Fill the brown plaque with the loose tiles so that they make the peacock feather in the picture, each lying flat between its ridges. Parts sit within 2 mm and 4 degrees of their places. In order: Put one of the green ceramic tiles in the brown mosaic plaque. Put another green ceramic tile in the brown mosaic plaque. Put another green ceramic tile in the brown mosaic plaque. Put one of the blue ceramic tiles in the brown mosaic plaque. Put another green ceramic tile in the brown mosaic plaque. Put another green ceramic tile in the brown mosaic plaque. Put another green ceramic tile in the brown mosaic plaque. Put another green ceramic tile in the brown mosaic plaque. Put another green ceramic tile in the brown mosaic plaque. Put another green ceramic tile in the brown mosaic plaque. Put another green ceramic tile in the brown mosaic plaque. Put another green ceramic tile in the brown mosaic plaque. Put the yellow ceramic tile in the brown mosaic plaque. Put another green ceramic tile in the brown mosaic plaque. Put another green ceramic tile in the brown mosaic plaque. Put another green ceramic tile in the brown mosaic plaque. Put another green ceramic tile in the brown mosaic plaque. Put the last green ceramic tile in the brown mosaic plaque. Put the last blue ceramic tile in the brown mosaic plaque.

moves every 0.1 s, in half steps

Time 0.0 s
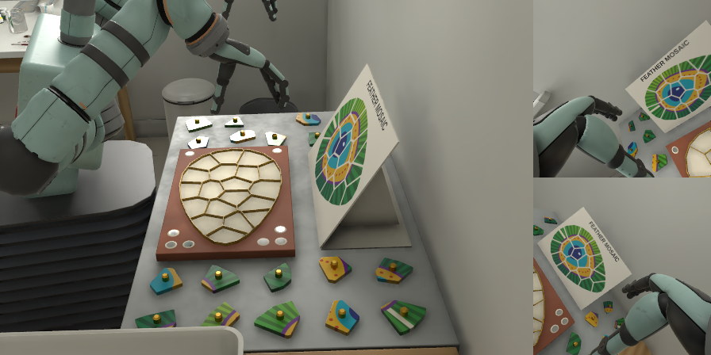C532 R490599456500600500598500521081t513490603i518589604m503590605e418595413 L488592540500600500402500478081t513510603i518411604m503410605e442557606

R497496503 L497498503
Lm500501500
Li498500500m500516499
L498496500i497500500m500537488
R498496500 Li496500500m501548468
Li497500500m502537463
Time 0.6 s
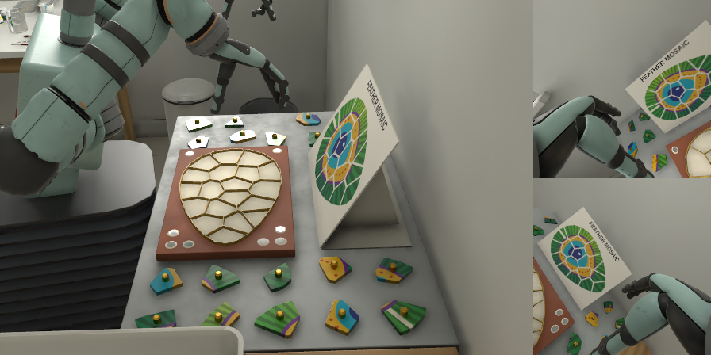C532 R490599456500600500598500522081t513490603i518589604m503590605e418595413 L488592540500600500402500478066t513510603i515411604m504454586e442557606

Li498500500m502518471
Lm501505487
Lm500502494
Lm500500496
Rm500499500
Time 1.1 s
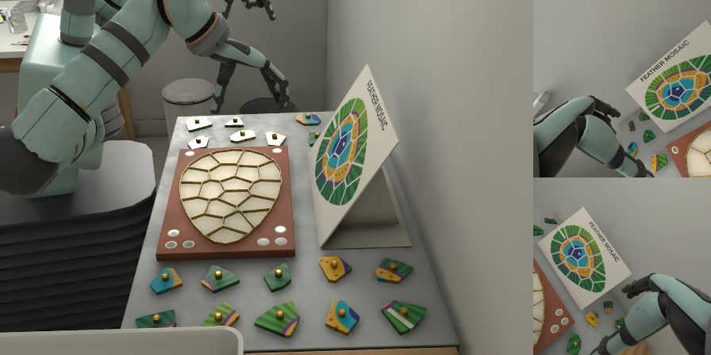C532 R490599456500600500598500522081t513490603i518589604m503590605e418595413 L488592540500600500402500478061t513511603i513411604m505464564e442557606

Ri498500500m500484499
Ri496500500m500463488
Ri496500500m501452468
Ri497500500m502463463
Rm502482471
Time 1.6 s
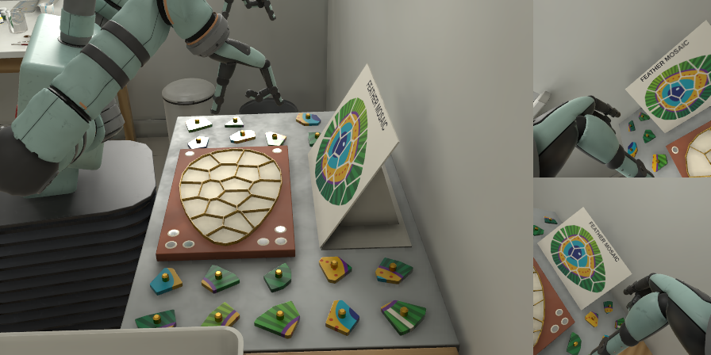C532 R490599456500600500598500522062t513490603i514589604m505539573e418595413 L488592540500600500402500478061t513511603i513411604m505463563e442557606

Rm501495487
Rm500498494
Rm500500496
B498496497
B493487491
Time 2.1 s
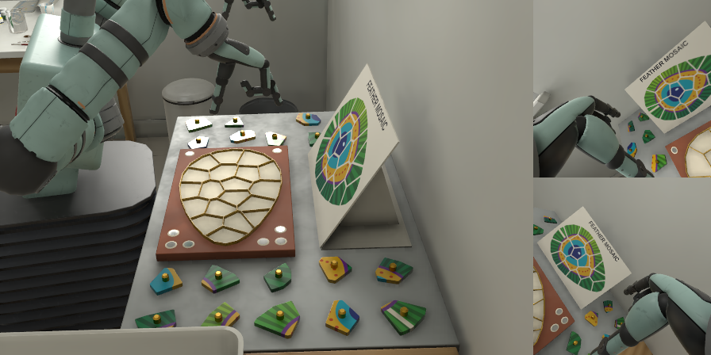C532 R489598455500600500598500521061t513489603i513589604m505537563e418595413 L488592539500600499402500479061t513511603i513411604m505463563e442557605

B486475482
B480463474
B476455469
B472450465
B471449464
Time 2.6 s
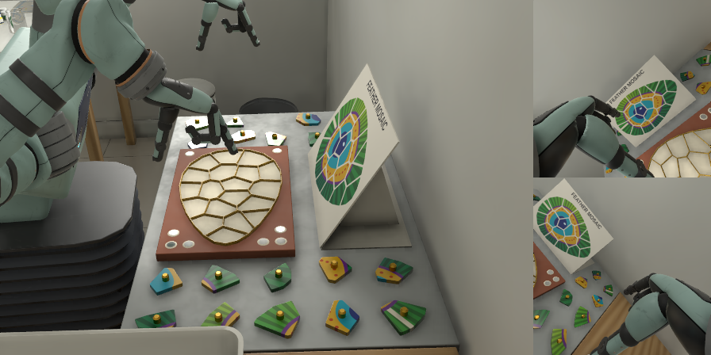C532 R471599416500600500600500510061t513489603i513589604m505537563e397595387 L479592500500600500401500490061t513511603i513411604m505463563e441556576

R497496507 B473451465
B476457469
L500498510 B481466476
B488477484
B495489492
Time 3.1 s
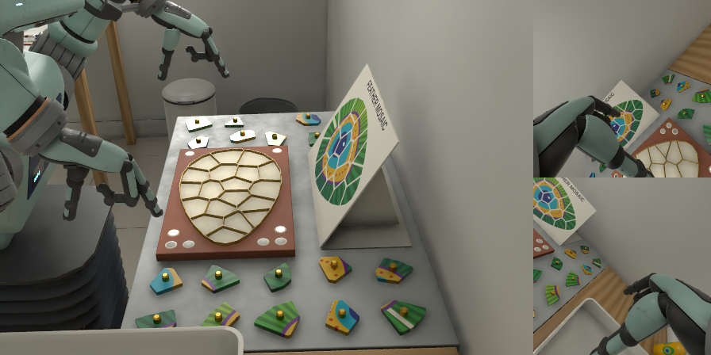C532 R453599388500600501600500501061t513489603i513589604m505537563e376595363 L469592470500600500400500499061t513511603i513411604m505463563e438557547

hold
hold
hold
hold
hold
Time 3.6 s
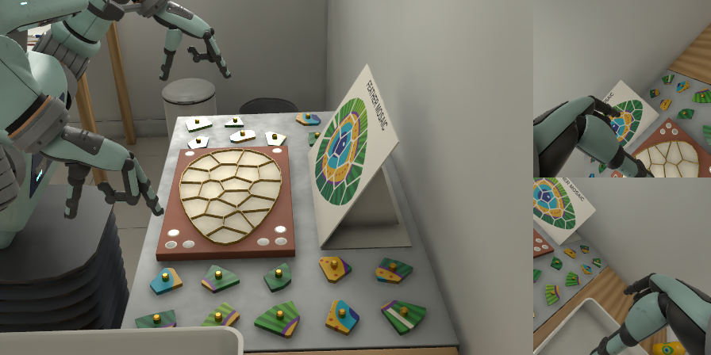C532 R453599388500600500600500501061t513489603i513589604m505537563e374595362 L469592471500600500400500499061t513511603i513411604m505463563e438557545

hold
hold
hold
hold
L501504514t500498501i500502501
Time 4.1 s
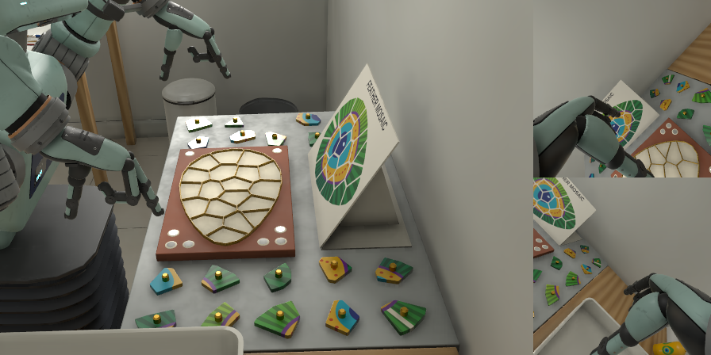C532 R454599388500600500600500501061t513489603i513589604m505537563e374595362 L470592472500600500400500499061t513511603i513411604m505463563e438557546

L507514531t500493501i500507501
L514528556500502500500t500488501i500511501
L523538577500504500500t500488501i500512501
L533548593500504500500i499512500
L539554602t500494499i499512500
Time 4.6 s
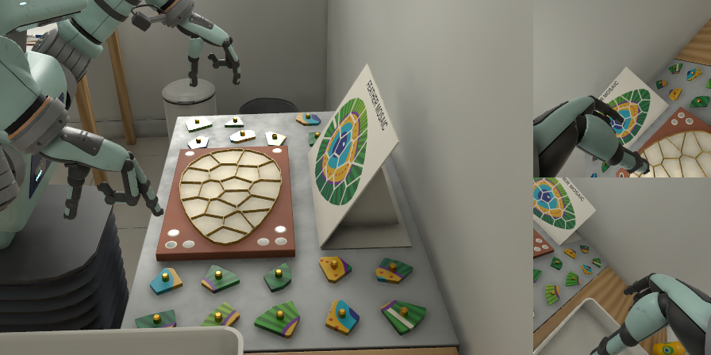C532 R454599389500600500600500501061t513489603i513589604m505537563e374595362 L476603490500600500400500502039t513497606i513427605m505463563e442563563

L541556604500504500500t500497498i500511500
L543556603t500493499i500512500
L547558602502504500500t500490500i500510500e505574587
L551558599t500489500i500505500
L553558599500502502500t500489500i500504500
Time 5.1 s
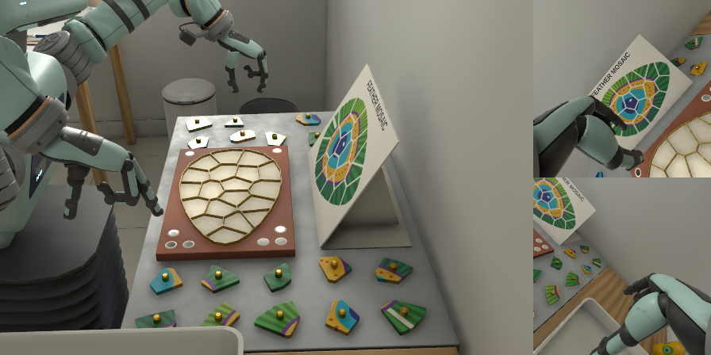C532 R454599388500600500600500501061t513489603i513589604m505537563e374595362 L490620518500600500400500505022t513486605i513441605m505463563e443581589

L556556596500504500500t500499500i501504500
L558556596500504500500t501491498i502514496m500500498
L561558593500504500500t500498500i500501500m500500499
L565558590t499496500m500501500
L567556590502504498500t500494499i500502500m500501500
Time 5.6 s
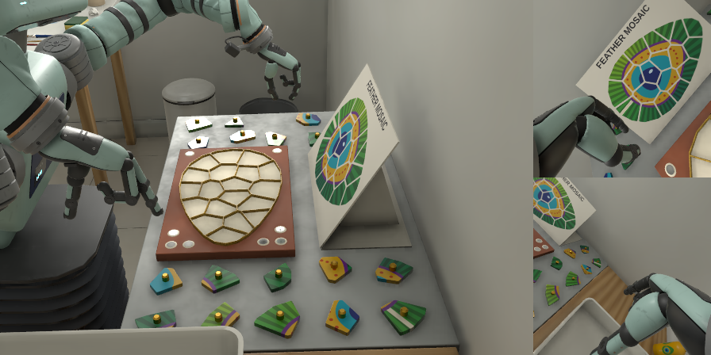C532 R454599389500600500600500501061t513489603i513589604m505537563e374595362 L507636544499600500400499509013t513480604i513445605m505464562e438596604

L570558587t499499500i499497500m500500501
L574558584500502498500
L575556582500504498500i499495501
L577556579500504498500
L580550575500504498500
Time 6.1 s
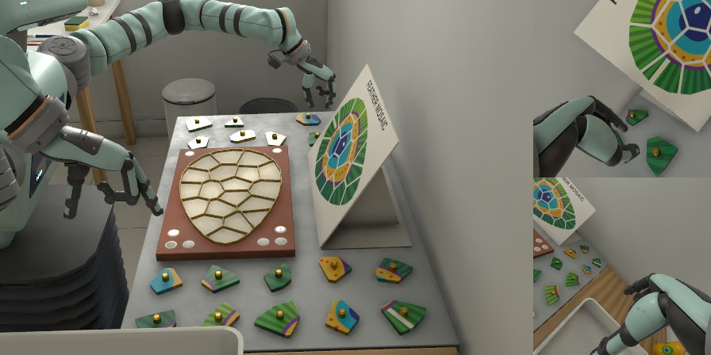C532 R454599389500600500600500501061t513489603i513589604m505537563e374595362 L528653567499600500401499513013t512478604i513443605m505463563e439608605

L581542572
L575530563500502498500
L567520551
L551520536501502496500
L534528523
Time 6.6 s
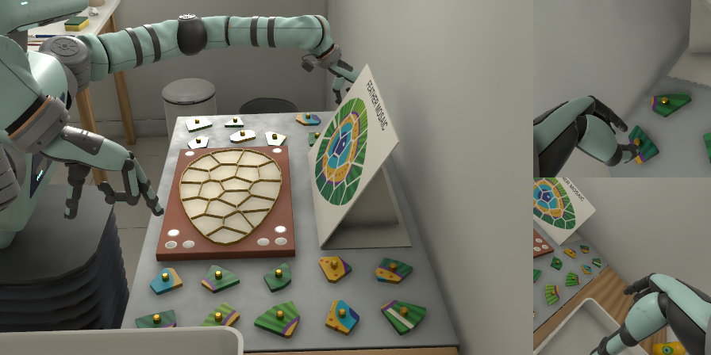C532 R454599389500600500600500501061t513489603i513589604m505537563e374595362 L545661581499600500401499515013t512479604i513443606m505463563e449617594

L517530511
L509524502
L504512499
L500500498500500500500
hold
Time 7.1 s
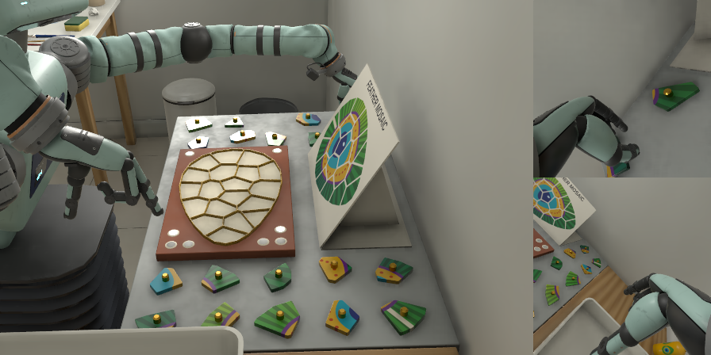C532 R454599389500600500600500501061t513489603i513589604m505537563e374595362 L548667583500600500401500515013t512479604i513443606m505463563e452621590

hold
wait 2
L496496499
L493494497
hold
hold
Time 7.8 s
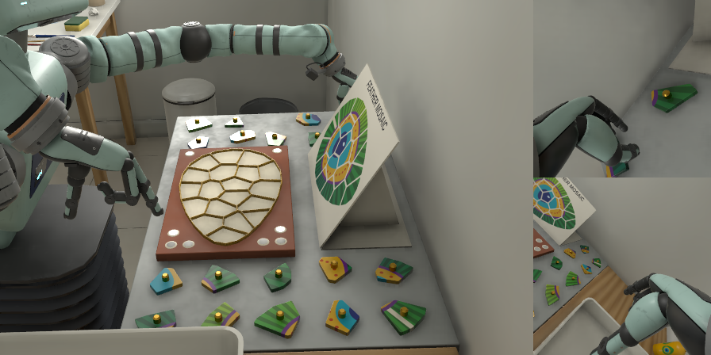C532 R454599389500600500600500501061t513489603i513589604m505537563e374595362 L548666583500600500401500516013t512479604i513443606m505463563e452621591

hold
L489478494500502500500
L479460486500506500500e488476519
L464456475500512500500
L450462468500516500500
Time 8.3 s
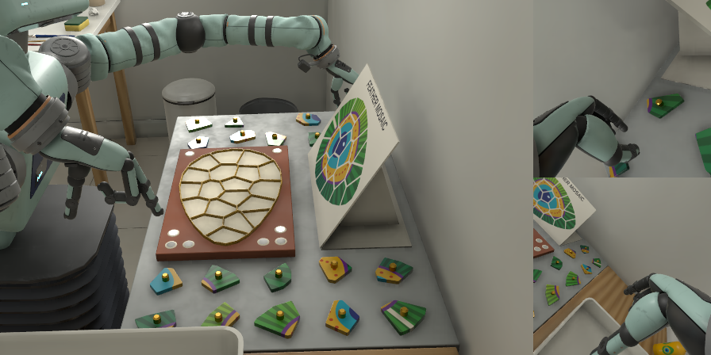C532 R454599389500600500600500501061t513489603i513589604m505537563e374595362 L542660578500600501402500522013t512479604i513443606m505463563e448616596

L440476460498520500500
L437492455498522500500
L439504456498520502500
L447512463498518502500
L461524472498514502500
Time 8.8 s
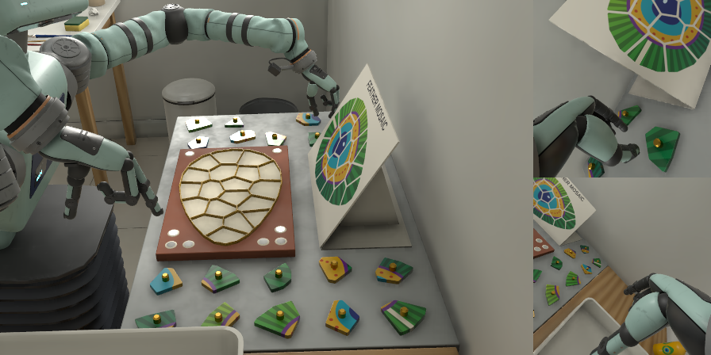C532 R454599389500600500600500501061t513489603i513589604m505537563e374595362 L528660568501600500408500538013t512479604i513443606m505463563e439614606

L473532479498510500500
L481532488
L489526496500502500500
L496514499
hold
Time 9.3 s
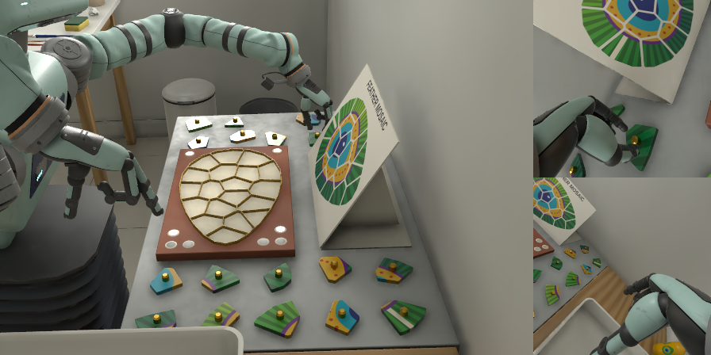C532 R454599389500600500600500501061t513489603i513589604m505537563e374595362 L525667565500600500409500541013t512479604i513443606m505463563e437617607

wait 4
L498498502
hold
hold
hold
L498500500
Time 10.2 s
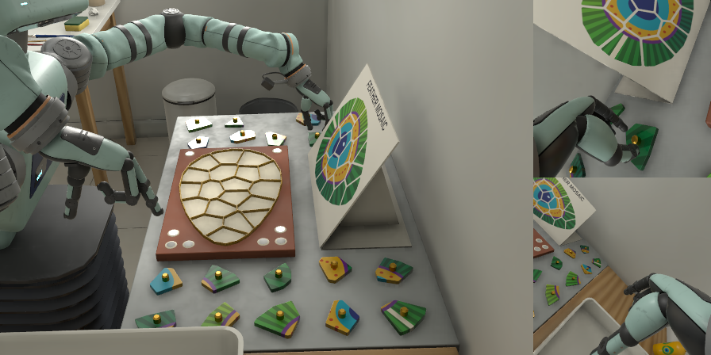C532 R454599389500600500600500501061t513489603i513589604m505537563e374595362 L525667565500600500409500541013t512479604i513443606m505463563e437617607

L498504500
L500508500
L500508500
L498508500
L498506500
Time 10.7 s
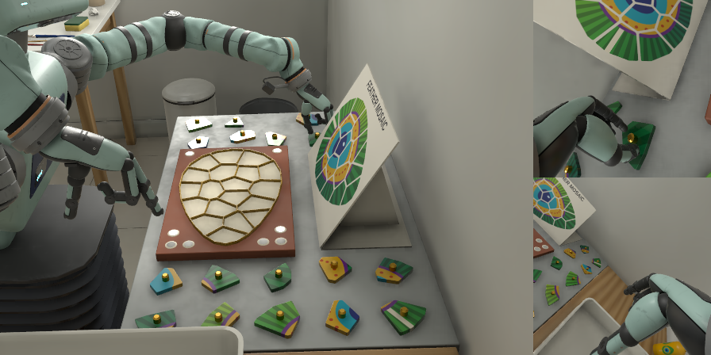C532 R454599389500600500600500501061t513489603i513589604m505537563e374595362 L525670566500600500409500541013t512479604i513443606m505463563e438619607

L498506500
L498506500
L498504500
L496506501
L498498500
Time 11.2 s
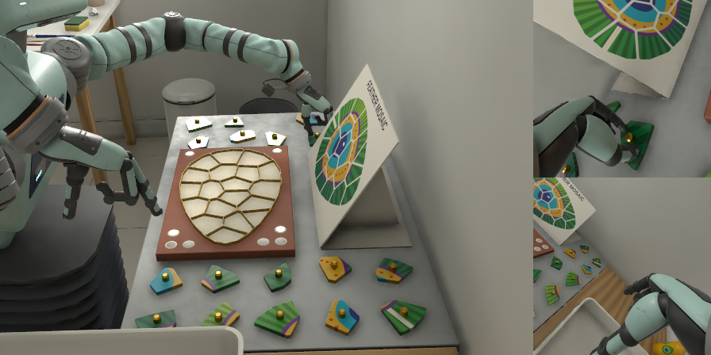C532 R453599388500600500600500501061t513489603i513589604m505537563e374595362 L525671565501600500409501541013t512478604i512443605m505463563e438619607

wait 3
Li500499500
hold
Li500501500
Lt500496500i500505500
hold
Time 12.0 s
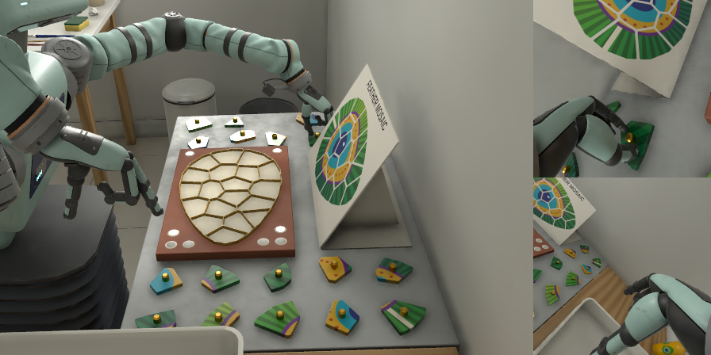C532 R454599389500600500600500501061t513489603i513589604m505537563e374595362 L525671565500600500409500541011t512477604i513444606m505463563e438619607

L496498501t500496500i500506500
Lt501496500i501506500
L498498500i501506500
Lt500497501i501507500
Lt500501500i501507499
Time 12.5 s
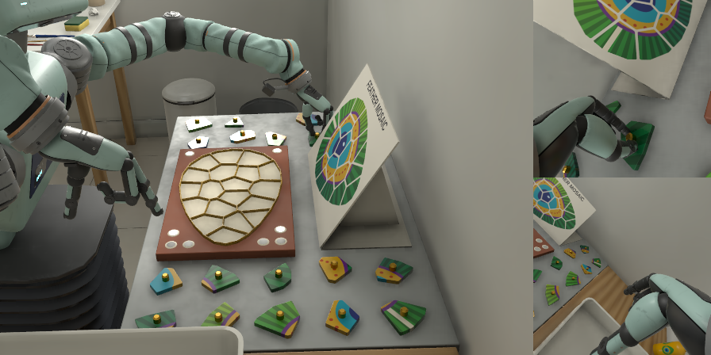C532 R453599389500600500600500501061t513489603i513589604m505537563e374595362 L525671565500600500409500541004t513473605i513451606m505463563e438619607

Lt500498499i500504498
Lt501496499i501505498m500500498
Lt501494498m500500497
Lt501493499
Lt500494499m500500497
Lt500495499i500505499
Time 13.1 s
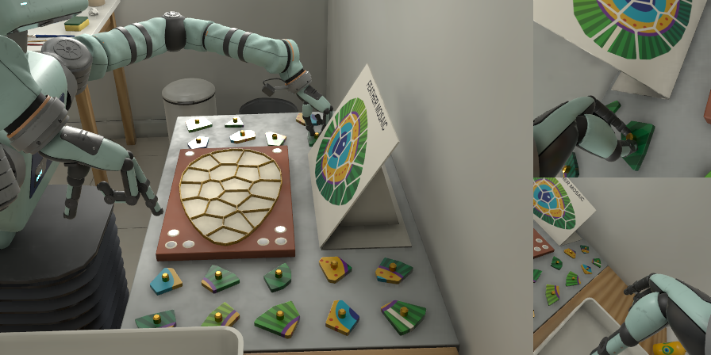C532 R453599389500600500600500501061t513489603i513589604m505537563e374595362 L525671565500600500409500541003t513473605i514452606m505463559e438619607

L498500500
hold
L498502500
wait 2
L498496500
L498490500
L498476500
L498460500
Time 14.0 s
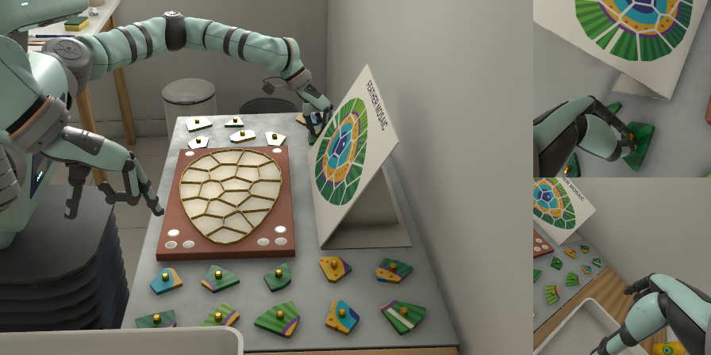C532 R454599389500600500600500501061t513489603i513589604m505537563e374595362 L525669565500600500409500541003t513473605i513452606m505463558e438619607

L489450494
L477448487500498500500
L459456472500494500500
L440470458500490500500
L424484443500486502500
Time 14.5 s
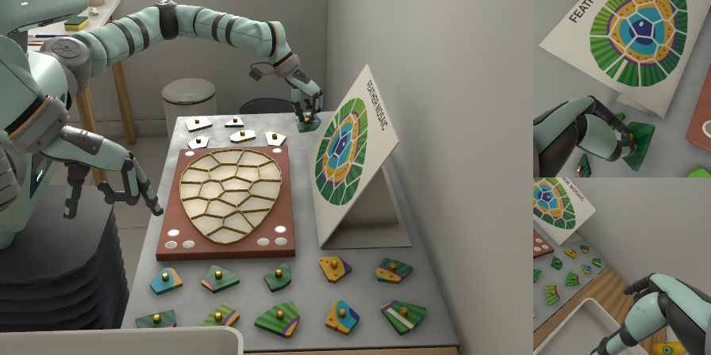C532 R454599389500600500600500501061t513489603i513589604m505537563e374595362 L517658559501600500407501537003t513473605i513452606m505463558e434612610

L413492429498484502500
L411496419498484500500
L413498413500484500500
L417500410500484502500
L422498407498484502500
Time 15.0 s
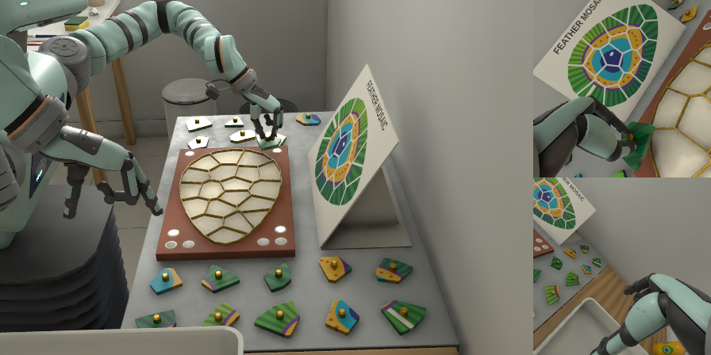C532 R453599389500600500600500501061t513489603i513589604m505537563e374595362 L494658537501600500403501522003t513473605i513452606m505463558e435609609

L429498401498484502500
L432496398500484502500e573486420
L438496395500484500500e576478399
L444496394500482500500
L449498390500482502500
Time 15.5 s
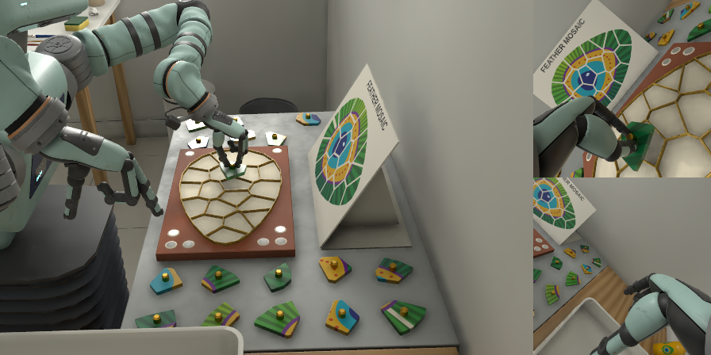C532 R454599388500600500600500501061t513489603i513589604m505537563e374595362 L476658509500600500400500507003t513473605i513452606m505463558e454604585

L455496389498484500500
L463498396498484500500
L469498406498486500500
L478504427498490500500
L485512450498492500500
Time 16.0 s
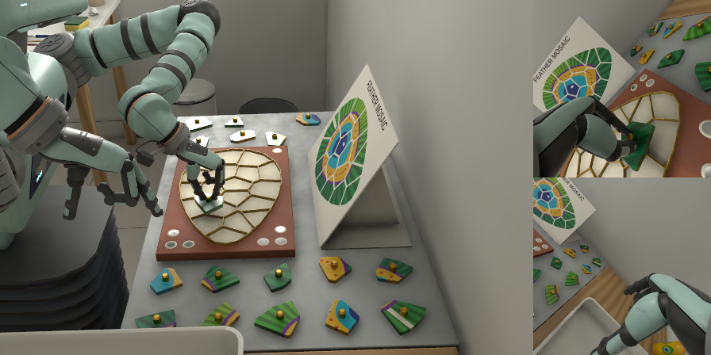C532 R453599388500600500600500501061t513489603i513589604m505537563e374595362 L468659482500600501400500493003t513473605i513452606m505463558e461596551

L491516469
L495520485
L497514495e504522491
L498504500500500500500e504518499
Le502510502
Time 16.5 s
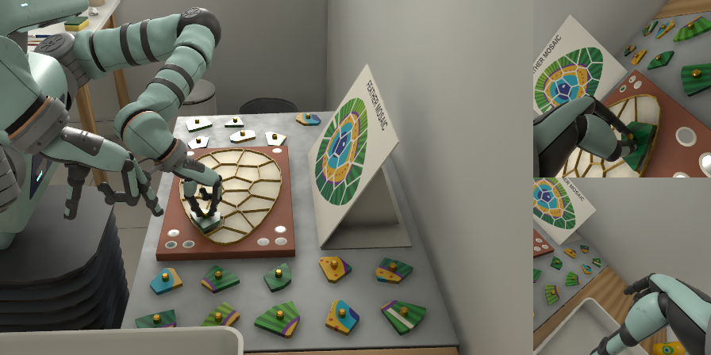C532 R454599388500600500600500501061t513489603i513589604m505537563e375595362 L467663477500600500400500491003t513473605i513452606m505463558e462599545

hold
hold
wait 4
L499498504
L501500504
L501504504
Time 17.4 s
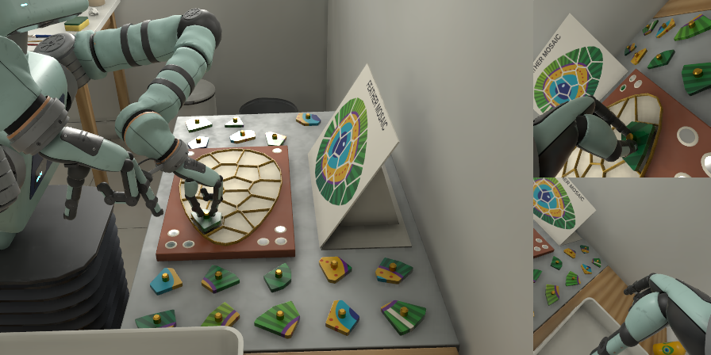C532 R454599388500600500600500501061t513489603i513589604m505537563e375595362 L467664478500600500400500491003t513473605i513452606m505463558e462599545

L498508502
L496508501
L498506500t502495499m500500499
L498504502
hold
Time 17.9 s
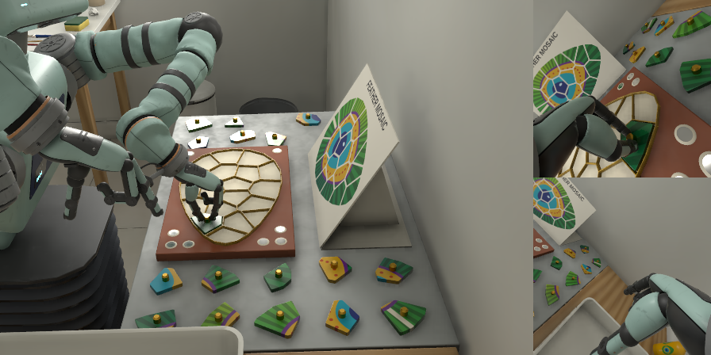C532 R453599388500600500600500501061t513489603i513589604m505537563e375595362 L467666478500600500400500491003t513473605i513452606m505463557e462601545

hold
L498498502t500496499i500503499
Lt500499500i500501500
Lt500501500i500499500
Lt500501500i500498500
L498496502t500502500i500498500
L498494502t500503500i499497500
L498484502t500505500i499493500m500500501
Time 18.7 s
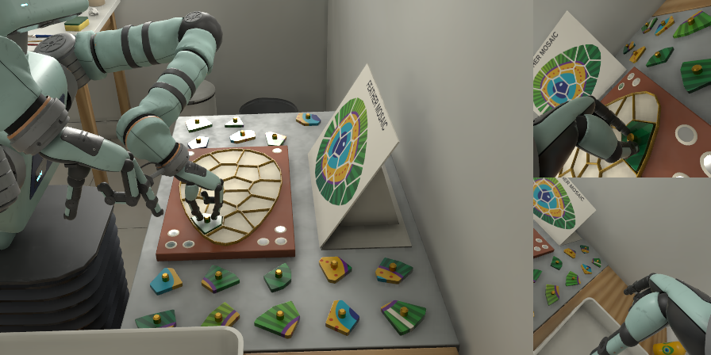C532 R454599388500600500600500501061t513489603i513589604m505537563e375595362 L467665478500600500400500491008t513476605i513450606m505463557e462601545

L498474502t500505499i499492499m500500502
L506466511500506498500t500502499m500501503
L517462523500512498500m500501503
L533472540500520500500t500499500i500499500m500500502
L547486557500528500500m500500502
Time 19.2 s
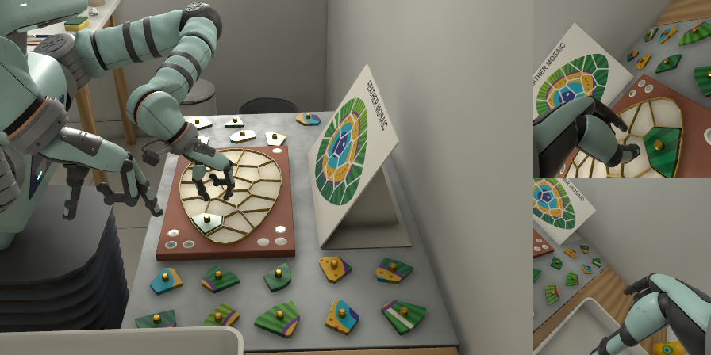C532 R453599388500600500600500501061t513489603i513589604m505537563e375595362 L473658484500600500400500503014t513479604i512443605m506464561e462599555

L557494573500536500500
L562496585500540500500
L559498591500542500500m500499501
L553498593500544498500
L546498596500544498500
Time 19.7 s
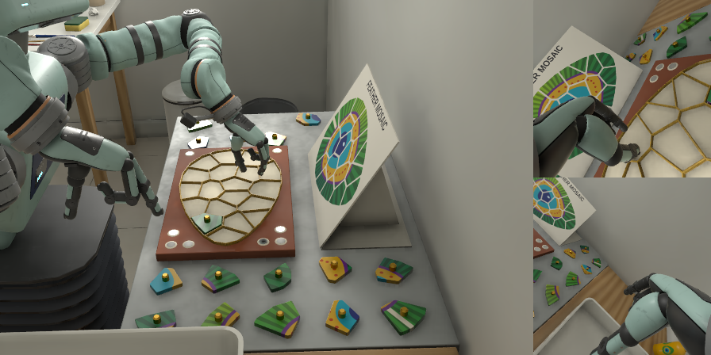C532 R454599388500600500600500501061t513489603i513589604m505537563e374596362 L489658507500600500409500541013t513479604i512443605m506463562e454612588

L542498599500542500500
L537498600500542500500
L531496602500544500500
L523496605500544500500
L519498606500544498500
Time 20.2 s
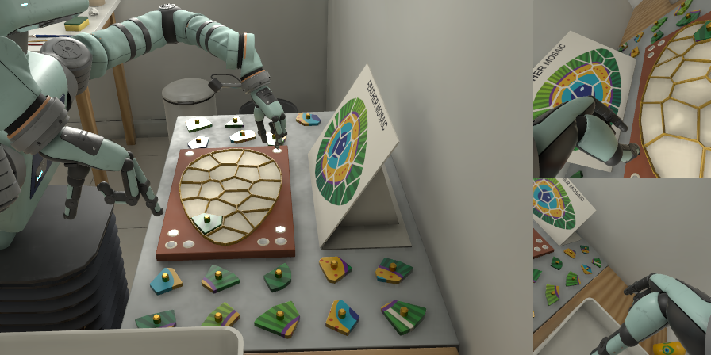C532 R454599389500600500600500501061t513489603i513589604m505537563e374596362 L498658536500600499432500573013t513479604i512443605m506463563e437615608

L514498608502544498500
L507500605502542500500
L501506596502538500500
L498514582502534500500
L495524561500526500500
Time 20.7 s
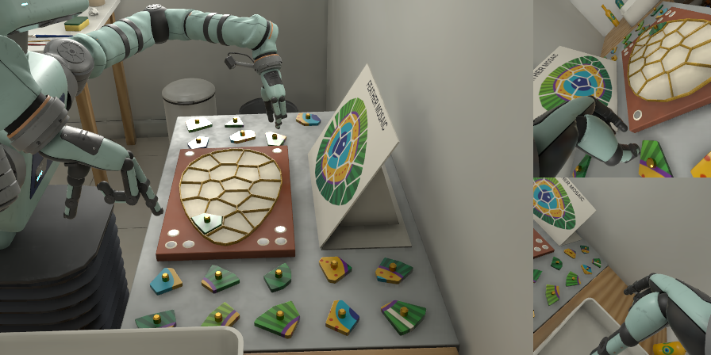C532 R454599389500600500600500501061t513489603i513589604m505537563e374595362 L499660561501600499461501592013t513479604i512443605m506463563e427617615

L495532540500518502500
L497532523502510502500
L498526511502506500500
L497514505
hold
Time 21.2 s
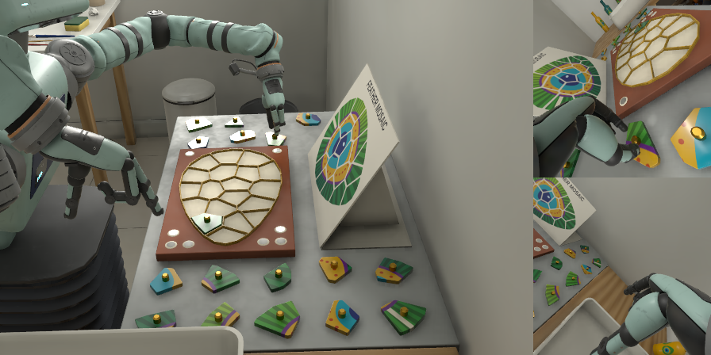C532 R454599389500600500600500501061t513489603i513589604m505537563e374595362 L499667566500600500468500595013t513479604i512443605m506463563e426621615

hold
L498498500
hold
hold
hold
L498498498
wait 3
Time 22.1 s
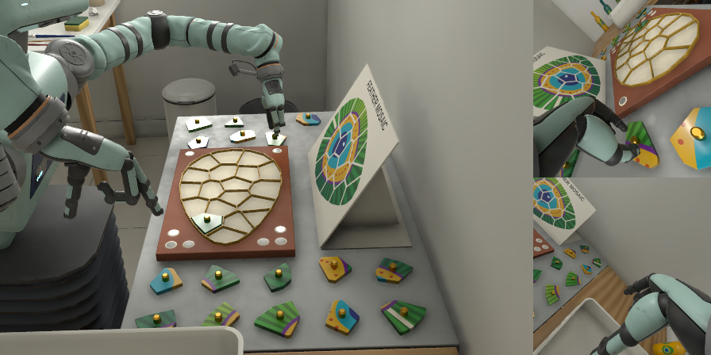C532 R454599389500600500600500501061t513489603i513589604m505537563e374595362 L499667566500600500468500595013t513479604i512443605m506463563e426621615

L500504500t500496500i501505500
L500512500
L500516500i500505500
L498514500t500496500i500505500
Li500505500
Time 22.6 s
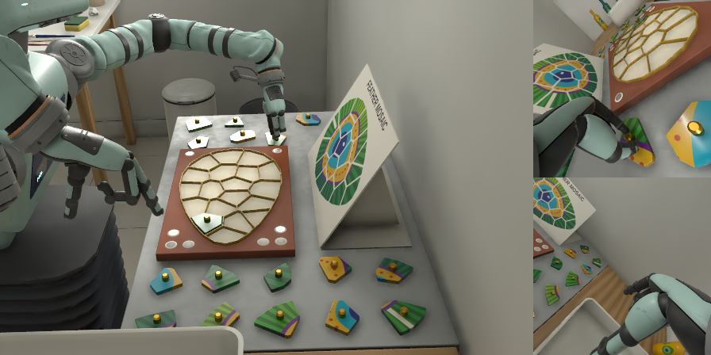C532 R454599389500600500600500501061t513489603i513589604m505537563e374595362 L499671566500600500468500595007t513475604i513448606m506463563e427623615

Lt500496500i501505500
Lt499496500i500503500
L498500500t500499500i501503499
Lt500497499i501506498m500500498
L498498500m500500497
L498492500t501495499i501506499
L498482500m500500497
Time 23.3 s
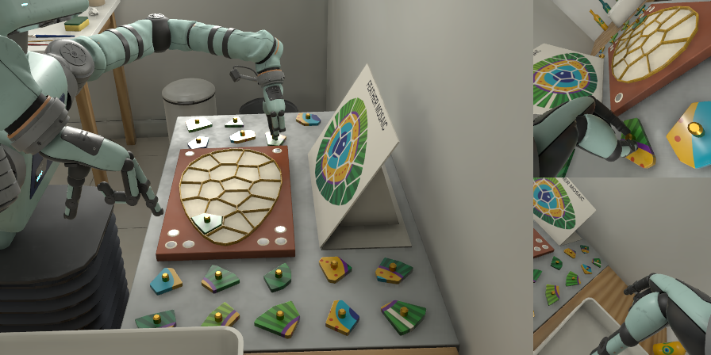C532 R454599389500600500600500501061t513489603i513589604m505537563e374595362 L499671566500600500468500595003t513473605i514451606m506463560e427623615

L498468500
L498458498500498500500
L502450489500494500500
L507450478500486500500
L514464462500476500500
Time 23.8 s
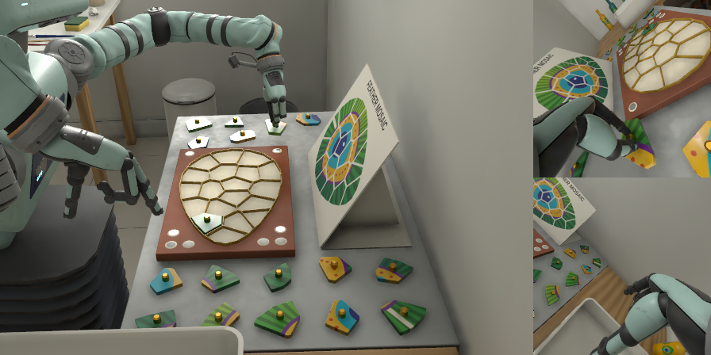C532 R453599389500600500600500501061t513489603i513589604m505537563e374595362 L500660563500600500463500593003t513473605i514452606m506463558e427618615

L519478445500466500500
L519488430500458500500
L517494420500452498500
L512496415500450498500
L507496412500450498500
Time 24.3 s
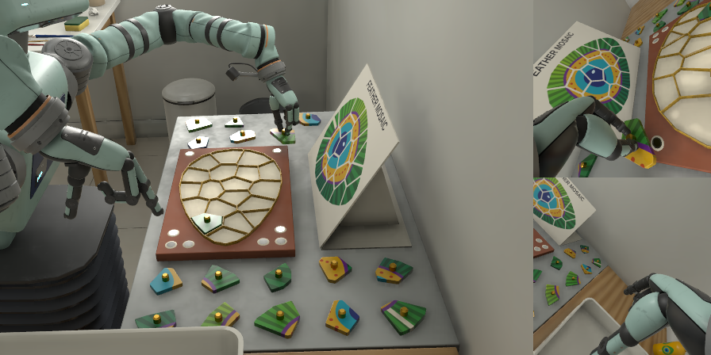C532 R454599389500600500600500501061t513489603i513589604m505537563e374595362 L505658544499600501430499571003t513473605i514452606m506463558e435616609

L501496412500450498500
L495498413500450498500
L487498415500450498500
L481496414498450498500
L475496415498450498500
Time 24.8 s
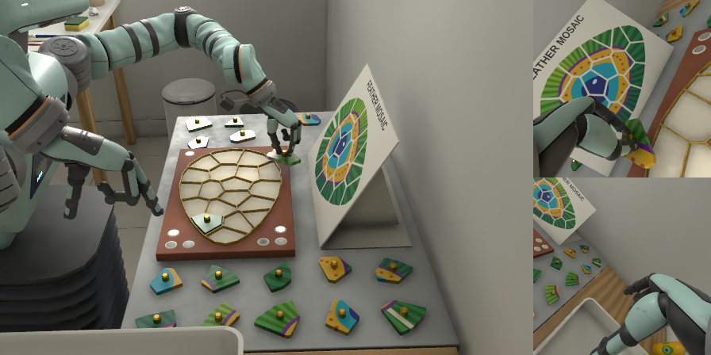C532 R454599388500600500600500501061t513489603i513589604m505537563e374595362 L504658520500600500405500531003t513473605i514452606m506463558e449613595

L470496419500450500500
L462496422500450500500
L457496426500450500500
L459498435500456500500
L462500447500462500500
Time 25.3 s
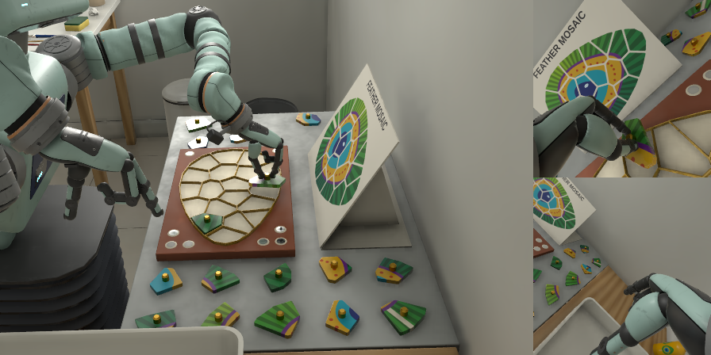C532 R454599388500600500600500501061t513489603i513589604m505537563e374595362 L496658501500600500401500490003t513473605i514452606m506463558e460606570

L469508462500470500500
L478514474500480500500
L487518487498488500500
L493518495
L496512499500498500500
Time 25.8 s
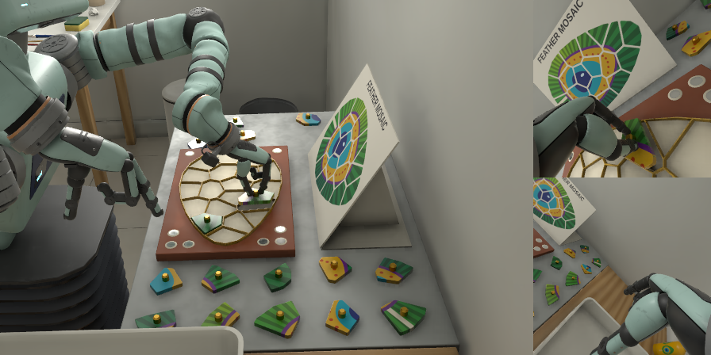C532 R454599388500600500600500501061t513489603i513589604m505537563e374595362 L490663493500600500405500469003t513473605i514452606m506463558e462603559

hold
hold
hold
hold
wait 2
L499496504
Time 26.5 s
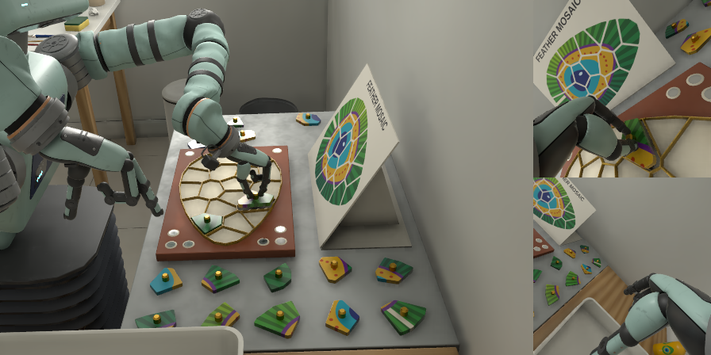C532 R454599388500600500600500501061t513489603i513589604m505537563e374595362 L490663492500600500405500469003t513473605i514452606m506463558e462604558

hold
L497496503
hold
hold
L498498500
L496500499
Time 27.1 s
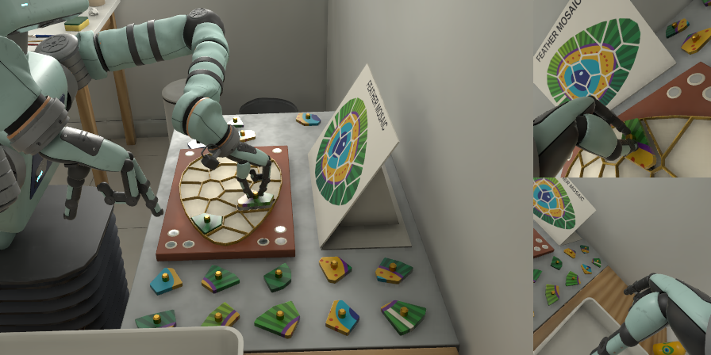C532 R454599388500600500600500501061t513489603i513589604m505537563e374595362 L490663493500600500405500469003t513473605i514452606m506463558e462603558

L496502501
L498506502
L498508502
L496508501
hold
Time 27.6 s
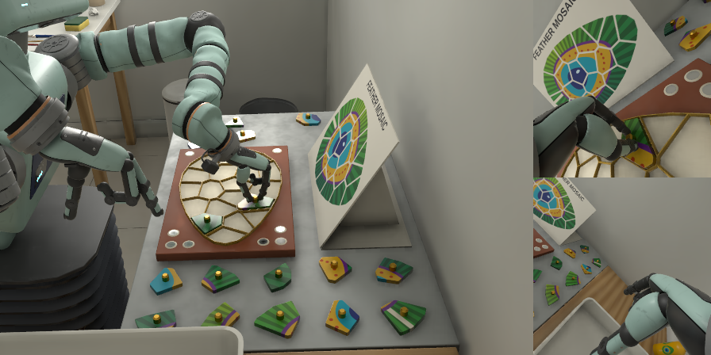C532 R454599388500600500600500501061t513489603i513589604m505537563e374595362 L489665492500600500405500469003t513473605i514452606m506463558e463605558

L498498502
hold
hold
hold
L501498504
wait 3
L498496500t501497499i500502499
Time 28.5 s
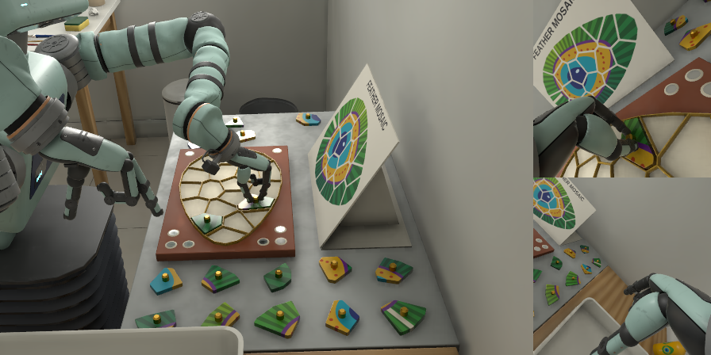C532 R454599388500600500600500501061t513489603i513589604m505537563e374595362 L490666493500600500405500469003t513473605i514452606m506463558e463605558

Lt500499500i500499500
L498496502t500501500
Lt500502500i500499500
L498494502t500503500i500498500
L498492500t500503500i500497500
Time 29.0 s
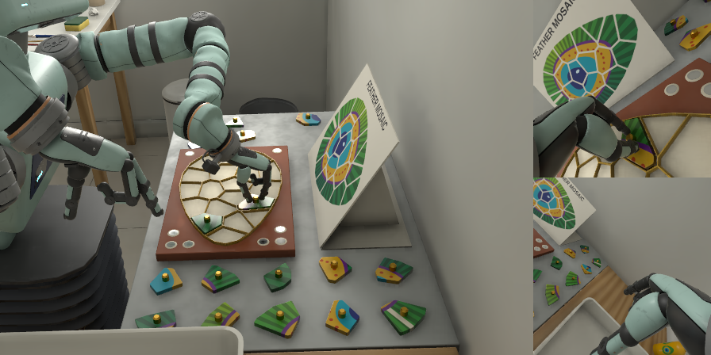C532 R454599388500600500600500501061t513489603i513589604m505537563e374595362 L490665493500600500405500469006t513475605i514450606m506463558e463605558

L498484500t500506500i500491500m500500502
L499476504t499503499i499493499
L502466518500496500500
L506462536500492500500m500500502
L510474563500486500500
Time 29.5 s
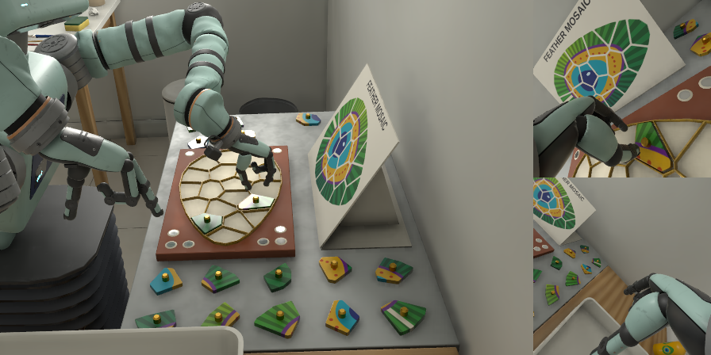C532 R454599388500600500600500501061t513489603i513589604m505537563e374595362 L491659496500600500406500466014t513479604i513443605m506463560e461600561

L515486587500482500500
L516494609500478500500i500501500m500500501
L513498624500474500500
L504498628500474500500
L495498628500474500500e454506588
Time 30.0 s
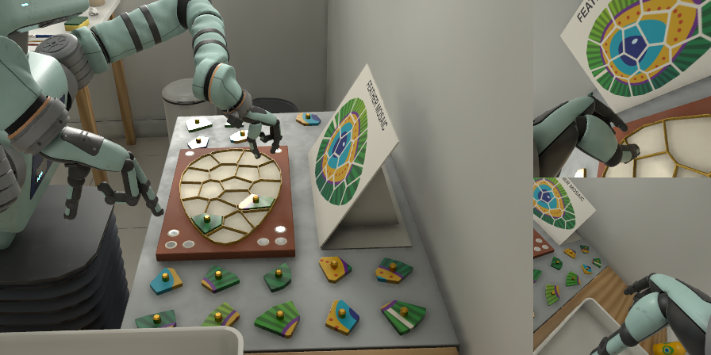C532 R454599388500600500600500501061t513489603i513589604m505537563e374595362 L494658526500600499415500447013t513479604i513443605m506463562e453597584

L490496629502472500500
L481498629502472502500
L473498627502474502500
L466498624502474500500
L457498622500472500500
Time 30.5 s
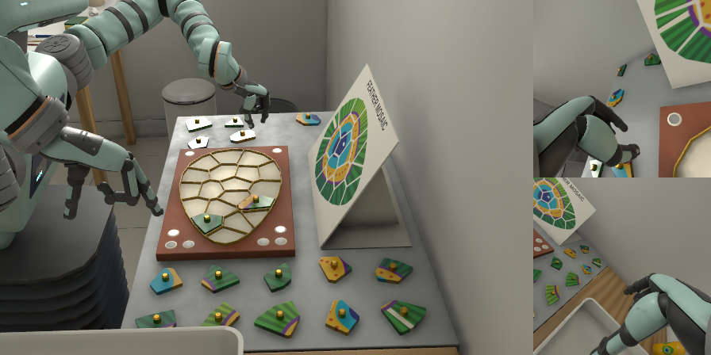C532 R454599388500600500600500501061t513489603i513589604m505537563e374595362 L489658560501600500431500428013t513479604i513443605m506463562e435597606

L450500618500472502500
L450504605502476502500
L452514588502480502500
L463524565502484502500
L473532543500488500500
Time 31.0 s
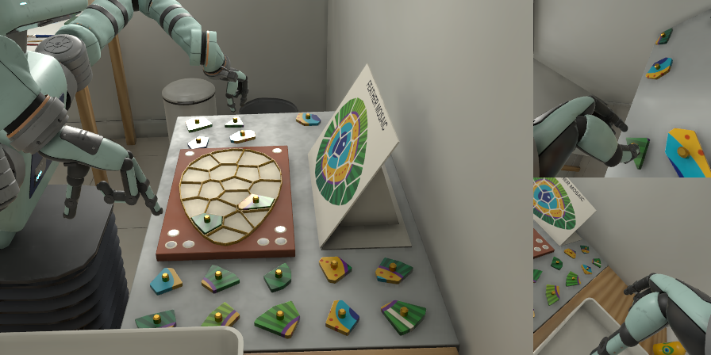C532 R453598389500600500600500501061t513489603i513589604m505537563e374595362 L476661586500600500447500415013t513479604i513443605m506463562e414597618

L483532524500494500500
L490526512
L495514505
hold
L498498500500498500500
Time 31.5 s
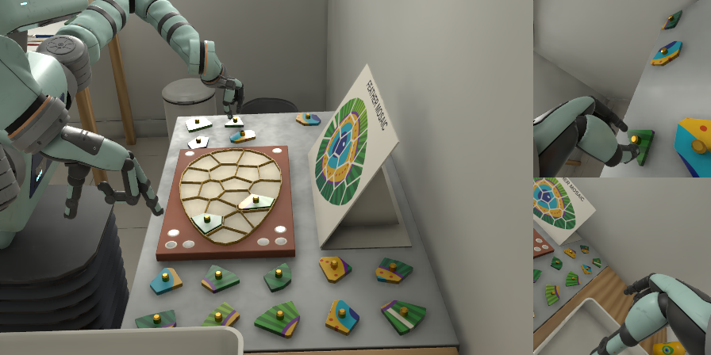C532 R454599389500600500600500501061t513489603i513589604m505537563e374595362 L474667590500600500450500414013t513479604i513443605m506463562e412599620

hold
L500496500
L500498500t500499500i500502500
L500506500t500496500i500504500
L500512500i500504500
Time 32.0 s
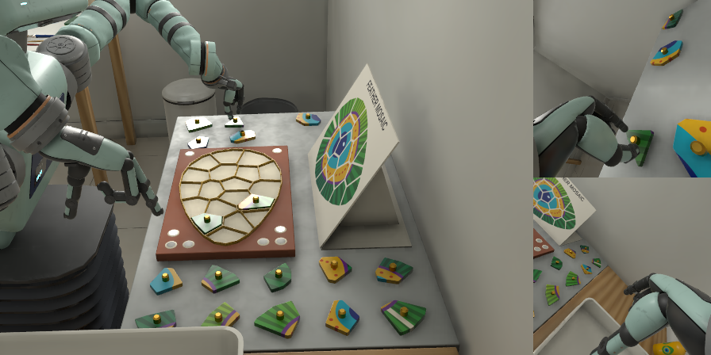C532 R454599389500600500600500501061t513489603i513589604m505537563e374595362 L474668590500600500450500413012t513478604i513445605m506463562e413599619

L500514500i500504500
L498514500t500497500i500504500
L498508500t500497500i500505500
L498500500i501505500
Lt500497500i501505500
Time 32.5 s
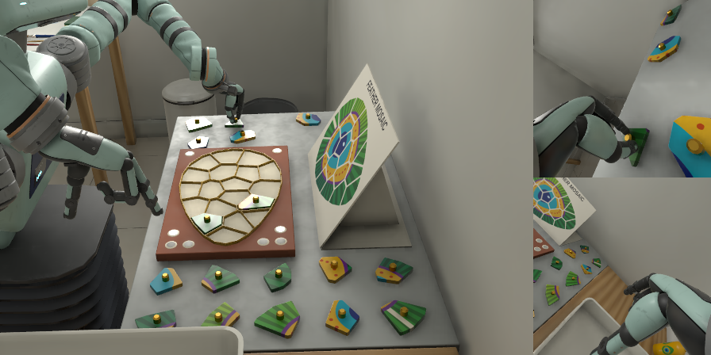C532 R453599389500600500600500501061t513489603i513589604m505537563e374595362 L474671590500600500451500413005t513474604i513450606m506463562e414600619

Lt500502500i501506500
Lt500498499i500504498
Lt500497499i500504498m500500498
L498494498t500494499i501505498m500500497
L498484498
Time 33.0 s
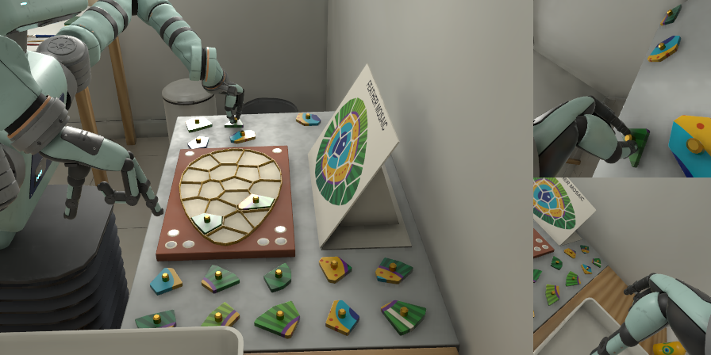C532 R454599389500600500600500501061t513489603i513589604m505537563e374595362 L474671590500600500450500413004t513474604i513452605m506463561e414600619

L498468500m500500497
L500456498500502500500
L504452489500512500500
L513452475500524500500
L524462452500540500500
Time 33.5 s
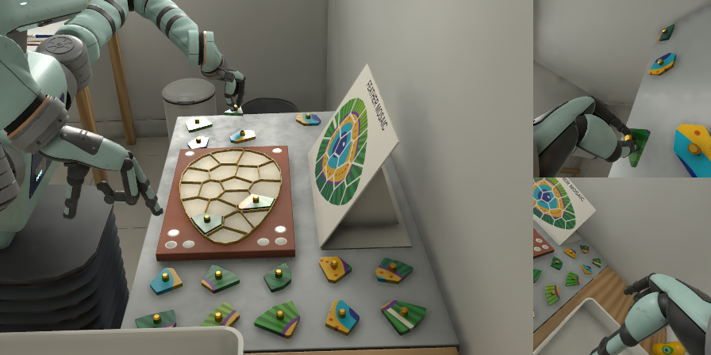C532 R453599389500600500600500501061t513489603i513589604m505537563e374595362 L476660587500600500443500418003t513473604i514452606m506463558e411597619

L532476433500556500500
L539488416500572500500
L540494403500582500500e538504486
L537496398498584498500e539504483
L534496394498586498500
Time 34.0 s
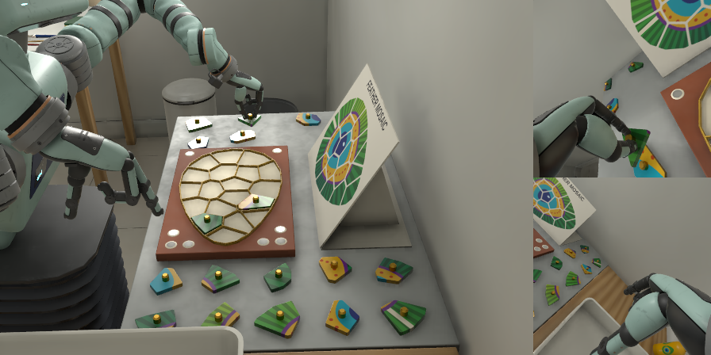C532 R454599389500600500600500501061t513489603i513589604m505537563e374595362 L487657563499600501404500471003t512473604i514452606m506463558e420598616

L530498393498586498500
L525498392498586498500
L519498391498586498500
L515498390498586498500
L510498389498584500500
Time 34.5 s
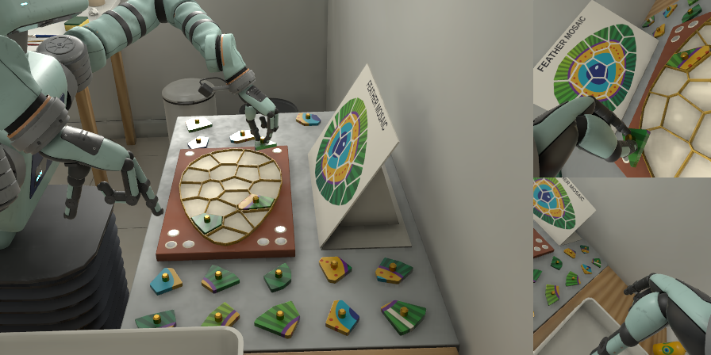C532 R454599389500600500600500501061t513489603i513589604m505537563e374595362 L494657534500600501413499550003t512473604i514452606m506463558e435602608

L505498390498584500500
L500496389498586498500
L496496388496586499500
L490498390498584500500
L485500393498584500500
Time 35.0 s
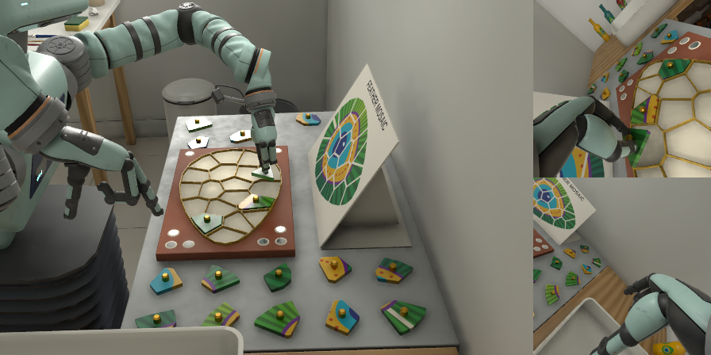C532 R454599389500600500600500501061t513489603i513589604m505537563e374595362 L494657503500600501476499597003t512473604i514452606m506463558e453611589

L482500401498576498500t501495499i500504499
L481502416498564498500
L485506440498548500500
L487514462500532498500
L491520479500518498500
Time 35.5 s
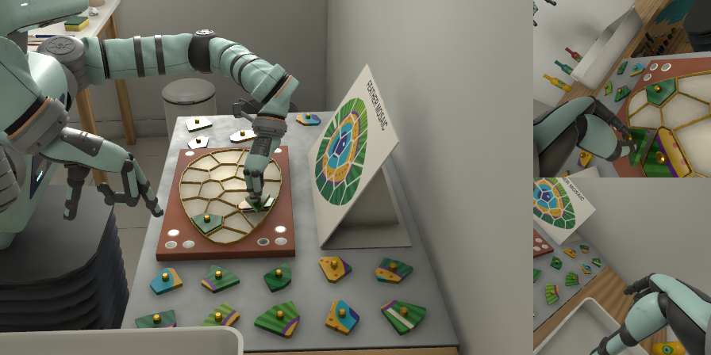C532 R454599388500600500600500501061t513489603i513589604m505537563e374595362 L490660483500600500530500595003t513473604i513451606m506463558e462618566

L494520491500510498500
hold
L498500500
hold
hold
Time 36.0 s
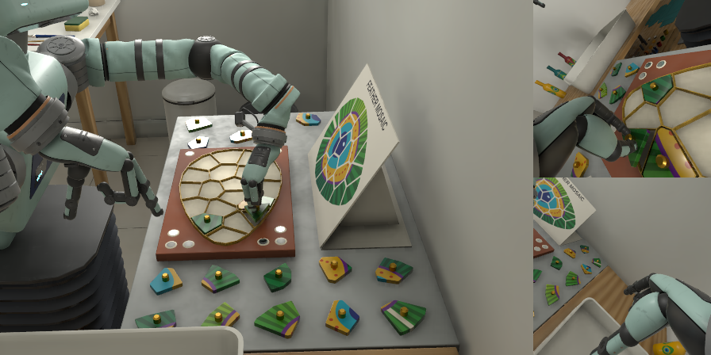C532 R454599388500600500600500501061t513489603i513589604m505537563e374595362 L490663481501600500534500594003t513473604i513451606m506463558e462621564

L497502503500498500500e500498498
L495506503
L497506503
L497508503
L498508502
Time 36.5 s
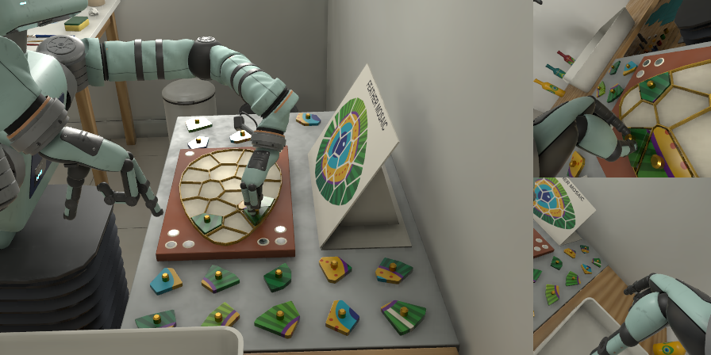C532 R454599388500600500600500501061t513489603i513589604m505537563e374595362 L489665481501600500534500594003t513473604i513451606m506463558e462621565

L498506500
L498502500
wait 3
Lt500498499i500502499
L497498503t500499500i500499500
Lt500501500
Lt500502500i500498500
L498496500t500503500i500497500
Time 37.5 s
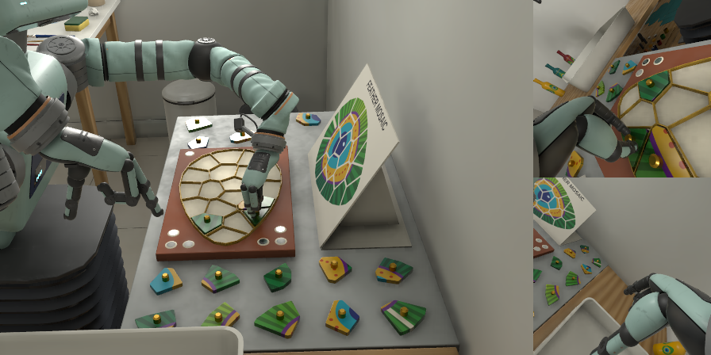C532 R454599388500600500600500501061t513489603i513589604m505537563e374595362 L489666481500600500534500594005t513474605i513451606m506463558e462622565

L498494500t500503500i499496500
L498486502t500505500i499491500m500500502
L497476505500498500500t500503500i499493500m500501503
L502466518500490500500i500496500
L508460535500482500500m499500502
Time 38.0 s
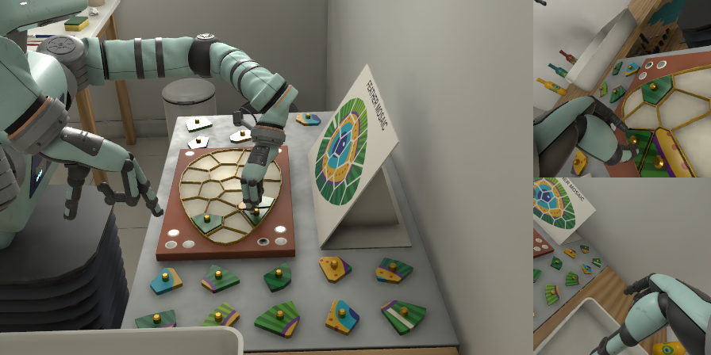C532 R454599388500600500600500501061t513489603i513589604m505537563e374595362 L490662483500600500530500595013t512479605i512443606m506464560e462619566

L515468560498470500500m499500502
L521482586500456500500
L528492607500446500500e463478592
L532496618500440502500e451476595
L533496622500436502500t500499500e446478588
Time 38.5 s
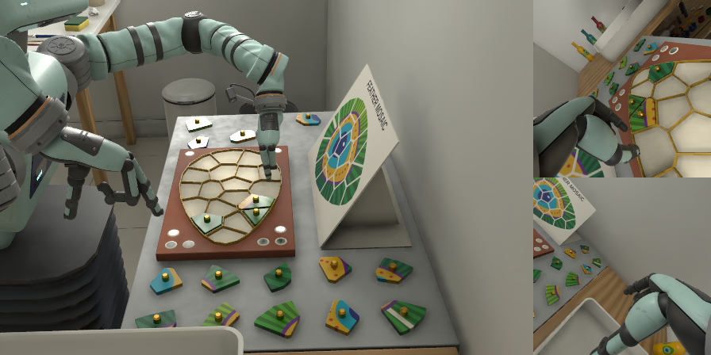C532 R454599389500600500600500501061t513489603i513589604m505537563e374595362 L497657507500600500487500599014t512479605i513443606m505464562e453613589

L533496622500436500500e445478576
L533498622500436500500
L533498622500436500500
L533498622500436500500
L533498622502436500500
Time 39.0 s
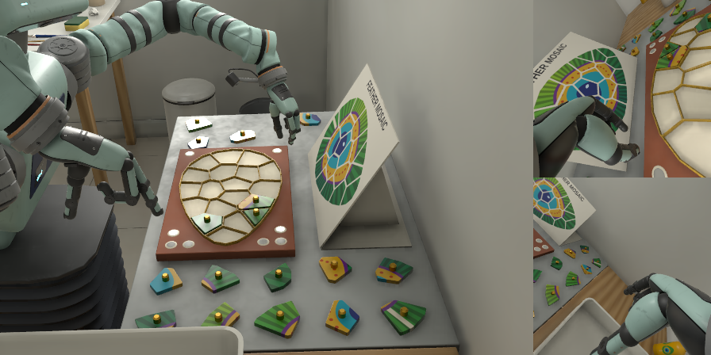C532 R454599389500600500600500501061t513489603i513589604m505537563e374595362 L506657540500600499432500573013t512478605i513443606m505464562e437607607

L533496622502436500500
L533496620502436500500
L533498620502436500500
L535498619502436500500e485488507
L530504608502442500500
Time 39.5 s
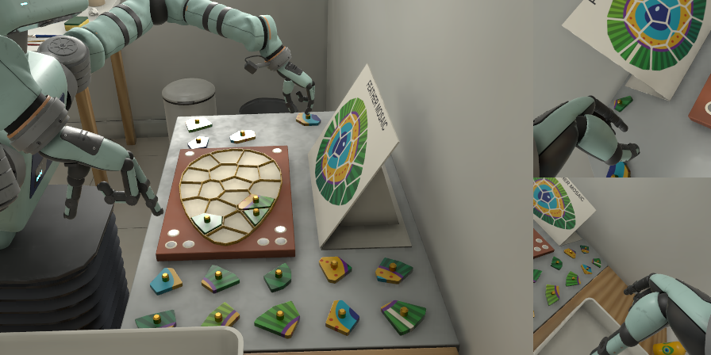C532 R454599389500600500600500501061t513489603i513589604m505537563e374595362 L516658573500600499402500521013t512478605i513443606m505464562e428604613

L527512592502450500500
L519526569502462500500
L512532546502474500500
L508532525502486500500
L503526512500492498500
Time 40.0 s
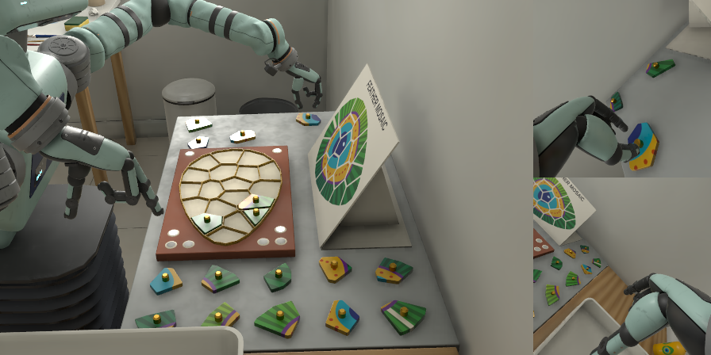C532 R454599389500600500600500501061t513489603i513589604m505537563e374595362 L521665591500600500401500489013t512478605i513443606m505464562e428606613

L499514504
L498502500502500500500
hold
hold
hold
hold
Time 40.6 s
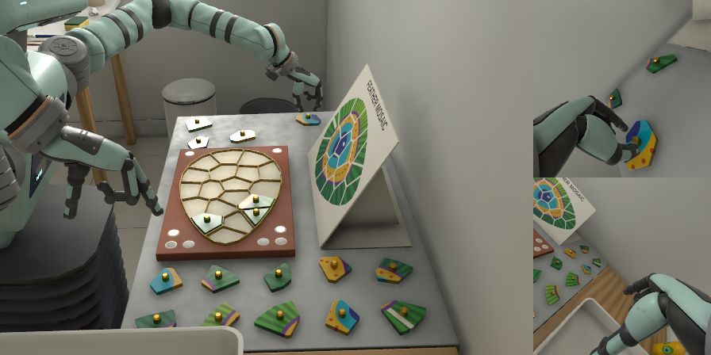C532 R454599389500600500600500501061t513489603i513589604m505537563e374595362 L521667591500600500401500488013t512478605i513443606m505464562e429607613

L498498498
hold
hold
L498496498
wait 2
L497508503t500495500i500507500
L497518505
L498518502t500495500i500507500
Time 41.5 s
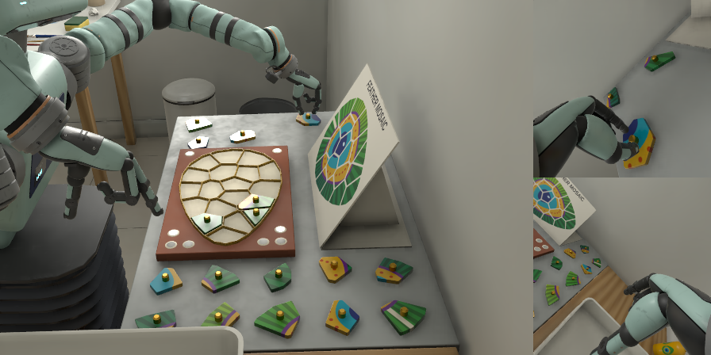C532 R454599389500600500600500501061t513489603i513589604m505537563e374595362 L521669591500600500401500488008t513475605i513447606m505464562e429608613

L498514500t500495500i501507500
L498506500t500496500i501507500
Lt500499500i500503499
L498502500t500496498i501507497m500500499
Li501507497m500500498
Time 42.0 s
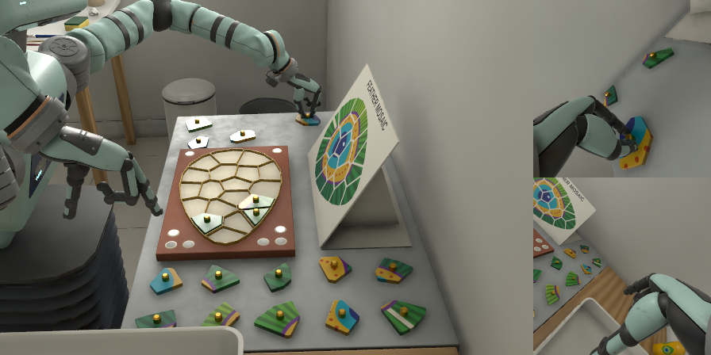C532 R453599389500600500600500501061t513489603i513589604m505537563e374595362 L521671591500600500401500488003t512473605i513452607m505464562e429609613

Li501504498m501500497
L496498501t501495499i501503498
L496492501
L498484500i500503498m500499498
L498468500
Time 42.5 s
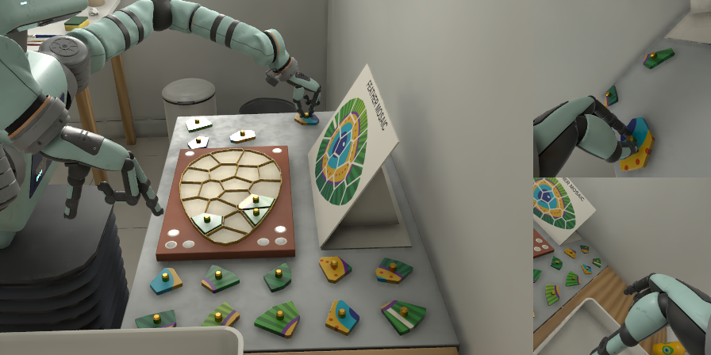C532 R454599389500600500600500501061t513489603i513589604m505537563e374595362 L521670591500600500401500488004t513475605i514454606m506464559e429608613

L495456497
L489450486500508500500
L479450472500516500500
L463460451500528500500
L448474434500540500500
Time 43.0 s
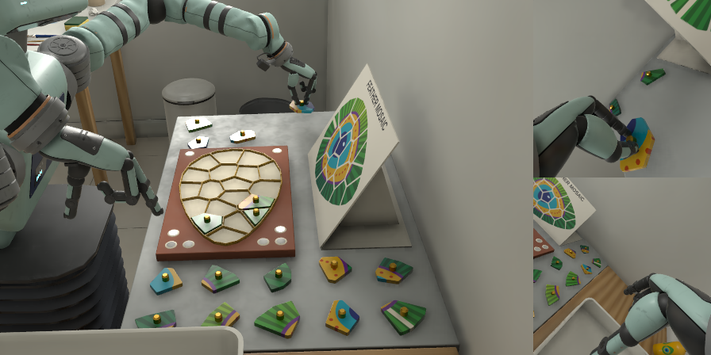C532 R454599389500600500600500501061t513489603i513589604m505537563e374595362 L516659585500600501400500500004t513475605i514455606m505463558e425604615

L436486416498550500500
L429494403498554502500e482490504
L427496399498558502500e492492502
L426498397498560502500e500498500
L424498398498560500500e507504496
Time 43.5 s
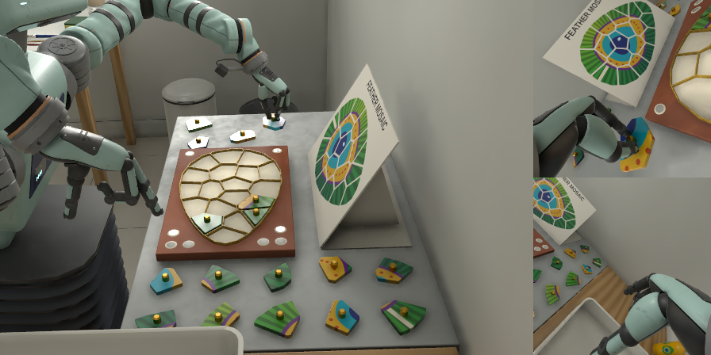C532 R454599389500600500600500501061t513489603i513589604m505537563e374595362 L498657559500600501413500549004t513475605i514455606m505463558e421601616

L424498398498558500500i500501498e517504492
L424498398498558502500e528506488
L427498399498558502500e537508482
L433500408498554500500
L442502423498546500500
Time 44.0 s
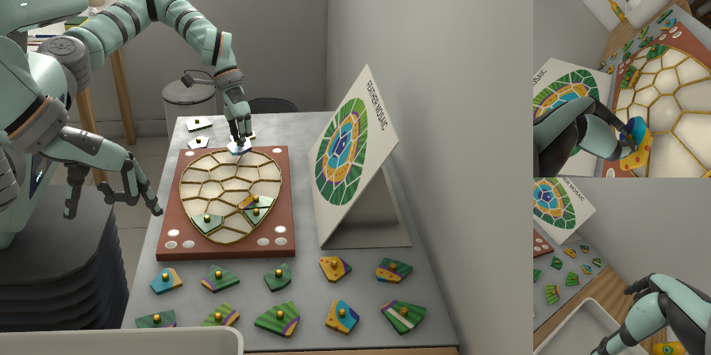C532 R454599389500600500600500501061t513489603i513589604m505537563e375596362 L479658533501600500450500586004t513473605i513452605m505463558e427603613

L456508442498534502500
L469516460500524502500
L480520476500514500500
L489520488498508500500
hold
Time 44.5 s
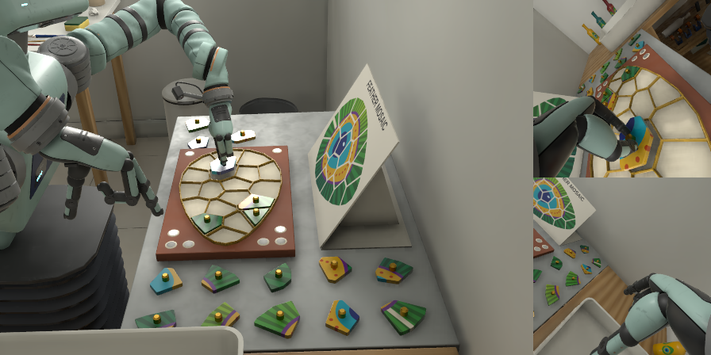C532 R454599388500600500600500501061t513489603i513589604m505537563e374595362 L472662522500600500468500595004t513473605i513452605m505463558e434606609

L498500500
L498498500
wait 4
L498498502
hold
Lt501495498
hold
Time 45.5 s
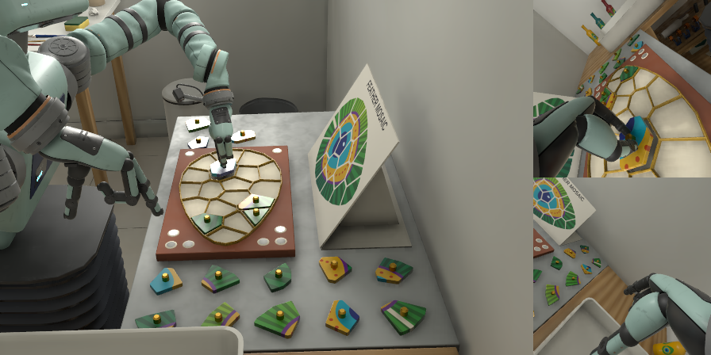C532 R454599389500600500600500501061t513489603i513589604m505537563e374595362 L472663522500600500469500595003t513473604i513452605m505463558e434607609

hold
L498500502500502500500
L497502503
L496506501500502500500
L498508500
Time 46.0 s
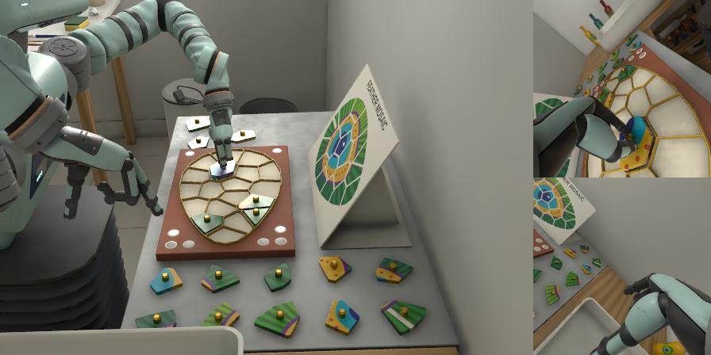C532 R454599389500600500600500501061t513489603i513589604m505537563e374595362 L471664523500600500470500595003t513473604i513451605m505463558e434607610

L498508500
L498506502
L498504500
L498500500
hold
hold
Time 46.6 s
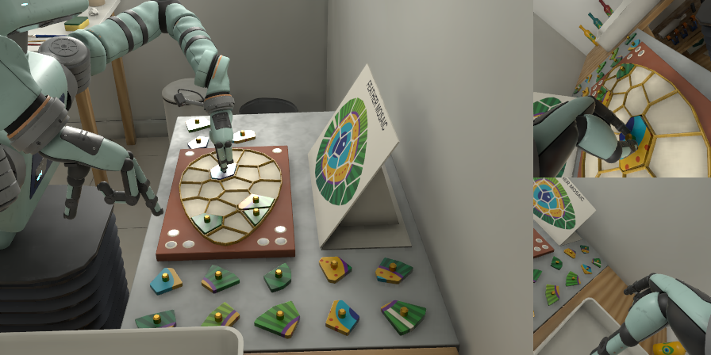C532 R454599389500600500600500501061t513489603i513589604m505537563e374595362 L471666523500600500470500595004t513473604i513452605m505463558e434608609

L498498500500504500500
L498498500500508500500
L498498500500508498500
hold
L498496500500500500500
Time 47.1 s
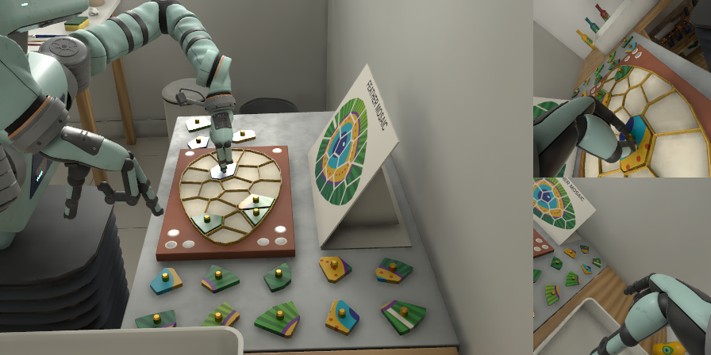C532 R454599389500600500600500501061t513489603i513589604m505537563e374595362 L472666523500600500475501597004t514473604i513452605m505463558e434609609

hold
L498498500t500496500i501503500
Lt500499500i500501500
L498496500t500501500i500499500
Li500498499
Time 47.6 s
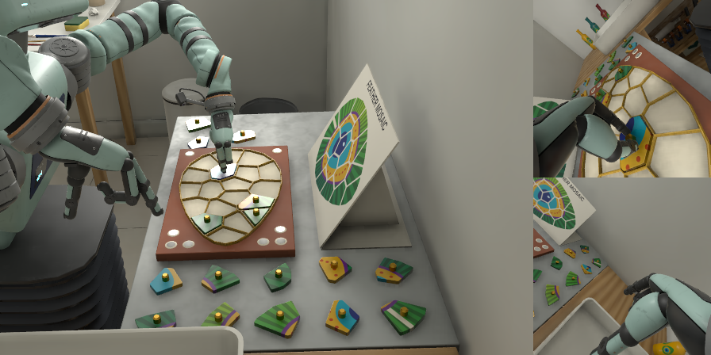C532 R454599389500600500600500501061t513489603i513589604m505537563e374595362 L471666522500600500474500597005t513474604i513451606m505463558e434609609

Lt500502500
L498496502t500503500i499497500
L498492502t500504500i499496500
L498484500i499494501m500500502
L497476503t500501500i500495500
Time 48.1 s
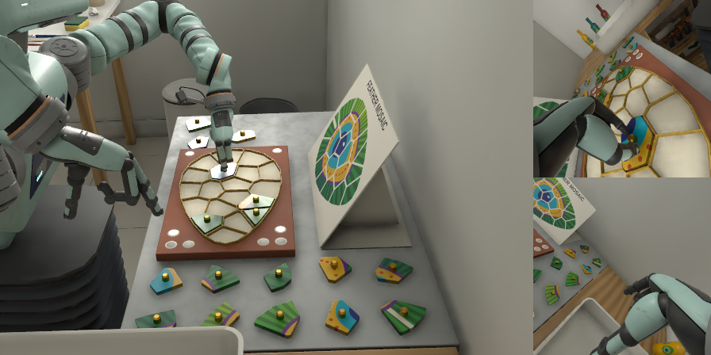C532 R454599389500600500600500501061t513489603i513589604m505537563e374595362 L472664523500600500474500597011t513478604i513447605m506463558e434608609

L500468516500496500500i500496500
L506462536500492500500m500500502
L510470563500486500500
L509484588500480500500m500500502
L504492610500476500500
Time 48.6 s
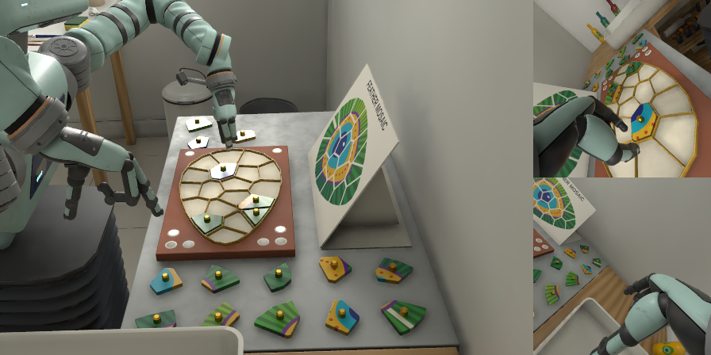C532 R454599388500600500600500501061t513489603i513589604m505537563e374596362 L473658533500600500466500594013t513478604i513443605m506463561e423603616

L495496624500474500500
L479498628502472500500m500500501
L464498625502472502500
L448498618500472502500
L436500610500472500500t500501500
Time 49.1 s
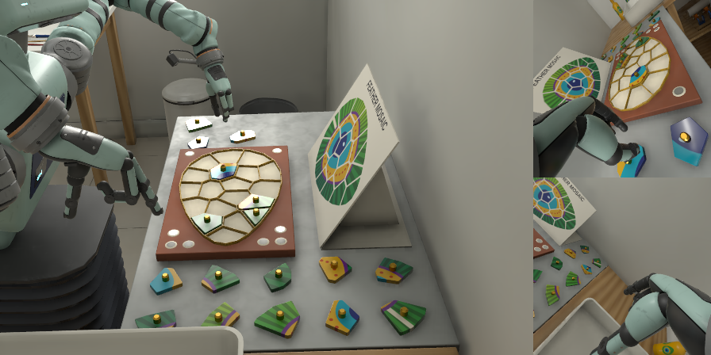C532 R453599389500600500600500501061t513489603i513589604m505537563e374595362 L467657569500600499441501581013t513478604i513443605m506463562e392594622

L433506595502474502500e397468486
L435514576502478502500
L447526555500484502500
L461532535500488502500
L478532519
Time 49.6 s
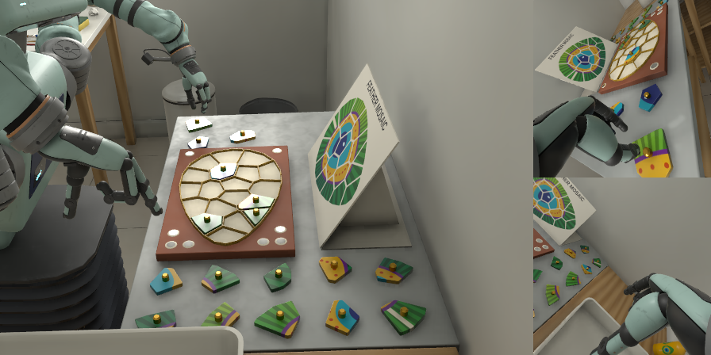C532 R453599389500600500600500501061t513489603i513589604m505537563e375595362 L451663588500600500427501568014t513479604i513443605m506463562e371588618

L488528509
L493514504500498500500
L496502501500498500500
L498498500
hold
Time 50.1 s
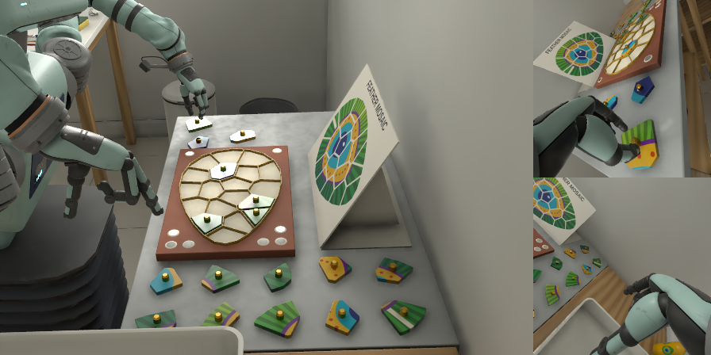C532 R453599389500600500600500501061t513489603i513589604m505537563e375595362 L450667589500600500426500567014t513479604i513443605m506463562e372588618

Lt500498500i500502500
L498506502t500495500i500504500
L499516504i500504500
L501518504t499496500i500504500
L500514502t499496500i500504500
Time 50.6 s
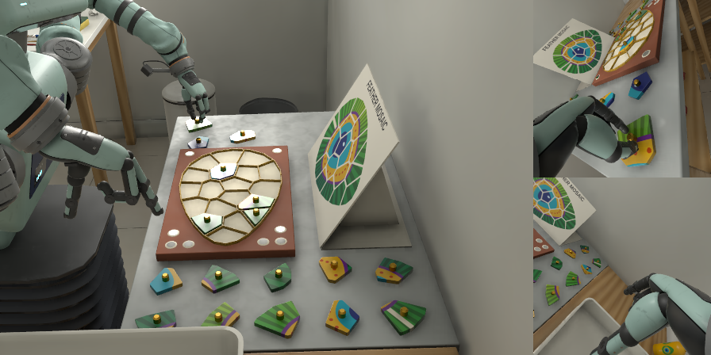C532 R454599389500600500600500501061t513489603i513589604m505537563e375595362 L450671590500600500426500567007t513474604i513447605m506463562e373589619

L498506500i500504500
Lt500496500i500504500
Lt500499500i500505500
L498500500t501501500i501505500
Lt501496499i501504499
Lt501494498m500500498
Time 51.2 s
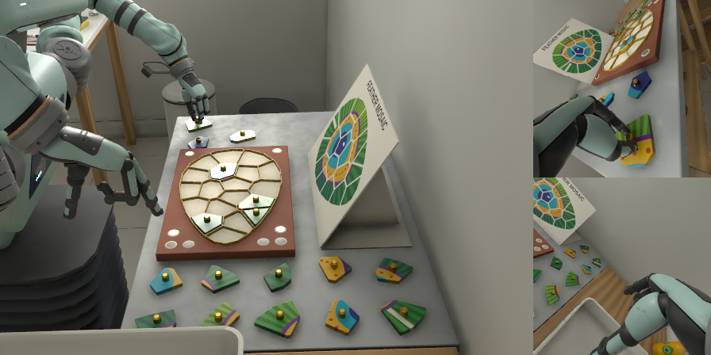C532 R454599388500600500600500501061t513489603i513589604m505537563e375595362 L450671590500600500426500567004t513473605i513451606m506463562e374589619

L496494501t500492498i500505498m500500497
L496484501
L498470500t500494499i501505498m500500497
L500458498
L513450495500496500500
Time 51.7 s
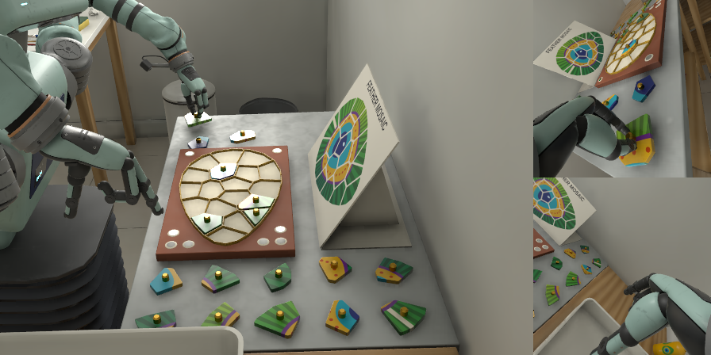C532 R454599389500600500600500501061t513489603i513589604m505537563e375595362 L450666590500600500426500567003t512471605i513451605m506463558e371588618

L530450489500492500500
L555462482500486500500
L577478471500482500500
L593490459500476498500
L603494447500472498500
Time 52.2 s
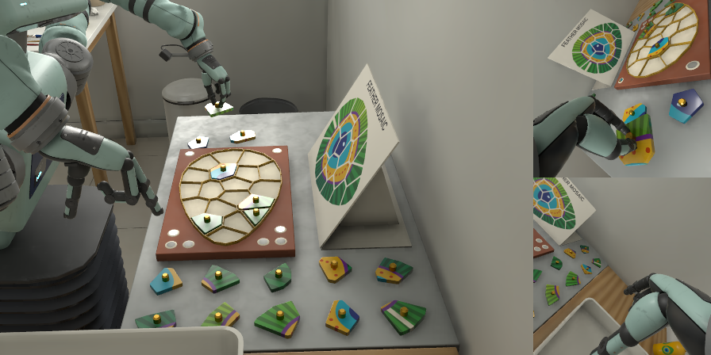C532 R454599389500600500600500501061t513489603i513589604m505537563e375595362 L468658583499600500417499556002t512471605i514450605m506463558e385589620

L600496435500472498500
L594496426500472498500e617562503
L585496414499470496500e622554485
L575494402501470496500e623548473
L558496393502472498500
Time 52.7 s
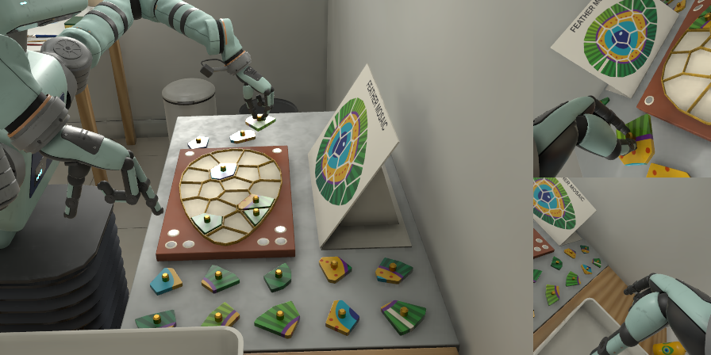C532 R454599389500600500600500501061t513489603i513589604m505537563e374595362 L491658565499600499406499534002t512471605i514450605m506463558e416604619

L544496386502472498500
L527496381502472498500
L512496379502472498500
L498496378500472498500
L488498380500472498500
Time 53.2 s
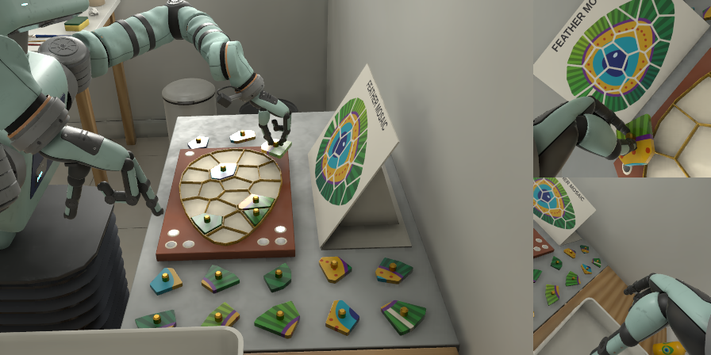C532 R454599389500600500600500501061t513489603i513589604m505537563e374595362 L500657530499600500400499505002t512471605i514450605m506463558e445610599

L480498392500474498500
L478500409500478498500
L479508433500484498500
L482514457500490500500
L489518476500494500500
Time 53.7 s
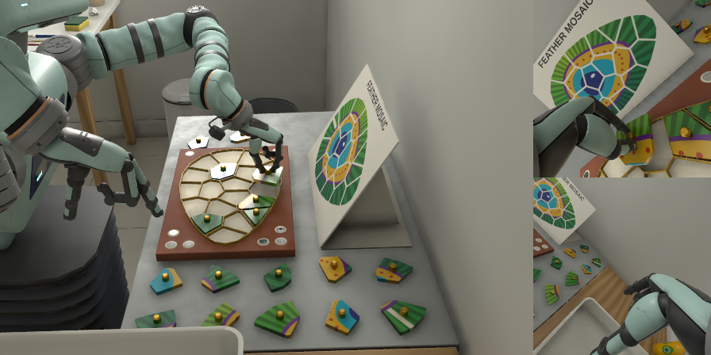C532 R454599388500600500600500501061t513489603i513589604m505537563e374595362 L495660507500600500401500487002t512471605i514450605m506463558e458608578

L494520489
L495512497
L498502500498500500500
hold
hold
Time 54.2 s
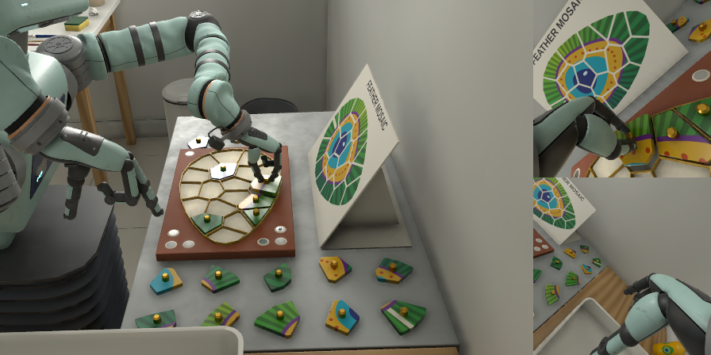C532 R454599388500600500600500501061t513489603i513589604m505537563e374595362 L495663505500600500401500486002t512471605i514450605m506463558e459610576

L495498505500498500500
L493502508500494500500t502495499i500505499
L495504507
L497506503
L498508502
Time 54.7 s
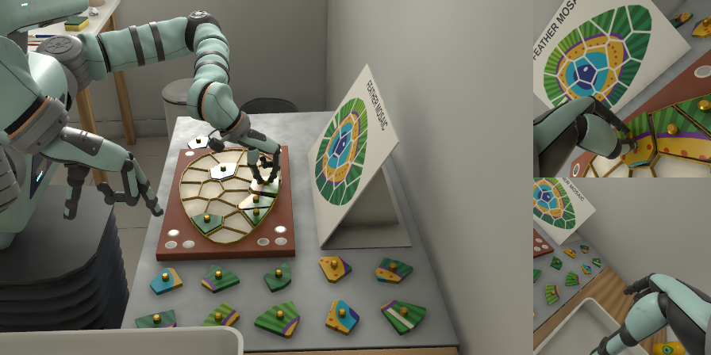C532 R454599388500600500600500501061t513489603i513589604m505537563e374595362 L494665506500600500401500483003t514471605i513450606m506463558e459610576

L498508502
hold
hold
hold
L498502500
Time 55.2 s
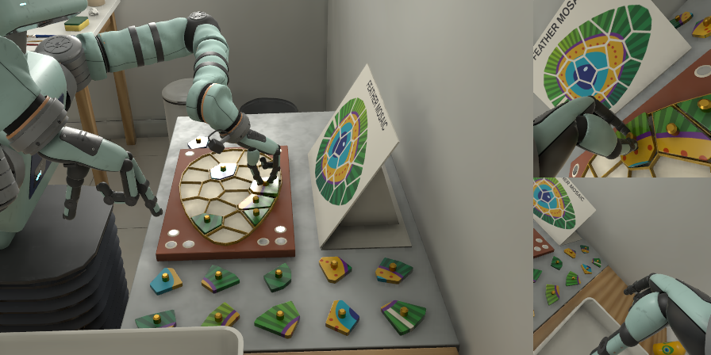C532 R453599388500600500600500501061t513489603i513589604m505537563e375595362 L494665506501600500401501483003t514472605i513451606m506463558e459611576

L498496500t500494498
L498488500
L497484503
L497486503
hold
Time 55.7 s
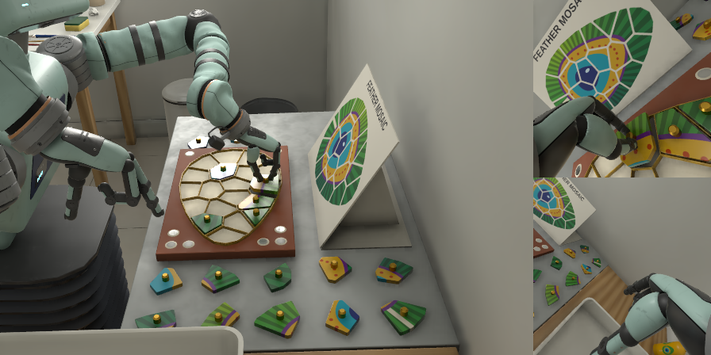C532 R454599388500600500600500501061t513489603i513589604m505537563e374595362 L494663506500600500401500483002t514471605i513451606m506463558e459609576

hold
hold
L498498500500514500500
L498498500500526500500
L498502502500518500500
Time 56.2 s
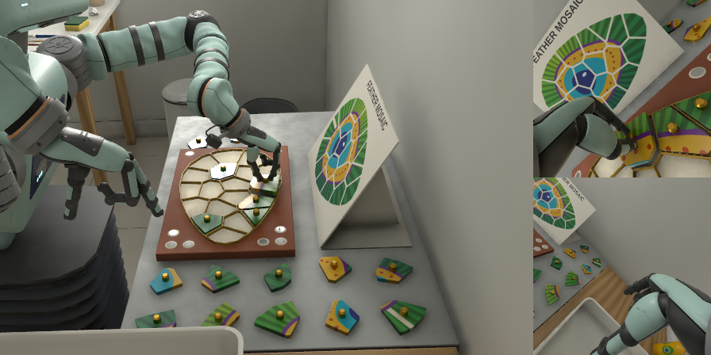C532 R454599388500600500600500501061t513489603i513589604m505537563e374595362 L494663506500600500400500493002t514471605i513450606m506463558e458611578

L498510502500506500500t499495499
L498512500
L498512500
L498506502
hold
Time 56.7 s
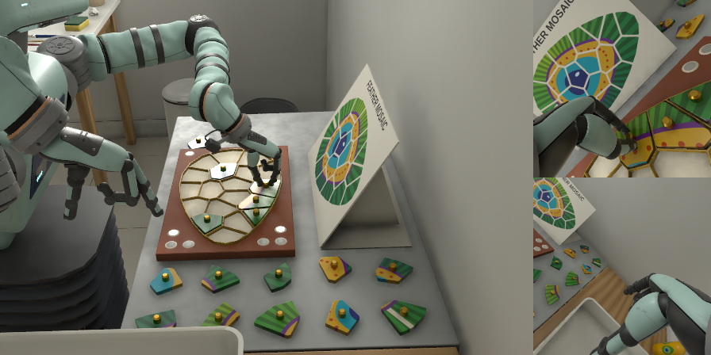C532 R453599388500600500600500501061t513489603i513589604m505537563e374595362 L494666506500600500400500496003t513471605i513451606m506463558e458613579

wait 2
Lt500497499i501503499
L498498502t500499500i500499500
Lt500501500
L498496502t500502500i500498500
Lt500503500i499498500
L498494500t500503500i499497500
L498484500t500506500i499493500m500500502
L497474505t500504500i500494500
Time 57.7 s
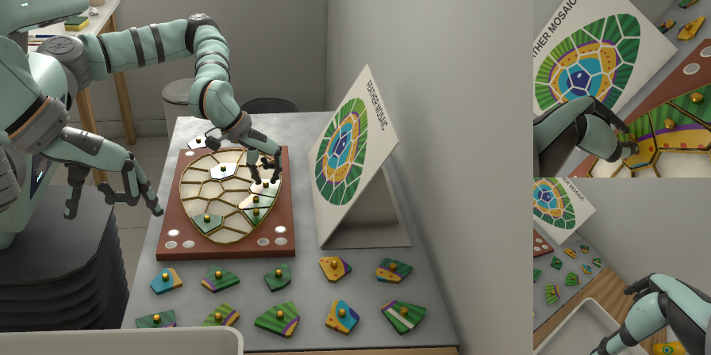C532 R454599388500600500600500501061t513489603i513589604m505537563e374595362 L494664506500600500400500496011t513477605i513445606m506463559e458612579

L498466517500502498500i500496500
L500462535m500500502
L499470560500504500500
L500482582500506500500
L500492602500508500500m499500501
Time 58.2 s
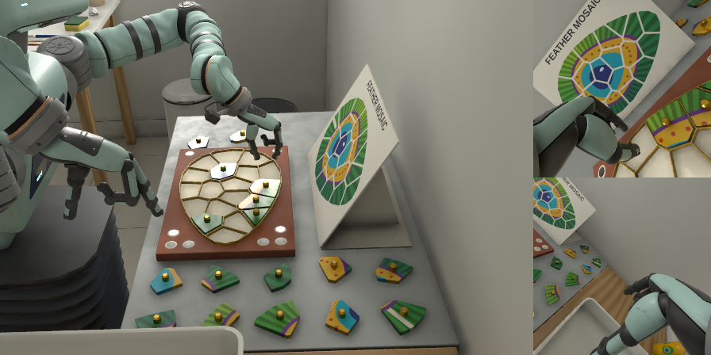C532 R454599388500600500600500501061t513489603i513589604m505537563e374595362 L495657521501600500400501500013t513478605i513443606m506463561e451609591

L501496616500510502500
L504498620500510502500m500500501
L508498619500508500500
L518498617500508500500
L533498612500510500500
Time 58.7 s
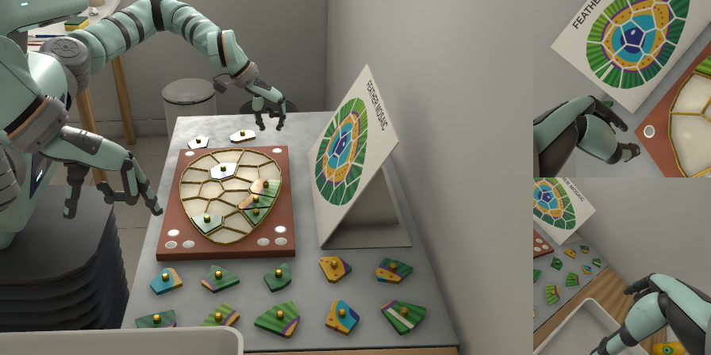C532 R453599389500600500600500501061t513489603i513589604m505537563e374595362 L498657553500600500400500509013t513478605i513443606m506463562e430608613

L557498600500510500500
L577496581500508500500e505504497
L598498552502508500500
L611498523502510498500
L616498497502510498500
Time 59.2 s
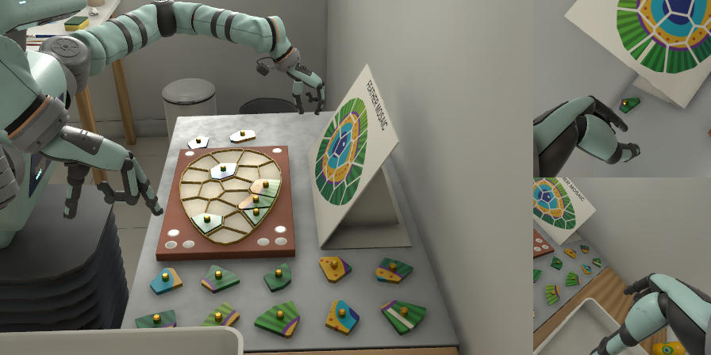C532 R454599389500600500600500501061t513489603i513589604m505537563e374595362 L523657569499600500402499518013t513478605i513443606m506463562e433611610

L613498481502508498500
L600504472502508498500
L585512469502506498500
L563522472502504498500
L542530478502504498500
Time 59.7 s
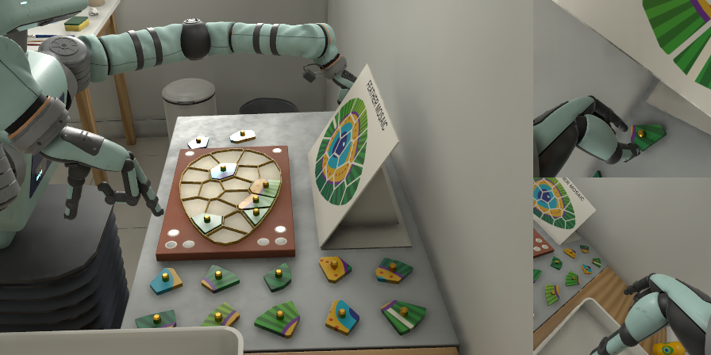C532 R454599388500600500600500501061t513489603i513589604m505537563e374595362 L546661564499600499403499523013t513478605i513443606m506463562e453618589

L523530485
L510526490
L501516494
hold
hold
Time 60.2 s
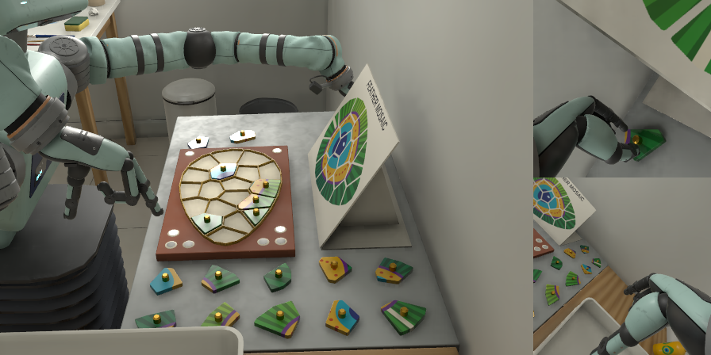C532 R453599388500600500600500501061t513489603i513589604m505537563e374595362 L549667562500600500403500524013t513478605i513443606m506463562e455622584

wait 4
L496496499
hold
L496496501
hold
hold
L496506501t500493500i500507500
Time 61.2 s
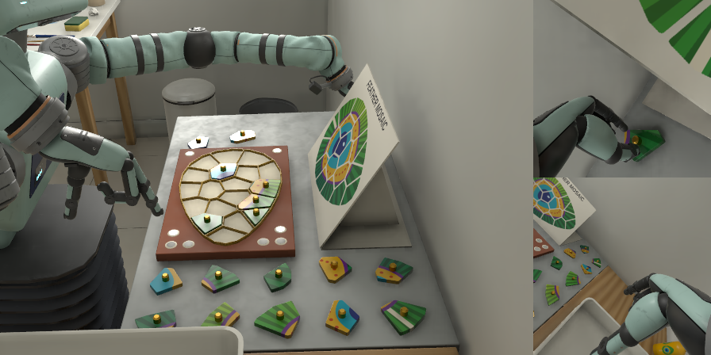C532 R454599388500600500600500501061t513489603i513589604m505537563e374595362 L549667561500600500403500524013t513478605i513443606m506463562e455622584

L496516501
L496518501t500493499i500507499
L496514501t500493499i501507499
L496506501t500494500i500503500
Lt500497499i500504499
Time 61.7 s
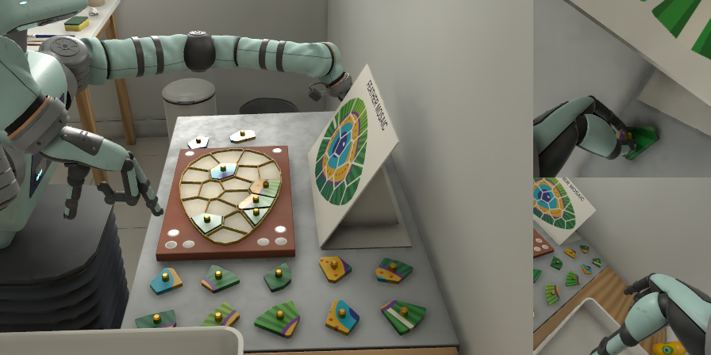C532 R454599388500600500600500501061t513489603i513589604m505537563e374595362 L549671561500600500403500524003t513471605i513450606m506463562e455624584

Lt501496498i501505498m500500498
Lm500500497
hold
Li501504499m500500497
L496492501
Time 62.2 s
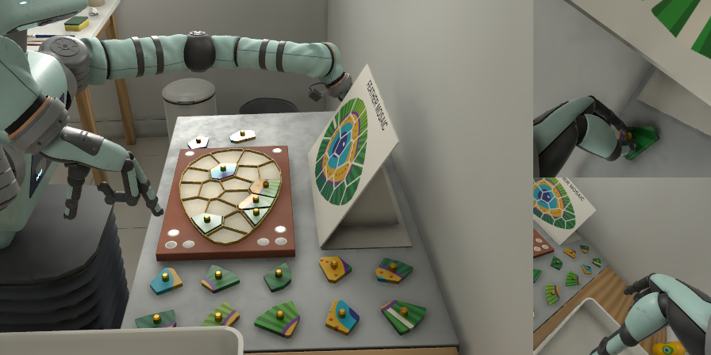C532 R454599388500600500600500501061t513489603i513589604m505537563e374595362 L549671561500600500403500524003t513471604i513450605m506463559e455624584

L496482501
L498468500
L497456503
L488450513500498500500
L479450527500496500500e488472527
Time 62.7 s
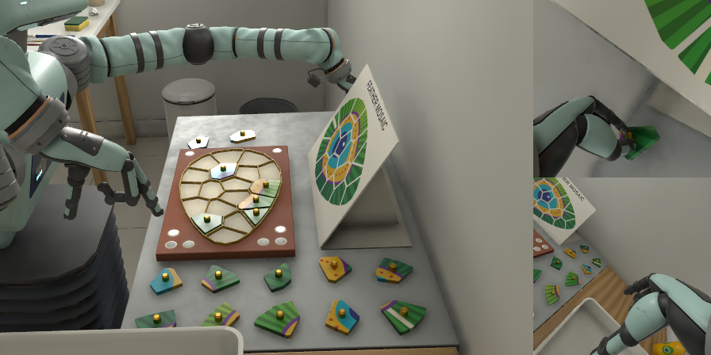C532 R454599388500600500600500501061t513489603i513589604m505537563e374595362 L548662563500600500403500523003t513471604i514450605m506463558e454620586

L465460545500492500500
L452474562500486500500
L433486568498484500500
L414494566498484500500
L400498547500482500500
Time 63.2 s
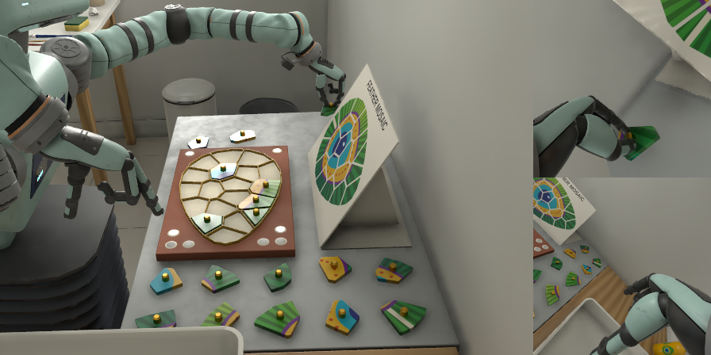C532 R454599389500600500600500501061t513489603i513589604m505537563e374595362 L531657579501600500401501510003t513471604i514450605m506463558e440614605

L394498521500482502500
L393498489498482502500
L398498463498482502500
L414500451499484504500
L431504448499486504500
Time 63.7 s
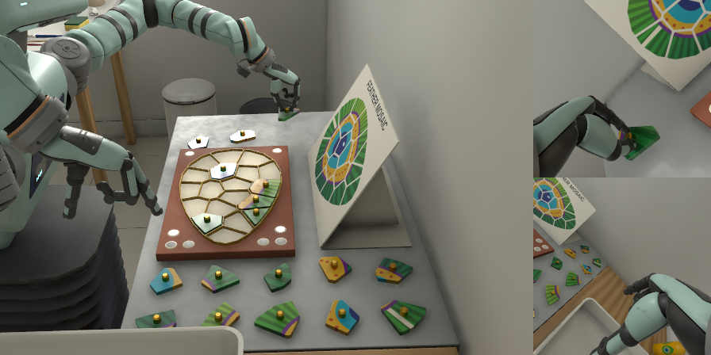C532 R453599389500600500600500501061t513489603i513589604m505537563e374595362 L505657572501600500400501494003t513471604i514450605m506463558e423607617

L451510455498488502500
L468516468500492500500
L482528482
L490540490498500502500e511512495
L495540497498500502500
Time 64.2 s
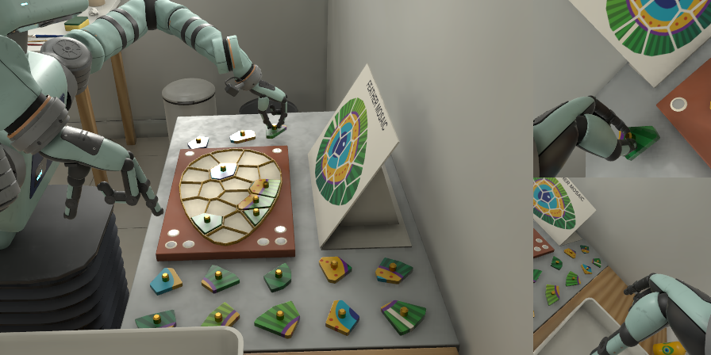C532 R454599389500600500600500501061t513489603i513589604m505537563e374595362 L499666566500600500401500489003t513471604i514450605m506463558e424608616

L498534500
L498524500
L498514498
L496506501
hold
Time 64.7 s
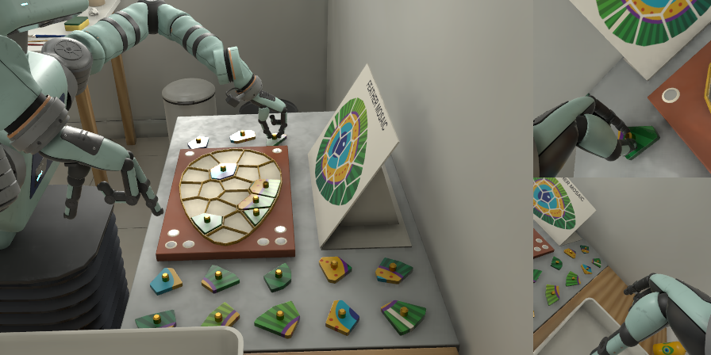C532 R454599389500600500600500501061t513489603i513589604m505537563e374595362 L499671566500600500401500489003t513471604i514450605m506463558e424611616

L498498500
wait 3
L498496500t501498500i500502500
Lt500499500i500499500
Lt500501500
L498496500t500502500i500498500
Lt500503500i500498500
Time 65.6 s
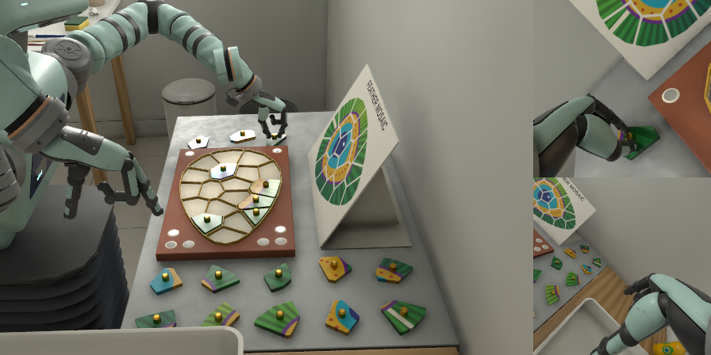C532 R454599389500600500600500501061t513489603i513589604m505537563e374595362 L499671566500600500401500489005t513473604i514448606m506463558e424611616

L498492500t500503500i500497500
L498484500t500504500i500495500m500500502
L498478500t500504500i499496500
L498480500500506500500
L498486500500516498500m500500502
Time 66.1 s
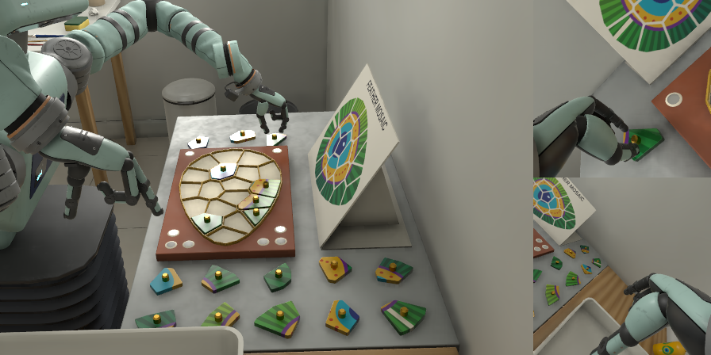C532 R454599389500600500600500501061t513489603i513589604m505537563e374595362 L499667566500600500400500492012t513478604i513444606m506463559e424609616

L498492500500528498500
L498494500500540500500
L498498500500550500500m500500502
L498498500500556500500
L498496500500558500500
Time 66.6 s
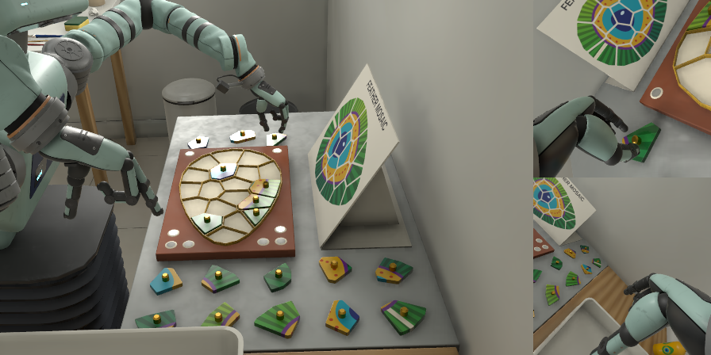C532 R454599389500600500600500501061t513489603i513589604m505537563e374595362 L499667566500600500406500535013t513478604i513443606m506463562e420609618

L498496500500558500500
L498498502500558500500
L498498500500558500500
L498498498500552500500
L498496500500544500500
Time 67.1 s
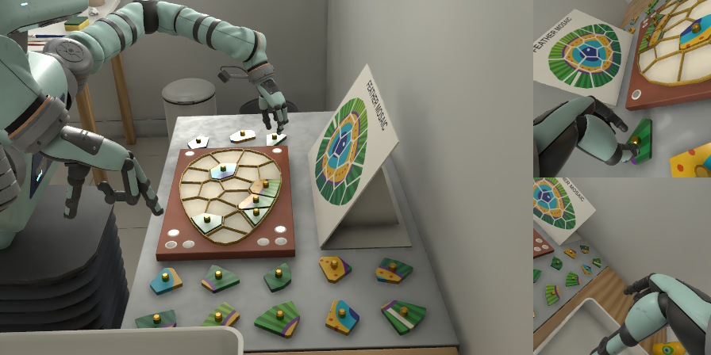C532 R454599389500600500600500501061t513489603i513589604m505537563e374595362 L499667566500600500436500577013t513478604i513443606m506463562e421611618

L498496500500534500500
L498498500500524500500
L498498498500514500500
L498498500500506500500
hold
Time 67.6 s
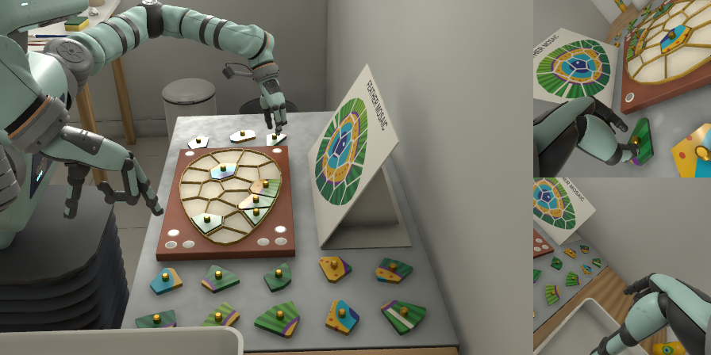C532 R454599389500600500600500501061t513489603i513589604m505537563e374595362 L499667566500600500449500586013t513478604i513443606m506463562e423614617

hold
L498506500t500497500i500504500
L498516500t500495500i500506500
L498518500i500506500
L500514500t500495500i501507500
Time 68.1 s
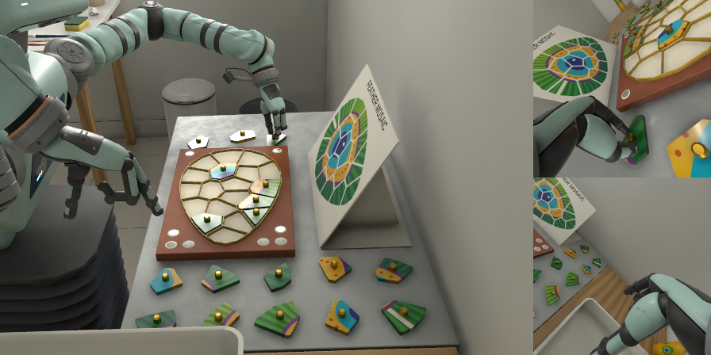C532 R454599389500600500600500501061t513489603i513589604m505537563e374595362 L499670566500600500449500586006t513474604i513449606m506463562e424615617

L500506500t500496500i501507500
Lt500496500i501507500
L496500501t500498499i501504498
Lt500496498i501506497m500500498
Lm500500497
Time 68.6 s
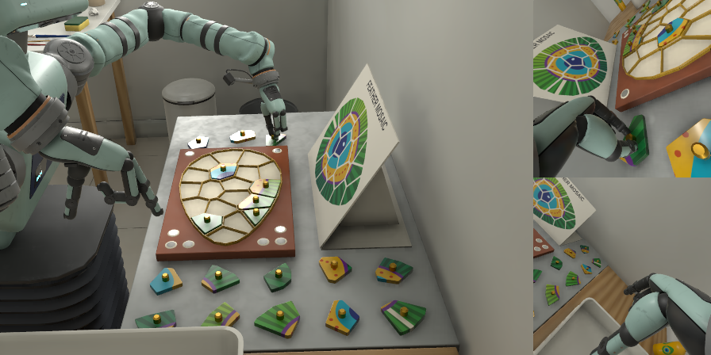C532 R454599389500600500600500501061t513489603i513589604m505537563e374595362 L499671566500600500449500586004t513473605i513452606m506463562e424616617

Li501504499
L498492500m500500497
L498482500
L498468500
L498458498e502480498
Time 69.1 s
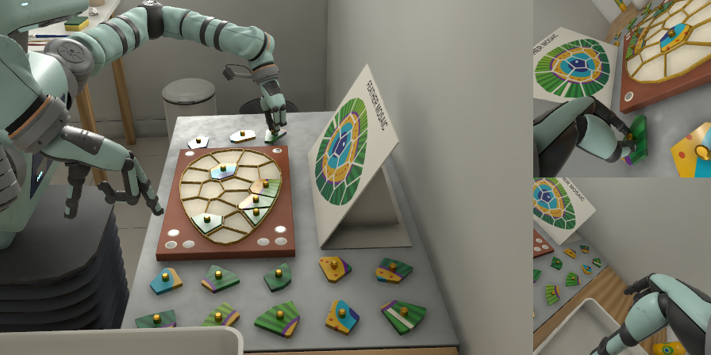C532 R454599389500600500600500501061t513489603i513589604m505537563e374595362 L499668566500600500449500586003t513473604i514451606m506463558e423614617

L501450485500496500500
L505448468500490500500
L510462444500480500500
L513476421500472500500
L513488399500468498500
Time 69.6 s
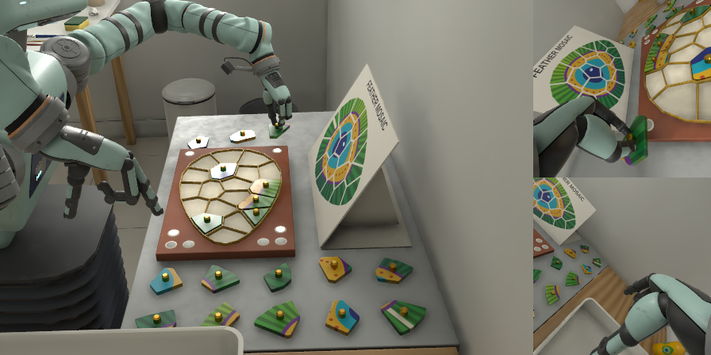C532 R454599389500600500600500501061t513489603i513589604m505537563e374595362 L501658554499600500437499578003t513473604i514451606m506463558e428610614

L508494388500464498500
L499496384500460498500t502496499i500505498m500500499
L493496383500460498500
L484496381500460498500
L476496382498460500500
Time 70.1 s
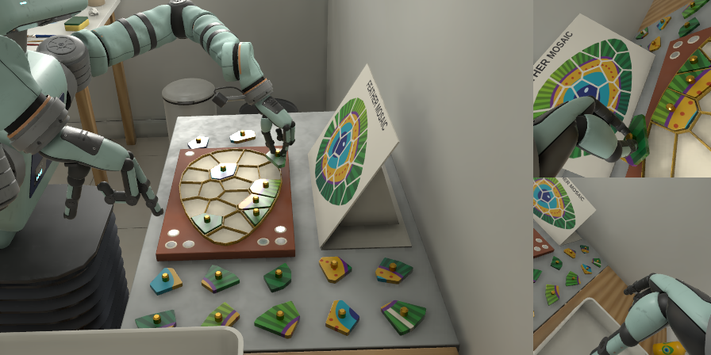C532 R454599389500600500600500501061t513489603i513589604m505537563e374595362 L501657519500600501412499547003t514473604i513452606m506463557e445608599

L469496386498460498500e565484404
L459496390500460498500e559476395
L452496392500460500500e550474384
L447496397500462500500e539470379
L445498410500464498500
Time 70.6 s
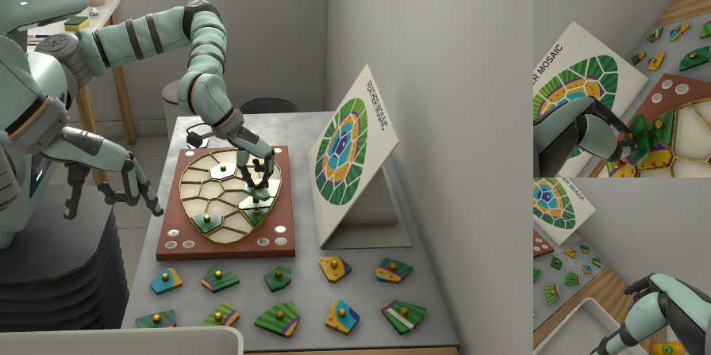C532 R454599388500600500600500501061t513489603i513589604m505537563e374595362 L491657492500600501401500516003t514473604i513452606m506463557e460601569

L449502425498468498500
L459508445498478500500t500496500
L472514465500486500500
L482518482500490500500
L490518492
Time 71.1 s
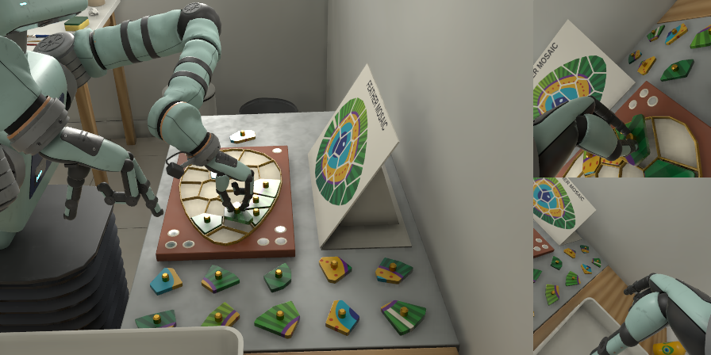C532 R454599388500600500600500501061t513489603i513589604m505537563e374595362 L482661478501600501400501496004t514474605i513452605m506463557e462598549

hold
L498500500498500500500
L498498502
hold
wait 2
L498496502
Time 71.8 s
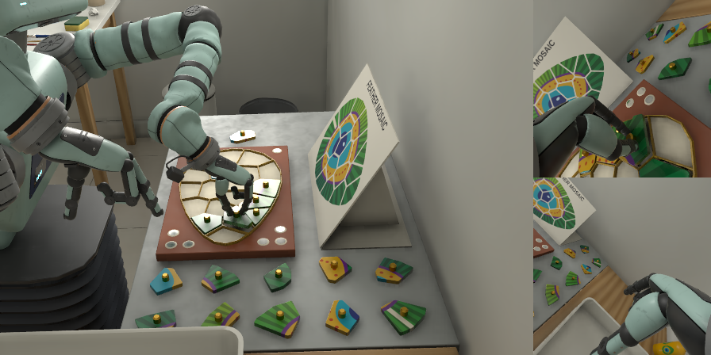C532 R454599388500600500600500501061t513489603i513589604m505537563e374595362 L481663477500600500400500495004t514473605i513452605m506463557e462599548

L499496504t499495498i501504499
hold
hold
hold
L498500500500496500500
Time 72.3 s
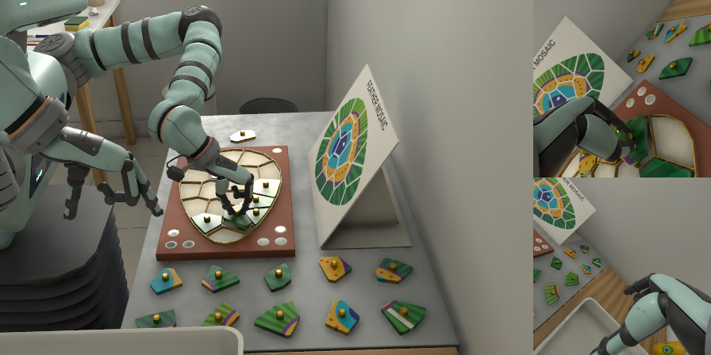C532 R454599388500600500600500501061t513489603i513589604m505537563e374595362 L481663477500600500400500495003t513473604i514451606m506463557e462599549

L500502500500492500500
L500506500
L498508502
L497508503
L497508503
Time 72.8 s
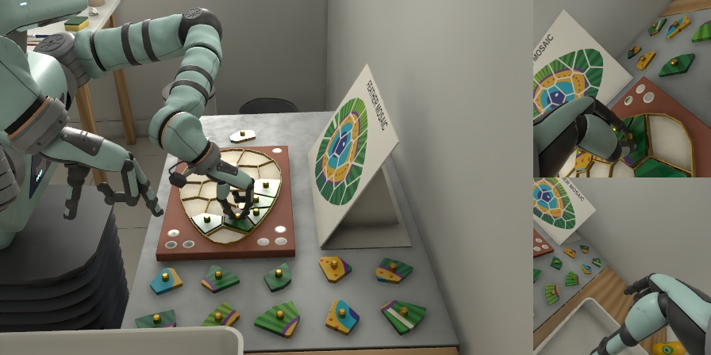C532 R454599388500600500600500501061t513489603i513589604m505537563e374595362 L481666477500600500400500492003t513473604i514451606m506463557e462600547

hold
Lt501496499
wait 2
Lt501498499i500502499
Lt499500500i500499500
L498496500t500501500
Lt500502500i500498500
L498496502t500502500i500498500
L498492502t500503500i500497500
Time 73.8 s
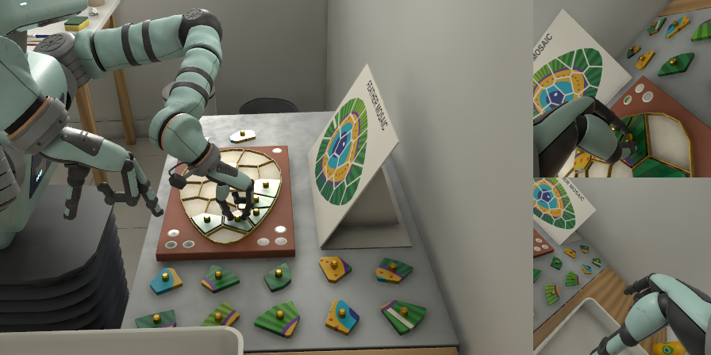C532 R454599388500600500600500501061t513489603i513589604m505537563e374595362 L481666477500600500400500492006t513475604i514450606m506463557e462600547

L498484502t500505500i499492500m500500502
L499476504t500503500i499493500
L503466516i499495500m500499503
L509462533500502500500m499500502
L514470556500504500500
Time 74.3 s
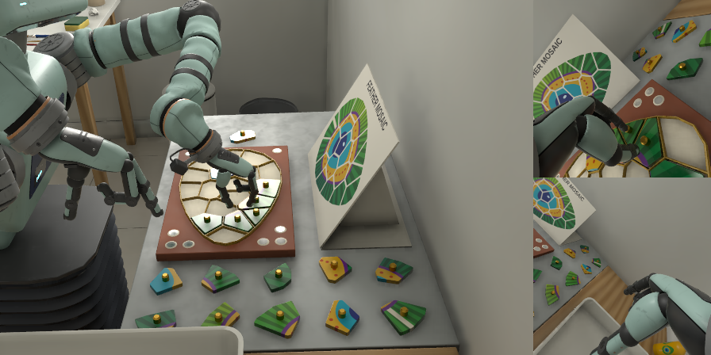C532 R454599388500600500600500501061t513489603i513589604m505537563e374595362 L483659481500600500400500492014t512479604i513442606m506462560e461596552

L522482579500504500500m500500501
L526492599500504500500m500500502
L527494611500506500500
L522486616502506500500
L518476619502506500500
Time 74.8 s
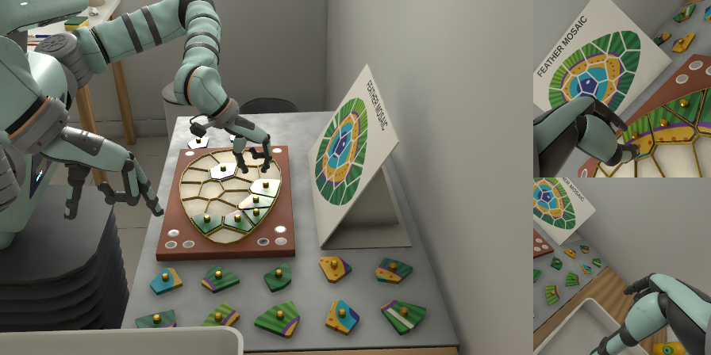C532 R454599389500600500600500501061t513489603i513589604m505537563e374595362 L490656507500600500400500498014t512479604i513442606m505463562e455597580

L512472618500506500500
L508472619500506500500
L504474620500506502500
L500474619500506502500
L493472618502506500500
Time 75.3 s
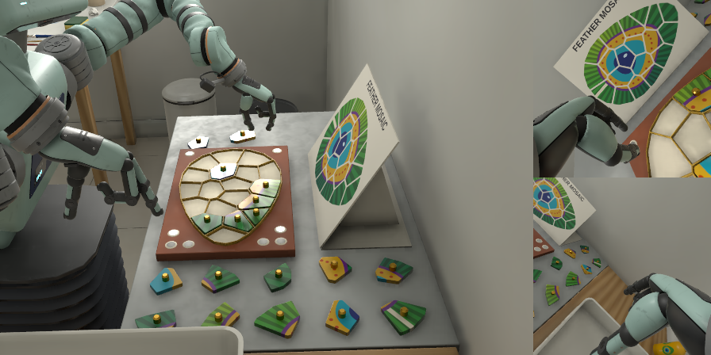C532 R454599389500600500600500501061t513489603i513589604m505537563e374595362 L492650540500600499400500504014t512479604i513442606m505463562e433597608

L489472617502506500500
L483474616500506500500
L479474617500506500500
L474472616502506502500
L472472613502506502500
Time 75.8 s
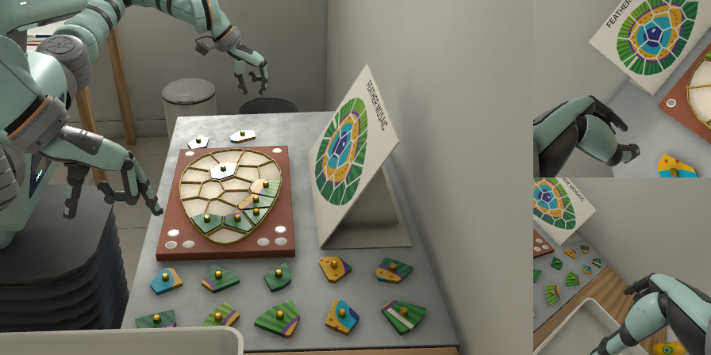C532 R453599389500600500600500501061t513489603i513589604m505537563e374595362 L487643572500600500400500510014t512479604i513442606m505463562e404595621

L469476601
L470478588500504500500
L477484564500504500500
L483488543
L489492525
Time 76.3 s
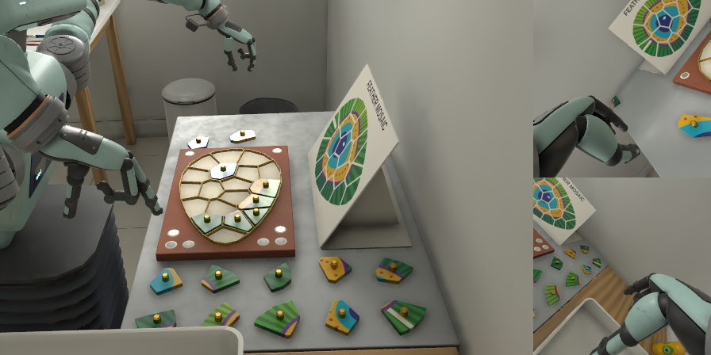C532 R453599389500600500600500501061t513489603i513589604m505537563e374595362 L480638593501600499401501513014t512479604i513442606m505463562e387592622

L494496511502502502500
L497496505
L498496500500500500500
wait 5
L498498498
hold
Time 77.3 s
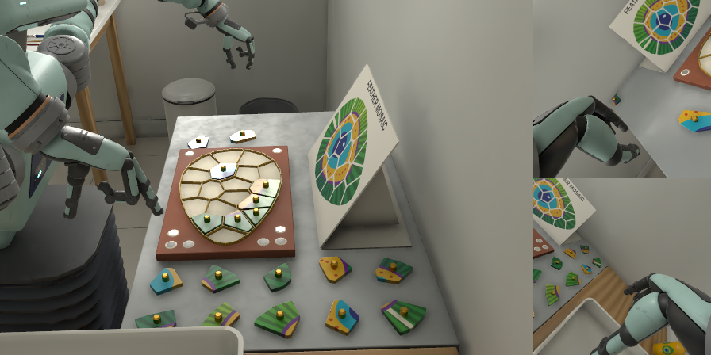C532 R454599389500600500600500501061t513489603i513589604m505537563e374595362 L480638595500600500401500514014t512479604i513442606m505463562e387592622

hold
hold
R496494501 L498494500e502508502
Re512510499 Le502518502
Re518520500 L498494500e502526500
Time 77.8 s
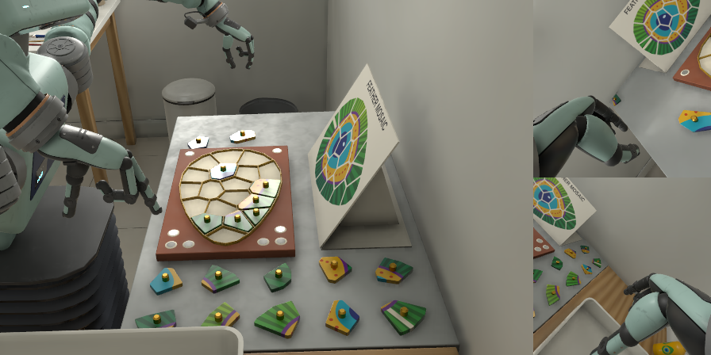C532 R453598389500600500600500501061t513489603i513589604m505537563e375596362 L480638595500600500401500514014t512479604i513442606m505463562e387594622

Re525528501 Le504534499
Re531530499 L498498500e504538499
R498498498e529528500 L498498500e504534499
R498498498e520520500 L498498498e506524499
Re513508501 Le506512499
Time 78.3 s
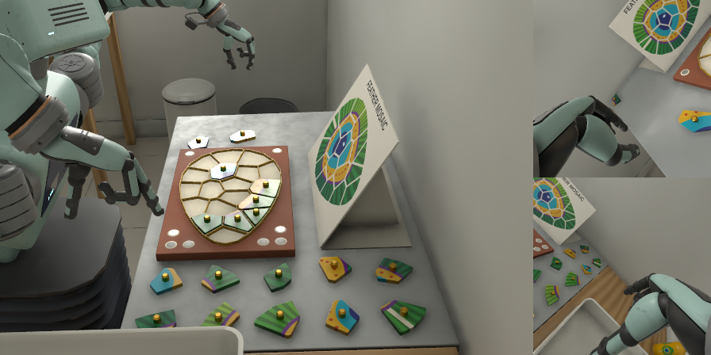C532 R454599389500600500600500501061t513489603i513589604m505537563e381603362 L480638595500600500401500514014t512479604i513442606m505463562e387602621

hold
hold
L498498500
hold
hold
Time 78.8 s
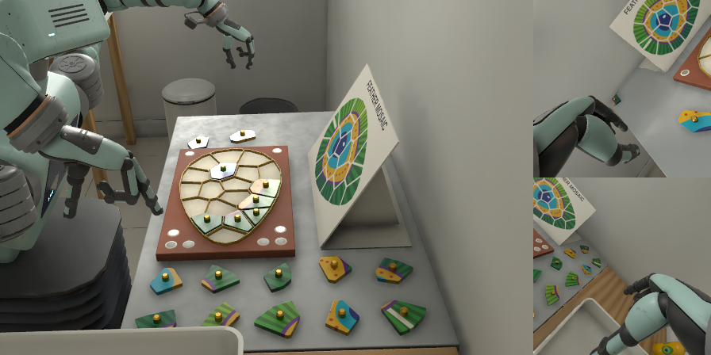C532 R454598389500600500600500501061t513489603i513589604m505537563e382603362 L480638595500600500401500514014t512479604i513442606m505463562e387603621

R498498500 L507502505
L519506512
L535514521
L554522529
L573528533500498500500
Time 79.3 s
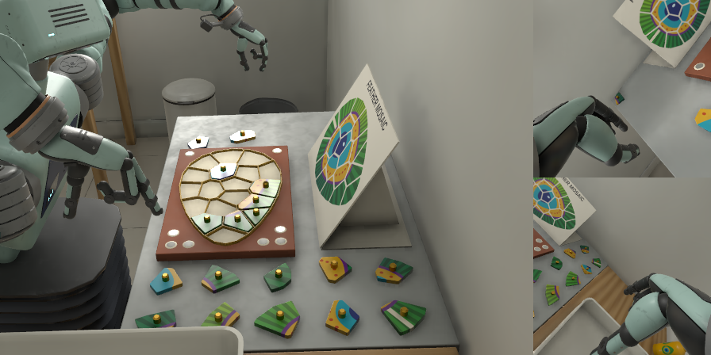C532 R453598389500600500600500501061t513489603i513589604m505537563e382603362 L490642600499600500401499514014t512479604i513442606m505463562e394603622

L585532534
L590534529
L593536521
L595534512502498498500e593520477
L597534505
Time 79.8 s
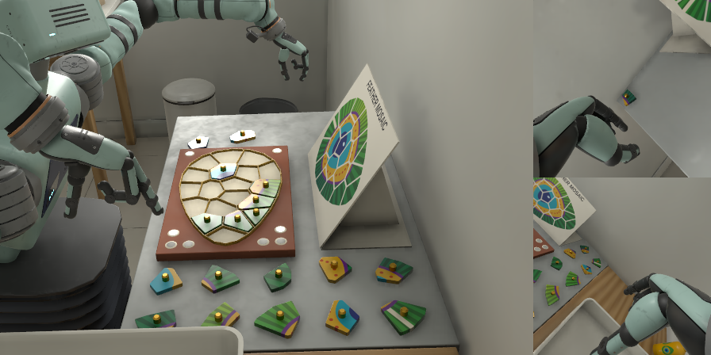C532 R454598389500600500600500501061t513489603i513589604m505537563e381603362 L516652606498600499401498513014t512479604i513442606m505463562e418608619

L597530495
L595530487
L596518479501498496500
L594504471501496496500
L583502467
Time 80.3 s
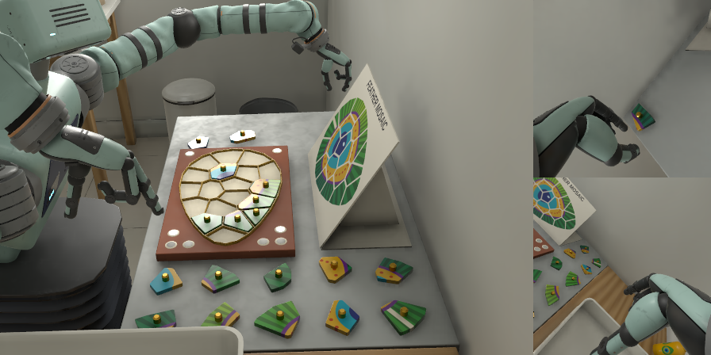C532 R454598389500600500600500501061t513489603i513589604m505537563e381603362 L542658601499600499401499511014t512479604i513442606m505463562e444616604

L570508466
L553520470
L536530478
L520532487
L507528494
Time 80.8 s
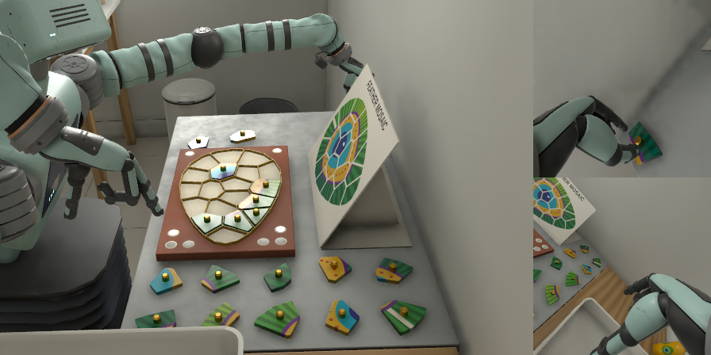C532 R454599388500600500600500501061t513489603i513589604m505537563e381603362 L553666596499600499401499511014t512479604i513442606m505463562e458623587

L500516498
hold
hold
hold
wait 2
L491496498
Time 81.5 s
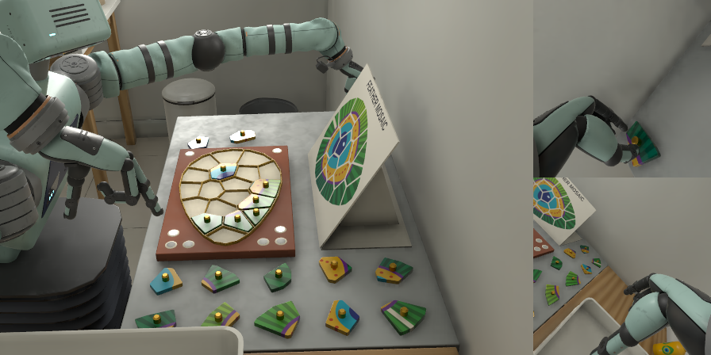C532 R454599388500600500600500501061t513489603i513589604m505537563e381603362 L554667596500600500401500511014t512479604i513442606m505463562e459624586

hold
hold
hold
L494506501t500499500i500503499
L494514501t500495500i500506500
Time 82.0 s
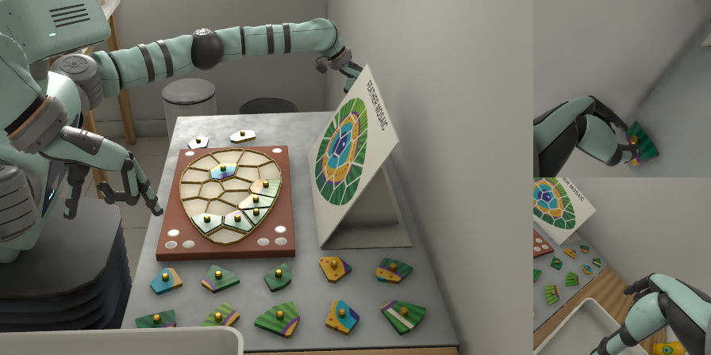C532 R454599388500600500600500501061t513489603i513589604m505537563e381603362 L553668596500600500401500511014t512479604i513443606m505463562e458624587

L496516501
L496512499i500505500
L496506499t500496500i501506500
L494500499t500496500i501506500
Li501506500m500501500
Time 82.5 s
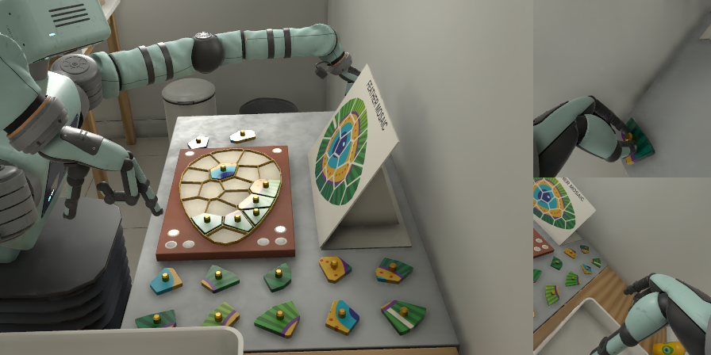C532 R453599388500600500600500501061t513489603i513589604m505537563e381603362 L553671596500600500401500511004t512473604i513450606m505463562e458626587

Lt501500500i500503499
Lt501497499i501506498m500500499
Lm500500498
L494494499t500494498i501506498m500500497
L494484499t500495499
L496468501m500500497
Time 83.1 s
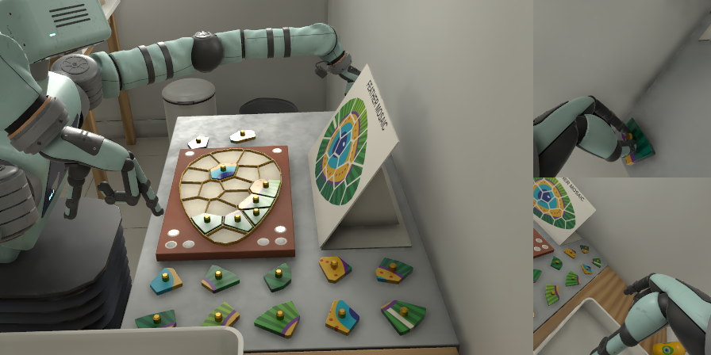C532 R454599389500600500600500501061t513489603i513589604m505537563e381603362 L553670596500600500401500511003t513473604i513452606m505463560e458625587

L494456499
L483450489502504500500
L473450479502508500500e477468534
L457462464500514500500e464468549
L440476450498520500500
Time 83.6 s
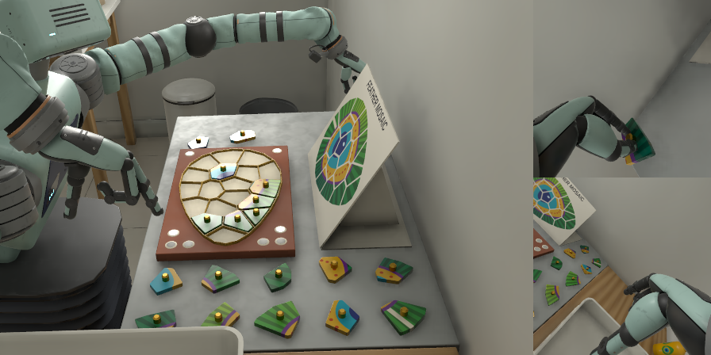C532 R453599388500600500600500501061t513489603i513589604m505537563e381603362 L549659591500600501401500517003t512473605i513452606m505463558e452618595

L427488438498526500500
L419494430498530502500
L416496426498530502500
L416496426497532503500
L417498428497532503500
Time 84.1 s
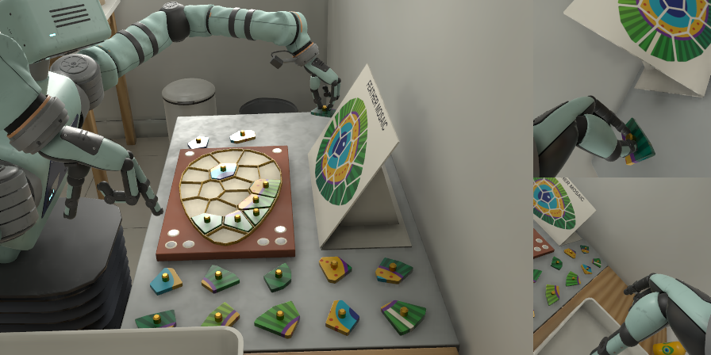C532 R453599389500600500600500501061t513489603i513589604m505537563e381604362 L528658573501600501409500542003t512473605i513452606m505463558e438613609

L417498428498532502500
L416498426498530502500e478488513
L416498426498530502500
L419496428498532502500
L419498428498532502500
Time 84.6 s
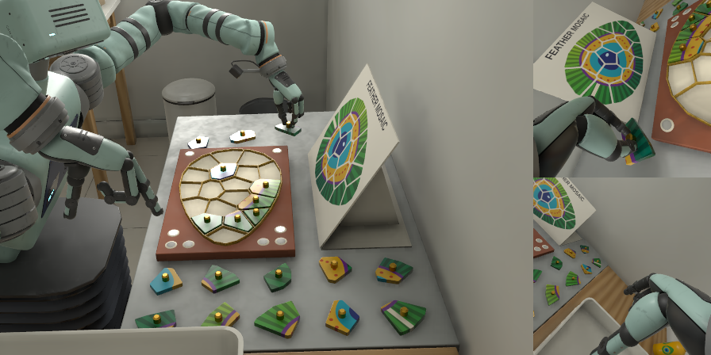C532 R453599388500600500600500501061t513489603i513589604m505537563e381603362 L506658553501600501425500566003t512473605i513452606m505463558e431611613

L417498428498532502500
L416498426498532502500
L418496426498530500500
L418496426498530500500
L416498426498532502500
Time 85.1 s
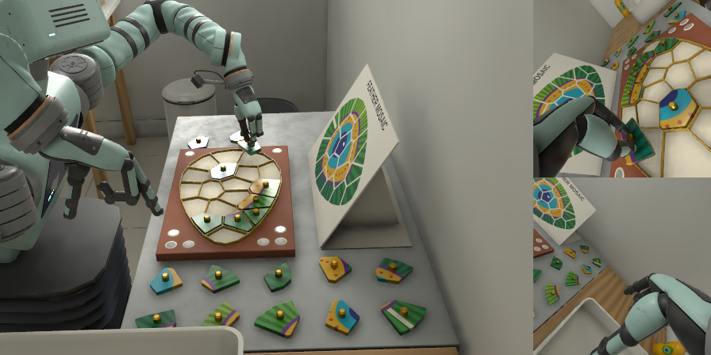C532 R454599389500600500600500501061t513489603i513589604m505537563e381603362 L484658533501600501446500584003t512473605i513452606m505463558e430610613

L416498426498532502500e529496481
L418496426498532502500e534494476
L419496428498530502500e540496469
L424500435498528502500
L437502444498524500500
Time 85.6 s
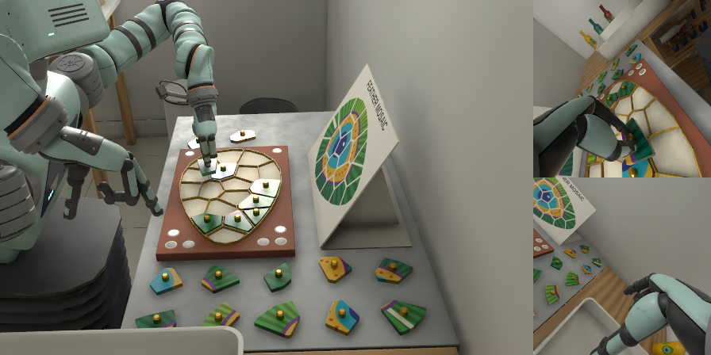C532 R453599388500600500600500501061t513489603i513589604m505537563e381603362 L462658513500600500472500596003t512473605i513452606m505463558e439609607

L452508459498518500500
L465514473498512500500
L478518484500508500500
L488520492
L495512497
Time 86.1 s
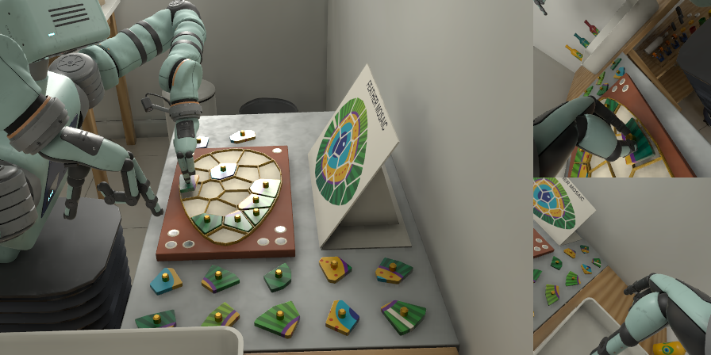C532 R454599388500600500600500501061t513489603i513589604m505537563e381603362 L455662506500600500482500598003t512473605i513452606m505463558e445611602

hold
L498498500498500500500
hold
hold
L498496502
hold
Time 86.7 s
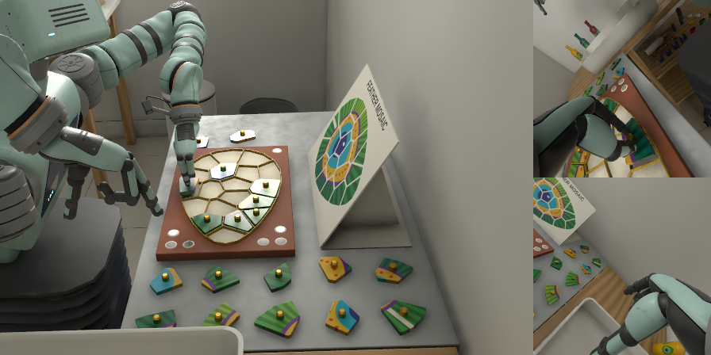C532 R454599388500600500600500501061t513489603i513589604m505537563e381603362 L455663506500600500482500598003t512473605i513452606m505463558e445612602

L500498502
L502500502500498500500
L502504502500496500500
L500508502
L498508500
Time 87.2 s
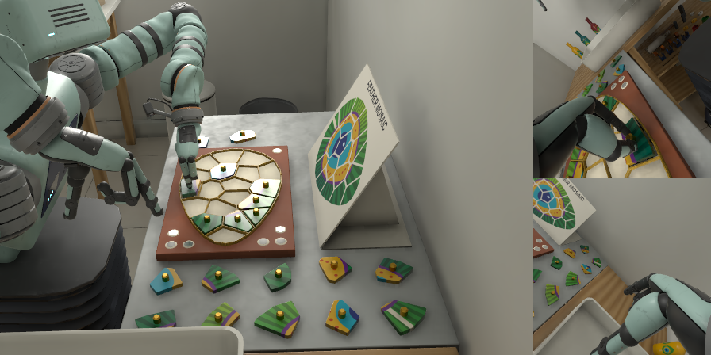C532 R454599388500600500600500501061t513489603i513589604m505537563e381603362 L455665506500600500481500598003t512473605i513452606m505463558e446612602

L498508500
L498506500
hold
hold
R511504495t500505501i499495501 L498498502t501497499i500502499
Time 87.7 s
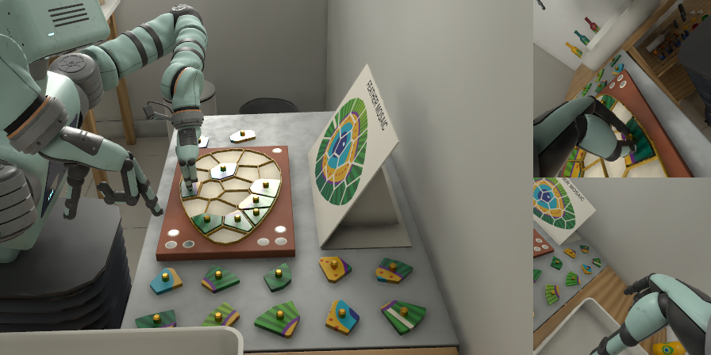C532 R454599388500600500600500501061t513489603i513589604m505537563e381603362 L455666506500600500481500598003t512473605i513452606m505463558e446613602

R528514486t500511501i499490501 Lt501500500i501500500
R552528474500498500500t500512501i500488501 Lt500501500i500499500
R573538468t500513500i500487500 L498496500t500502500i500499500
R591548466500496500500t500512500i500488500 Lt500503500i499498500
R605556467498496498500t500512500i500488500 L498494500t500503500i499497500
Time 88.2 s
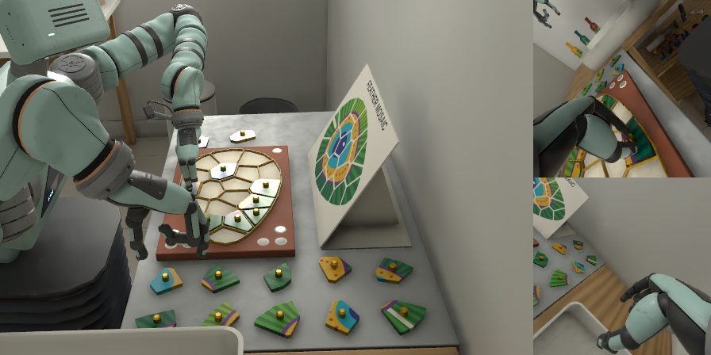C532 R473610380499600501600501503034t513507604i513570605m505537563e388603362 L455666506500600500481500598007t512475605i513450606m505463558e446613602

R613558473497496497500t500513500i500488500 L498486502t500505500i499492500m500500502
R614558487t500511500i500489500 L499476504t500503500i500493500
R615558503500498498500t500509500i500495500 L507466513500496500500
R613558522500496498500t500502500i500495500 L518462527500492500500m500500502
R608558544497496497500t500503500e595508522 L535470548500486500500m500500502
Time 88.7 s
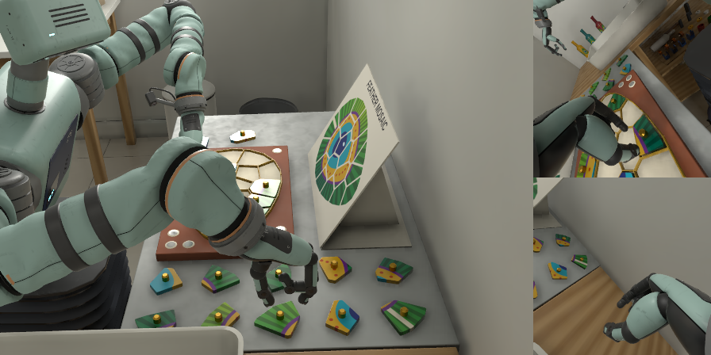C532 R505627380498600501600502507016t513519605i513559605m505537563e411603363 L459659510500600500476500597014t512479605i513443606m505463560e442610604

R600558562t500502499i500495499m500500499e592508529 L548482567500480500500
R589556579499498496500t501511497i502488497m500500498 L556486586500476500500m500500502
R579556591499496496500t500502500i500498500m500499500 L558484598500472500500
R571558599499496496500t500506499i500495499m500500499 L554476605502470500500
R562558605500496498500t499496502i499507502m500500501 L549470610502470500500
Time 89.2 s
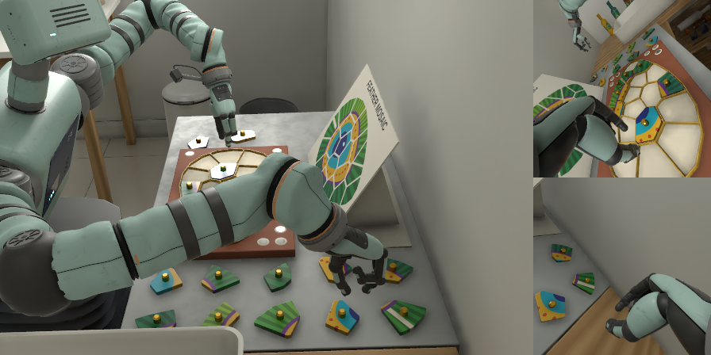C532 R528643403499600500600501510006t513526604i513551604m505536562e434607373 L474654535500600500453500588014t512479605i513442606m505463562e424608616

R556558606500496498500 L541466612502472500500
R553556609502496498500t500496501 L532466616502472500500
R551552610502496498500t500498500 L524466618500470500500
R547544610e568524575 L518466619500470500500
R543530601500498498500e558518577 L510466619502470500500
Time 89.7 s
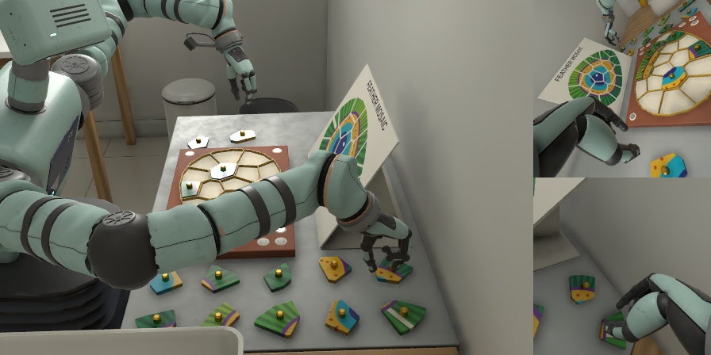C532 R542658432499600500599501513013t513522605i513557606m505537562e453613389 L482645568500600499431501572014t512479605i513442606m505463562e404605621

R535520586500496498500e549516573 L501466616502472500500
R526522564 L495468606502474500500
R518530543 L491472590502478500500
R510532525 L490480566502484502500
R503526512 L491486543502488502500
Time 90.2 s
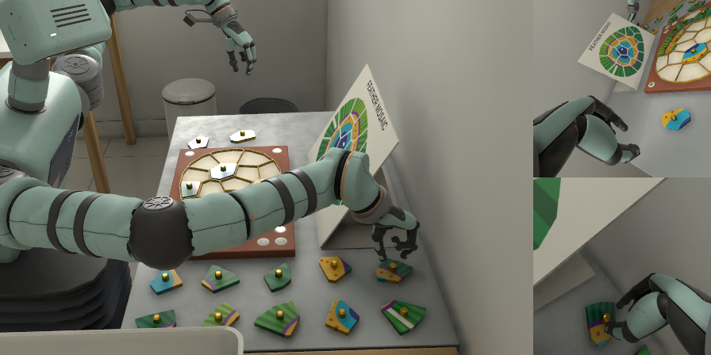C532 R549666445499600500599501515013t513522605i513557606m505537562e462618402 L480639592500600499418500557014t512479605i513442606m505463562e391602621

R501514504 L495490524502492500500
R498502500 L496492511
hold
hold
hold
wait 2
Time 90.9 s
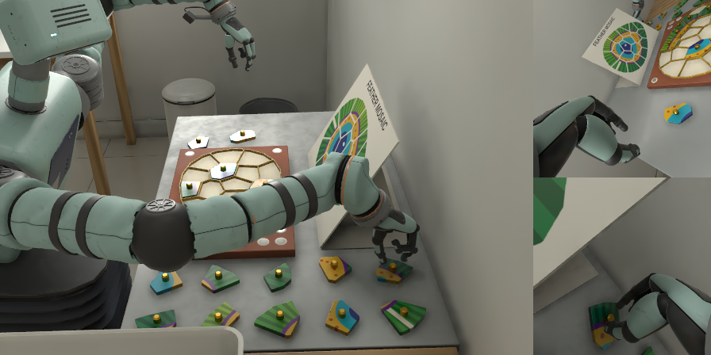C532 R549667446499600500599501515013t513522605i513557606m505537562e462619403 L480638595500600500416500555014t512479605i513442606m505463562e390602621

R495494497 L502496498
hold
hold
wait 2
R497502497
R497506495
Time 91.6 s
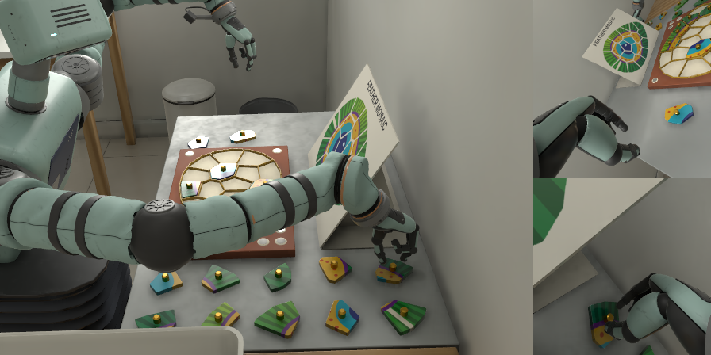C532 R549667445499600500599501515013t513522605i513557606m505537562e462619402 L481638595500600500416500555014t512479605i513442606m505463562e390602621

R497508497
R498508498
R496508499
R496506499
R498504498
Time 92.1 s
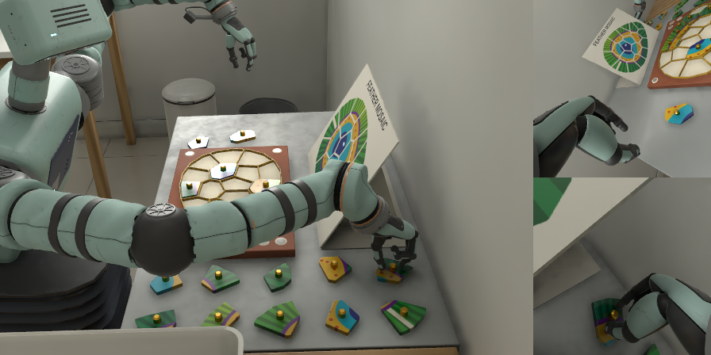C532 R548670445499600500599501515013t513522605i513557606m505537562e462620402 L481638595500600500416500555014t512479605i513442606m505463562e390602621

R498504498
R498504498
R498496498
hold
hold
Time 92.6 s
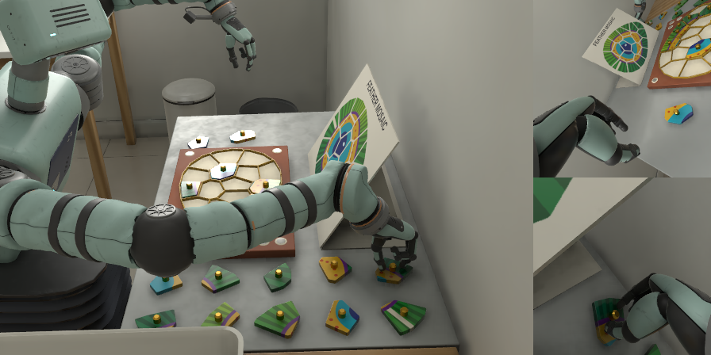C532 R549671445499600500599501515013t513522605i513557606m505537562e462621402 L481638595500600500416500555014t512479605i513442606m505463562e390602621

hold
hold
hold
Rt500505500i500495500
Rt500506500i500494500
Ri500493500
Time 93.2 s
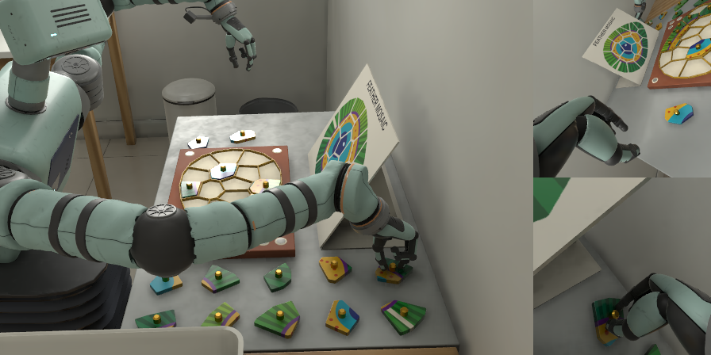C532 R549671445499600500599501515007t513526605i513553606m505537562e462621402 L481638595500600500416500555014t512479605i513442606m505463562e390602621

Rt500505500i500493500
Rt500504500i501493500
Rt500505500i501497500
Rt500503499i501494498
Rt500504498i501494497m500500498
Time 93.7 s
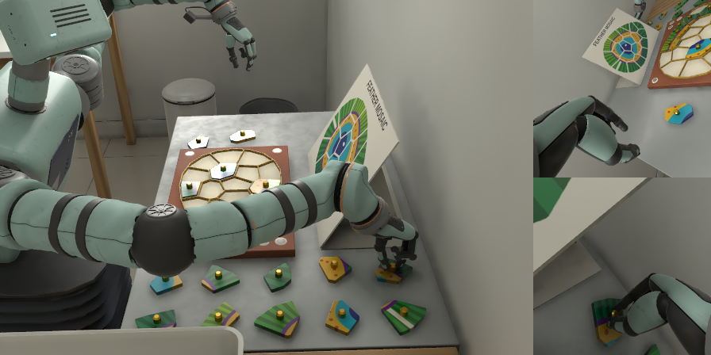C532 R549670445499600500599501515003t513528605i513549606m505537562e462621402 L480638595500600500416500555014t512479605i513442606m505463562e390602621

Rm500500497
hold
Rm500500497
R496498499
hold
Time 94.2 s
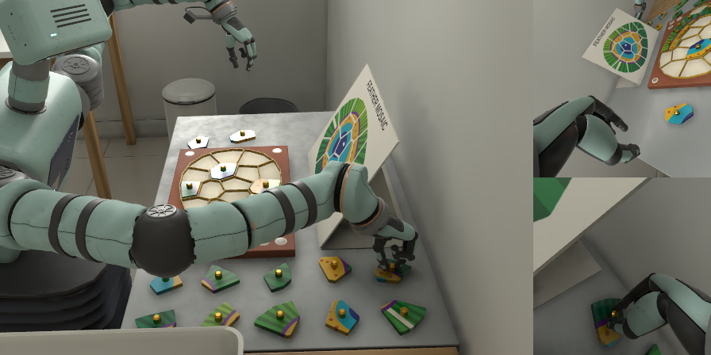C532 R548671445499600500599501515003t512527604i513549605m505537558e462621402 L480638595500600500416500555014t512479605i513442606m505463562e390602621

R498498498
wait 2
R498496498
R498490498
R498480498
R498466498
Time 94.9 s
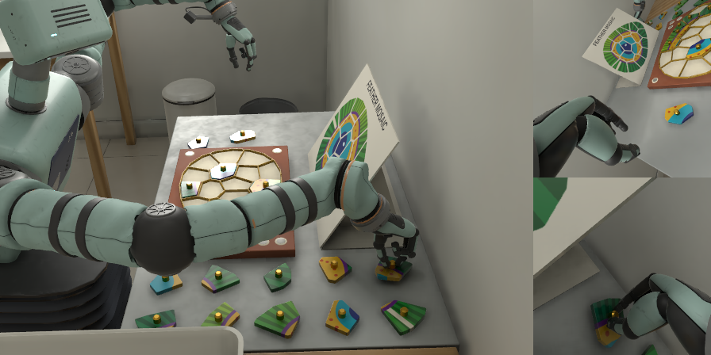C532 R549669445499600500599501515003t512527604i514548605m505537558e462620402 L481638595500600500416500555014t512479605i513442606m505463562e390602621

R491456498500498498500
R478450493500492498500t501505499i500496499m500500499
R460450486500484500500
R434464480500472502500
R409480477502462502500
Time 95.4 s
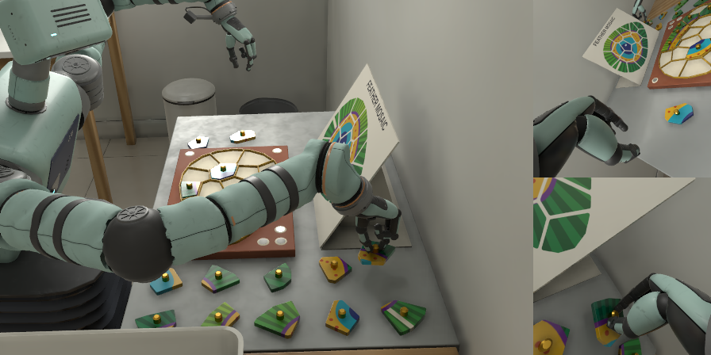C532 R538658442500600499595500530003t513528604i513549606m505537557e457615393 L481638595500600500416500555014t512479605i513442606m505463562e390602621

R389490477502454502500
R377496482500450502500e430496423
R372498495500448502500e433494437
R374496512501448504500e440496450
R377498529501446504500e453496465
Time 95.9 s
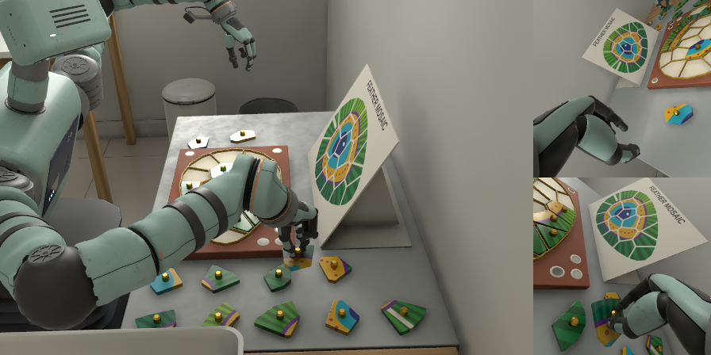C532 R505657441501600500571499570003t513528604i513549606m505537557e438613374 L480638595500600500416500555014t512479605i513442606m505463562e390602621

R383498546501446504500
R391496565501448504500
R403498581501448504500
R414498595500446502500
R427498604500446502500
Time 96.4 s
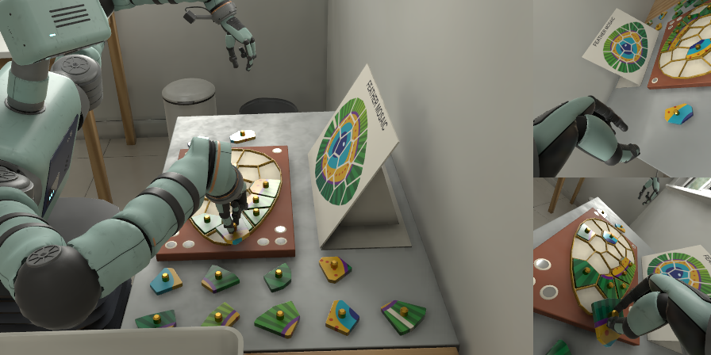C532 R479657462501600499530500596003t513528604i513549606m505537557e438613374 L480638595500600500416500555014t512479605i513442606m505463562e390602621

R436498610502446502500
R441498615502446502500e581512580
R448496618500448502500
R453496619500448502500
R455496621502448502500
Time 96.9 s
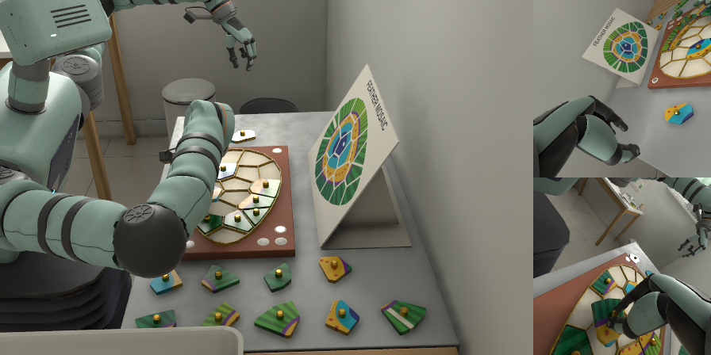C532 R465657494500600499480501598003t513528604i513549606m505537557e459616397 L481638595500600500416500555014t512479605i513442606m505463562e390602621

R458498616502450500500
R462500605502454500500
R466502587502462500500
R473508563504472499500
R480516541504482499500
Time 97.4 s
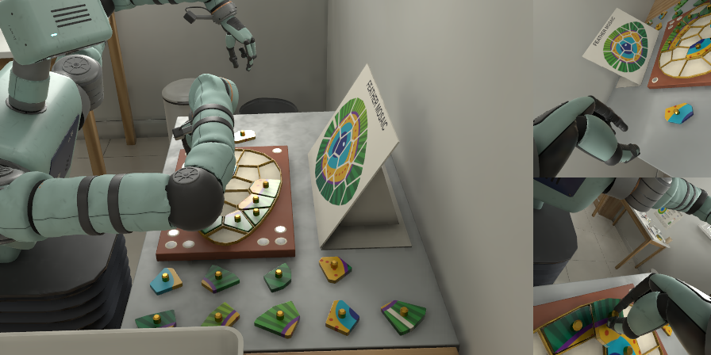C532 R457659518500600499447500585003t513528604i513549606m505537557e469621426 L480638595500600500416500555014t512479605i513442606m505463562e390602621

R489520523502490500500
R494518510
R497508503502498500500
hold
R498498498
hold
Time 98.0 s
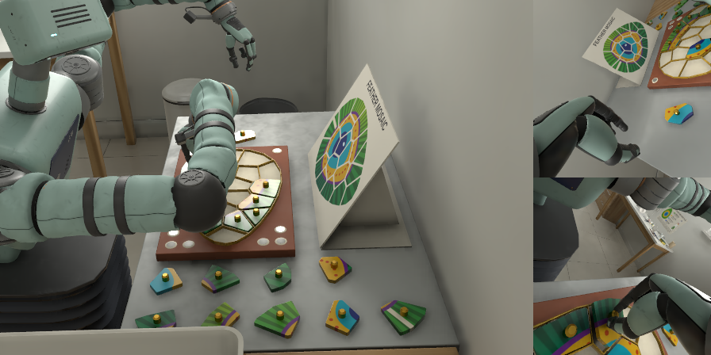C532 R456663520500600500444500583003t513528604i513549606m505537557e469624430 L480638595500600500416500555014t512479605i513442606m505463562e390602621

hold
R502500500
R504504499500502500500
R502506500
R500508498
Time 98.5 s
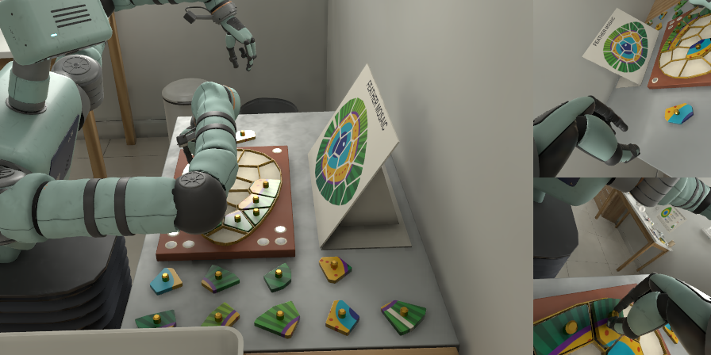C532 R457664520500600500445500584003t513528604i513549606m505537557e469625430 L481638595500600500416500555014t512479605i513442606m505463562e390602621

R498508498
R498506498
R498502498
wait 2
Rt501502500i500498500
Rt500501500i500501500
Rt500499500
R498498498t500498500i500502500
R498496498t500497500i500503500
R498494498t500497500i499504500
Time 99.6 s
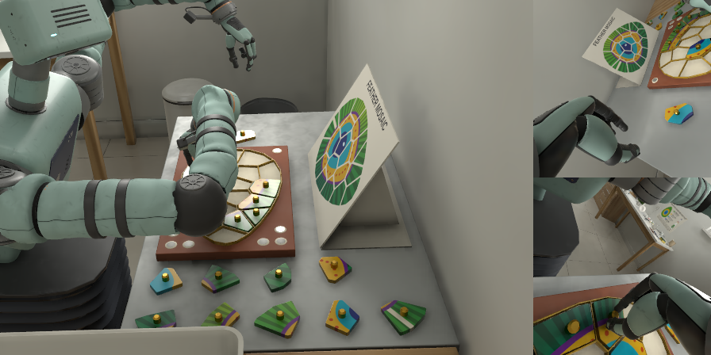C532 R456666520500600500445500584006t513526605i513550606m505537557e469626430 L481638595500600500416500555014t512479605i513442606m505463562e390602621

R497486497t500495500i499508500m500500502
R499476494500502500500t500497500i499506500m500499503
R505466485500510500500i500504500m500500504
R513462468500518500500m500500503
R524470443500532500500e489468433
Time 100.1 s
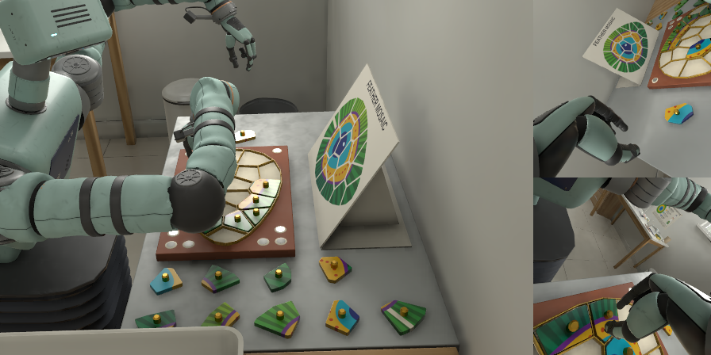C532 R458659517500600500451500587013t513522605i513557606m506536561e469622425 L480638595500600500416500555014t512479605i513442606m505463562e390602621

R536482422500548500500m500500501
R546492404500560500500
R554496394498566500500m500500501
R560496392498568500500
R563496396498570500500
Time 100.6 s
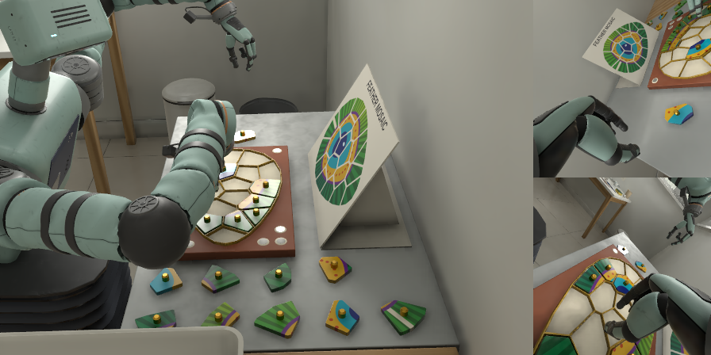C532 R472657492500600500506500600013t513522605i513558606m506536562e458614396 L481638595500600500416500555014t512479605i513442606m505463562e390602621

R568498399498570500500
R572498400500570500500
R575498402500570498500
R577498403498570498500
R580496407498570500500
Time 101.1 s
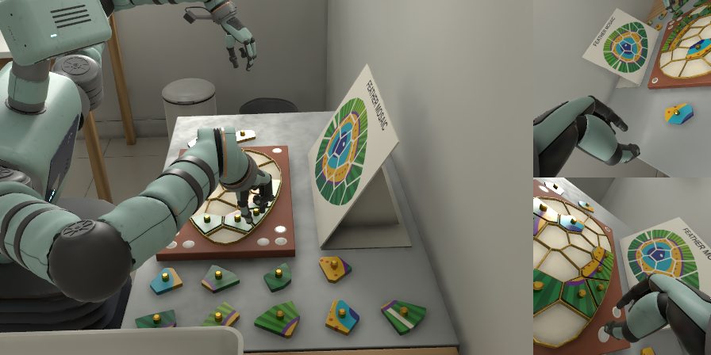C532 R492657464500600501567500574013t513522605i513558606m506536562e445610380 L480638595500600500416500555014t512479605i513442606m505463562e390602621

R585498410498570500500
R587498413498570498500
R590498417498572498500
R593496420498572498500e524496523
R595496422496570499500e534496535
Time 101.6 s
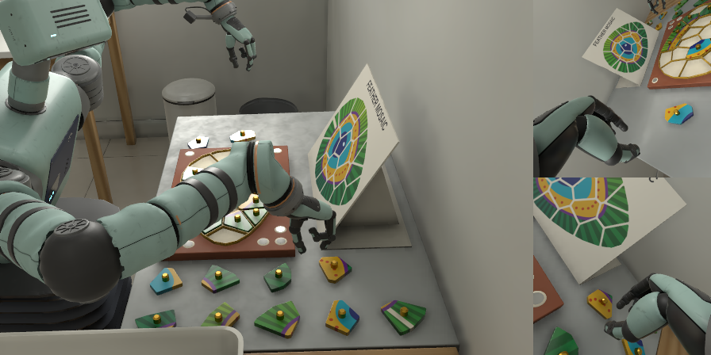C532 R517658441499600501599501516013t513522605i513558606m506536562e444609380 L481638595500600500416500555014t512479605i513442606m505463562e390602621

R599498427496570499500e543500546
R598500431497570497500e549506555
R591506439497564497500e553510564
R579512450498554498500
R558522465498540498500
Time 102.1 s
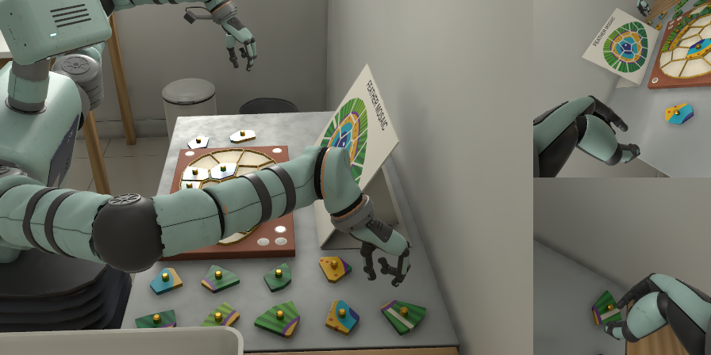C532 R542659423499600501590502457013t513522605i513558606m506536562e456610394 L481638595500600500416500555014t512479605i513442606m505463562e390602621

R538532477497528497500
R522532489497516497500
R509528496498508498500
R502516500
hold
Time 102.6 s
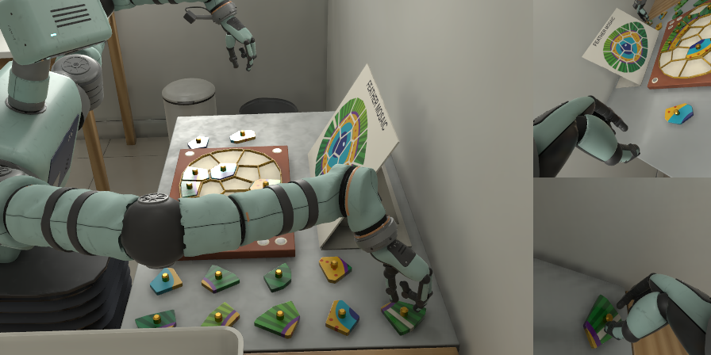C532 R549667419500600500582500443013t513522605i513558606m506536562e461615400 L481638595500600500416500555014t512479605i513442606m505463562e390602621

hold
hold
R498498500
R498500500t500503500i500496500
R496506499t500506500i500494500
R494514499i500494500
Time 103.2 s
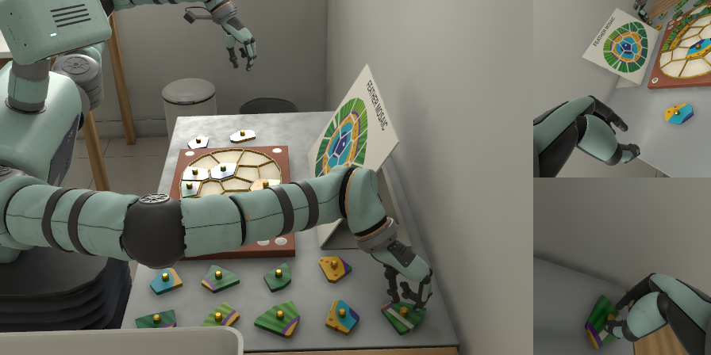C532 R549668419500600500583500444009t513524605i513555606m506536562e461615401 L481638595500600500416500555014t512479605i513442606m505463562e390602621

R494516499t500505500i501493500
R496514499t500505500i501494500
Rt500505500i501497500
Rt500503499i500496499
R498502498t500504498i500494498m500500498
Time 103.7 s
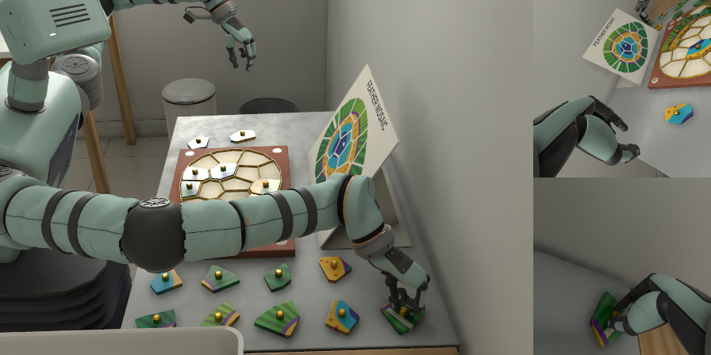C532 R548671419500600500583500444002t513528605i513550606m506536562e461617400 L480638595500600500416500555014t512479605i513442606m505463562e390602621

Rt500505498i501493498m500500497
Rt500506498i501492498
Rt500506499i501493498m500500497
R498494498
R498484498
R498468498
R494456499500498500500
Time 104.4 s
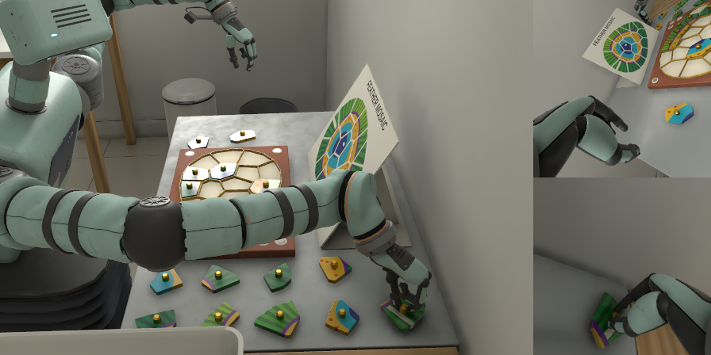C532 R548668419500600500583500444002t512528605i513549606m506537558e461615400 L481638595500600500416500555014t512479605i513442606m505463562e390602621

R480450504500492500500
R466450514500484500500
R444462525500472500500
R422476536500460502500
R404488548500450502500e453482443
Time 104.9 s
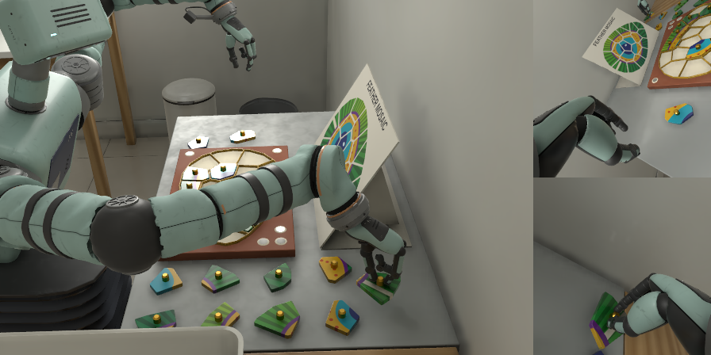C532 R537658425500600499593499462002t512528605i513549606m506537558e453609390 L481638595500600500416500555014t512479605i513442606m505463562e390602621

R394494558502444502500
R392498567503442503500
R397498572501440504500
R400498577500440502500
R406498582502440502500
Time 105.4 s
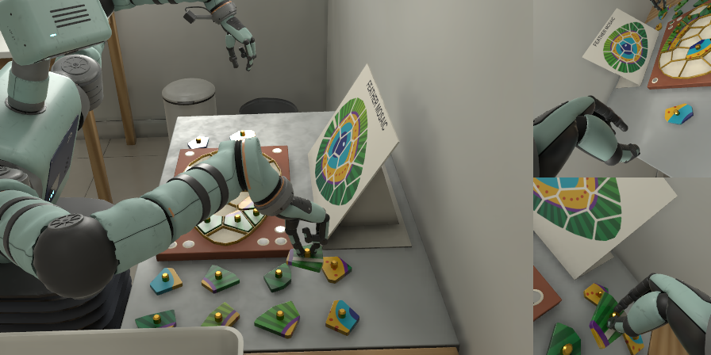C532 R512657441501600499599499510002t512528605i513549606m506537558e442607379 L480638595500600500416500555014t512479605i513442606m505463562e390602621

R411498589503440503500
R417498596501440504500
R422498601500440502500e531500530
R429498604502440502500e537498539
R436498608502440502500e548506551
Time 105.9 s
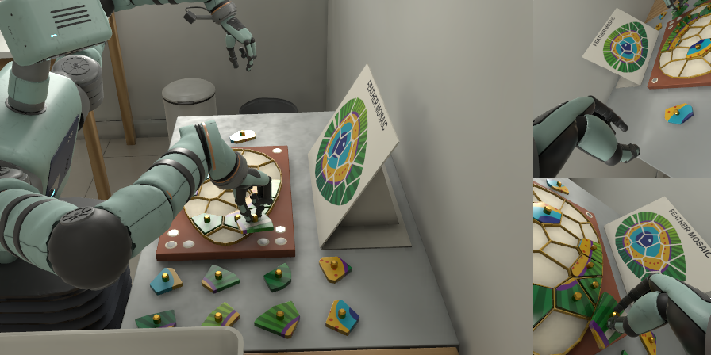C532 R488657469501600499575500566002t512528605i513549606m506537558e447607383 L481638595500600500416500555014t512479605i513442606m505463562e390602621

R443496613502440502500t502507498m500500499
R452498617502440502500
R459496620502440502500
R465498620502440502500
R472498623502440502500
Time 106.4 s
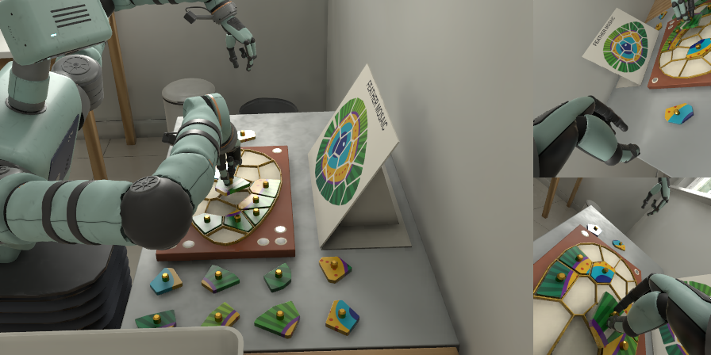C532 R476657501500600499529501596002t513528605i513549606m506537557e462611406 L481638595500600500416500555014t512479605i513442606m505463562e390602621

R478498624502440500500
R484496622502442500500
R490498611502448500500
R494502595504454499500
R498510572504464499500
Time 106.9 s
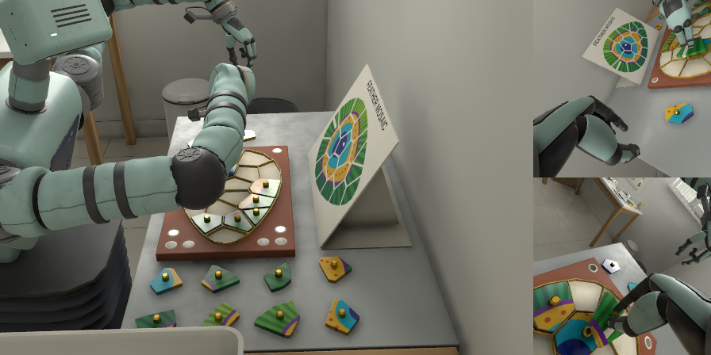C532 R473658532500600499478501598002t513528605i513549606m506537557e469619438 L481638595500600500416500555014t512479605i513442606m505463562e390602621

R496516548502476500500
R498520527502488500500
R499520513502494500500
R497510505
hold
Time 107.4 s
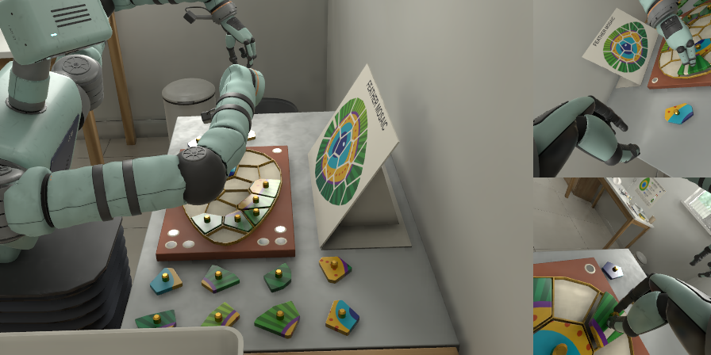C532 R473663540499600500466500594002t513528605i513549606m506537557e468625448 L481638595500600500416500555014t512479605i513442606m505463562e390602621

hold
hold
R497500497
R497504497500498500500
R498506498
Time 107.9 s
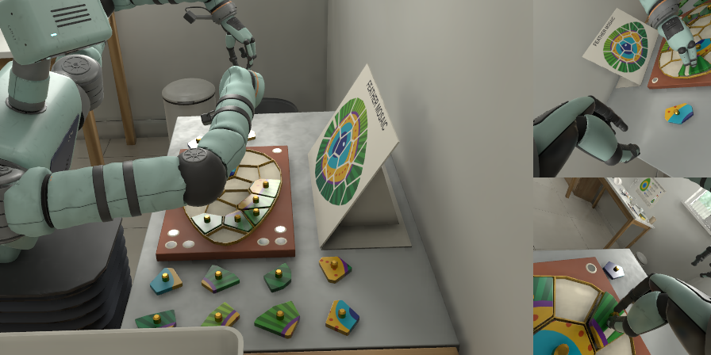C532 R473664540499600500465500594002t513528605i513549606m506537557e468625448 L481638595500600500416500555014t512479605i513442606m505463562e390602621

R498506498
R498506498
R498506498
R498504498
hold
Rt500506498
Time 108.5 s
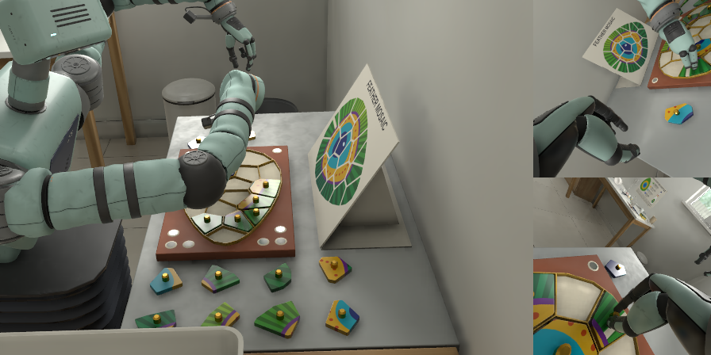C532 R473666540499600500465500594002t513528605i513548606m506537557e468627448 L480638595500600500416500555014t512479605i513442606m505463562e390602621

hold
R497500497t500505499i501496499
R497498497t500502500i500499500
Rt500499500i500501500
Ri500501500
Rt501498500i500502500
R498496498t500497500i499503500
R498494498t500495500i499507500m500500501
R498486498t499495499i499508499m500500502
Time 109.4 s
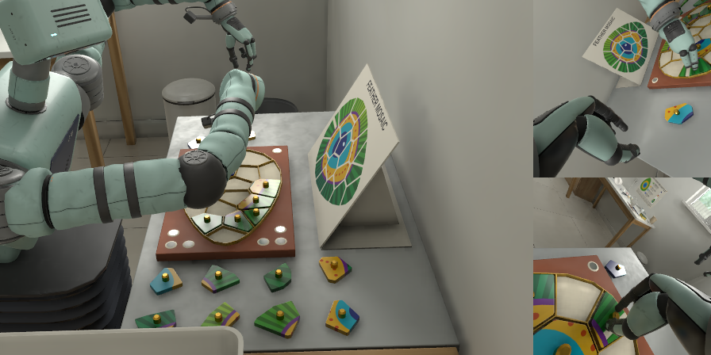C532 R473665540499600500465500594009t513524605i513554606m506537558e468627448 L481638595500600500416500555014t512479605i513442606m505463562e390602621

R499476494502502500500i500506499
R498464482502510500500i500502500m500500502
R500460465500522500500m500500502
R505470439500540500500e505458429
R508484416500556500500m499500502
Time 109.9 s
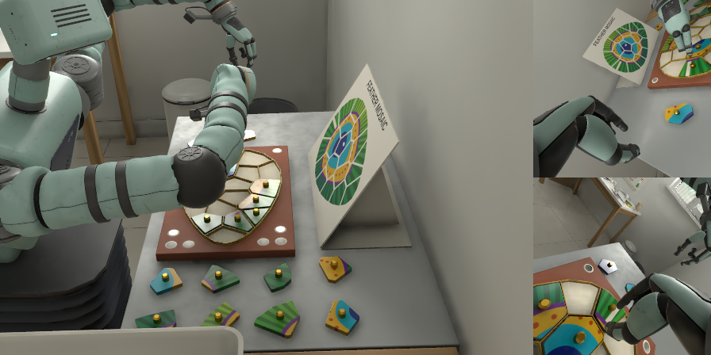C532 R474658530500600500488500599013t513521604i513557606m506537561e469619438 L481638595500600500416500555014t512479605i513442606m505463562e390602621

R512492397498568500500
R516494388498576500500t500500501m500500502
R521496383500580502500m500500501
R525496382500580502500
R529498383498580500500t500501500
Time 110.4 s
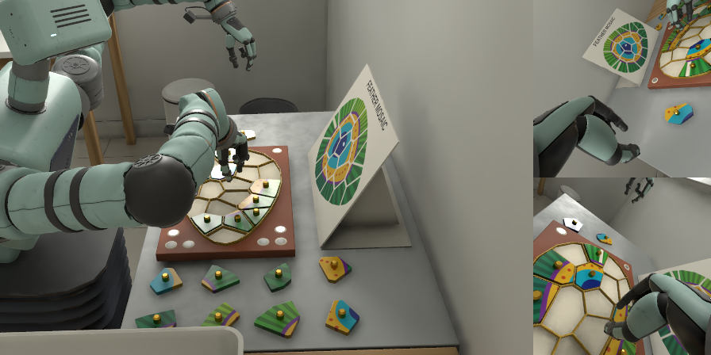C532 R480657499500600501558499582013t512521605i513557606m505536562e462605408 L480638595500600500416500555014t512479605i513442606m505463562e390602621

R532498386496582501500
R537498387496582501500
R542496386498582500500
R547496387498582500500
R547498389496582501500
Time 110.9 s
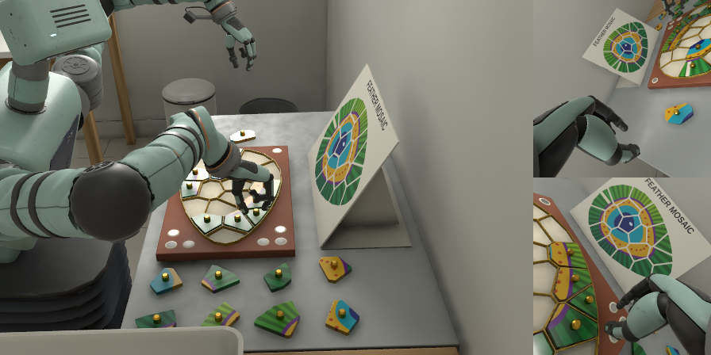C532 R491657469499600502598500518013t512522605i513557606m505536562e451598393 L480638595500600500416500555014t512479605i513442606m505463562e390602621

R552498392496582499500
R556496393496582499500
R561496394496582501500
R563498398496582501500
R568498399496582499500
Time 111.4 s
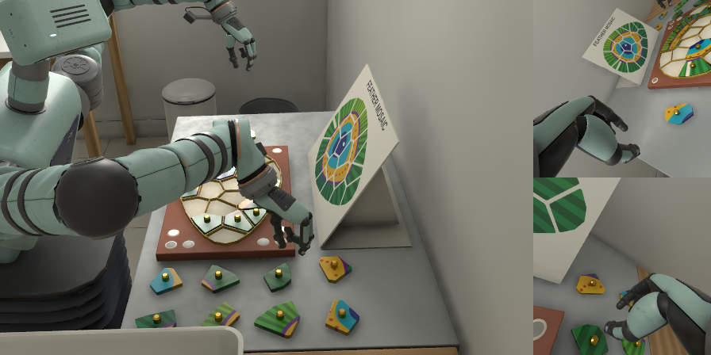C532 R507658440499600501583501444013t512522605i513557606m505536562e448595391 L481638595500600500416500555014t512479605i513442606m505463562e390602621

R569498403496580499500
R563504414498574500500
R556512428498564498500
R543522445496548499500
R529530463498532498500
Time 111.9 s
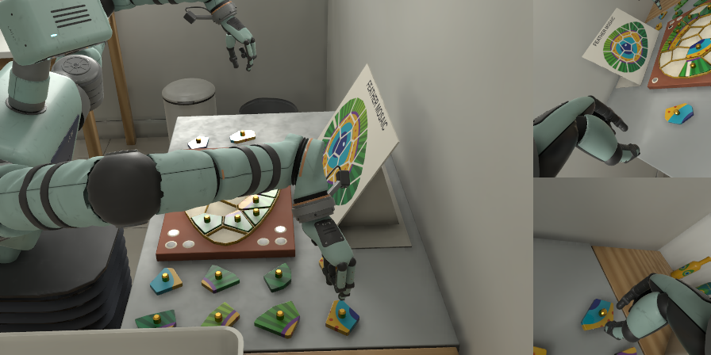C532 R523662421500600500539501408013t512522605i513557606m505536562e454597398 L481638595500600500416500555014t512479605i513442606m505463562e390602621

R516532478498518498500
R508528490498508500500
R503514495500504500500
hold
hold
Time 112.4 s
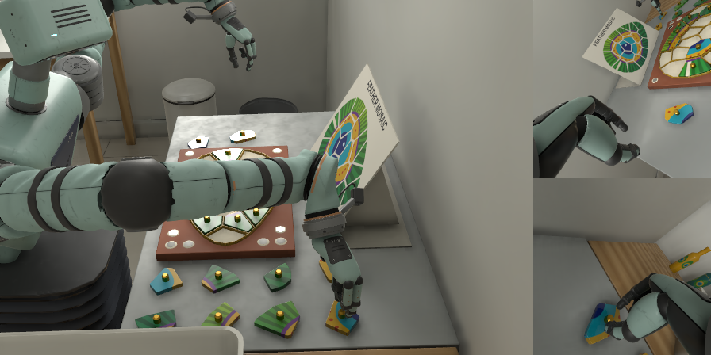C532 R525667419500600500532500405013t512522605i513557606m505536562e457601401 L481638595500600500416500555014t512479605i513442606m505463562e390602621

R494504499t500503500i500495500
R492514500t500506500i500493500
R494516499
R498514498t500505500i501493500
R498508498t500505500i501494500
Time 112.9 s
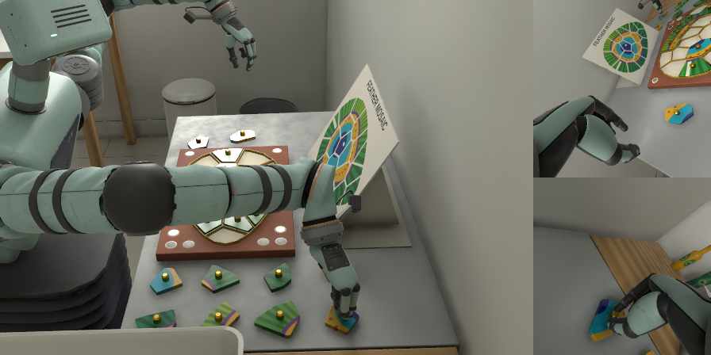C532 R524671419500600500532500405004t513527605i513550606m505536562e457602400 L481638595500600500416500555014t512479605i513442606m505463562e390602621

Rt500505500i500499500
Rt500504499i501494498
Rt500504498m500500498
Rm500500497
R498498498
R498492498m500500497
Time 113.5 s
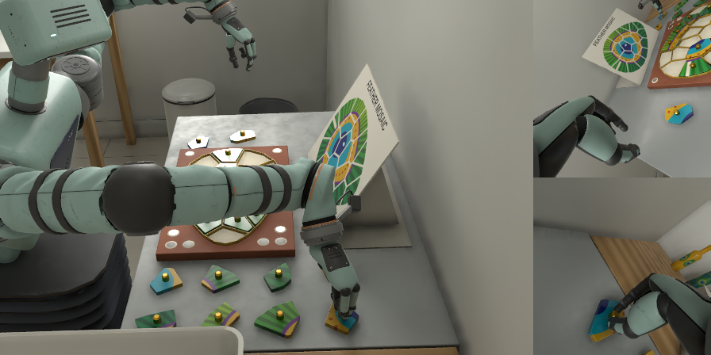C532 R524671419500600500532500405003t513528604i513549606m505537560e457603400 L481638595500600500416500555014t512479605i513442606m505463562e390602621

R498484498
R498468498
R496456501500498500500
R494450510500488500500
R488452521500476500500
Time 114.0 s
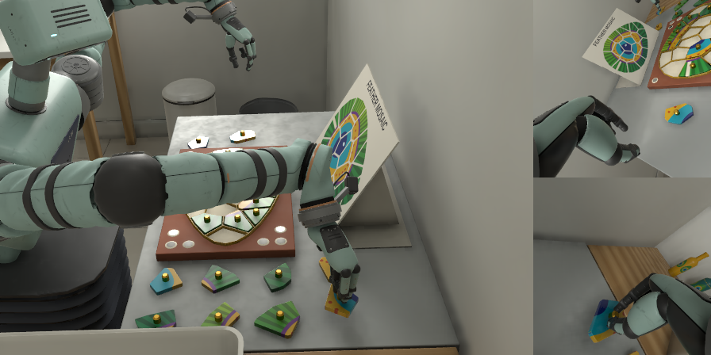C532 R523661421500600500539500408003t512528604i513549606m505537558e455599400 L480638595500600500416500555014t512479605i513442606m505463562e390602621

R482464539500460500500
R477478554500444500500
R472488568500430500500
R468496577502420502500e487504476
R467498581502416502500e489510476
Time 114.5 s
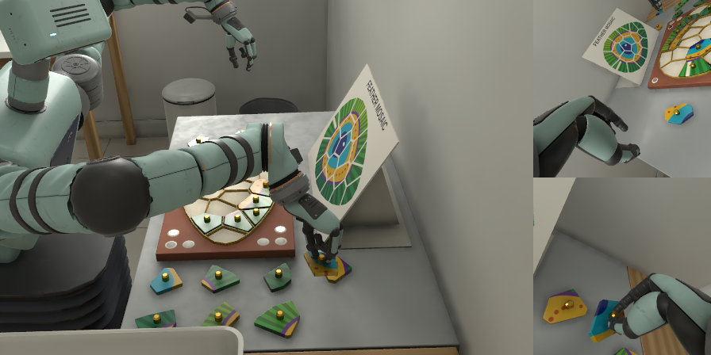C532 R516657438500600499585500447003t512528604i513549606m505537558e451597394 L481638595500600500416500555014t512479605i513442606m505463562e390602621

R465498582502416500500
R465498582502416502500
R467498583502416502500
R467498581502416502500
R467498581502414502500
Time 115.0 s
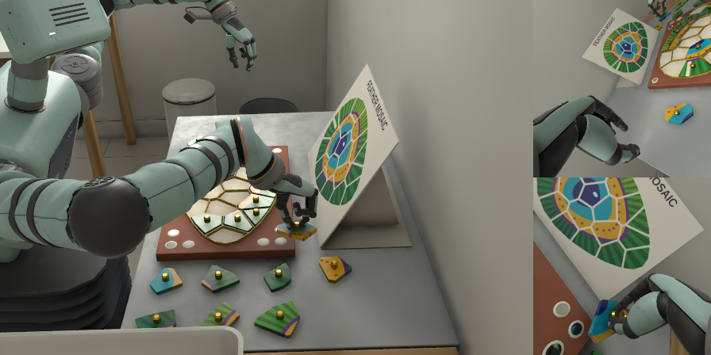C532 R508657461499600499597501524003t512528604i513549606m505537558e450602390 L481638595500600500416500555014t512479605i513442606m505463562e390602621

R467498581504414501500
R467498581504416499500t502504499m500500499
R467498583502416500500
R467498583502416502500
R467498583502414502500
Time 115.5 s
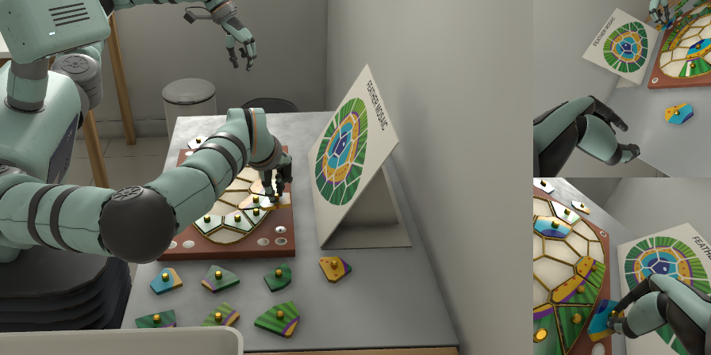C532 R499657484500600499550501586003t514527605i513549606m505537557e456609395 L481638595500600500416500555014t512479605i513442606m505463562e390602621

R467498583502414502500
R465498582502416502500
R465498582502416502500
R467498581502416502500e535534601
R467498581502418500500
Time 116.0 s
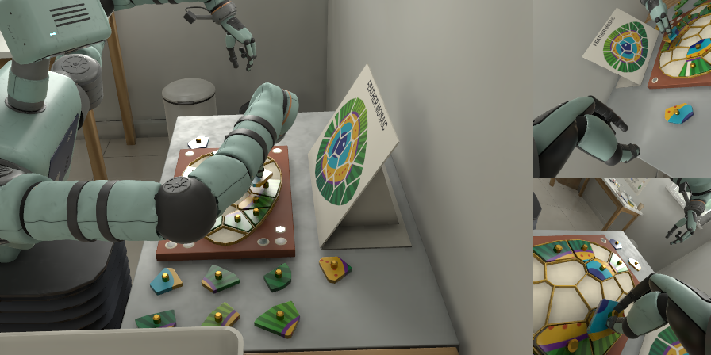C532 R490658507499600499472500596003t514527605i513549606m505537557e467619417 L481638595500600500416500555014t512479605i513442606m505463562e390602621

R469498572502426500500
R473500561502436500500
R479508546502452500500
R486514530500468498500t499505499e498526564
R491518514500482498500e496528540
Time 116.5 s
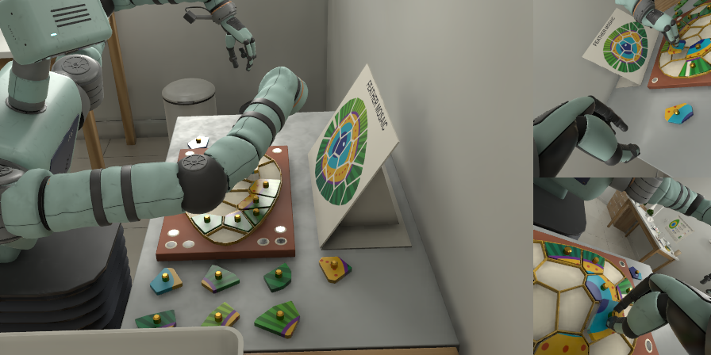C532 R485660521499600500431500572003t513527605i513549606m505537557e469625441 L480638595500600500416500555014t512479605i513442606m505463562e390602621

R493520506500492500500
R496510501
R498502498500500498500
hold
hold
R496498499
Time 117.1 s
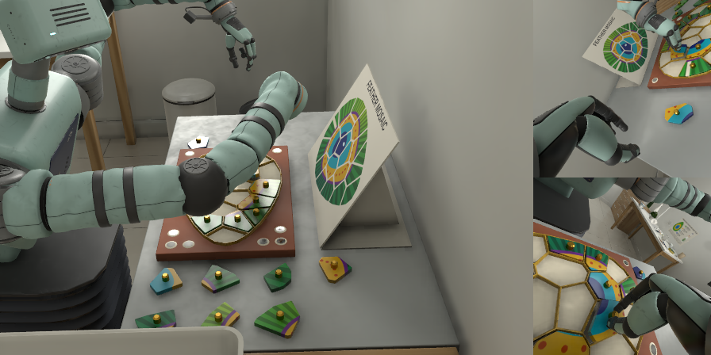C532 R485663521500600500430500571003t513528605i513549606m505537557e468627443 L481638595500600500416500555014t512479605i513442606m505463562e390602621

R496500499500502500500
R498504498
R498508498
R498508498
R498506498
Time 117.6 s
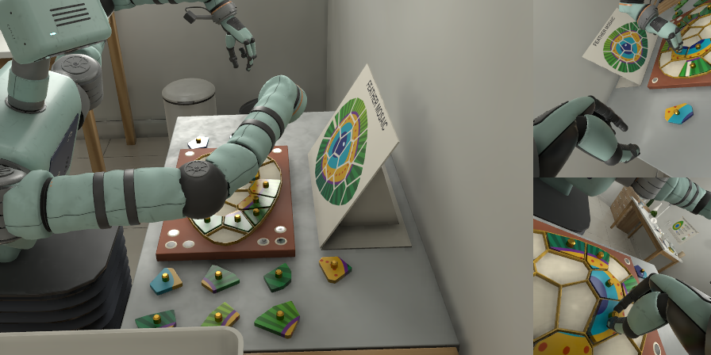C532 R484665521500600500430500572003t513528605i513549606m505537557e468629443 L481638595500600500416500555014t512479605i513442606m505463562e390602621

R497502497
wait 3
Rt500502499i500498499
R498496498t500499500i500499500
Ri500501500
Rt500498500i500502500
R498494498t500498500i500503500
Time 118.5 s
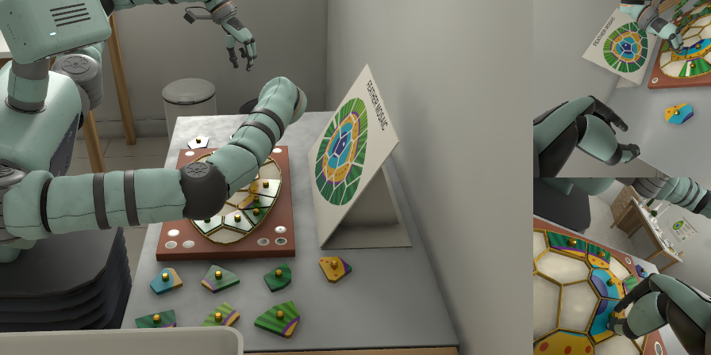C532 R484666521500600500430500572005t512525605i513550606m505537557e468629443 L481638595500600500416500555014t512479605i513442606m505463562e390602621

R498492498t500497500i499503500
R498486498t500495500i499508500m500500502
R499476494500502500500t500497500i499506500
R504466483500508500500
R509462467502518500500m500500502
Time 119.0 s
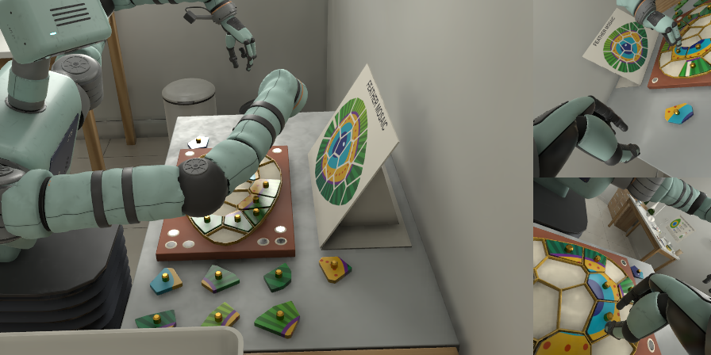C532 R485660519500600500434500575013t512522605i512557606m505537559e469626442 L481638595500600500416500555014t512479605i513442606m505463562e390602621

R516472441502534500500m500500502
R523484417500548500500
R527490398500558502500m500500502e488490380
R526488386500566502500
R520480379498568500500
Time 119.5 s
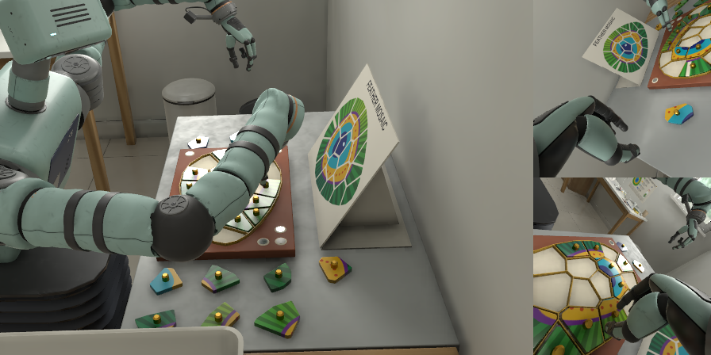C532 R492656494500600500480500598013t512521605i512557606m505536562e466623412 L481638595500600500416500555014t512479605i513442606m505463562e390602621

R514472378498568500500
R508470379500568502500
R504470378500568502500
R498470378498568500500
R492470379498570500500
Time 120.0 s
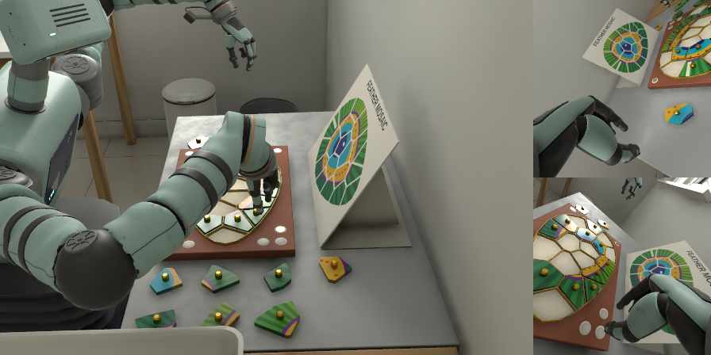C532 R494649464500600500538500592013t512521605i512557606m505536562e446614381 L481638595500600500416500555014t512479605i513442606m505463562e390602621

R485470378500570502500
R480470380500568502500
R472470381498568500500
R466470385498568500500
R467472395498562502500
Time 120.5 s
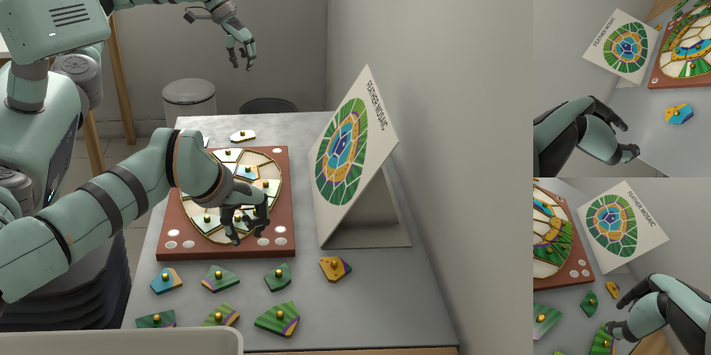C532 R487641428501600501590499544013t512521605i512557606m505536562e417605365 L480638595500600500416500555014t512479605i513442606m505463562e390602621

R468476411498554502500
R475482434498540502500
R482488455498526502500
R488492474498516500500
R493494487498508500500
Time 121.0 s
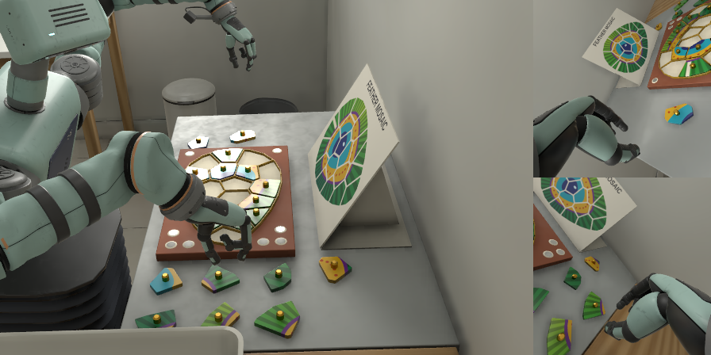C532 R482638415500600500599500517013t512521605i512557606m505536562e403603362 L481638595500600500416500555014t512479605i513442606m505463562e391602621

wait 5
R498498500
hold
hold
R498498500
L498498500
R498500500e506494501 L498500500e506494501
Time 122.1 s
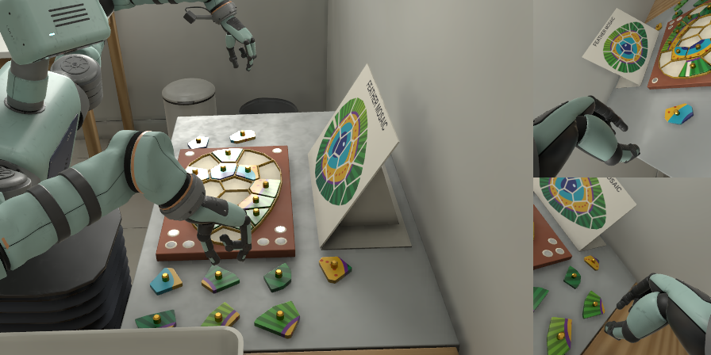C532 R482638415500600500599500516013t512521605i512557606m505536562e403603362 L481638595500600500416500555014t512479605i513442606m505463562e391602621

Re504484501 Le504484501
R498498498e502476502 L498498498e504478501
Re504472501 Le507474503
Re504470501 Le507470503
Re504466501 Le506466501
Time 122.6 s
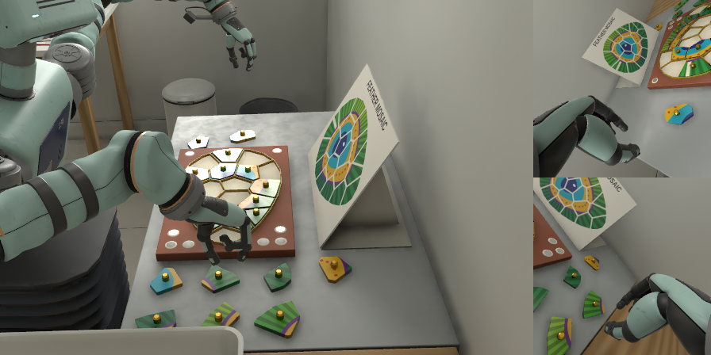C532 R482638415500600500599500516013t512521605i512557606m505536562e402596362 L480638595500600500416500555014t512479605i513442606m505463562e390596622

Re507462503 Le509464502
Re507460503 L498500500e509462502
Re509460502 Le508458500
Re509462502 Le510460500
Re509464504 Le510462500
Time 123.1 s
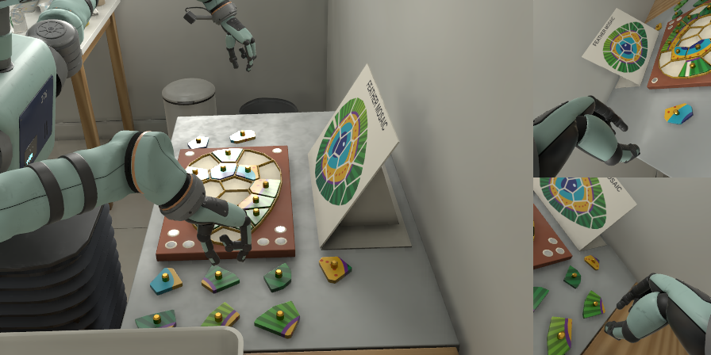C532 R482638415500600500599500516013t512521605i512557606m505536562e402585363 L481638595500600500416500555014t512479605i513442606m505463562e391585622

Re511468504 Le510466500
Re509470504 Le510468500
Re509472504 Le510470500
Re509472504 L498496498e510472500
Re509474504 Le512472499
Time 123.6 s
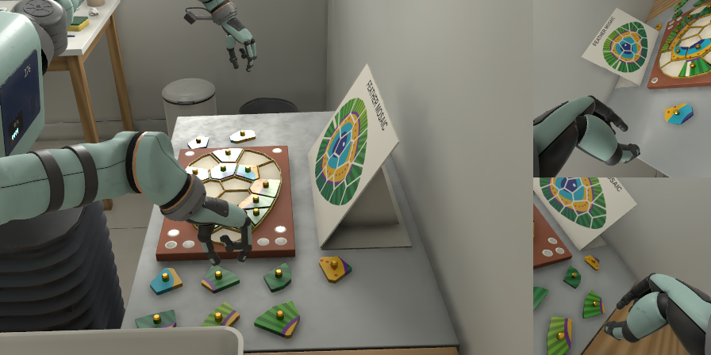C532 R482638415500600500599500516013t512521605i512557606m505536562e404577363 L481639595500600500416500555014t512479605i513442606m505463562e393576622

R498496498e509474504 L498496500e512472499
Re509476504 Le512474497
R498496500e509482504 L498496498e510480498
Re507488503 L498496498e508490498
Le502492500
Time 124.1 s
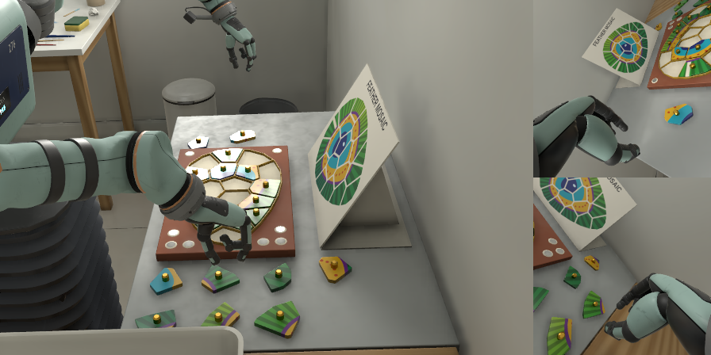C532 R482638415500600500599500516013t512521605i512557606m505536562e406571364 L480638595500600500416500555014t512479605i513442606m505463562e395569622

R498494498
hold
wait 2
R498496500
hold
R496498501
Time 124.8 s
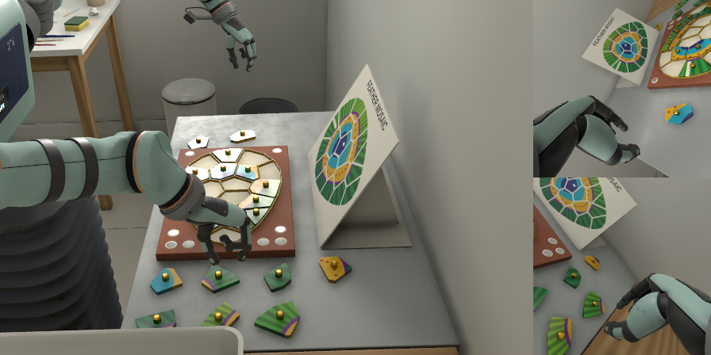C532 R482638415500600500599500516013t512521605i512557606m505536562e406570364 L480638595500600500416500555014t512479605i513442606m505463562e395569622

R494506510500502500500
R493518522500506498500
R488536539500508498500
R483552555500512500500
R478566568500514500500
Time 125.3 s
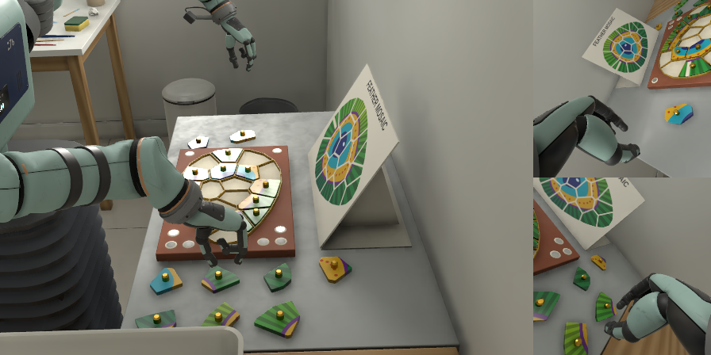C532 R480647423500600500599500510013t512521605i512557606m505536562e412575366 L480638595500600500416500555014t512479605i513442606m505463562e395569622

R476570575500516500500
R477552573500516500500
R481532564500512498500
R486528546500508498500
R488532529500506500500
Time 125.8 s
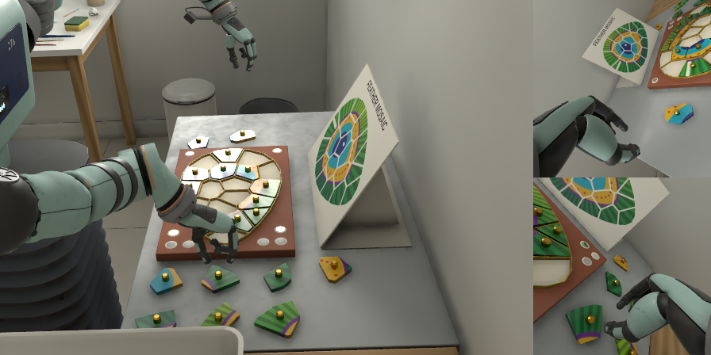C532 R475661441500600500600500498013t512521605i512557606m505536562e426589376 L481638595500600500416500555014t512479605i513442606m505463562e395569622

R491532516500504500500e516526519
R495528507e511518514
R497514503
L498496498
hold
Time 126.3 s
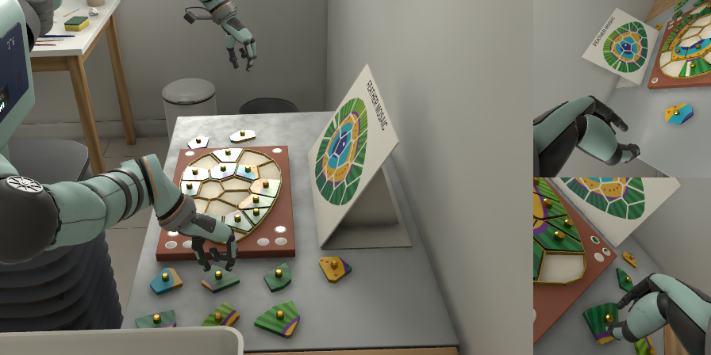C532 R474667443500600500600500496013t512521605i512557606m505536562e429594378 L481638595500600500416500555014t512479605i513442606m505463562e395569622

hold
hold
hold
R500506498t501506500i501492500
R497514497
R497516497t500506500i501492500
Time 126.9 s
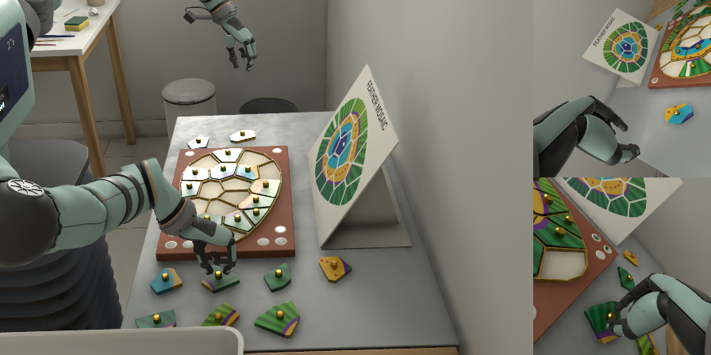C532 R474669443500600500600500496006t513526605i513551606m505537562e428595379 L480638595500600500416500555014t512479605i513442606m505463562e395569622

R498514498t500505500i501492500
R498508500t500505500
Rt500503499i500495498
Rt501505498i501494497m500500498
Rm500500497
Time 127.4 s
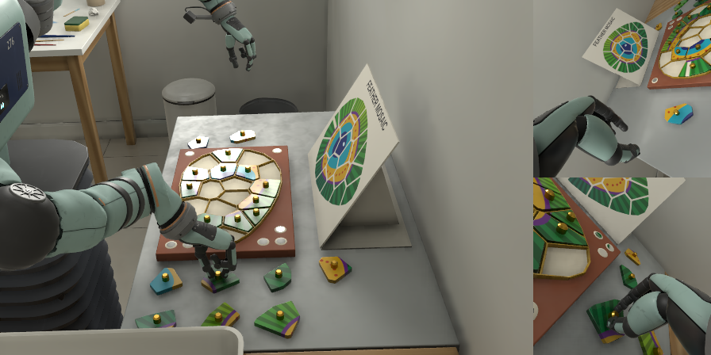C532 R474671443500600500600500496003t512527605i513549606m505537561e429596379 L480638595500600500416500555014t512479605i513442606m505463562e395569622

hold
R498498498t501504499m500500497
R498492498
R498484498
R498468498
R498456502
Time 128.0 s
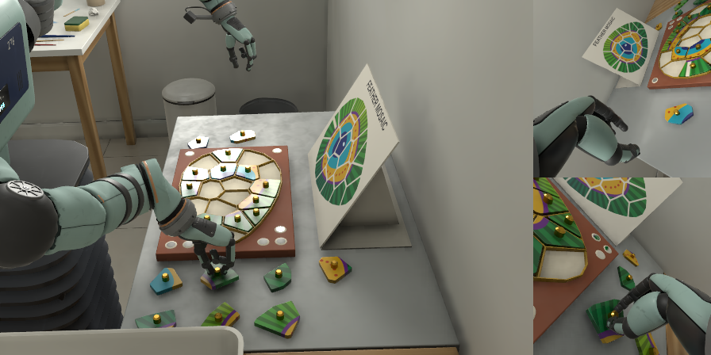C532 R474668443500600500600500496003t513527605i513548606m505537558e428594378 L481638595500600500416500555014t512479605i513442606m505463562e395569622

R503452514500494500500
R507450531500484500500
R512462557500472500500e526480525
R517478578500462500500e538492541
R518488599500452500500e544504552
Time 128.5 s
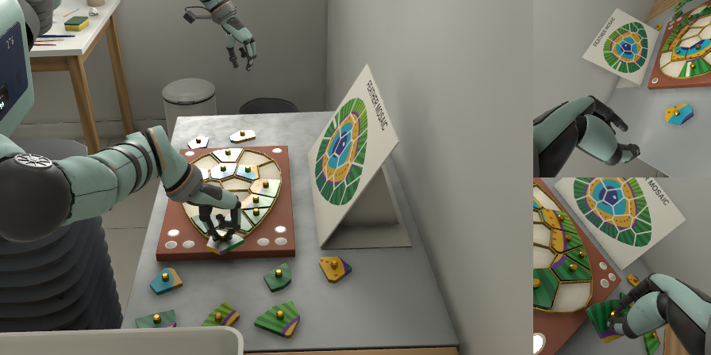C532 R477658455500600499599500516003t513527605i513548606m505537558e434589383 L480638595500600500416500555014t512479605i513442606m505463562e395569622

R514496612502446502500e546510561
R509496617502442500500e546506570
R501496616502442500500
R489496619502442500500
R483496618502442500500
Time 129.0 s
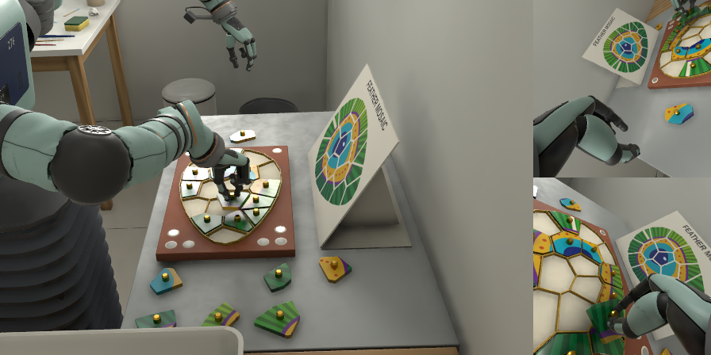C532 R479657487500600499577501564003t513527605i513548606m505537558e446590403 L481638595500600500416500555014t512479605i513442606m505463562e395569622

R474496616502442500500
R468496614502442500500
R459498609502444500500
R452498607502444500500
R451498595502448500500
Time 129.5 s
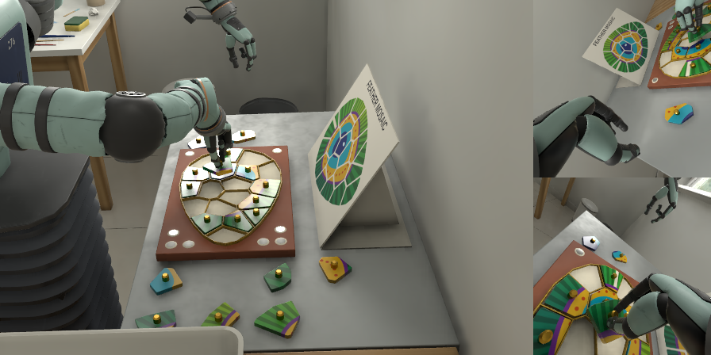C532 R470657518500600499533501594003t513527605i513548606m505537558e452590427 L481638595500600500416500555014t512479605i513442606m505463562e395569622

R454500580502456500500
R462506558502466500500
R473514537502478500500
R484520520502488500500
R490520508502494500500
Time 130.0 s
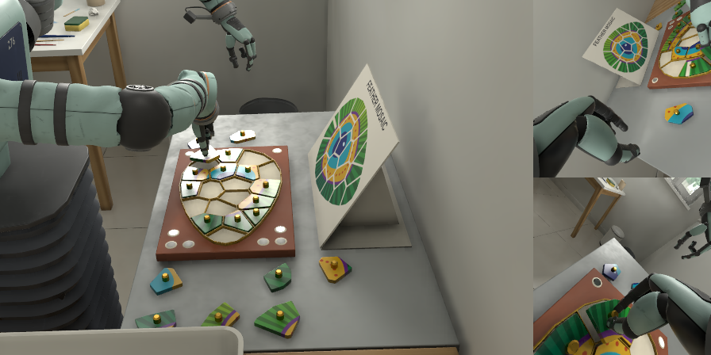C532 R462660532500600499506501600003t513527605i513548606m505537558e451596440 L480638595500600500416500555014t512479605i513442606m505463562e395569622

R494510501
hold
R498498498
hold
hold
R495500497500498500500
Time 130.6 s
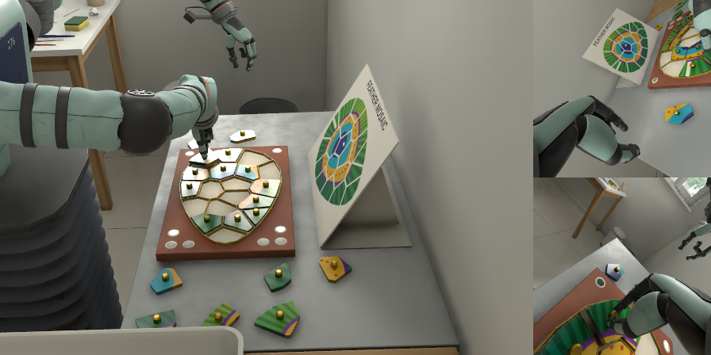C532 R461663533500600500504500600003t513527605i513548606m505537558e451597441 L480638595500600500416500555014t512479605i513442606m505463562e395569622

R495502497
R496504499
R496508499
R498508498t500505499i500496499
R500506498
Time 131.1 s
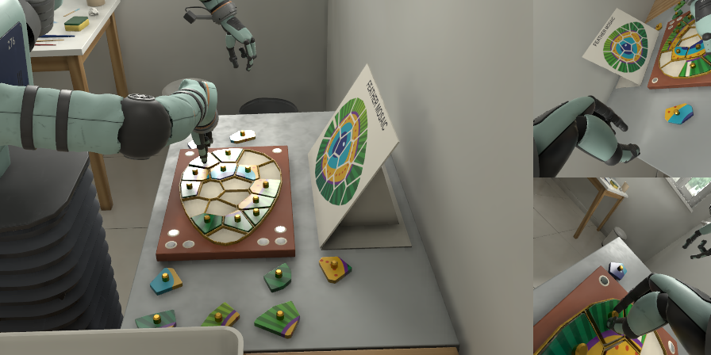C532 R461666533500600500504500600003t513527605i513548606m505537558e450599441 L481638595500600500416500555014t512479605i513442606m505463562e395569622

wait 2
Rt501504499i501497499
Rt500501500i500499500
Rt500499500i500501500
Rt500498500
R498496498t500498500i500502500
R498494498t500497500i499503500
R498486498t500495500i499508500m500500501
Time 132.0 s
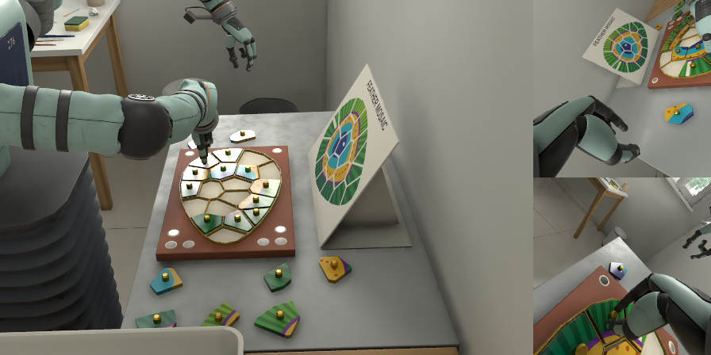C532 R461665534500600500504500600007t513524605i513551606m505537558e450599441 L481638595500600500416500555014t512479605i513442606m505463562e395569622

R499474496m500500502
R512464487500498500500t500498500m500499503
R528462477
R551470462500496500500m500500502
R570484446500492500500
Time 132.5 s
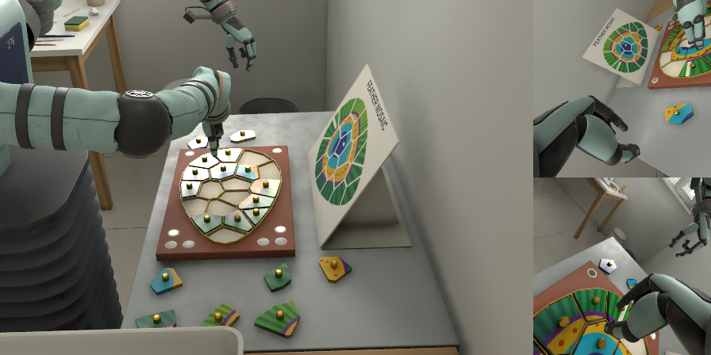C532 R470658527500600500501500600013t513521605i512557606m505536561e451596437 L480638595500600500416500555014t512479605i513442606m505463562e395569622

R584492428500490500500m500501501
R592496416500490500500m500500501
R590496406500490500500
R584496399500490500500e497510478
R575498393500490500500e498504480
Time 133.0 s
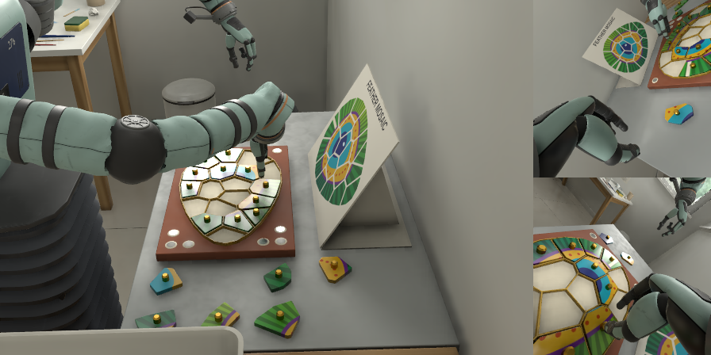C532 R494657503500600500491500600013t513521605i512558606m506536562e450601428 L480638595500600500416500555014t512479605i513442606m505463562e395569622

R565498387500490498500
R554496382500490498500
R542496376498490498500
R531496372498492500500
R519498371498490500500
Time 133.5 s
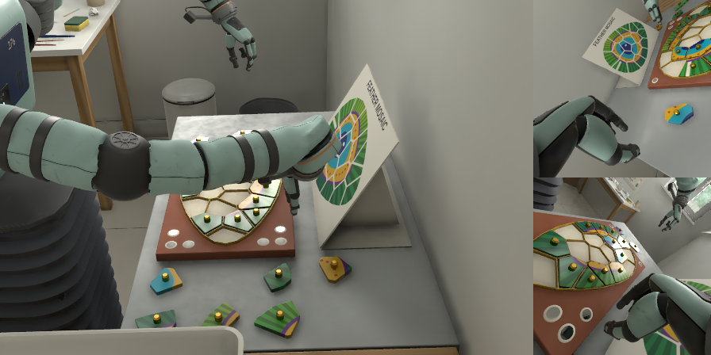C532 R507657470500600501482499598013t513521605i512558606m506536562e449602419 L480638595500600500416500555014t512479605i513442606m505463562e395569622

R506498370498490500500
R495498368500490500500
R485498368500490500500
R475498370498490500500
R470504384498492500500
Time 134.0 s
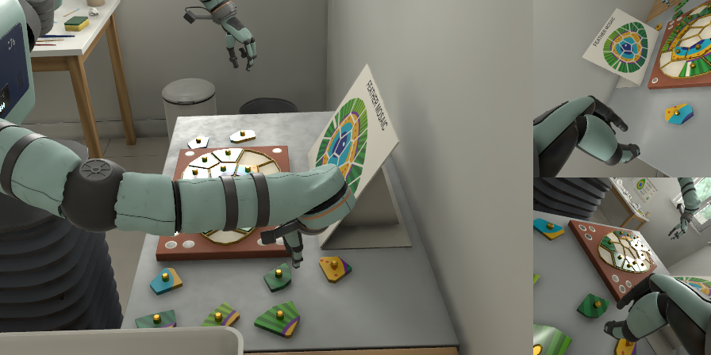C532 R505657434501600501472499596013t513521605i512558606m506536562e444603403 L480638595500600500416500555014t512479605i513442606m505463562e395569622

R470512402498492500500
R476524428498494500500
R481532451498496500500
R486532472
R491526488
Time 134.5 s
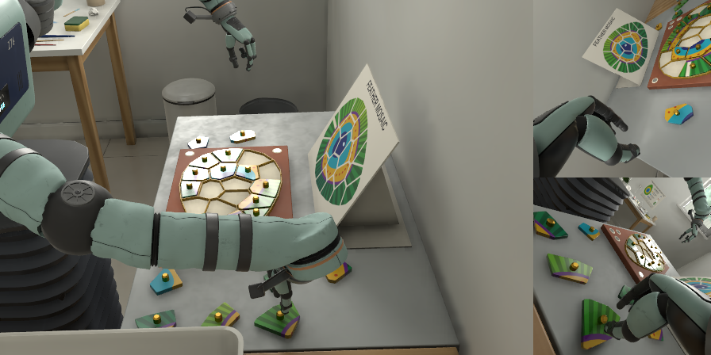C532 R500665419500600500469500595013t513521605i512558606m506536562e439606396 L481638595500600500416500555014t512479605i513442606m505463562e395569622

R495514495
hold
hold
hold
R498506500t500506500i501493500
R498514500
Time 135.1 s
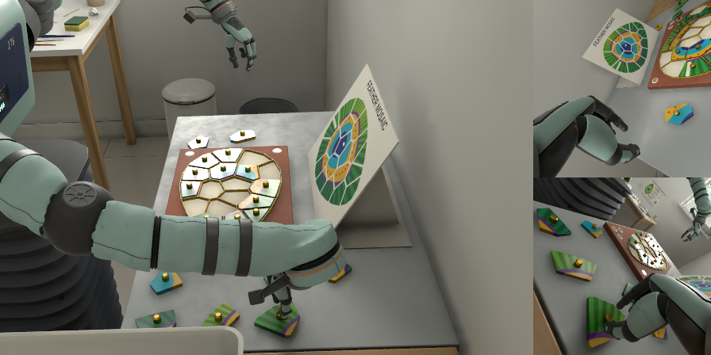C532 R500668419500600500469500595012t513522605i512557606m506536562e440607398 L480638595500600500416500555014t512479605i513442606m505463562e395569622

R496516499t500506500i501493500
R496514499t500506499i501493499
Rt500506500i501493500
Rt500502499i500497499
Rt500505498i500495498m500500499
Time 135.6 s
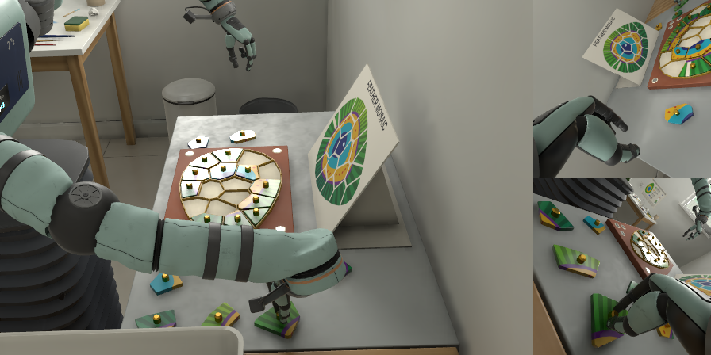C532 R500671419500600500469500595002t513528605i513549607m506536562e440609399 L480638595500600500416500555014t512479605i513442606m505463562e395569622

R498500498m500500498
Rm500500497
Rt501504499
R496492499
R496482499m500500498
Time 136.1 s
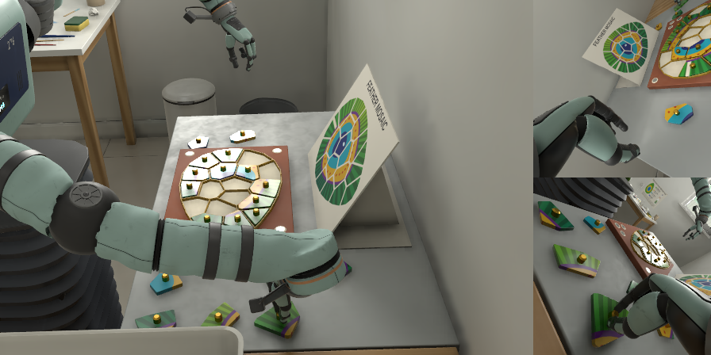C532 R500670419500600500469500595002t513528604i513549606m506536559e440609399 L480638595500600500416500555014t512479605i513442606m505463562e395569622

R498468498
R498458502
R500450516500504500500
R503448532500510500500
R510462555500518500500
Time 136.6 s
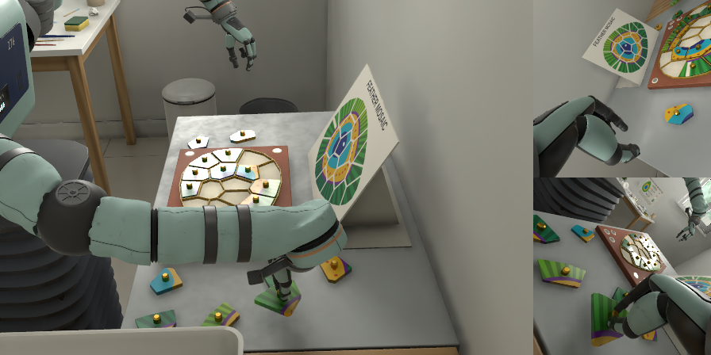C532 R501660422500600499472501596002t513528604i513549606m506536558e439605394 L480638595500600500416500555014t512479605i513442606m505463562e395569622

R515476577502526500500
R516488599502530500500
R514494612502534500500
R510496619502538500500
R505496618502538500500
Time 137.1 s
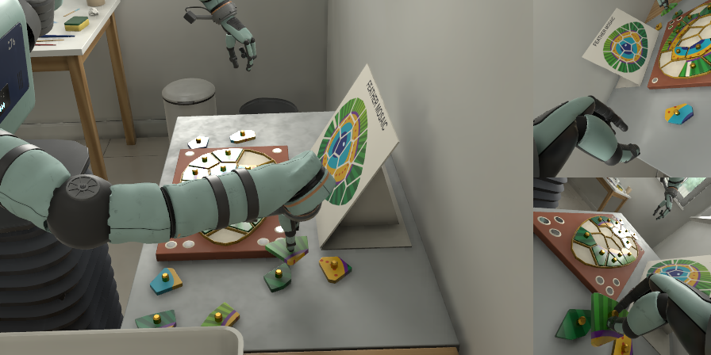C532 R505657449500600499501501600002t513528604i513549606m506536558e441605399 L481638595500600500416500555014t512479605i513442606m505463562e395569622

R500498619502538498500
R498498619502538498500
R491498619502538500500e520490545
R487496618502538500500
R481496617500538498500
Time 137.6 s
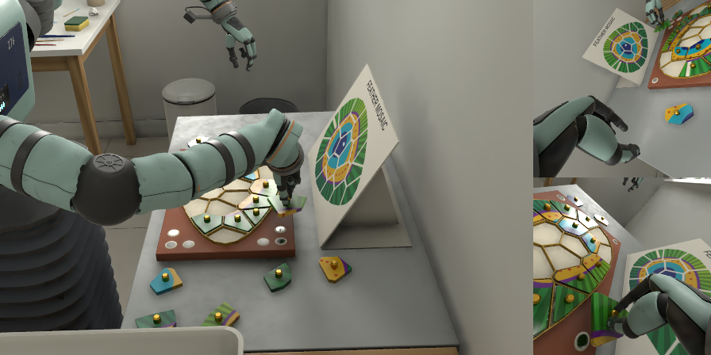C532 R504657482499600500536501593002t513528604i513549606m506536558e446604410 L481638595500600500416500555014t512479605i513442606m505463562e395569622

R476496616500538498500
R471496617502536498500
R466496616502536498500
R461498613502538498500
R459498609500538498500t499505499
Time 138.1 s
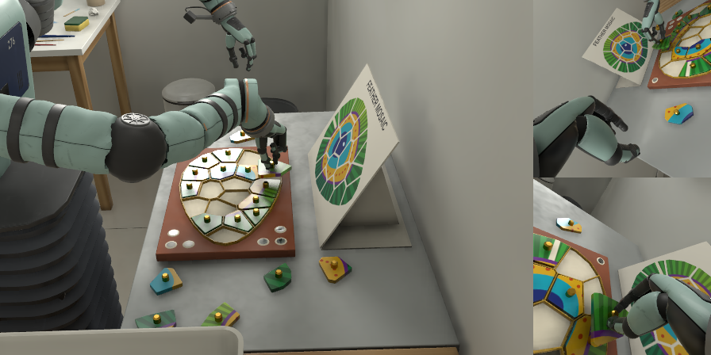C532 R498657511499600500563501577002t513528604i513549606m506536558e450600430 L481638595500600500416500555014t512479605i513442606m505463562e395569622

R460498597500534498500
R461500582500530498500
R469506562502522498500
R478514540502514498500
R486520521500508500500
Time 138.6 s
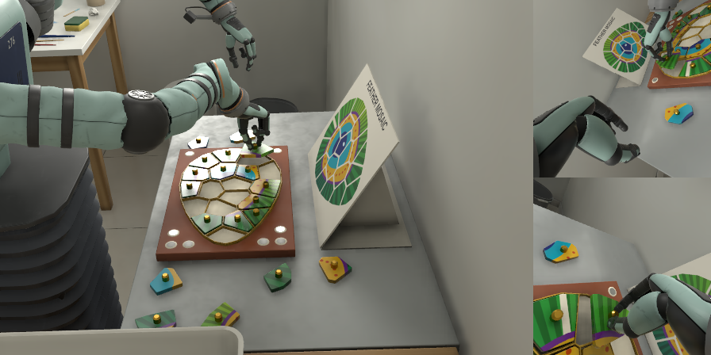C532 R488660535500600500582500557002t512528605i513549606m506536558e448602450 L480638595500600500416500555014t512479605i513442606m505463562e395569622

R492520510500504500500
R495510503
hold
R497496497
hold
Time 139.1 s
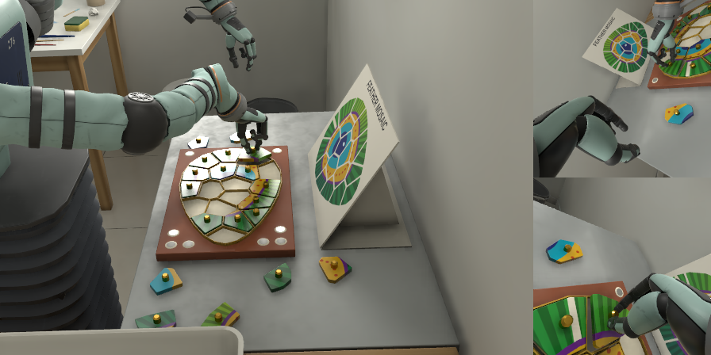C532 R487663536500600500583500555002t512528605i513549606m506536558e447604453 L481638595500600500416500555014t512479605i513442606m505463562e395569622

hold
R497500497500504500500
R497502495500506500500
R497504497
R497508497500502498500
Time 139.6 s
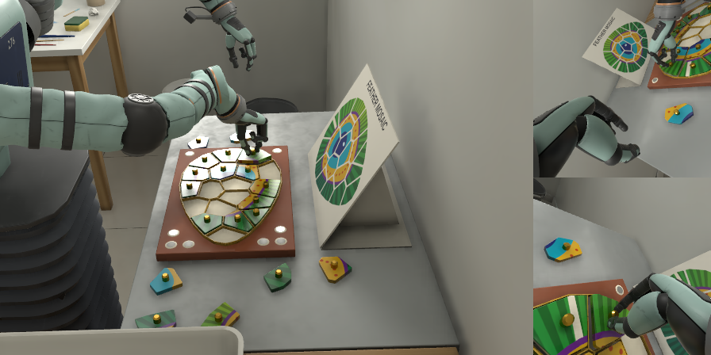C532 R487664536500600500585500553002t512528605i513549606m506536558e446605453 L480638595500600500416500555014t512479605i513442606m505463562e395569622

R497508497t502504499
R498506498
R498502498
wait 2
Rt500502499i500498499
Rt500499500i500499500
Ri500501500
R498496498t500498500i500502500
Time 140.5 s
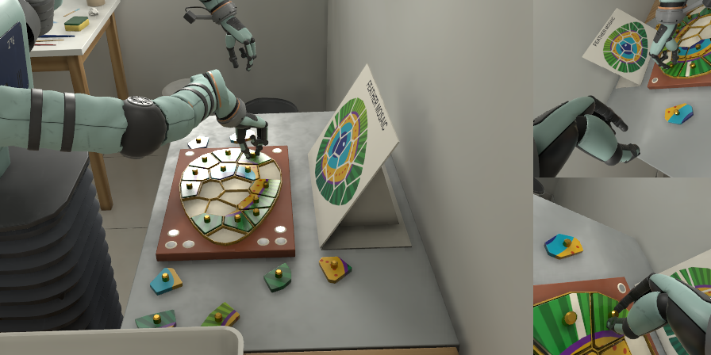C532 R487666536501600500585500553004t513527605i513549606m506536558e446606453 L480638595500600500416500555014t512479605i513442606m505463562e395569622

Rt500498500i499503500
R498494498t500497500i499504500
R497484497t500495500i499508500m500500502
R497474495t500496500
R496466482500506500500i500504500m500499503
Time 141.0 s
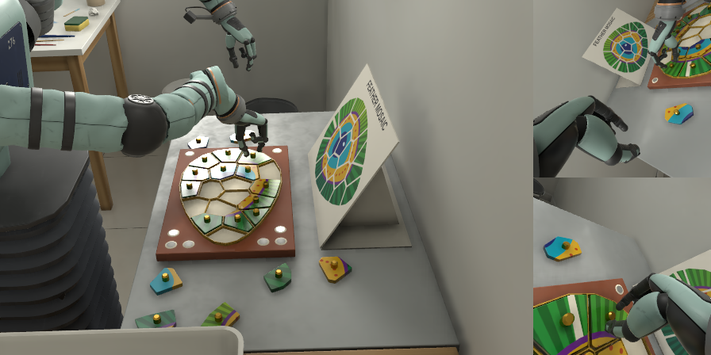C532 R487663535501600500585500553012t512522605i512556605m506536559e447604452 L481638595500600500416500555014t512479605i513442606m505463562e395569622

R498462464500512500500m500500502
R498470437500522500500m500500502e515480449
R501482414500530502500e514484435
R507490392500538502500m500501501e510492424
R513496380500544500500e505496419
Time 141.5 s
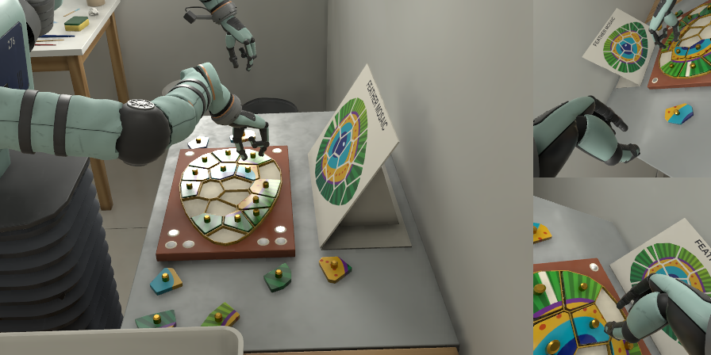C532 R488657517500600501595500532013t512521605i513558606m506536562e450600436 L481638595500600500416500555014t512479605i513442606m505463562e395569622

R520498377498546500500e500494424
R526498377498546500500e495492429
R535496380498544500500
R544498382498546502500
R553498386498546500500
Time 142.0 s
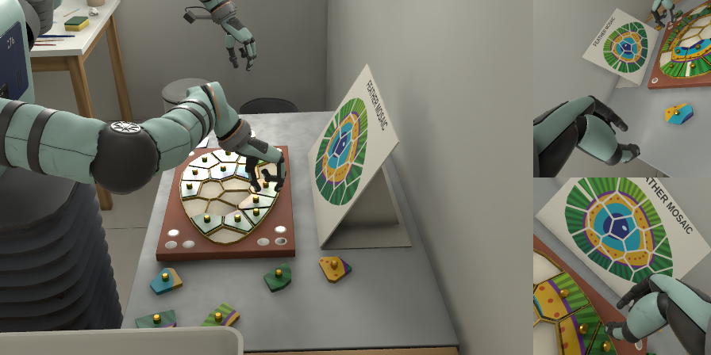C532 R497657484500600500599500489014t512521605i513558606m506537562e449598417 L480638595500600500416500555014t512479605i513442606m505463562e395569622

R559498389500546500500
R567498393500546500500
R570498401498544500500
R567504414498540498500
R560512427500534498500e507504521
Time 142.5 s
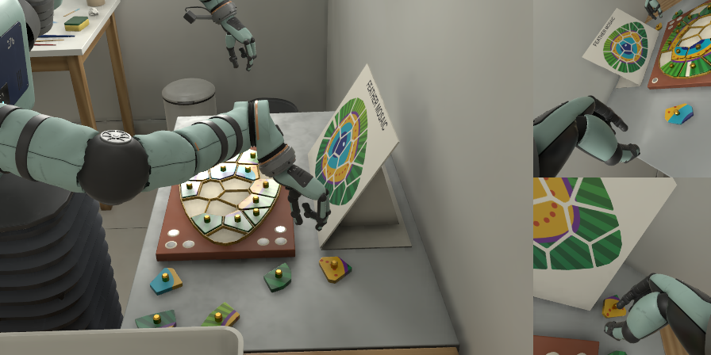C532 R514657459499600500588501453014t512521605i513558606m506537562e448598412 L480638595500600500416500555014t512479605i513442606m505463562e395569622

R548522446500526498500
R533530464500518498500
R518532480500510498500
R508526490
R501514496
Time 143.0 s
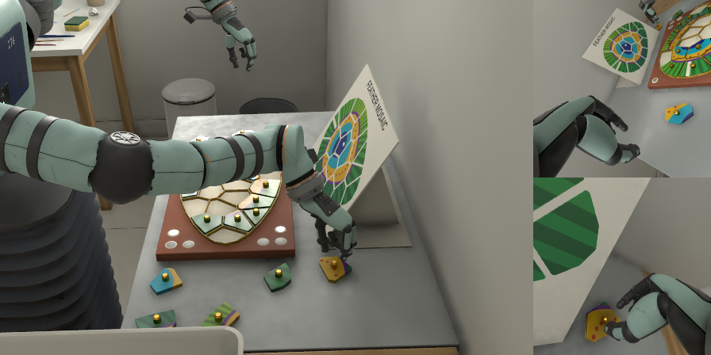C532 R524666448500600500578500437014t512521605i513558606m506537562e448602417 L481638595500600500416500555014t512479605i513442606m505463562e395569622

hold
hold
hold
R496508499t500506500i500494500
R495518497
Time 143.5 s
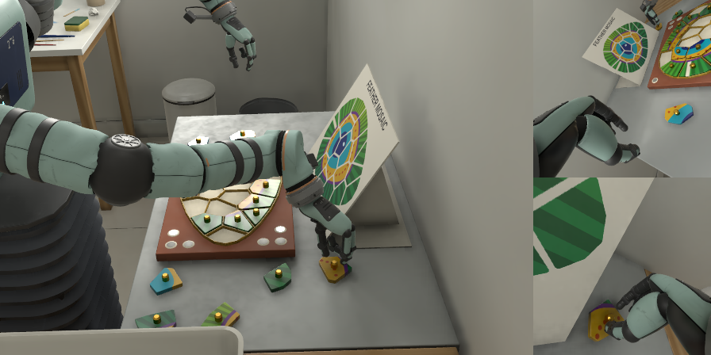C532 R524668448500600500578500438010t512523605i513555606m506537562e448603418 L480638595500600500416500555014t512479605i513442606m505463562e395569622

R495518497i500494500
R498512498t500505500i501494500
R498506498t500505500i501494500
Rt500505500i501493500
Rt500502499i500496499
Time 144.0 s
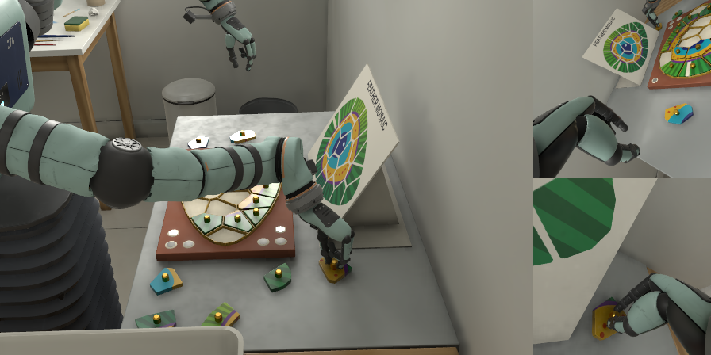C532 R524671448501600500578500438003t512528605i513550607m506537562e448605418 L480638595500600500416500555014t512479605i513442606m505463562e395569622

Rt501504498i501494497m500500499
Rm500500497
R496500499i501495498
R496492499m500500497
R496482499
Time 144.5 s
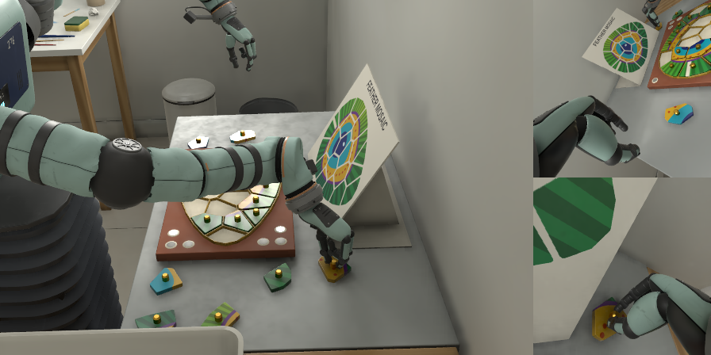C532 R524670448500600500578500438003t513528604i513549606m506537559e448605418 L481638595500600500416500555014t512479605i513442606m505463562e395569622

R498468498
R498458498
R490450500500490500500
R482450500500478500500
R471462500500462500500e490474445
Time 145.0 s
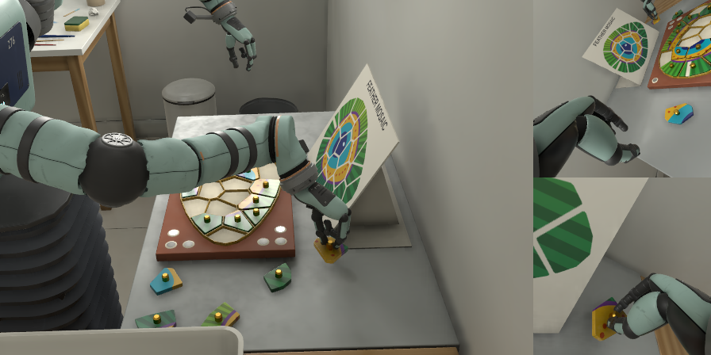C532 R521659449501600500585499447003t513528604i513549606m506537558e447599412 L480638595500600500416500555014t512479605i513442606m505463562e395569622

R462476502500444502500
R454486504500430502500
R448494505500422502500
R445498510500418502500
R446498514502418502500e468490450
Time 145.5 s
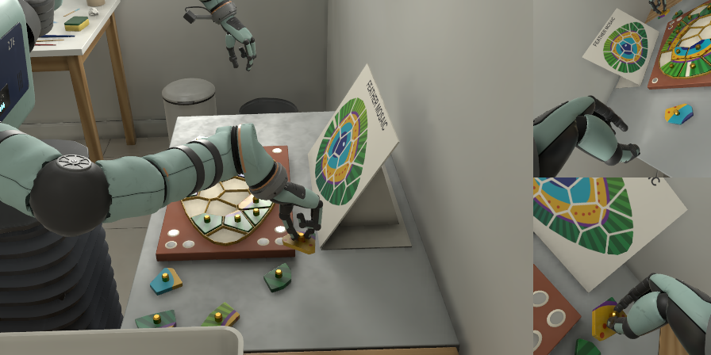C532 R508657451500600499599500514003t513528604i513549606m506537558e440596393 L480638595500600500416500555014t512479605i513442606m505463562e395569622

R448498516502418502500e475484460
R449498517502416500500
R449498519502416500500
R452496523500418502500
R455496526500418502500
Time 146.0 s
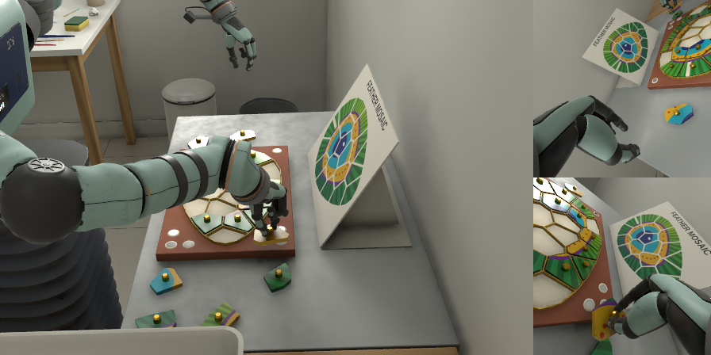C532 R495657456500600499561501579003t513528604i513549606m506537558e435592385 L480638595500600500416500555014t512479605i513442606m505463562e395569622

R455498530502416502500
R456498532502418502500
R458498534502418502500
R459498538500416502500
R462498539500416502500
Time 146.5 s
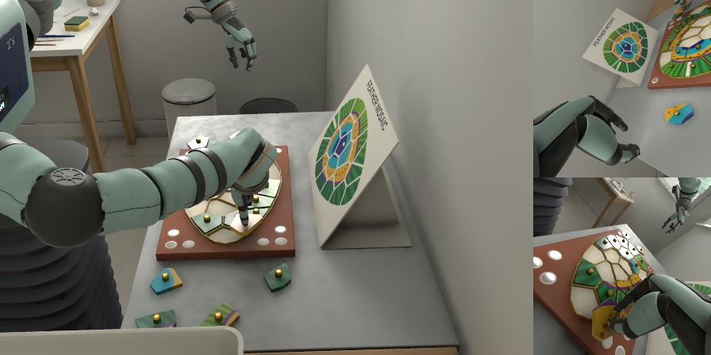C532 R484657466500600499488501599003t513528604i513549606m506537558e438599391 L480638595500600500416500555014t512479605i513442606m505463562e395569622

R464496543500418500500
R467496544500418500500
R469498544500416502500
R471498545500418502500
R473496547500418500500
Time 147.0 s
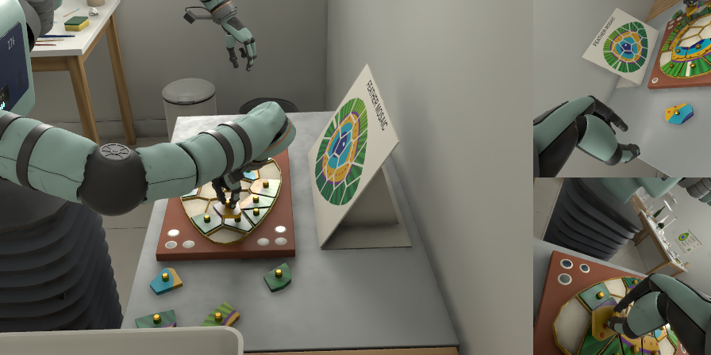C532 R476657478500600500421500562003t513528604i513549606m506537558e447602411 L481638595500600500416500555014t512479605i513442606m505463562e395569622

R473498547500418498500
R477500544500426500500
R482500537498438500500
R488506527498454498500
R492514518500468498500
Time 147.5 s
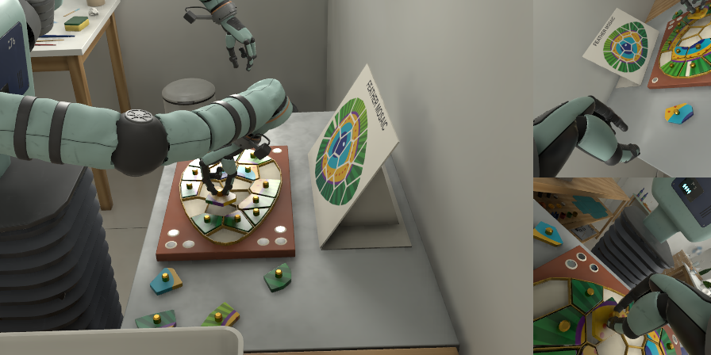C532 R472659489500600500400500508003t513528604i513549606m506537558e450602434 L480638595500600500416500555014t512479605i513442606m505463562e395569622

R493520508500482500500
R494520501500492500500
R496510501
R498500498
Re501492506
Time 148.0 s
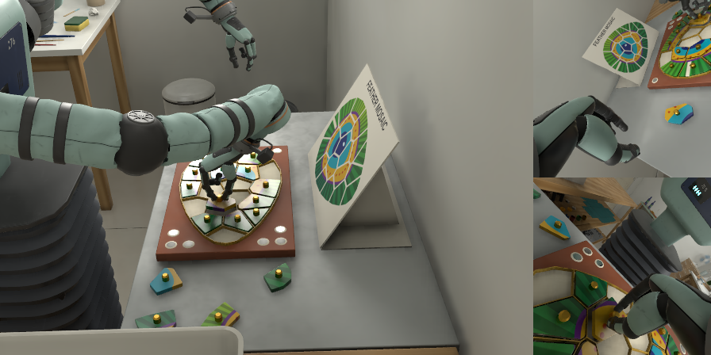C532 R472663489500600500400500502003t513528604i513549606m506537558e449604438 L481638595500600500416500555014t512479605i513442606m505463562e395569622

hold
hold
hold
R498498498
R497500497500498500500
R497502497
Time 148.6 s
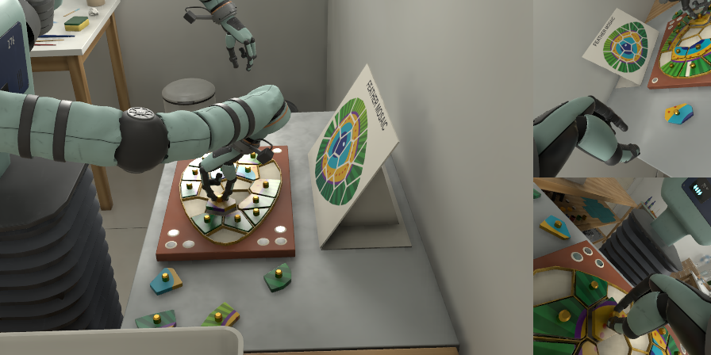C532 R472663489500600500400500502003t513528604i513549606m506537558e449603439 L481638595500600500416500555014t512479605i513442606m505463562e395569622

R497504497500498500500
R497506497
R497508497
R498508498
R498504498
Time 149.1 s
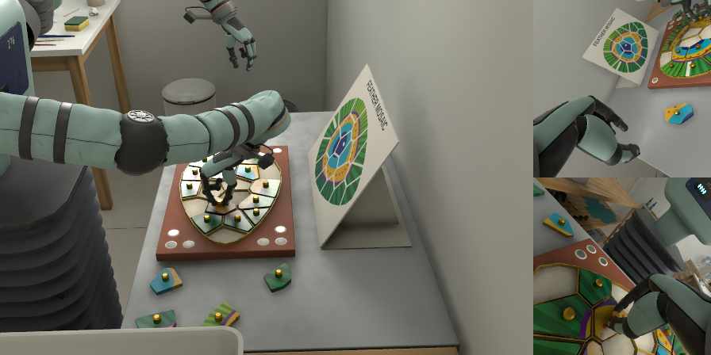C532 R472666489500600500400500501003t513528604i513549606m506537558e449605439 L480638595500600500416500555014t512479605i513442606m505463562e395569622

hold
hold
R495498497
hold
R495498497
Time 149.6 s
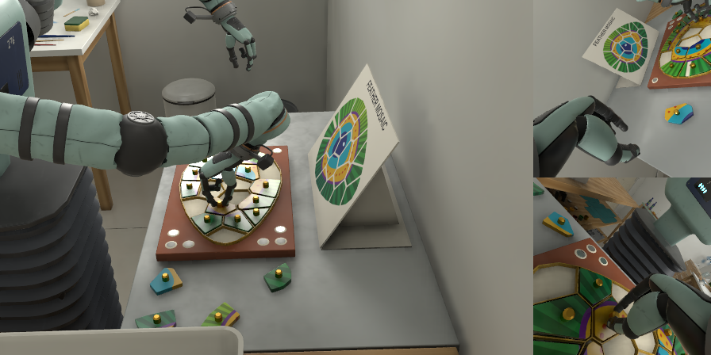C532 R471666489500600500400500501003t513527604i513549605m506537558e449605439 L481638595500600500416500555014t512479605i513442606m505463562e395569622

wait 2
Rt499503499i500497499
R498496498t500501500i500499500
Rt500499500i500501500
Ri500501500
R498496498t500498500i500502500
R498492498t500497500i500503500
R498484498t500494500i499507500m500500501
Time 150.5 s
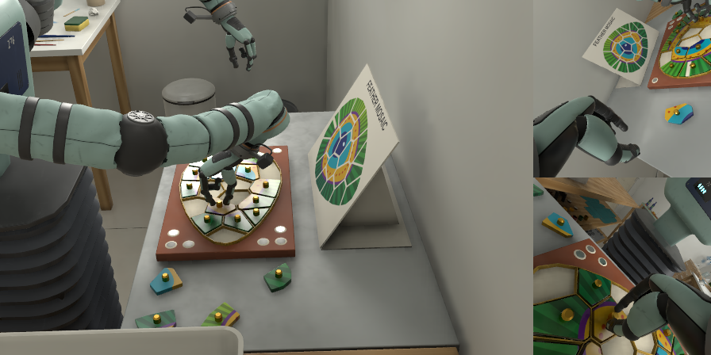C532 R471665489500600500400500501007t513524605i513551606m506537558e449605439 L480638595500600500416500555014t512479605i513442606m505463562e395569622

R497476495t500496500m500500502
R498466482t500498500m500499503
R500462463500502500500i500502500
R501472438500506500500m499500502
R503484413500508500500
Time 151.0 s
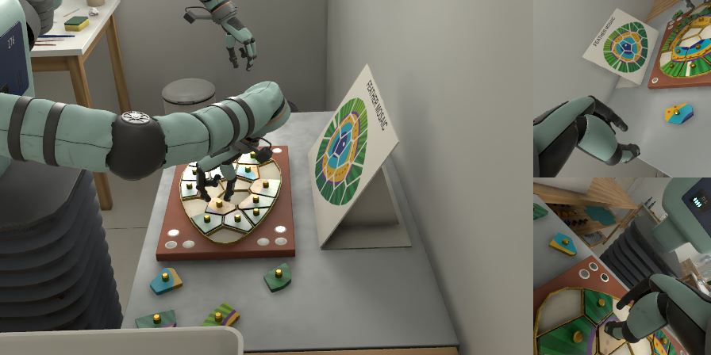C532 R472658479501600500400501504013t512521605i513557606m505536561e450600429 L480638595500600500416500555014t512479605i513442606m505463562e395569622

R505492392500510500500
R506496380500510502500m500500501
R505498376500510502500
R505498376500510500500
R505498376500510500500
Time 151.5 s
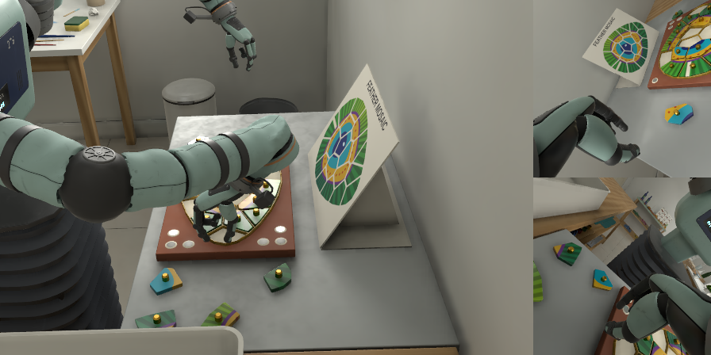C532 R474657447501600501401501513013t512521605i513557606m505536562e444599403 L480638595500600500416500555014t512479605i513442606m505463562e395569622

R506500378498510502500
R506506388498510502500
R505512403498510500500
R502524428
R501532451500504498500
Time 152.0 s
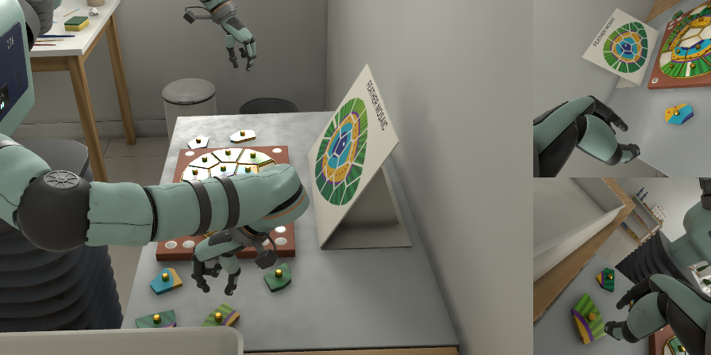C532 R476662421500600500402500521013t512521605i513557606m505536562e437599389 L480638595500600500416500555014t512479605i513442606m505463562e395569622

R500532473
R497526486
R497514495498500500500
hold
hold
hold
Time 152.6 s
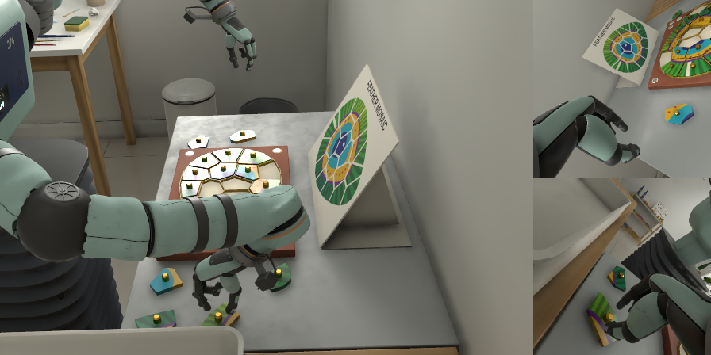C532 R476667419500600500402500522013t512521605i513557606m505536562e436602389 L480638595500600500416500555014t512479605i513442606m505463562e395569622

R498506500t500505500i500494500
R496516501
R496518501t500505500i500494500
R498514500t500505500i501493500
R498506500t500505500i501494500
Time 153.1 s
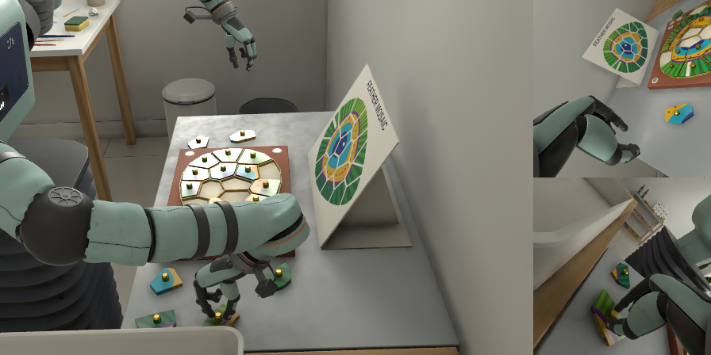C532 R476671419500600500402500522004t513527605i513551606m505537562e436605390 L481638595500600500416500555014t512479605i513442606m505463562e395569622

R498500498t500505500i501493500
Rt500503499i500495498
Rt501504498i501494497m500500498
Rm500500497
Ri501495498
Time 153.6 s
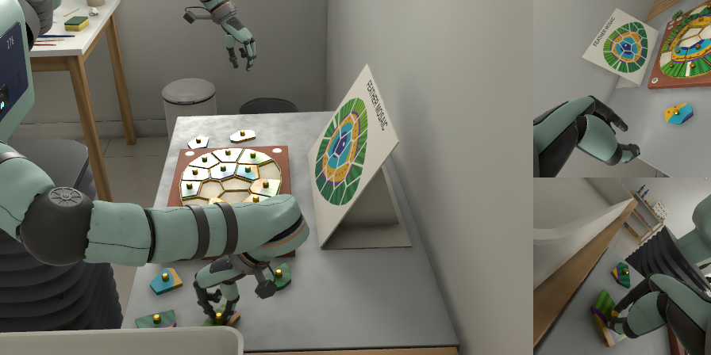C532 R476671419500600500402500522003t513527604i513548605m505537561e436605391 L480638595500600500416500555014t512479605i513442606m505463562e395569622

R498492498m500500497
R498482498
R498468498
R498458502
R500452510500508500500
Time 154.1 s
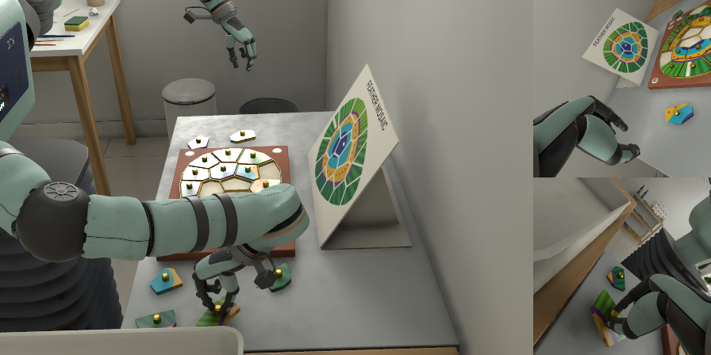C532 R476665419500600500402500522003t513527604i513548605m505537558e436602389 L481638595500600500416500555014t512479605i513442606m505463562e395569622

R503452522500516500500
R507462539502526500500
R510476555502538500500
R513488569500548500500
R513494579500554500500e512504518
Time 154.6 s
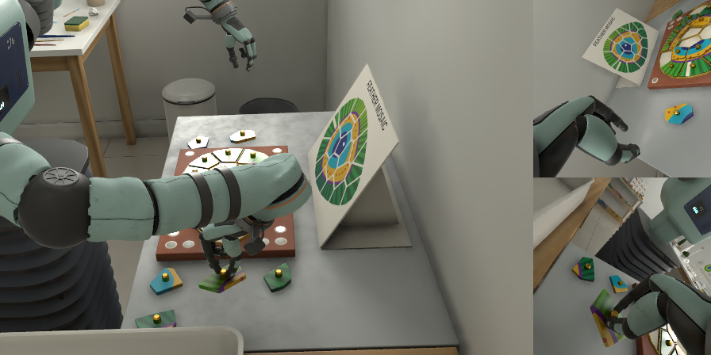C532 R478657429501600499411501545003t513527604i513548605m505537558e437598390 L480638595500600500416500555014t512479605i513442606m505463562e395569622

R514496583502556500500e510506516
R516498582502556500500e507510515
R514498583502558500500e507512515
R514498583502558500500e507510513
R516496582502556498500
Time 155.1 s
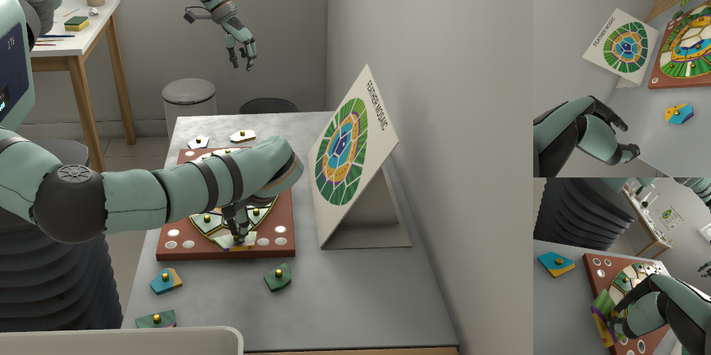C532 R483657452499600499446501584003t513527604i513548605m505537558e440600394 L481638595500600500416500555014t512479605i513442606m505463562e395569622

R514498583502556498500
R514496583502558498500
R515496585502558498500
R514498583502556498500
R516498582503556497500
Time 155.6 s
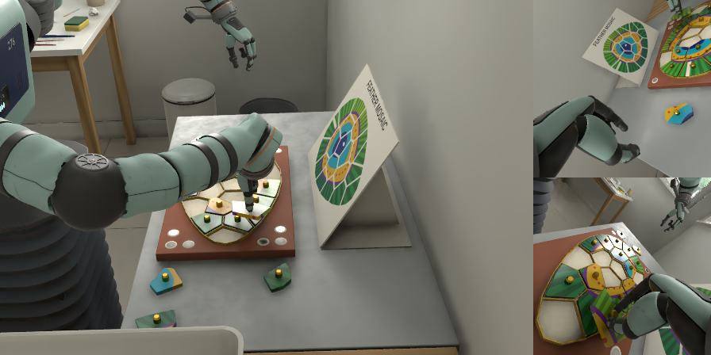C532 R488657478499600499502501600003t513527604i513548605m505537558e443599401 L480638595500600500416500555014t512479605i513442606m505463562e395569622

R516496582503558497500e525474548
R514496583502558498500
R514496583502556498500
R515496585502556498500
R514496583500556498500
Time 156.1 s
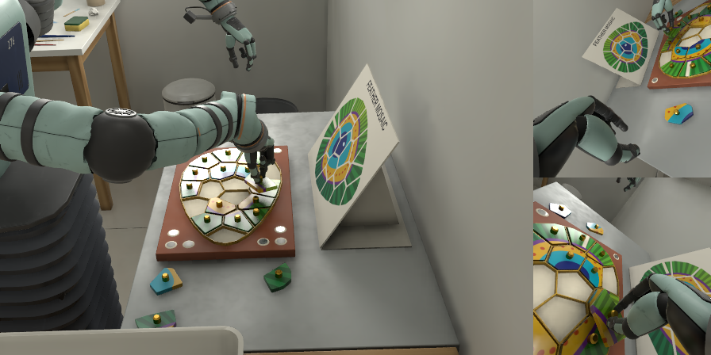C532 R493657501499600500553501585003t513527604i513548605m505537558e450592417 L480638595500600500416500555014t512479605i513442606m505463562e395569622

R514496581499556496500
R514498575499552496500
R512500563502544498500
R506506548502534498500
R505514532499524496500
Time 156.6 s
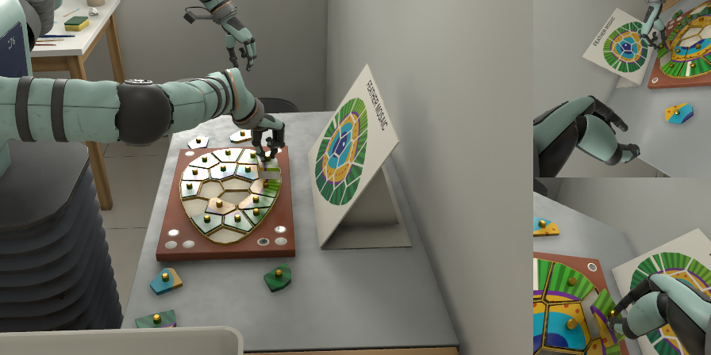C532 R496658519499600500584501554003t513527604i513548605m505537558e451592439 L481638595500600500416500555014t512479605i513442606m505463562e395569622

R501520516499514496500
R499520506
R498510502
hold
hold
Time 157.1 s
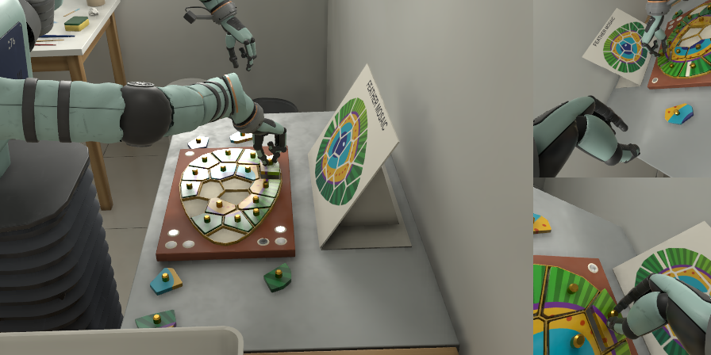C532 R497663522500600500587500549003t513527604i513548605m505537558e450596444 L481638595500600500416500555014t512479605i513442606m505463562e395569622

hold
hold
R497498497
hold
R497496497
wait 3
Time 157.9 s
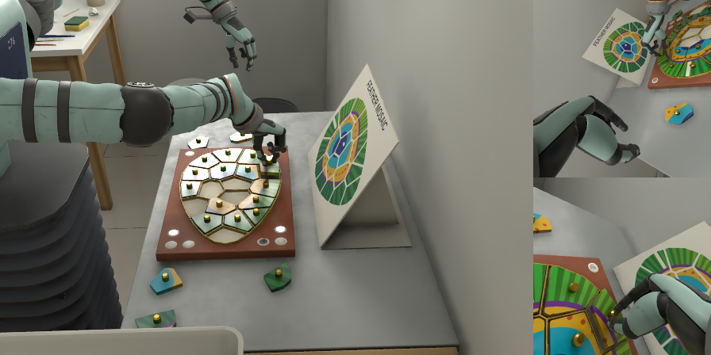C532 R497663522500600500587500549003t513527604i513548605m505537558e450596444 L480638595500600500416500555014t512479605i513442606m505463562e395569622

R499498496500498500500
R499502494500496500500
R497506495
R497508497
R498508498
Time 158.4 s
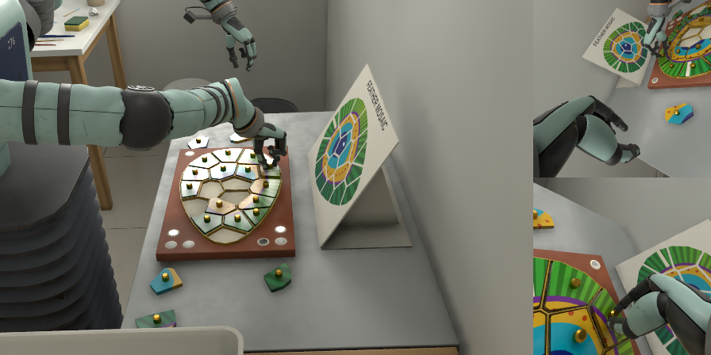C532 R497665521500600500586500551003t513527604i513548605m505537558e450597444 L481638595500600500416500555014t512479605i513442606m505463562e395569622

R496506499
hold
R498498498
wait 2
Rt499502500i500498500
R498496498t500501500i500501500
Rt500499500
Rt500498500i500502500
R497494497t501497500i500502500
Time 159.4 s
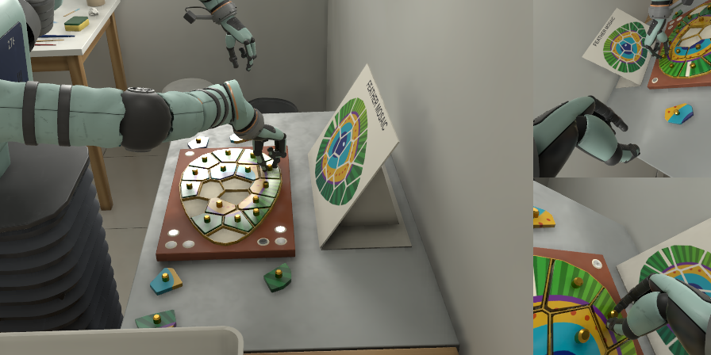C532 R497666522500600500586500551005t513526605i513549606m505537558e450598444 L481638595500600500416500555014t512479605i513442606m505463562e395569622

R497492497t500497500i499503500
R498484498t500496500i499507500m500500502
R499474496
R505466485500498500500m500499503
R513462468500494500500m500500502
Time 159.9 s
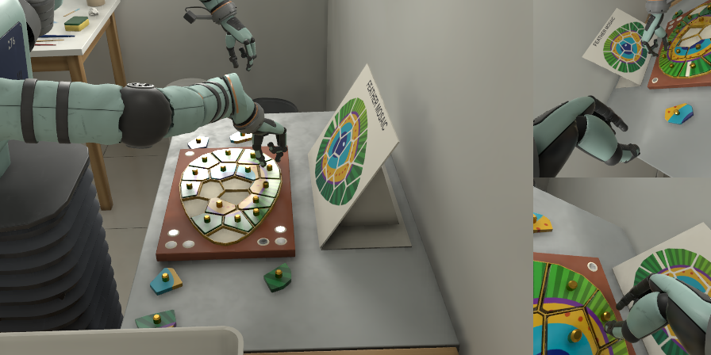C532 R498661520501600499586500551012t513521605i513556606m505536560e451595442 L480638595500600500416500555014t512479605i513442606m505463562e395569622

R525470445502490502500m500500502
R536482422500488500500
R538492404500484500500
R535496390500482502500e494496419
R525496382500482500500e489494414
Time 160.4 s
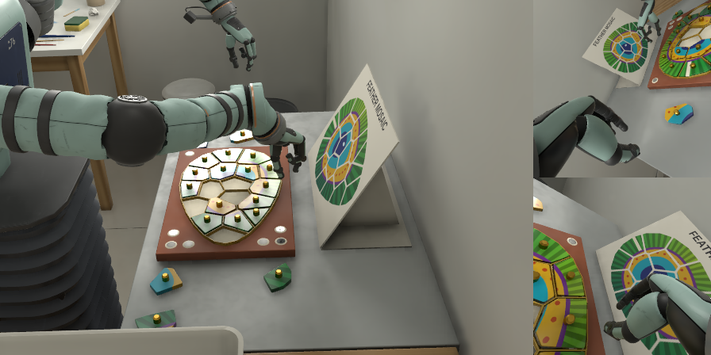C532 R507657499500600500578500562013t513521605i512557606m505536562e451592423 L481638595500600500416500555014t512479605i513442606m505463562e395569622

R516498380500482500500
R506498378500480500500
R493498377500480500500
R482496379500482500500
R472498383500482502500
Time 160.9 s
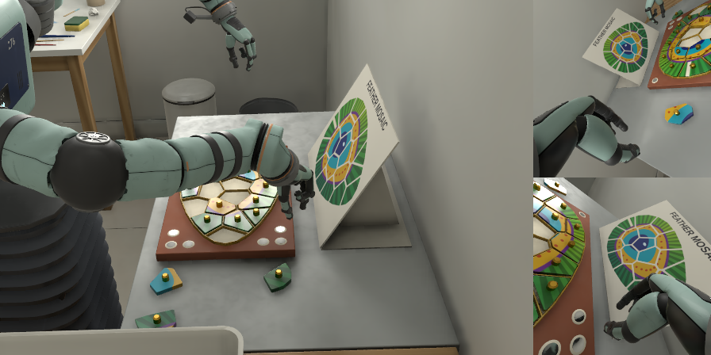C532 R508657466501600500566499575013t513521605i512557606m505536562e443592397 L480638595500600500416500555014t512479605i513442606m505463562e395569622

R467506397498482502500
R466514411498484502500
R471524435500488502500
R478532458500492500500
R487534476
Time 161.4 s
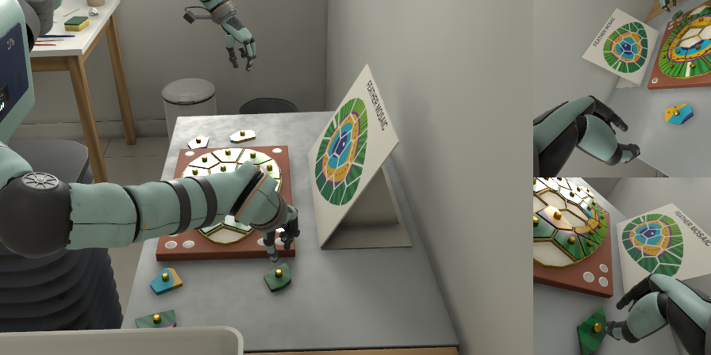C532 R501662444501600500556499583013t513521605i512557606m505536562e432596383 L480638595500600500416500555014t512479605i513442606m505463562e395569622

R491528488e498512502
R495514495
hold
R498498500500498500500
hold
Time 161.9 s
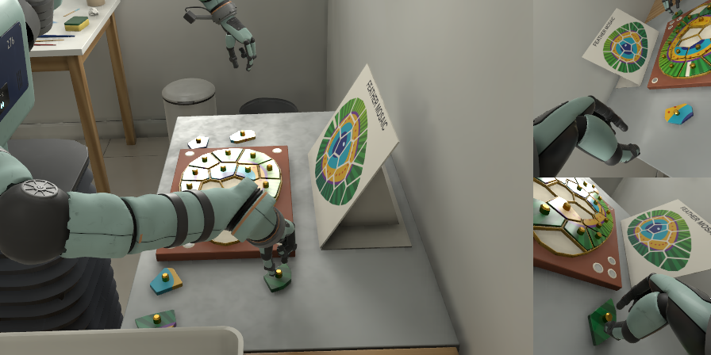C532 R500667443501600500555500583013t513521605i512557606m505536562e432598383 L480638595500600500416500555014t512479605i513442606m505463562e395569622

hold
R498508498t500504500i501495500
R498516498t500506500i501493500
R498518498
R498514498t500505500i501493500
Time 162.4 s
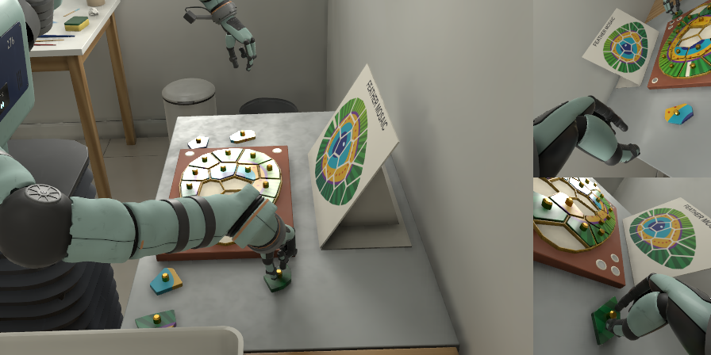C532 R500670443500600500555500583006t513526605i513552606m505536562e432600384 L480638595500600500416500555014t512479605i513442606m505463562e395569622

R498506498t499505500i500493500
Ri500493500
Rt500504499i500495498
Rt501504498i501495497m500500498
Rm500500497
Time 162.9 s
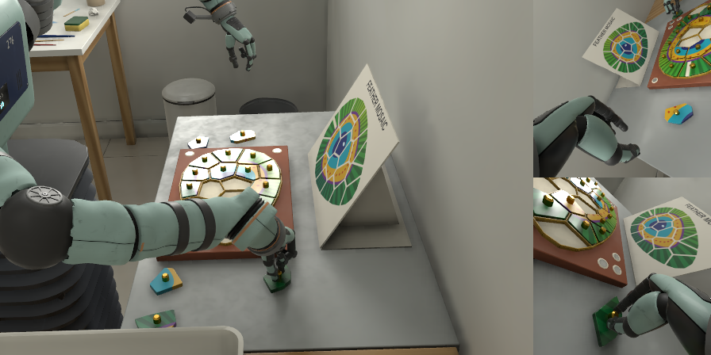C532 R500671443501600500555500583003t512527605i513548607m505537562e432601384 L480638595500600500416500555014t512479605i513442606m505463562e395569622

Ri501497498
R498494498m500500497
R498484498
R498468498
R498456500500502500500
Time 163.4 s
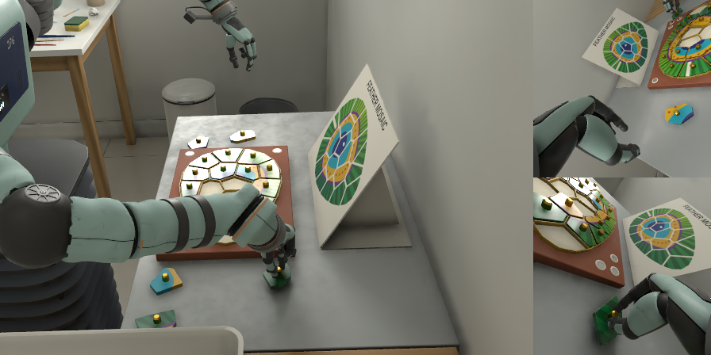C532 R500668443501600500555500583003t513527604i514549606m505537558e432599383 L481638595500600500416500555014t512479605i513442606m505463562e395569622

R502450510500506500500
R506450519500512500500
R514462534500520502500
R521476549500528502500
R524486560500536500500
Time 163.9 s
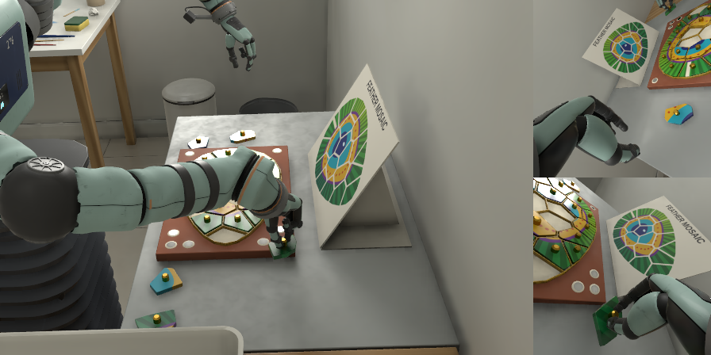C532 R503658450500600500567500574003t513527604i514549606m505537558e436592386 L480638595500600500416500555014t512479605i513442606m505463562e395569622

R524494571500542500500
R517496576500542498500
R507496576500542498500
R483496569500544498500
R459496554500544498500e519500539
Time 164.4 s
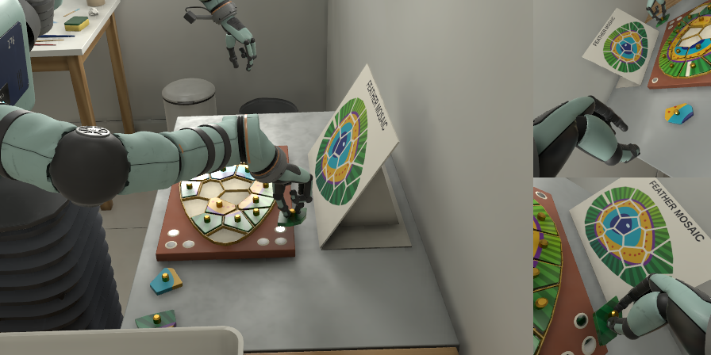C532 R506657470499600499591501542003t513527604i514549606m505537558e445591401 L481638595500600500416500555014t512479605i513442606m505463562e395569622

R439496528500544498500
R425496504502544500500
R421498487502544500500
R423500476500542500500
R431500474498538502500
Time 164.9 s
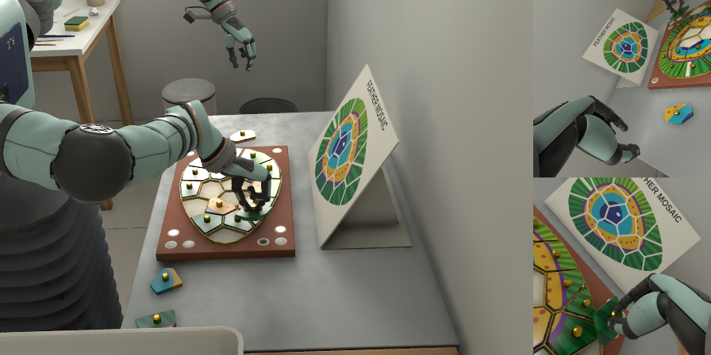C532 R487657471501600501600499502003t513527604i514549606m505537558e445591401 L480638595500600500416500555014t512479605i513442606m505463562e395569622

R440502476498534502500
R455510481498526502500
R470518484498518502500
R481522488500510502500
R489520494500506500500
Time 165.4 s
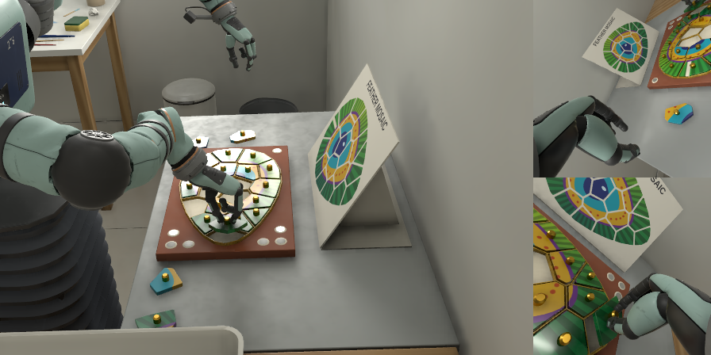C532 R477661467500600500598500481003t513527604i514549606m505537558e444593401 L480638595500600500416500555014t512479605i513442606m505463562e395569622

R493512497
hold
hold
hold
R497498497
R495502497
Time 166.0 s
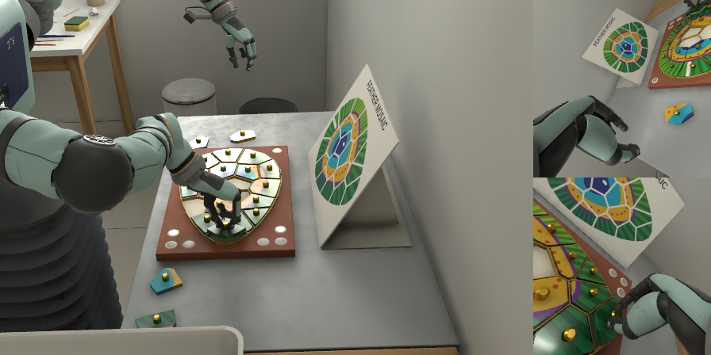C532 R476663467501600500598499480003t513527604i514549606m505537558e444594401 L480638595500600500416500555014t512479605i513442606m505463562e395569622

R496506499e503500505
R498508498
R500508498
R498506498
R498502498
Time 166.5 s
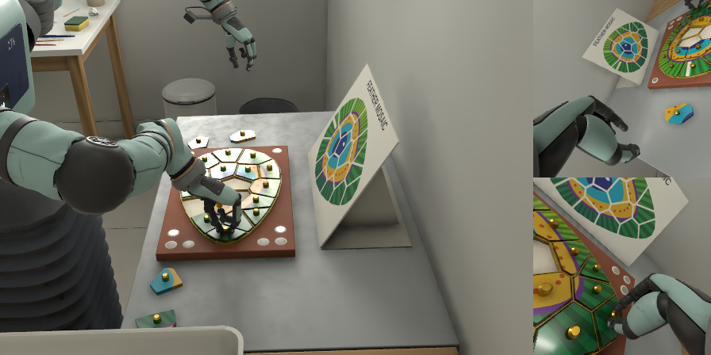C532 R476665467501600500598499480003t513527604i514549606m505537558e445595402 L481638595500600500416500555014t512479605i513442606m505463562e395569622

hold
R498498498
hold
hold
hold
Rt501502499i500498499
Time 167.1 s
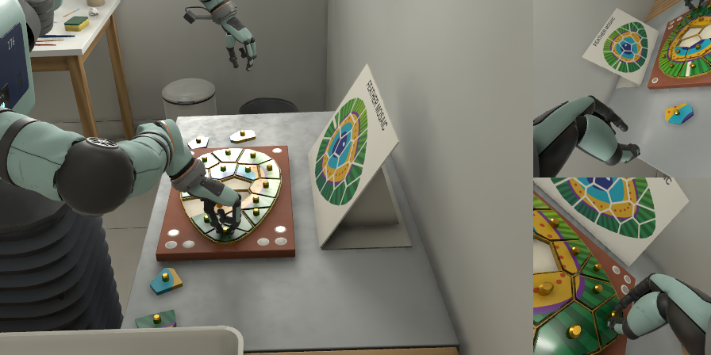C532 R476666467501600500598499480003t513527604i514549606m505537558e445595402 L480638595500600500416500555014t512479605i513442606m505463562e395569622

R498496498t499500500i500499500
Rt500499500i500501500
Rt500498500i500502500
R499496496t500498500i500503500
R497492497t500497500i500503500
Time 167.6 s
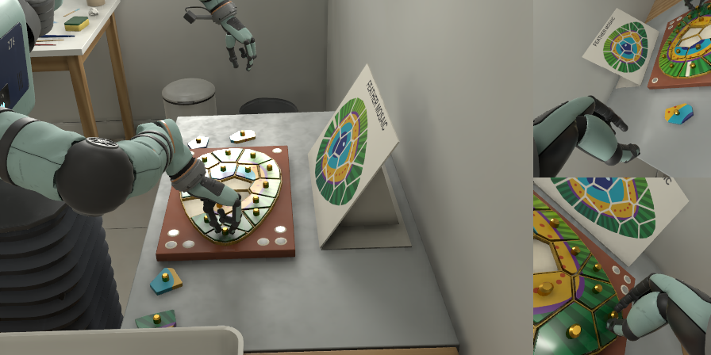C532 R476665467501600500598499480006t513525604i514550606m505537558e445595402 L480638595500600500416500555014t512479605i513442606m505463562e395569622

R498484498t500495500i499507500m500500502
R499476496t500496500
R501466485t500498500m500499503
R504462471500502500500m500500502
R505472448m500500502
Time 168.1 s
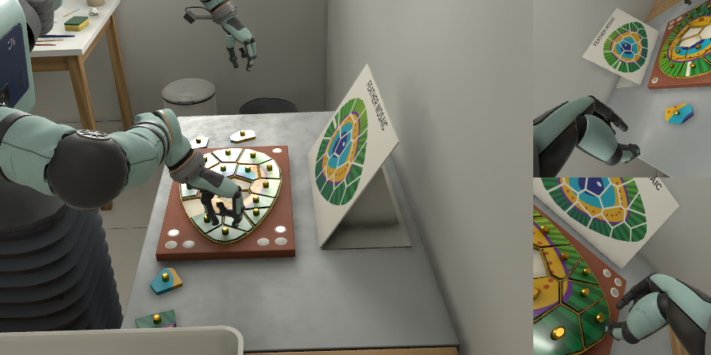C532 R477659464501600500598499479013t513521604i513557606m505536561e444591398 L481638595500600500416500555014t512479605i513442606m505463562e395569622

R502484428
R496492409500502500500m500500501
R486496399500504500500m500500501
R470498400e435476426
R457498405500502500500
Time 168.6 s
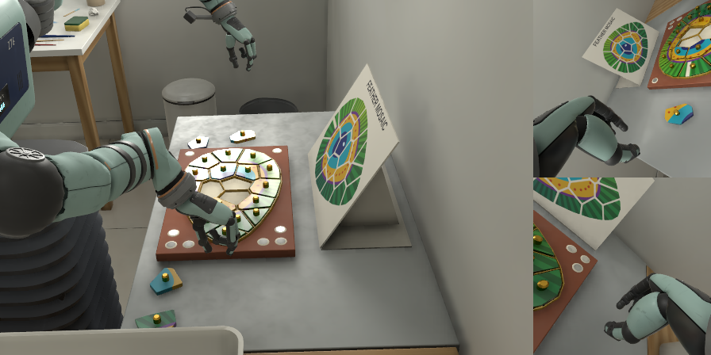C532 R474657440501600500597499478013t513521604i513557606m505536562e429585379 L481638595500600500416500555014t512479605i513442606m505463562e395569622

R442498414500504502500
R430500425
R427506440
R432514453498502500500
R448524468
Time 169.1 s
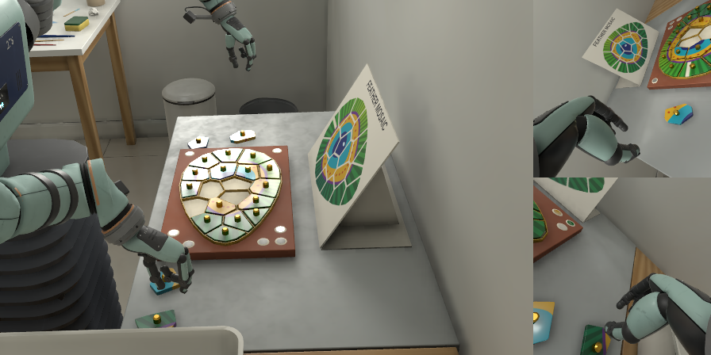C532 R457659421501600500597499476013t513521604i513557606m505536562e409581365 L480638595500600500416500555014t512479605i513442606m505463562e395569622

R463532482500502500500
R477532491
R489528494
R495516497
hold
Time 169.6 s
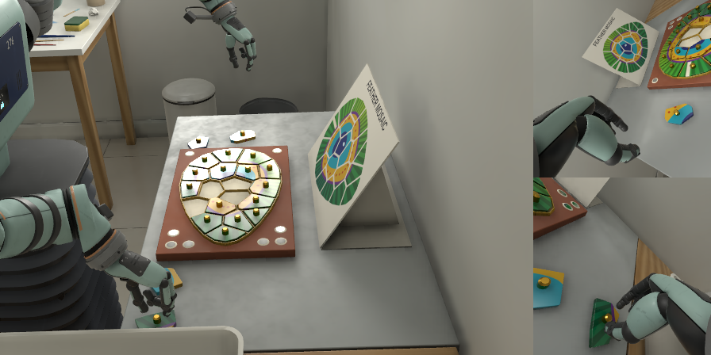C532 R451667418500600500597500475013t513521604i513557606m505536562e407585363 L481638595500600500416500555014t512479605i513442606m505463562e395569622

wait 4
R498498500
hold
hold
R498506500t500502500i500496499
R498516500t500505500i500493499e511510506
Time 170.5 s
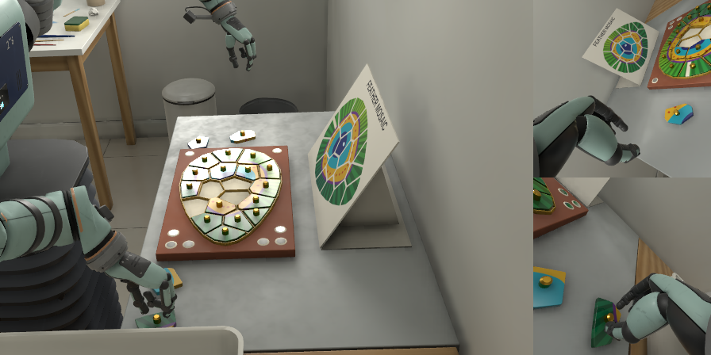C532 R451668418501600500597500475012t513522604i513556605m505536562e407585363 L480638595500600500416500555014t512479605i513442606m505463562e395569622

R498518498i500494500e511508506
R498514498t500504500i500496500
R498506500t500504500i500496500
Rt500504500i501495500
Rt500504500
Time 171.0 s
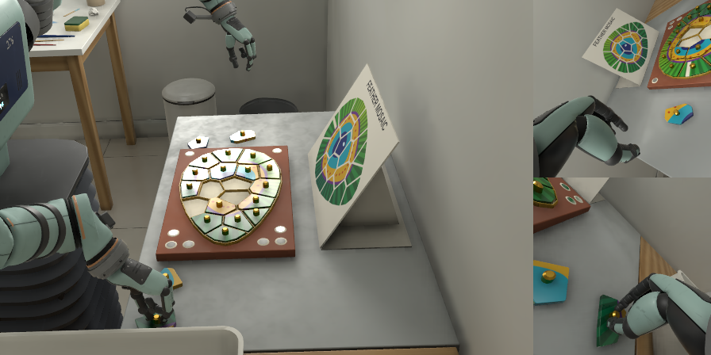C532 R451671418501600500597499475003t513527605i513550606m505536562e409587364 L480638595500600500416500555014t512479605i513442606m505463562e395569622

R498500498t500501500i500498500
Rt501503499i501495498m500500499
R498500498t500503499m500500498
R498494498t500506498i501494498m500500497
R498484498t500506499
R498468500m500500498
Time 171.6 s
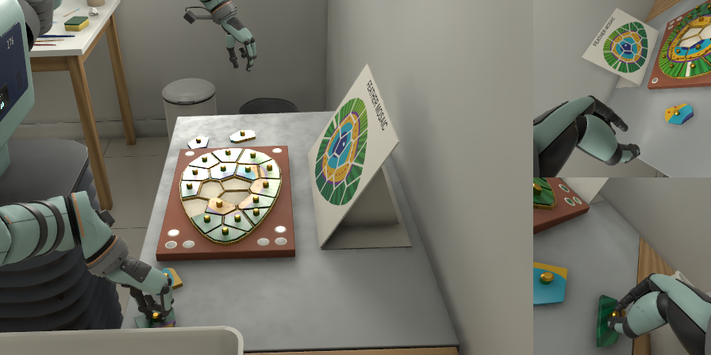C532 R451669418500600500597500475002t513528605i513549605m505536559e408586364 L481638595500600500416500555014t512479605i513442606m505463562e395569622

R500458502m500500498
R508452510500492500500
R516450525500480500500
R529462547500466500500
R539478565500454500500
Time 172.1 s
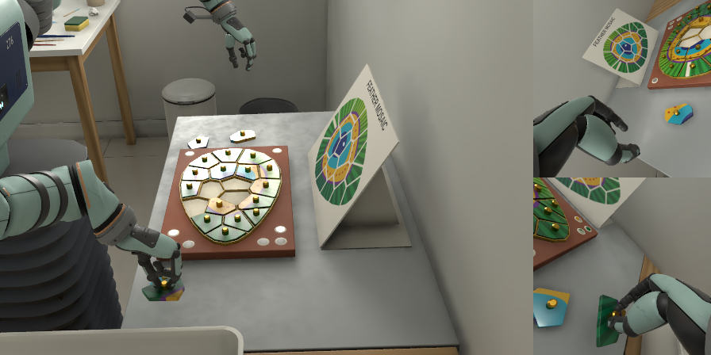C532 R456658426500600500600500494002t513528605i513549606m506536558e409580364 L480638595500600500416500555014t512479605i513442606m505463562e395569622

R545488584500444500500
R544494599500436500500e566506539
R538496606502432500500e570504548
R527496611502430500500
R513496614502432500500
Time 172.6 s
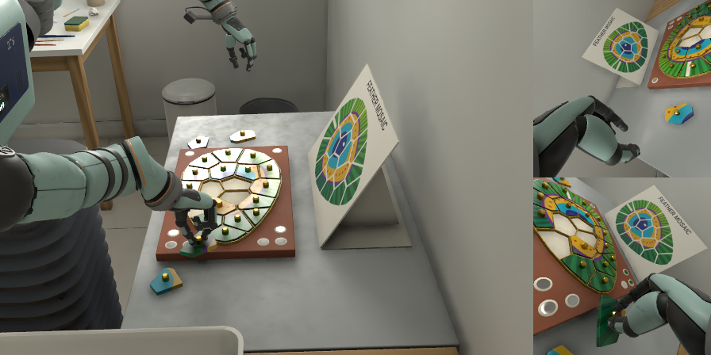C532 R467657454500600499585501553002t513528605i513549606m506536558e426582375 L481638595500600500416500555014t512479605i513442606m505463562e395569622

R505496614502432500500
R492498612502430500500
R481498611502432500500e562480585
R475498600502440500500
R473500584502448500500
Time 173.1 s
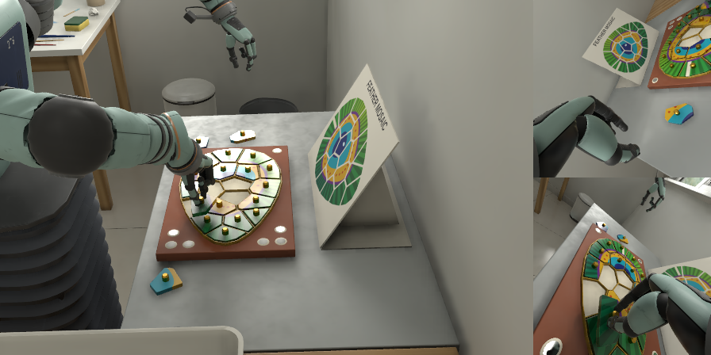C532 R464657481500600500544500590002t513528605i513549606m506536558e443578396 L481638595500600500416500555014t512479605i513442606m505463562e395569622

R475508561502460500500
R480516539500472500500
R486520521500484500500
R492518510
R497512503502498500500
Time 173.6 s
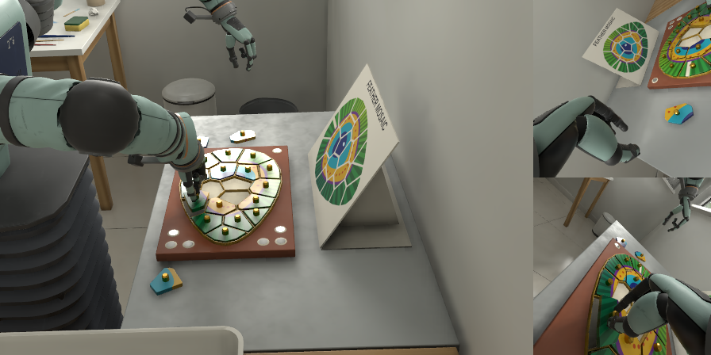C532 R460662492500600500522500598002t513528605i513549606m506536558e448579408 L480638595500600500416500555014t512479605i513442606m505463562e395569622

hold
hold
Rt502505499
hold
hold
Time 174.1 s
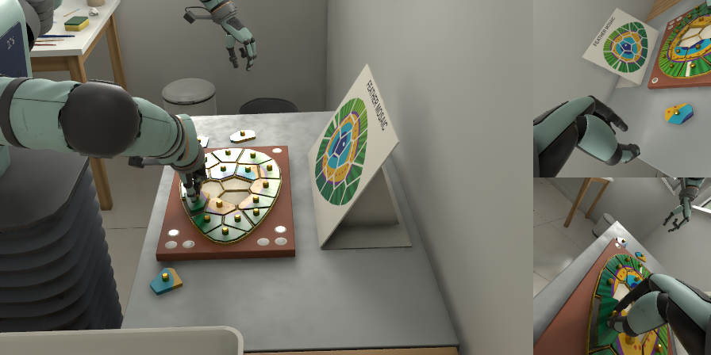C532 R460663492500600500522500598002t514528605i513549606m506536558e448579408 L480638595500600500416500555014t512479605i513442606m505463562e395569622

R495498497
hold
R497496497
hold
Rt500506498
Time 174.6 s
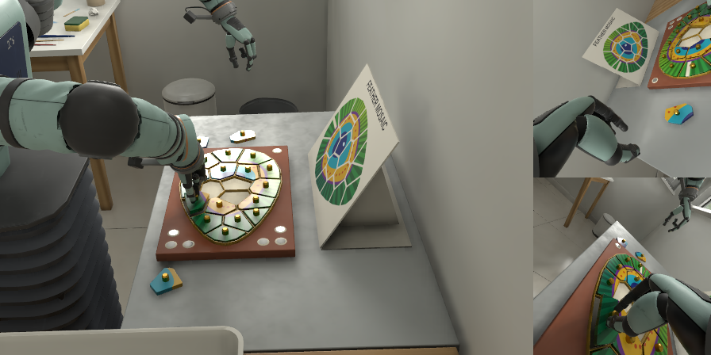C532 R460663492500600500522500598002t514528605i513549606m506536558e448579407 L480638595500600500416500555014t512479605i513442606m505463562e395569622

hold
R496498499500498500500
R494502499500494500500
R494504499500492500500
R496506499
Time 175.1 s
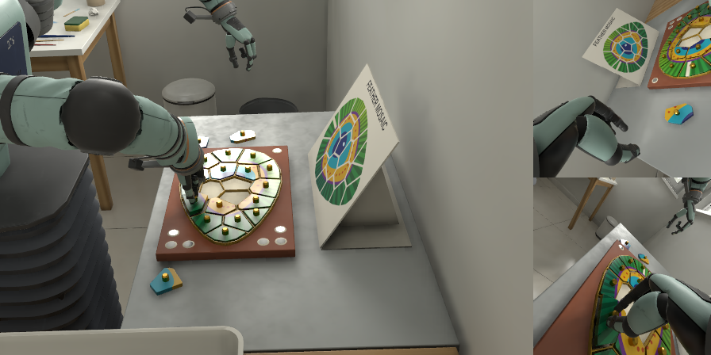C532 R459664492500600500518500598002t514528605i513549606m506536558e448579409 L480638595500600500416500555014t512479605i513442606m505463562e395569622

R498508498
R498508498
R498506498
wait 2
Rt499504499i500496499
Rt500501500i500499500
R497496497t500499500i500501500
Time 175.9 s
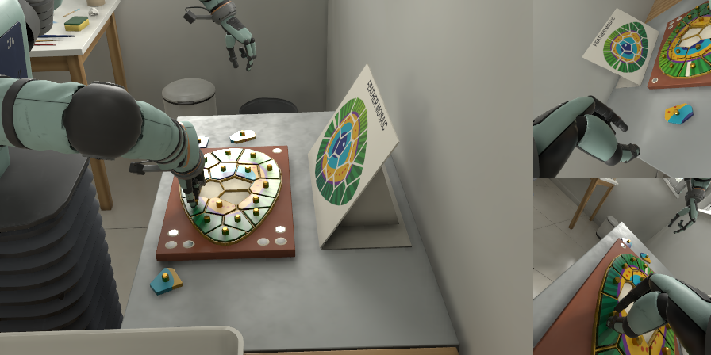C532 R459666492500600500518500598002t513528605i513549606m506536558e448580409 L480638595500600500416500555014t512479605i513442606m505463562e395569622

Rt500499500i500502500
R498496498t500498500i500502500
R498494498t501497500i500502500
R498486498t500495500i499506500m500500501
R497476497m500500502
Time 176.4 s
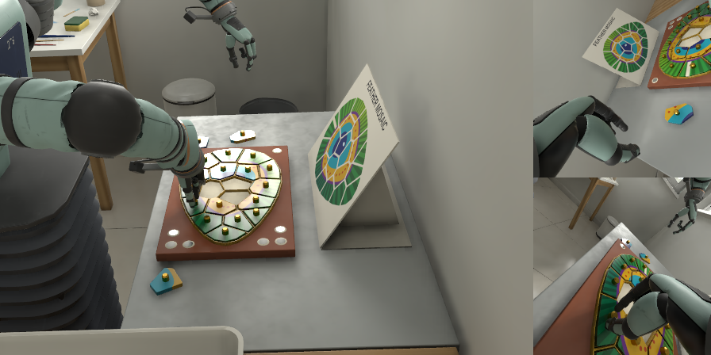C532 R459665492500600500518500598007t514525605i513552606m506536558e448579409 L481638595500600500416500555014t512479605i513442606m505463562e395569622

R495466489500502500500
R492462475500506500500i500502500m500500502
R491472457500510500500m500500502
R487484439500512500500
R486492425500516500500m500500502
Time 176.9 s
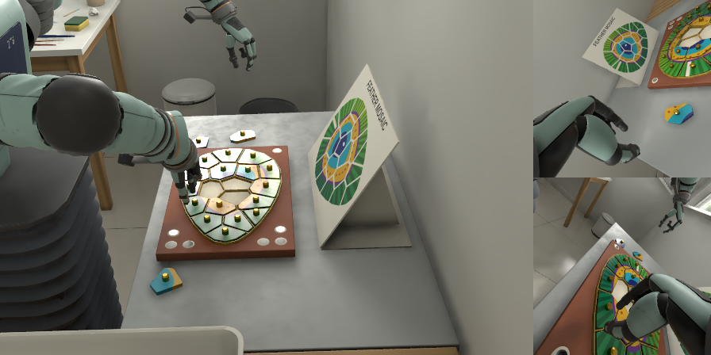C532 R458657483501600500524500597013t513522605i513557606m506536561e443574399 L480638595500600500416500555014t512479605i513442606m505463562e395569622

R484496418500518500500
R483498414500518500500
R483500414500518502500
R485500413498520502500
R485500415498520500500
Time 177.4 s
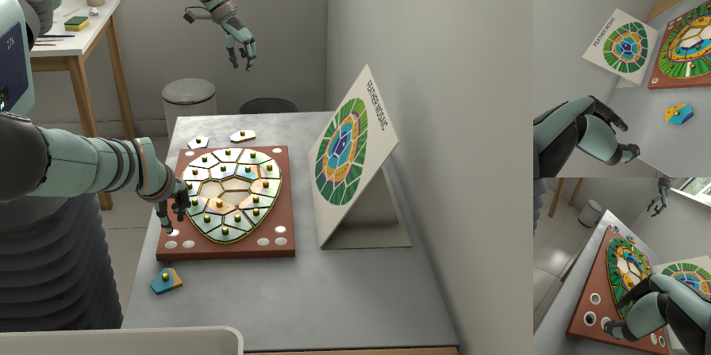C532 R454657460500600500541500591013t513521605i513557606m506536562e428574378 L480638595500600500416500555014t512479605i513442606m505463562e395569622

R485506423500516500500
R488514435500514500500
R489524451498510500500
R493532467498506500500
R496532480500504500500
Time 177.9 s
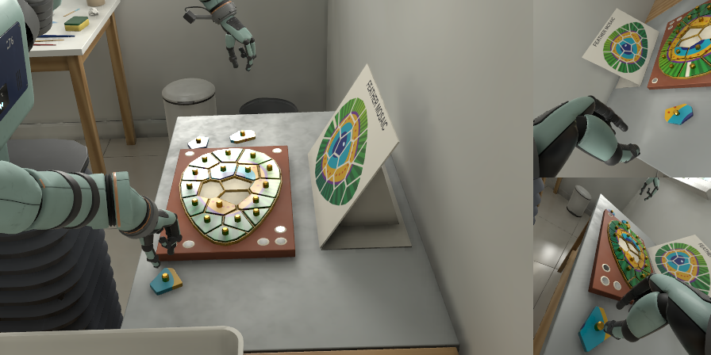C532 R451663444500600500552500586013t513521605i513557606m506536562e416576369 L480638595500600500416500555014t512479605i513442606m505463562e395569622

R498526490
R497514497500502500500
R498504498
hold
hold
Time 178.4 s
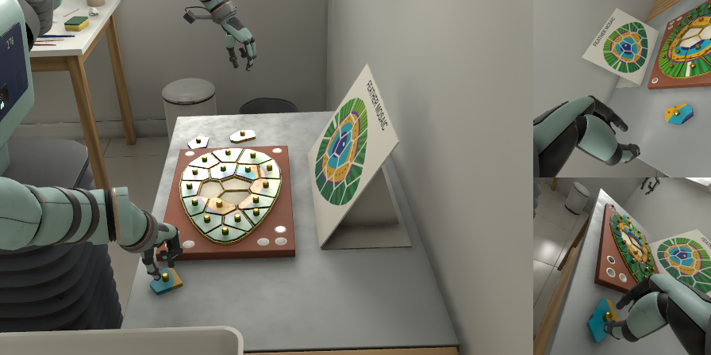C532 R451667442500600500553500585013t513521605i513557606m506536562e416580368 L480638595500600500416500555014t512479605i513442606m505463562e395569622

hold
hold
R498496500
R498496502
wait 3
R498508498t499506500i500493500
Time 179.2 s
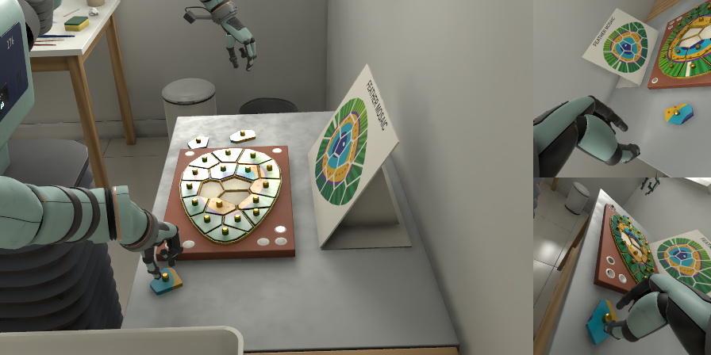C532 R452667443500600500553500585013t513521605i513557606m506536562e416580368 L480638595500600500416500555014t512479605i513442606m505463562e395569622

R495516497
R496518499t500506500i501493500
R498514498t500506500i501493500
R498508498t500506500i501493500
Rt500502499i500496499
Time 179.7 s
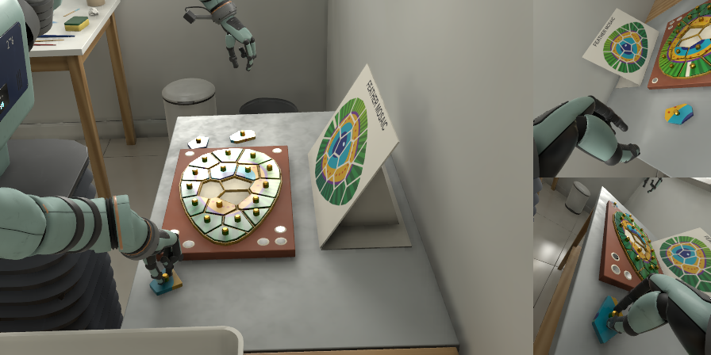C532 R451671443500600500553500585003t513528605i513549607m506536562e416583368 L480638595500600500416500555014t512479605i513442606m505463562e395569622

Rt501505498i501494498m500500499
Ri501494497m500500497
hold
R497500497i501496498m500500497
R497494497
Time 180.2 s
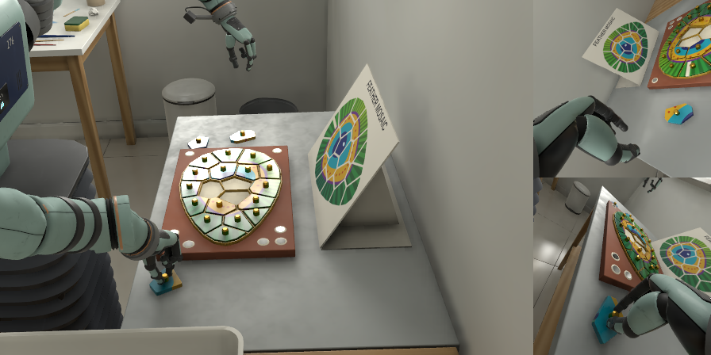C532 R451671443500600500553500585003t513527605i513549606m506536559e416583368 L480638595500600500416500555014t512479605i513442606m505463562e395569622

R498484498
R498470500
R500458502e501466504
R512452508500506500500e506464507
R526452517500516500500e510478508
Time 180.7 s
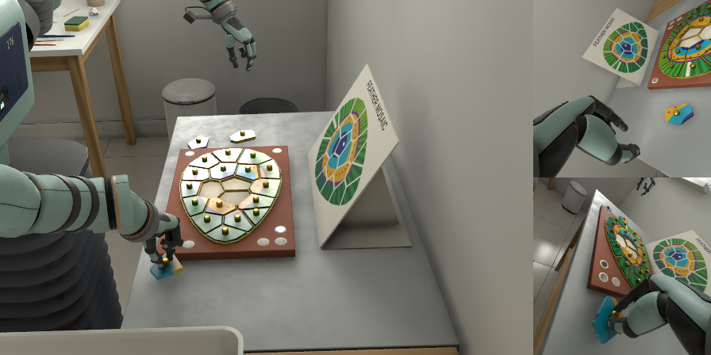C532 R453661444500600500556500583003t513528605i514549606m506536559e416576369 L480638595500600500416500555014t512479605i513442606m505463562e395569622

R546462531500528500500e529498518
R563476545500538500500
R575488563500548500500
R577494581500554498500
R568496596500558498500
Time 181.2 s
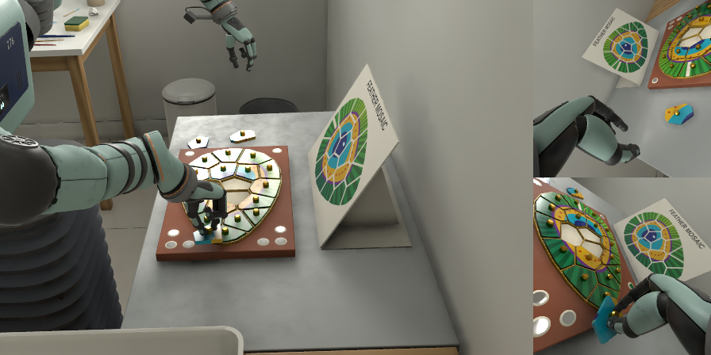C532 R472657460499600500585501553003t513528605i514549606m506536559e431582380 L481638595500600500416500555014t512479605i513442606m505463562e395569622

R555496602500558498500e586538612
R539496610499558496500e579528628
R523496614499556496500
R509496607501552496500
R500500592501544496500
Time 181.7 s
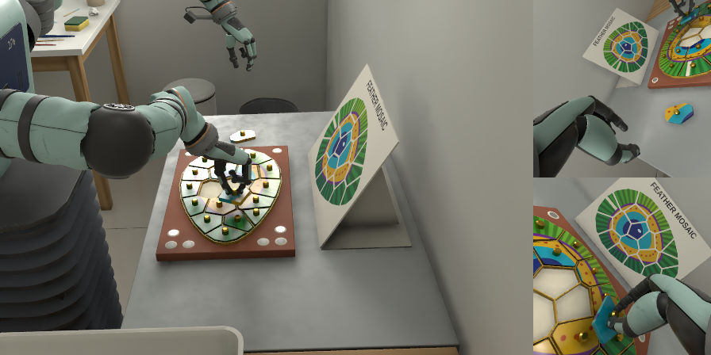C532 R480657490500600500600500504002t513528605i514549606m506536559e450590414 L481638595500600500416500555014t512479605i513442606m505463562e395569622

R494508567500532498500
R491514545500522498500
R493518524500514498500
R496520511
R498512502502502500500
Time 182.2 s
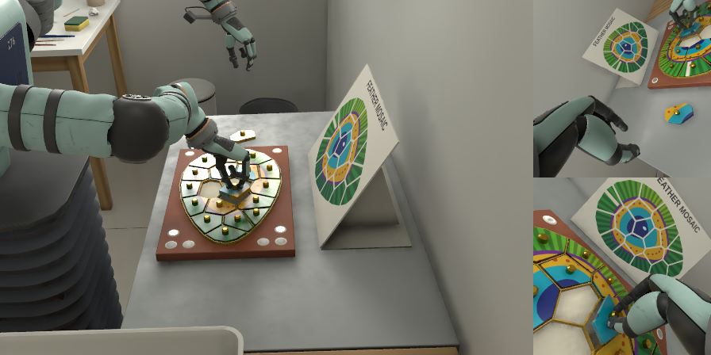C532 R479663499500600500599500489002t513528605i514549606m506536559e451594430 L480638595500600500416500555014t512479605i513442606m505463562e395569622

hold
hold
hold
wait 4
R495500497500502500500
R493502495500504500500
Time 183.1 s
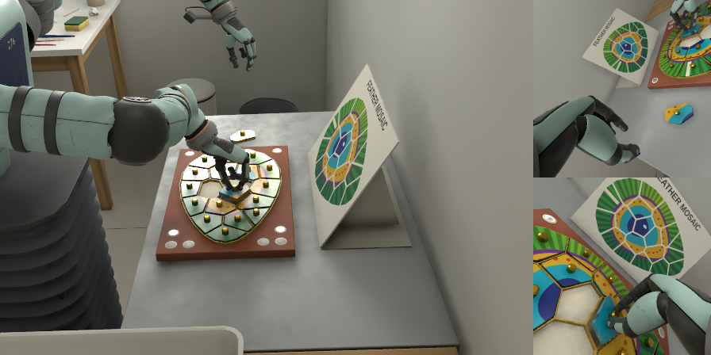C532 R479663499500600500599500488002t513528605i514549606m506536559e451595430 L480638595500600500416500555014t512479605i513442606m505463562e395569622

R495506497500504500500
R498508498
R498508498
R498506498
R498502498
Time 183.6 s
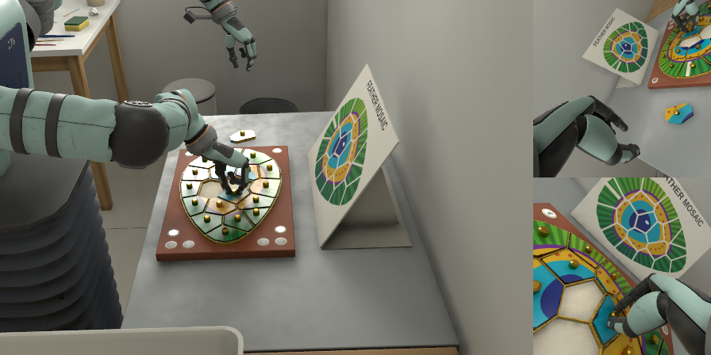C532 R479666499500600500599500486003t513528605i514549606m506536559e451597431 L480638595500600500416500555014t512479605i513442606m505463562e395569622

R497500497
hold
hold
Rt500504499i500496499m500500499 L498502492500498500500
R498498498t500501500i500499500 L499510486500494500500
Rt500499500i500501500m500500501 L497522478500490500500
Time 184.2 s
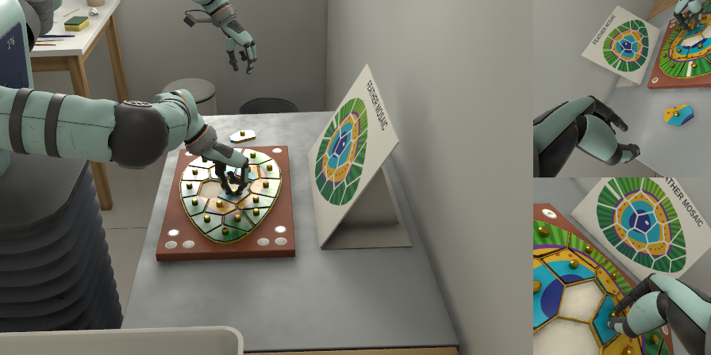C532 R479666499500600500599500486003t513527605i513549606m506536558e451597431 L481640594500600500415500553014t512479605i513442606m505463562e395569622

Rt500499500i500502500m500500501 L495530470500486500500
R499496496t500498500i500502500 L496538464500482500500
R499494496t500497500i500503500 L497544458500480500500
R498486498t500495500i499507500 L496544456502480500500
R497476497t500495499i499507499m500500502 L496542456502480500500
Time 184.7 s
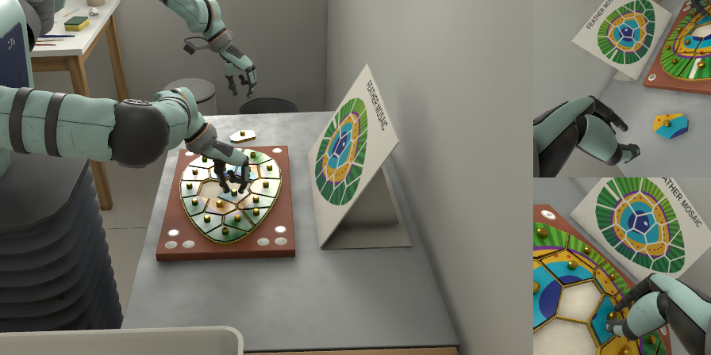C532 R479664498500600500599500486010t513523605i513554606m506537559e451596430 L480653583499600500407499537014t512479605i513442606m505463562e401572621

R499464484t500497499e503472485 L494532456500478498500
R499460466500496500500t500499500e500466465 L494522456500478498500
R501470438500494500500i500501500m500500502 L497514460500480498500
R501482414500492500500 L499514466500484498500
R501482393500490500500 L498522474500488500500
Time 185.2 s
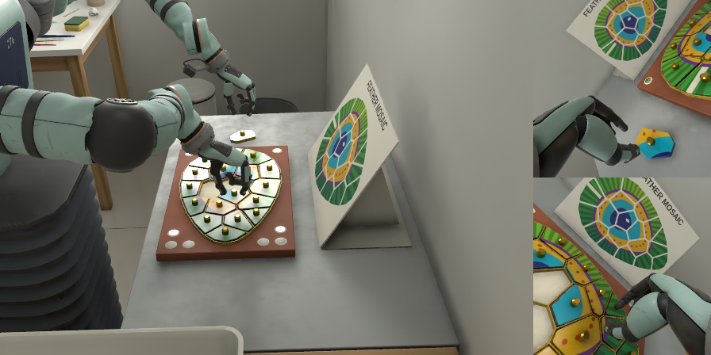C532 R479657483501600500600499492014t513521605i513558605m506536562e450589417 L480660573500600500402500520014t512479605i513442606m505463562e407578619

R502474381500488500500 L498530482500492500500
R503468376498488502500 L497530488500494500500
R501464375498488502500 L497526495
R501462375500488500500e426456396 L496514499
R503460376500488500500 Le507500496
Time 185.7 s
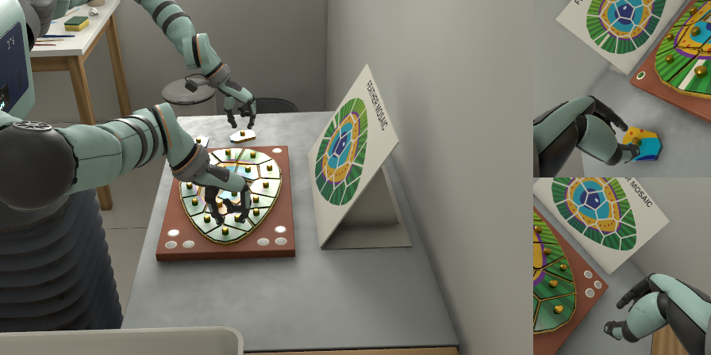C532 R480648449501600500600499504013t513521605i513558605m506536562e434580384 L480667571500600499401500516014t512479605i513442606m505463562e410584618

R503460376500488500500
R501462377500488500500
R502466389498490500500
R502470405498492500500
R501476430500492500500
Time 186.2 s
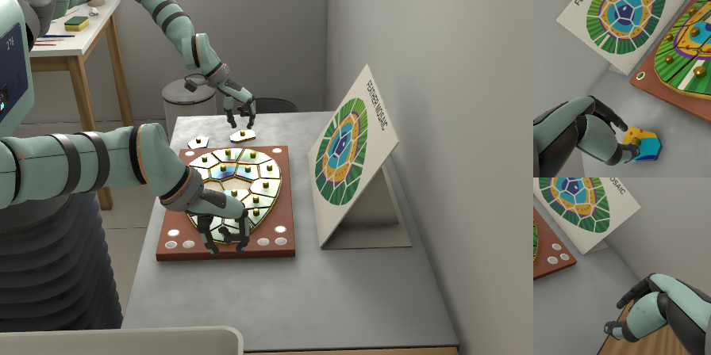C532 R481639420501600500599499513013t513521605i513558605m506536562e410571366 L479666571500600500401500516014t512479605i513442606m505463562e410583618

R502482452
R500490473 L500498500
R499494486498498500500
hold
R498496498500500500500
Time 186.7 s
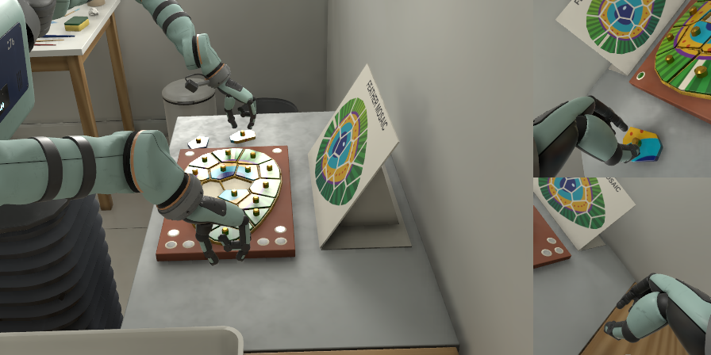C532 R482638414501600500599499516013t513521605i513558605m506536562e405569364 L480666571500600500401500516014t512479605i513442606m505463562e410583618

hold
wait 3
R498498502 L498498502
hold
hold
hold
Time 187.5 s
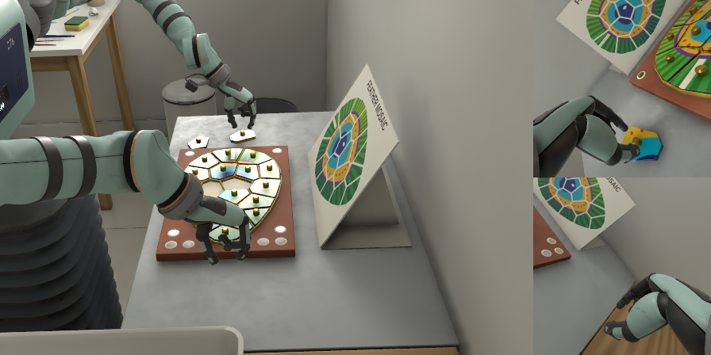C532 R482638414501600500599499516013t513521605i513558605m506536562e405569364 L480667571500600500401500516014t512479605i513442606m505463562e410583618

L496508501t500494500i500506500
L497520503
L497520503i500506500
L498514500t500495500i500507500
Lt500495500i500506500
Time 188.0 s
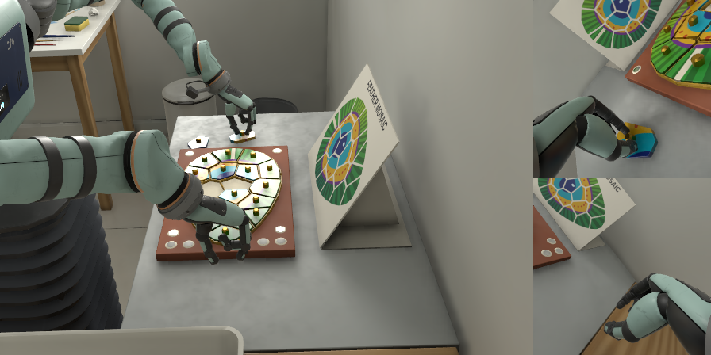C532 R482638414501600500599499516013t513521605i513558605m506536562e405569364 L480671571500600500401500516005t512473605i513449606m505463562e411586617

L498500500t500495500i501507500
Lt501497499i501505498
Lt501496498i501506497m500500498
R498498502 Lm500500497
Li501505498
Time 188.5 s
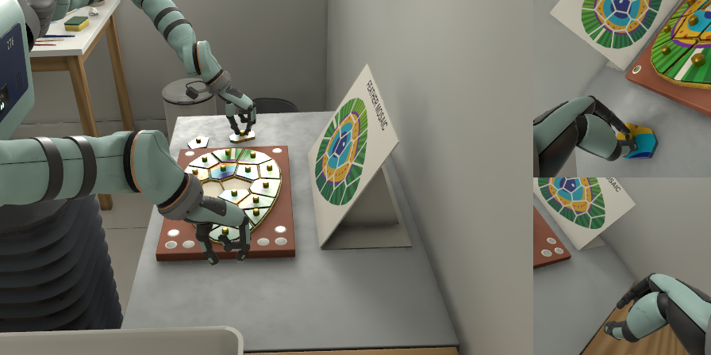C532 R482638414501600500599499516013t513521605i513558605m506536562e405569364 L480671571500600500401500516003t513473604i513451605m505463560e411586617

L496492501m500500497
L496482501
L498468500
L496458499500502500500
L486452493500510500500
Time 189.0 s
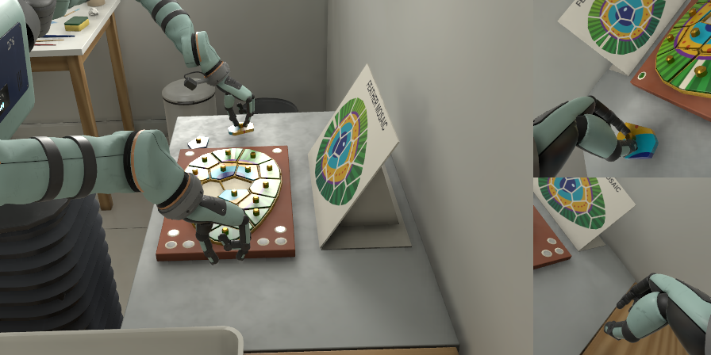C532 R482638415501600500599499516013t513521605i513558605m506536562e405569364 L479664571500600500402500518003t513473604i514451605m505463558e409582618

L470450486500520500500
L450460476500536500500
L431474466500552500500
L418486455500566500500
L411494442500574500500
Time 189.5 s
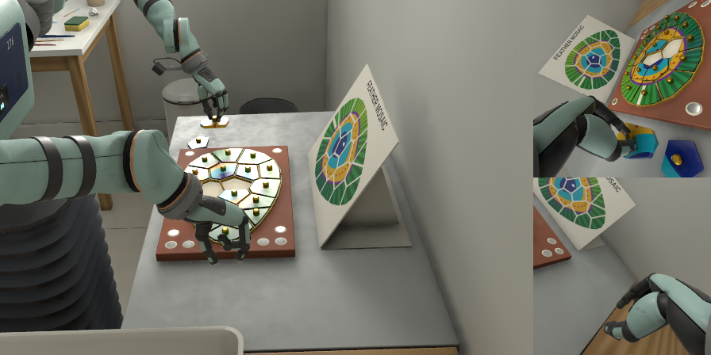C532 R481638415501600500599499516013t513521605i513558605m506536562e405569364 L462657562501600501420500559003t513473604i514451605m505463558e401574621

L417498428498576500500e512480491
L429500417498576502500e539488481
L448498405500578502500
L467500395500578502500
L493498393500578502500
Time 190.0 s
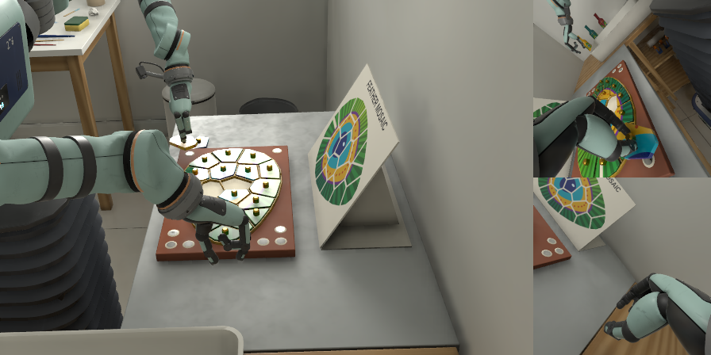C532 R482638415501600500599499515013t513521605i513558605m506536562e405569364 L449657538500600501479499598003t513473604i514451605m505463558e413573615

L515498392500578502500
L534496396498578500500
L546496404498576500500
L549498417498568500500
L547500432498558498500
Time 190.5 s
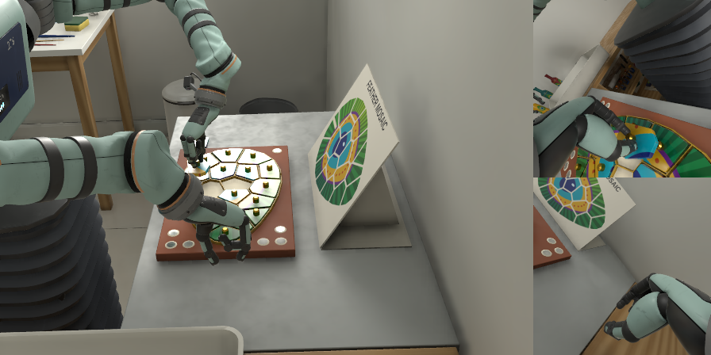C532 R482638414501600500599500516013t513521605i513558605m506536562e405569364 L460657512499600500547500588003t513472604i514451605m505463558e439585592

L536506451498542498500
L524514468500528498500
L513518485500516498500
L505520495500508498500e509512476
L502512500e505504487
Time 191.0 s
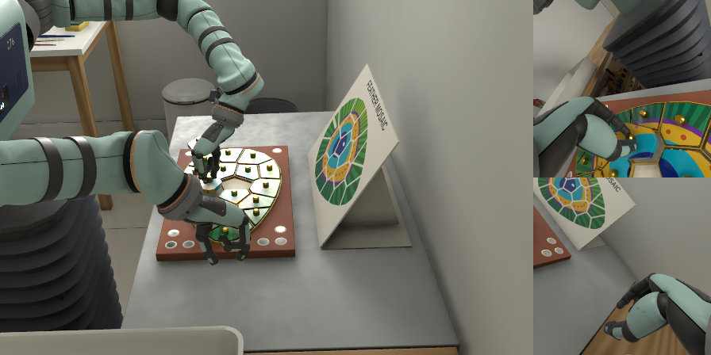C532 R482638414501600500599499516013t513521605i513558605m506536562e405569364 L466662506500600499564501577003t513472604i514451605m505463558e445592578

hold
hold
hold
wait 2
L497498505
hold
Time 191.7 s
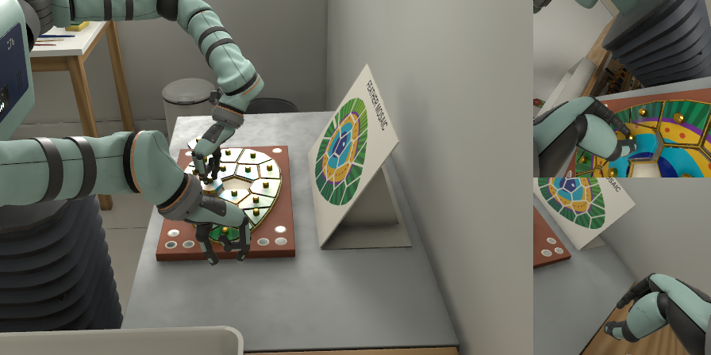C532 R482638414501600500599499516013t513521605i513558605m506536562e405569364 L466663506500600500564500577003t513472604i514451605m505463558e445591578

hold
L498496500
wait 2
L498500502
L498504500
L498508500
L498508502
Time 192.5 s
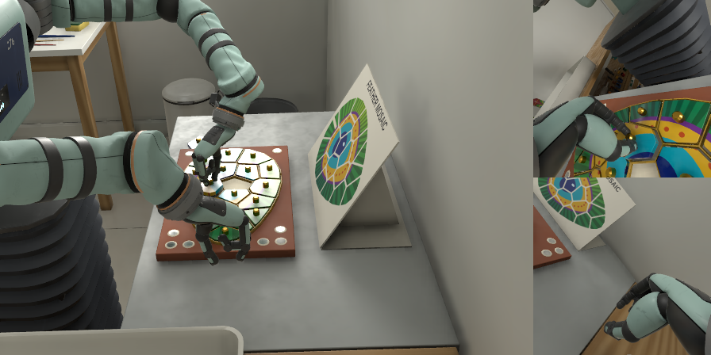C532 R482638414501600500599499516013t513521605i513558605m506536562e405569364 L466664506500600499564500577003t513472604i514451605m505463558e446593578

L498508502
L498508500
hold
hold
hold
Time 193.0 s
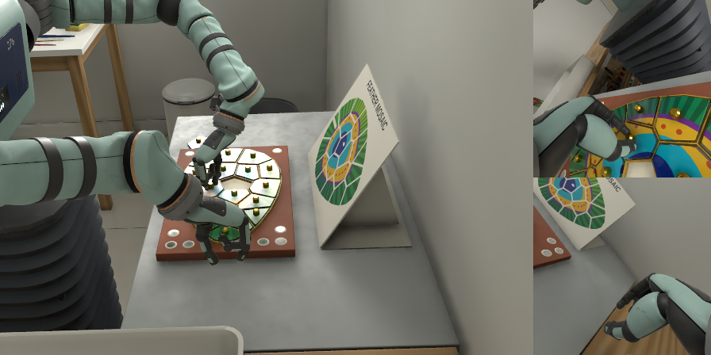C532 R482638414501600500599499516013t513521605i513558605m506536562e405569364 L466666506500600500564500577003t513472604i514451605m505463558e445594577

Lt500498500i500502500
L498496502t500501500i500501500
Li500499500
Lt500502500i500498500
L497494503t500502500i500497500
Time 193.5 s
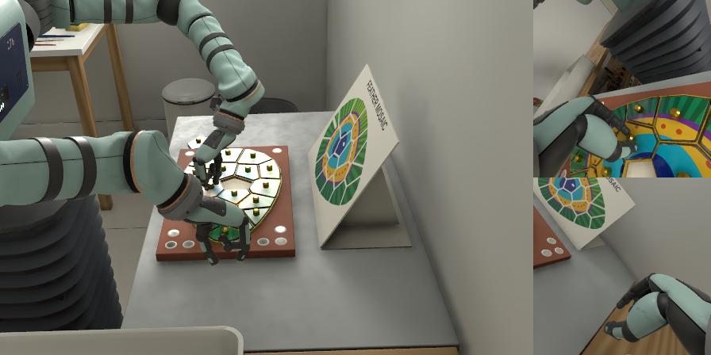C532 R482638414501600500599499516013t513521605i513558605m506536562e405569364 L466666506500600499564500577005t513474605i513450606m505463558e445594577

L497492503t500503500i500497500
L498486500t500504500i499494500m500500502
L497476503
L494466518500490500500
L492462537500478500500m500500502
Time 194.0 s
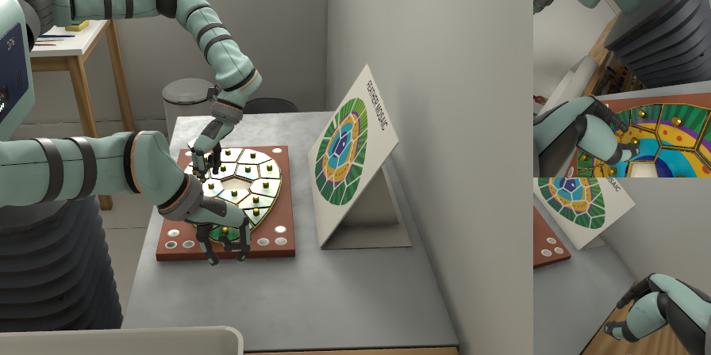C532 R482638414501600500599499516013t513521605i513558605m506536562e405569364 L465660508501600500559500581013t512478605i513444606m505463560e445591581

L485470563500462500500
L479482589500448502500m500500502e443466594
L475492610500436502500e421462606
L473496621498426500500e402462605
L470498625498422500500e392462594
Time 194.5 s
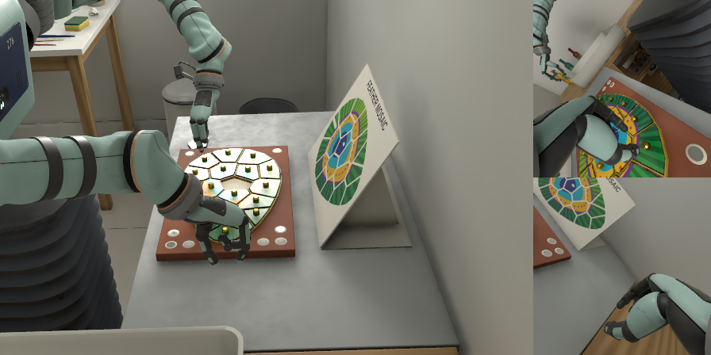C532 R482638415501600500599500516013t513521605i513558605m506536562e405569364 L460657535501600500505500600013t512479605i513443606m505463562e426580606

L470500623500424502500e388462578
L476504612500432502500e401468555
L478514597500442502500e420476536
L483524571500456500500
L488532548500470500500
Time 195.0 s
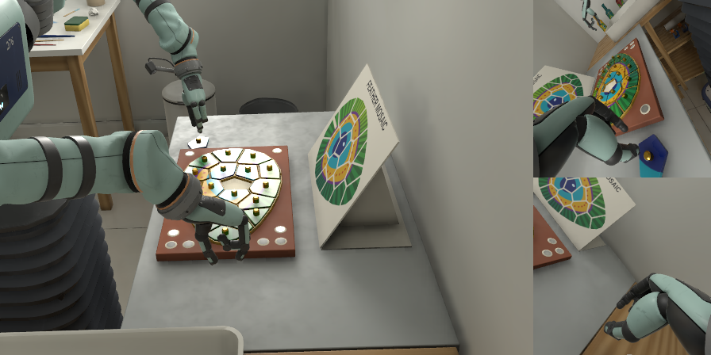C532 R481638415501600500599499516013t513521605i513558605m506536562e405569364 L454661561500600499452501588013t512479605i513443606m505463562e402573620

L494532528500484500500
L497528515502492500500
L497514505
L498502500
L498496498500500500500
L498496498
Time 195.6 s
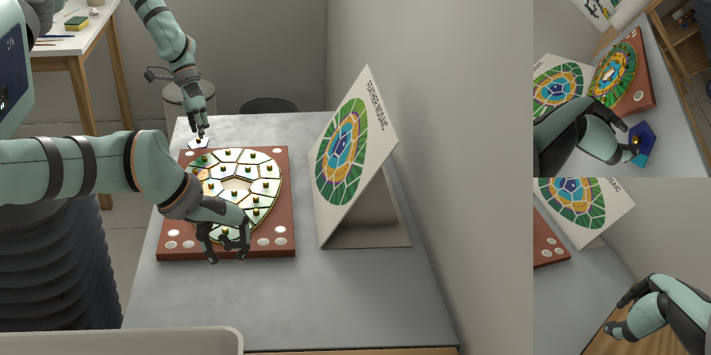C532 R482638415501600500599499516013t513521605i513558605m506536562e405569364 L453667564500600500447500585013t512479605i513443606m505463562e401575621

L498498500t500497500i500505500
L500508500t500494500i500507500
L500518498i501508500
L500518498t500495500i501508500
L498514498t500495500i501508499
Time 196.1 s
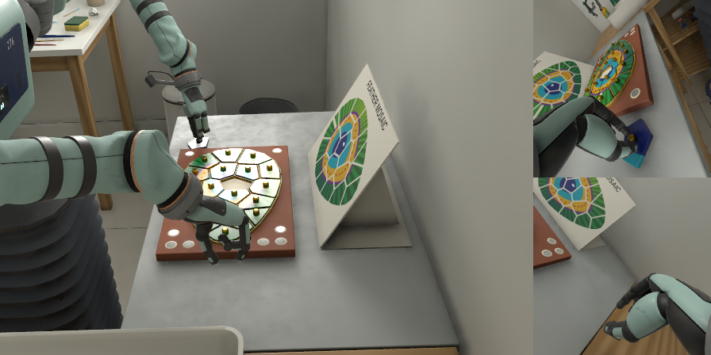C532 R482638415501600500599500516013t513521605i513558605m506536562e405569364 L454670564500600500447500585004t513473605i513451606m505463562e403577620

L498508498t500497500i500502499
Lt501495499i501507498m500500499
Lt501495498i501506498m500500498
L498500500m500500497
hold
L498498500m500500497
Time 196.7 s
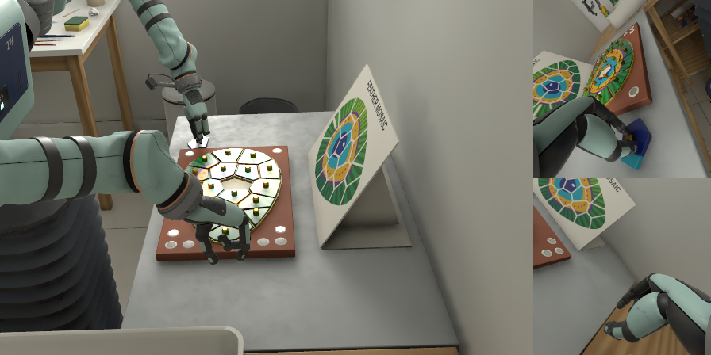C532 R482638414501600500599499516013t513521605i513558605m506536562e405569364 L454671564500600500447500585003t512474605i513453606m506463560e403577620

L496492501
L496484501
L498470500
L500458498500502500500
L503450487500510500500
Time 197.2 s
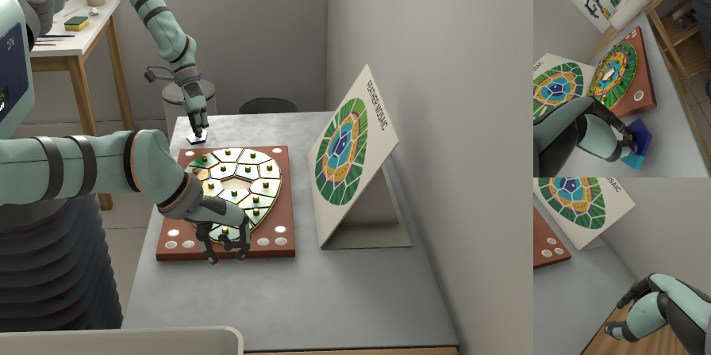C532 R482638415501600500599499516013t513521605i513558605m506536562e405569364 L454665564500600500448500585004t513474605i513453606m506463558e401574621

L510450473500520500500
L520462453500536500500
L529476434500552500500
L536486420500564500500e591528457
L539494409500572500500
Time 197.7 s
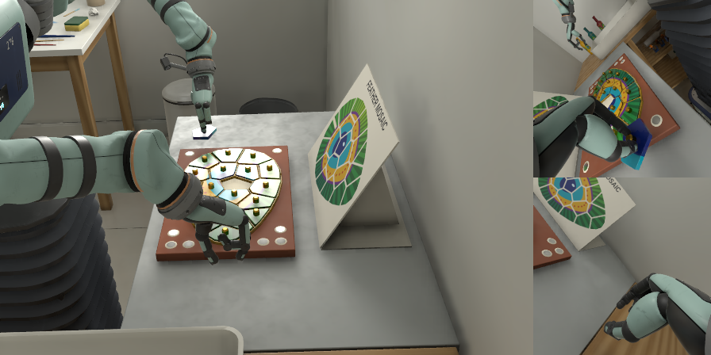C532 R482638415501600500599499515013t513521605i513558605m506536562e405569364 L460657550500600500485500599004t513474605i513453606m506463558e413577616

L540496405500576500500
L540496405500576500500
L540496405500574498500e598536395
L539496407500574498500
L537498416500568498500e568544383
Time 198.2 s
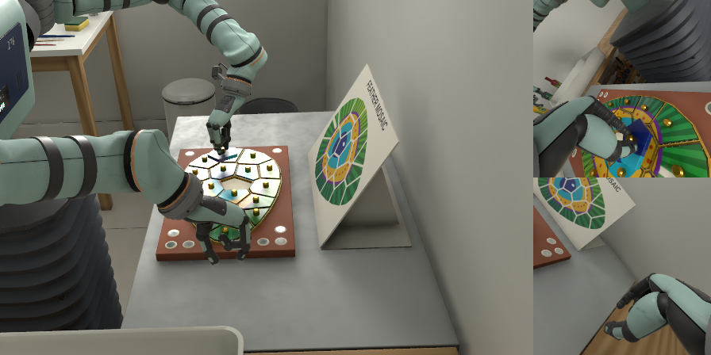C532 R482638414501600500599499516013t513521605i513558605m506536562e405569364 L472657524500600499554501584003t513474605i513453606m506463558e440587590

L531502428502558498500e548554391
L521508448502542498500e530550412
L513516466502528498500e516540433
L507520484502516498500e509530455
L501520496502508498500
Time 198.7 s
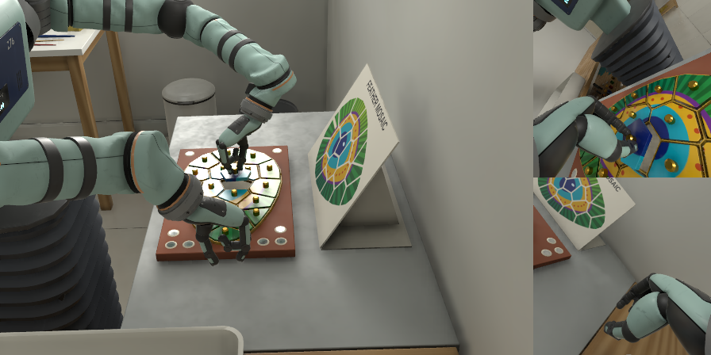C532 R482638414501600500599499516013t513521605i513558605m506536562e405569364 L478661510500600500581501559003t513474605i513453606m506463558e447599569

L500512500
hold
hold
hold
L497500503500502500500
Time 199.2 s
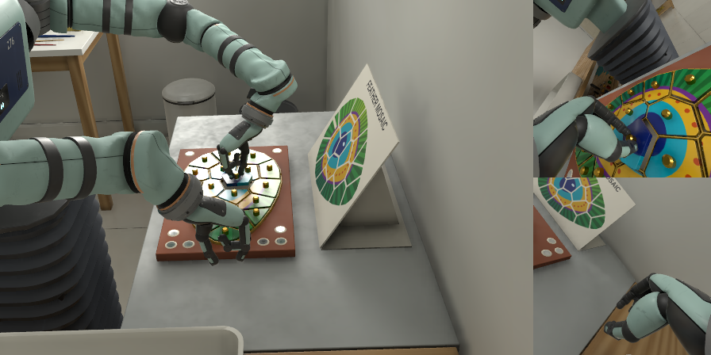C532 R482638414501600500599499516013t513521605i513558605m506536562e405569364 L479663510500600500582500558003t513474605i513453606m506463558e447600568

L495504503500506500500
L495506503
L497508503
L497508503
L497506503
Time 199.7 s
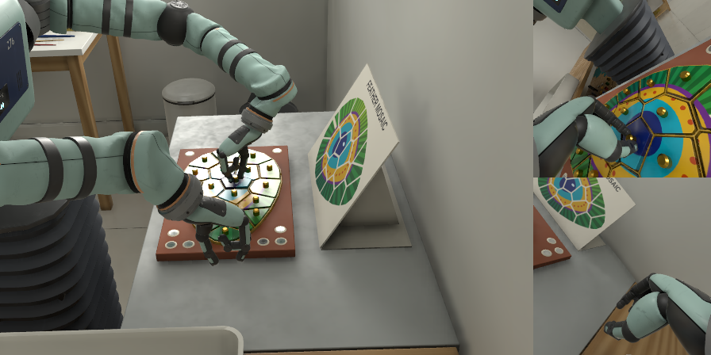C532 R482638414501600500599499516013t513521605i513558605m506536562e405569364 L478665510500600500583500556003t513474605i513453606m506463558e447601567

L498504500
L498500500
hold
hold
L498496502t500497499i500502499
Lt499500500i500500501
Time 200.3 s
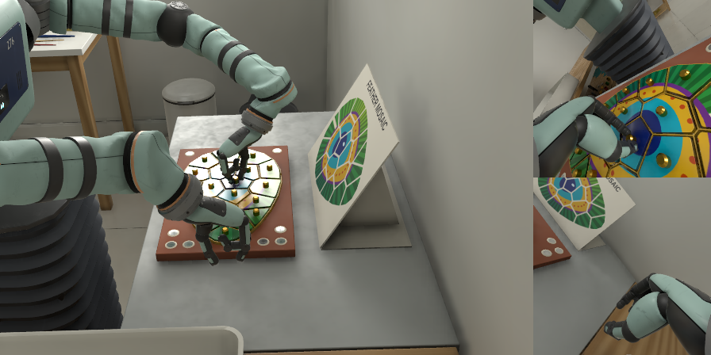C532 R482638414501600500599499516013t513521605i513558605m506536562e405569364 L478666510500600500583500556004t513474605i513452606m506463558e447602567

Lt500501500i500499500
Lt500502500i500499500
L497494503t501503500i500498499
L497492503t500503500i499497500
L498486500t500506500i499491500m500500502
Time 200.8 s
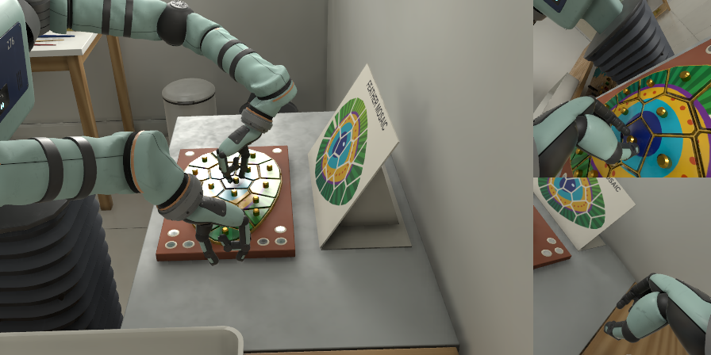C532 R482638414501600500599499516013t513521605i513558605m506536562e405569364 L478665510500600500583500556008t513477605i513450606m506463558e447602567

L498476502498498500500t500503500i499492500m500501503
L498466517498490500500t500501500
L498462537500478500500t500499500m500500502
L498470564500460500500m500500502
L499482586500444502500t500499500e460480599
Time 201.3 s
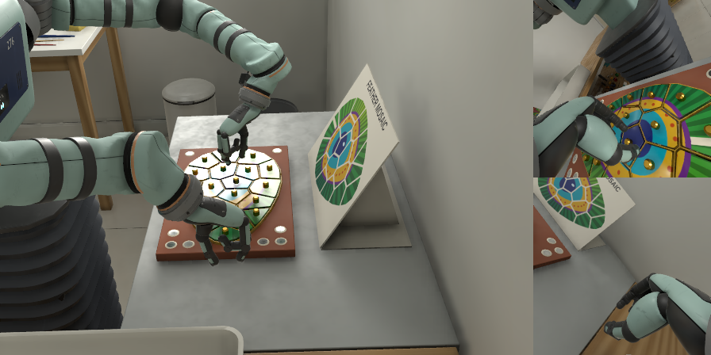C532 R482638414501600500599499516013t513521605i513558605m506536562e405569364 L478658520501600500568499573014t512479605i512443606m506464561e444597579

L501482606498430502500e443476613
L502474620498420500500e425470617
L501468625500418500500e415464607
L500464623500418500500e412458591
L500462623498416500500e412452575
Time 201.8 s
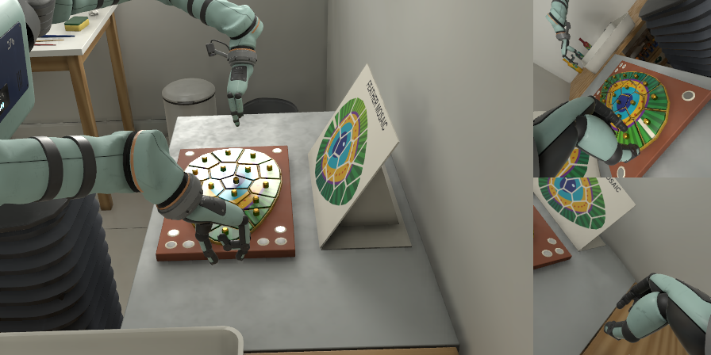C532 R481638415501600500599499516013t513521605i513558605m506536562e405569364 L479650553501600500498500600013t512479605i512442606m506464562e423587609

L500462623498418502500
L500462623500418502500
L502464620500418500500
L501464608500426500500
L500468594500438500500
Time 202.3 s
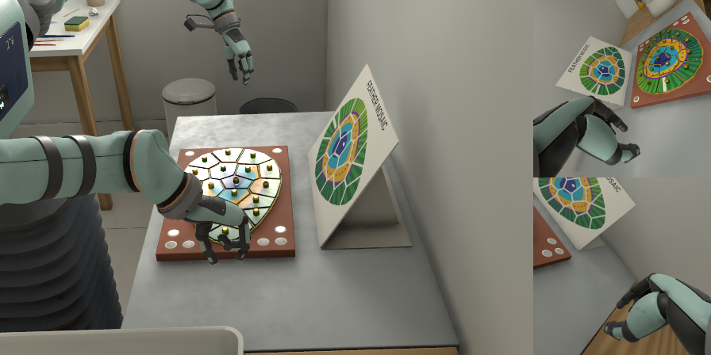C532 R482638415501600500599499516013t513521605i513558605m506536562e405569364 L480641582500600500435500576013t512479605i512442606m506464562e400574621

L499476570500454500500
L500484547502468500500
L500490527502480500500
L499494513500490500500
hold
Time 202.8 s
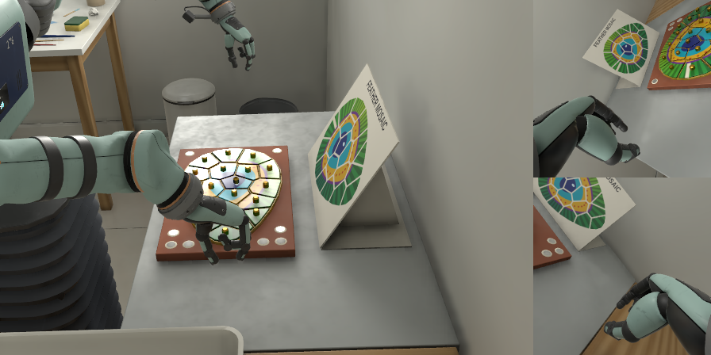C532 R482638415501600500599500516013t513521605i513558605m506536562e405569364 L480638595500600499416500554013t512479605i512442606m506464562e394570622

L498496500
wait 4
L497498497
hold
L497496497
hold
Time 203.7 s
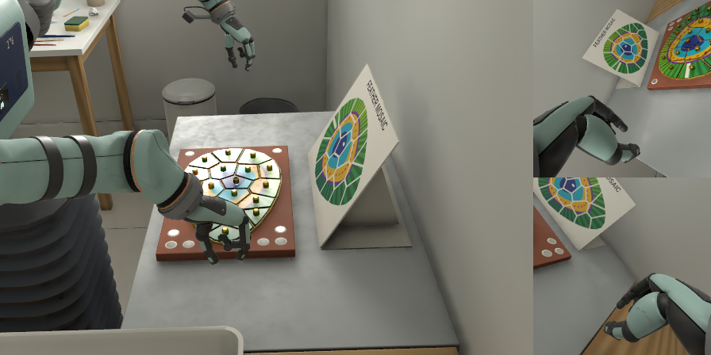C532 R482638415501600500599499516013t513521605i513558605m506536562e405569364 L480638594500600500416500554013t512479605i512442606m506464562e394570622

hold
hold
hold
hold
hold
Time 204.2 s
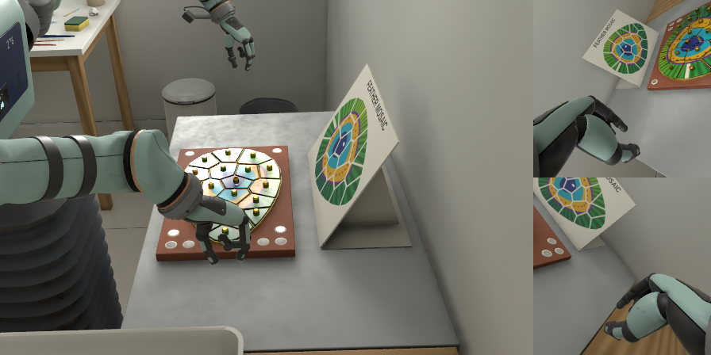C532 R482638415501600500599499516013t513521605i513558605m506536562e405569364 L480638594500600500416500554013t512479605i512442606m506464562e394570622

hold
hold
hold
hold
hold
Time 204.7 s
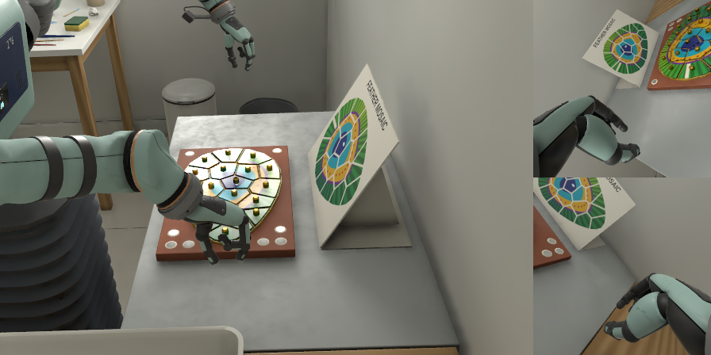C532 R482638415501600500599499516013t513521605i513558605m506536562e405569364 L480638594500600499416500554013t512479605i512442606m506464562e394570622

done
